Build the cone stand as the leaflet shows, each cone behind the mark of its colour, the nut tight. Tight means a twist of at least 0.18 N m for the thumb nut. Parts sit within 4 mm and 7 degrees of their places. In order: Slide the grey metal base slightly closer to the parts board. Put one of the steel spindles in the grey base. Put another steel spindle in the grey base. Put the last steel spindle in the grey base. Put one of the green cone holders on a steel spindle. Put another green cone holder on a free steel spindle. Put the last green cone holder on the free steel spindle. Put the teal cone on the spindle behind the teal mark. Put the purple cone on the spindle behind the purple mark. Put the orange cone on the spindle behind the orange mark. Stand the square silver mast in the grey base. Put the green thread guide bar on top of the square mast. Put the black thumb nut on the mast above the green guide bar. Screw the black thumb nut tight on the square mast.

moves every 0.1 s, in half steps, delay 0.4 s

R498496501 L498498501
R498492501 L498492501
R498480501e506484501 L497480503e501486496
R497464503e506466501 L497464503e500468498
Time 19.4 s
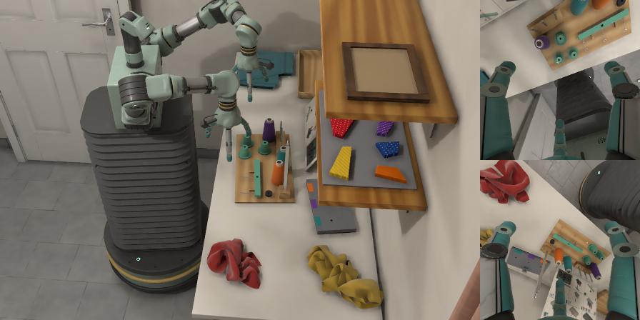C543 R486791585500600500496500600142t500418647i571541647m429541647e420722563 L505793669500600500504500400142t500582647i571459647m429459647e479745734

R497444503e506450501 L497444503e500450498
R497432503e505442503 L497432503e497440495
R498434501e505442503 L498434501e499442496
R498436501e505444503 L498438501e499444494
R498444501e506446501 L498446501e503450497
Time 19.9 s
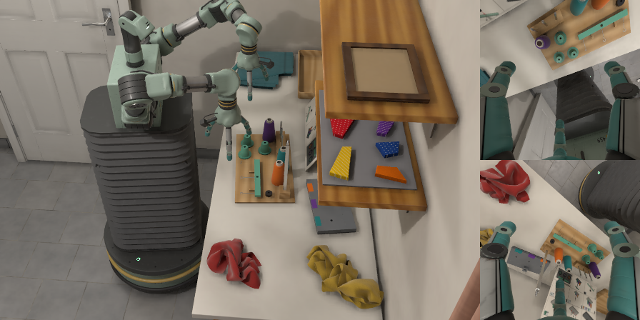C543 R486789585500600500496500600142t500418647i571541647m429541647e419720563 L505791669500600500504500400142t500582647i571459647m429459647e479743733

R498444501e506446499 L498446501e503448497
R497444503e506444499 L498444501e502448499
R497448503e509446498 L497448503e504450499
R497462503e509456496 L495462503e506462499
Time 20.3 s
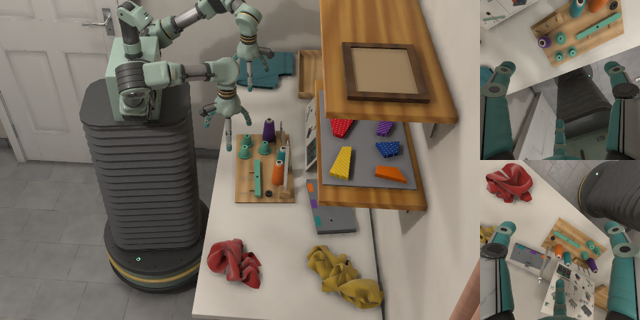C543 R486779585500600500496500600142t500418647i571541647m429541647e419711564 L505781669500600500504500400142t500582647i571459647m429459647e478733733

hold
hold
R498496501
hold
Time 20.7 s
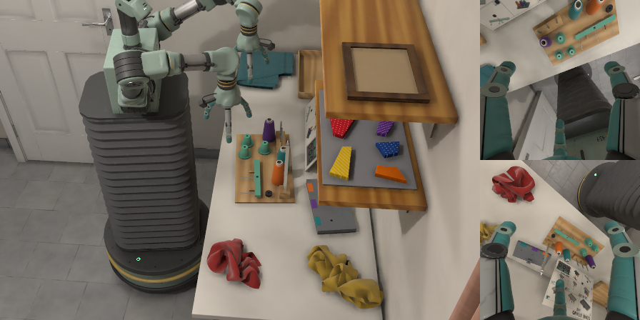C543 R486770585500600500496500600142t500418647i571541647m429541647e419702564 L505772669500600500504500400142t500582647i571459647m429459647e478725733

hold
hold
B501498497
B502490487
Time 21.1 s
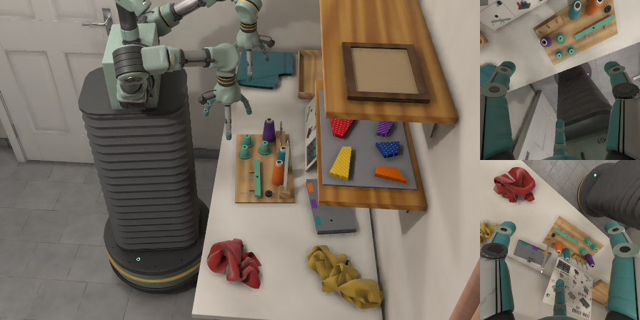C543 R486768585500600500496500600142t500418647i571541647m429541647e420699563 L505770669500600500504500400142t500582647i571459647m429459647e479722734

B504478472
B506467457
B508457444
B509450435
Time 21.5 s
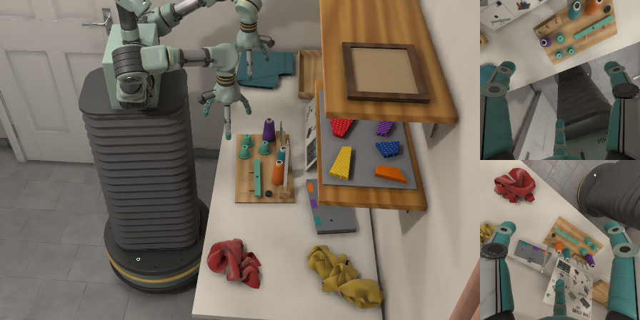C543 R486768585500600500497500600142t500418647i571541647m429541647e419699563 L505770668500600500503500400142t500582647i571459647m429459647e479722733

B509446431
B508446430
B508449433
B508454440
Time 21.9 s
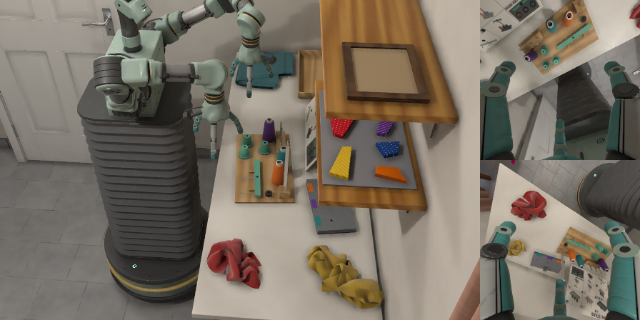C543 R475768557500600500511500599142t500418647i571541647m429541647e408699547 L506770637500600500489500401142t500582647i571459647m429459647e488722708

B507462451
B505473464
B503485479
B502493490
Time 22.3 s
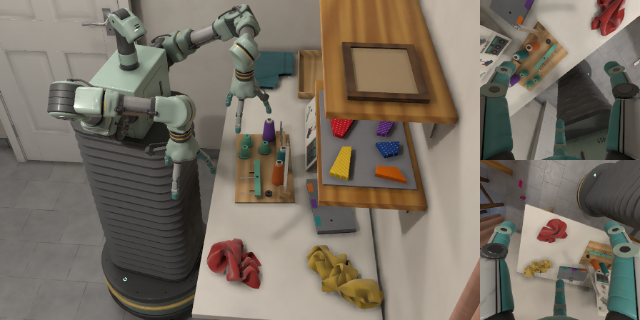C543 R453768518500600501531499595142t500418647i571541647m429541647e385699524 L499770590500600501469501405142t500582647i571459647m429459647e497722666

B506491487
B514482473
L497500487 B521472457
B526463444
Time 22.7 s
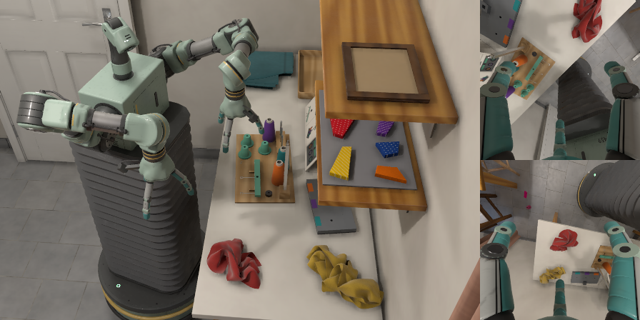C543 R440768503500600501540499592142t500418647i571541647m429541647e371698513 L492770570500600501460501408142t500582647i571459647m429459647e498722643

B529456435
B531452430
B531453430
B529456435
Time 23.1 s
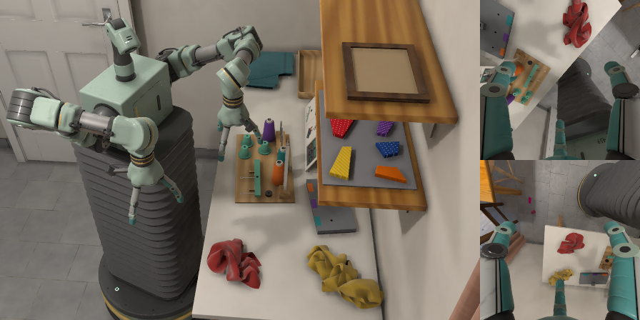C543 R431767492500600499548501588142t500418647i571541647m429541647e365698506 L490769554500600499452499412142t500582647i571459647m429459647e500722625

B525462443
B520470454
B515479467
B508489484
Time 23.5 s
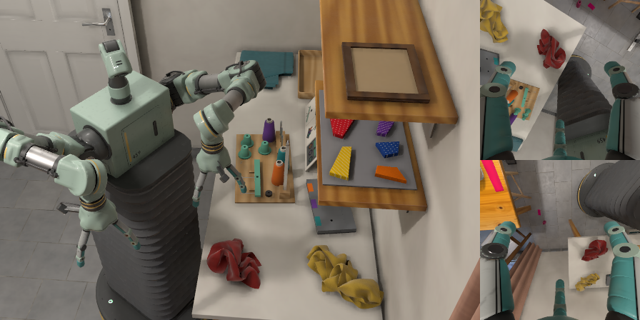C543 R405768459500600501565499576142t500418647i571541647m429541647e343699492 L475770508500600501435501424142t500582647i571459647m429459647e501722580

hold
hold
hold
hold
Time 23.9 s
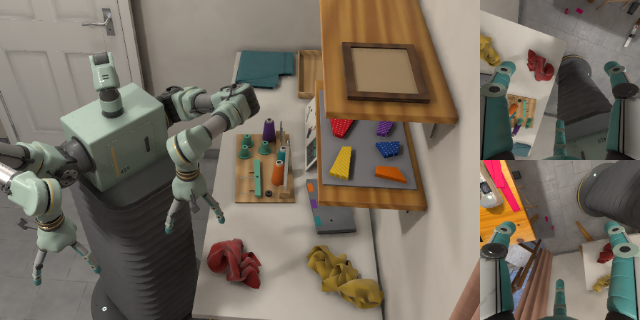C543 R386768446500600501574499567142t500418647i571541647m429541647e328698484 L462770486500600501426501433142t500582647i571459647m429459647e497721550

hold
hold
hold
hold
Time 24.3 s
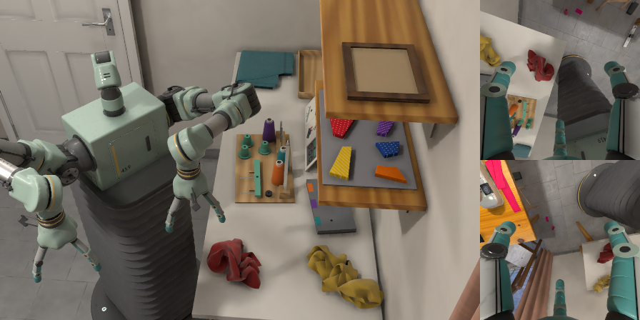C543 R387767448500600500574500567142t500418647i571541647m429541647e327698484 L463769488500600500426500433142t500582647i571459647m429459647e496722548

hold
R501496506 L522500522500486500500t500494500i495503500m505503500
L541508535500470500500t500488500i489506500m511506500
L569526554500456498500t500488500i490506500m510506500
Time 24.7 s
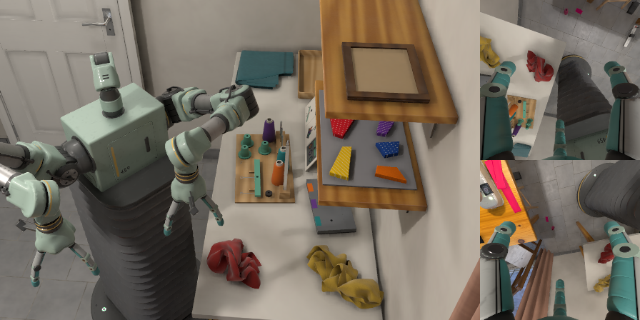C543 R387768446500600501574499567142t500418647i571541647m429541647e327699483 L462770486500600501426500433142t500582647i571459647m429459647e496722547

L590542569500446498500t500491500i491505500m509505500
L602554580500442498500t500494500i490505500m509506500
L607560585498442500500t500495500i490506500m510506500
L607564585498444500500t500495500i491506500m510505500
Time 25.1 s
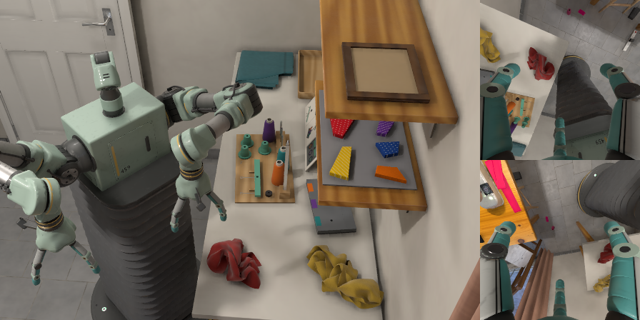C543 R387768447500600500574500567142t500418647i571541647m429541647e327698483 L466771489500600500433500426130t500573647i563463647m437463647e498722550

L605566585500444500500t500493500i491506500m510505500
L604568582500444498500t500493500i490506500m510506500
L604568582500444498500t500492500i490505500m510506500
L606568583500444498500t500492500i490506500m510506500
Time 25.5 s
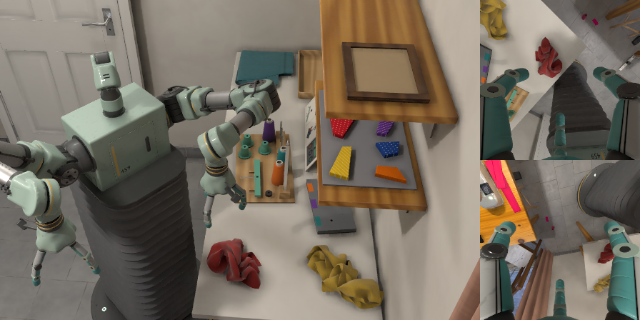C543 R387768447500600500574500567142t500418647i571541647m429541647e327699483 L483779501501600500459500409107t500565647i552470647m448470647e512728562

L606568583500444498500t500491500i490506500m510506500
L606568583499444498500t500491500i491505500m509505500
L606568583499444498500t500490500i495503500m505503500
L606566583499444498500t500488500i496502500m503502500
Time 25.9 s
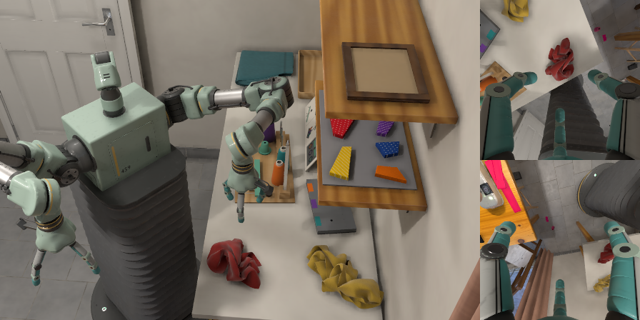C543 R387768447500600500574500567142t500418647i571541647m429541647e327699483 L500791514501600500490500401084t500556647i541476647m459476647e523737578

L606566583499444498500t500498499i497501499m502501499
L606566583499444498500t500492498i487507496m512507496
L606568583499444498500t500496500i499500500m501500500
L606568583499444498500t500491499i491505498m509505498
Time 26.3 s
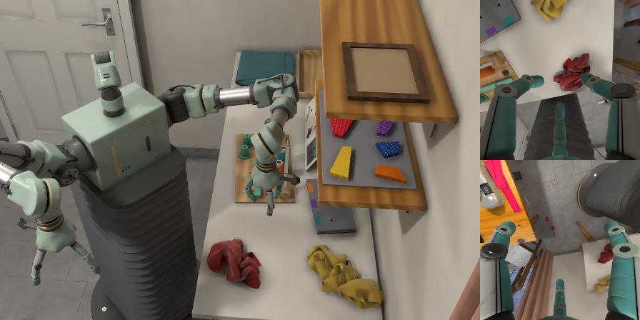C543 R387768447500600500574500567142t500418647i571541647m429541647e327699483 L518802527502600500521500402063t500544647i532482647m468482647e530745594

L606568583500444500500t500498501i506497502m495497502
L606568583499444498500
L604566582499444498500
L604566580499444498500
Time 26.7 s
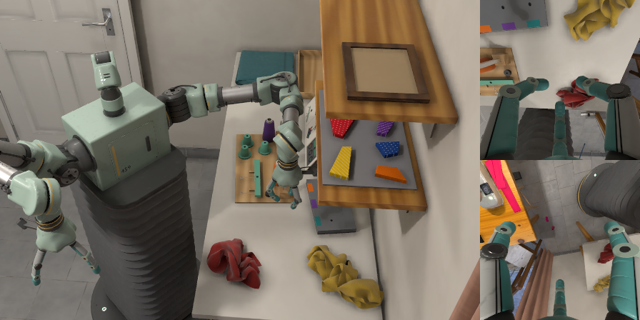C543 R387768447500600500574500567142t500418647i571541647m429541647e327699483 L535813540503600500551498414048t500536646i526485645m474485645e532754609

L604566580499446498500
L604566580499446498500
L604566582499444498500
L604568582499444498500
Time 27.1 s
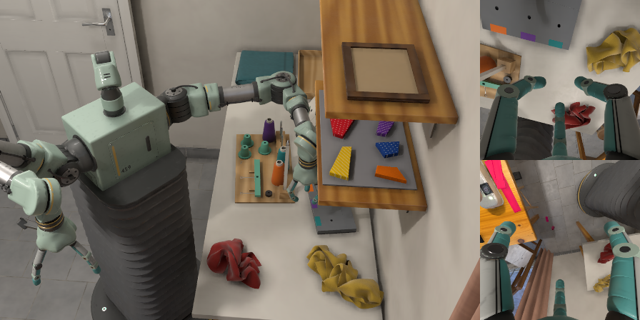C543 R387768447500600500574500567142t500418647i571541647m429541647e327699483 L552825553503600500575498434053t500535647i530483647m471483647e532761620

L604570580497444497500
L601572578497444497500
L595572574497444495500
L578566562499450496500
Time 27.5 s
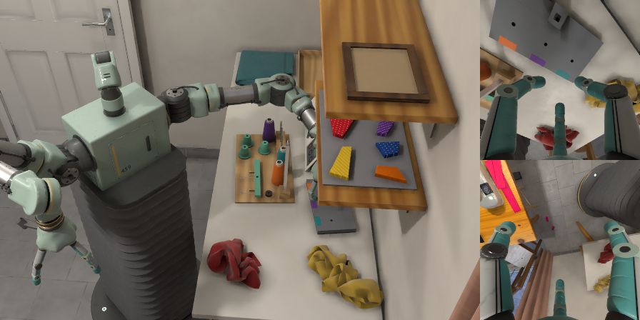C543 R387768447500600500574500567142t500418647i571541647m429541647e327699483 L570836566503600500592497461054t500535647i530483647m470483647e531767625

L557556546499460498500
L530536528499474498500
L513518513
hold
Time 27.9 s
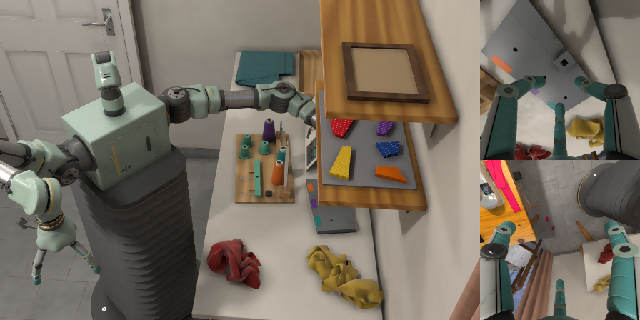C543 R387768447500600500574500567142t500418647i571541647m429541647e327699483 L587848578504600500600496491054t500535647i530483647m470483647e531773624

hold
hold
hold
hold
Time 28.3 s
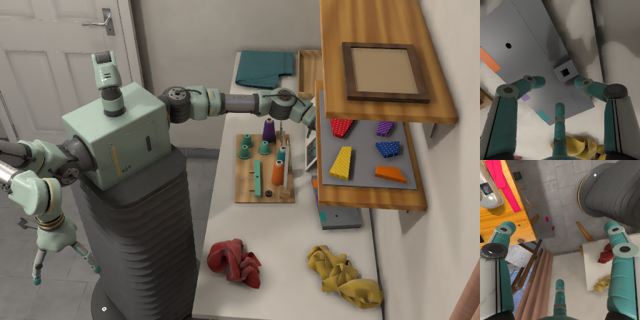C543 R387768447500600500574500567142t500418647i571541647m429541647e327699483 L592855583505600500600495506054t500535647i530483647m470483647e532778620

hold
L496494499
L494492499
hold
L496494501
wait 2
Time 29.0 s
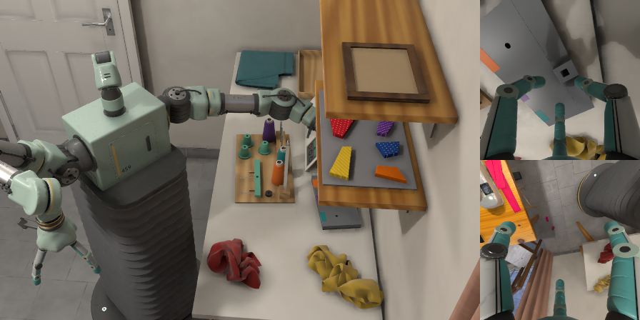C543 R387768447500600500574500567142t500418647i571541647m429541647e327699483 L592855583505600500600495506054t500535647i530483647m470483647e532778620

L511496513
L525498523500502500500
L530510528
L525524524
L515536516502502499500
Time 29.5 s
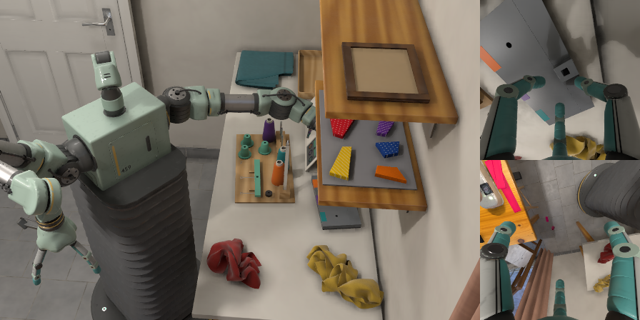C543 R387768447500600500574500567142t500418647i571541647m429541647e327699483 L592855583505600500600495506054t500535647i530483647m470483647e532778621

L506538508
L501528502
L498514501
hold
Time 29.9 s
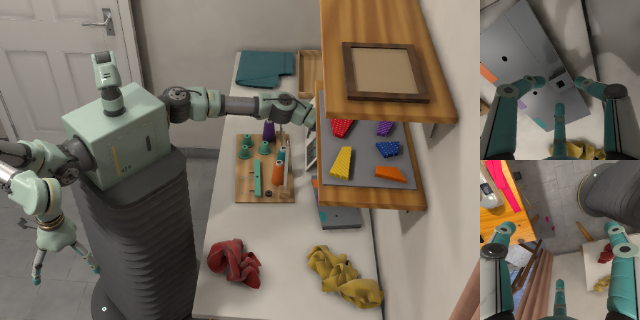C543 R387768447500600500574500567142t500418647i571541647m429541647e327699483 L597857587504600500600496505054t500535647i530483647m470483647e532780617

hold
hold
Lt500495500i496502500m504503500
L498496501498498500500i495503500m505503500
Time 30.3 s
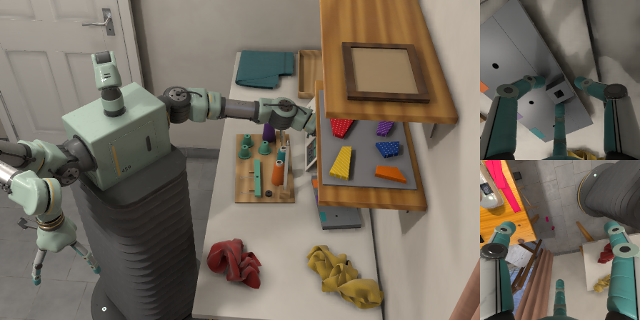C543 R387768447500600500574500567142t500418647i571541647m429541647e327699483 L598862587505600501600495505054t500535647i530483647m470483647e532783613

Lt500495500
Lt500495500i495503500m505503500
L496496501500500500500t500495500i495503500m505503500
Lt500495500i495503500m505503500
Lt500495500i495503500m501500500
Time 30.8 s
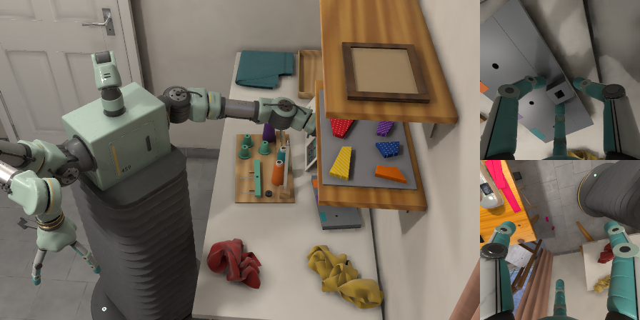C543 R387768447500600500574500567142t500418647i571541647m429541647e327699483 L598862587505600501600495505047t500531647i528484647m473484647e532783613

Lt500499499i498501499m503501499
L495496503500496500500t500491496i487507494m514507494
L492496506500490500500t500484492i479512488m523513488
L489496512500482500500t500483493i478512489m523513488
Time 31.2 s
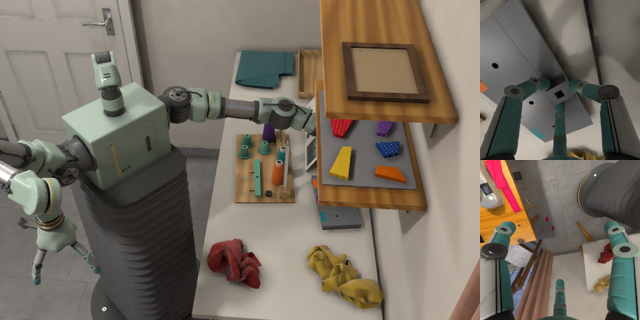C543 R387768447500600500574500567142t500418647i571541647m429541647e327699483 L598862587505600500600495506036t500526647i523487647m477487647e532783613

L486496517500476500500t500482492i478511488m524513487
L481494520500470500500t500480491i475511486m526513485
L478494524500466500500t500478489i472511484m527515483
L480494524500464500500t500478489i470512483m528516483
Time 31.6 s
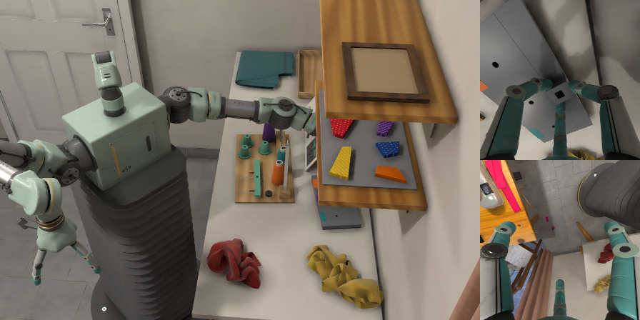C543 R387768447500600500574500567142t500418647i571541647m429541647e327699483 L598862588505600500600495508032t500524646i521490646m478488646e532783614

L480494524500464500500t500478489m527516483
L480494522500464500500i469511482
L483494521500466500500
L483494519500470500500i467509482
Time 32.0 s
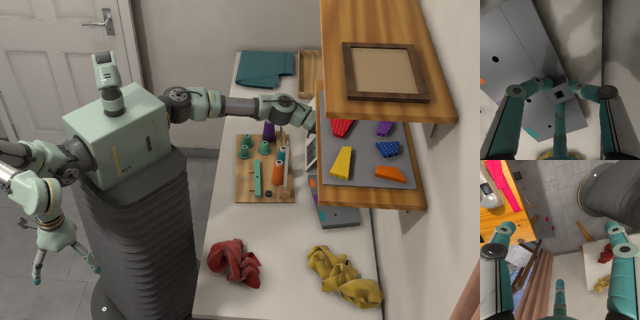C543 R387768447500600500574500567142t500418647i571541647m429541647e327699483 L595862590505600501597495523030t500523646i522491646m480489646e531783618

L486494515500476500500
Lt500480490i466507482m524518484
hold
hold
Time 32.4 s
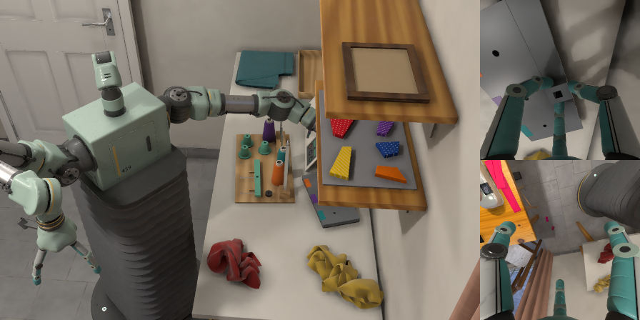C543 R387768447500600500574500567142t500418647i571541647m429541647e327699483 L593862593505600502591495541029t500522645i523492646m482488646e531782624

Li465506481m524519483
hold
hold
L497494503500490498500i465505481
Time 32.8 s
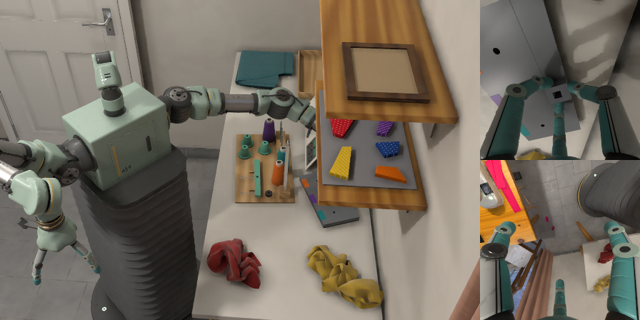C543 R387768447500600500574500567142t500418647i571541647m429541647e327699483 L592862594504600502588495547029t500521645i523492646m481488646e530781626

L497494505500484498500
L497494505500476500500i464504481
L496494507498470500500
L498494508498468500500t501482491i463503481m525519483
L498494510499468498500
L499494512500472498500t501483491i462502480m524522482
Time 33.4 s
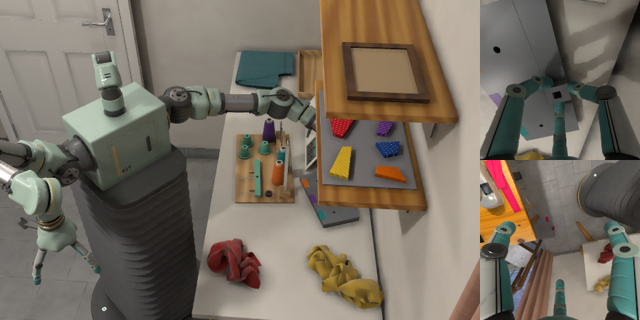C543 R387768447500600500574500567142t500418647i571541647m429541647e327699483 L592862595505600503586495550029t500521645i523492646m481488646e530781626

L499494514500476498500
L499494514t501484492i462501480m523525482
L499496512t501484492i461500480
hold
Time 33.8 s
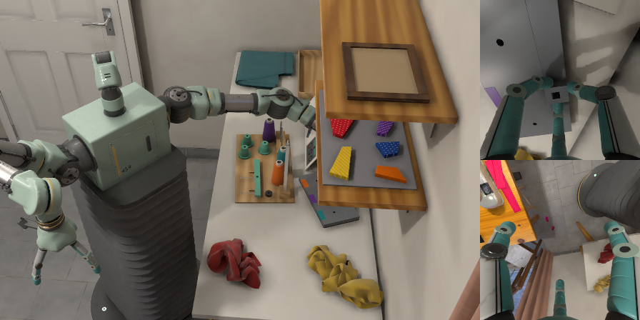C543 R387768447500600500574500567142t500418647i571541647m429541647e327699483 L592862595504600502578495563029t500520645i523492646m482485646e530782626

L501496506500494500500t501485492i461499479m523526482
hold
hold
Lt501485492
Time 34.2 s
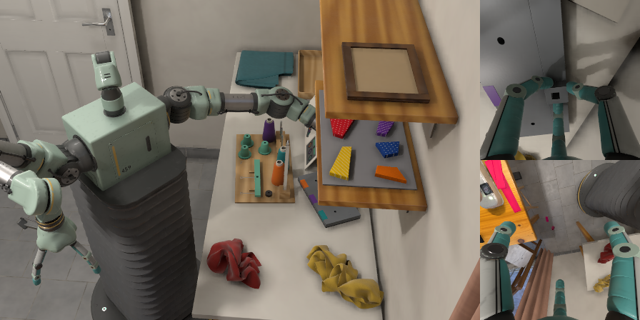C543 R387768447500600500574500567142t500418647i571541647m429541647e327699483 L592862597504600503574495568029t500519645i523492646m481485646e530782627

Lt501485493
L499494504500492498500t501485493
L499494506499484498500t501485493
L500494508499478498500t501485493
L500496508498472500500t501485492
L500496508498472500500t501485492
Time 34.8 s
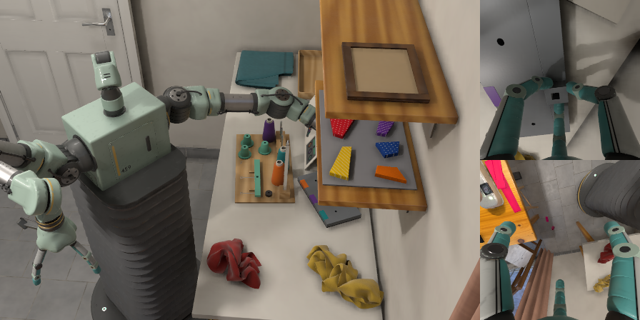C543 R387768447500600500574500567142t500418647i571541647m429541647e327699483 L592862597504600502573495568029t500519644i523492646m480487646e530782627

L501496506500476500500t501486492
L501496506500482498500t501486493
Lt502486493m523526481
Lt502486493
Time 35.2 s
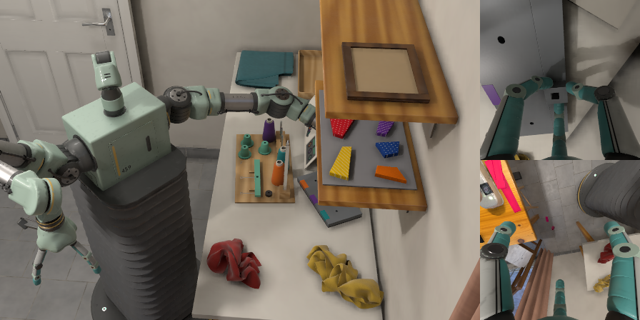C543 R387768447500600500574500567142t500418647i571541647m429541647e327699483 L593862598504600502568495573029t500519645i523492646m480486646e530782627

Lt502486493
Lt502486493
Lt502486493
Lt501490495i468502485m521518487
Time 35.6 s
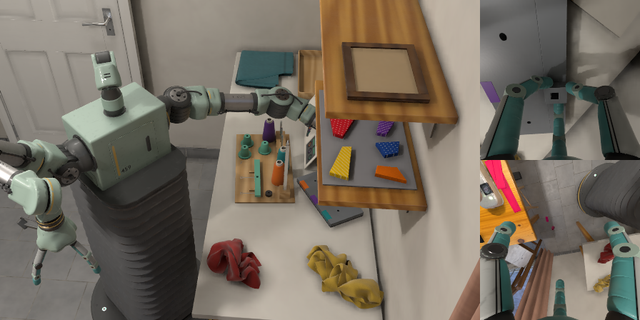C543 R387768447500600500574500567142t500418647i571541647m429541647e327699483 L593862599504600503561495579029t500518644i524492646m480486646e530782627

L498494500t500496499i490502497m507508497
Lt500501500i500499500m499500500
Lt500502500i501498500m498499500
Lt500503500i501497500m497499500
Lt500504500i502497500m497499500
Lt500508501i503494500m494498500
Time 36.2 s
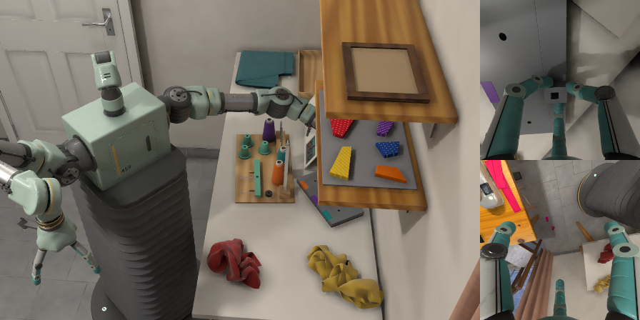C543 R387768447500600500574500567142t500418647i571541647m429541647e327699483 L593862599504600503560495580031t500519645i525493646m480486647e530782627

Lt500508501i503493500m495499500
Lt500507501i502493500m497500500
Li500493500
hold
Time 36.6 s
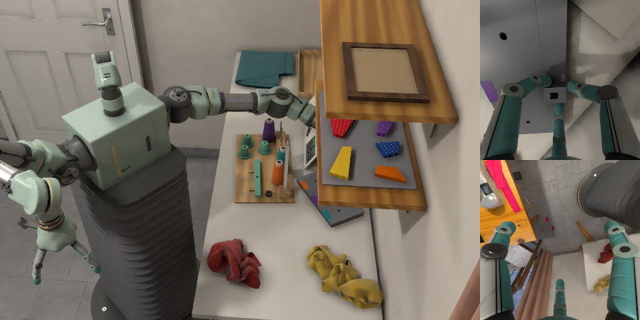C543 R387768447500600500574500567142t500418647i571541647m429541647e327699483 L593862599505600503559495581038t500523645i528491647m476484647e530782627

Li498496500
Li498498499
L498488501i498500499
L498476501i498501499
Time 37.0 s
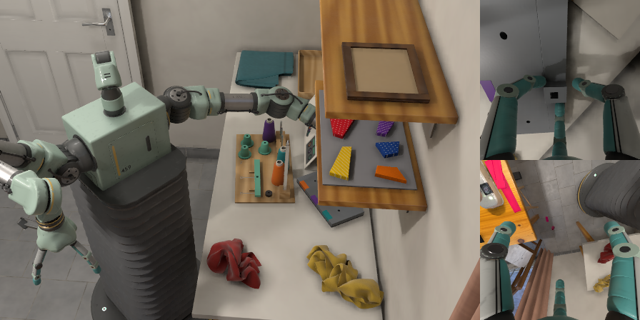C543 R387768447500600500574500567142t500418647i571541647m429541647e327699483 L593862599505600503559495581050t500531646i531482647m473484647e530782627

L498462501i498502500
L498454500i498503500
L498462501i498504500
Li500503500
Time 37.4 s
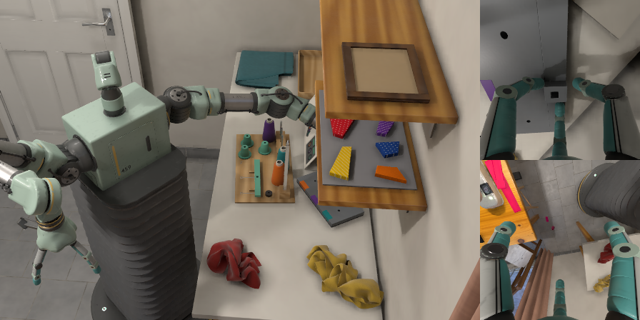C543 R387768447500600500574500567142t500418647i571541647m429541647e327699483 L593861599505600503559495581050t500531646i529480646m472484647e530782627

hold
hold
hold
L477480501t500496501i494504501m505503500
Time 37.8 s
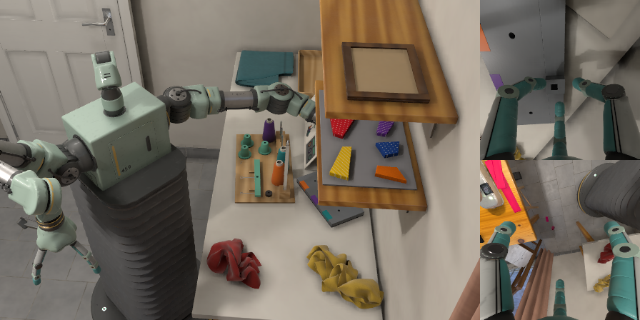C543 R387768447500600500574500567142t500418647i571541647m429541647e327699483 L593855599505600503559495581048t500531646i527483646m472484647e530779629

L454466503500502502500i492505501
L420454508t500496500i496502500m505503500
L394454514500504502500t500494500i496502500m505503500
L377454526500504502500t500495499i495503498m505503498
L373456540497504503500t500489496i485508494m513508494
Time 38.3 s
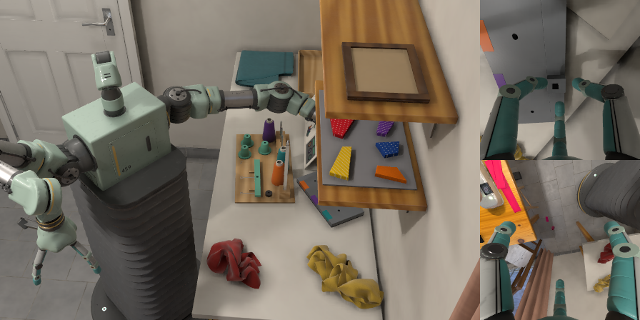C543 R387768447500600500574500567142t500418647i571541647m429541647e327699483 L592854599505600503559495581043t500530647i525486647m474485647e530778630

L379456559497504503500t500497499i496502499m504503499
L391456579497506503500t500492497i490505496m510506496
L403454596499506504500t500504502i507496503m494497503
L414454609499506504500
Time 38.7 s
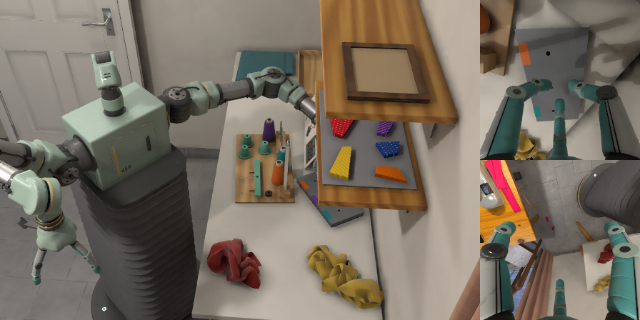C543 R387768447500600500574500567142t500418647i571541647m429541647e327699483 L576847602504600503561495579029t500523646i519489646m481488646e524773645

L425456618e409476595
L432456621499504504500
L436460622499504504500
L437468625499506504500
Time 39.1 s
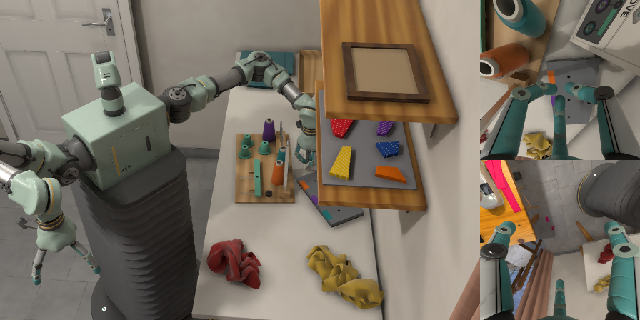C543 R387768447500600500574500567142t500418647i571541647m429541647e327699483 L559840614503600501563497578018t500519645i513492644m486492644e513768664

L439482625e401480563
L444498620500506502500
L455522592
L469536562500504502500
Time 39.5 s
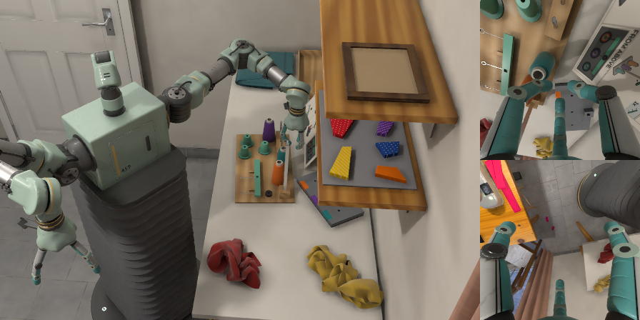C543 R387768447500600500574500567142t500418647i571541647m429541647e327699483 L548834634501600501565499576029t500522646i519489646m481489646e497764679

L482534531
hold
L497506505
L497498503500500500500
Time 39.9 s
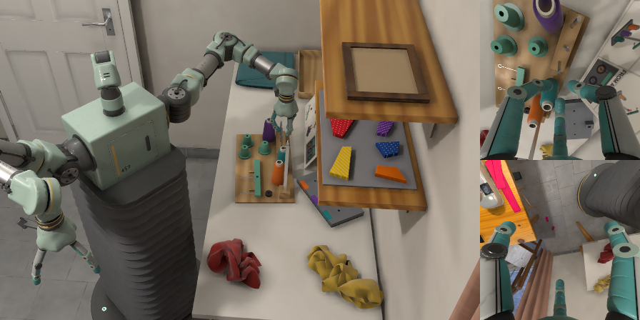C543 R387768447500600500574500567142t500418647i571541647m429541647e327699483 L540834652500600500567500574029t500522646i519489646m481489646e482761688

hold
hold
L498520501t500496500i496503500m504502500
L498544501
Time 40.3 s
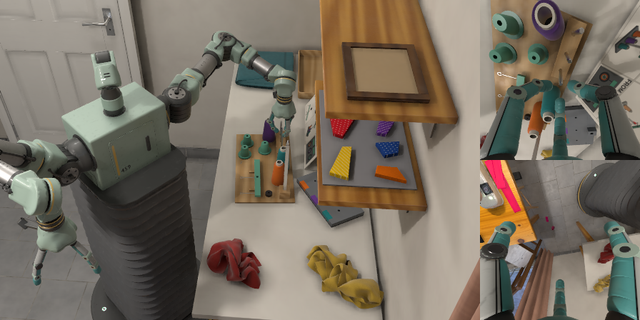C543 R387768447500600500574500567142t500418647i571541647m429541647e328699483 L538838655500600500568500574029t500522646i519489646m481489646e480761689

L498554501t500496500
L498548501t500496500i496502500m504502500e511524496
L498530500t500496500i496502500m504502500e507518498
Lt500496500i496502500m504502500
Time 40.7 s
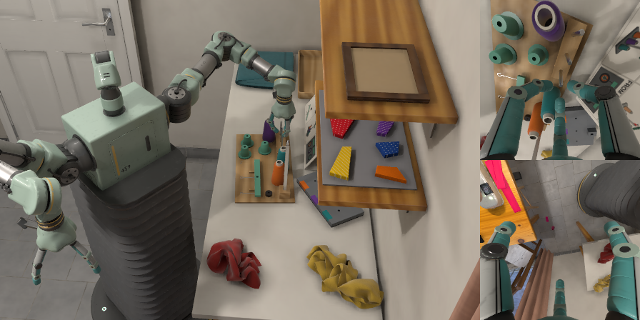C543 R387768447500600500574500567142t500418647i571541647m429541647e327699483 L538840655500600500568500574025t500521646i518490647m482490646e480761689

Lt500496500i496503500m504502500
Lt500496500i496503500m504502500
Lt500496500i495503500m504503500
Lt500496500i495502500m504503500
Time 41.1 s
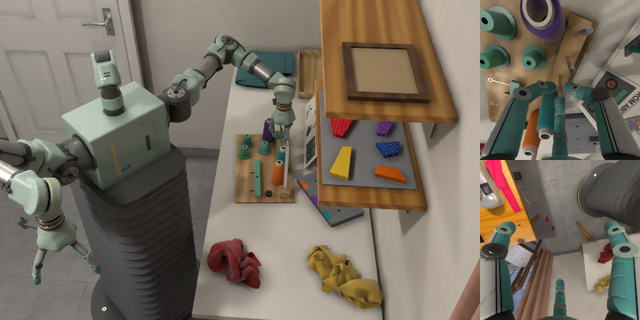C543 R387768447500600500574500567142t500418647i571541647m429541647e327698483 L538847655499600500568500574015t500516646i513492647m486492646e481764689

Li497501500m502502500
L498494501t500496498i495503497m505503497
L498488501t500493496i490506493m510506493
L498478501t500490494i486508490m514508490
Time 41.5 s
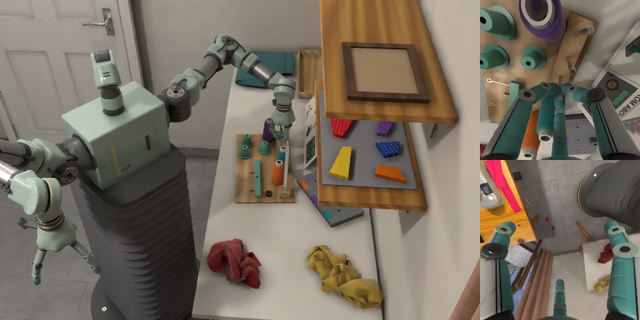C543 R387768447500600500574500567142t500418647i571541647m429541647e327698483 L538848655500600500568500574006t500511647i509495647m490494647e481765689

L498462500
L498450500m513507492
L498438500i488507492
L499434494
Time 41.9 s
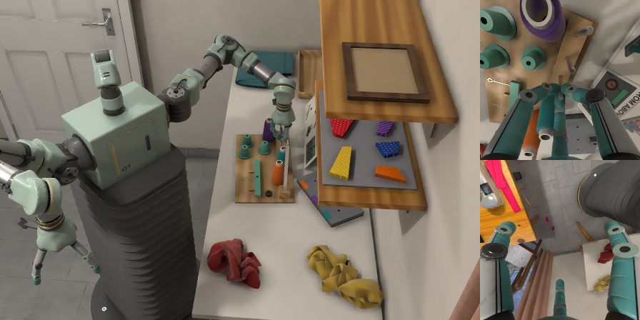C543 R387768447500600500574500567142t500418647i571541647m429541647e327698483 L538847655500600500568500574003t500510646i508496647m491495646e481765689

L516442467
L536456435e554502472
L554474402
L564488386
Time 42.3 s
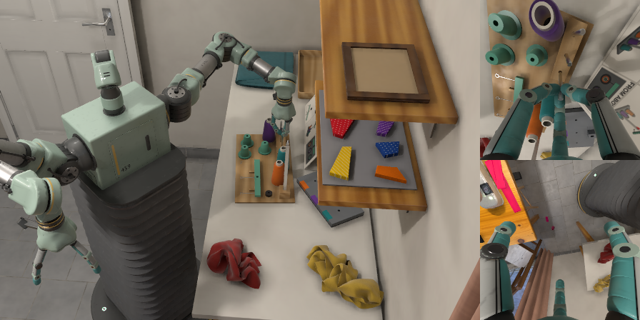C543 R387768447500600500574500567142t500418647i571541647m429541647e327698483 L538839655500600500568500574003t500510646i507496646m492495646e480762689

L569496377
L569502377
L567504376
L567506376
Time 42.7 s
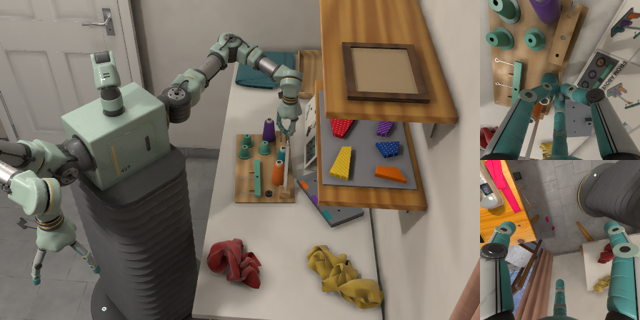C543 R387768447500600500574500567142t500418647i571541647m429541647e328699483 L545833644500600500568500574003t500510646i507496646m492495646e486761686

L567506376
L569506375e590526392
L567506374e583522386
L569504375m512508492e574518378
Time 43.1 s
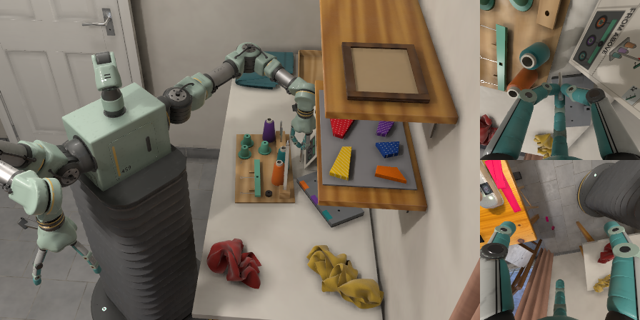C543 R387768447500600500574500567142t500418647i571541647m429541647e328699483 L556834624499600500568500574003t500510646i507496646m492495646e503765674

L567506376e568518372
L566508378
L566512380
L562516385
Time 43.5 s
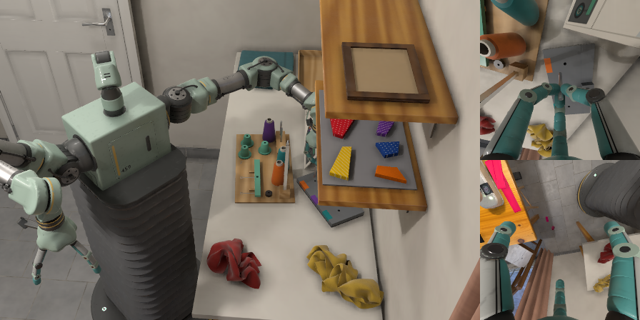C543 R387768447500600500574500567142t500418647i571541647m429541647e327699483 L568835604499600500568501574003t500510646i507496646m492495646e518769657

L552520403
L538524427
L520518458
hold
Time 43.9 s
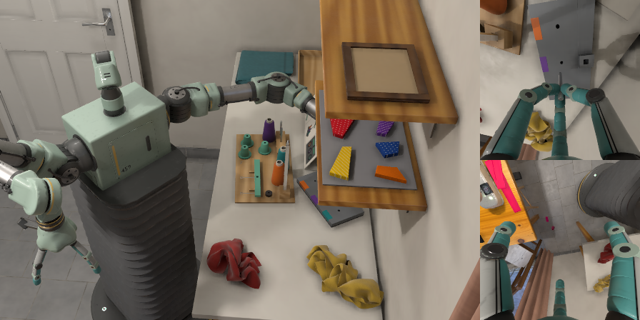C543 R387768447500600500574500567142t500418647i571541647m429541647e327699483 L579837584499600500568501574003t500510646i507496646m492495646e528772636

hold
hold
L498496500
hold
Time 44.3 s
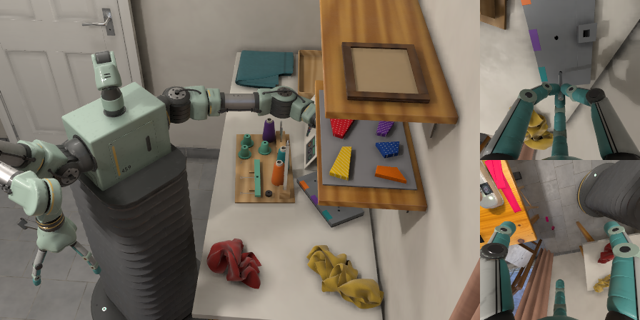C543 R387768447500600500574500567142t500418647i571541647m429541647e327699483 L586841572499600500568501574003t500510646i507496646m492495646e532775619

hold
L498504500
L498512501
L496520501
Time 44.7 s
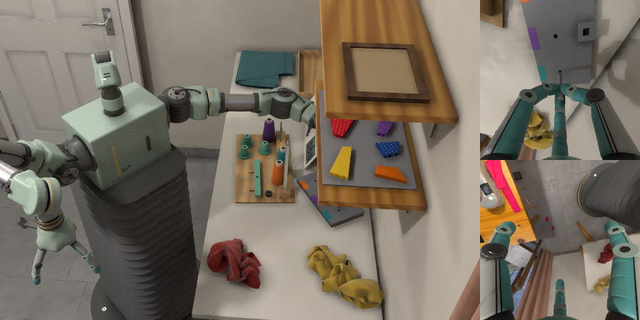C543 R387768447500600500574500567142t500418647i571541647m429541647e327699483 L586841572500600500568500574003t500510646i507496646m492495646e532775618

L496522501
L498516501
hold
hold
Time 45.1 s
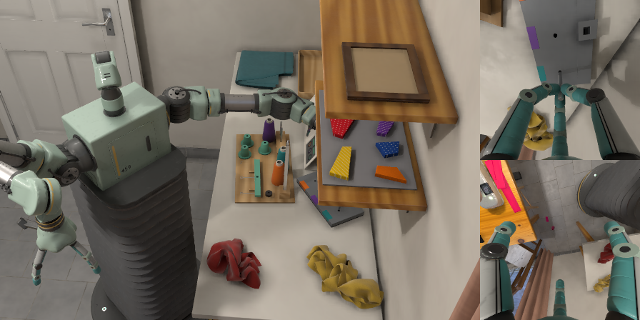C543 R387768447500600500574500567142t500418647i571541647m429541647e327699483 L586843572500600500568500574003t500510646i507496646m492495646e532776617

hold
hold
L496508499502500499500
L496516499t500490494i489507493m511508493
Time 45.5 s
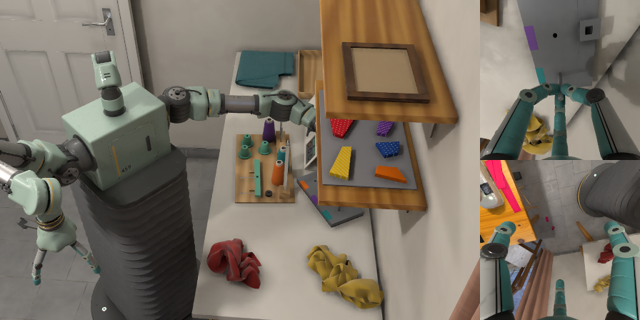C543 R387768447500600500574500567142t500418647i571541647m429541647e327699483 L586846572500600500568500574003t500510646i507496646m492495646e532777617

L497516497
L496508499
hold
hold
L498498501
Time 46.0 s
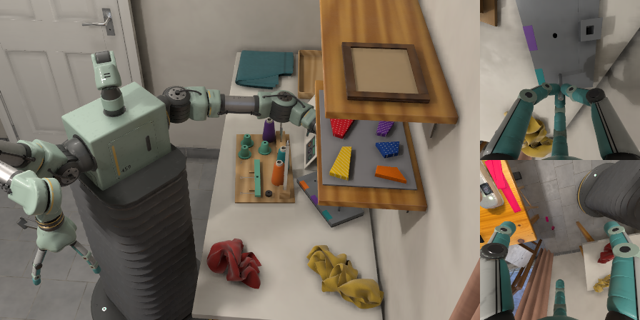C543 R387768447500600500574500567142t500418647i571541647m429541647e327699483 L586848572500600501568499574003t500510646i507496646m492495646e532778617

hold
hold
Lt500495498i494504497m506504497
L498492501t500500501i499500500m501500500
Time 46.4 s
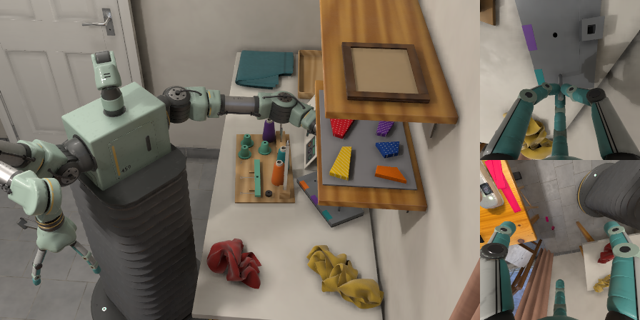C543 R387768447500600500574500567142t500418647i571541647m429541647e327699483 L586849572500600501568499574003t500510646i507497646m491495646e532779616

L498476501t500502500i501499500m499499500
L498458501t500502499i502499499m498499499
L498446501t500503499i503498499m497498499
L494444507t500508500i509495500m493496500
L474448531t500509501i510494501m491495501
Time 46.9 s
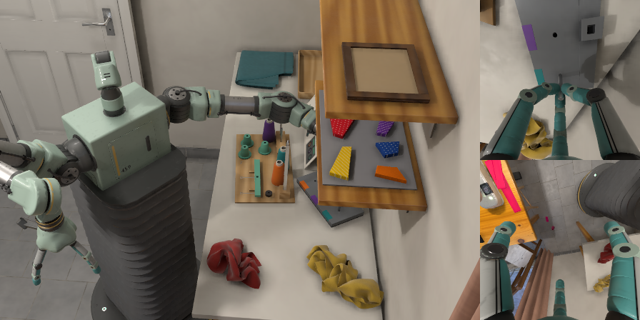C543 R387768447500600500574500567142t500418647i571541647m429541647e327699483 L586848572500600501568499574005t500512647i508496647m491495647e532779616

L451454560
L432466588
L417478606
L413488613
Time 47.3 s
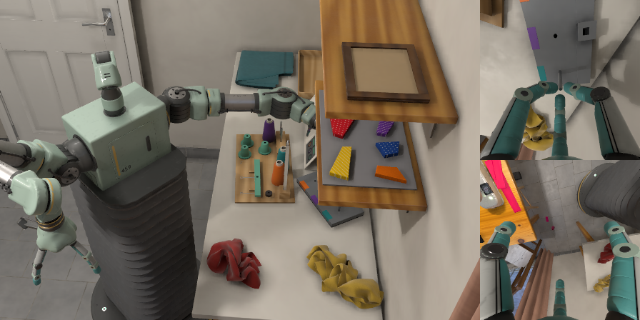C543 R387768447500600500574500567142t500418647i571541647m429541647e327699483 L586841572500600501568499574016t500517646i513493646m486492646e532775618

L411492614i500499500
L415492615
L416494618500500502500
L422494621
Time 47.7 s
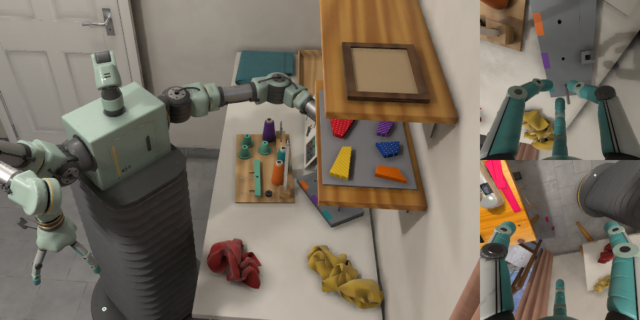C543 R387768447500600500574500567142t500418647i571541647m429541647e327699483 L575836586501600501568499574028t500522647i519489647m481489647e529772635

L425496624
L432494628e415476597
L436494629e411478588
L444494633e404480584
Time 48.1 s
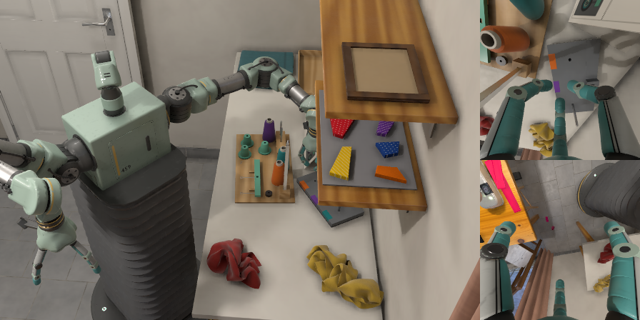C543 R387768447500600500574500567142t500418647i571541647m429541647e327699483 L562835605501600501568499574029t500522647i519489647m481489647e518769656

L447496633e407480572
L453498637500500502500e404480567
L455498635
L458500634
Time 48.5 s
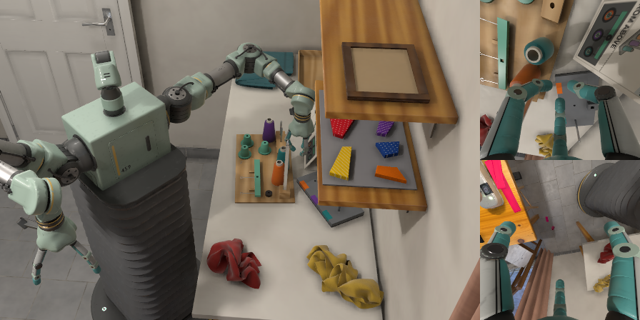C543 R387768447500600500574500567142t500418647i571541647m429541647e327699483 L551835626500600501568499574029t500522647i519489647m481489647e504765673

L459506628
L466514607
L472520582500500500500
L484516550
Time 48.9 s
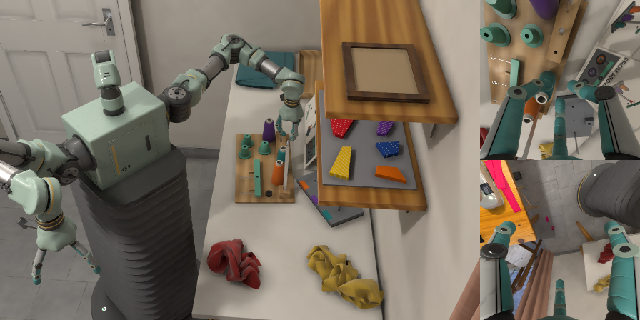C543 R387768447500600500574500567142t500418647i571541647m429541647e327698483 L544835648500600500568500573029t500522647i519489647m481489647e488761685

hold
hold
hold
hold
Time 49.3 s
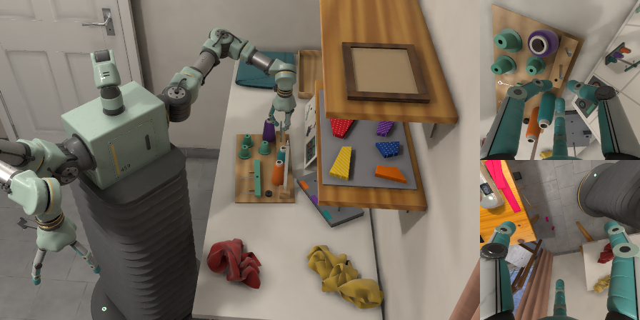C543 R387768447500600500574500567142t500418647i571541647m429541647e327698483 L539837664500600500568500573029t500522647i519489647m481489647e477759690

L498520500t500495500i496503500m504502500e502518500
L498542500i495503500m505502500
L498554500t500495500m505503500
L498548500t500495500i495503500m505503500
L498530500t500495500i495503500m505503500
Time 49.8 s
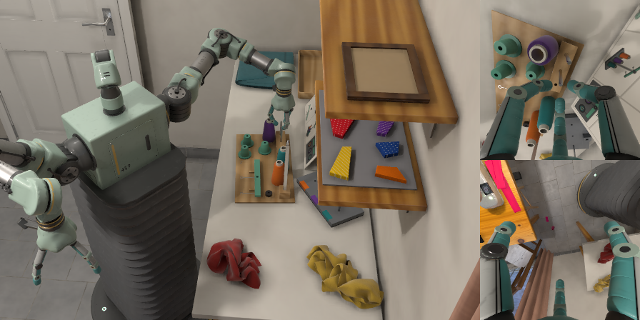C543 R387768447500600500574500567142t500418647i571541647m429541647e327698483 L539838666499600500568500573029t500522647i519489647m481489647e476759691

Lt500495500i495503500m505503500
Lt500495500i495503500m505503500
Lt500495500i495503500m505503500
Lt500495500i494503500m505503500
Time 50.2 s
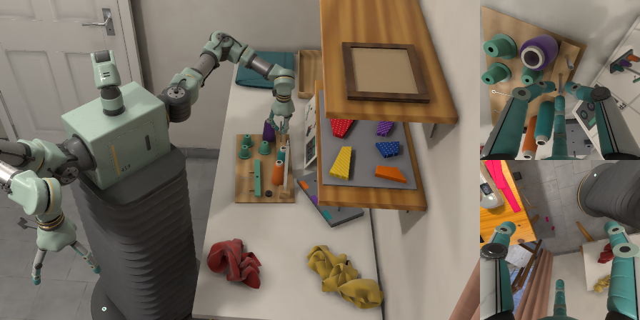C543 R387768447500600500574500567142t500418647i571541647m429541647e327698483 L539846666499600500568500573017t500516647i514492647m486492647e477763691

Lt500497498i495503497m504503497
Lt500493495i490506493m509505493
L498496501t500489493i486508489m514508489
L498488501
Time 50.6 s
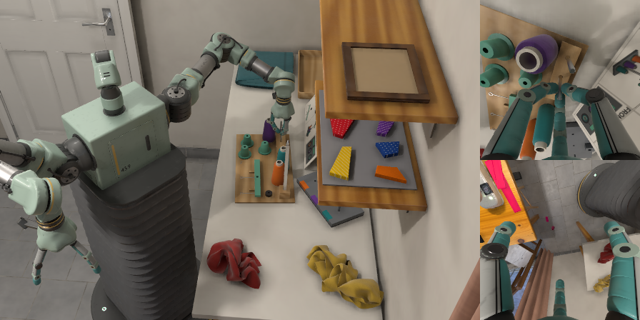C543 R387768447500600500574500567142t500418647i571541647m429541647e327698483 L539848666499600500568500574006t500511647i510495648m490494647e478763690

L498476501m514507492
L498462500
L498448500
L498438500i487508492
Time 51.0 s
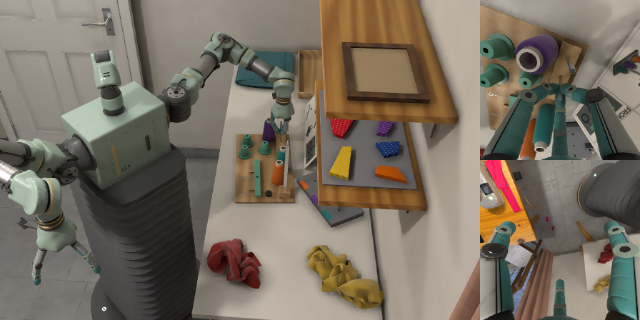C543 R387768447500600500574500567142t500418647i571541647m429541647e327698483 L539848666499600500568500573003t500509646i508495647m491495646e478764690

L499434494
L509442463e514490493
L523456423
L533474389
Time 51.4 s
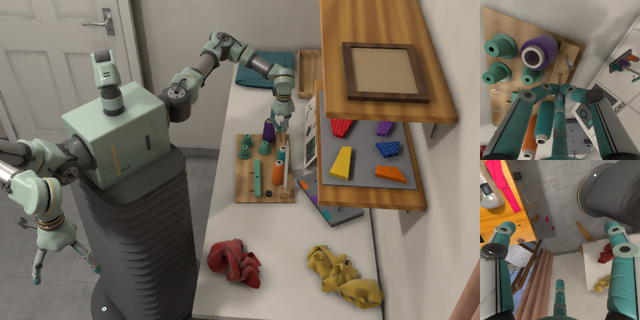C543 R387768447500600500574500567142t500418647i571541647m429541647e327698483 L539843666500600500568500574003t500509646i508495646m492495646e477761691

L539488370
L541500362
L542504360
L543506362
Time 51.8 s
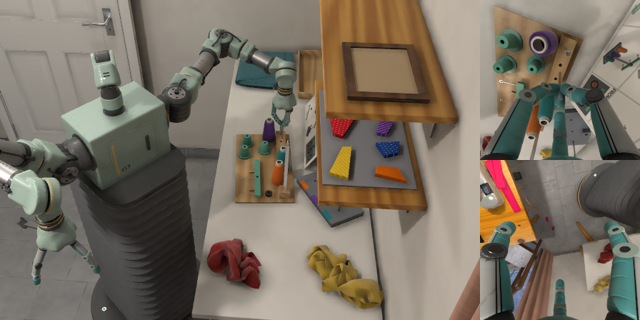C543 R387768447500600500574500567142t500418647i571541647m429541647e328699483 L540834661500600500568500574003t500509646i508495646m492495646e478759690

L545506363
L551508364
L557508366
L566508370
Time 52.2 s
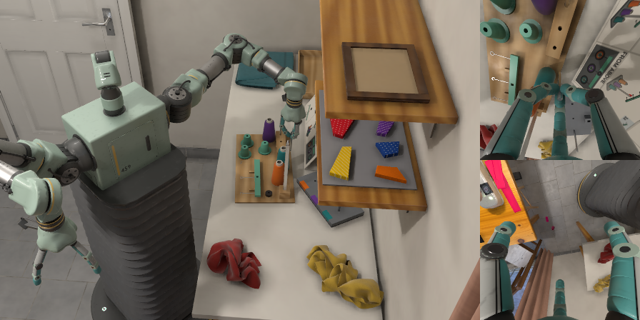C543 R387768447500600500574500567142t500418647i571541647m429541647e328699483 L547833640499600500568500573003t500509646i508495646m492495646e493761682

L575508376499500498500
L585510387
L590514398e573526378
L578522422
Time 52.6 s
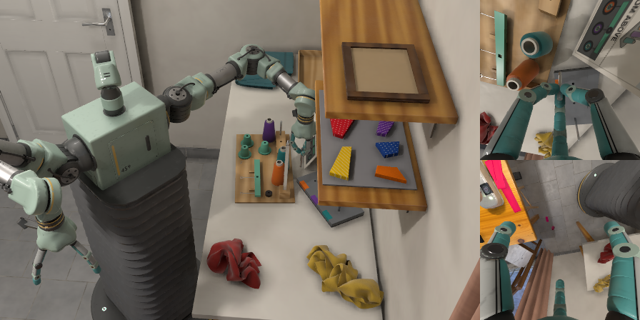C543 R387768447500600500574500567142t500418647i571541647m429541647e327699483 L556835618499600500568500574003t500509646i508495646m492495646e509766669

L559526444
L534520469
hold
hold
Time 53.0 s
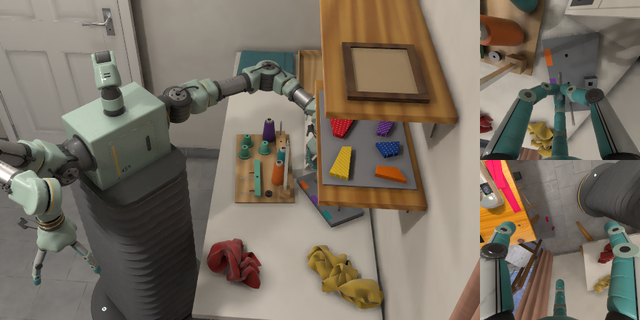C543 R387768447500600500574500567142t500418647i571541647m429541647e327699483 L569837598499600500568501574003t500509646i508495646m492495646e522771650

hold
hold
Lm512508492
L496500499
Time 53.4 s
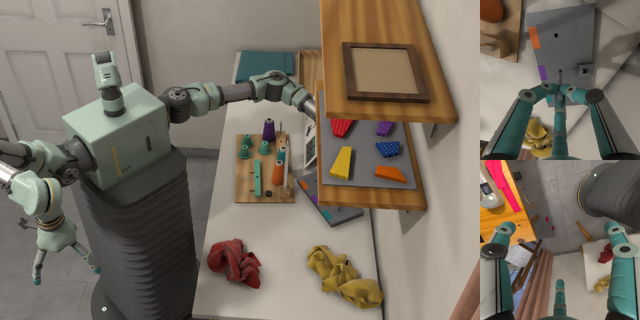C543 R387768447500600500574500567142t500418647i571541647m429541647e327699483 L577841591500600500568500574003t500509646i508495646m492495646e527773640

L496504501
L495508503
L497510503
L497512503
L498514501
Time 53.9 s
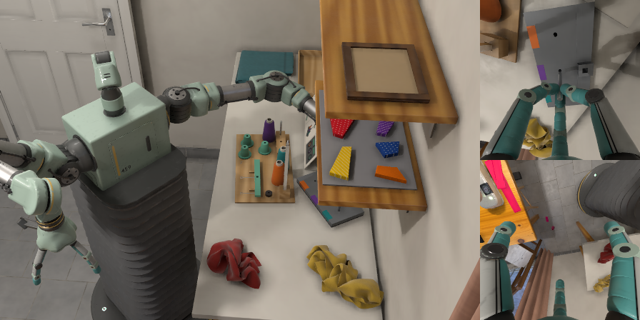C543 R387768447500600500574500567142t500418647i571541647m429541647e327699483 L578842591500600500568500574003t500509646i508495646m492496646e527773640

L498514500
hold
hold
hold
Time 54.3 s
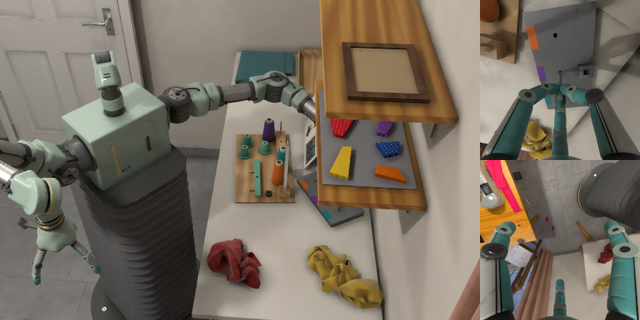C543 R387768447500600500574500567142t500418647i571541647m429541647e327699483 L577844591500600500568500574003t500509646i508495646m492496646e527774640

hold
L498506501502500500500
L498516501501500502500
L498516500
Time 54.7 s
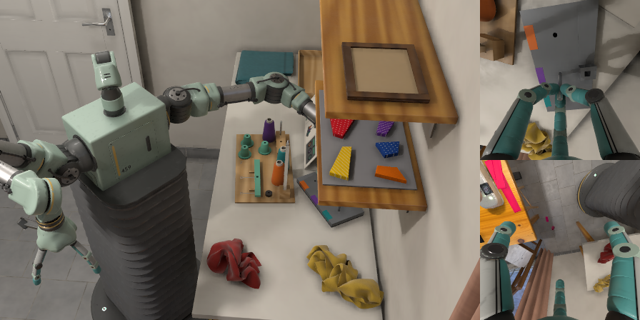C543 R387768447500600500574500567142t500418647i571541647m429541647e327699483 L577846591500600500568500574003t500509646i508495646m492496646e527775640

hold
hold
L498498501
hold
hold
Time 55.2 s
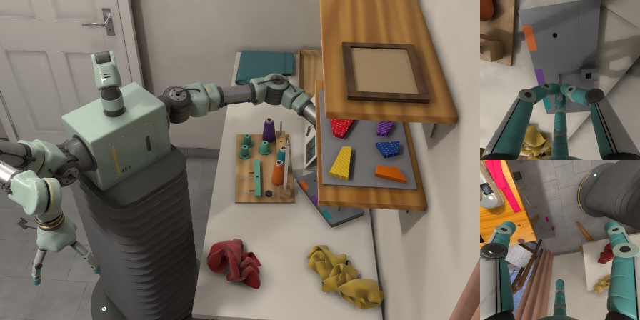C543 R387768447500600500574500567142t500418647i571541647m429541647e327699483 L578848591499600500568500574003t500509646i508495646m492496646e527776639

Lt500495497i493504496m507503496
L496492499t500499500i499500500m501500500
L496476499t500502500i501499500m499499500
L498458501t500503500i502499500m498499500
L498446501t500504499i503498499m497499499
L494442507500502498500t500507500i507496500m493496500
L474448531500510498500t500509500i509495500m491495500
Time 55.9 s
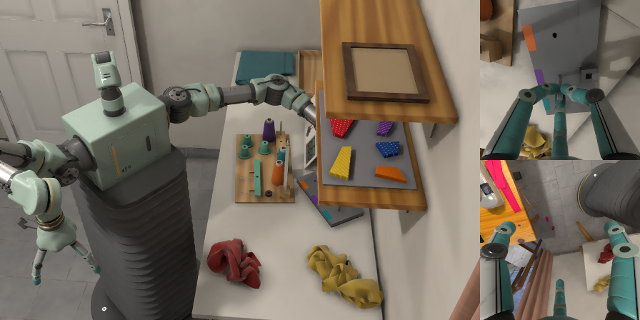C543 R387768447500600500574500567142t500418647i571541647m429541647e327699483 L578849591499600500568501574004t500510646i509495647m491495646e527776638

L453454561500518500500
L433466591500526500500t500505500
L421476607498528500500
L415486615500528500500
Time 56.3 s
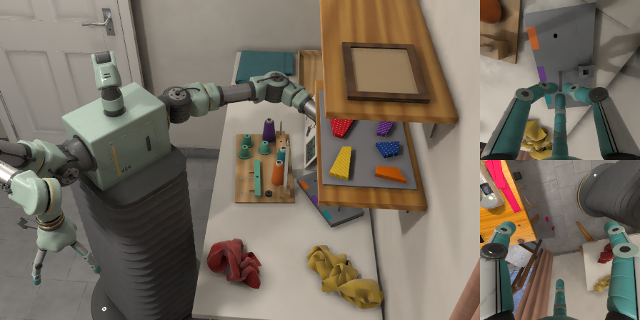C543 R387768447500600500574500567142t500418647i571541647m429541647e327699483 L577842592499600500568500573012t500515646i512493646m488493646e527774640

L414492617500528500500
L420494621500528502500
L424494622500528502500
L431494625500528502500e408472585
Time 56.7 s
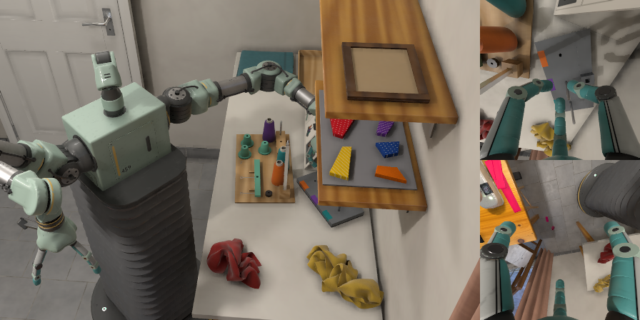C543 R387768447500600500574500567142t500418647i571541647m429541647e327699483 L569836604500600500576500565028t500522646i519489647m481489646e520770654

L436494629500528500500e403478580
L444494633500528500500
L451494636500528500500
L457496638500528500500
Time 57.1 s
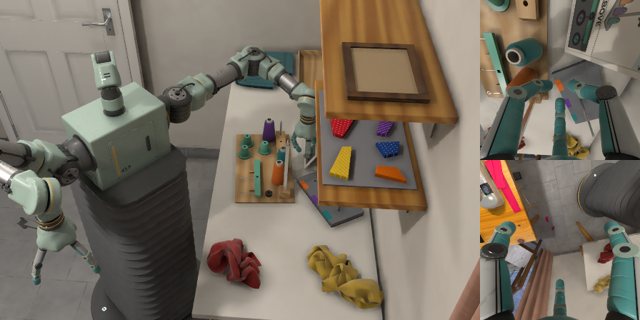C543 R387768447500600500574500567142t500418647i571541647m429541647e327699483 L556835623500600500586500552029t500523646i519489647m481489646e506765672

L463498639500528500500e418478542
L465500638500528500500e424484535
L468506632500528500500e436490528
L473512611500526500500
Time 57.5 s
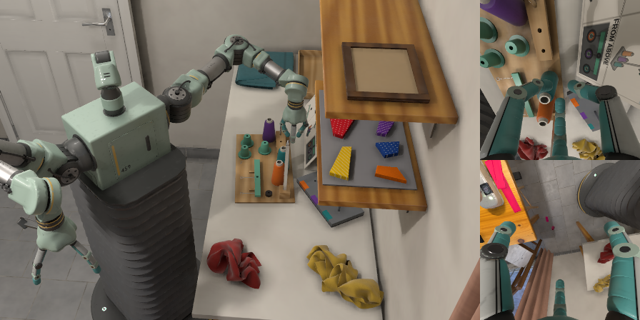C543 R387768447500600500574500567142t500418647i571541647m429541647e327699483 L547835644500600500593500538029t500523646i519489647m481489646e490761684

L478518583500522500500
L486516550
hold
hold
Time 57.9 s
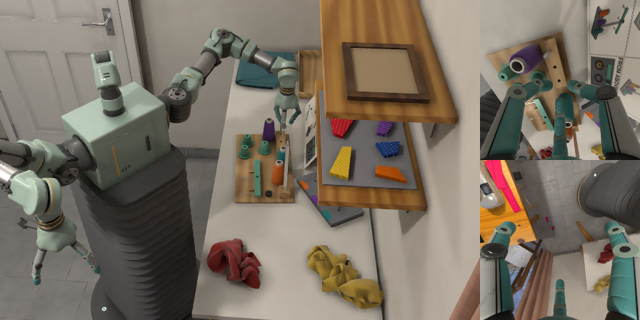C543 R387768447500600500574500567142t500418647i571541647m429541647e327699483 L541835667500600500597500522029t500523646i519489647m481489646e477758690

hold
hold
L498522501t500496500i496502500m503501500
L498544501m504502500
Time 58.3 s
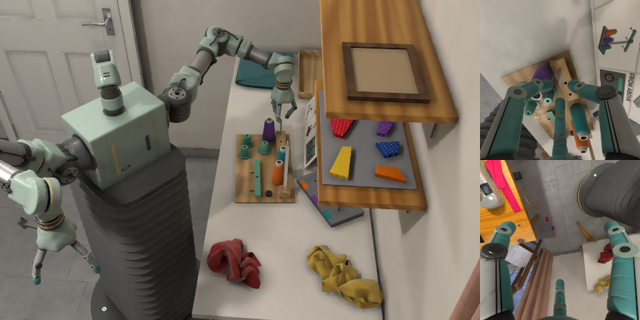C543 R387768447500600500574500567142t500418647i571541647m429541647e328699483 L539838677500600499599500513029t500523646i519489647m481489646e473758692

L498554501t500496500i496503500
L498546500500502498500t500496500i495503500m504502500
L498528500t500496500m504502500
Lt500496500i495502500m504502500
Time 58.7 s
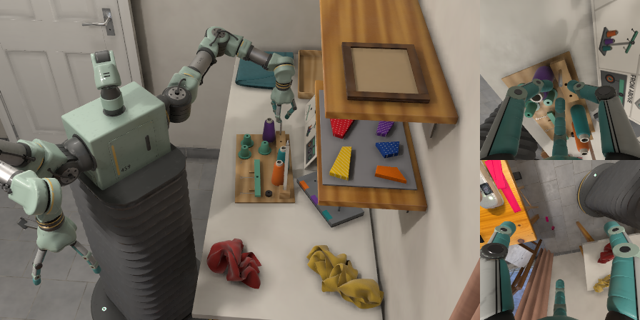C543 R387768447500600500574500567142t500418647i571541647m429541647e328699483 L539840678500600500599500513026t500521646i518490647m482490646e473758692

Lt500496500i495503500m504502500
Lt500496500i495503500m504502500
Lt500496500i495503500m504502500
Lt500496500i495503499m504503500
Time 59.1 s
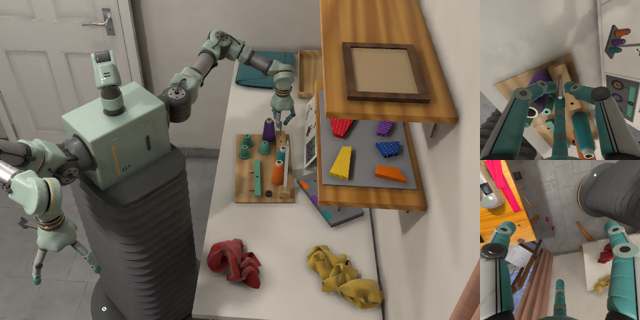C543 R387768447500600500574500567142t500418647i571541647m429541647e328699483 L539847678500600500599500512015t500516646i513493647m486492646e475761691

Lt500499500i498501499m501501500
Lt500496498i494504496m505503497
L496488501t500492496i489506493m511506493
L496478501t500489494i486508491m514508491
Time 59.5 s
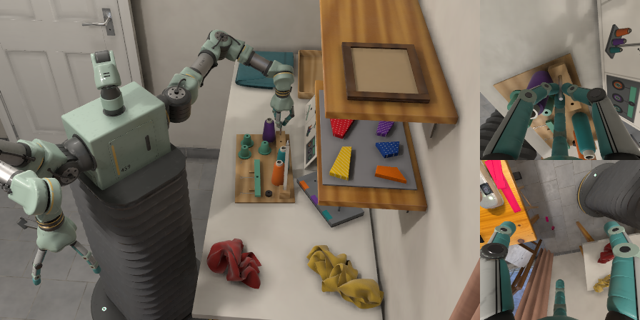C543 R387768447500600500574500567142t500418647i571541647m429541647e328699483 L539848678500600500599500512006t500512647i508495647m490494647e475761691

L498462501e491488502
L498450500e491486502
L498438500t500491495e489478502
L499434496m512508492e492472500
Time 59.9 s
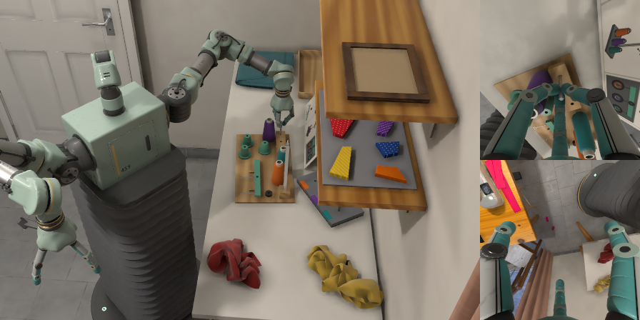C543 R387768447500600500574500567142t500418647i571541647m429541647e328699483 L539847678500600500599500512003t500511646i507496646m491495646e475761691

L506442466502496500500e510478494
L512456431500492500500e525490490
L520474400500488500500e545502482
L524488382500486500500e557510477
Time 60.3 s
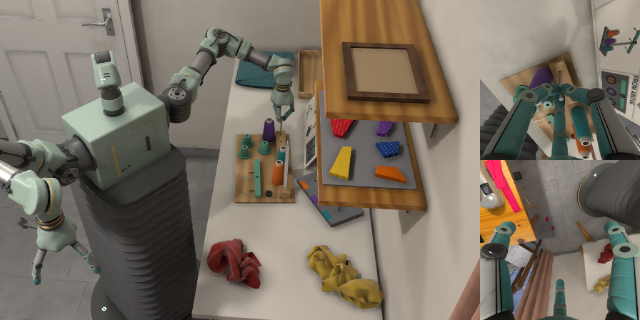C543 R387768447500600500574500567142t500418647i571541647m429541647e328699483 L539839678500600500599500512003t500510646i506496646m491494646e473759692

L527498377500486500500e569514469
L526504373500488502500e574520464
L528506373500488500500e583524456
L530508374500488500500e583528452
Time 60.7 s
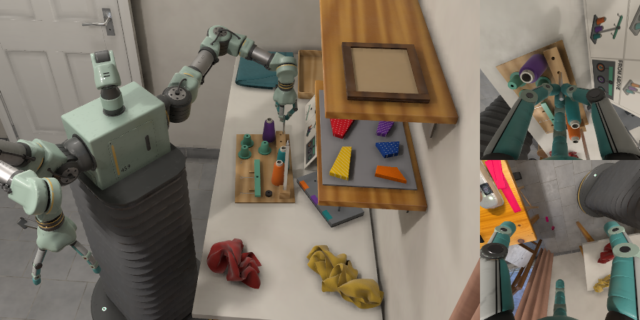C543 R387768447500600500574500567142t500418647i571541647m429541647e328699483 L541833667500600500599500517003t500510646i506497646m491495646e476756690

L538508375498488500500
L544508377498488500500
L553508383498488500500
L563508390500488500500
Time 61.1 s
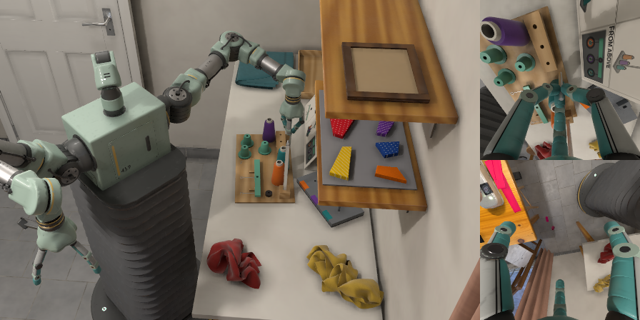C543 R387768447500600500574500567142t500418647i571541647m429541647e328699483 L546834646500600501597500524003t500510646i506497646m491495646e488759685

L573510400500488500500
L577514411500488500500
L565522433500490498500
L546528453500492498500
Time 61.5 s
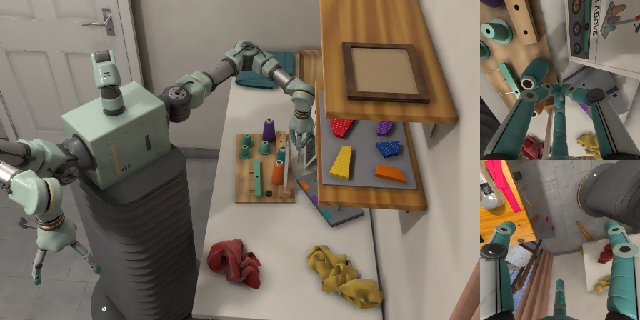C543 R387768447500600500574500567142t500418647i571541647m429541647e327698483 L554836626500600500595500530003t500510646i506497646m491495646e502763675

L524522475
hold
hold
hold
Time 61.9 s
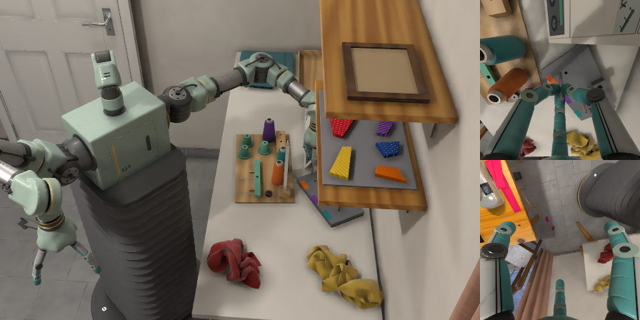C543 R387768447500600500574500567142t500418647i571541647m429541647e327698483 L566839613499600500593501536003t500510646i506497646m491495646e515768662

L498496500
hold
L498498500
L498502501i488506492m511509492
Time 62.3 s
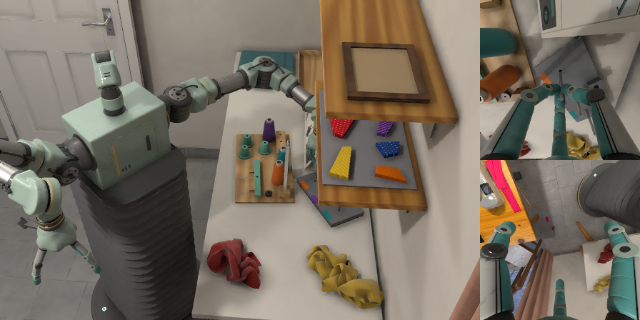C543 R387768447500600500574500567142t500418647i571541647m429541647e327698483 L569842611500600500593500538003t500510646i506497646m491495646e518770658

L497506503
L497508503
L497512503
L498516501
L496514499
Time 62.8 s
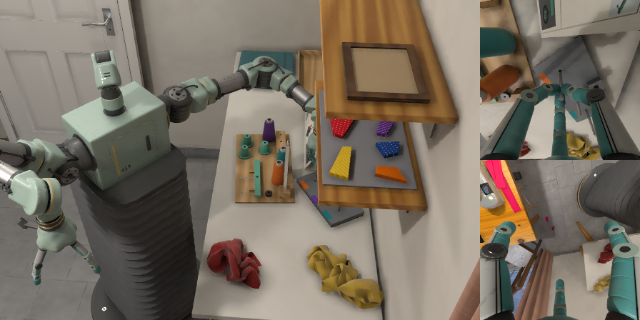C543 R387768447500600500574500567142t500418647i571541647m429541647e327698483 L569842611500600500593500538003t500510646i506497646m491495646e518770658

L496508499
hold
L498498501
hold
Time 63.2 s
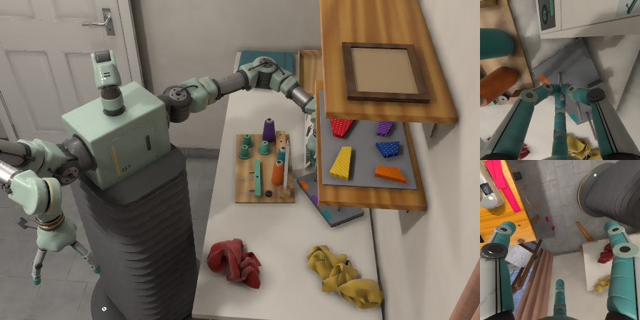C543 R387768447500600500574500567142t500418647i571541647m429541647e327698483 L569845611500600500593500538003t500511646i506497646m491495646e518770657

Lt500490494i489506493
L498498501
L496508499
L494516499500500498500
L494516499
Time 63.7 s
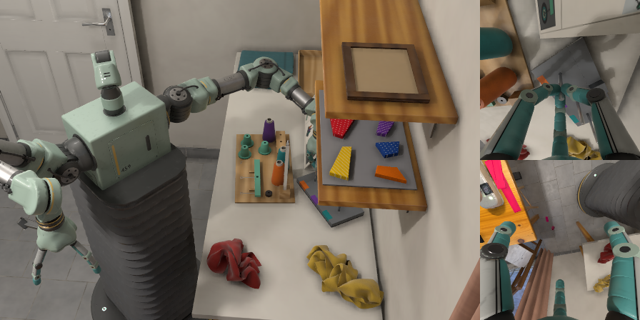C543 R387768447500600500574500567142t500418647i571541647m429541647e327698483 L569846611500600500593500538003t500511646i506497646m491495646e518770657

hold
hold
hold
hold
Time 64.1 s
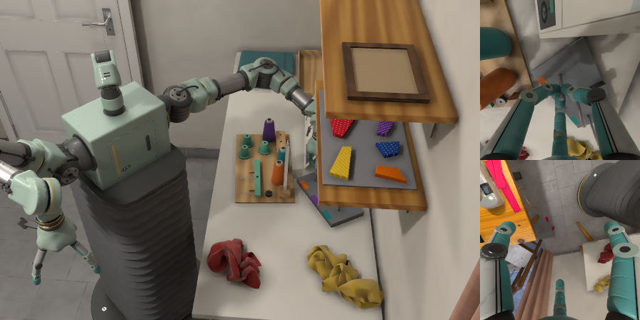C543 R387768447500600500574500567142t500418647i571541647m429541647e327698483 L568848611500600500593500538003t500511646i506497646m491495646e518771657

hold
Lt500492496i491504495m509506494
L500492502t500497499i497501499m503502499
L500476502t500501500i501500500m499500500
L500458502t500502500i502499500m498499500
L498446500t500503499i503499499m497499499
L491444502t500504500i503498500m497498500
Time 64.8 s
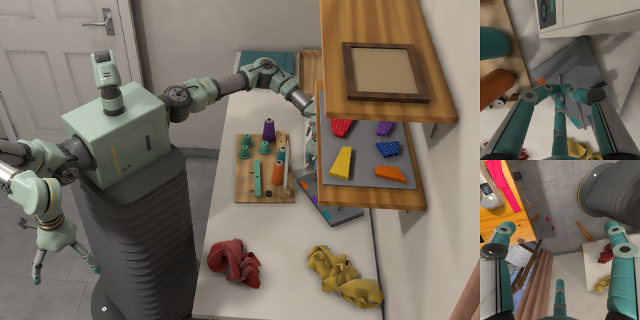C543 R387768447500600500574500567142t500418647i571541647m429541647e327698483 L568848611501600500593499538003t500511646i506497646m491495646e518771657

L468444515t500512500i513492500m490494500
L439448533t500520501i519488501m483490501
L412460549i518489501m484491501
L393474561i512493500e429478582
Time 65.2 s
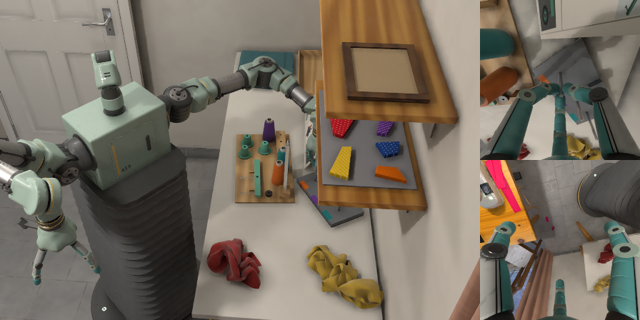C543 R387768447500600500574500567142t500418647i571541647m429541647e327698483 L569843611501600500593499538008t500514646i509495646m489494646e517770658

L387488570m495497500
L385496575
L392498583
L398500591e399476570
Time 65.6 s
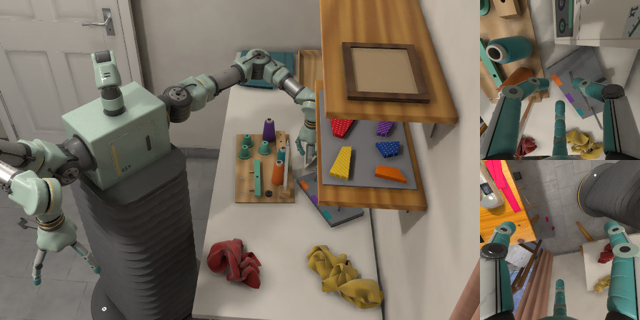C543 R387768447500600500574500567142t500418647i571541647m429541647e327698483 L559835616501600500593499538047t500533646i526485647m473485647e512766665

L408500599500500502500e392476567
L417500608e384478563
L426510612e391480550
L432522611e395486543
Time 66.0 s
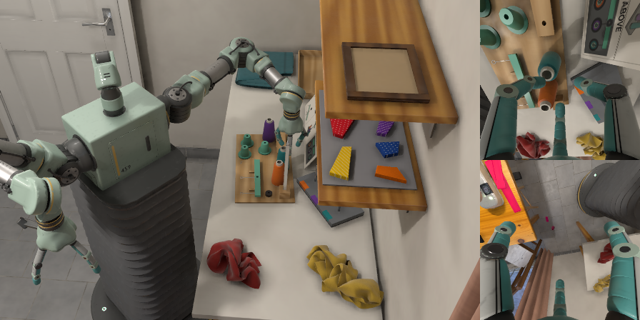C543 R387768447500600500574500567142t500418647i571541647m429541647e327699483 L541835629501600501593499538053t500534647i530483646m470483647e497762679

L444548598e419500530
L454572580e442514521
L471580553e471524511
L482572531
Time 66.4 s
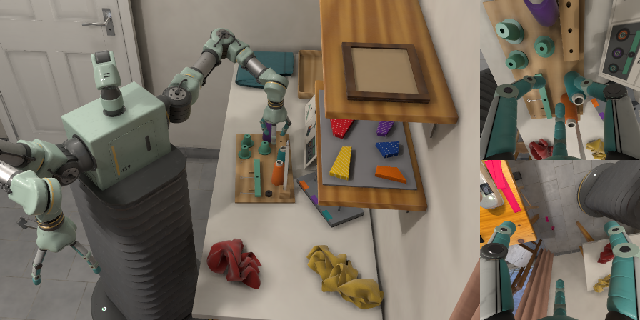C543 R387768447500600500574500567142t500418647i571541647m429541647e327699483 L528836646501600500593499538053t500534647i530483646m470483647e479758689

L491548512
hold
hold
hold
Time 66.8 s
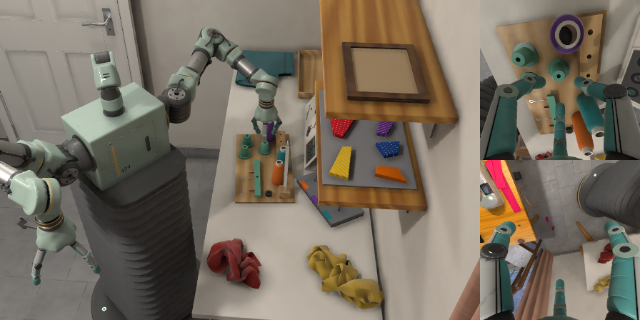C543 R387768447500600500574500567142t500418647i571541647m429541647e328699483 L522847658500600500593500538053t500534647i530483646m470483647e468760694

hold
hold
L500518500t500495500i496502500m505502500
L500536500
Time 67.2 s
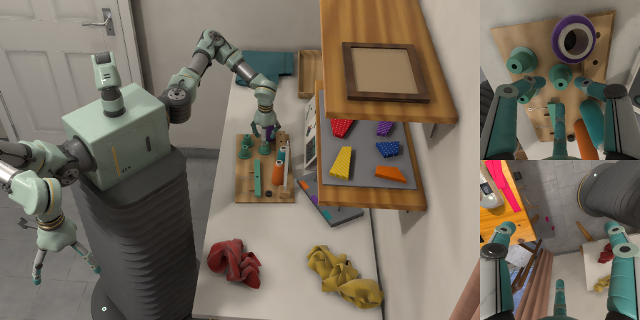C543 R387768447500600500574500567142t500418647i571541647m429541647e328699483 L521852659500600500593500538053t500534647i530483646m470483647e468762694

L500544500t500495500i496502500m504502500
L500538502t500495500i496502500m504503500
L498524501t500495500i496502500m504503500
Lt500495500i496502500m504503500
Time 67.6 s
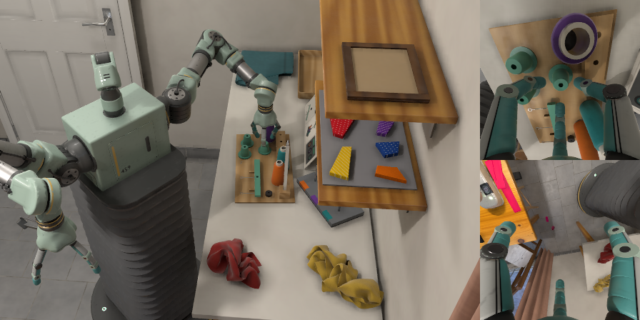C543 R387768447500600500574500567142t500418647i571541647m429541647e328699483 L521853659500600500593500538049t500532647i528484646m472484647e468762694

Lt500495500i496502500m505503500
Lt500495500i496503500m505502500
Lt500495500i496503500m505502500
Lt500495500i496503500m505503500
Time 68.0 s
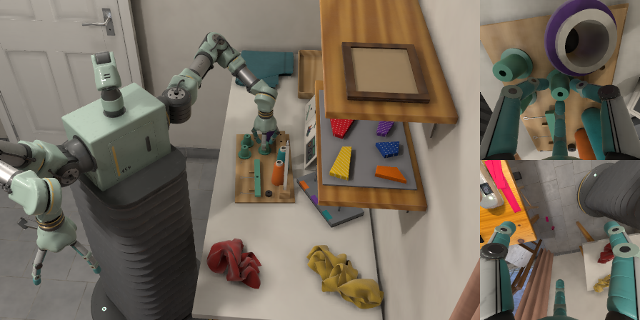C543 R387768447500600500574500567142t500418647i571541647m429541647e328699483 L521859659500600500593500538037t500525646i524486646m477487647e471765693

Lt500499500i499500500m501501500
L498494501t500496498i494503498m506504497
L498482501t500492495i489506494m511507493
L500464500t500489495i486508493m515509492
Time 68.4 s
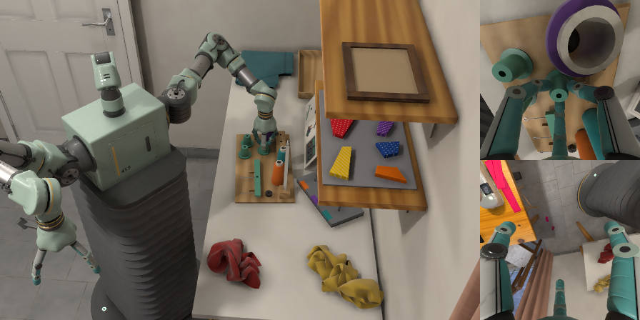C543 R387768447500600500574500567142t500418647i571541647m429541647e328699483 L521860659500600500593500538028t500521647i520488647m481489647e471765693

L501432496m514508493e485476505
L506402491e485466503
L516384477e496462499
L528382459
L542392438
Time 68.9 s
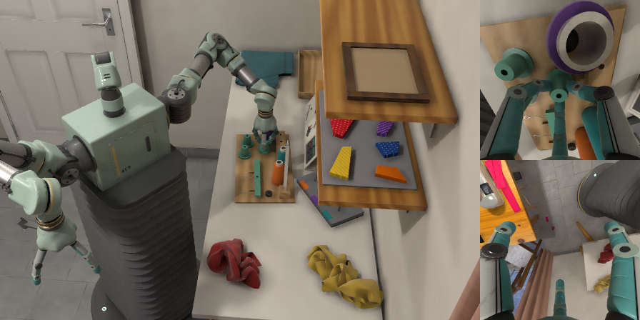C543 R387768447500600500574500567142t500418647i571541647m429541647e328699483 L521858659500600500593500538025t500519646i519489646m482490646e470764693

L556408421
L566432407
L573450400e607510449
L577470395e613522441
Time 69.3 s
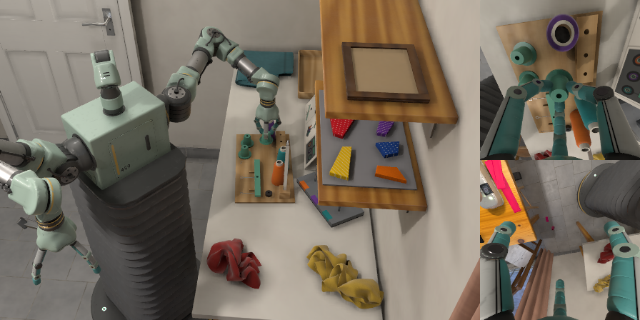C543 R387768447500600500574500567142t500418647i571541647m429541647e328698483 L524841656501600500593499538025t500519646i519490646m482489646e469758693

L578482391e615534433
L578488389
L580490388
L580492388
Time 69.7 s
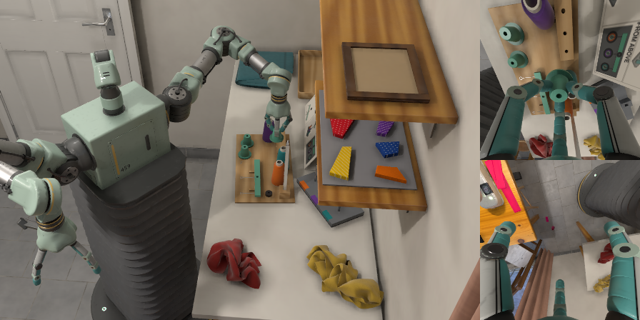C543 R387768447500600500574500567142t500418647i571541647m429541647e328698483 L534829642500600501593500538025t500519646i519490646m482489646e482756688

L580494388
L578494387
L578494387
L578494389i487506494m513509493
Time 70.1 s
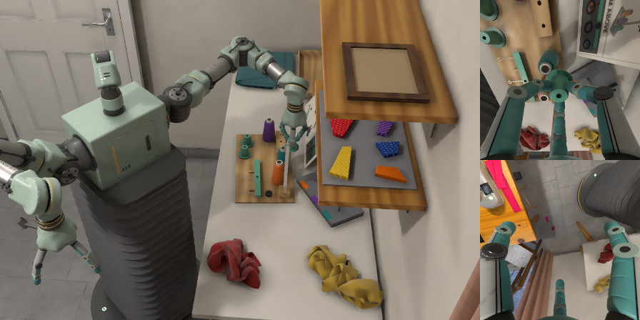C543 R387768447500600500574500567142t500418647i571541647m429541647e327698483 L547826625500600500593500538025t500519646i519490646m482489646e500761676

L578494389
L578496389
L578500389
L578508391
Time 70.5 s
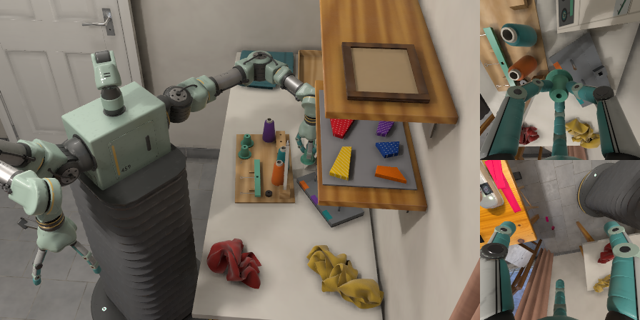C543 R387768447500600500574500567142t500418647i571541647m429541647e327698483 L561826606500600500593500538025t500519646i519490646m482489646e516767660

L574518398
L556528419
L538536443
L522528470
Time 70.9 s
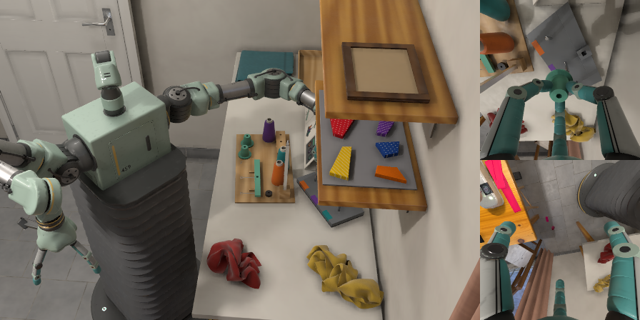C543 R387768447500600500574500567142t500418647i571541647m429541647e327698483 L574826588499600500593500538025t500519646i519489646m482490646e527772640

hold
hold
hold
hold
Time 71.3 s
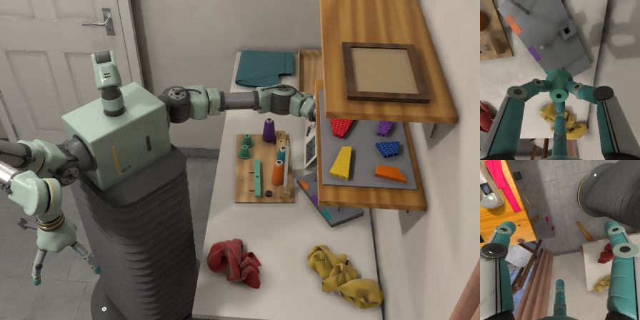C543 R387768447500600500574500567142t500418647i571541647m429541647e327698483 L585830574499600500593500538025t500519646i519489646m482490646e532775620

hold
Le501490496
hold
Le503480495
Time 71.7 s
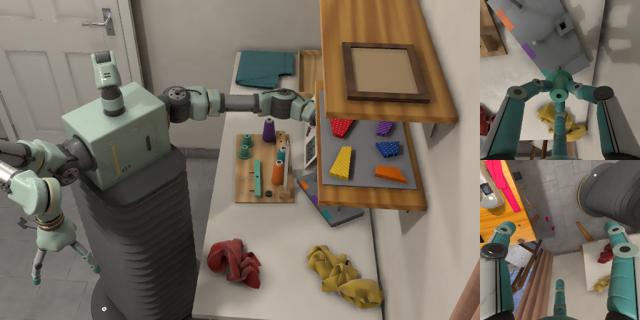C543 R387768447500600500574500567142t500418647i571541647m429541647e327698483 L586833572500600500593500538025t500519646i519489646m482490646e532776618

Le503472495
hold
Le504470493
hold
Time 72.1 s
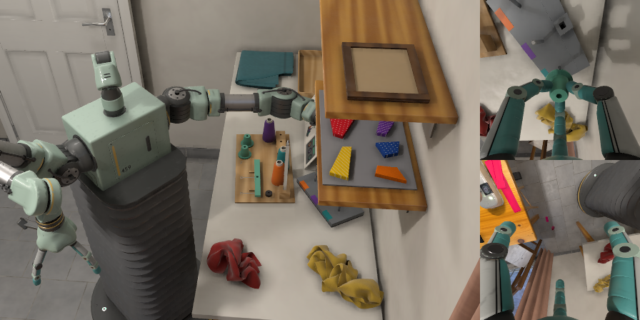C543 R387768447500600500574500567142t500418647i571541647m429541647e327699483 L586833572500600500593500538025t500519646i519489646m482490646e532775618

hold
Le501488494
hold
hold
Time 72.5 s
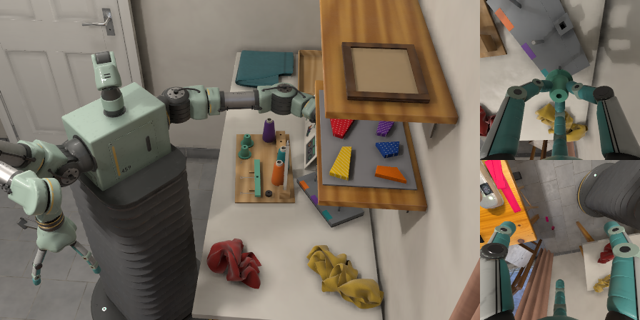C543 R387768447500600500574500567142t500418647i571541647m429541647e327699483 L586833572500600500593500538025t500519646i519489646m482490646e533771618

hold
hold
hold
L498502501
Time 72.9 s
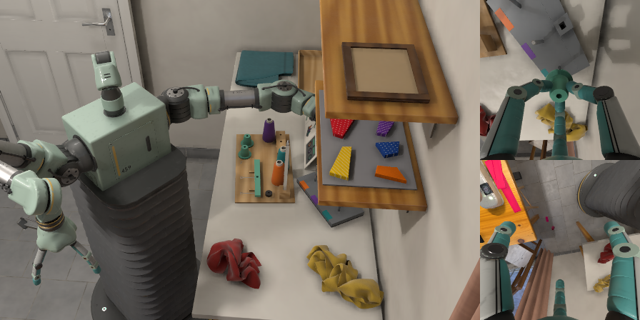C543 R387768447500600500574500567142t500418647i571541647m429541647e327699483 L586833572500600500593500538025t500519646i519489646m482490646e533768618

L498510501
L498518501
L498522500
L498516500
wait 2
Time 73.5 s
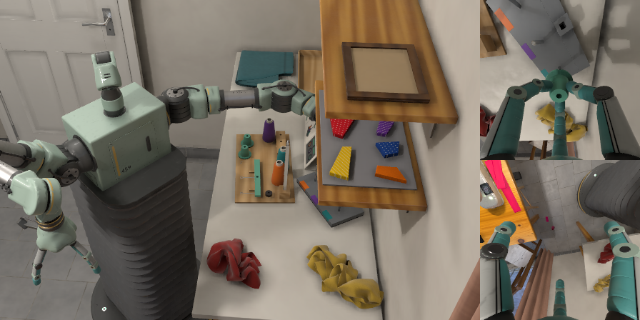C543 R387768447500600500574500567142t500418647i571541647m429541647e327699483 L586833572500600500593500538025t500519646i519489646m482490646e533768618

hold
hold
L498524501
L498554501
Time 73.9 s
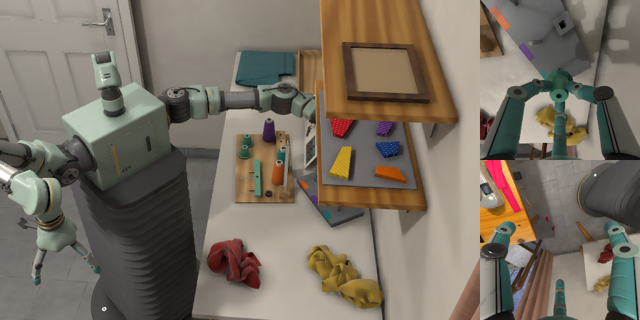C543 R387768447500600500574500567142t500418647i571541647m429541647e327699483 L587837572500600500593500538025t500519646i519489646m482490646e533770617

L496584501
L496596501
L498584501
L498562501
L496534501
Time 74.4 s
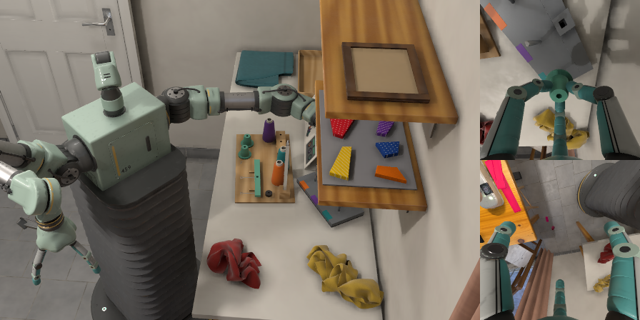C543 R387768447500600500574500567142t500418647i571541647m429541647e327699483 L587842572500600500593500538025t500519646i519489646m482490646e533772617

L496514501
hold
hold
hold
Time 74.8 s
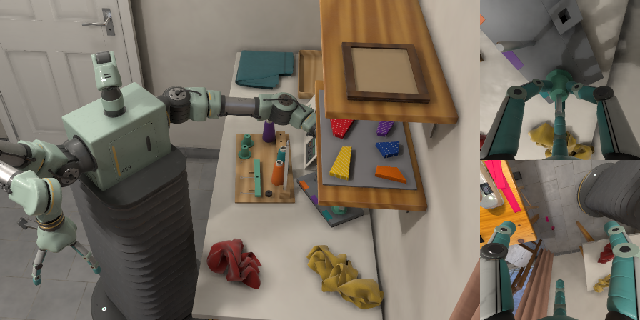C543 R387768447500600500574500567142t500418647i571541647m429541647e327699483 L587855572500600500593500538025t500519646i518489646m482490646e532779615

hold
Lt500495498i493503497m507504497
L498494501t500501500i499500500m500500501
L498476501t500502500i501499500m499499500
L498454501t500503500i502499500m498499500
L498428501t500503500i503498500m497498499
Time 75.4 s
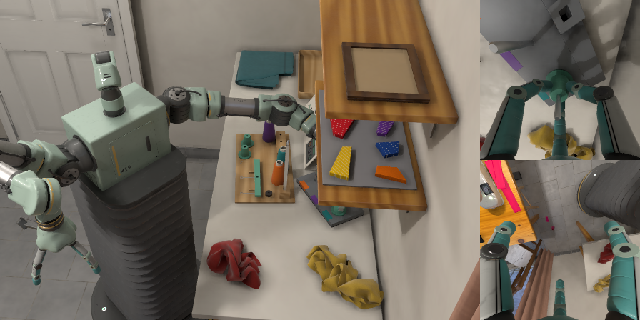C543 R387768447500600500574500567142t500418647i571541647m429541647e327699483 L586856572500600500593500538025t500519646i518489646m482490646e532780614

L498414501t500508500i507496500m493496499
L498416501t500511500i509495500m490494500
L494428507
L475442529500500502500t500506500
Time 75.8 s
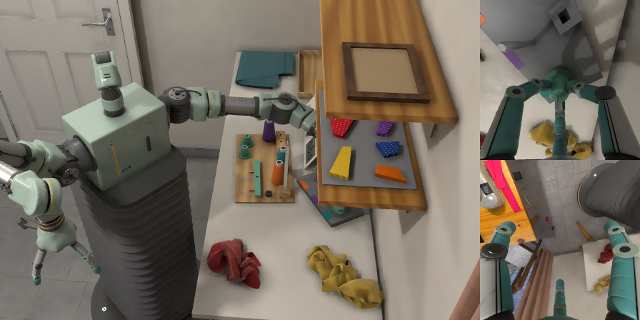C543 R387768447500600500574500567142t500418647i571541647m429541647e327699483 L587853572500600500593500538030t500522646i520488646m480489647e532779615

L454452557m498499500
L434466587
L420478604
L414488611
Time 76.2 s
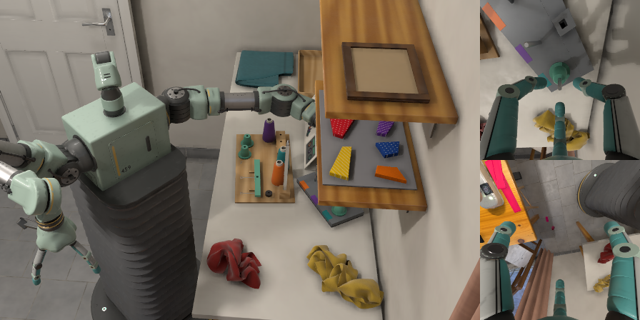C543 R387768447500600500574500567142t500418647i571541647m429541647e327699483 L586840572500600500593500538050t500533646i528484646m471483647e533772618

L412492611
L412496609
L411498606
L407498605
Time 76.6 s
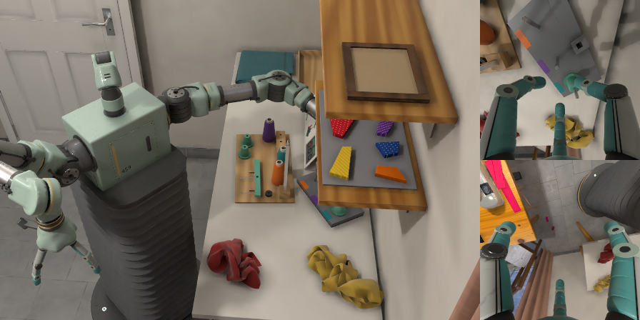C543 R387768447500600500574500567142t500418647i571541647m429541647e327699483 L576835586500600500593500538053t500535646i529483646m470483647e529769635

L403498604
L400496601
L396498599e407492595
L395498594e402496590
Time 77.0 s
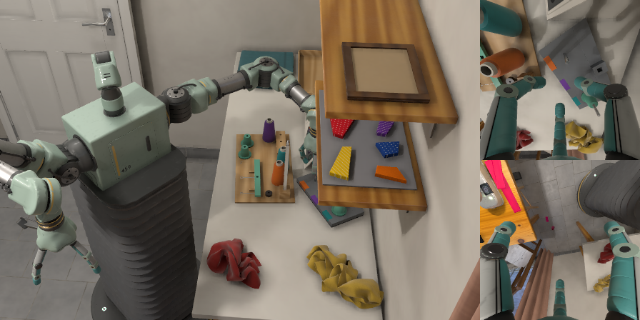C543 R387768447500600500574500567142t500418647i571541647m429541647e327699483 L562835604500600500593500538053t500535646i530483646m470483647e519768656

L392498589e394496584
L389498586e389494576
L385498584e380492572
L384500581
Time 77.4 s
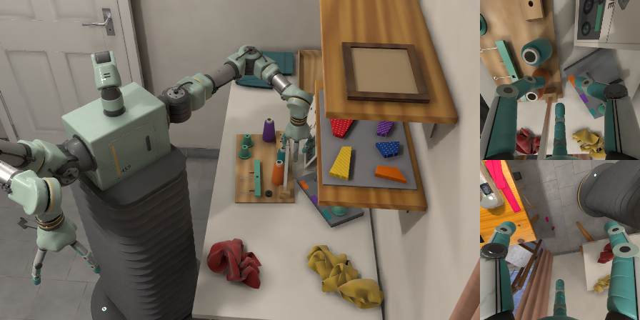C543 R387768447500600500574500567142t500418647i571541647m429541647e327699483 L546835620500600500593500538053t500535646i530483646m470483647e505767673

L383504577
L383514575
L388526574e370496537
L397548568e378510528
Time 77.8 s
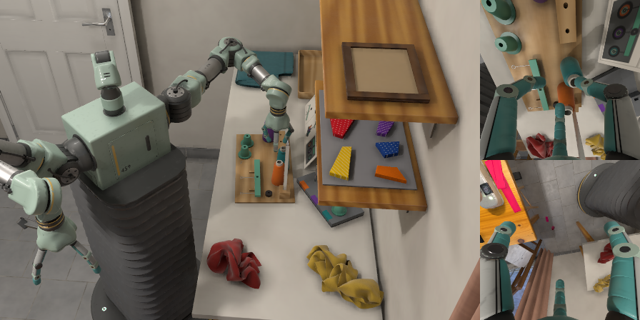C543 R387768447500600500574500567142t500418647i571541647m429541647e327699483 L529835634500600500593500538053t500535646i530483646m470483647e486766686

L410566557
L435574540
L461568524
L481548512
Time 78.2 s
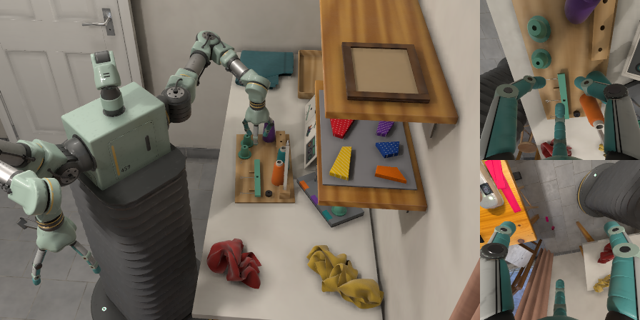C543 R387768447500600500574500567142t500418647i571541647m429541647e328699483 L510838647500600500593500538053t500535646i530483646m470483647e465764695

hold
hold
hold
hold
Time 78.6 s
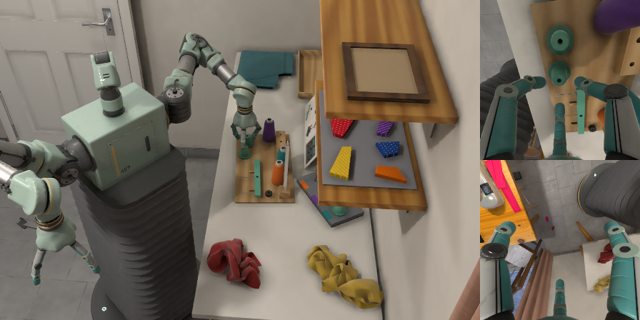C543 R387768447500600500574500567142t500418647i571541647m429541647e328699483 L500850653500600500593500537053t500535646i530483646m470483647e451767697

hold
hold
L500498502
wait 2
L500518500t500495500i496502500m504502500
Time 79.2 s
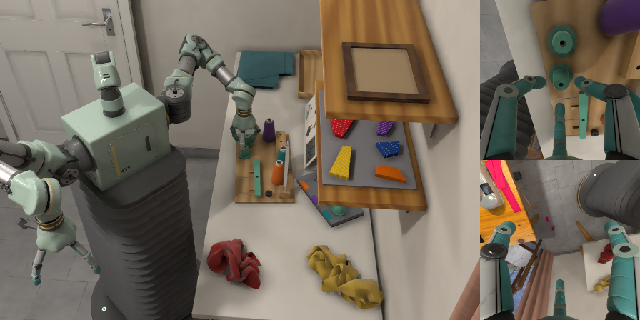C543 R387768447500600500574500567142t500418647i571541647m429541647e328699483 L500852653500600500593500538053t500535646i530483646m470483647e451769697

L502538500
L500546500t500495500m504502500
L500540502t500495500i496502500m504503500
L500526502t500495500i496502500m504503500
Lt500495500m504503500
L498502500t500495500i496502500m504502500
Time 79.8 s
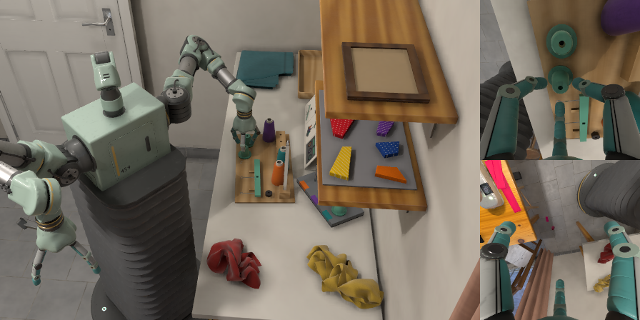C543 R387768447500600500574500567142t500418647i571541647m429541647e328699483 L500855653499600500593500538046t500530646i527485646m473484647e452770697

Lt500495500i497502500m504502500
Lt500495500i497502500m504502500
Lt500495500i496502500m504502500
Lt500501500i496502500m501500500
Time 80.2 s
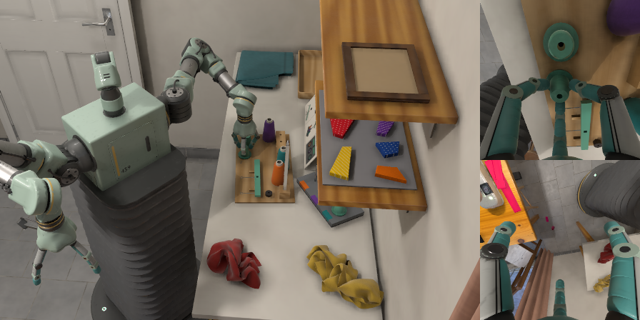C543 R387768447500600500574500567142t500418647i571541647m429541647e328699483 L501860654500600500593500538035t500525646i523487646m477487647e453773697

L498494501t500498499i498502499m503502499
L498482501t500493497i493505496m509505496e492500500
L500464502t500491497i492505496m511506495e487488503
L504430499m510506495
L509402496m509506496
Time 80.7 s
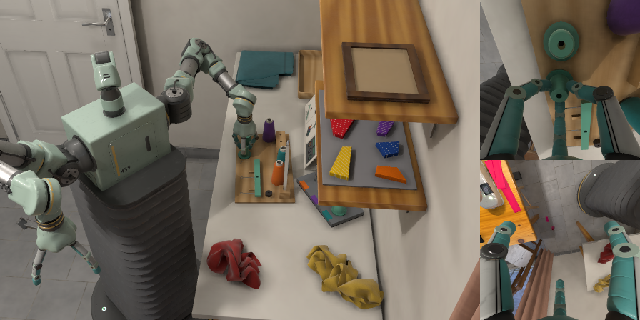C543 R387768447500600500574500567142t500418647i571541647m429541647e328699483 L500860653500600500593500538028t500520647i520488647m480488647e453773697

L521382489
L538376478t500492496i491505496m509507495e530448495
L564390466t500491496i490506495m510508495
L584408456t500490495i488507494m512509494
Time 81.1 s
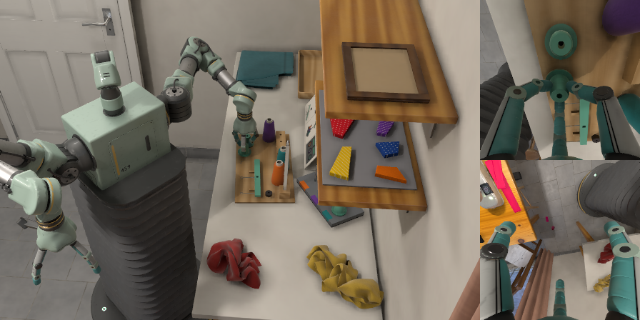C543 R387768447500600500574500567142t500418647i571541647m429541647e328699483 L501855653500600500593500538026t500520647i519489646m482489646e452771697

L603436447t500489495
L613460439
L619480432e635512452
L620492430e630518445
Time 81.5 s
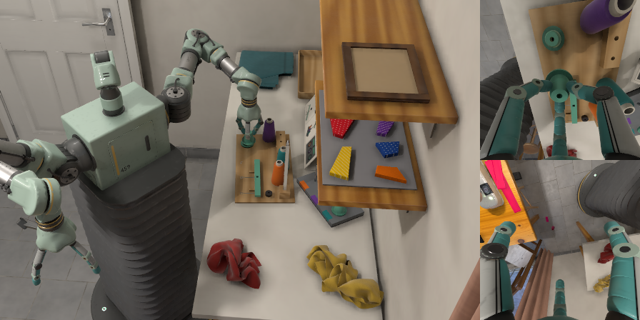C543 R387768447500600500574500567142t500418647i571541647m429541647e328699483 L506836651500600500593500538026t500519646i519489646m482489646e456762697

L617496425e626518436
L614498420e622518428
L609498413e618522421
L606498408
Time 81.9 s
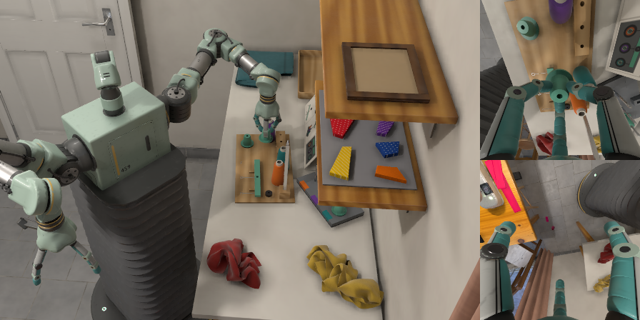C543 R387768447500600500574500567142t500418647i571541647m429541647e328699483 L524828641499600500593501538025t500519646i518489646m482489646e476760691

L601498405
L596498402
L591498396
L589500394
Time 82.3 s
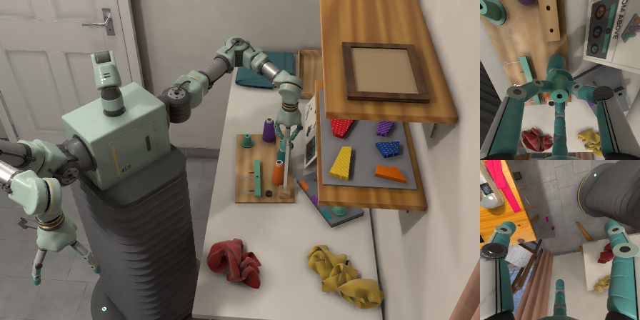C543 R387768447500600500574500567142t500418647i571541647m429541647e327699483 L543828629499600500593501538025t500519646i518489646m482489646e496764680

L585504393
L580508398
L566516415
L548520437
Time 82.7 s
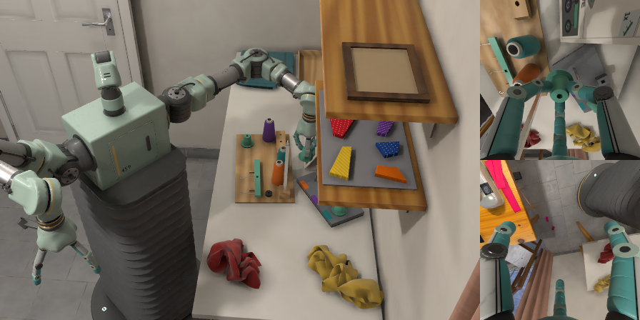C543 R387768447500600500574500567142t500418647i571541647m429541647e327699483 L560829613499600500593501538025t500519646i518489646m482489646e512767665

L527516463
hold
Li489508495m512510494
hold
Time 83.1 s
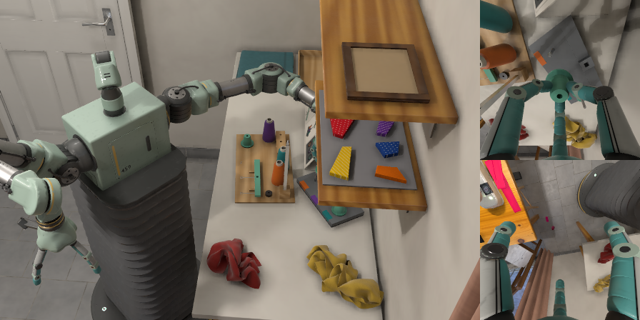C543 R387768447500600500574500567142t500418647i571541647m429541647e327699483 L574830596499600500593501538025t500519646i518489646m482489646e524770646

hold
hold
hold
hold
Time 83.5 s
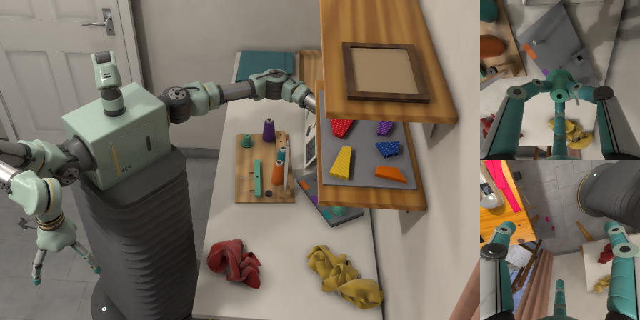C543 R387768447500600500574500567142t500418647i571541647m429541647e327699483 L577833592499600500593501538025t500519646i518489646m482489646e527772641

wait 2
L498500500
L500506500
L500508500
L498510500
L498512500i490509494m512509493
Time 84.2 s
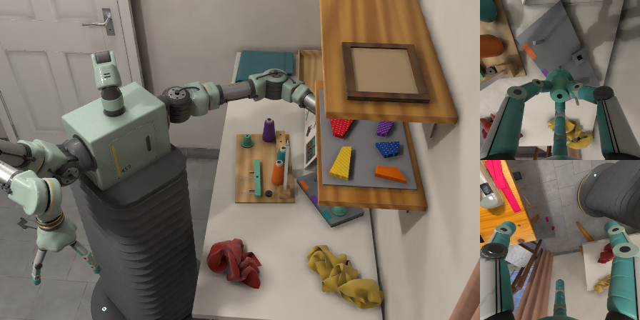C543 R387768447500600500574500567142t500418647i571541647m429541647e327699483 L577833591500600500593500538025t500519646i518489646m481490646e527772641

L496514499
L498512500
hold
hold
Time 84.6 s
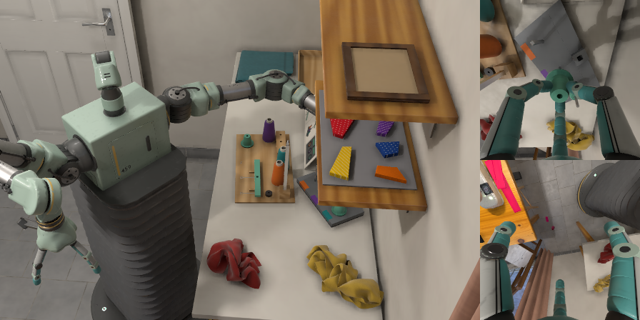C543 R387768447500600500574500567142t500418647i571541647m429541647e327699483 L578835591499600500593501538025t500519646i518489646m481490646e527772640

hold
L496496501
hold
hold
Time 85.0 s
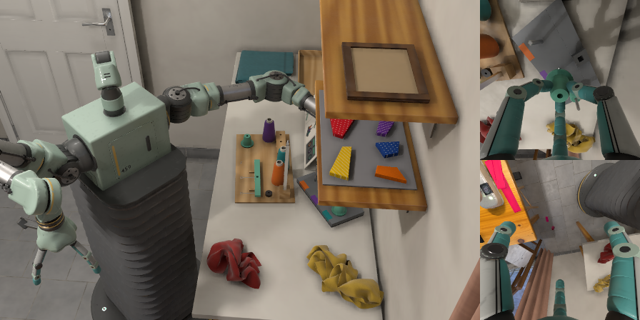C543 R387768447500600500574500567142t500418647i571541647m429541647e327699483 L578837591499600500593500538025t500520646i519490646m482490646e527773640

L496524501499500498500
L496552501
L496582501499500498500
L498596501
L498584501
L498562501
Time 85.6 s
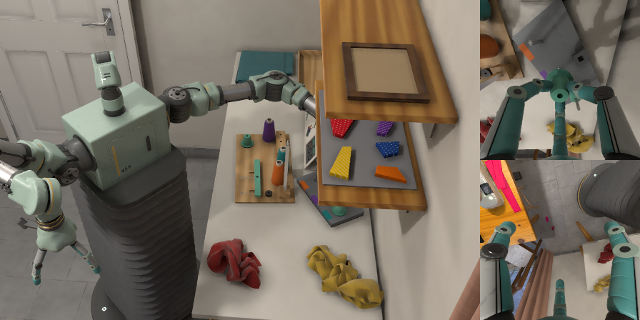C543 R387768447500600500574500567142t500418647i571541647m429541647e327699483 L578838591500600500593500538025t500520646i519490646m482490646e527773640

L498534501
hold
hold
hold
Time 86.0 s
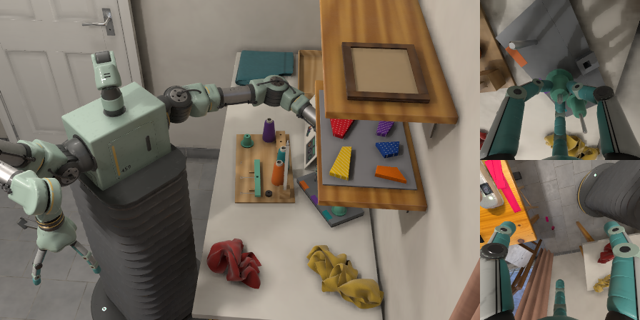C543 R387768447500600500574500567142t500418647i571541647m429541647e327699483 L578852591500600499593500537025t500520646i519490646m482490646e527779639

Li490507495m511510494
hold
Lt500494498i495504498m506505497
Lt500501500i500501500m501500500
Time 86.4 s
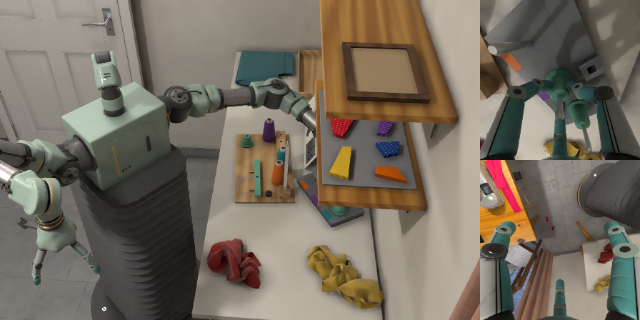C543 R387768447500600500574500567142t500418647i571541647m429541647e327699483 L578857591501600499593500537025t500520646i519490646m482490646e527780639

L498486500t500502500i501499500m499499500
L498466500t500503500i502499500m498499500
L498442500t500503500i503498500m497498500
L498418500t500508500i507496500m493496500
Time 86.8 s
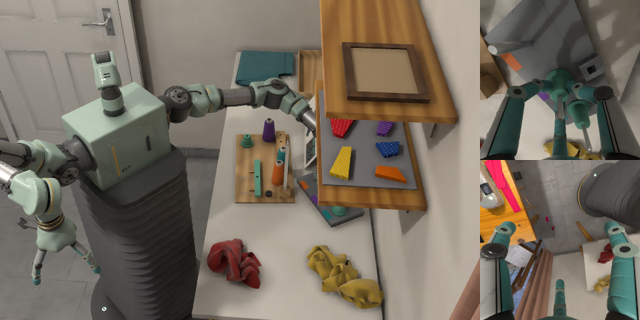C543 R387768447500600500574500567142t500418647i571541647m429541647e327699483 L578857591501600499593499537026t500520646i519489646m481490646e527780639

L496414501t500511500i509495500m491495500
L498420501
L484434515501498502500m495497500
L460446540
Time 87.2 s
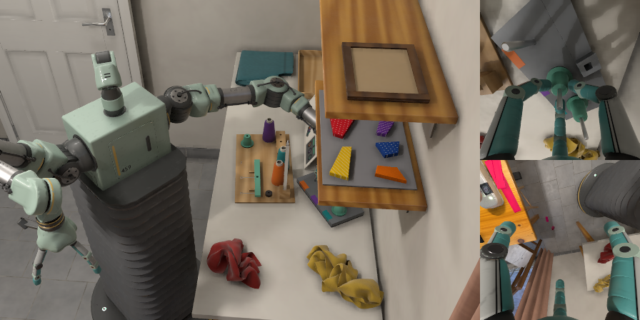C543 R387768447500600500574500567142t500418647i571541647m429541647e327699483 L578851591501600499593499538033t500524647i521488646m479488646e527779639

L437458567i501499501
L417472589500498500500
L406482599500496500500
L402490602
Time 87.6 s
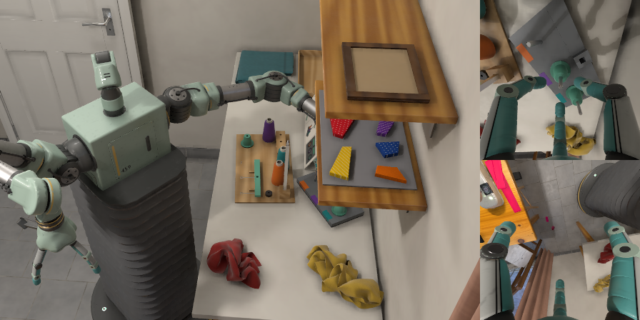C543 R387768447500600500574500567142t500418647i571541647m429541647e327699483 L577839592501600499593500538052t500534647i529484646m471483647e526774641

L400494599
L402498600500498502500e415468597
L402498600e409470589
L402498600500496502500e401472585
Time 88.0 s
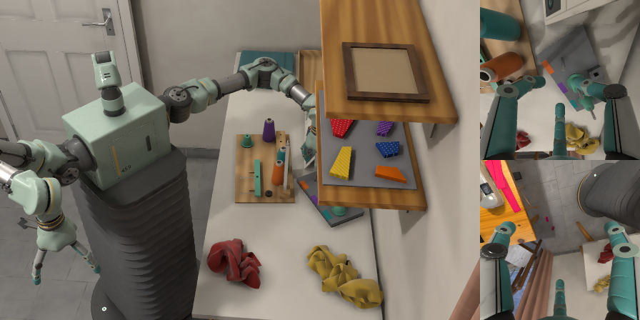C543 R387768447500600500574500567142t500418647i571541647m429541647e327699483 L564835606501600500592499539053t500534647i530483647m470483647e518770657

L402498602e397472578
L402498602e393472571
L402500602500498500500e386470565
L402500602500496500500e381472558
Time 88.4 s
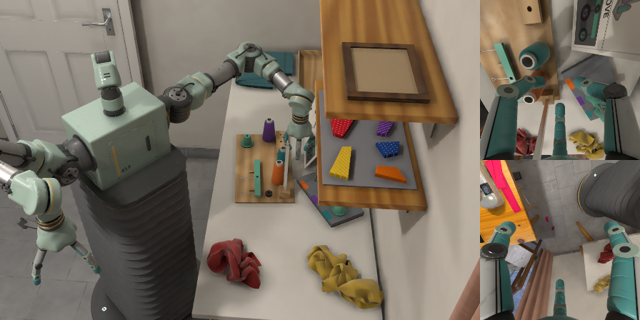C543 R387768447500600500574500567142t500418647i571541647m429541647e327699483 L549835622501600500592499540053t500534647i530483647m470483647e504764673

L402500602e374474552
L402502600e372478545
L402510600500498502500e374482536
L402520598500496502500e376486528
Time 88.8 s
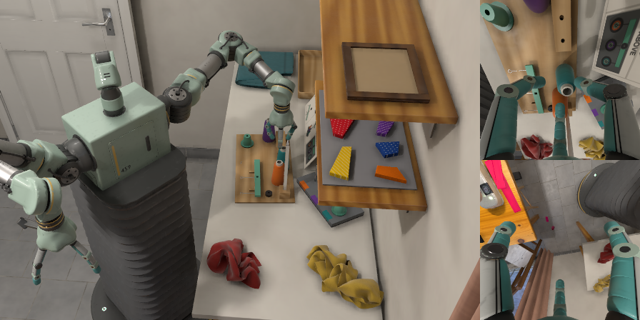C543 R387768447500600500574500567142t500418647i571541647m429541647e327699483 L533835639501600500591499542053t500534647i530483647m470483647e486759686

L410538594e388496521
L418558585500496500500e402510516
L435570567e434526509
L457574543
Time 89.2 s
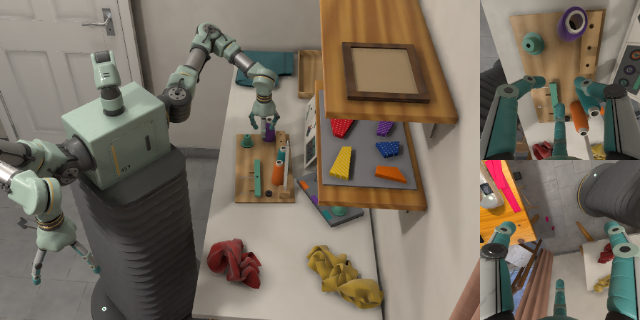C543 R387768447500600500574500567142t500418647i571541647m429541647e328698483 L517836656500600500590500543053t500534647i530483647m470483647e465755694

L476558523502498500500
L489536510
hold
hold
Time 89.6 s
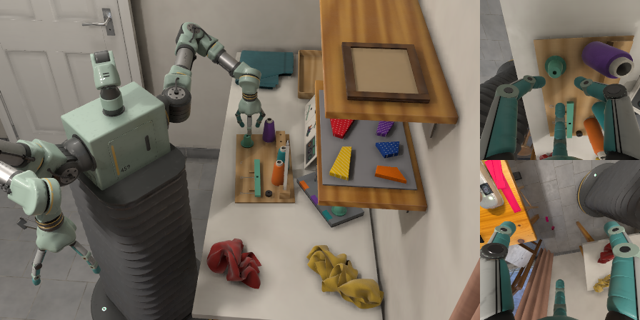C543 R387768447500600500574500567142t500418647i571541647m429541647e328699483 L505846669500600499589500545053t500534647i530483647m470483647e449756697

hold
hold
L498516501t500495500i495503500m504502500
L498534501
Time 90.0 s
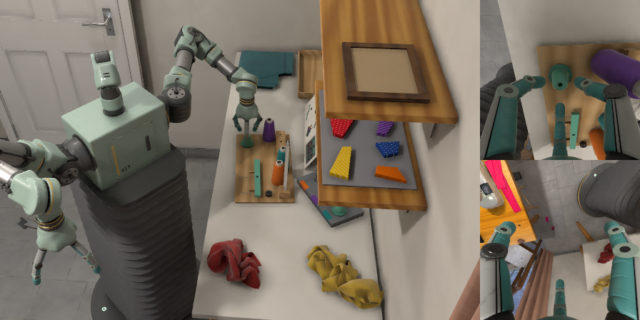C543 R387768447500600500574500567142t500418647i571541647m429541647e328699483 L503852671500600500589500546053t500534647i530483647m470483647e447760697

L500544502t500495500i495503500m504502500
L500538502t500495500i495503500m504502500
L498524501t500495500i495503500m504502500
Lt500495500i495503500m504502500
Lt500495500i495503500m504502500
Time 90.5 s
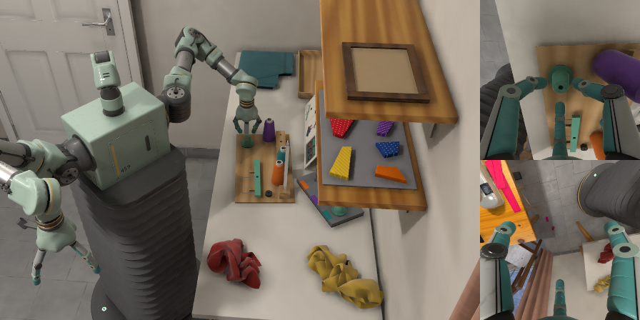C543 R387768447500600500574500567142t500418647i571541647m429541647e328699483 L503855671500600500589500546045t500530647i526485647m473484647e448761697

Lt500495500i495503500m504503500
L500498500t500495500i495503500m504503500
Lt500495500i495503499m504503500
Lt500498499i496502498m503501499
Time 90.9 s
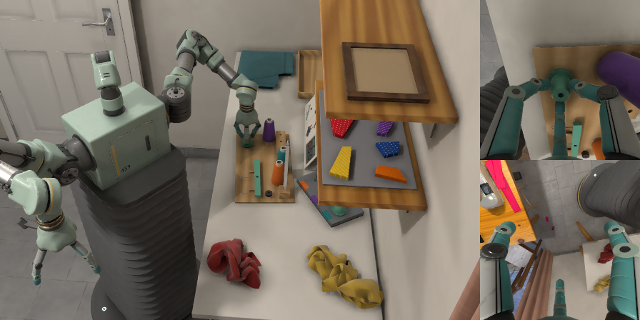C543 R387768447500600500574500567142t500418647i571541647m429541647e328699483 L503860671500600500589500546034t500524647i521488647m477487647e449764697

L498496501t500494497i491505495m508504496
L498484501t500490495i486508492m513507493
L498464500t500489495i485508492m514508493
L503430497500498500500e484464500
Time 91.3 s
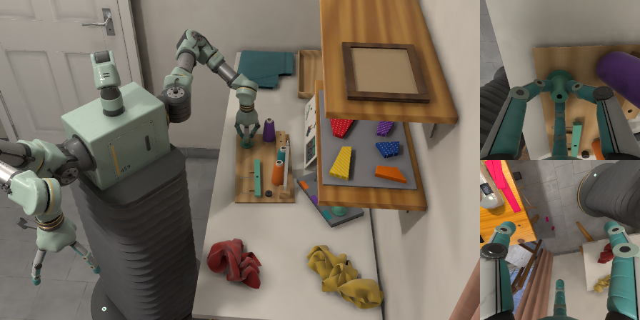C543 R387768447500600500574500567142t500418647i571541647m429541647e328699483 L503860671500600500589500546027t500520647i518490648m480488647e449764697

L508402492500494500500i486507493
L521384480498492500500
L535382465498490500500
L556394448500490500500
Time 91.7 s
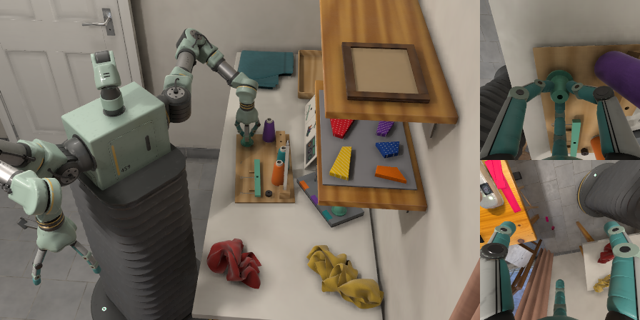C543 R387768447500600500574500567142t500418647i571541647m429541647e328699483 L503857671500600500589500546025t500519646i517491646m481489646e449763697

L572412431500488502500e579474486
L586438418500488502500e605496482
L595458412500488500500e619510475
L598476408500490500500e627520469
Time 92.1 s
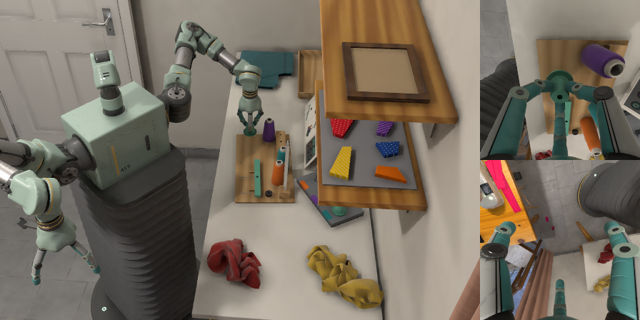C543 R387768447500600500574500567142t500418647i571541647m429541647e328698483 L507839667500600500587500550025t500519646i517491646m481489646e448754697

L599488406500490500500
L599494406500492500500
L600496407500492500500
L601498405499492498500
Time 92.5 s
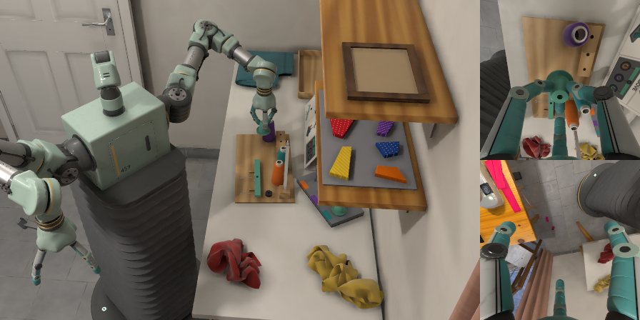C543 R387768447500600500574500567142t500418647i571541647m429541647e328699483 L521829654500600500583500555025t500519646i517491646m481489646e463752694

L599498404499490498500
L599500404500490498500
L599502406500490498500
L596506408500492500500
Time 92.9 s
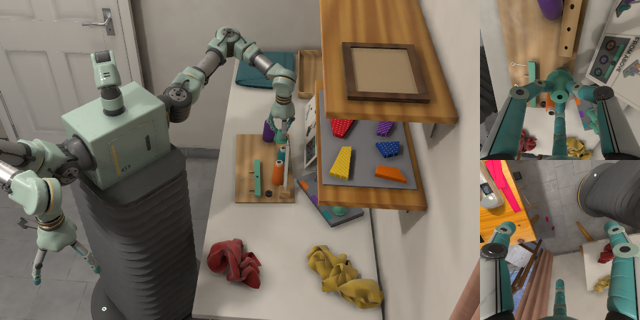C543 R387768447500600500574500567142t500418647i571541647m429541647e328698483 L538828639499600500580500559025t500519646i517491646m481489646e485755686

L591510411500492500500
L575516426500492498500i486506493m513509493
L557520444500494498500
L533516467
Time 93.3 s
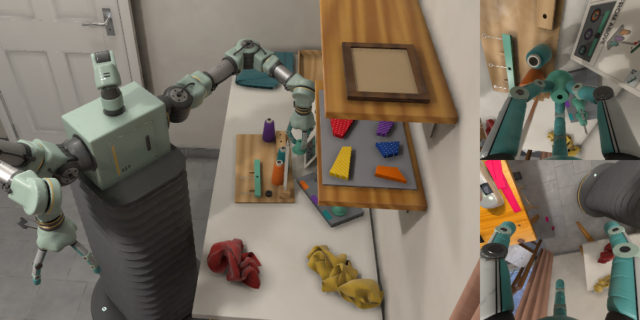C543 R387768447500600500574500567142t500418647i571541647m429541647e327698483 L555829624500600500577500564025t500519646i517491646m481489646e503761674

hold
hold
hold
hold
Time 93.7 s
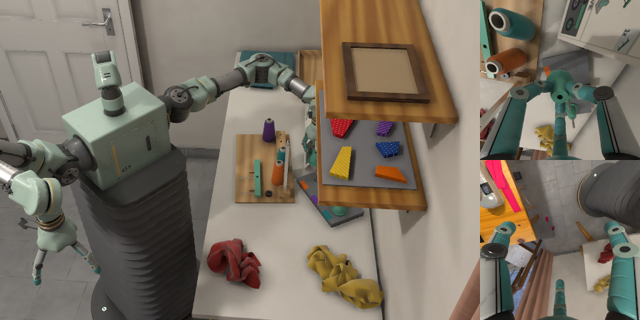C543 R387768447500600500574500567142t500418647i571541647m429541647e327698483 L567832612499600500574500567025t500519646i516491646m480489646e515768661

hold
L498500501499500498500
L497504505499500496500
L496508507
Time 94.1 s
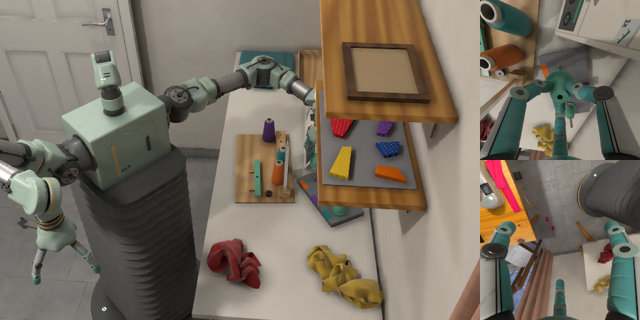C543 R387768447500600500574500567142t500418647i571541647m429541647e327698483 L569833611500600500574500567025t500519646i516491646m480489646e517769658

L497510505
L497512503
L498516501
L498512500
hold
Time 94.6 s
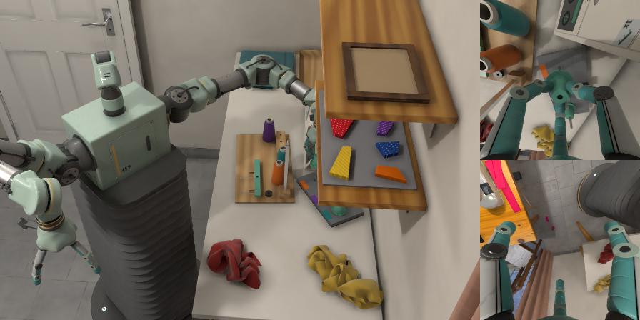C543 R387768447500600500574500567142t500418647i571541647m429541647e327698483 L569834611501600500574499567025t500519646i516491646m480489646e516769659

Li487506494m514507493
hold
hold
L496524501
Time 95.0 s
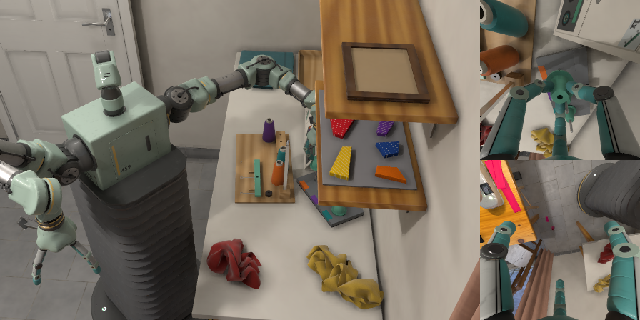C543 R387768447500600500574500567142t500418647i571541647m429541647e327698483 L569837611501600500574499567025t500519646i516491646m480489646e516769659

L496552501
L496584501
L498594500
L498584500
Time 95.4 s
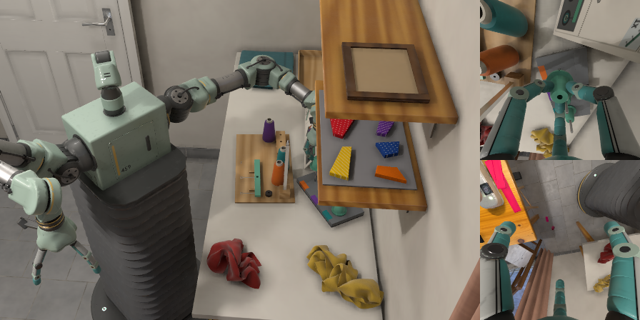C543 R387768447500600500574500567142t500418647i571541647m429541647e327698483 L569837611502600500574499567025t500519646i517491646m481489646e516769659

L498562500
L498534501
hold
hold
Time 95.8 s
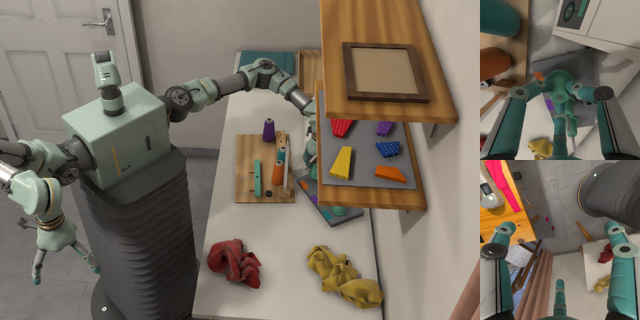C543 R387768447500600500574500567142t500418647i571541647m429541647e327698483 L569850611501600500574499567025t500519646i517491646m481489646e517772658

hold
hold
Lt500492497i489504496m510506495
L498492500t500497499i496501499m504502499
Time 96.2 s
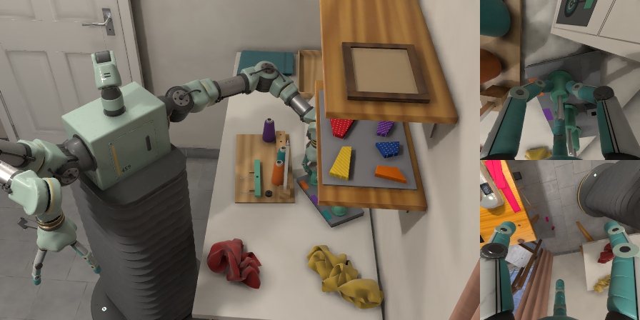C543 R387768447500600500574500567142t500418647i571541647m429541647e327698483 L569856611501600500574499567025t500519646i517491646m481489646e518774656

L496476499t500501500i501500500m499500500
L498454500t500502500i502499500m498499500
L498430501t500503500i503499500m498499500
L498414501t500504500i503498500m497498500
L498416501500500502500t500512500i511493500m490494500
L493426502t500516500i514491500m487493500
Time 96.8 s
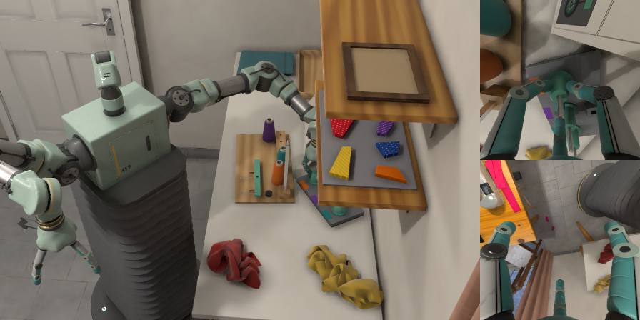C543 R387768447500600500574500567142t500418647i571541647m429541647e327698483 L569855611501600500574499567027t500520646i518490647m479488647e518774656

L479432511m490495500
L459434527m495497500
L436446544t500503500
L416462558e440464570
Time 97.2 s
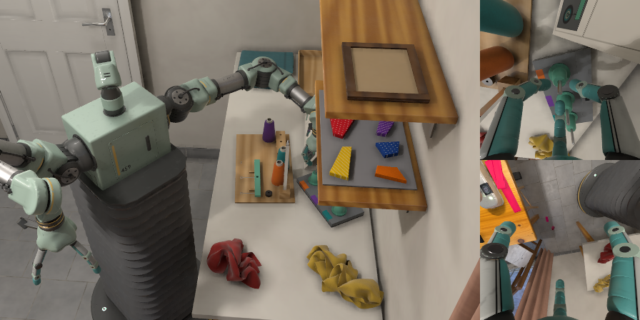C543 R387768447500600500574500567142t500418647i571541647m429541647e327698483 L569842611501600500574499567042t500529647i524486647m473485647e517771659

L404480565e428464575
L399492568e423468572
L402502565e423466566
L407510560e427472557
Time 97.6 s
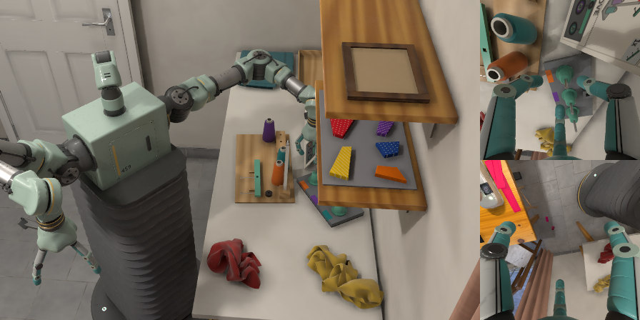C543 R387768447500600500574500567142t500418647i571541647m429541647e327698483 L562833616501600500574499567062t500539647i534480647m466480647e513766664

L425518548
L445520534
L468518521500500502500
hold
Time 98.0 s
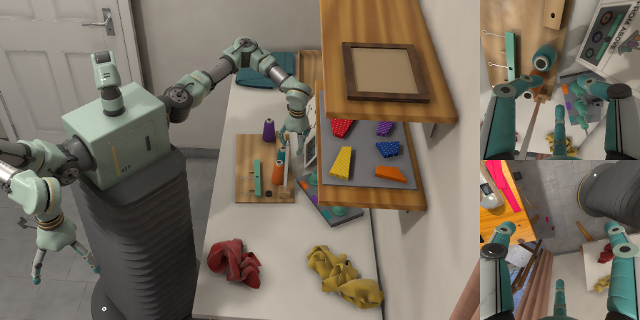C543 R387768447500600500574500567142t500418647i571541647m429541647e327699483 L547832627501600500574499567063t500539647i534480647m466480647e500760676

L493502504
hold
hold
hold
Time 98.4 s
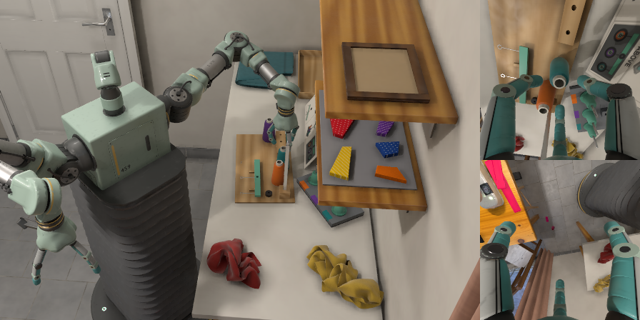C543 R387768447500600500574500567142t500418647i571541647m429541647e327698483 L538835632501600500574500567063t500539647i534480647m466480647e492758682

L498526501t500495500i495503500m504503500
L498552500
L498566500t500495500m504503500
L498558500t500495500i495503500m504502500
L498536501t500495500i495503500m504502500
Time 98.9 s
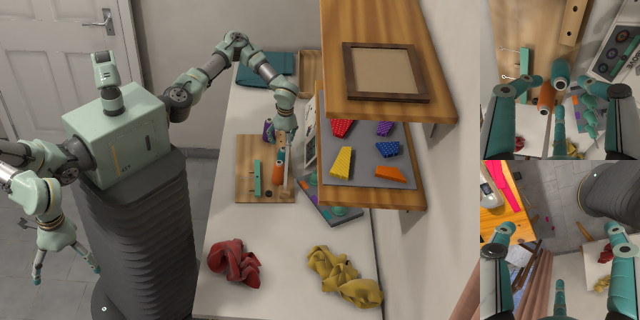C543 R387768447500600500574500567142t500418647i571541647m429541647e327698483 L538836633500600500574500567062t500539647i534480647m466480647e492757682

Lt500495500i495503500m504502500
Lt500495500i495503500m504502500
Lt500495500i495503500m504502500
Lt500495500i495503500m504502500
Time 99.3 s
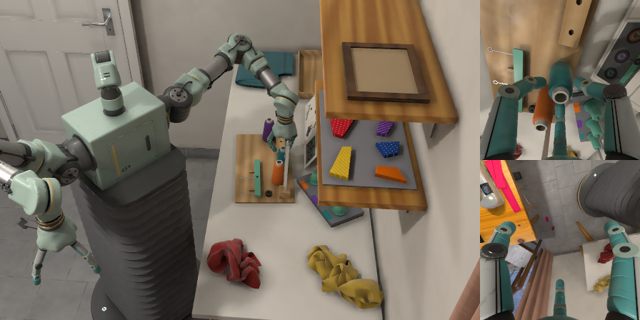C543 R387768447500600500574500567142t500418647i571541647m429541647e327699483 L538846633500600500574500567049t500533647i528484647m471484647e494759681

Lt500501500i499501499m504502500
Lt500497499i495503498m504502499
Lt500490496i487508494m511506495
Lt500485494i481511491m516509492
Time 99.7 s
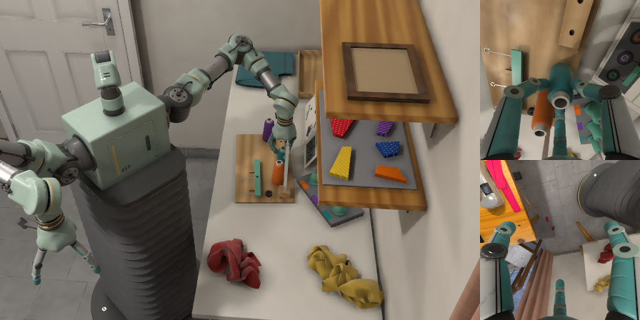C543 R387768447500600500574500567142t500418647i571541647m429541647e327698483 L538847633500600500574500567039t500527647i523486647m476486647e495760681

L498494500t500488495i485509493m513507494
L498482500t500489496m512507495
L499462498
L507432489
L519404474
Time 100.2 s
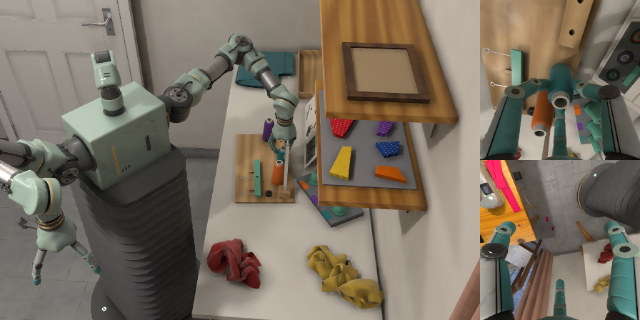C543 R387768447500600500574500567142t500418647i571541647m429541647e327699483 L538847633500600500574500567036t500526646i522487647m477487646e495760681

L539398450t500487495i484510492m514508493e532508477
L555404427t500486495i482511491m516509493
L570424406t500484494i480512490m518510492
L579438395
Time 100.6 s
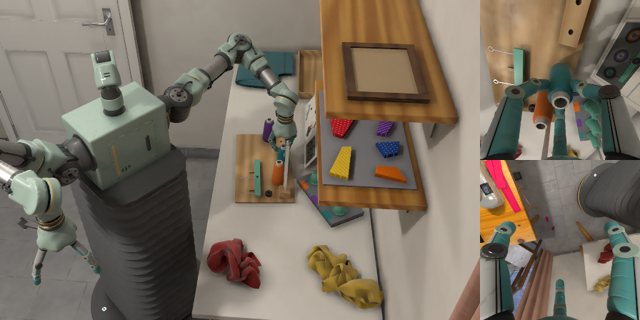C543 R387768447500600500574500567142t500418647i571541647m429541647e327698483 L538843632500600500574500567036t500526646i522487647m477487646e494759681

L584454391
L584462389t500485494i481513490
L584468389
L585470387e585538370
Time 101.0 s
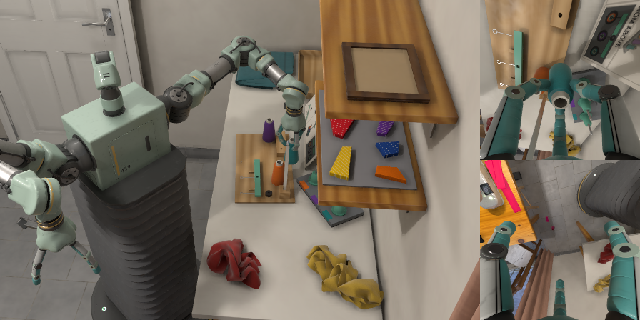C543 R387768447500600500574500567142t500418647i571541647m429541647e328699483 L546827622500600500574500567035t500526646i521487647m478487646e501760676

L585472387e579522360
L587474385
L587480387
L583486392
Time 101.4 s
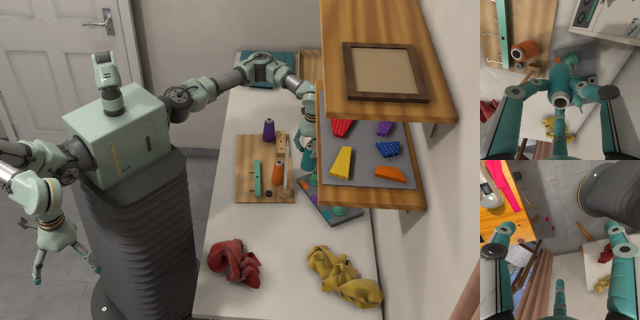C543 R387768447500600500574500567142t500418647i571541647m429541647e327699483 L561821604500600500574500567035t500526646i522487647m478487646e517768659

L567498409
L551508432
L530510462500500498500
L512506482
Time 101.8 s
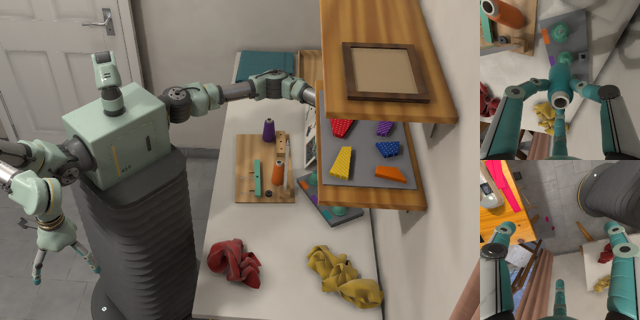C543 R387768447500600500574500567142t500418647i571541647m429541647e327699483 L576818586499600499574501567035t500526646i522487647m478487646e528771637

hold
L498498500
hold
hold
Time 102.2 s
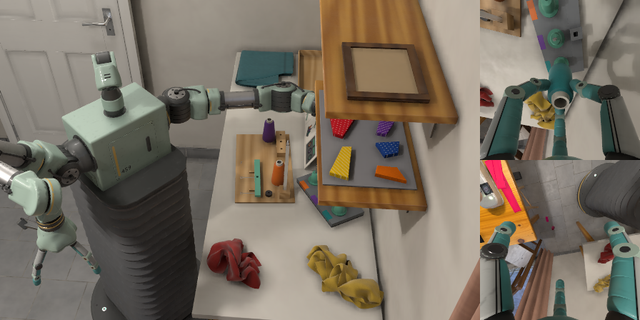C543 R387768447500600500574500567142t500418647i571541647m429541647e327699483 L585819573499600500574501567035t500526646i522487647m478487646e533771619

L496508501
L496524501
L496550501i481513490m517511492
L498572501
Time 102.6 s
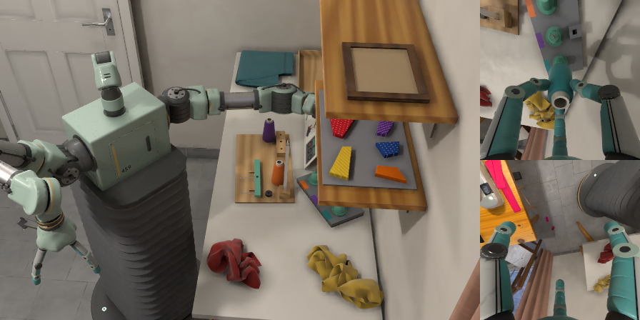C543 R387768447500600500574500567142t500418647i571541647m429541647e327699483 L586819572500600500574500567035t500526646i522487647m478487646e533771617

L498590501
L498596501
L496582501
L496562501
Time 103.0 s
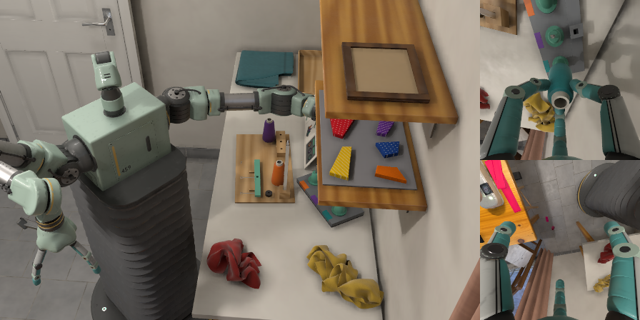C543 R387768447500600500574500567142t500418647i571541647m429541647e327699483 L586824572500600500574500567035t500526646i522487647m478487646e533773618

L496534501
hold
hold
hold
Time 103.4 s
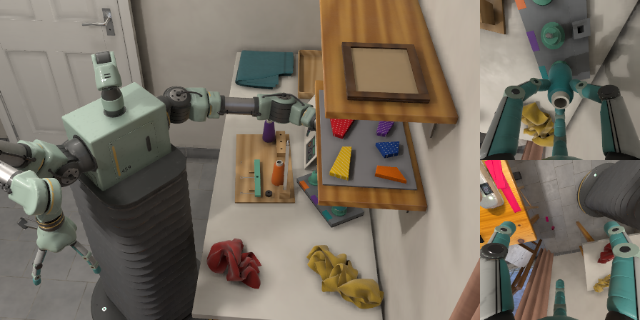C543 R387768447500600500574500567142t500418647i571541647m429541647e327699483 L586839572499600500574500567035t500526646i522487647m478487646e532780617

hold
Lt500489496i486510493m513508494
L498494501t500496499i495504498m505503498
L498474501t500501500i501500500m499500500
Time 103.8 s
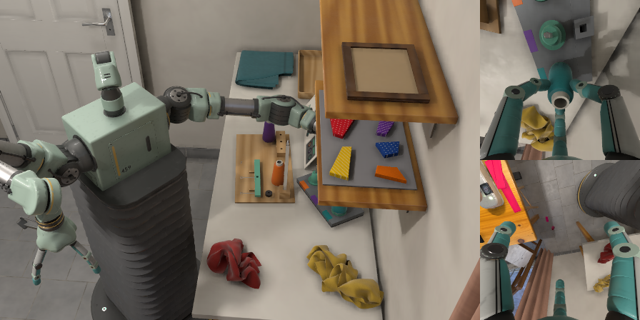C543 R387768447500600500574500567142t500418647i571541647m429541647e327699483 L586843572500600500574500567035t500526646i522487647m478487646e531783617

L498454501t500502500i502499500m498499500
L498440501t500503500i502498500m497498500
L494436507t500504500i503498500m497498500
L480438532t500511500i511494500m491494500
L463442561t500509500i510495500
L445458594m493496500
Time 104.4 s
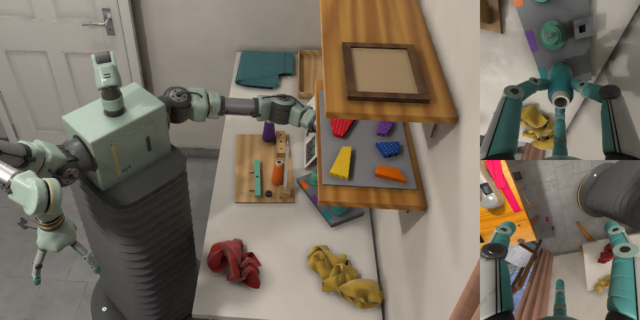C543 R387768447500600500574500567142t500418647i571541647m429541647e327699483 L586840572500600500574500567039t500528647i523486647m476486646e532781618

L434474614t500502500
L427490624
L425498626
L425504626
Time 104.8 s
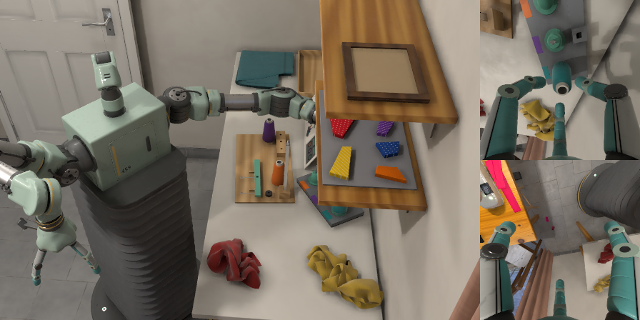C543 R387768447500600500574500567142t500418647i571541647m429541647e327699483 L584830576500600500574500567057t500537647i531482647m469482646e531777624

L425506626
L427506626
L427506626
L425506626
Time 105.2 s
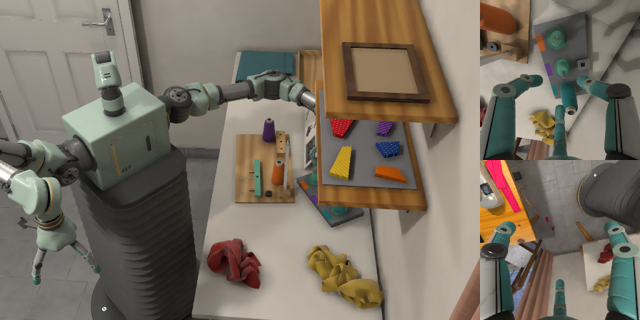C543 R387768447500600500574500567142t500418647i571541647m429541647e327699483 L573828595500600500574500567063t500539647i534480647m466480646e524774646

L425506626
L425506626
L425506626
L425508626
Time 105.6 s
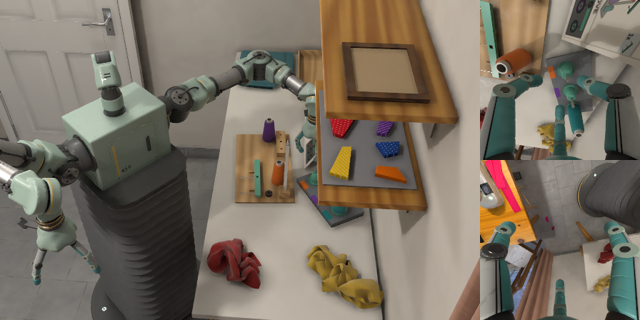C543 R387768447500600500574500567142t500418647i571541647m429541647e327699483 L562829616500600500574500567063t500539647i534480647m466480646e512765665

L427508626e403462555
L427508626
L427508626
L425510626
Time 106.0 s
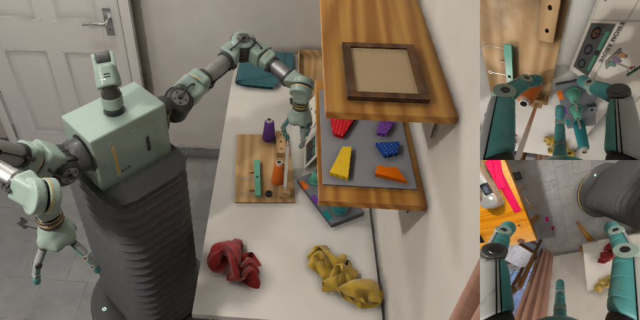C543 R387768447500600500574500567142t500418647i571541647m429541647e327699483 L550831636500600500574500567063t500539647i534480647m466480646e496754679

L428510621e410484532
L438510602
L452510579
L469508550
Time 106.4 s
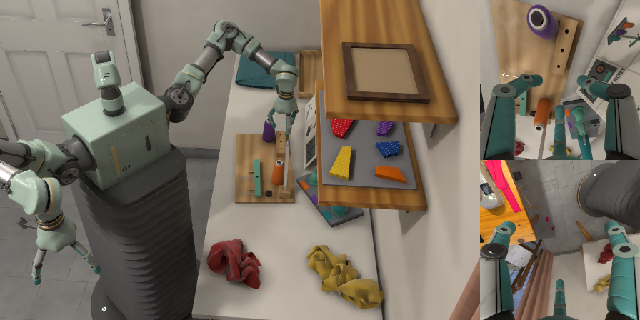C543 R387768447500600500574500567142t500418647i571541647m429541647e327699483 L538833657500600500574500567063t500539647i534480647m466480646e480748687

hold
hold
hold
hold
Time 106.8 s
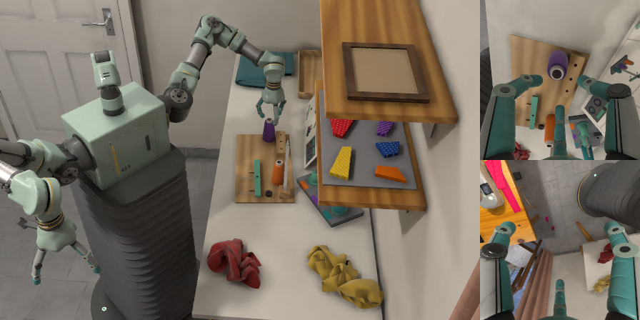C543 R387768447500600500574500567142t500418647i571541647m429541647e328699483 L528835674500600500574500567063t500539647i534480647m466480646e467746692

hold
L496526501t500495500i495503500m504502500
L496554501
L498566500t500495500i495503500m504502500
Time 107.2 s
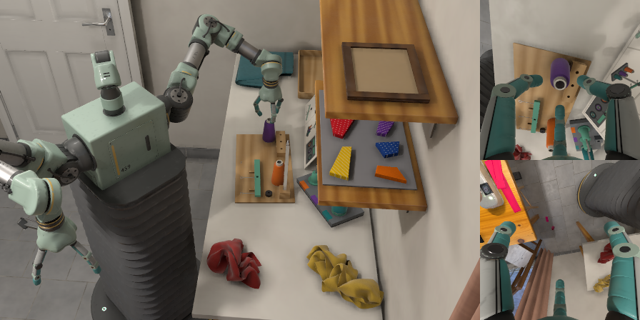C543 R387768447500600500574500567142t500418647i571541647m429541647e328699483 L527836677500600500574500567063t500539647i534480647m466480646e465746692

L500558500t500495500i495503500m504502500
L500536500t500495500i495503500m504502500
L498516501t500495500i495503500m504502500
Lt500495500i495503500m504503500
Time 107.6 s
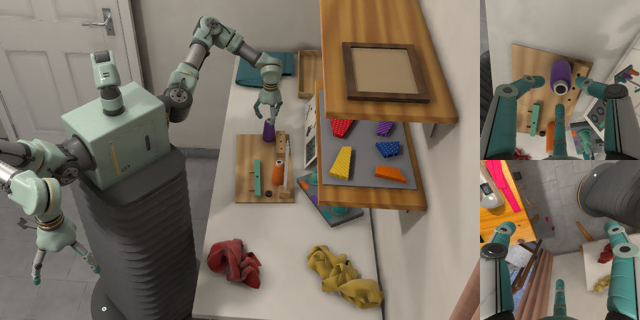C543 R387768447500600500574500567142t500418647i571541647m429541647e328698483 L526841677500600500574501567055t500535647i531483647m469482646e466747692

Lt500495500i495503500m504503500
Lt500495500i495503500
Lt500500499i499500499m504502500
Lt500501499m504502500
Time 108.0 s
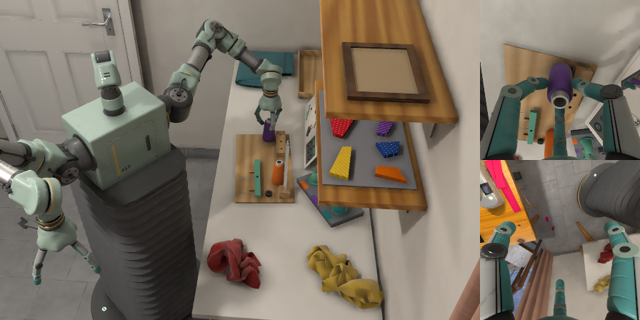C543 R387768447500600500574500567142t500418647i571541647m429541647e328699483 L527847677500600500574501567044t500529647i525486647m473484646e469751692

Lt500493497i491506496m506504497
Lt500486496i484510493m512507495
L498494500t500486496i483510494
L498482500i485510494m512507495e491498502
L499466496
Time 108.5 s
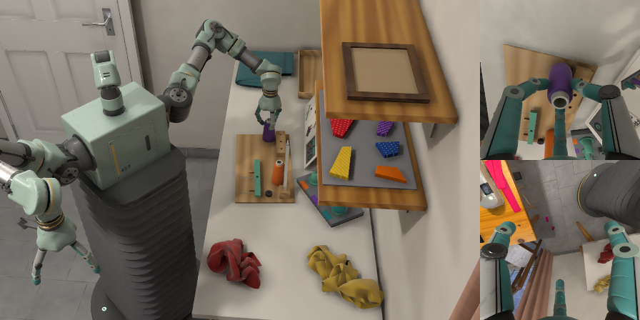C543 R387768447500600500574500567142t500418647i571541647m429541647e328699483 L526847677500600500574500567039t500528647i524486647m476486647e469751692

L509450469
L523442438i486511493
L537444404t500487495i484512492m514508494
L546450386t500485494i482513490m516509492e561498478
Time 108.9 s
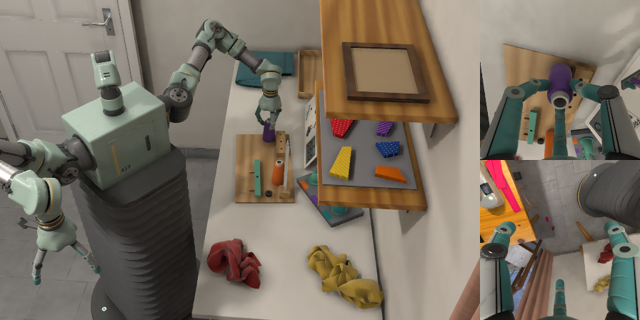C543 R387768447500600500574500567142t500418647i571541647m429541647e328699483 L527847677500600500574500567036t500526647i522486647m477487646e469751692

L548456378t500483493i480514489m518510491
L548458376
L548460376
L549462374
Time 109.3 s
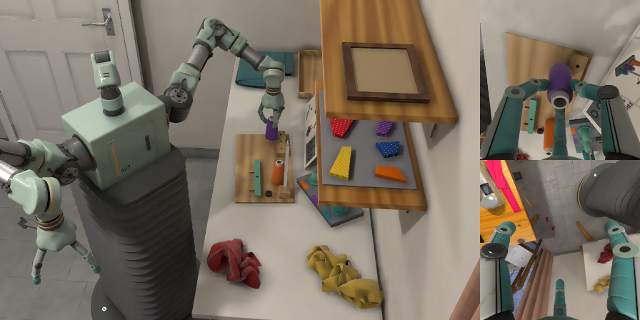C543 R387768447500600500574500567142t500418647i571541647m429541647e328699483 L530839669500600500574500567036t500526647i522487647m477487646e471748691

L549462374
L551462374
L554462377e593550440
L558462378e595562430
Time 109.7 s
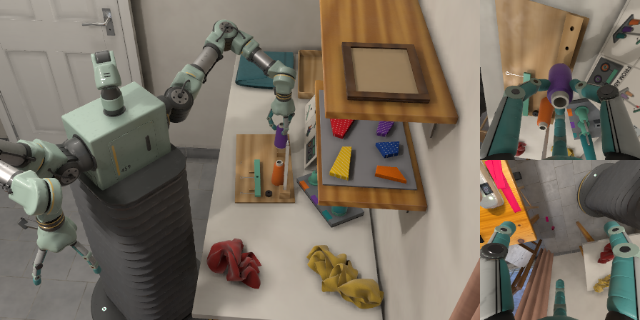C543 R387768447500600500574500567142t500418647i571541647m429541647e328699483 L538832649500600500574500567035t500525647i522487647m478487646e483749686

L563462381i481515489
L569462385
L576464391
L583464394
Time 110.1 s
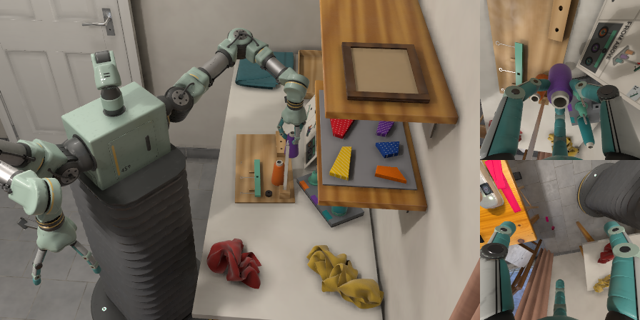C543 R387768447500600500574500567142t500418647i571541647m429541647e327699483 L547826629500600500574500567035t500525647i522487647m478487646e498754677

L587468402
L587476410
L573492427
L554508447
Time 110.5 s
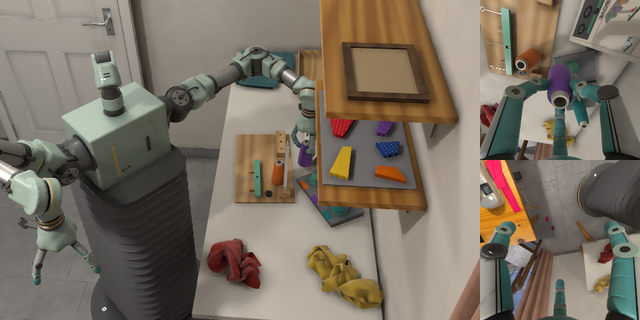C543 R387768447500600500574500567142t500418647i571541647m429541647e327699483 L559821610500600500574500567035t500526647i522487647m478487646e513765664

L530512470
hold
hold
L498498500500500498500
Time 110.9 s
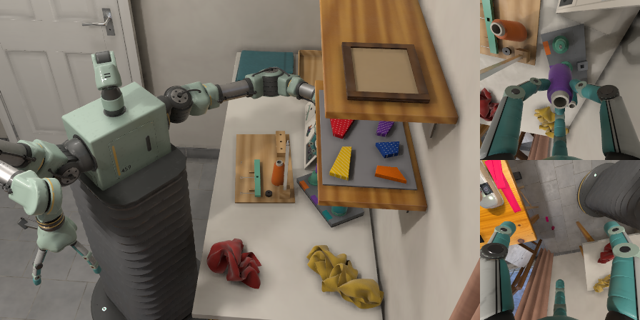C543 R387768447500600500574500567142t500418647i571541647m429541647e327699483 L573817595499600499574501567035t500526647i522487647m478487646e525774644

Lm516510492
hold
L498502500502500499500
L498512500504500501500
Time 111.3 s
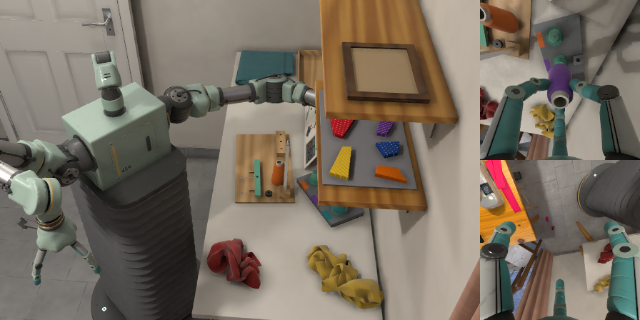C543 R387768447500600500574500567142t500418647i571541647m429541647e327699483 L577819591499600500574501567035t500526647i522487647m478487646e527775639

L498534501506500501500
L498558501
L498580501
L498594501
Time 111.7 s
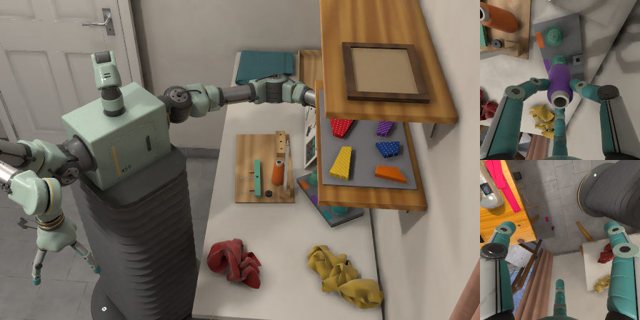C543 R387768447500600500574500567142t500418647i571541647m429541647e327699483 L577820591500600500574500567035t500526647i522487647m478487646e527775638

L498590501
L496574501
L496548501
L496524501i481516489
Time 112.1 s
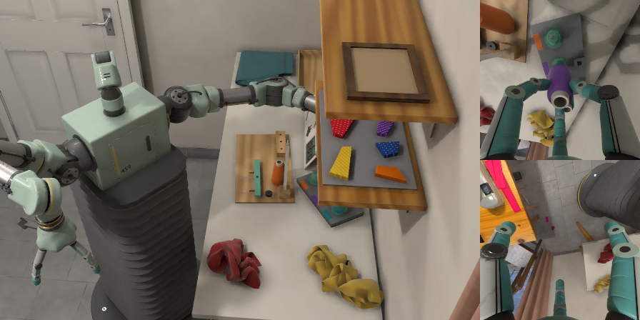C543 R387768447500600500574500567142t500418647i571541647m429541647e327699483 L578828591499600503574499567035t500526647i522487647m478487646e527779638

hold
hold
hold
hold
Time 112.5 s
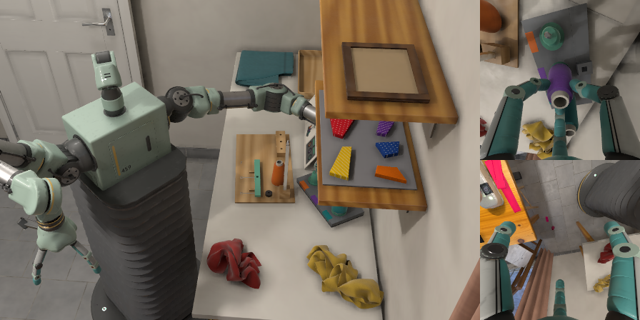C543 R387768447500600500574500567142t500418647i571541647m429541647e327699483 L577841591499600503574499567035t500526647i522487647m478487646e526785638

Lt500491497i490508496m508505497
L498492500t500501500i499500500m501500500
L498474500t500502500i501499500m499499500
L498454501498500500500t500502500i502499500m498499500
L498440501t500503500i503499500m497498500
L495436505t500507499i507496499m493496500
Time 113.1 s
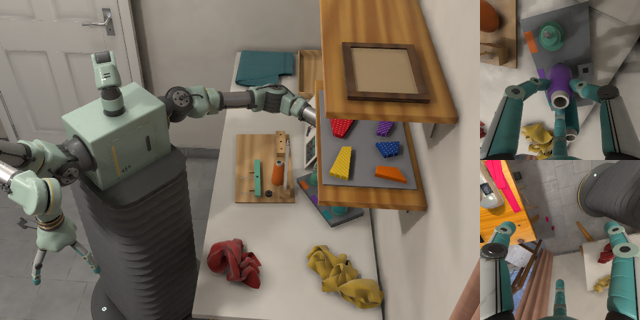C543 R387768447500600500574500567142t500418647i571541647m429541647e327699483 L577843591499600503574499567035t500526647i522488647m478487646e526785638

L481434528498506500500t500511499i510494499m490494500
L466434558498512500500
L452444589498516500500t500505500
L439460609498518500500
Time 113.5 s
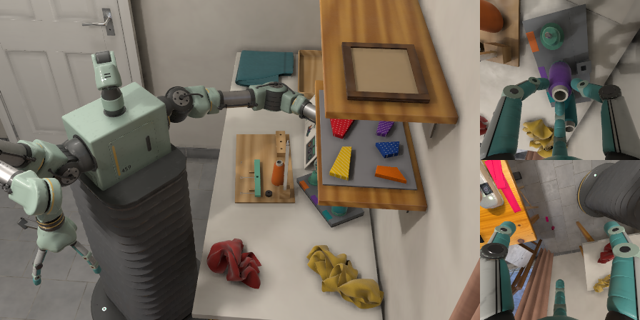C543 R387768447500600500574500567142t500418647i571541647m429541647e327699483 L578837591499600502574499567041t500529647i525486647m476486646e526783638

L434472620500518500500
L429480623500518502500
L424484620500518502500
L416486611500518502500e408406593
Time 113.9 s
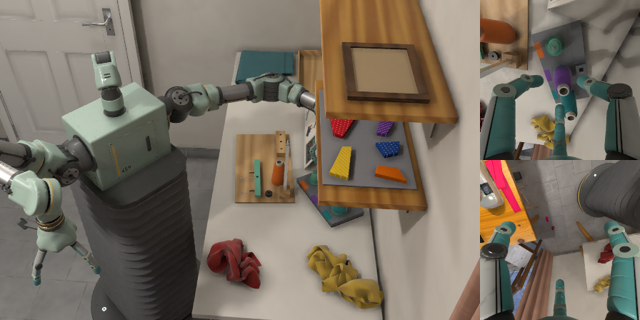C543 R387768447500600500574500567142t500418647i571541647m429541647e327699483 L574827598500600501577499563062t500539646i534481647m467480646e523777647

L400486583498522500500
L386488545498524501500
L385494489498524501500
L395504442500522502500
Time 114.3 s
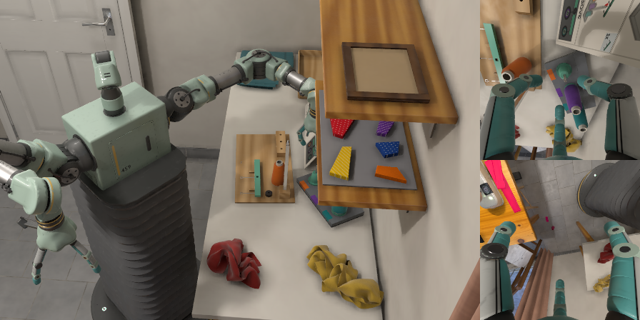C543 R387768447500600500574500567142t500418647i571541647m429541647e327699483 L563824618500600501584499555063t500540646i535480646m466480646e511763666

L411526417500522502500
L430550415500520502500
L451566439500518502500
L470566464498514500500
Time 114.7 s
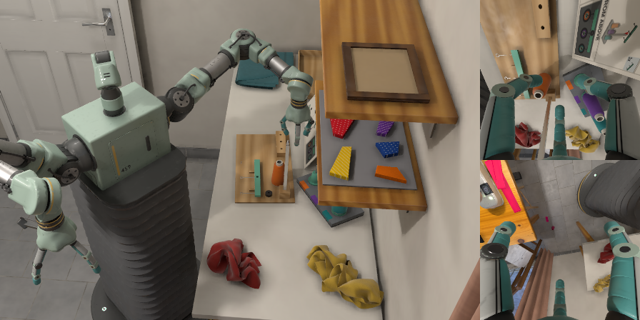C543 R387768447500600500574500567142t500418647i571541647m429541647e327699483 L547823628501600500590499544063t500540646i535480646m466480646e498751677

L483546486498508500500
L491524496
hold
hold
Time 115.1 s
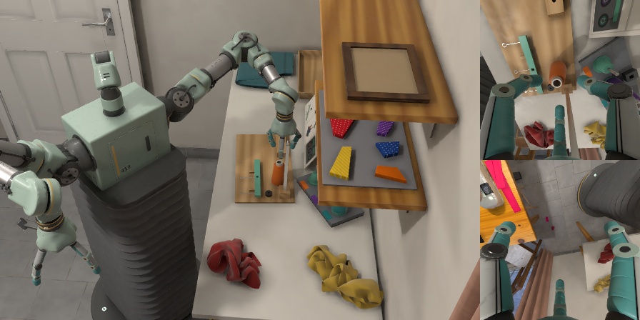C543 R387768447500600500574500567142t500418647i571541647m429541647e328699483 L534829615500600501594500533063t500540646i535480646m466480646e501754675

hold
hold
hold
L498526501t500495500i496502500m503502500
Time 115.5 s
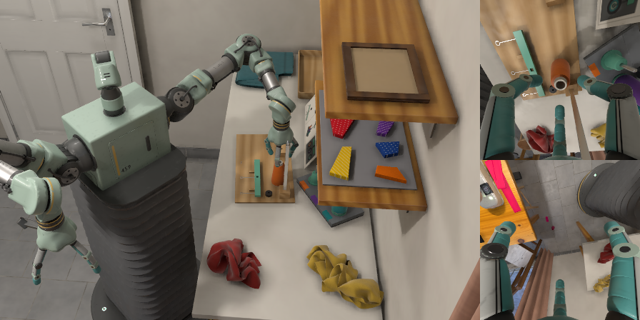C543 R387768447500600500574500567142t500418647i571541647m429541647e327699483 L533836613500600500596500530063t500540646i535480646m466480646e503756673

L498552500
L498566500i496502500
L498558500t500496500i496502500m503502500
L498538501t500496500i496502500m503502500
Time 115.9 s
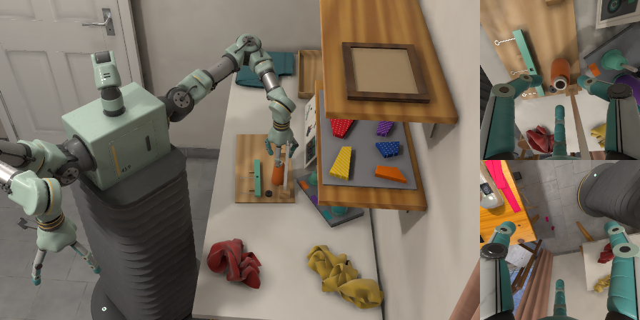C543 R387768447500600500574500567142t500418647i571541647m429541647e327699483 L533836613500600500596500530063t500540646i535480646m466480646e503756673

Lt500496500i496502500
Lt500496500i496502500m503502500
L498498501t500496500i496502500m503502500
Lt500496500i496502500
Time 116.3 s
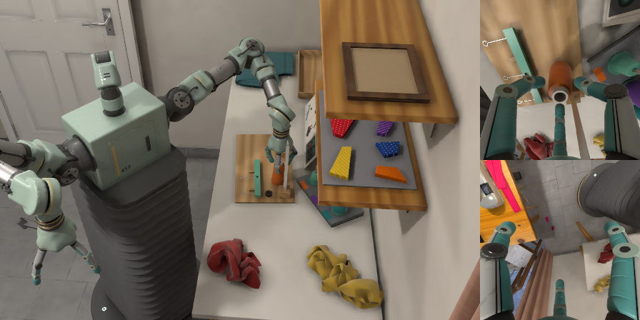C543 R387768447500600500574500567142t500418647i571541647m429541647e327699483 L533846612500600500595500530053t500534646i530483646m470482646e505759672

Lt500496500i496502500m503502500
Lt500496500i496502500m503502501
Lt500501500i500501500m503502501
Li501500500m503502501
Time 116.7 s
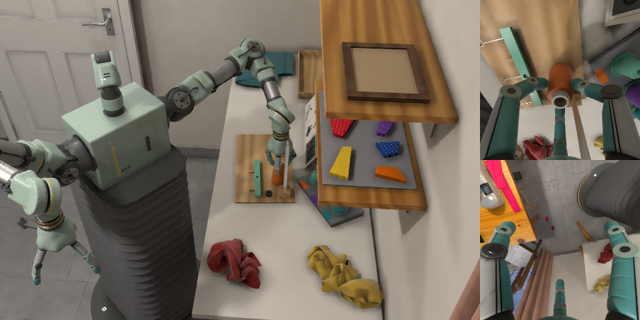C543 R387768447500600500574500567142t500418647i571541647m429541647e327699483 L533847613500600500595500530044t500529646i525485646m473484646e506759671

L498494501m502501500
L498482501t500492498i492505497m506503497
L498464501t500487496i486508494m512507494
L500434502t500491497i490506496m508505496
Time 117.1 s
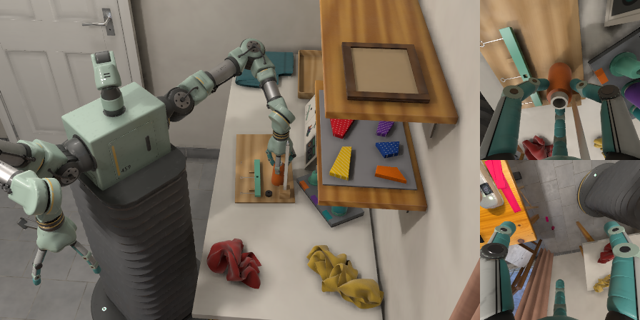C543 R387768447500600500574500567142t500418647i571541647m429541647e327699483 L533847613500600500595500530040t500528647i524486647m476486647e506759671

L505410505t500492497i489507495m510506496e483482512
L521396517t500490496i487508494m511507495e477482517
L538398530t500488496i485509494m513508494
L563420536t500487495i484510493m515508493
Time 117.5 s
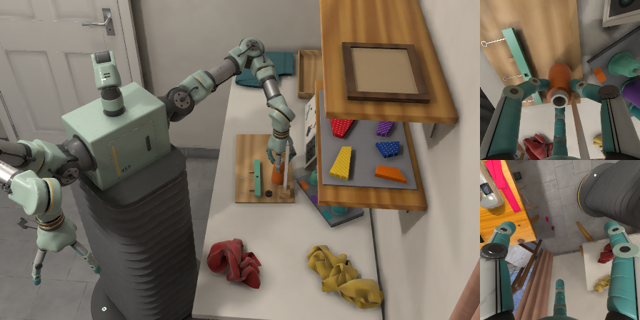C543 R387768447500600500574500567142t500418647i571541647m429541647e327699483 L533844613500600500595500530036t500526646i523486646m478487646e505758672

L587442531t500485494i482512491m517509492
L602460510m518510492
L610466487i482512491
L608470468
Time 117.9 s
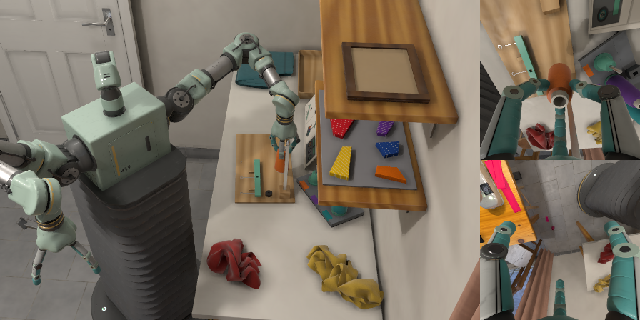C543 R387768447500600500574500567142t500418647i571541647m429541647e327699483 L537829616500600500595500530035t500526646i522486646m478488646e502755674

L600472460
L581480462
L561488469
L535492482
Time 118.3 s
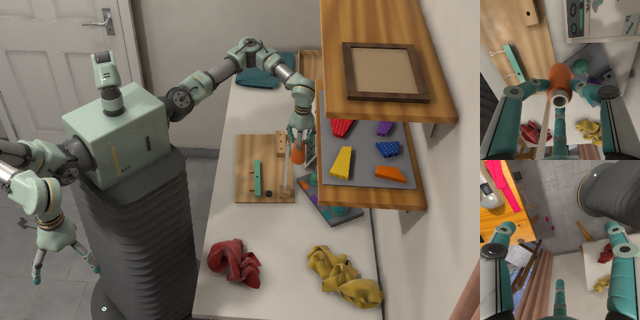C543 R387768447500600500574500567142t500418647i571541647m429541647e327699483 L554822617500600500596500529035t500526646i522487646m478488646e506757671

hold
hold
hold
hold
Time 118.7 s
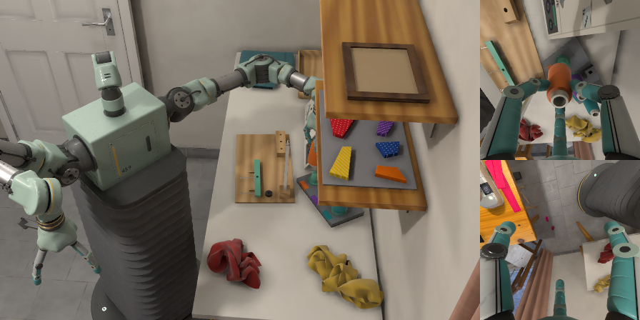C543 R387768447500600500574500567142t500418647i571541647m429541647e327699483 L567819611499600500595501530035t500526646i522487646m478488646e516768660

hold
L498508500502500499500
L498522500505500497500
L498548500
L498570501
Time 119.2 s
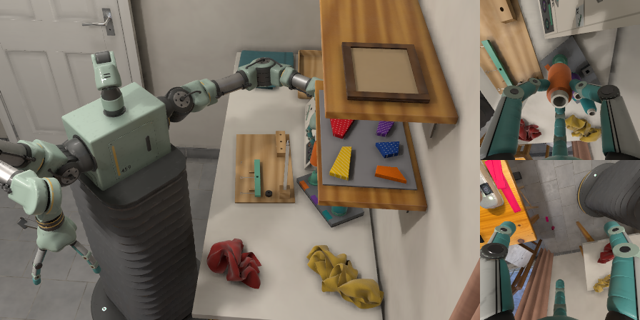C543 R387768447500600500574500567142t500418647i571541647m429541647e327699483 L569819611500600500595500530035t500526646i522487646m478488646e517770658

L496588501t500485494i482513491m518509492
L496594501500500500500
L496582501
L496562501
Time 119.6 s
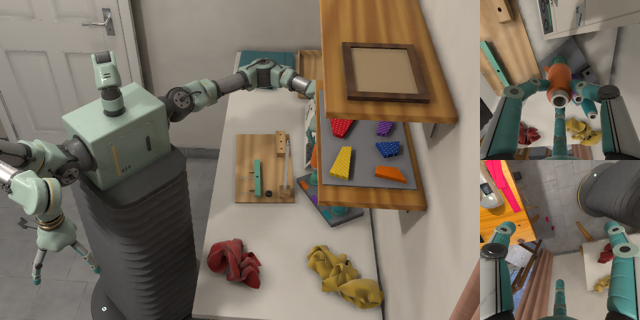C543 R387768447500600500574500567142t500418647i571541647m429541647e327699483 L569823610501600502595499530035t500526646i522487646m478488646e517771658

L498534501
hold
hold
L496498499
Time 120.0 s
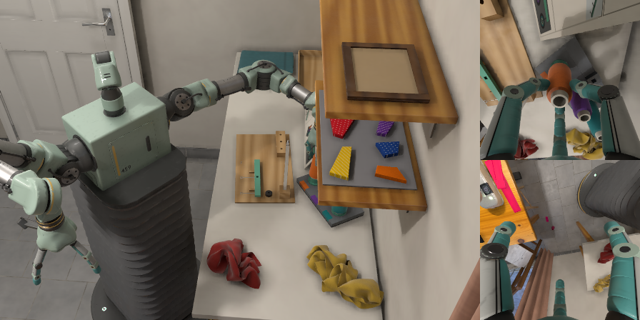C543 R387768447500600500574500567142t500418647i571541647m429541647e327699483 L569838610500600502595499530035t500526646i522487646m479487646e517774658

hold
hold
Lt500492497i490506496m509505497
L498492501t500499500i499500500m500500501
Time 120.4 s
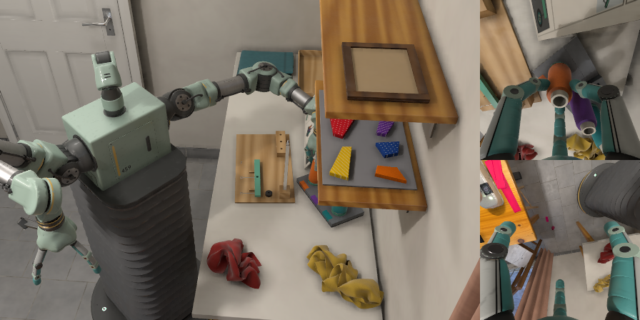C543 R387768447500600500574500567142t500418647i571541647m429541647e327699483 L569842611501600502595499530035t500526646i522487646m479487646e517775657

L498474501t500502500i501499500m499499500
L498454501t500503500i502499500m498499500
L498440501498500500500t500504500i503499500m497498499
L496432499t500505500i505498500m495497500
L494416501498504501500i504498500
L494394501500510500500
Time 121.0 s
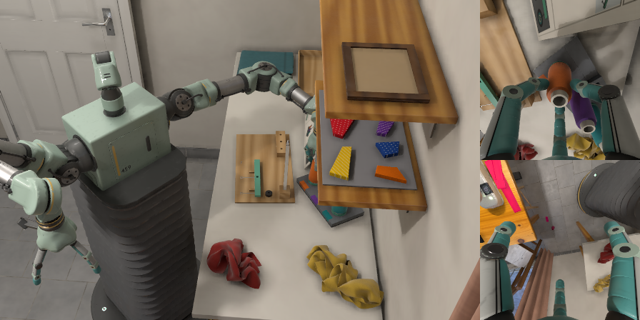C543 R387768447500600500574500567142t500418647i571541647m429541647e327699483 L569841611501600502595499530039t500528647i524486647m477486647e517775657

L487374501500514500500t500501500m498499500
L479364501500516500500
L462366503500516500500
L444372503500516502500
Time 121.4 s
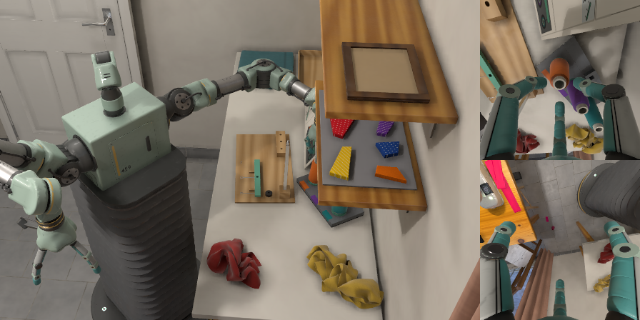C543 R387768447500600500574500567142t500418647i571541647m429541647e327699483 L569829610500600501596499529049t500533647i528484647m473484647e517772658

L418388499500516502500
L402408495500516502500
L414436490500512500500
L437460487500508500500
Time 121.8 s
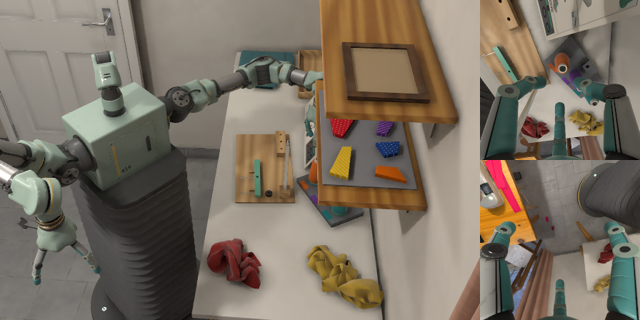C543 R387768447500600500574500567142t500418647i571541647m429541647e327699483 L566808611501600501598499520050t500533647i529484647m471483647e517769658

L459474484500506502500
L471480483
L474482481500504502500
L474482481500504502500
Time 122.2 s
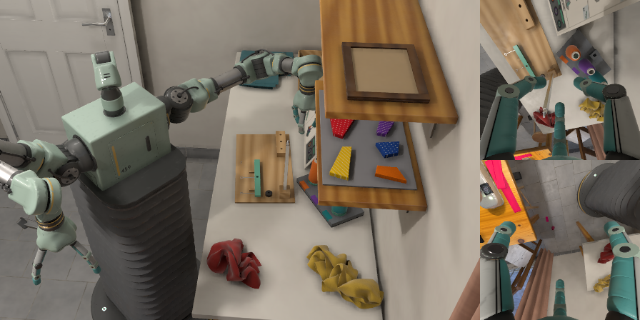C543 R387768447500600500574500567142t500418647i571541647m429541647e327699483 L552794610501600501599499512050t500533647i529484647m471483647e515765661

L473480483500504500500
L472480481500506500500
L460482460500510500500e511480480
L449490438500514500500e518478467
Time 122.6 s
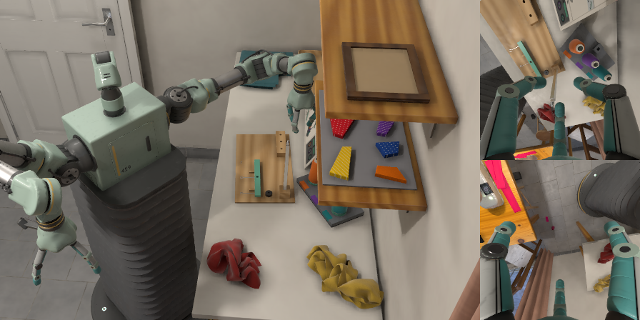C543 R387768447500600500574500567142t500418647i571541647m429541647e327699483 L548791607500600500600499509050t500533647i529484647m471483647e516765660

L455510440500514500500e515484473
L467532457500512500500
L482534479500508502500
hold
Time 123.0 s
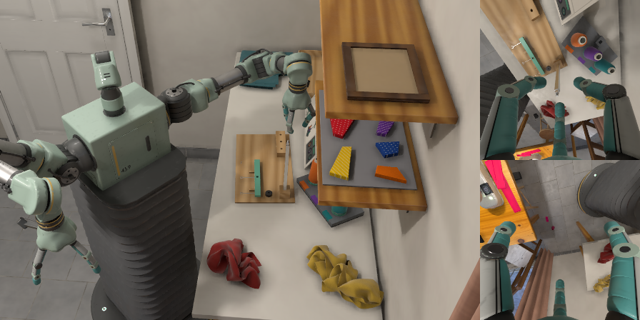C543 R387768447500600500574500567142t500418647i571541647m429541647e327699483 L543788602501600500600499505050t500533647i529484647m471483647e517763659

hold
hold
hold
hold
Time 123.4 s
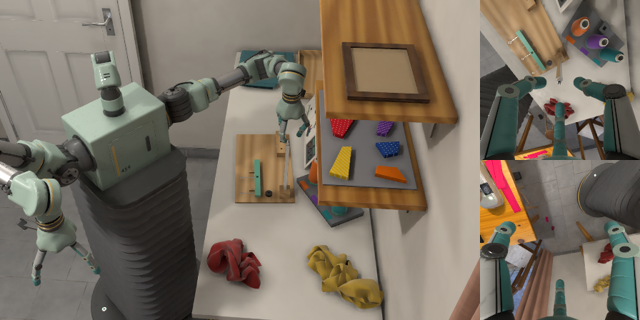C543 R387768447500600500574500567142t500418647i571541647m429541647e327699483 L538793595500600501600500499050t500533647i529484647m471483647e518762656

L496534499t500492500i496503500m506504500
L494572501t500490500m509505500
L494604501t500495500i496502500m504503500
L496616501498500500500t500496500i495502500m504503500
L496610501i495502500m502502500
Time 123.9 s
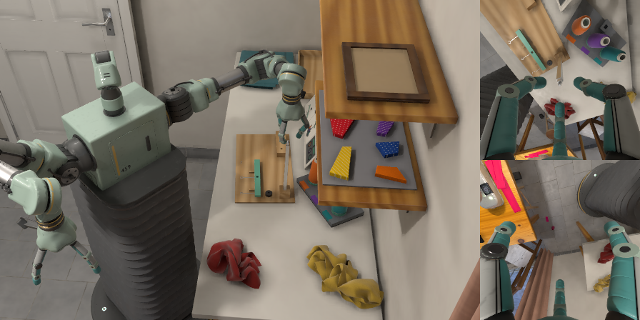C543 R387768447500600500574500567142t500418647i571541647m429541647e327699483 L538793595500600500600500498050t500533647i529484647m471483647e518762656

L496596501t500499500i498501500m501500500
L496570501t500495498i495503498m506503498
L496546501t500499500i498501500m501500500
L498524501i499501500
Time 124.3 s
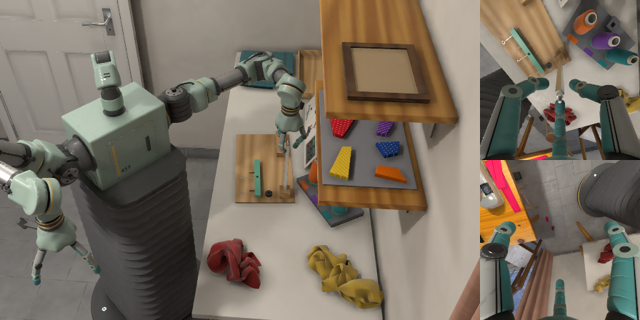C543 R387768447500600500574500567142t500418647i571541647m429541647e327699483 L537807595500600501600500498037t500525647i524486647m477487647e516765659

L498510501
hold
hold
hold
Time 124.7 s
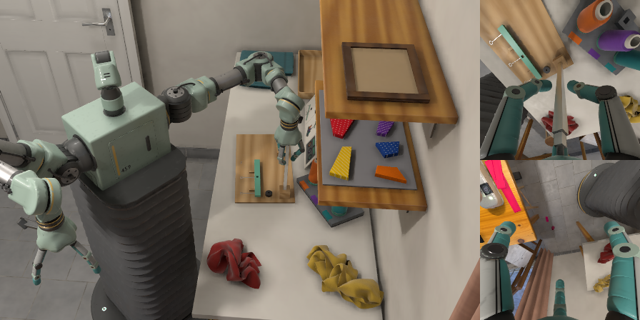C543 R387768447500600500574500567142t500418647i571541647m429541647e327699483 L537821595500600500600500498028t500521646i519489646m481489646e515766661

Lt500495500i496502500m504502500
hold
Lt500495500m504503500
Lt500495500i496502500m504503500
Lt500495500i496502500m504503500
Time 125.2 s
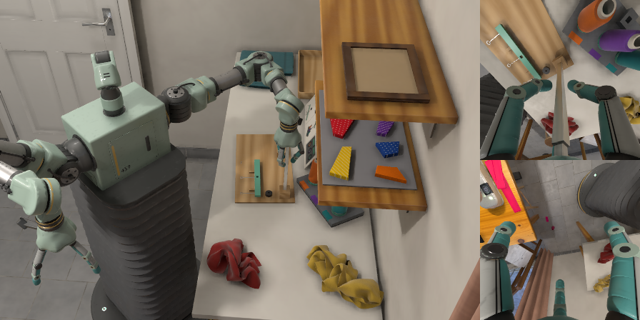C543 R387768447500600500574500567142t500418647i571541647m429541647e327699483 L537822595500600500600500498030t500523647i520489646m480488647e515767662

Lt500495500i496502500m505502500
Lt500495500i496502500m505502500
Lt500500499i498501500m505502500
Lt500498499i499501499m501501499
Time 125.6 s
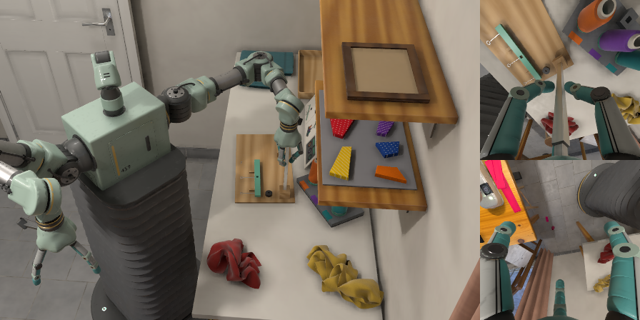C543 R387768447500600500574500567142t500418647i571541647m429541647e327699483 L537822595500600500600500498018t500516647i515491646m485492647e515767662

Lt500493497i493505496m507504496
Lt500487494i486508492m513508492
Lt500484492i482511489m518510489
hold
hold
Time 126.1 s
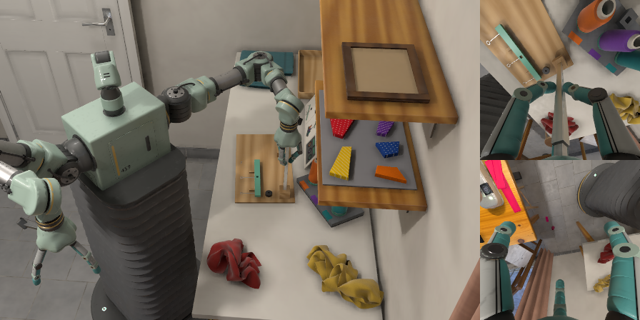C543 R387768447500600500574500567142t500418647i571541647m429541647e327699483 L537822595500600500600500498012t500514647i513492647m489493647e515767662

Lm516507489
hold
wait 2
Lm516506490
hold
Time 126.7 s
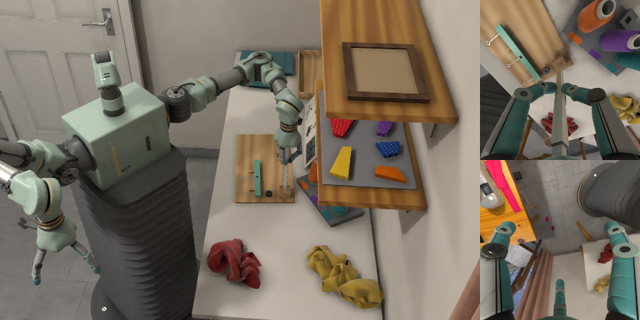C543 R387768447500600500574500567142t500418647i571541647m429541647e327699483 L537822595500600500600500498009t500512646i512493646m490496646e515767662

L498492501
L498480501
L498462501
L498438500m517505491
L496422499
L496416499
L502412511500498502500
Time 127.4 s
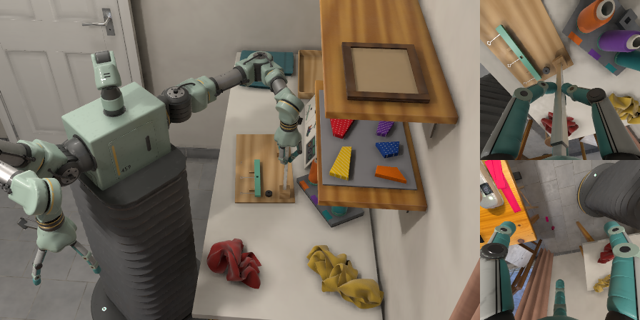C543 R387768447500600500574500567142t500418647i571541647m429541647e327699483 L537821595500600500600500498008t500511646i512493646m490496645e515767662

L510404527500494500500
L526400545500488500500
L544400558502482500500
L556414557502482500500
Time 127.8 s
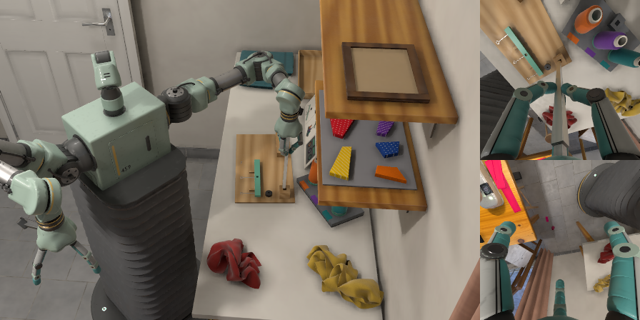C543 R387768447500600500574500567142t500418647i571541647m429541647e327699483 L537810595500600500600500498008t500511646i512493646m490495646e515765661

L563434546500482500500t500489494i481508489m518507490
L566454534500484500500
L569466529500484500500
L587472523500484500500i480505489e516466469
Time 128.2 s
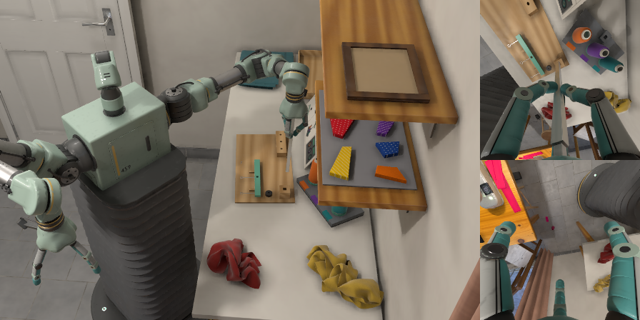C543 R387768447500600500574500567142t500418647i571541647m429541647e327699483 L542794602500600500600500505007t500509646i513495646m490494646e515764661

L607478517500482498500e523452456
L623484511502480499500i479504488m516509489e529446439
L627496504503478497500e534446426
L618524497501478496500e534464426
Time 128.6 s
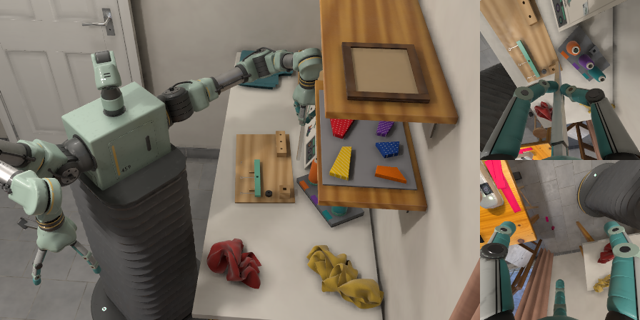C543 R387768447500600500574500567142t500418647i571541647m429541647e327699483 L554787608499600500599501514007t500509646i513496646m491493646e517762659

L603554492501478496500
L573588489499480498500
L547608484499482498500t501490494i479503489m517509489
L532610469499484498500
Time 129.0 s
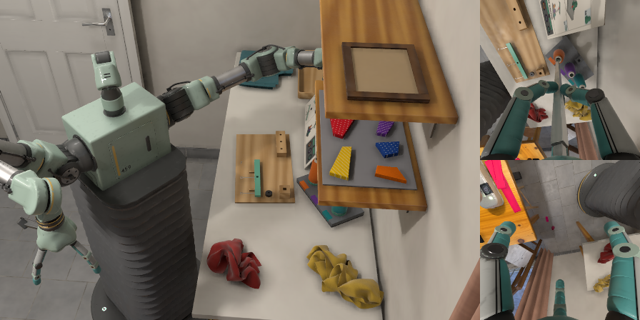C543 R387768447500600500574500567142t500418647i571541647m429541647e327699483 L573785610499600500597501525007t500509646i512495646m490493646e521754650

L530594454499486498500
L529562441500490498500
L526532444500492498500t501491495m519507489
L516512461
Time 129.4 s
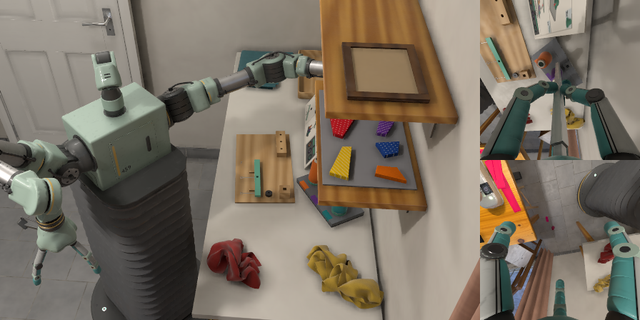C543 R387768447500600500574500567142t500418647i571541647m429541647e327699483 L586799608499600500594501535007t500509646i512494646m490494646e525754641

Li480507488m521505488
L499498494
hold
Lt500493496i481507489m520504489
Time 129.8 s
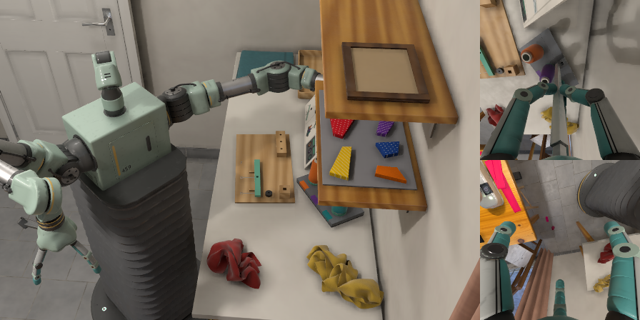C543 R387768447500600500574500567142t500418647i571541647m429541647e327699483 L591810599499600501591500541006t500508645i510492646m489496646e529759633

L496496499
L498496500501512496500
L501498502502530492500i481508488m521503488
L503498505504536491500
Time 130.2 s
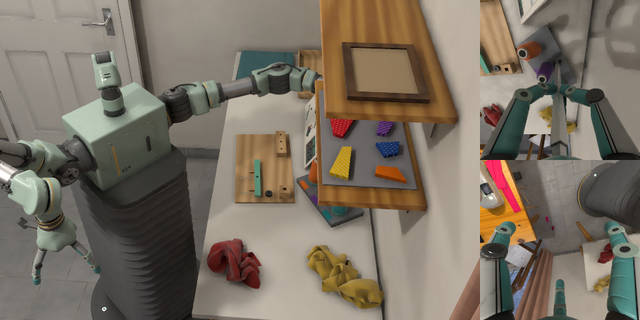C543 R387768447500600500574500567142t500418647i571541647m429541647e327699483 L592810598500600501591500541006t500508645i510492646m489496646e530759631

Lt500494497i481508489m521503489
Lm521503489
hold
Li481508488m521502489
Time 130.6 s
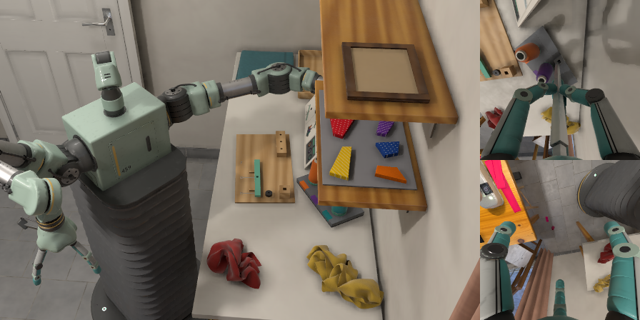C543 R387768447500600500574500567142t500418647i571541647m429541647e327699483 L592811598502600501594498533006t500508645i511492646m489495646e529759632

hold
Lm522502488
L496498499500496500500
L496504499500492500500t500495497i480507488
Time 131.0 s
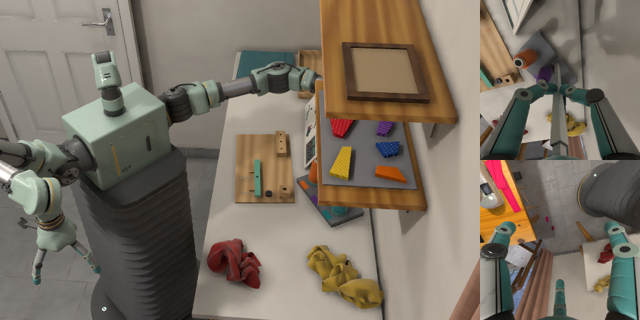C543 R387768447500600500574500567142t500418647i571541647m429541647e327699483 L593811598504600502597495525006t500508645i511493646m489495646e529759633

L496510499
L496514499
L498516500t500495498i479506488
L498516500
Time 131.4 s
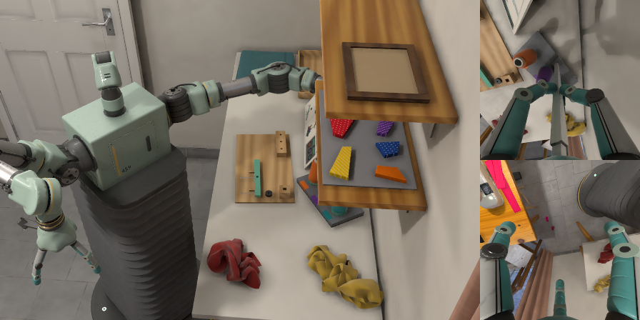C543 R387768447500600500574500567142t500418647i571541647m429541647e327699483 L593811598504600502596495526006t500508645i512493646m490494646e529759633

L496512501
hold
hold
Lt500496498
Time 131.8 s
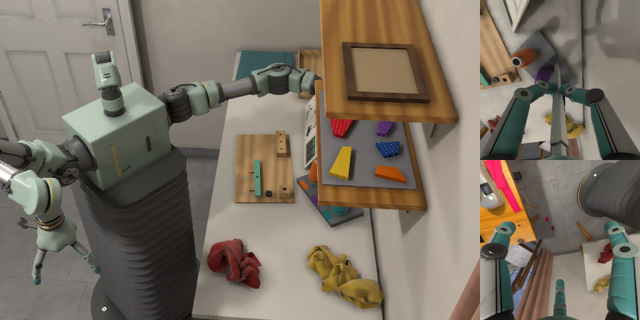C543 R387768447500600500574500567142t500418647i571541647m429541647e327699483 L593814598504600502596495529006t500508645i512493646m490494646e529760632

L500504502i479505488
hold
L500498502
L498488501
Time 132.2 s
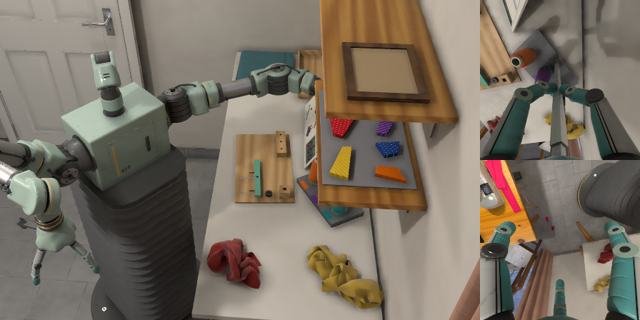C543 R387768447500600500574500567142t500418647i571541647m429541647e327699483 L592814598505600502596495529006t500508645i512493646m490494646e529761633

L498478501i478505487m521504488
L498470501
L496472501
hold
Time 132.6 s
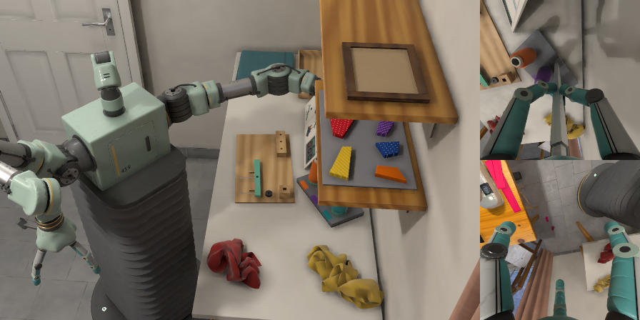C543 R387768447500600500574500567142t500418647i571541647m429541647e327699483 L593814598504600502596495529006t500508645i512493646m490494646e529761632

hold
hold
hold
L498496501499490498500t500497498
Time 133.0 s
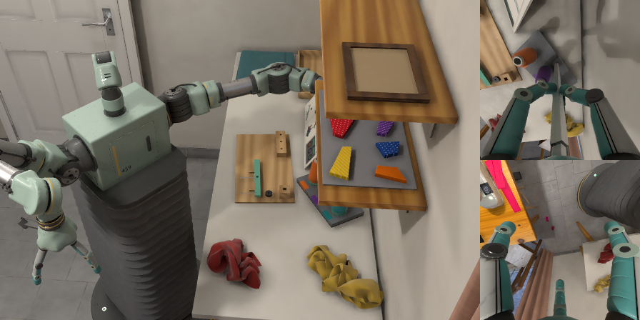C543 R387768447500600500574500567142t500418647i571541647m429541647e327699483 L593811598504600502596495529006t500508645i512493646m490494646e529759632

L496496501499482498500
L496496501499482498500
hold
hold
hold
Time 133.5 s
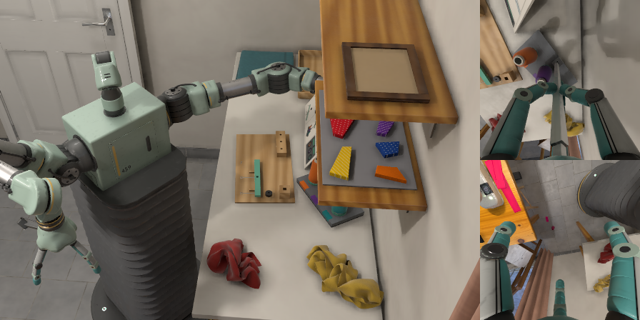C543 R387768447500600500574500567142t500418647i571541647m429541647e327699483 L593811598504600502595495530006t500508645i512493646m490494646e529759632

hold
L496498501
L496502501
L496508501
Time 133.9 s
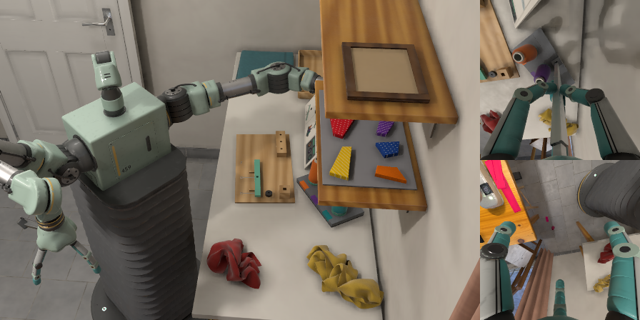C543 R387768447500600500574500567142t500418647i571541647m429541647e327699483 L593811598505600502593494537007t500508645i512493646m490494646e529759633

L496510501t500497499
L498516501
L496518501
L496514501
L496506499
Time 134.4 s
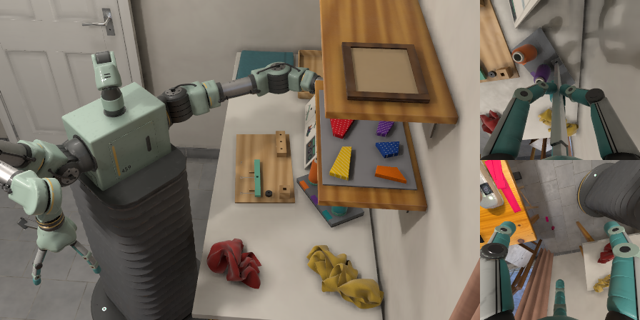C543 R387768447500600500574500567142t500418647i571541647m429541647e327699483 L593812598505600502593495537007t500508645i512493646m490494646e529760633

hold
hold
hold
L498514501
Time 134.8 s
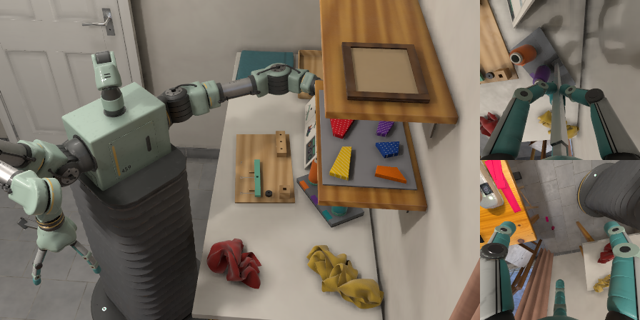C543 R387768447500600500574500567142t500418647i571541647m429541647e327699483 L593815598505600502593494537007t500508646i512493646m490494646e529761634

L498532501
L498540501
L498534501
L496520499
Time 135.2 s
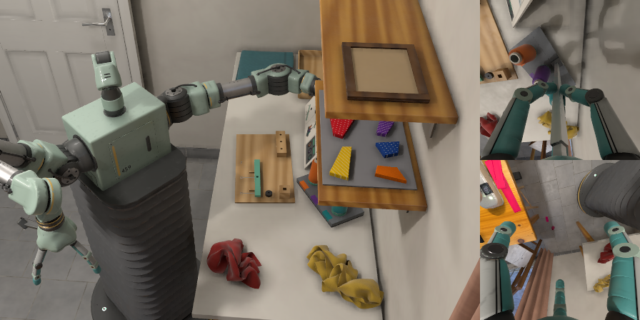C543 R387768447500600500574500567142t500418647i571541647m429541647e327699483 L593815598505600502593494537007t500508646i512493646m490494646e529762634

hold
hold
hold
Lt500498499i484506491m516503491
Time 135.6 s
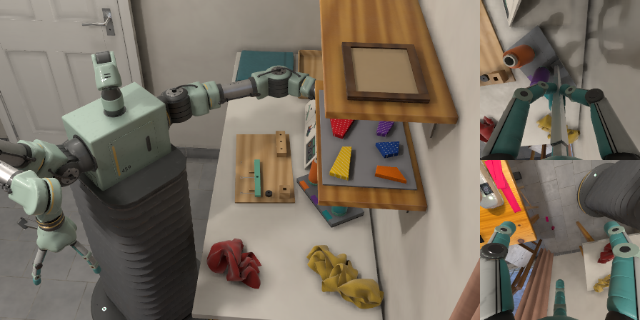C543 R387768447500600500574500567142t500418647i571541647m429541647e327699483 L593822598505600502593495537007t500508646i512493646m490494646e529764634

L498494501t500499500i494501498m506501498
L498490501t500501500i501500500m499500500
L498484501t500502500i502499500m498499500
L494472499500500502500t500504499i502498499m498498499
L492458498t500505500i503498500m497498500
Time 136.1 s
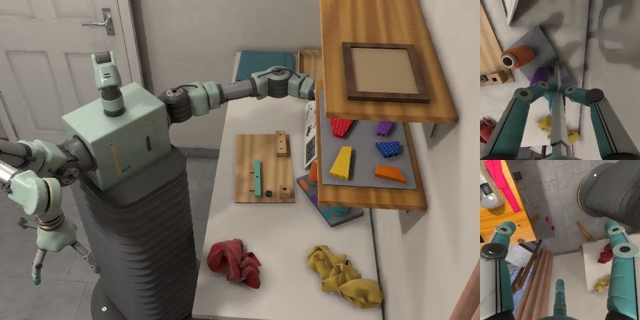C543 R387768447500600500574500567142t500418647i571541647m429541647e327699483 L593823598505600502593494537007t500508646i512493646m490494646e529765634

L490446498495500505500t500514501i510494500m490493500
L490436500492500506500t500517501i512493500m488492500
L482430508488500505500i509495500m490494500
L471426518488500505500
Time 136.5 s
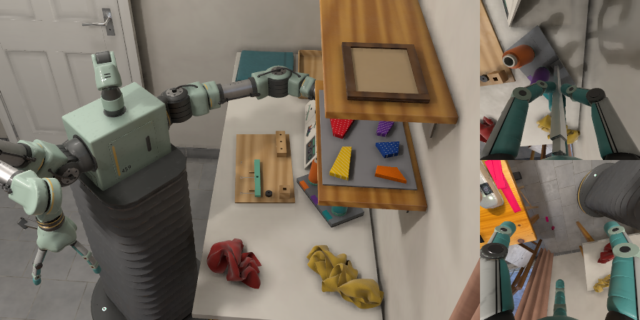C543 R387768447500600500574500567142t500418647i571541647m429541647e327699483 L593821598505600502593495537012t500511646i514492646m487493646e529764634

L455428532491500504500t500503500
L442432544495500505500
L435440550
L430454551
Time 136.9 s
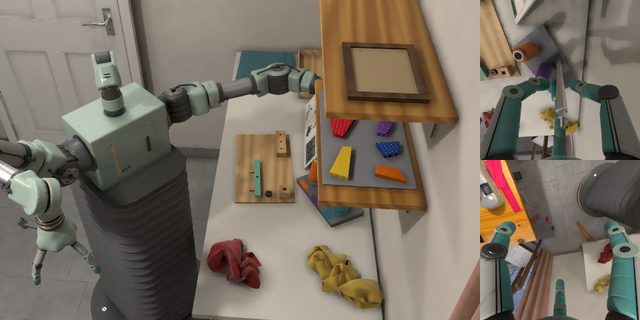C543 R387768447500600500574500567142t500418647i571541647m429541647e327699483 L591812598502600498593499537039t500527646i524486646m477486646e529760634

L418484540500506500500
L407516527500512500500
L397546518500516500500
L391566515500518500500
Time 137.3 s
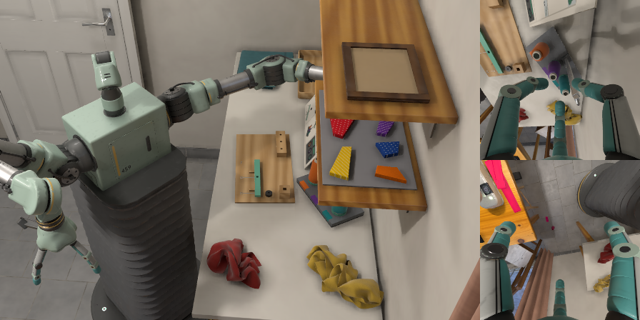C543 R387768447500600500574500567142t500418647i571541647m429541647e327699483 L583801604500600494593502537043t500530646i526485646m475485646e525758644

L390576513498518500500
L390582513498516500500
L392584513496516501500
L392584513498516501500e441538558
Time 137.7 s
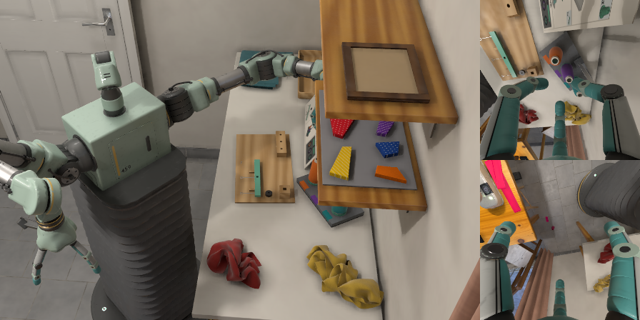C543 R387768447500600500574500567142t500418647i571541647m429541647e327699483 L570802609500600494595502533043t500530646i526485646m474485646e518762657

L392584513498516501500e442538554
L392584511498516500500e441542550
L392586511496516499500
L394586512496516499500
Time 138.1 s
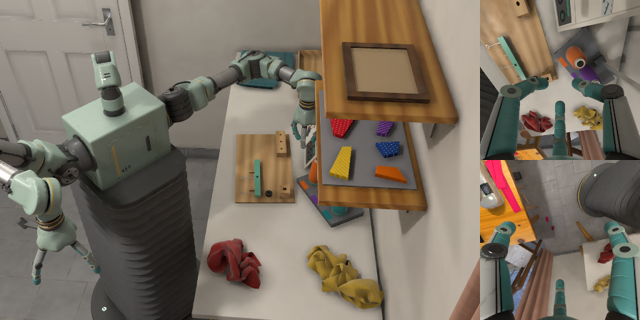C543 R387768447500600500574500567142t500418647i571541647m429541647e327699483 L553815611501600494597501523043t500530646i526485646m474485646e509769669

L396588512496516499500
L398590513498516500500
L405594512498516500500e450526527
L413594510498516500500
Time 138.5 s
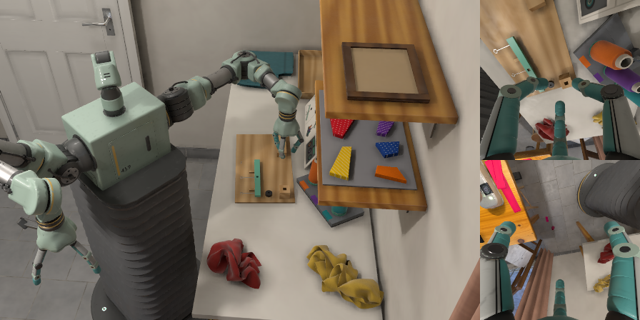C543 R387768447500600500574500567142t500418647i571541647m429541647e327699483 L536830613500600493599501514043t500530646i526485646m474485646e499775677

L432584508498514500500
L453570505498510500500e490500508
L472544504498506500500e500494502
Le504490499
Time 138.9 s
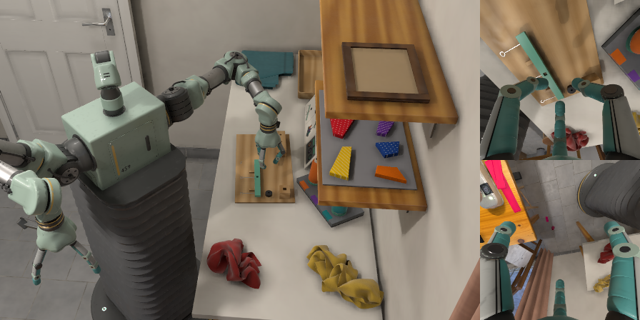C543 R387768447500600500574500567142t500418647i571541647m429541647e327699483 L520845615500600492600500505043t500530646i526485646m474485646e490779683

hold
hold
hold
hold
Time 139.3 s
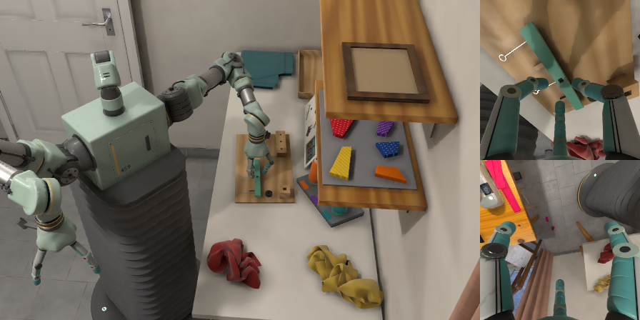C543 R387768447500600500574500567142t500418647i571541647m429541647e327699483 L511858616500600491600500499043t500530646i526485646m474485646e486781685

hold
hold
L500498502
hold
hold
L500498500
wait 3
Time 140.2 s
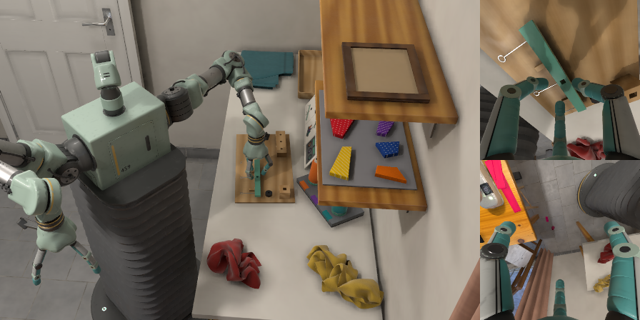C543 R387768447500600500574500567142t500418647i571541647m429541647e327698483 L510859616500600491600500499043t500530646i526485646m474485646e486780685

L498514501e509494496
L498528501e518488492
L498536501e523484491
L498530501e524486487
L498518501
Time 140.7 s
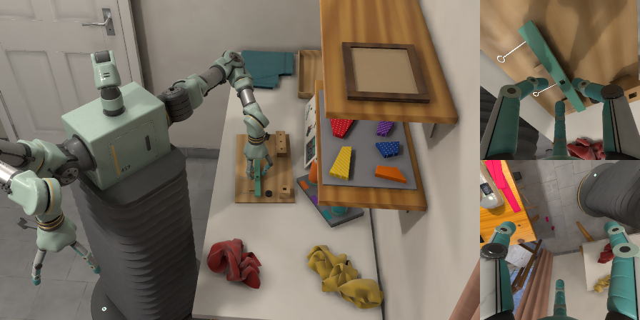C543 R387768447500600500574500567142t500418647i571541647m429541647e327698483 L511859616500600491600500499043t500530646i526485646m474485646e487780685

hold
hold
hold
hold
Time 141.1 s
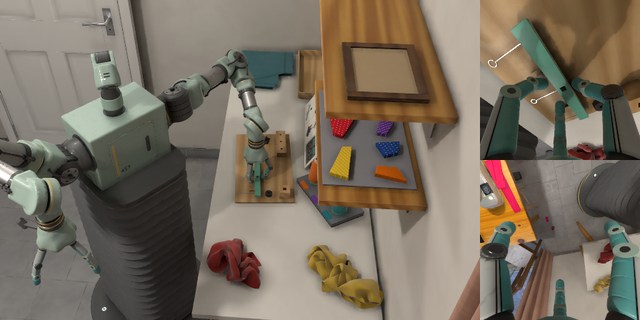C543 R387768447500600500574500567142t500418647i571541647m429541647e327699483 L510864616500600491600500499043t500530646i526485646m474485646e490778683

Lt500492500i493504500m507504500
Lt500499500i498501500m502501500
Lt500495498i494504498m506503498
Lt500495500i496502500m504502500
Lt500496501m503502501
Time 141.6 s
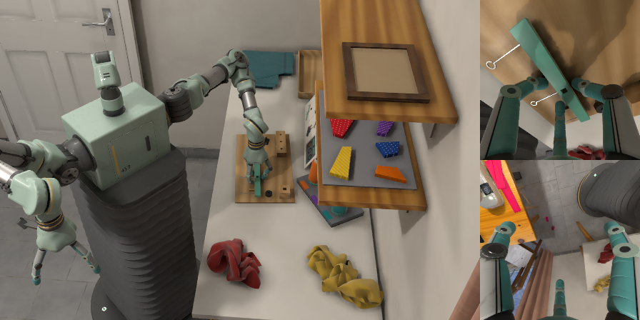C543 R387768447500600500574500567142t500418647i571541647m429541647e327699483 L510865617500600491600500499043t500530646i526485646m475485646e490778683

Lt500503501i498501501m502501501
Lt500499500i500501500m500501500
Lt500494498i496503498m504503498
Lt500489496i491506495m509506495
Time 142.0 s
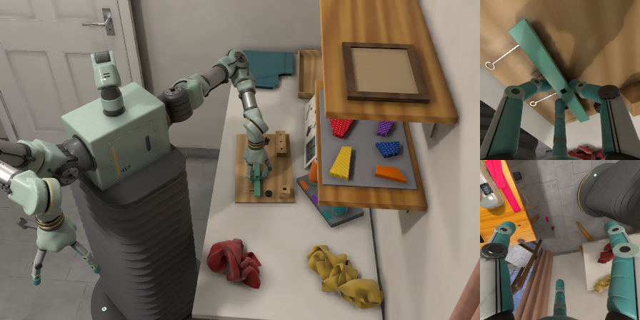C543 R387768447500600500574500567142t500418647i571541647m429541647e327699483 L510865616500600491600500499031t500524646i520488646m480488646e490778683

Lt500488495i488507494m512507494
Li490507495m510507495
Li495507497m505507497
Lt500490496i496506497m504506497
Li497506498
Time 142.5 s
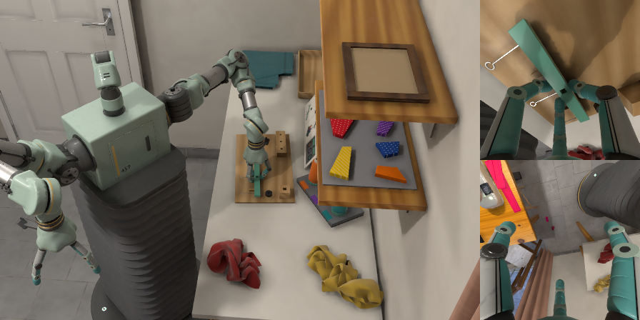C543 R387768447500600500574500567142t500418647i571541647m429541647e327699483 L510865617500600491600500499027t500523647i517489646m483489646e490778683

hold
hold
L498494501
L498486501
L498474501e499482504
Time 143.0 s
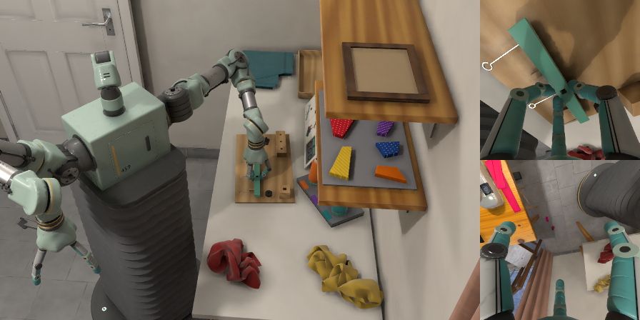C543 R387768447500600500574500567142t500418647i571541647m429541647e327699483 L510865616500600491600500499020t500523646i511490643m489490643e490778683

L498460500e497480505
L500436498498498500500e487476511
L507406498496494501500e476482515
L515382495496488501500e473488518
L529368492496484501500
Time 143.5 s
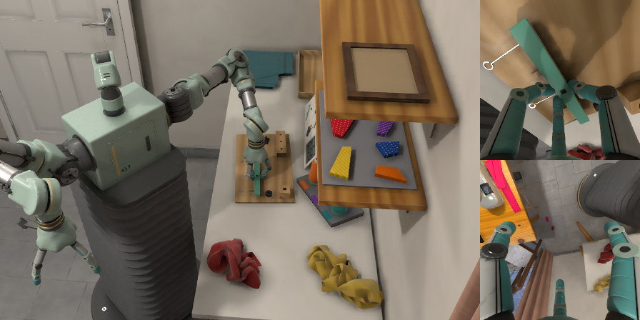C543 R387768447500600500574500567142t500418647i571541647m429541647e327699483 L510863617500600491600500499020t500523646i511490643m489490643e490777683

L546366488494482501500
L564370482493482502500
L579380478493482502500
L593392473493482502500
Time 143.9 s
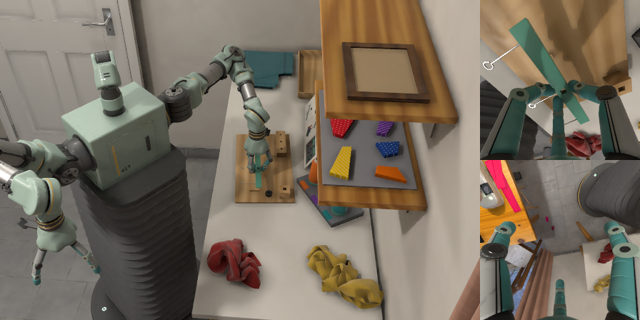C543 R387768447500600500574500567142t500418647i571541647m429541647e327699483 L512851616500599489600500502020t500523646i511490643m489490643e487774686

L604404469493482502500
L613414467493482502500
L619422465494482501500
L622428463494482501500
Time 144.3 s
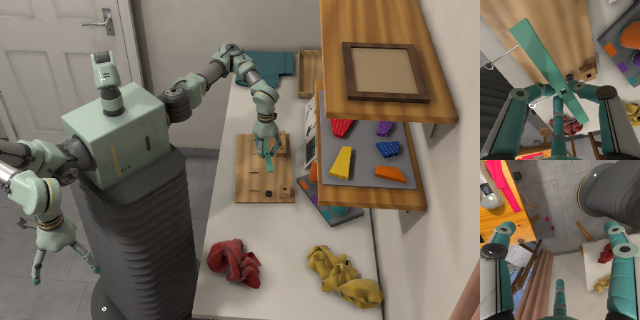C543 R387768447500600500574500567142t500418647i571541647m429541647e328699483 L521830614500599486599501512020t500523646i511490643m489490643e489771685

L624432464494482501500
L624432464494484501500
L623432466494484501500m503507498
L624432464494484501500
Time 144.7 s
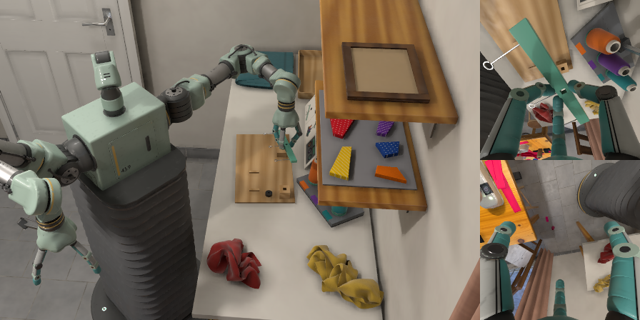C543 R387768447500600500574500567142t500418647i571541647m429541647e327699483 L539816608501598482598503522020t500523646i511490643m489490643e500768677

L624436464494482501500e568472397
L624438464493482502500e563464390
L612450469494484501500
L592466475496484501500
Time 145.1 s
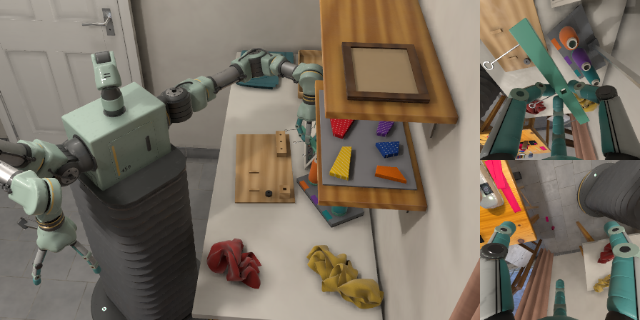C543 R387768447500600500574500567142t500418647i571541647m429541647e327699483 L560805602501598479595505531020t500523646i511490643m489490643e512766665

L564482482496488499500
hold
L513496499
hold
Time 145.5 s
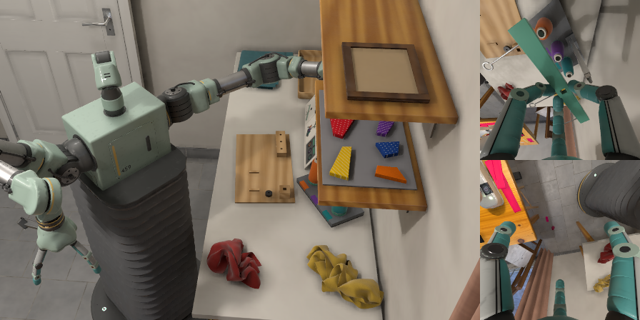C543 R387768447500600500574500567142t500418647i571541647m429541647e327699483 L580796596501597475592509539020t500523646i511490643m489490644e523761648

hold
hold
hold
hold
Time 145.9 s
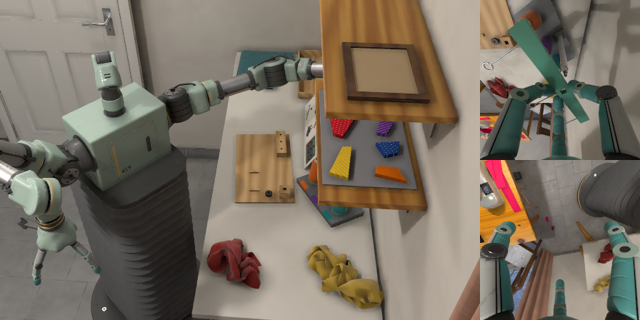C543 R387768447500600500574500567142t500418647i571541647m429541647e327699483 L589794594502596473590510543020t500523646i511490643m489490644e527758640

L496496499
L496494499
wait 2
L500498508
L502502517502500500500
L504508519
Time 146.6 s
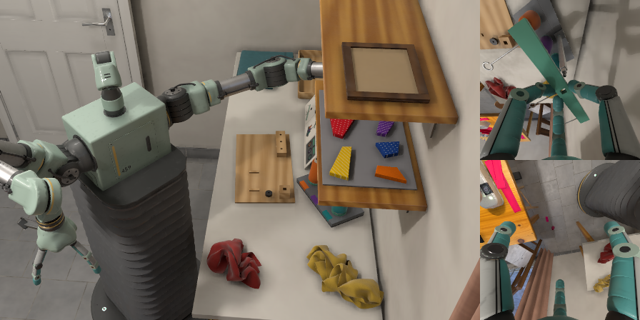C543 R387768447500600500574500567142t500418647i571541647m429541647e327699483 L589794594503596473589510544020t500523646i511490643m489490644e527758640

L503510515
L500510510
L499510504
L498510501
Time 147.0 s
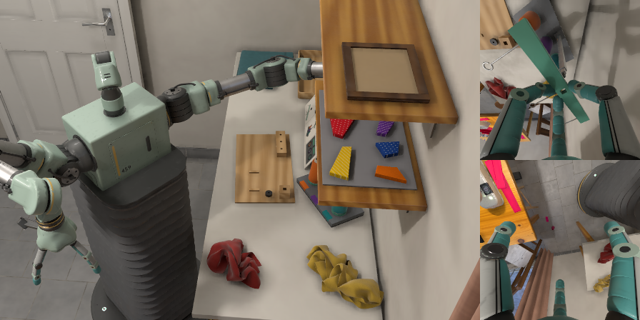C543 R387768447500600500574500567142t500418647i571541647m429541647e327699483 L589794595503596473589510544020t500523646i511490643m489490644e527758640

L496512501
L497512503
L499512506
L499510506
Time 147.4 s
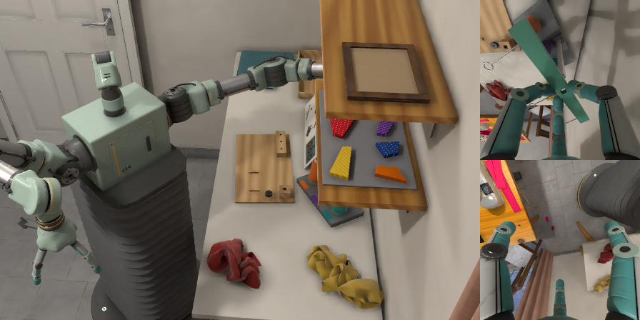C543 R387768447500600500574500567142t500418647i571541647m429541647e327699483 L590796597502597474589510544020t500523646i511490643m489490644e527759640

L497512503502500499500
L495510497510500494500
L492510490521500491500
L493508488526500488500
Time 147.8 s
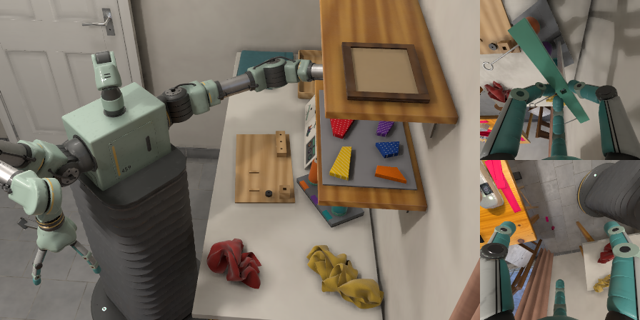C543 R387768447500600500574500567142t500418647i571541647m429541647e327699483 L590799597502597474589510544020t500523646i511490643m489490644e526760641

L492506490526500488500
hold
Li497507497
hold
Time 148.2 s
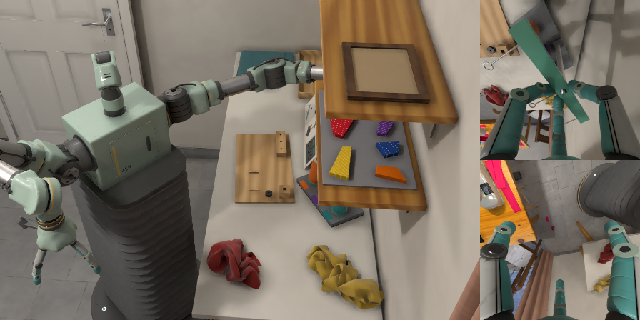C543 R387768447500600500574500567142t500418647i571541647m429541647e327699483 L590802597505598478590506544020t500523646i511490643m489490644e526761641

L498498501
hold
hold
hold
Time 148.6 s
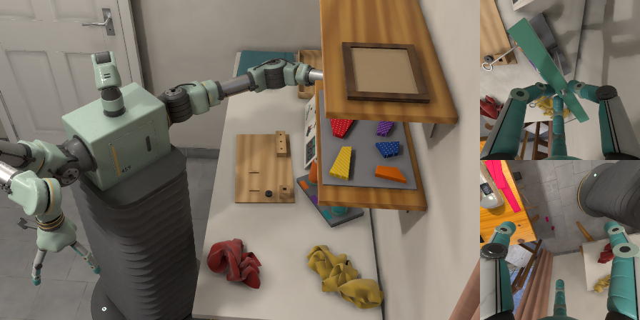C543 R387768447500600500574500567142t500418647i571541647m429541647e327699483 L590803596510599489590496544020t500523646i511490643m489490644e527761641

Lt500492497i498505499m503505498
Lt500497499i499502499m501502499
Lt500501500i501500500m499500500
Lt500502500i502499500m498499500
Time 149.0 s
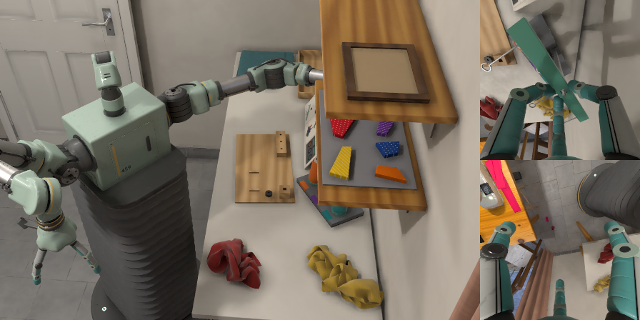C543 R387768447500600500574500567142t500418647i571541647m429541647e327699483 L590803597510599489590496544019t500523646i511490643m489490644e527761640

Lt500503500i503498500m497498500
Lt500504499i504498500m496498500
Lt500508500i512495502m488495502
Lt500505500i512496503m488496502
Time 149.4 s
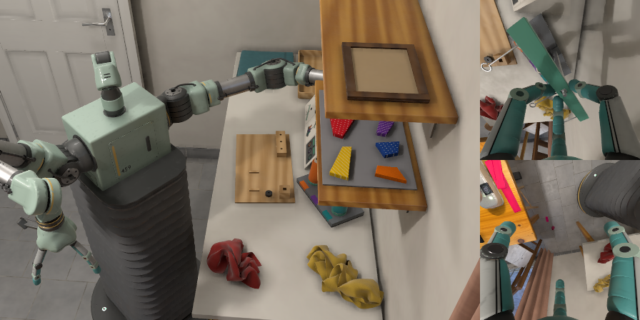C543 R387768447500600500574500567142t500418647i571541647m429541647e327699483 L590803597510599489590496544022t500525647i511490643m488489644e527761640

Li511497503m490497502
Lm494498501
Li504499501
hold
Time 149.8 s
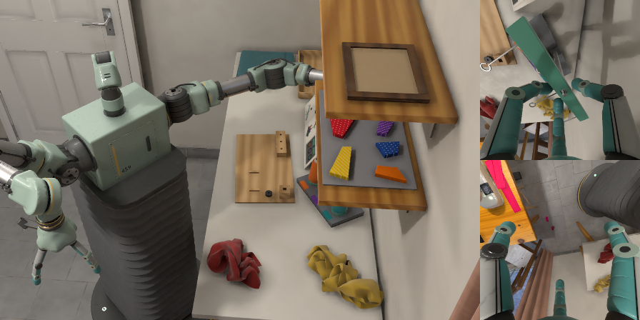C543 R387768447500600500574500567142t500418647i571541647m429541647e327699483 L590803597510599489590496544036t500531646i518486644m481486645e527761640

L496492499
L496478499
L496464499498500500500m499500500
L498454501496500499500
L491452502496498501500
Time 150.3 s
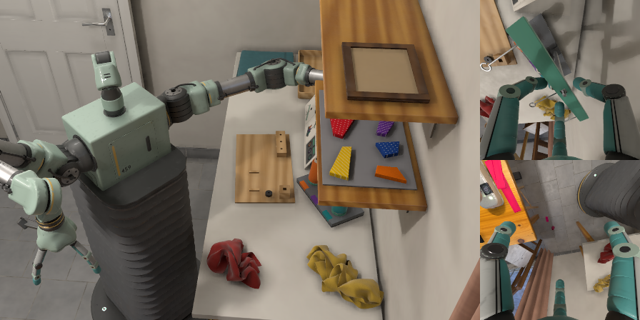C543 R387768447500600500574500567142t500418647i571541647m429541647e327699483 L590803597510599489590496544048t500532647i527484647m473484646e527761640

L465450508497492503500
L434450517501484506500
L401468528502478507500
L379494533502476509500
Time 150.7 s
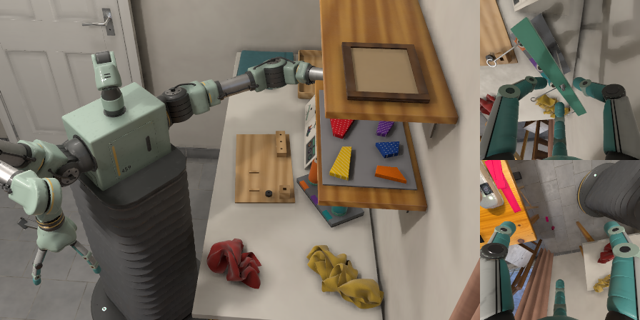C543 R387768447500600500574500567142t500418647i571541647m429541647e327699483 L590799596510599488590496544048t500532647i528484647m472483646e527759640

L367516532502476509500
L361528524504478509500
L359532514504478509500
L358534501504478509500
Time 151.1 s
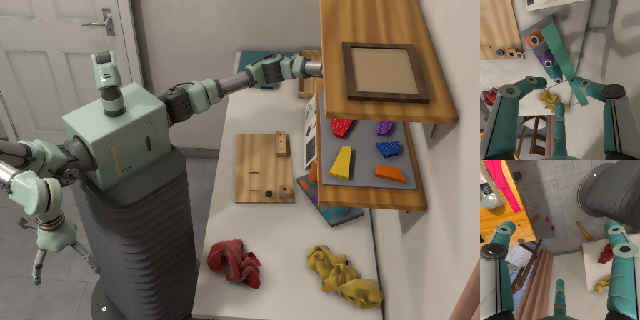C543 R387768447500600500574500567142t500418647i571541647m429541647e327699483 L582792598508599489586498550049t500532647i528484647m472483646e524758645

L359534489504478511500
L362538477504478511500
L369550471504478511500
L380568469504476509500
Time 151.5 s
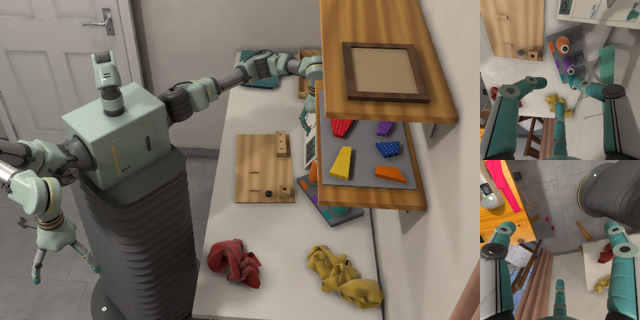C543 R387768447500600500574500567142t500418647i571541647m429541647e327699483 L561795603506599491579501561049t500532647i528484647m472483646e517763659

L402592472504476509500
L423612477504476509500
L444626485504476511500
L462634489504476509500
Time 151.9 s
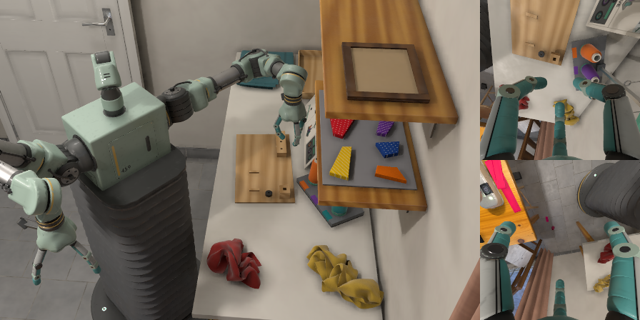C543 R387768447500600500574500567142t500418647i571541647m429541647e327699483 L539802600502600494571503571049t500532647i528484647m472483646e512766665

L477638494504476509500
L486640499504478507500
L492638500503478505500
L496632501503480505500
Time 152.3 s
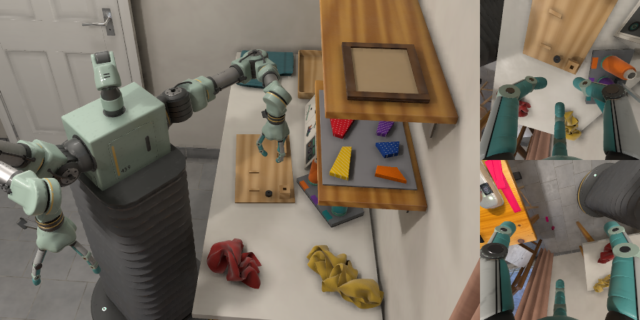C543 R387768447500600500574500567142t500418647i571541647m429541647e327699483 L525819596499600497560503580049t500532647i528484647m472483646e511767666

L498612501503482503500
L498588501503486503500
L498552501
Le511502488
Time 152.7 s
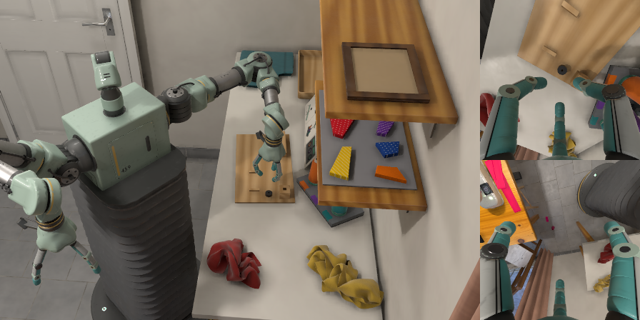C543 R387768447500600500574500567142t500418647i571541647m429541647e327699483 L522842595494600500549503587049t500532647i528484647m472483646e513769663

L498506501
hold
hold
hold
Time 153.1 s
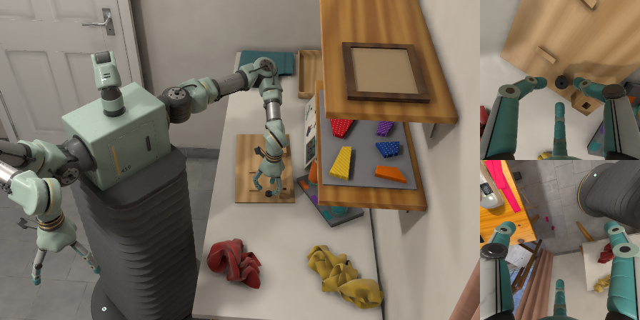C543 R387768447500600500574500567142t500418647i571541647m429541647e327699483 L522858595492600501542503591049t500532647i528484647m472483646e517772659

hold
hold
L498512500t500496500i496502500m503502500
L500528500t500495500i496503500
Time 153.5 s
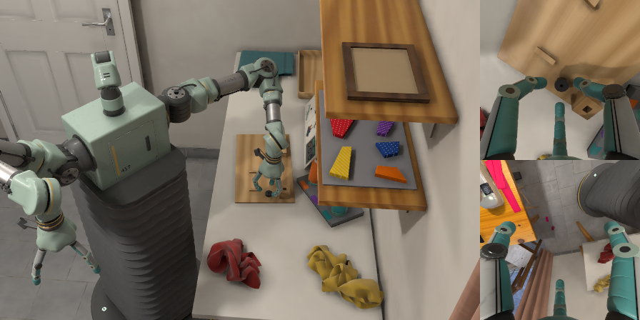C543 R387768447500600500574500567142t500418647i571541647m429541647e327699483 L522859595492600501541503591049t500532647i528484647m472483646e517771658

L500534502t500495500i496503500m503502500
L500530502t500495500i495503500m503502500
L498518501t500495500i495502500m503502500
L498508500t500495500i495502500m503502500
Lt500495500i495503500m503502500
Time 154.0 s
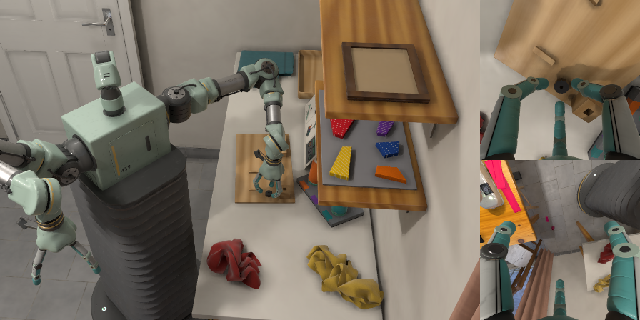C543 R387768447500600500574500567142t500418647i571541647m429541647e327699483 L522862595492600501541502591042t500528647i525486647m474485646e518772657

Lt500495500i495503500m503502500
Lt500495500i495503500m503502500
Lt500495500i495503500m503502501
Lt500501500i500501500m503502501
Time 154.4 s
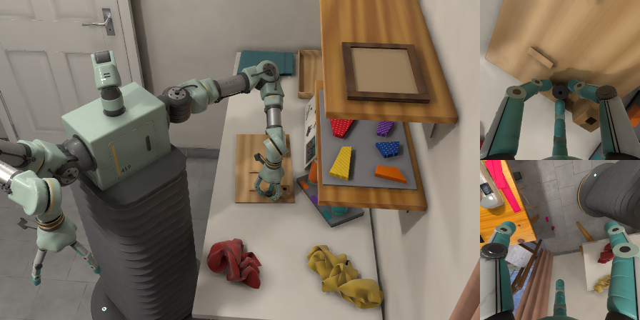C543 R387768447500600500574500567142t500418647i571541647m429541647e327699483 L522865595492600501541502591032t500522647i520488647m477487646e519773656

L498494501t500498499i497502498m501501499
L498482501t500494497i492505496m506503497
L498462501500496500500t500489495i487508493m510506494
L500428500500484500500t500491496i489507495m509505496
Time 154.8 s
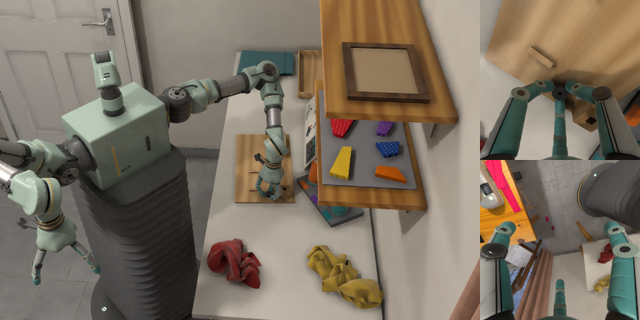C543 R387768447500600500574500567142t500418647i571541647m429541647e327699483 L522865595492600501541502591024t500519647i516490648m480489647e519773656

L500396502500468498500i490507495
L503370503500456498500
L509358506500448498500t500491496m509505496
L520354509500444498500t500490496i489509494m510506495
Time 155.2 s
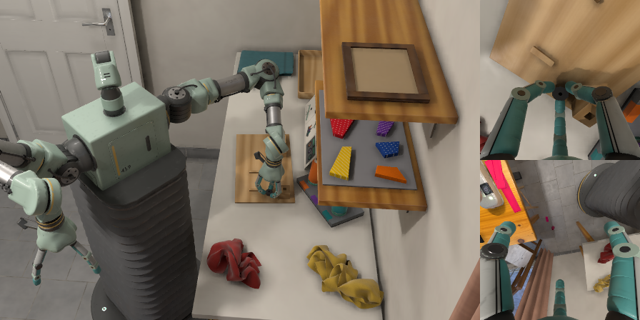C543 R387768447500600500574500567142t500418647i571541647m429541647e327699483 L522862595492600501540503591022t500518646i515490647m481489646e518772657

L532356512500440498500t500489496i487509493m512507495
L551362518500438498500t500488495i487510492m512507494
L569372523500438500500
L588388529500440500500
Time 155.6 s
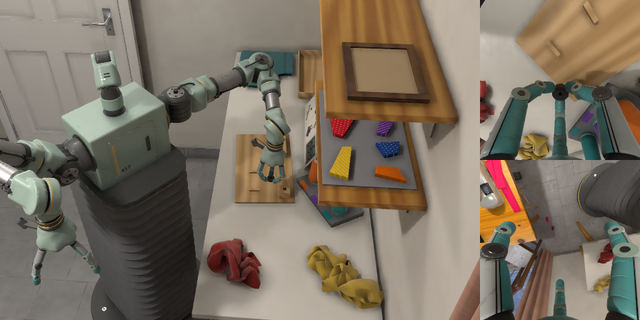C543 R387768447500600500574500567142t500418647i571541647m429541647e327699483 L524842595493600499517502598022t500518646i515490647m481489646e514769663

L603402533500442500500i487510493
L614414531500444500500
L619420526500444500500
Re504500499 L624424515500444500500e540478444
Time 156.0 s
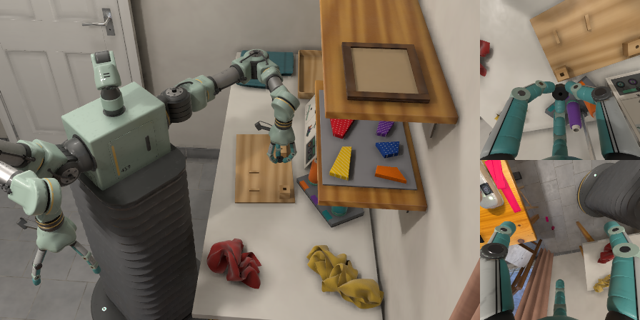C543 R387768447500600500574500567142t500418647i571541647m429541647e327699483 L533820598495600497483502599022t500518647i514491646m482489646e511767666

L624426505500444498500
L629424494500444498500
L629420486500444498500
L621428477500446500500
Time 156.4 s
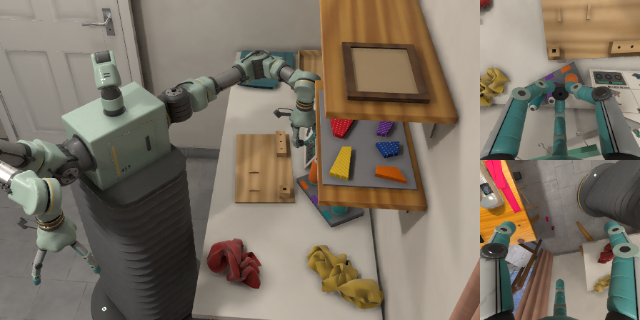C543 R387768447500600500574500567142t500418647i571541647m429541647e327699483 L552806603496600495453502588022t500518647i515491647m482489646e514765663

L615436474500448500500
L600454477500450498500e538446384
L581474480500456498500e527458397
L552490488500468498500
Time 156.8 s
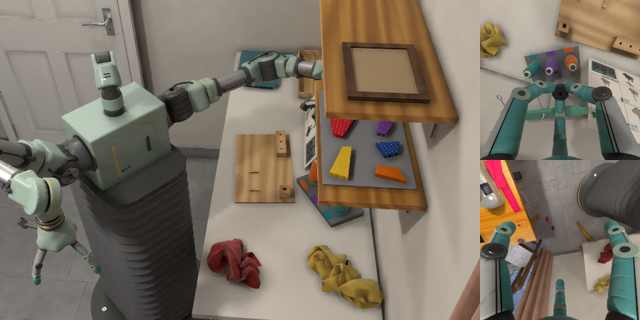C543 R387768447500600500574500567142t500418647i571541647m429541647e327699483 L573795602497600493428502570022t500518647i515491647m482489646e522760651

L526496494
L509498498t500490495i489510493m510507495
Lt500492496i492509495m507505497
L498496500500498498500
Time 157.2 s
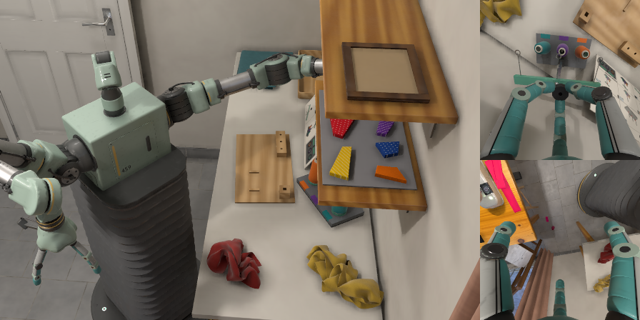C543 R387768447500600500574500567142t500418647i571541647m429541647e327698483 L589788598498600492412502548022t500518647i515491647m482489646e528751632

Lt500491496
L496496499500500498500i492507495
L496498501
hold
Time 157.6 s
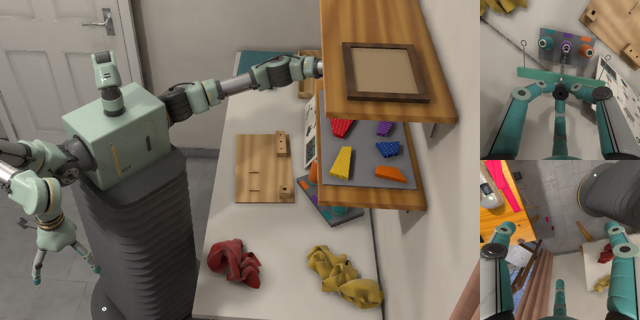C543 R387768447500600500574500567142t500418647i571541647m429541647e327699483 L591788598499600492410502543022t500519647i515491647m482490646e529750628

hold
L492514498
L489532495
L493538496
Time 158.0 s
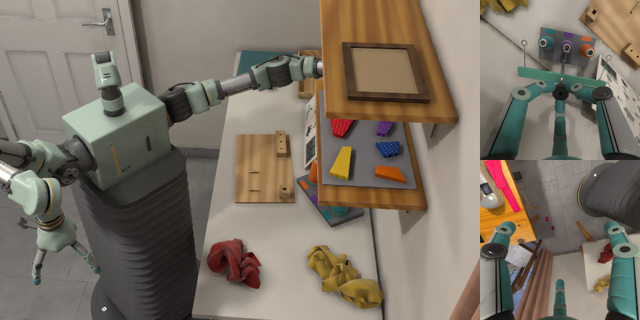C543 R387768447500600500574500567142t500418647i571541647m429541647e327699483 L591788597499600492410503543022t500519647i515492647m482490646e529750628

L498532500
L501520502
L501512502
L500508502
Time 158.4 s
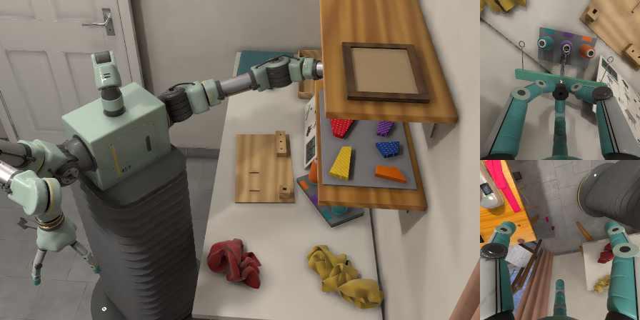C543 R387768447500600500574500567142t500418647i571541647m429541647e327699483 L591792597500600493410503543022t500519647i515492646m482490646e529751629

L500508502i492507496m506506497
L498508501
L496508501
L496506501
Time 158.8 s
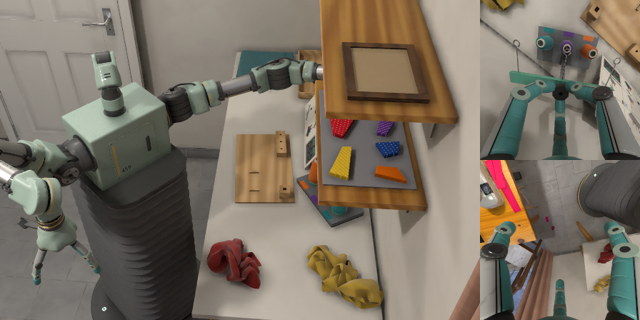C543 R387768447500600500574500567142t500418647i571541647m429541647e327699483 L591796597499600492410503543022t500519647i515492646m482490646e529754630

hold
hold
Lt500489496i491509495m508506496
Lt500488495i489509494m510507495
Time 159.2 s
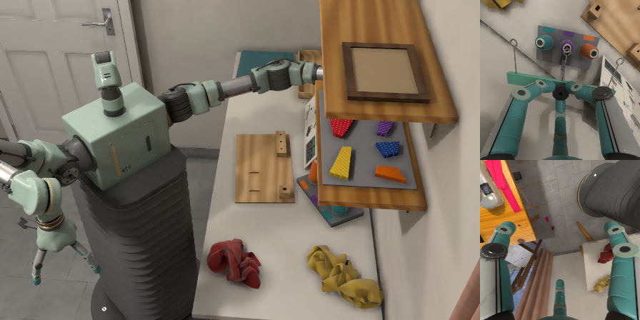C543 R387768447500600500574500567142t500418647i571541647m429541647e327699483 L591797597499600492410503543022t500519647i515491647m481490646e529755631

Lt500487494i488510493m511508494
L498500500500524498500
L498500500499570494500
L498498500500612492500
L498498501498636489500
L498498501498646489500
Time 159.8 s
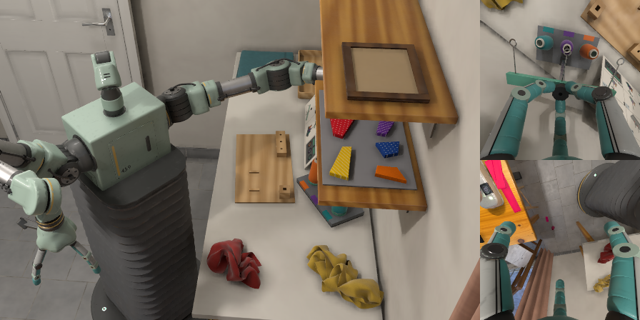C543 R387768447500600500574500567142t500418647i571541647m429541647e327699483 L591798597499600492410503543022t500518646i515491647m482490646e529755631

L498500501499648487500
L498500500499650487500
L496498499499650487500i489512493m513507494
L498498500499650487500
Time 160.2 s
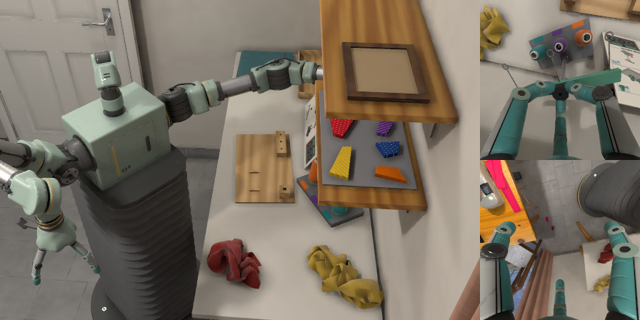C543 R387768447500600500574500567142t500418647i571541647m429541647e327699483 L591798597499600492449506586022t500518646i515491646m481491646e529755631

L498498500499650487500
L498500500499650487500
L496500499498650489500
L496498499499650487500t500489495i491512494m514507493
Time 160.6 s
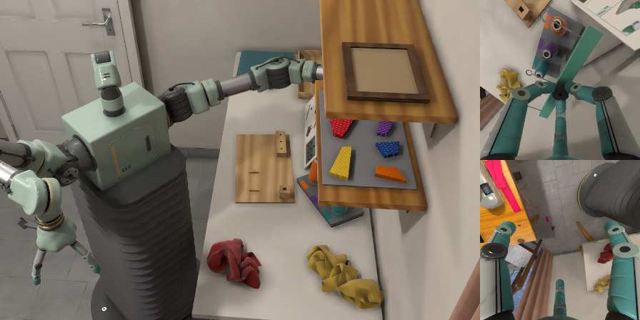C543 R387768447500600500574500567142t500418647i571541647m429541647e327699483 L591798597499600492530507595022t500517646i514491646m480490646e529753631

L496498499498650489500
L498498500499650487500
L498498500498650489500
L498500500499650487500
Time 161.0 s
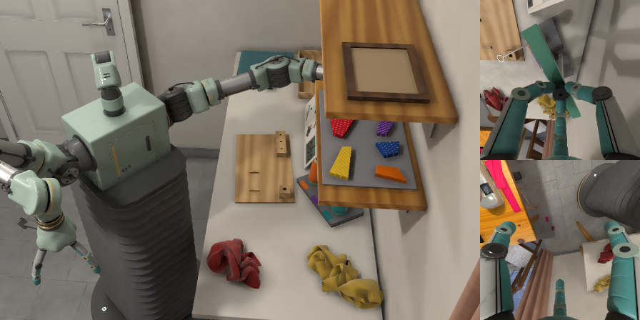C543 R387768447500600500574500567142t500418647i571541647m429541647e327699483 L591798597499600493591504541022t500517646i514491646m480490646e529752631

L496500499498650489500
L496498501498650489500
L496498501498650489500
L496498501496650489500
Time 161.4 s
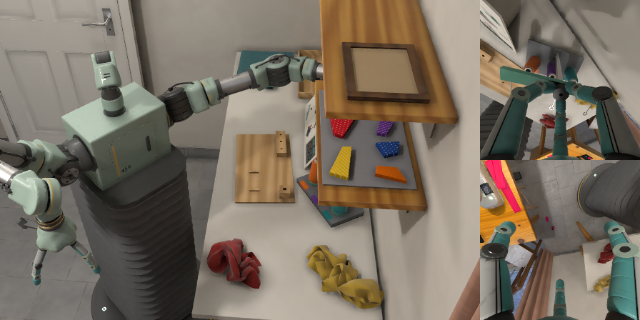C543 R387768447500600500574500567142t500418647i571541647m429541647e327699483 L591798597499600493592498460022t500518646i514491646m481490646e529751631

L496500501498650489500i491510496m513506494
L496498501498650489500
L498498501498648489500
L498500501498648489500
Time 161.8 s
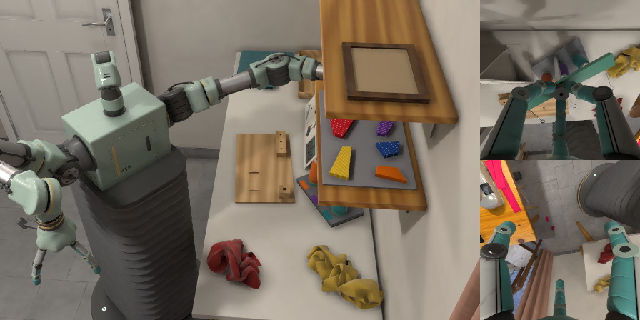C543 R387768447500600500574500567142t500418647i571541647m429541647e327699483 L591798597499600493531494405022t500519647i514492646m481491646e528750631

L498500501498648489500
L498500501498626491500
L496500501499582494500t500487494i489510493m510507494
hold
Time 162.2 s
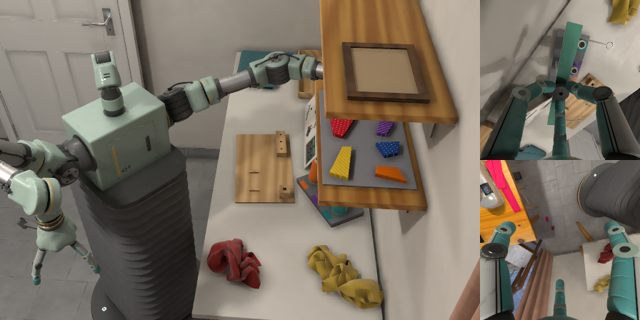C543 R387768447500600500574500567142t500418647i571541647m429541647e327699483 L591798597500600493450493414022t500519647i515492647m482490645e528749631

hold
hold
hold
Lt500490496i492507496m507506497
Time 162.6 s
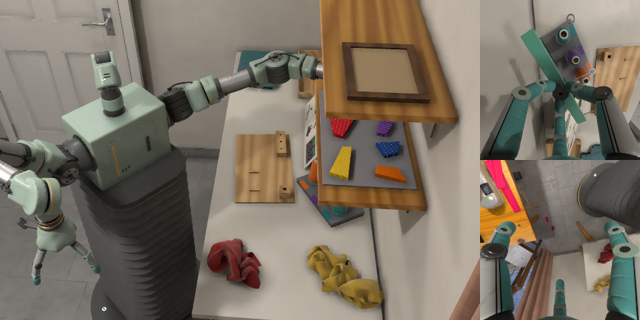C543 R387768447500600500574500567142t500418647i571541647m429541647e327699483 L591798597500600492408497461021t500519647i516492647m483490645e528748631

L498498501500488502500t500497499i497502499m503502499
L498498501501450504500t500501500i501500500m499500500
L498498501500406508500t500502500i502499500m498499500
L500498502502372511500t500503500i503498500m497499500
L500496502502356511500t500504500i503498500m496498500
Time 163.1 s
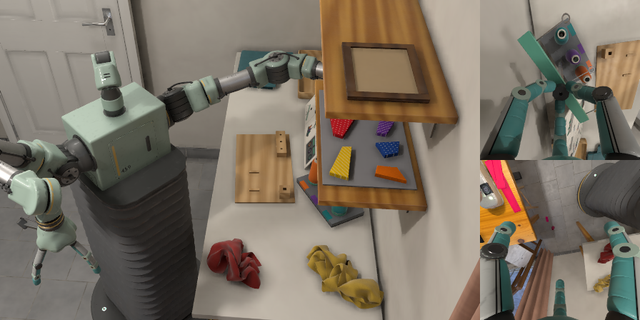C543 R387768447500600500574500567142t500418647i571541647m429541647e327699483 L591798597500600492407497464022t500519647i515492647m482490645e528748631

L498494501502352511500t500505500i506496500m495497501
L496492501502350511500i504496500m497498501
L496494501502350511500m500500501
L496494501502350511500m501500501
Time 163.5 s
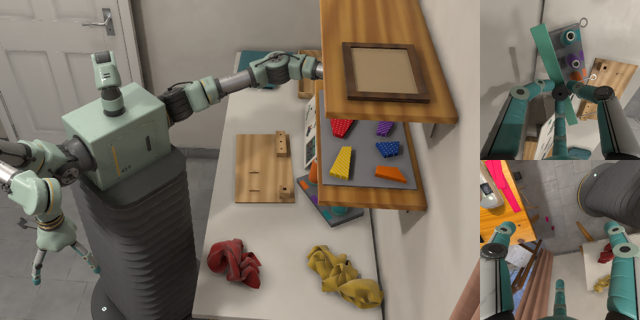C543 R387768447500600500574500567142t500418647i571541647m429541647e327699483 L591798597499600492429494430027t500521647i518491647m480489645e528748631

L496496501502350511500
L498496501502350511500
L498498500502350511500
L496496499502350511500
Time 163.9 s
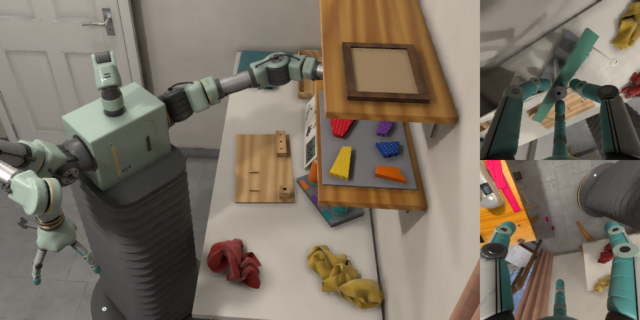C543 R387768447500600500574500567142t500418647i571541647m429541647e327699483 L592798597499600493504493400037t500526647i523487647m477487646e528749631

L496496499500350510500
L496496501502350511500
L496496501502350511500
L496496501502350511500e504500493
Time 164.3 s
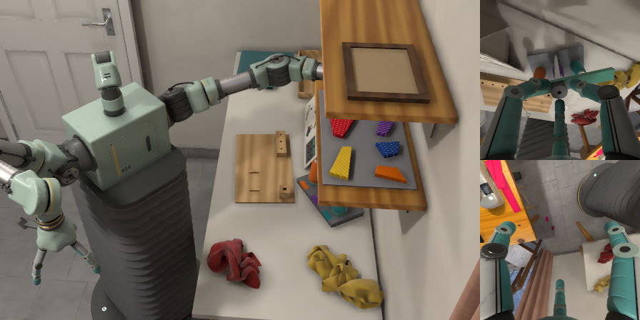C543 R387768447500600500574500567142t500418647i571541647m429541647e327699483 L592798597499600493577496437037t500526647i523487647m478487647e529750631

L496498499502350511500m499500500
L498496500500350510500
L496496499500350510500
L496496501500350510500
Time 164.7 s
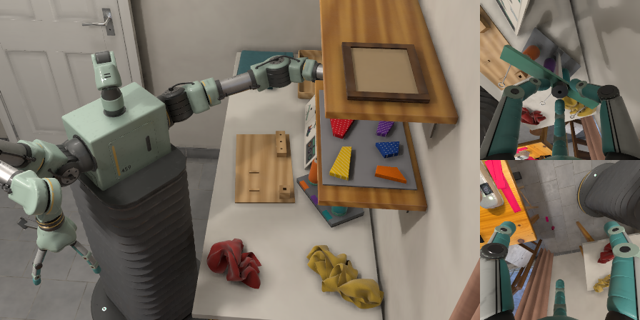C543 R387768447500600500574500567142t500418647i571541647m429541647e327699483 L592798597499600493599502516037t500526647i523487647m478487647e529752631

L496498501501350513500
L496498501501350513500
L498496500501350513500
L498496500502350511500
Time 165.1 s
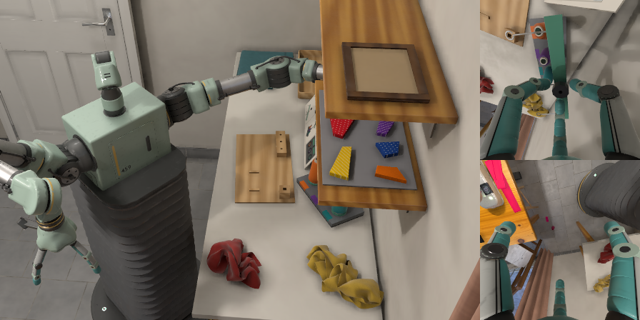C543 R387768447500600500574500567142t500418647i571541647m429541647e327698483 L592798597500600492554507584037t500526647i523487647m477487647e529752631

L496496499502350511500
L496496501502352511500
L496496501500350510500
L496496501500358510500
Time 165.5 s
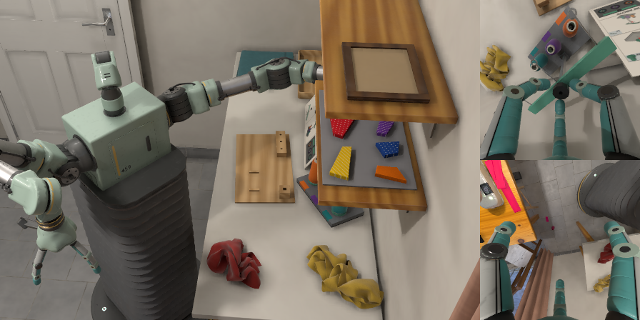C543 R387768447500600500574500567142t500418647i571541647m429541647e327698483 L592798597499600493473507596037t500526647i523487647m477487647e529754631

L496498501500396508500
hold
hold
hold
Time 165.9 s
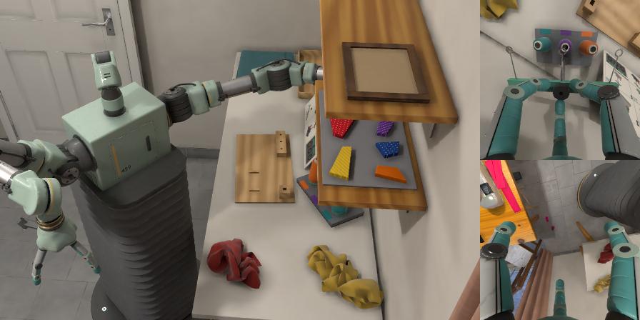C543 R387768447500600500574500567142t500418647i571541647m429541647e327698483 L592798597499600493410503544037t500526647i523487647m477487647e529755630

hold
hold
Lt500494500i495503500m505503500
hold
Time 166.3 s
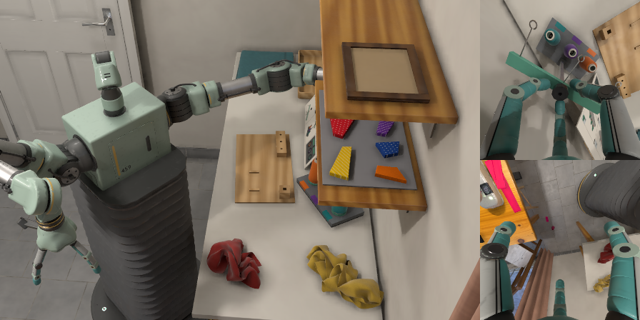C543 R387768447500600500574500567142t500418647i571541647m429541647e327698483 L591798597499600492400499501037t500526647i523487647m477487647e530756630

L498496500500502498500t500494500i495503500m505503500
Lt500494500i495503500m505503500
L496496501500504498500t500494500i495503500m505503500
L496496501500512500500t500499499i495503499m501501499
L496496501499550496500t500496498i495503497m505503497
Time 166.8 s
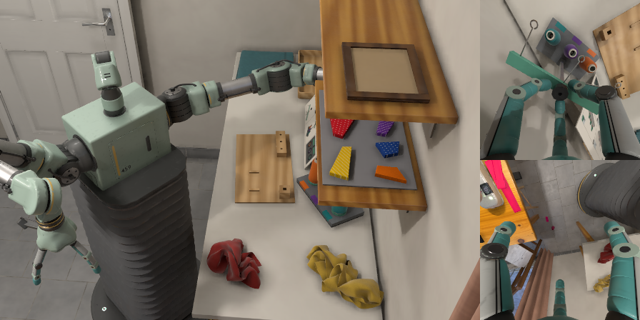C543 R387768447500600500574500567142t500418647i571541647m429541647e327698483 L591798597499600492400499500030t500522647i520489647m480488647e530756630

L498498501499592494500t500493496i491505495m510506495
L498496500498626489500t500492496i492505495
L496496499498640489500t500492497i493505496m510504496
L496496499498646489500m511505495
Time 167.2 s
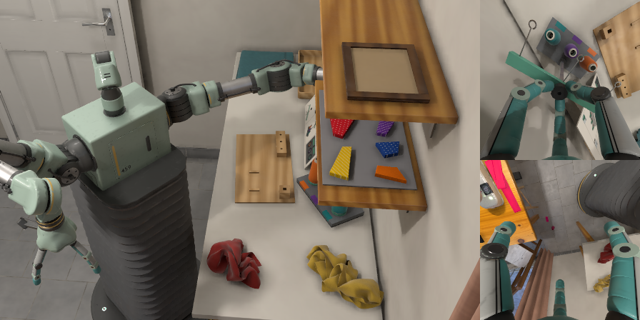C543 R387768447500600500574500567142t500418647i571541647m429541647e327698483 L591798597499600493400500503024t500519648i517490648m482489648e530756630

L496496501498648489500t500492497i491506496m512505495
L496496501499648487500t500491496i490507495m513506494
L496496499499648487500i490508494
L496496499499650487500m513507493
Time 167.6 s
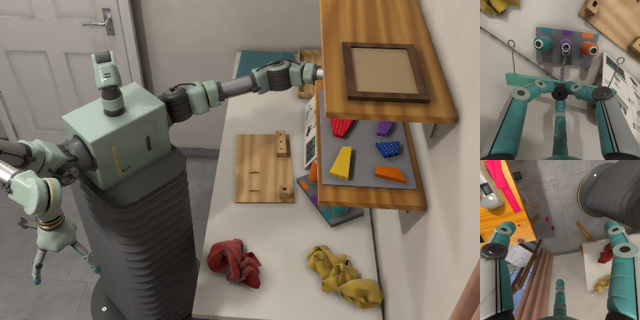C543 R387768447500600500574500567142t500418647i571541647m429541647e327698483 L592798597499600492418504558022t500518647i515490647m482490647e529755631

L496496499499650487500
L496496499498650489500i490507495
L496496499498648489500
L496494501498648489500
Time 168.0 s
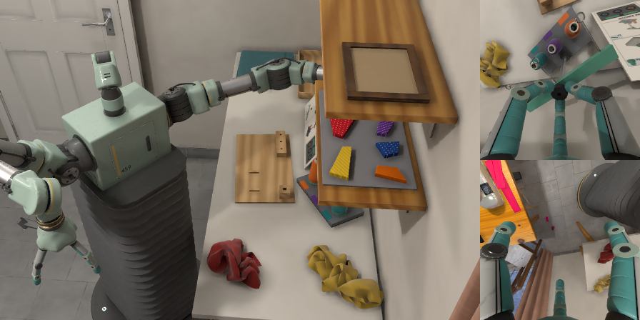C543 R387768447500600500574500567142t500418647i571541647m429541647e327698483 L592798597499600492488507599022t500518646i515490647m482490647e529754631

L496494501499648487500
L498496501499650487500
L498496500497650487500
L496496499498648489500
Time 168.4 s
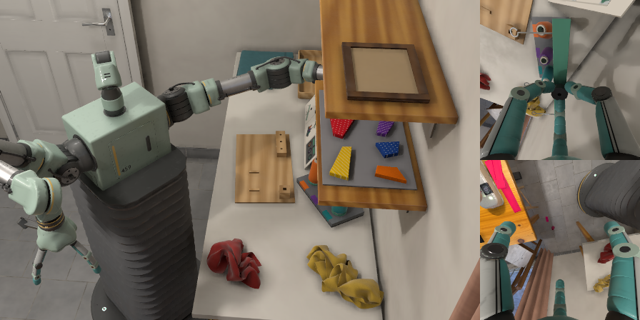C543 R387768447500600500574500567142t500418647i571541647m429541647e327698483 L591798597499600493566506575022t500518646i515491646m482490647e529753631

L496496499498648489500
L496496501498648489500
L496496501496650489500
L496496501496650489500
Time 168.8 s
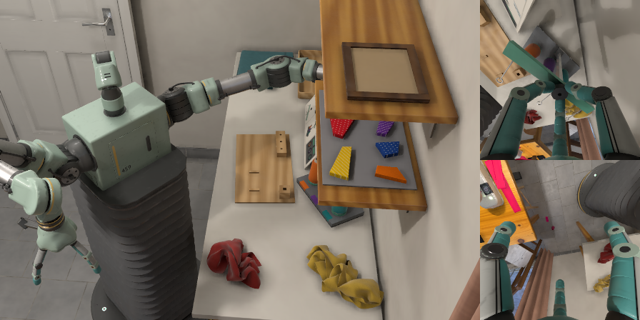C543 R387768447500600500574500567142t500418647i571541647m429541647e327698483 L592798597499600493600501502022t500518646i515491646m482490647e529751631

L496496501497650487500
L496496501499648487500
L496496501499648487500
L496496499498648489500
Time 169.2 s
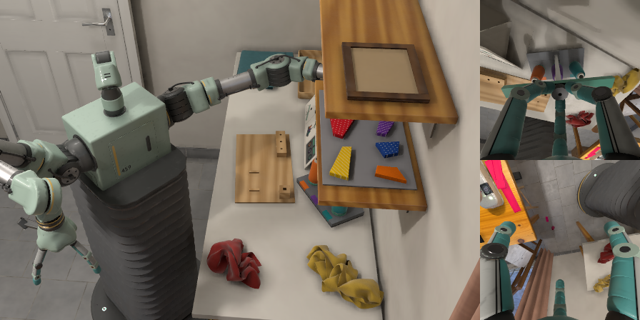C543 R387768447500600500574500567142t500418647i571541647m429541647e327698483 L592798597499600493569496427021t500518647i515491646m482490647e529750631

L496496499498648489500
L496496499498648489500
L496496501498642489500
L496496501500604492500
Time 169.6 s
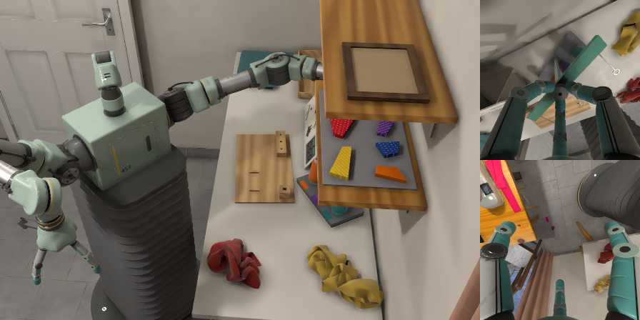C543 R387768447500600500574500567142t500418647i571541647m429541647e327698483 L592798597500600493492493401021t500518647i515491646m482490646e528749631

hold
Lt499492496i491504496m511505495
Lt499493497i493503497m509504496
hold
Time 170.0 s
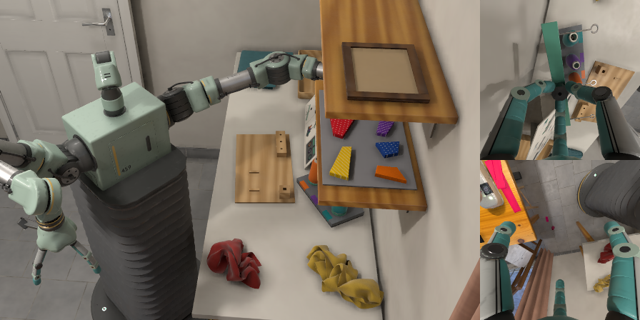C543 R387768447500600500574500567142t500418647i571541647m429541647e327698483 L592798597499600493421495438022t500518647i516491646m483490646e528748631

hold
Lt500496499i496502499m505503499
L496496501500492502500t500501500i500501500m500501500
L498494501499452504500t500502500i501499500m499499500
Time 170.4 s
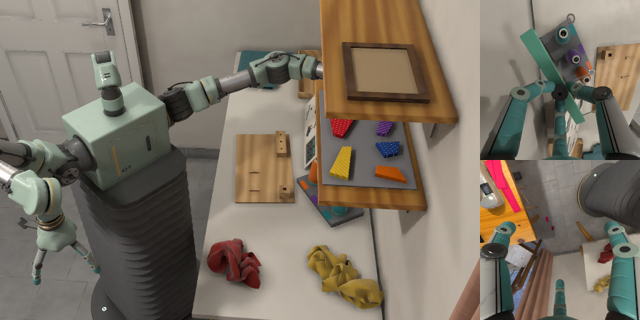C543 R387768447500600500574500567142t500418647i571541647m429541647e327698483 L592798597500600493408497460022t500518647i516491646m483490646e528748631

L498496501501408506500t500503500i502499500m498499500
L498496501500374508500t500503499i503498499m497498499
L498496501500360510500t500506500i505497500m495497500
L498496501500354510500i505497500
L496496501501352513500t500503500m498499500
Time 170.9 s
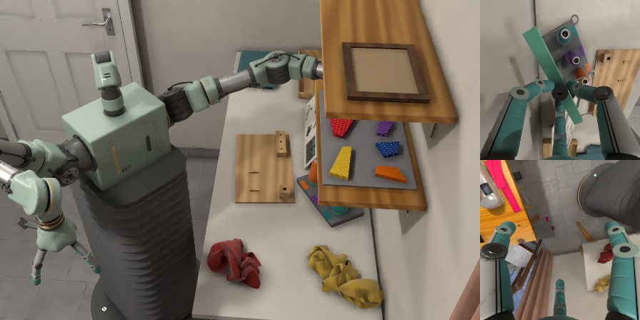C543 R387768447500600500574500567142t500418647i571541647m429541647e327698483 L592798597499600493414495449025t500520647i517491647m481489647e528748631

L496496501501352513500
L496496501502352511500
L496496499502352511500
L498498501502358511500e502500492
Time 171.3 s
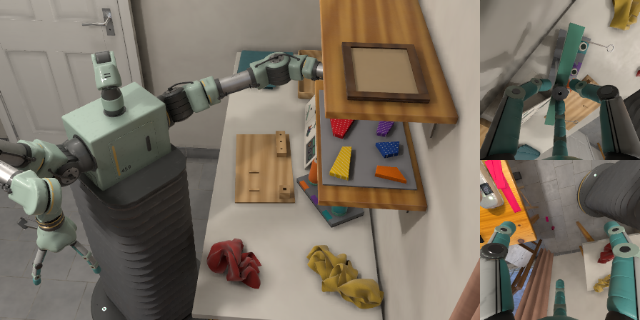C543 R387768447500600500574500567142t500418647i571541647m429541647e327698483 L592798597499600492475492404036t500526647i522488647m477487647e528749631

L498496500500398508500
L496496499501442504500
hold
L496496501
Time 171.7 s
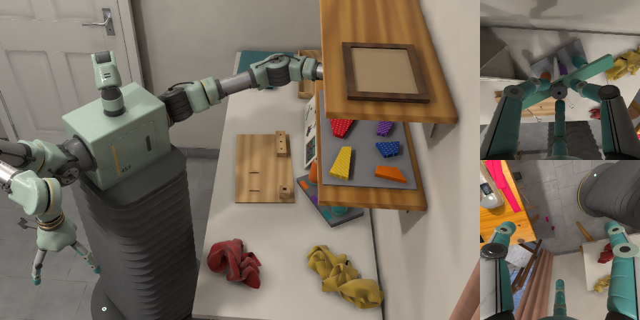C543 R387768447500600500574500567142t500418647i571541647m429541647e327698483 L592798597499600492555494416037t500526647i523487647m477487646e528750631

hold
hold
Lt500495500i495502500m504502500
L496496501500502498500
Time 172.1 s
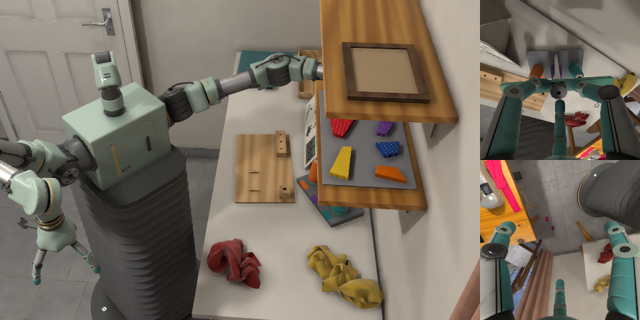C543 R387768447500600500574500567142t500418647i571541647m429541647e327699483 L592798597499600493580496440037t500526647i523487647m477487646e528750630

Lt500495500i495502500m504502500
L496496501500504500500t500495500i495503500m504502500
L496498499498504500500t500495500i495503500m504502500
L496498499498510500500t500495500i495503500m504502500
L498498500499546496500t500497498i495503497m504503498
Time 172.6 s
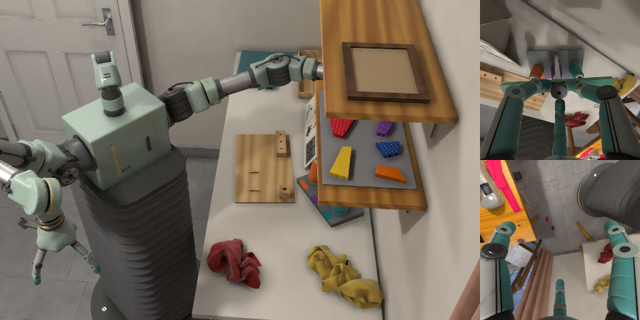C543 R387768447500600500574500567142t500418647i571541647m429541647e327699483 L592798597499600493580496440031t500523647i520488647m479488646e528750630

L498498501499586494500t500491495i488508493m512507494
L498500501500618490500t500485492i481512488m519511489
L496498501500624490500t500484492i481513488m520510488
L496496499500592492500
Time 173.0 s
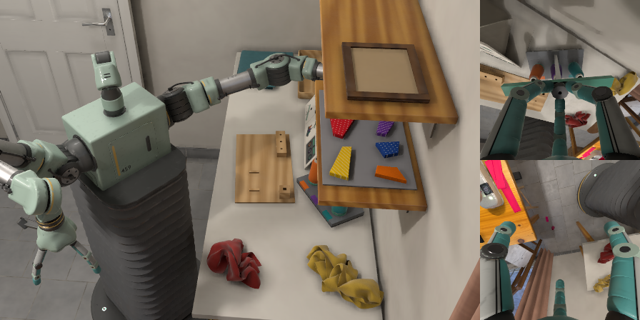C543 R387768447500600500574500567142t500418647i571541647m429541647e327699483 L592798597499600492579496438024t500519647i517490648m482489647e528750631

L496496501499552496500
Li483513489m519509490
hold
L496496499500502500500
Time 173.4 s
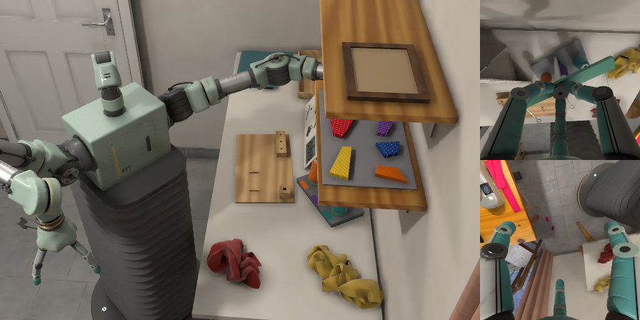C543 R387768447500600500574500567142t500418647i571541647m429541647e327699483 L592798597499600493535493407021t500518646i514490646m483491646e528749631

hold
hold
hold
L498496501t500492497i491507495m509505496
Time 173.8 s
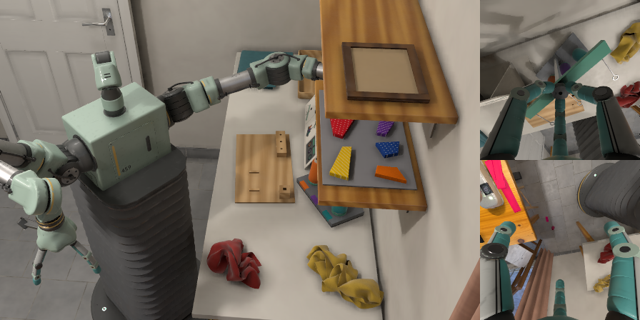C543 R387768447500600500574500567142t500418647i571541647m429541647e327699483 L592798597499600492513493401021t500518646i515490646m484491645e528749631

L498496501500490500500t500499500i499500500m501500500
L496496501499452504500t500502500i501499500m499499500
L496496501501408506500t500503500i502499500m498499500
L495498503500374508500t500504499i503498499m497499499
L495496503502360511500t500505500i506497500m495498500
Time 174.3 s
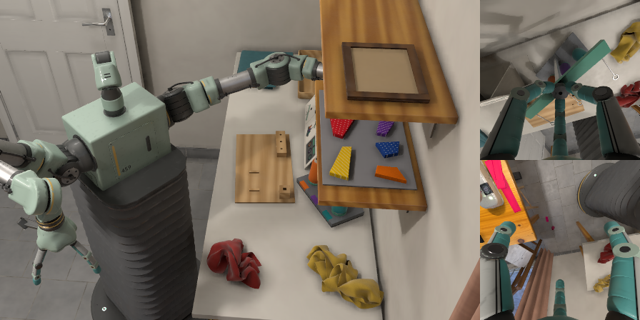C543 R387768447500600500574500567142t500418647i571541647m429541647e327699483 L592798597499600493513493401021t500519646i515490646m483491646e528749631

L495496503502354511500
L496496501502354511500
L496496501502352511500m499499501
L496496499502352511500t500501500
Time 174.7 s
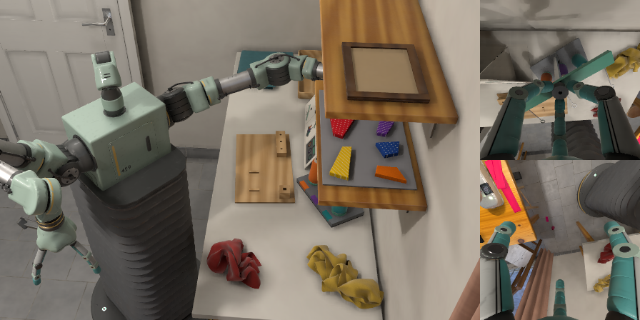C543 R387768447500600500574500567142t500418647i571541647m429541647e327699483 L592798597499600492550494414027t500522647i518489646m481489646e528749631

L496496499502352511500
L496496499502352511500
L496496501500352510500
L496498501500352510500
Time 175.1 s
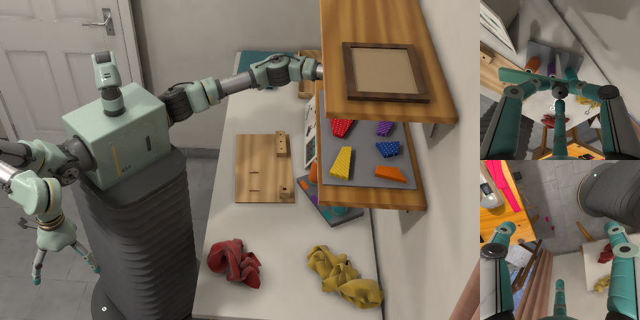C543 R387768447500600500574500567142t500418647i571541647m429541647e327699483 L592798598499600493597499478036t500526647i523486647m477487646e528751631

L496498501500352510500
L498496501501352513500
L498496501501352513500
L498496500501352513500
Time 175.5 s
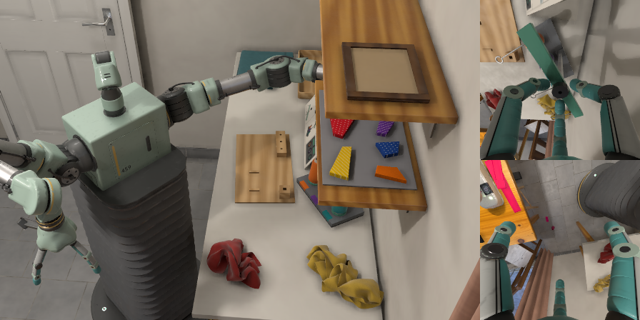C543 R387768447500600500574500567142t500418647i571541647m429541647e327699483 L592798598499600493582505557037t500526647i523486647m477487647e529752631

L496496499502352511500
L496496499502352511500
L496496501502352511500
L496498501502352511500
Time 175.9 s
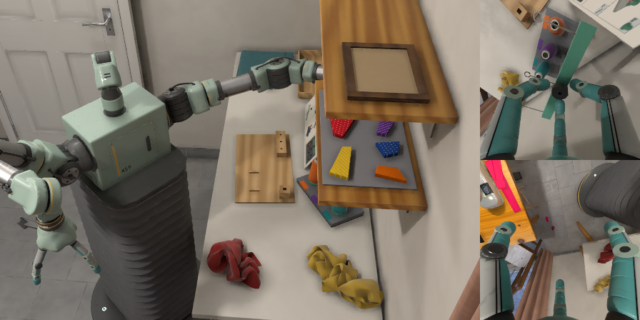C543 R387768447500600500574500567142t500418647i571541647m429541647e327699483 L592798598499600492513508599037t500526647i523486647m477487647e529754631

L496496501500352510500
L496498501500360510500
L496496501501398506500
hold
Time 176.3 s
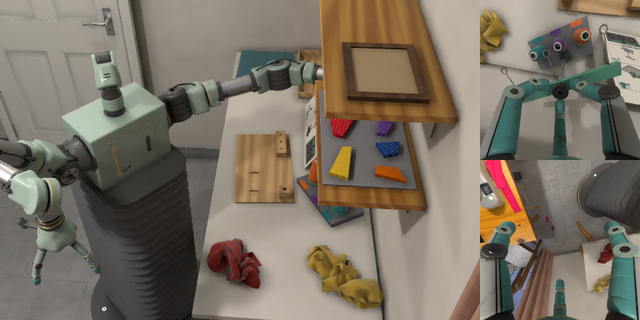C543 R387768447500600500574500567142t500418647i571541647m429541647e327699483 L592798598499600493435505576037t500526647i523486647m477487647e529755631

hold
hold
L498496500500498500500
hold
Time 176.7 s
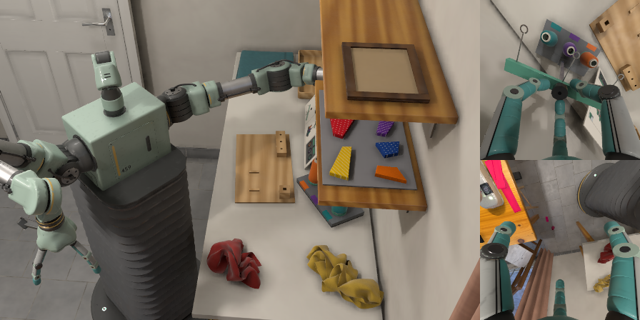C543 R387768447500600500574500567142t500418647i571541647m429541647e327699483 L591798598499600492400500510037t500526647i523486647m477487647e530757631

hold
hold
Lt500495500i496503500m504503500
L496496501500502500500
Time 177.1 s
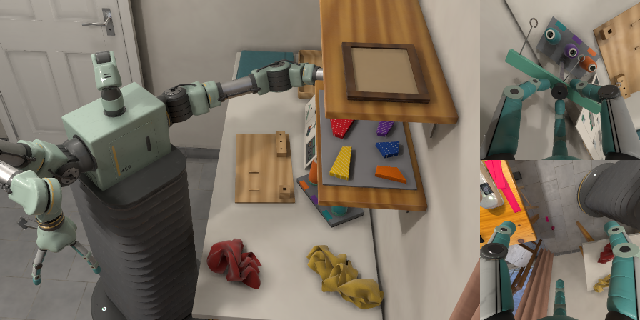C543 R387768447500600500574500567142t500418647i571541647m429541647e327699483 L591798598500600493400500500037t500526647i523486647m477487647e530757631

Lt500495500i496503500m505503500
L496496501500504500500t500495500i495503500m505503500
Lt500495500i495503500m505502500
L496498499498510500500t500495500i495503500m505503500
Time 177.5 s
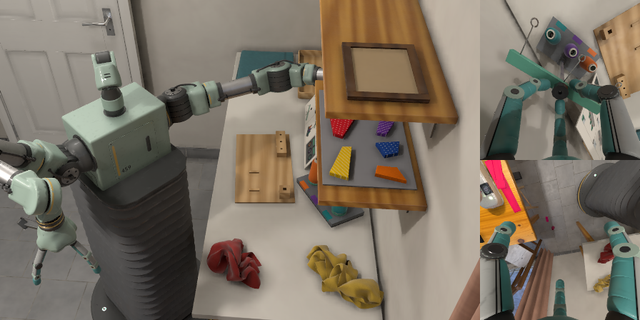C543 R387768447500600500574500567142t500418647i571541647m429541647e327699483 L592798598499600493400499500033t500524647i521487647m479488647e530757630

L496498499499548496500t500497499i496502498m504502498
L496498501500592492500t500494497i492505495m509505495
L498498501500626490500t500492495i489507493m512507493
L498498501498642489500
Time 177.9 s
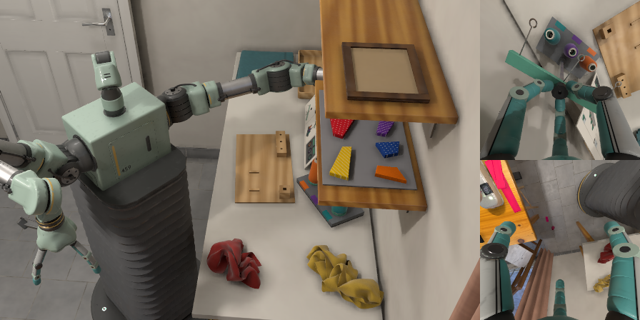C543 R387768447500600500574500567142t500418647i571541647m429541647e327699483 L592798598499600493400499502024t500519647i518490648m483490647e530757630

L498496501498646489500m512506494
L496496501498648489500
L496496499499648487500m512505494
L496496499499650487500
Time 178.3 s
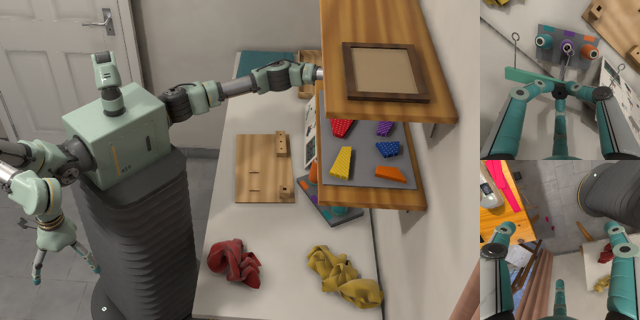C543 R387768447500600500574500567142t500418647i571541647m429541647e327699483 L591798598499600493413503549022t500519646i516490646m483491647e529756631

L496496499499650487500
L498496501498650489500
L496496499498648489500
L498496500499648487500
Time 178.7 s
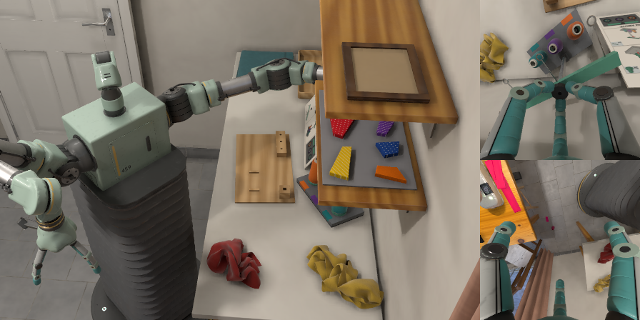C543 R387768447500600500574500567142t500418647i571541647m429541647e327699483 L591798598499600492477507597022t500519646i516491646m483491647e529755631

L496496499499648487500
L496496501499650487500i491506496m513506494
L496496501498650489500
L496496499498650489500
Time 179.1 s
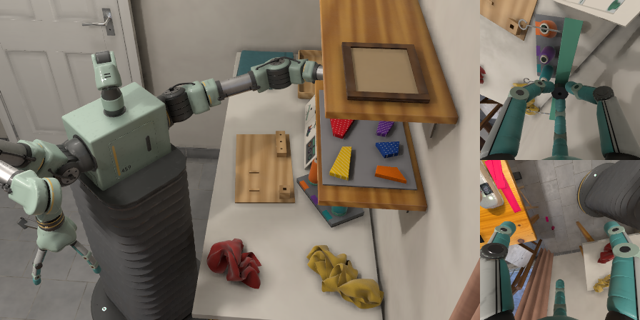C543 R387768447500600500574500567142t500418647i571541647m429541647e327699483 L592798598499600492557507582022t500518646i516491646m483491647e529753631

L496496499498648489500
L496496499499648487500
L496496501497648487500
L496496501497650487500
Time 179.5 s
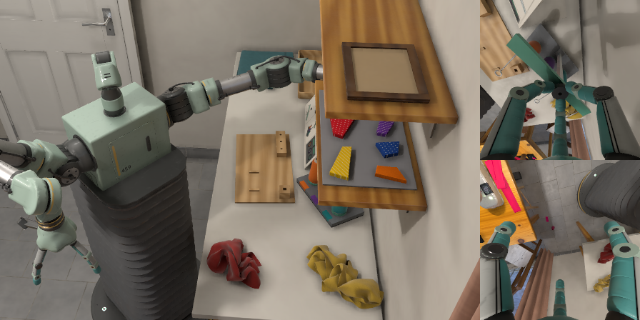C543 R387768447500600500574500567142t500418647i571541647m429541647e327699483 L592798598499600493599502512022t500518646i515490646m482491647e529752631

L496496501498650489500
L496496501498650489500
L498496500498648489500i492506496m514505493
L496496499498648489500
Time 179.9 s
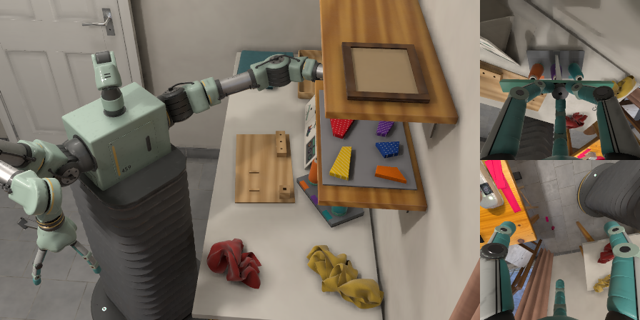C543 R387768447500600500574500567142t500418647i571541647m429541647e327699483 L592798598499600493576496435022t500519646i515491646m483491647e528751631

L496496501498648489500
L496496501498648489500
L496496501496650489500
L496496501498642489500
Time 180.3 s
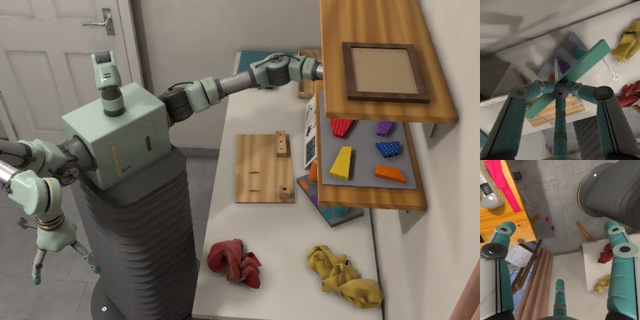C543 R387768447500600500574500567142t500418647i571541647m429541647e327699483 L592798598499600493502493400022t500519646i516491646m483491647e528750631

L496496501498604491500
hold
hold
Li490504496m511506494
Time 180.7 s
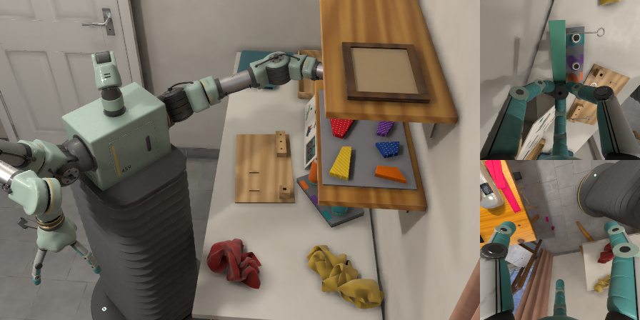C543 R387768447500600500574500567142t500418647i571541647m429541647e327699483 L592798598499600493427494431022t500519646i517491646m484491646e528749631

hold
hold
Lt500496499i495502498m506503498
L496496499500490500500t500501500i500501500m501500500
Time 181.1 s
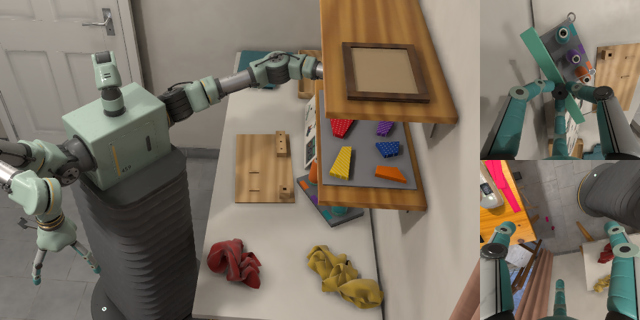C543 R387768447500600500574500567142t500418647i571541647m429541647e327699483 L592798598499600492408496460022t500519646i517491646m484491646e528748631

L496496499501452504500t500502500i501499500m499499500
L498496500501408506500t500503500i502499500m498499500
L498496500502374511500t500503500i503498500m497498500e501498488
L498496501502358511500t500504500i504497500m495498500
L498496501502354511500m496498500
L498496501502352511500t500503500i502498500
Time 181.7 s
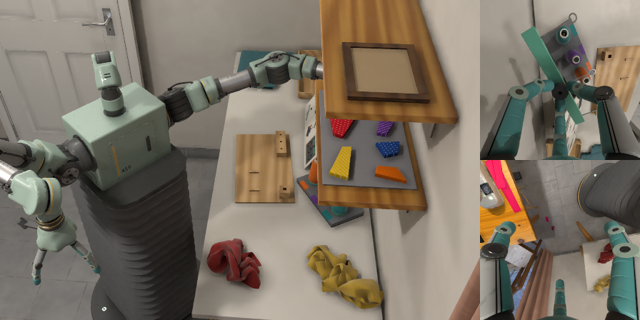C543 R387768447500600500574500567142t500418647i571541647m429541647e327699483 L592798598499600492411496454025t500521646i518491647m483490646e528748631

L496496499500350510500
L496496499500350510500i501499500
L496496501502350511500
L498496501502350511500
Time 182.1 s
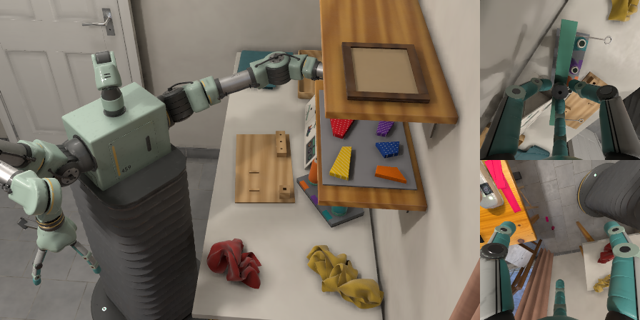C543 R387768447500600500574500567142t500418647i571541647m429541647e327699483 L592798598499600493465493407033t500525646i522488646m479488646e528748631

L498496501502350511500
L496496501502350511500
L496496499502352511500
L496496499500352510500
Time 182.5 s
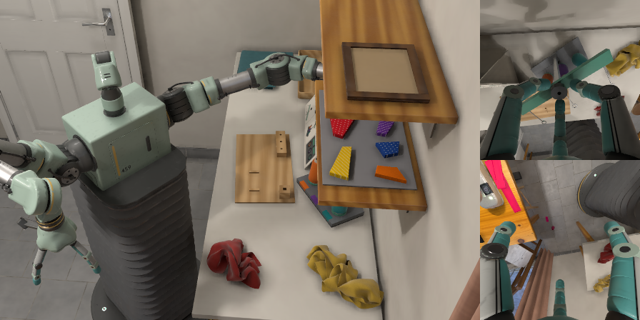C543 R387768447500600500574500567142t500418647i571541647m429541647e327699483 L592798597499600492547494412036t500526646i523487647m478487646e528750631

L496498499499352512500
L496498501499350512500
L498496501501350513500
L498496501502350511500
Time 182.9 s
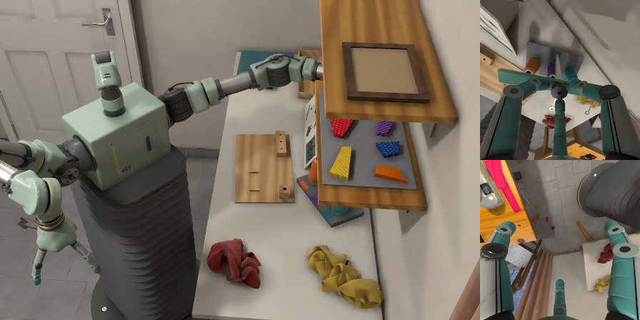C543 R387768447500600500574500567142t500418647i571541647m429541647e327699483 L592798598500600493597499476037t500526646i523487647m478487646e529751631

L496496499502350511500
L496496499502352511500
L496496501501352513500
L496496501501350513500
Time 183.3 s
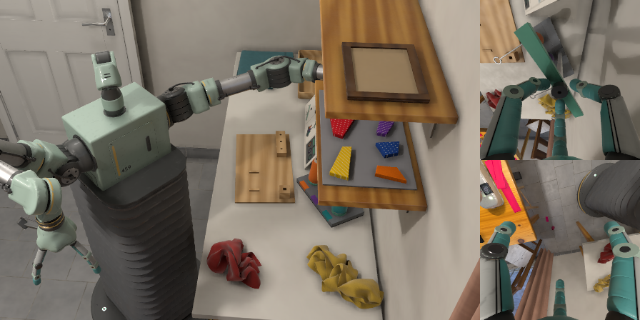C543 R387768447500600500574500567142t500418647i571541647m429541647e327699483 L592798598499600492583505556037t500526646i523487647m478487646e529752631

L496498501502350511500
L496496499502350511500
L498496501502352511500
L498496500500352510500
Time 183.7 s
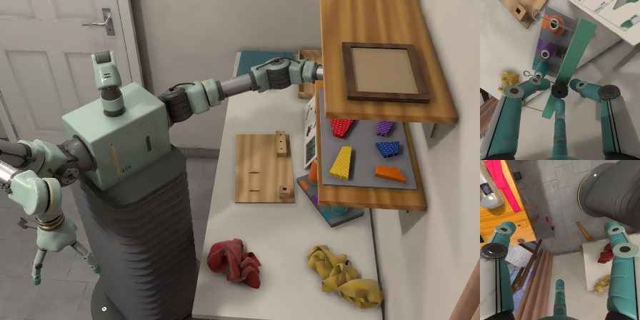C543 R387768447500600500574500567142t500418647i571541647m429541647e327699483 L592798597499600492514508599037t500526646i523487647m478487646e529754631

L496496499500350510500
L496498501502358511500
L496496501500396508500
hold
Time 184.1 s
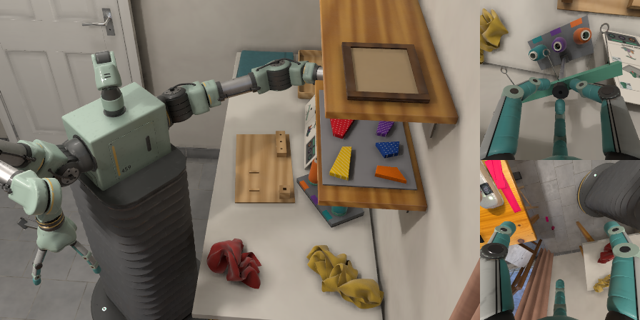C543 R387768447500600500574500567142t500418647i571541647m429541647e327699483 L592798598499600493435505576037t500526646i523487647m478487646e529755630

hold
hold
L496498501500498500500
hold
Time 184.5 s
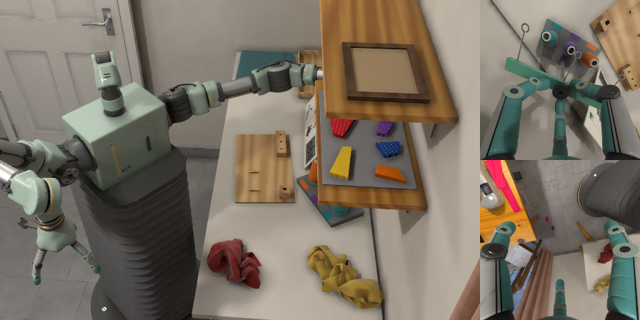C543 R387768447500600500574500567142t500418647i571541647m429541647e327699483 L592798597499600493400500509037t500526646i523487647m478487646e530757630

hold
hold
Lt500495500i496502500m504502500
L498496500500502500500
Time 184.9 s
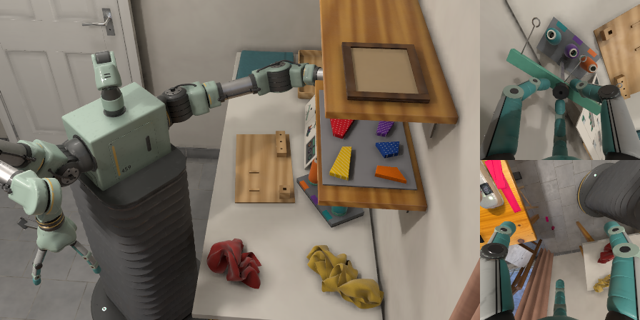C543 R387768447500600500574500567142t500418647i571541647m429541647e327699483 L592798597499600492400499499037t500526646i523487647m478487646e530757630

Lt500495500i496502500m504502500
L496496499500504500500t500495500i496502500m504502500
Lt500495500i496502500m504502500
L496496501500512498500t500498500i496502500m502501500
L496496501499548496500i499501499
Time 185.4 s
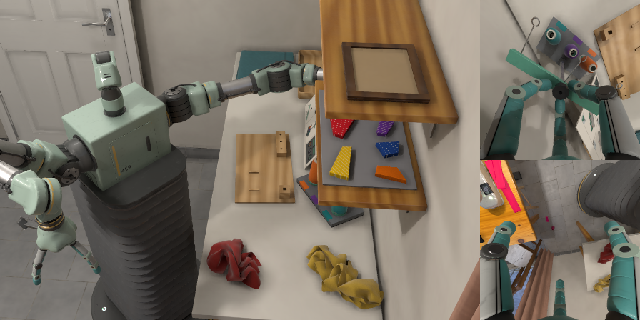C543 R387768447500600500574500567142t500418647i571541647m429541647e327699483 L592798598499600492400499500029t500522646i520489647m481489646e530757630

L498496501500592492500t500496498i495503497m505504497
L498496501498626489500t500492496i492505495m510506495
L498496500498642489500t500493497i494505497m509505496
L496496499498646489500
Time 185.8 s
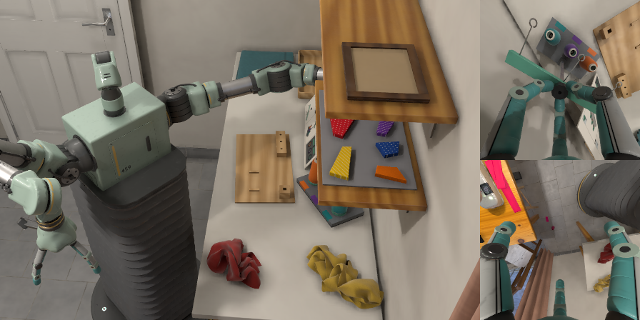C543 R387768447500600500574500567142t500418647i571541647m429541647e327699483 L592798597499600492400499504024t500520647i517490647m482489647e530757630

L496496499499648487500t500493497i494506497m509505496
L496496501499648487500t500492497i492507496m510506495
L496496501499650487500t500491496m512506494
L496496501499650487500
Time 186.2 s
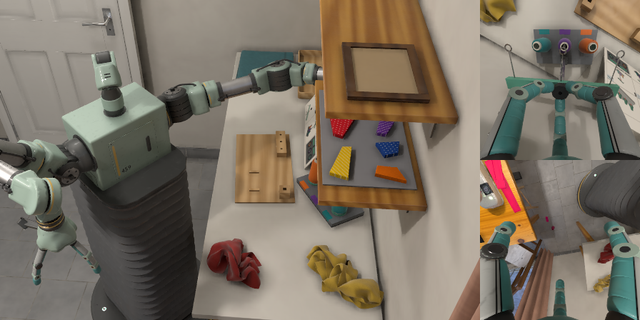C543 R387768447500600500574500567142t500418647i571541647m429541647e327699483 L592798598499600492424504565022t500519646i516490646m483490646e530756630

L496496499499650487500i492507496
L496496499498648489500
L498496500499648487500
L498496500499648487500
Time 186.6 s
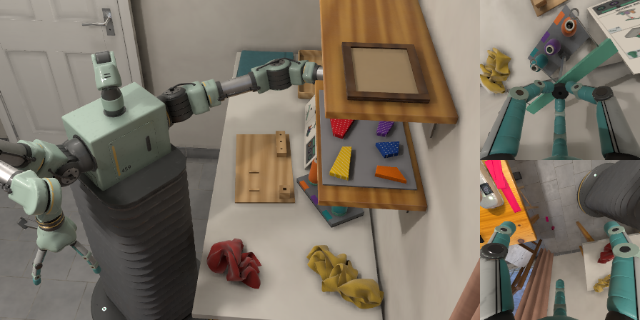C543 R387768447500600500574500567142t500418647i571541647m429541647e327699483 L592798598499600492498508600022t500518646i516490646m483490647e529754631

L498496501499650487500
L496496501499650487500
L496496501498650489500
L496496499498648489500
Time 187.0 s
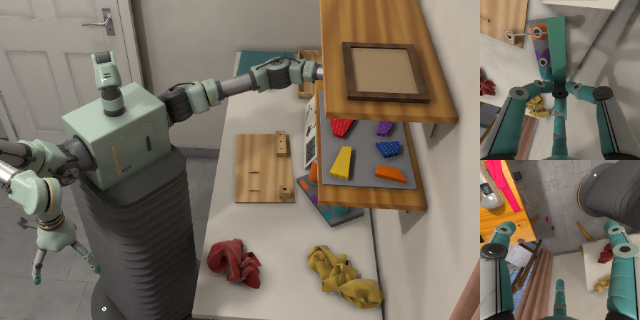C543 R387768447500600500574500567142t500418647i571541647m429541647e327699483 L592798597499600493573506569022t500518646i516490646m483490647e529753631

L496496499498648489500i493508496m511507494
L496496499499648487500
L496496501497650487500
L496496501496650489500
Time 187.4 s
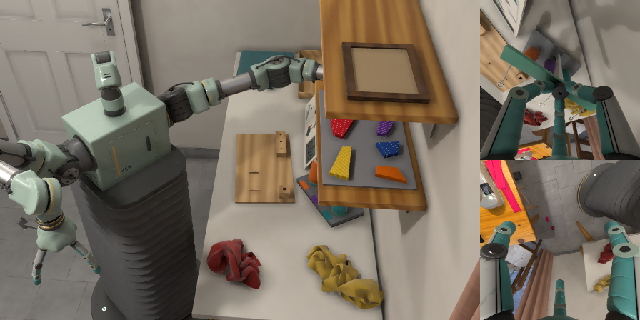C543 R387768447500600500574500567142t500418647i571541647m429541647e327699483 L592798598499600493600500492022t500519646i515490645m483490647e529752631

L498496501498650489500
L498496500498648489500i494506497
L496496499499648487500
L496496501498648489500
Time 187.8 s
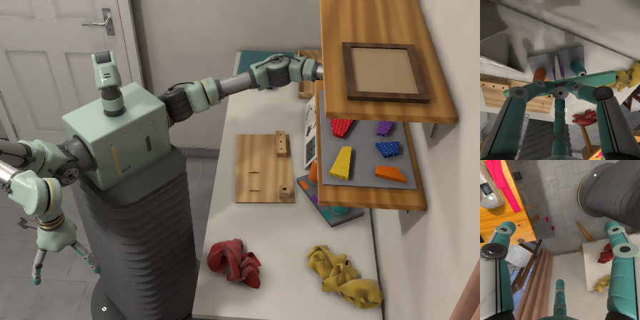C543 R387768447500600500574500567142t500418647i571541647m429541647e327699483 L592798597499600493561495421022t500519646i516491645m484490646e529751631

L496496501498650489500
L496496501498650489500
L496496499498642489500i493507497m509507495
L496496499498602491500
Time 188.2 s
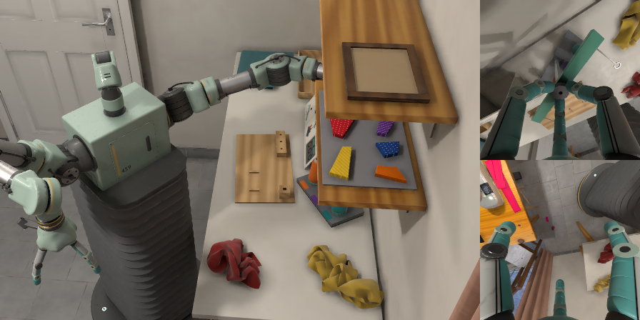C543 R387768447500600500574500567142t500418647i571541647m429541647e327699483 L592799597499600493482493402022t500519647i516491645m484490646e528749630

L496496499499558496500
Lt500492496i494506497m507506496
Lt500493497i496504498m506505497
hold
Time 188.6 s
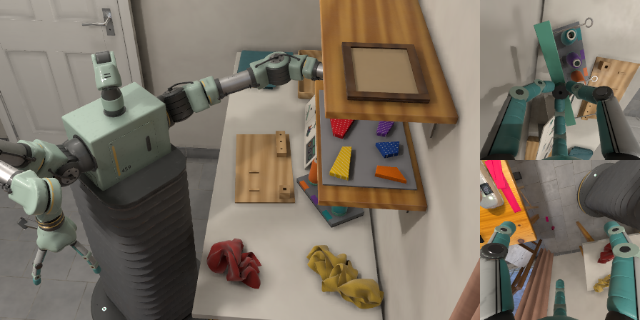C543 R387768447500600500574500567142t500418647i571541647m429541647e327699483 L592799597499600493416496446022t500519647i517491646m484490646e528748630

Lt500492497
Lt500496499i498502499m503502499
Lt500500499i499500500m501500500
L496496501500474502500t500501500i501499500m499499500
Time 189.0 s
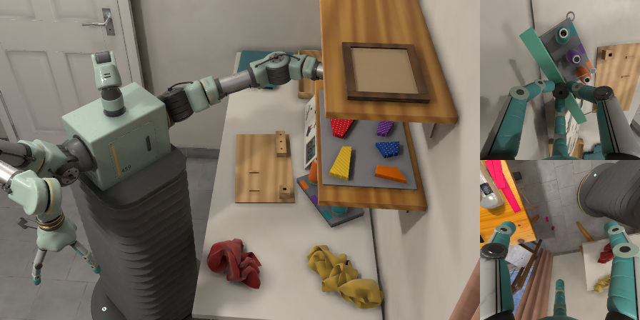C543 R387768447500600500574500567142t500418647i571541647m429541647e327699483 L592799597499600493408496461022t500520647i517491646m484491646e528748630

L496496501501428504500t500503500i503499500m498499500e501494494
L496496501500386508500t500503500i504498500m497498500
L498496501500362510500t500505500i505497500m495498500
L496496501500354510500
L496498501502352511500
L496496501502350511500i501499500
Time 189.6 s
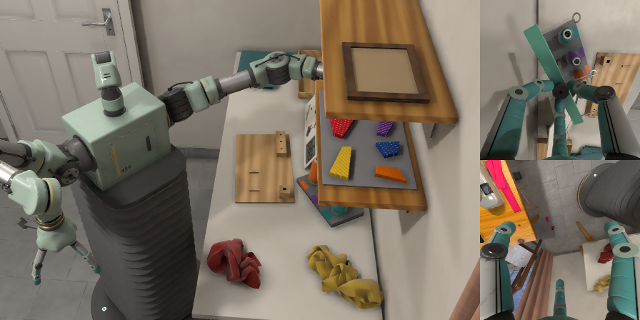C543 R387768447500600500574500567142t500418647i571541647m429541647e327699483 L592798597499600493419495442027t500522647i518490646m482489646e528748630

L498496501502350511500
L496496501502350511500i500499500m499499500
L496496501501350513500
L496496501500350510500
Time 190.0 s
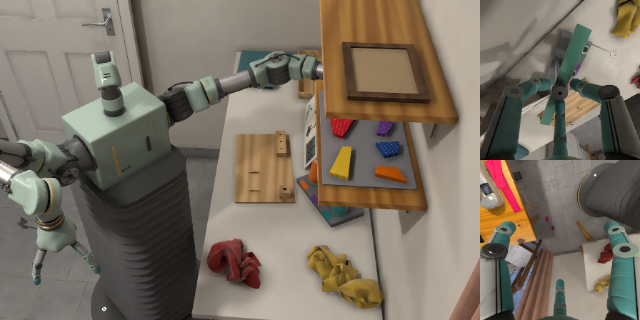C543 R387768447500600500574500567142t500418647i571541647m429541647e327699483 L592798597499600492486492401036t500527647i523488646m478488646e528748631

L498496501502350511500
L496498501502350511500
L496498499501348513500
L496496499500348510500
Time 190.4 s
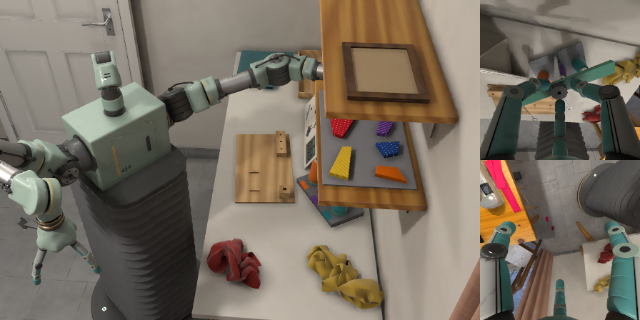C543 R387768447500600500574500567142t500418647i571541647m429541647e327699483 L592798597499600493565495424037t500527647i523487646m477487646e528749631

L498496500502350511500
L496496501502350511500
L496496501501350513500
L496496501501350513500
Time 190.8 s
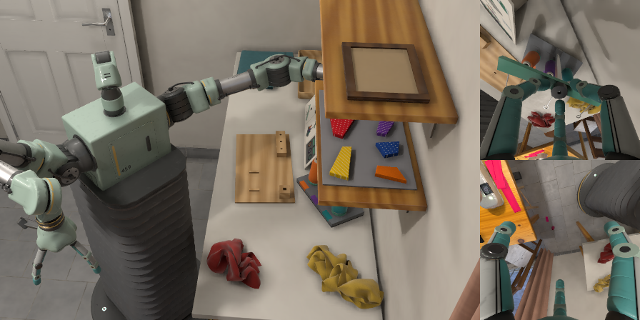C543 R387768447500600500574500567142t500418647i571541647m429541647e327699483 L592798597499600492600501498037t500527647i523487646m477487646e529751631

L496496499500350510500
L498496500502350511500
L496498501502350511500
L496496501502374511500
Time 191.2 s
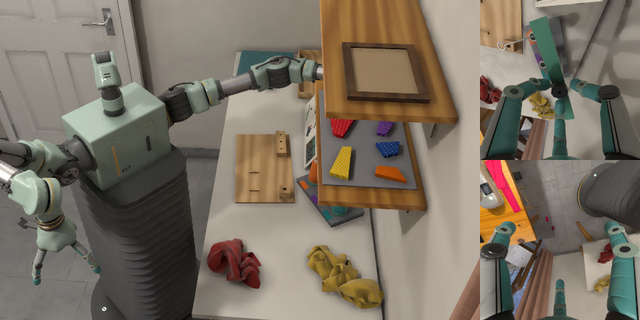C543 R387768447500600500574500567142t500418647i571541647m429541647e327699483 L592798598499600493568506573037t500527647i523487646m477487646e529752631

L496498499501420506500
L498496500
L496496499500486500500
L496496501
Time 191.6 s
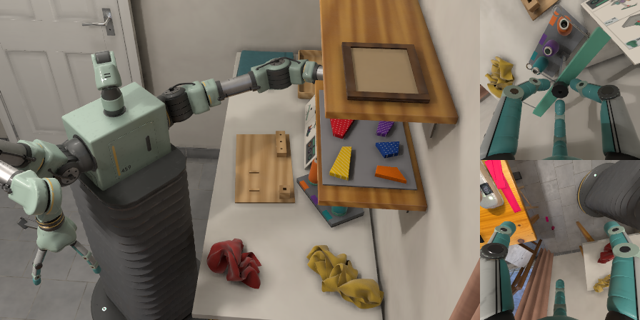C543 R387768447500600500574500567142t500418647i571541647m429541647e327699483 L592798597499600493490507599037t500527647i523487646m477487646e529754631

hold
hold
L498496501500502500500t500495499i497502500m503502500
Lt500494499i496502500
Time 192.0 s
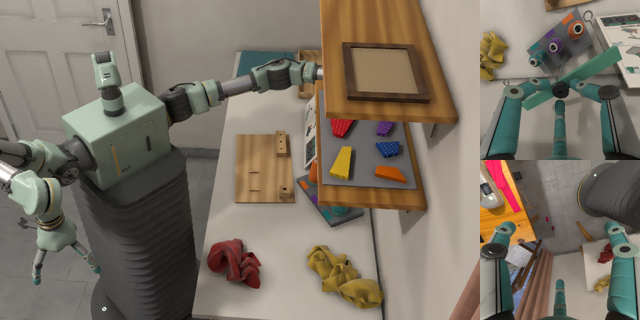C543 R387768447500600500574500567142t500418647i571541647m429541647e327699483 L592798597499600493466507594037t500527647i523487646m477487646e529754630

L496496499500504500500t500494500
Lt500496500i496502500m503502500
Lt500496500i496503500m503502500
L496496501500510498500t500495500i496503500m503502500
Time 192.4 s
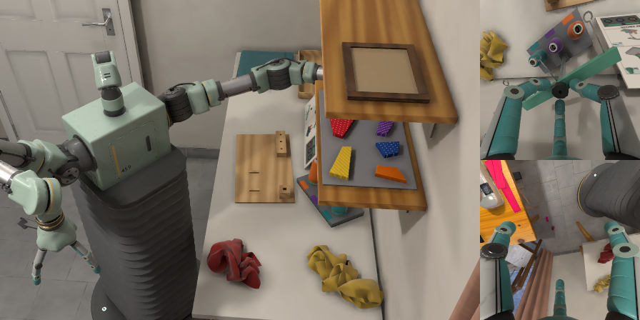C543 R387768447500600500574500567142t500418647i571541647m429541647e327699483 L592798598499600493466507594034t500525647i522487646m478487646e529754631

L498496501499548496500t500501500i501500500m503502500
L498498501499590494500t500499499i498502499m501500500
L498498501498622491500t500493497i490506495m508504496
L496498499498638489500t500487494i483510491m514507492
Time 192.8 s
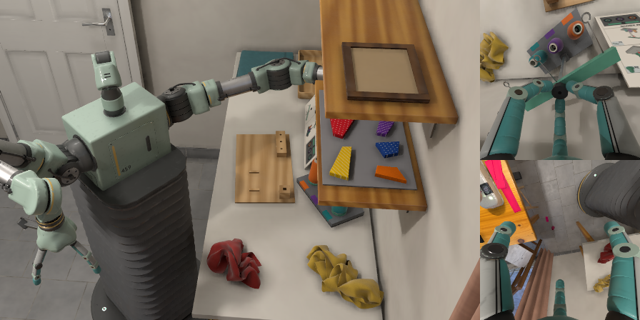C543 R387768447500600500574500567142t500418647i571541647m429541647e327699483 L592798597499600493467507594025t500519647i518489647m481489646e529754630

L496496499499642487500t500483492i480512488m520510489
L496496499499644487500
L496494501499644487500t500485493i482513489m520509489
L496496501498646489500
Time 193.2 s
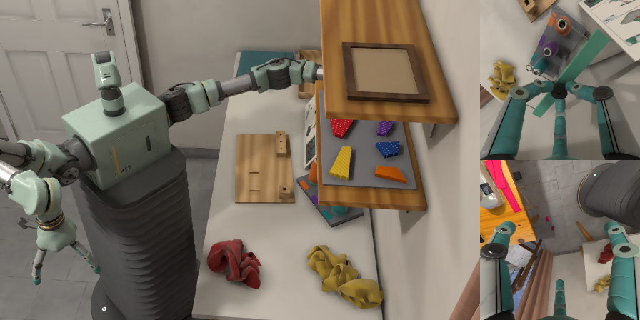C543 R387768447500600500574500567142t500418647i571541647m429541647e327699483 L592798598499600492515508599023t500518646i516490646m482491646e529754630

L496494499498646489500
L496496499498646489500
L496496499499644487500
L496496501499644487500t500488494i485511492m518507491
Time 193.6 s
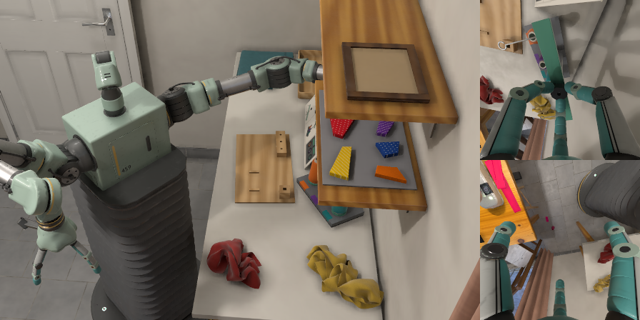C543 R387768447500600500574500567142t500418647i571541647m429541647e327699483 L592799598499600493582505557021t500517646i515490646m482491646e529752631

L496496501499644487500t500486493i483512491m520508490
L496496501498646489500t500490495i488509494m515505493
L498496500498646489500
L498496500498646489500i489510494m515504493
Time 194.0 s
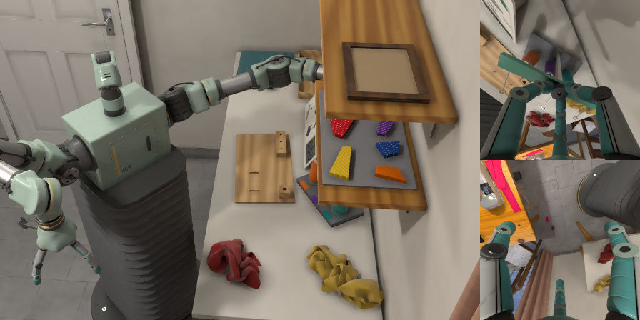C543 R387768447500600500574500567142t500418647i571541647m429541647e327698483 L592799597499600493598499480021t500517646i515490645m482491646e529751631

L496496499496644489500t500489495m516502493
L496496501498638489500
L496496501498600491500t500488494i489515492m519501492
L498496501499558496500t500487494i487518491m522501491
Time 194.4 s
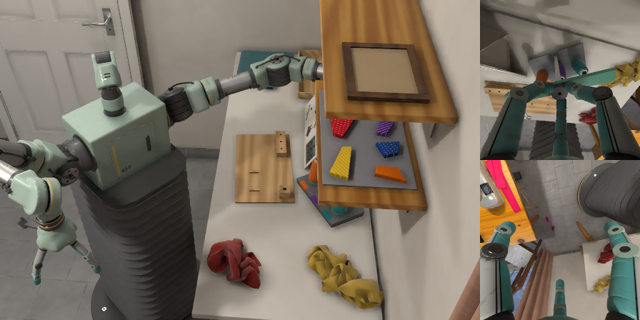C543 R387768447500600500574500567142t500418647i571541647m429541647e327698483 L592799597499600493553495415021t500518646i515489646m482493646e529750631

Lt500486493i486520489m524500489
Li487521489
Lm525498489
Li488522489
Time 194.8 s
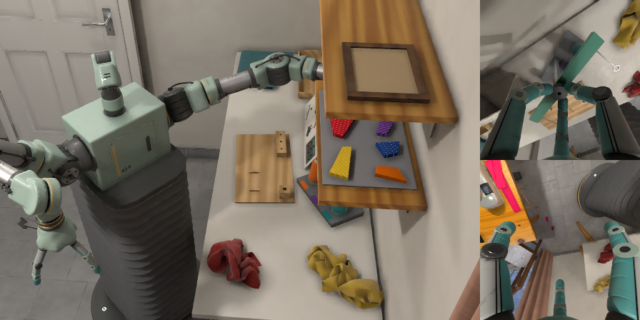C543 R387768447500600500574500567142t500418647i571541647m429541647e327699483 L592799597499600493487493401021t500517646i513487646m481495645e528749631

hold
L496496501499522498500t499486493i488522489m525497489
L496496501499558494500
L498496501499572494500t499486493i488523489m526496489
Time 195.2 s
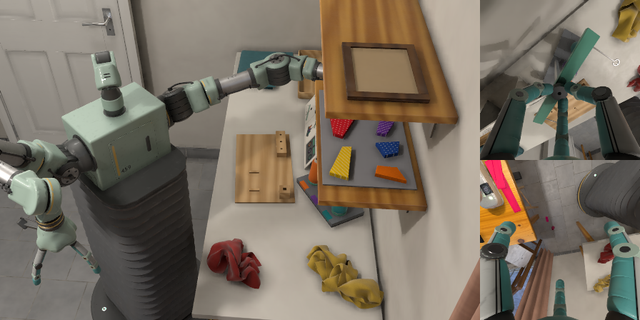C543 R387768447500600500574500567142t500418647i571541647m429541647e327699483 L592799597499600493481493402020t500517646i513487646m482495645e528749630

L498496501499556496500
Lt499486493i489524489
hold
L498496501500506500500
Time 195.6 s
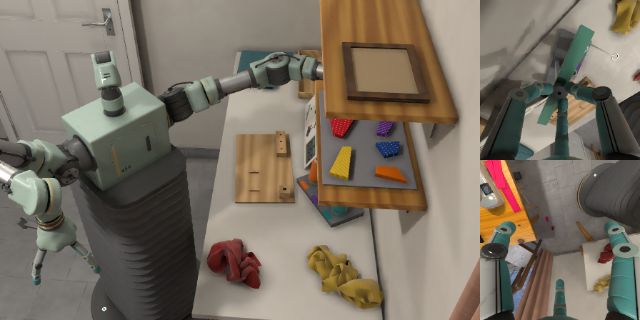C543 R387768447500600500574500567142t500418647i571541647m429541647e327699483 L592799597500600492466493406020t500517646i514487646m482495645e528749631

hold
hold
Lt499485493i489525488m525495490
L498496500500506498500
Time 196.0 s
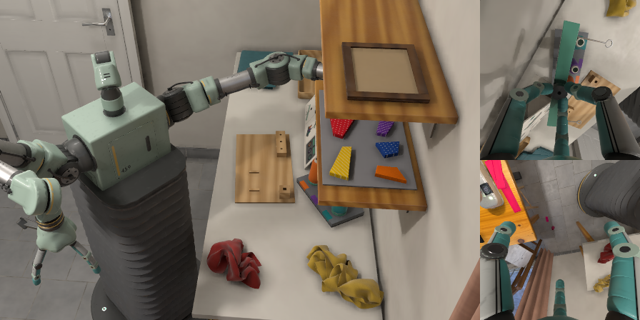C543 R387768447500600500574500567142t500418647i571541647m429541647e327699483 L592799597499600492450493414020t500517646i514487646m482495645e528749631

L498496500500522498500
L498496501499538496500
L498496501499536498500
Lt499485493
Lt499485493
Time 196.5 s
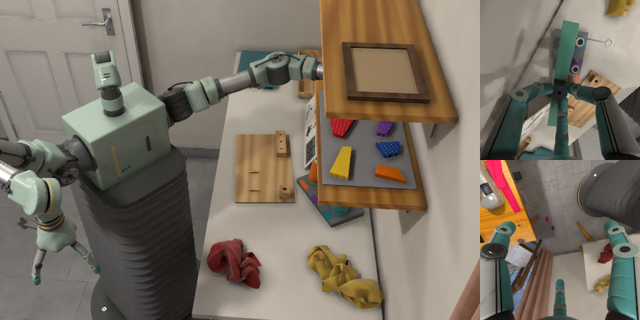C543 R387768447500600500574500567142t500418647i571541647m429541647e327699483 L592799597499600493448493415020t500517646i514487646m482495645e528749631

Lt499485492
Lt499485492
Lt499485492
L498496500500498498500t499492497i493513495m513498496
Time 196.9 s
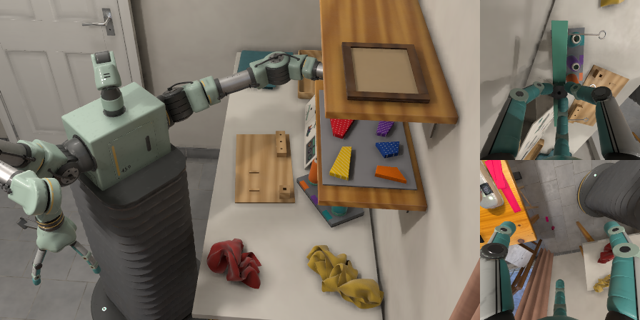C543 R387768447500600500574500567142t500418647i571541647m429541647e327699483 L592799597499600492436493424020t500517646i514487646m482496645e528749631

L498496500500492500500t500500501i499500500m501500500
L498496500500486500500t500502500i501500500m499499500
L498496501500482502500t500503500i503499500m498498500
L498482501500484502500t500504499i504500500m498497500
L496460501498490501500t500509500i509498500m494493501
L483442512496494501500t500516500i515495500m487487501
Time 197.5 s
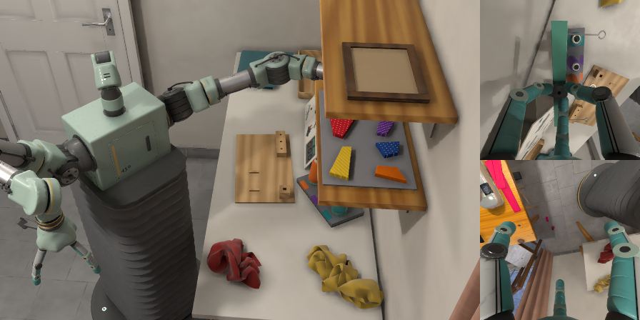C543 R387768447500600500574500567142t500418647i571541647m429541647e327698483 L592798597499600492437494423022t500518647i514486646m481497645e528749631

L458438531494496501500t500520500i519493500m484486501
L430452551496492501500m488489500
L409474569498490501500i509497500
L397494576500488502500m498497500
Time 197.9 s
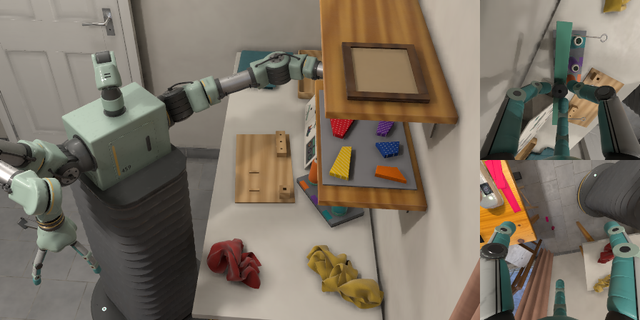C543 R387768447500600500574500567142t500418647i571541647m429541647e327698483 L592797597499600492444493418030t500523646i518485646m478494646e528748630

L393510577501488502500
L392518575503488503500
L390524572503488503500
L396524566503488503500
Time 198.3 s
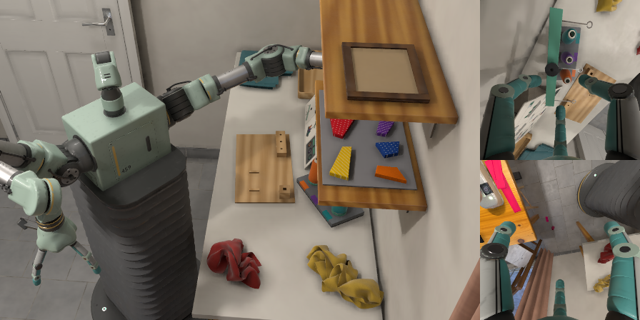C543 R387768447500600500574500567142t500418647i571541647m429541647e327699483 L584788604499599489447490416068t500542646i536478647m464480646e523747643

L406522560501488502500
L417520554501488502500
L419518557503488503500
L413518563504488501500
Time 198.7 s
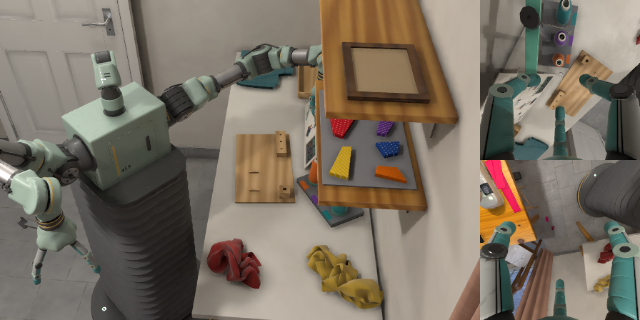C543 R387768447500600500574500567142t500418647i571541647m429541647e327699483 L567791617500600490452491412070t500543646i537478647m463479646e515761661

L413516561504490501500
L423514554504490501500
L444508538e449500539
L466504521
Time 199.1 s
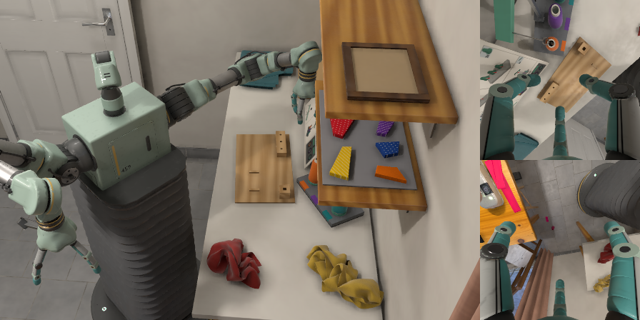C543 R387768447500600500574500567142t500418647i571541647m429541647e327699483 L553795626500600491458491410070t500543646i537478647m463479647e507773670

L486500509
hold
hold
hold
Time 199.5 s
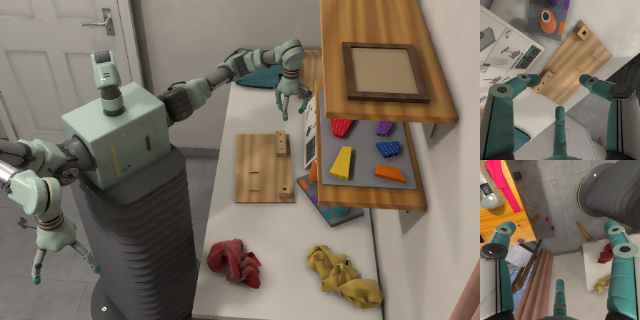C543 R387768447500600500574500567142t500418647i571541647m429541647e327699483 L540798635500600492463493407070t500543646i537478647m463479647e496775680

hold
hold
hold
hold
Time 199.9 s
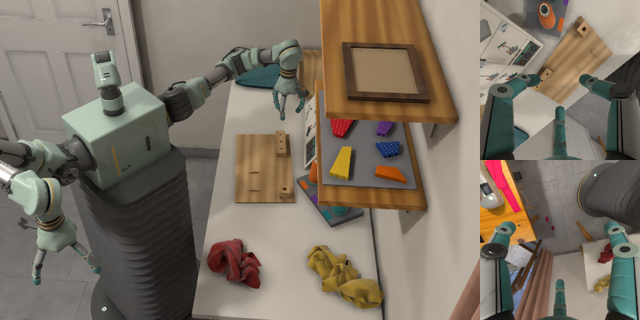C543 R387768447500600500574500567142t500418647i571541647m429541647e328698483 L539798636499600493464493407070t500543646i537478647m463479647e494775681

hold
hold
hold
hold
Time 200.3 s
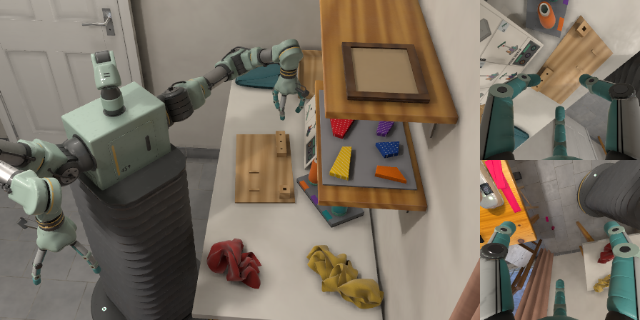C543 R387768447500600500574500567142t500418647i571541647m429541647e327698483 L539798636499600493464493407070t500543646i537478647m463479647e494775681

hold
hold
hold
hold
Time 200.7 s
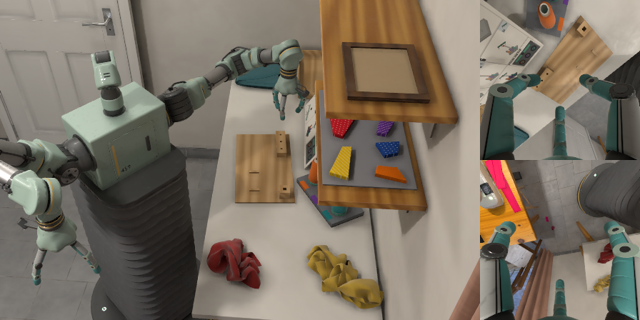C543 R387768447500600500574500567142t500418647i571541647m429541647e328698483 L539799636499600493464493407070t500543646i537478647m463479647e494775681

done
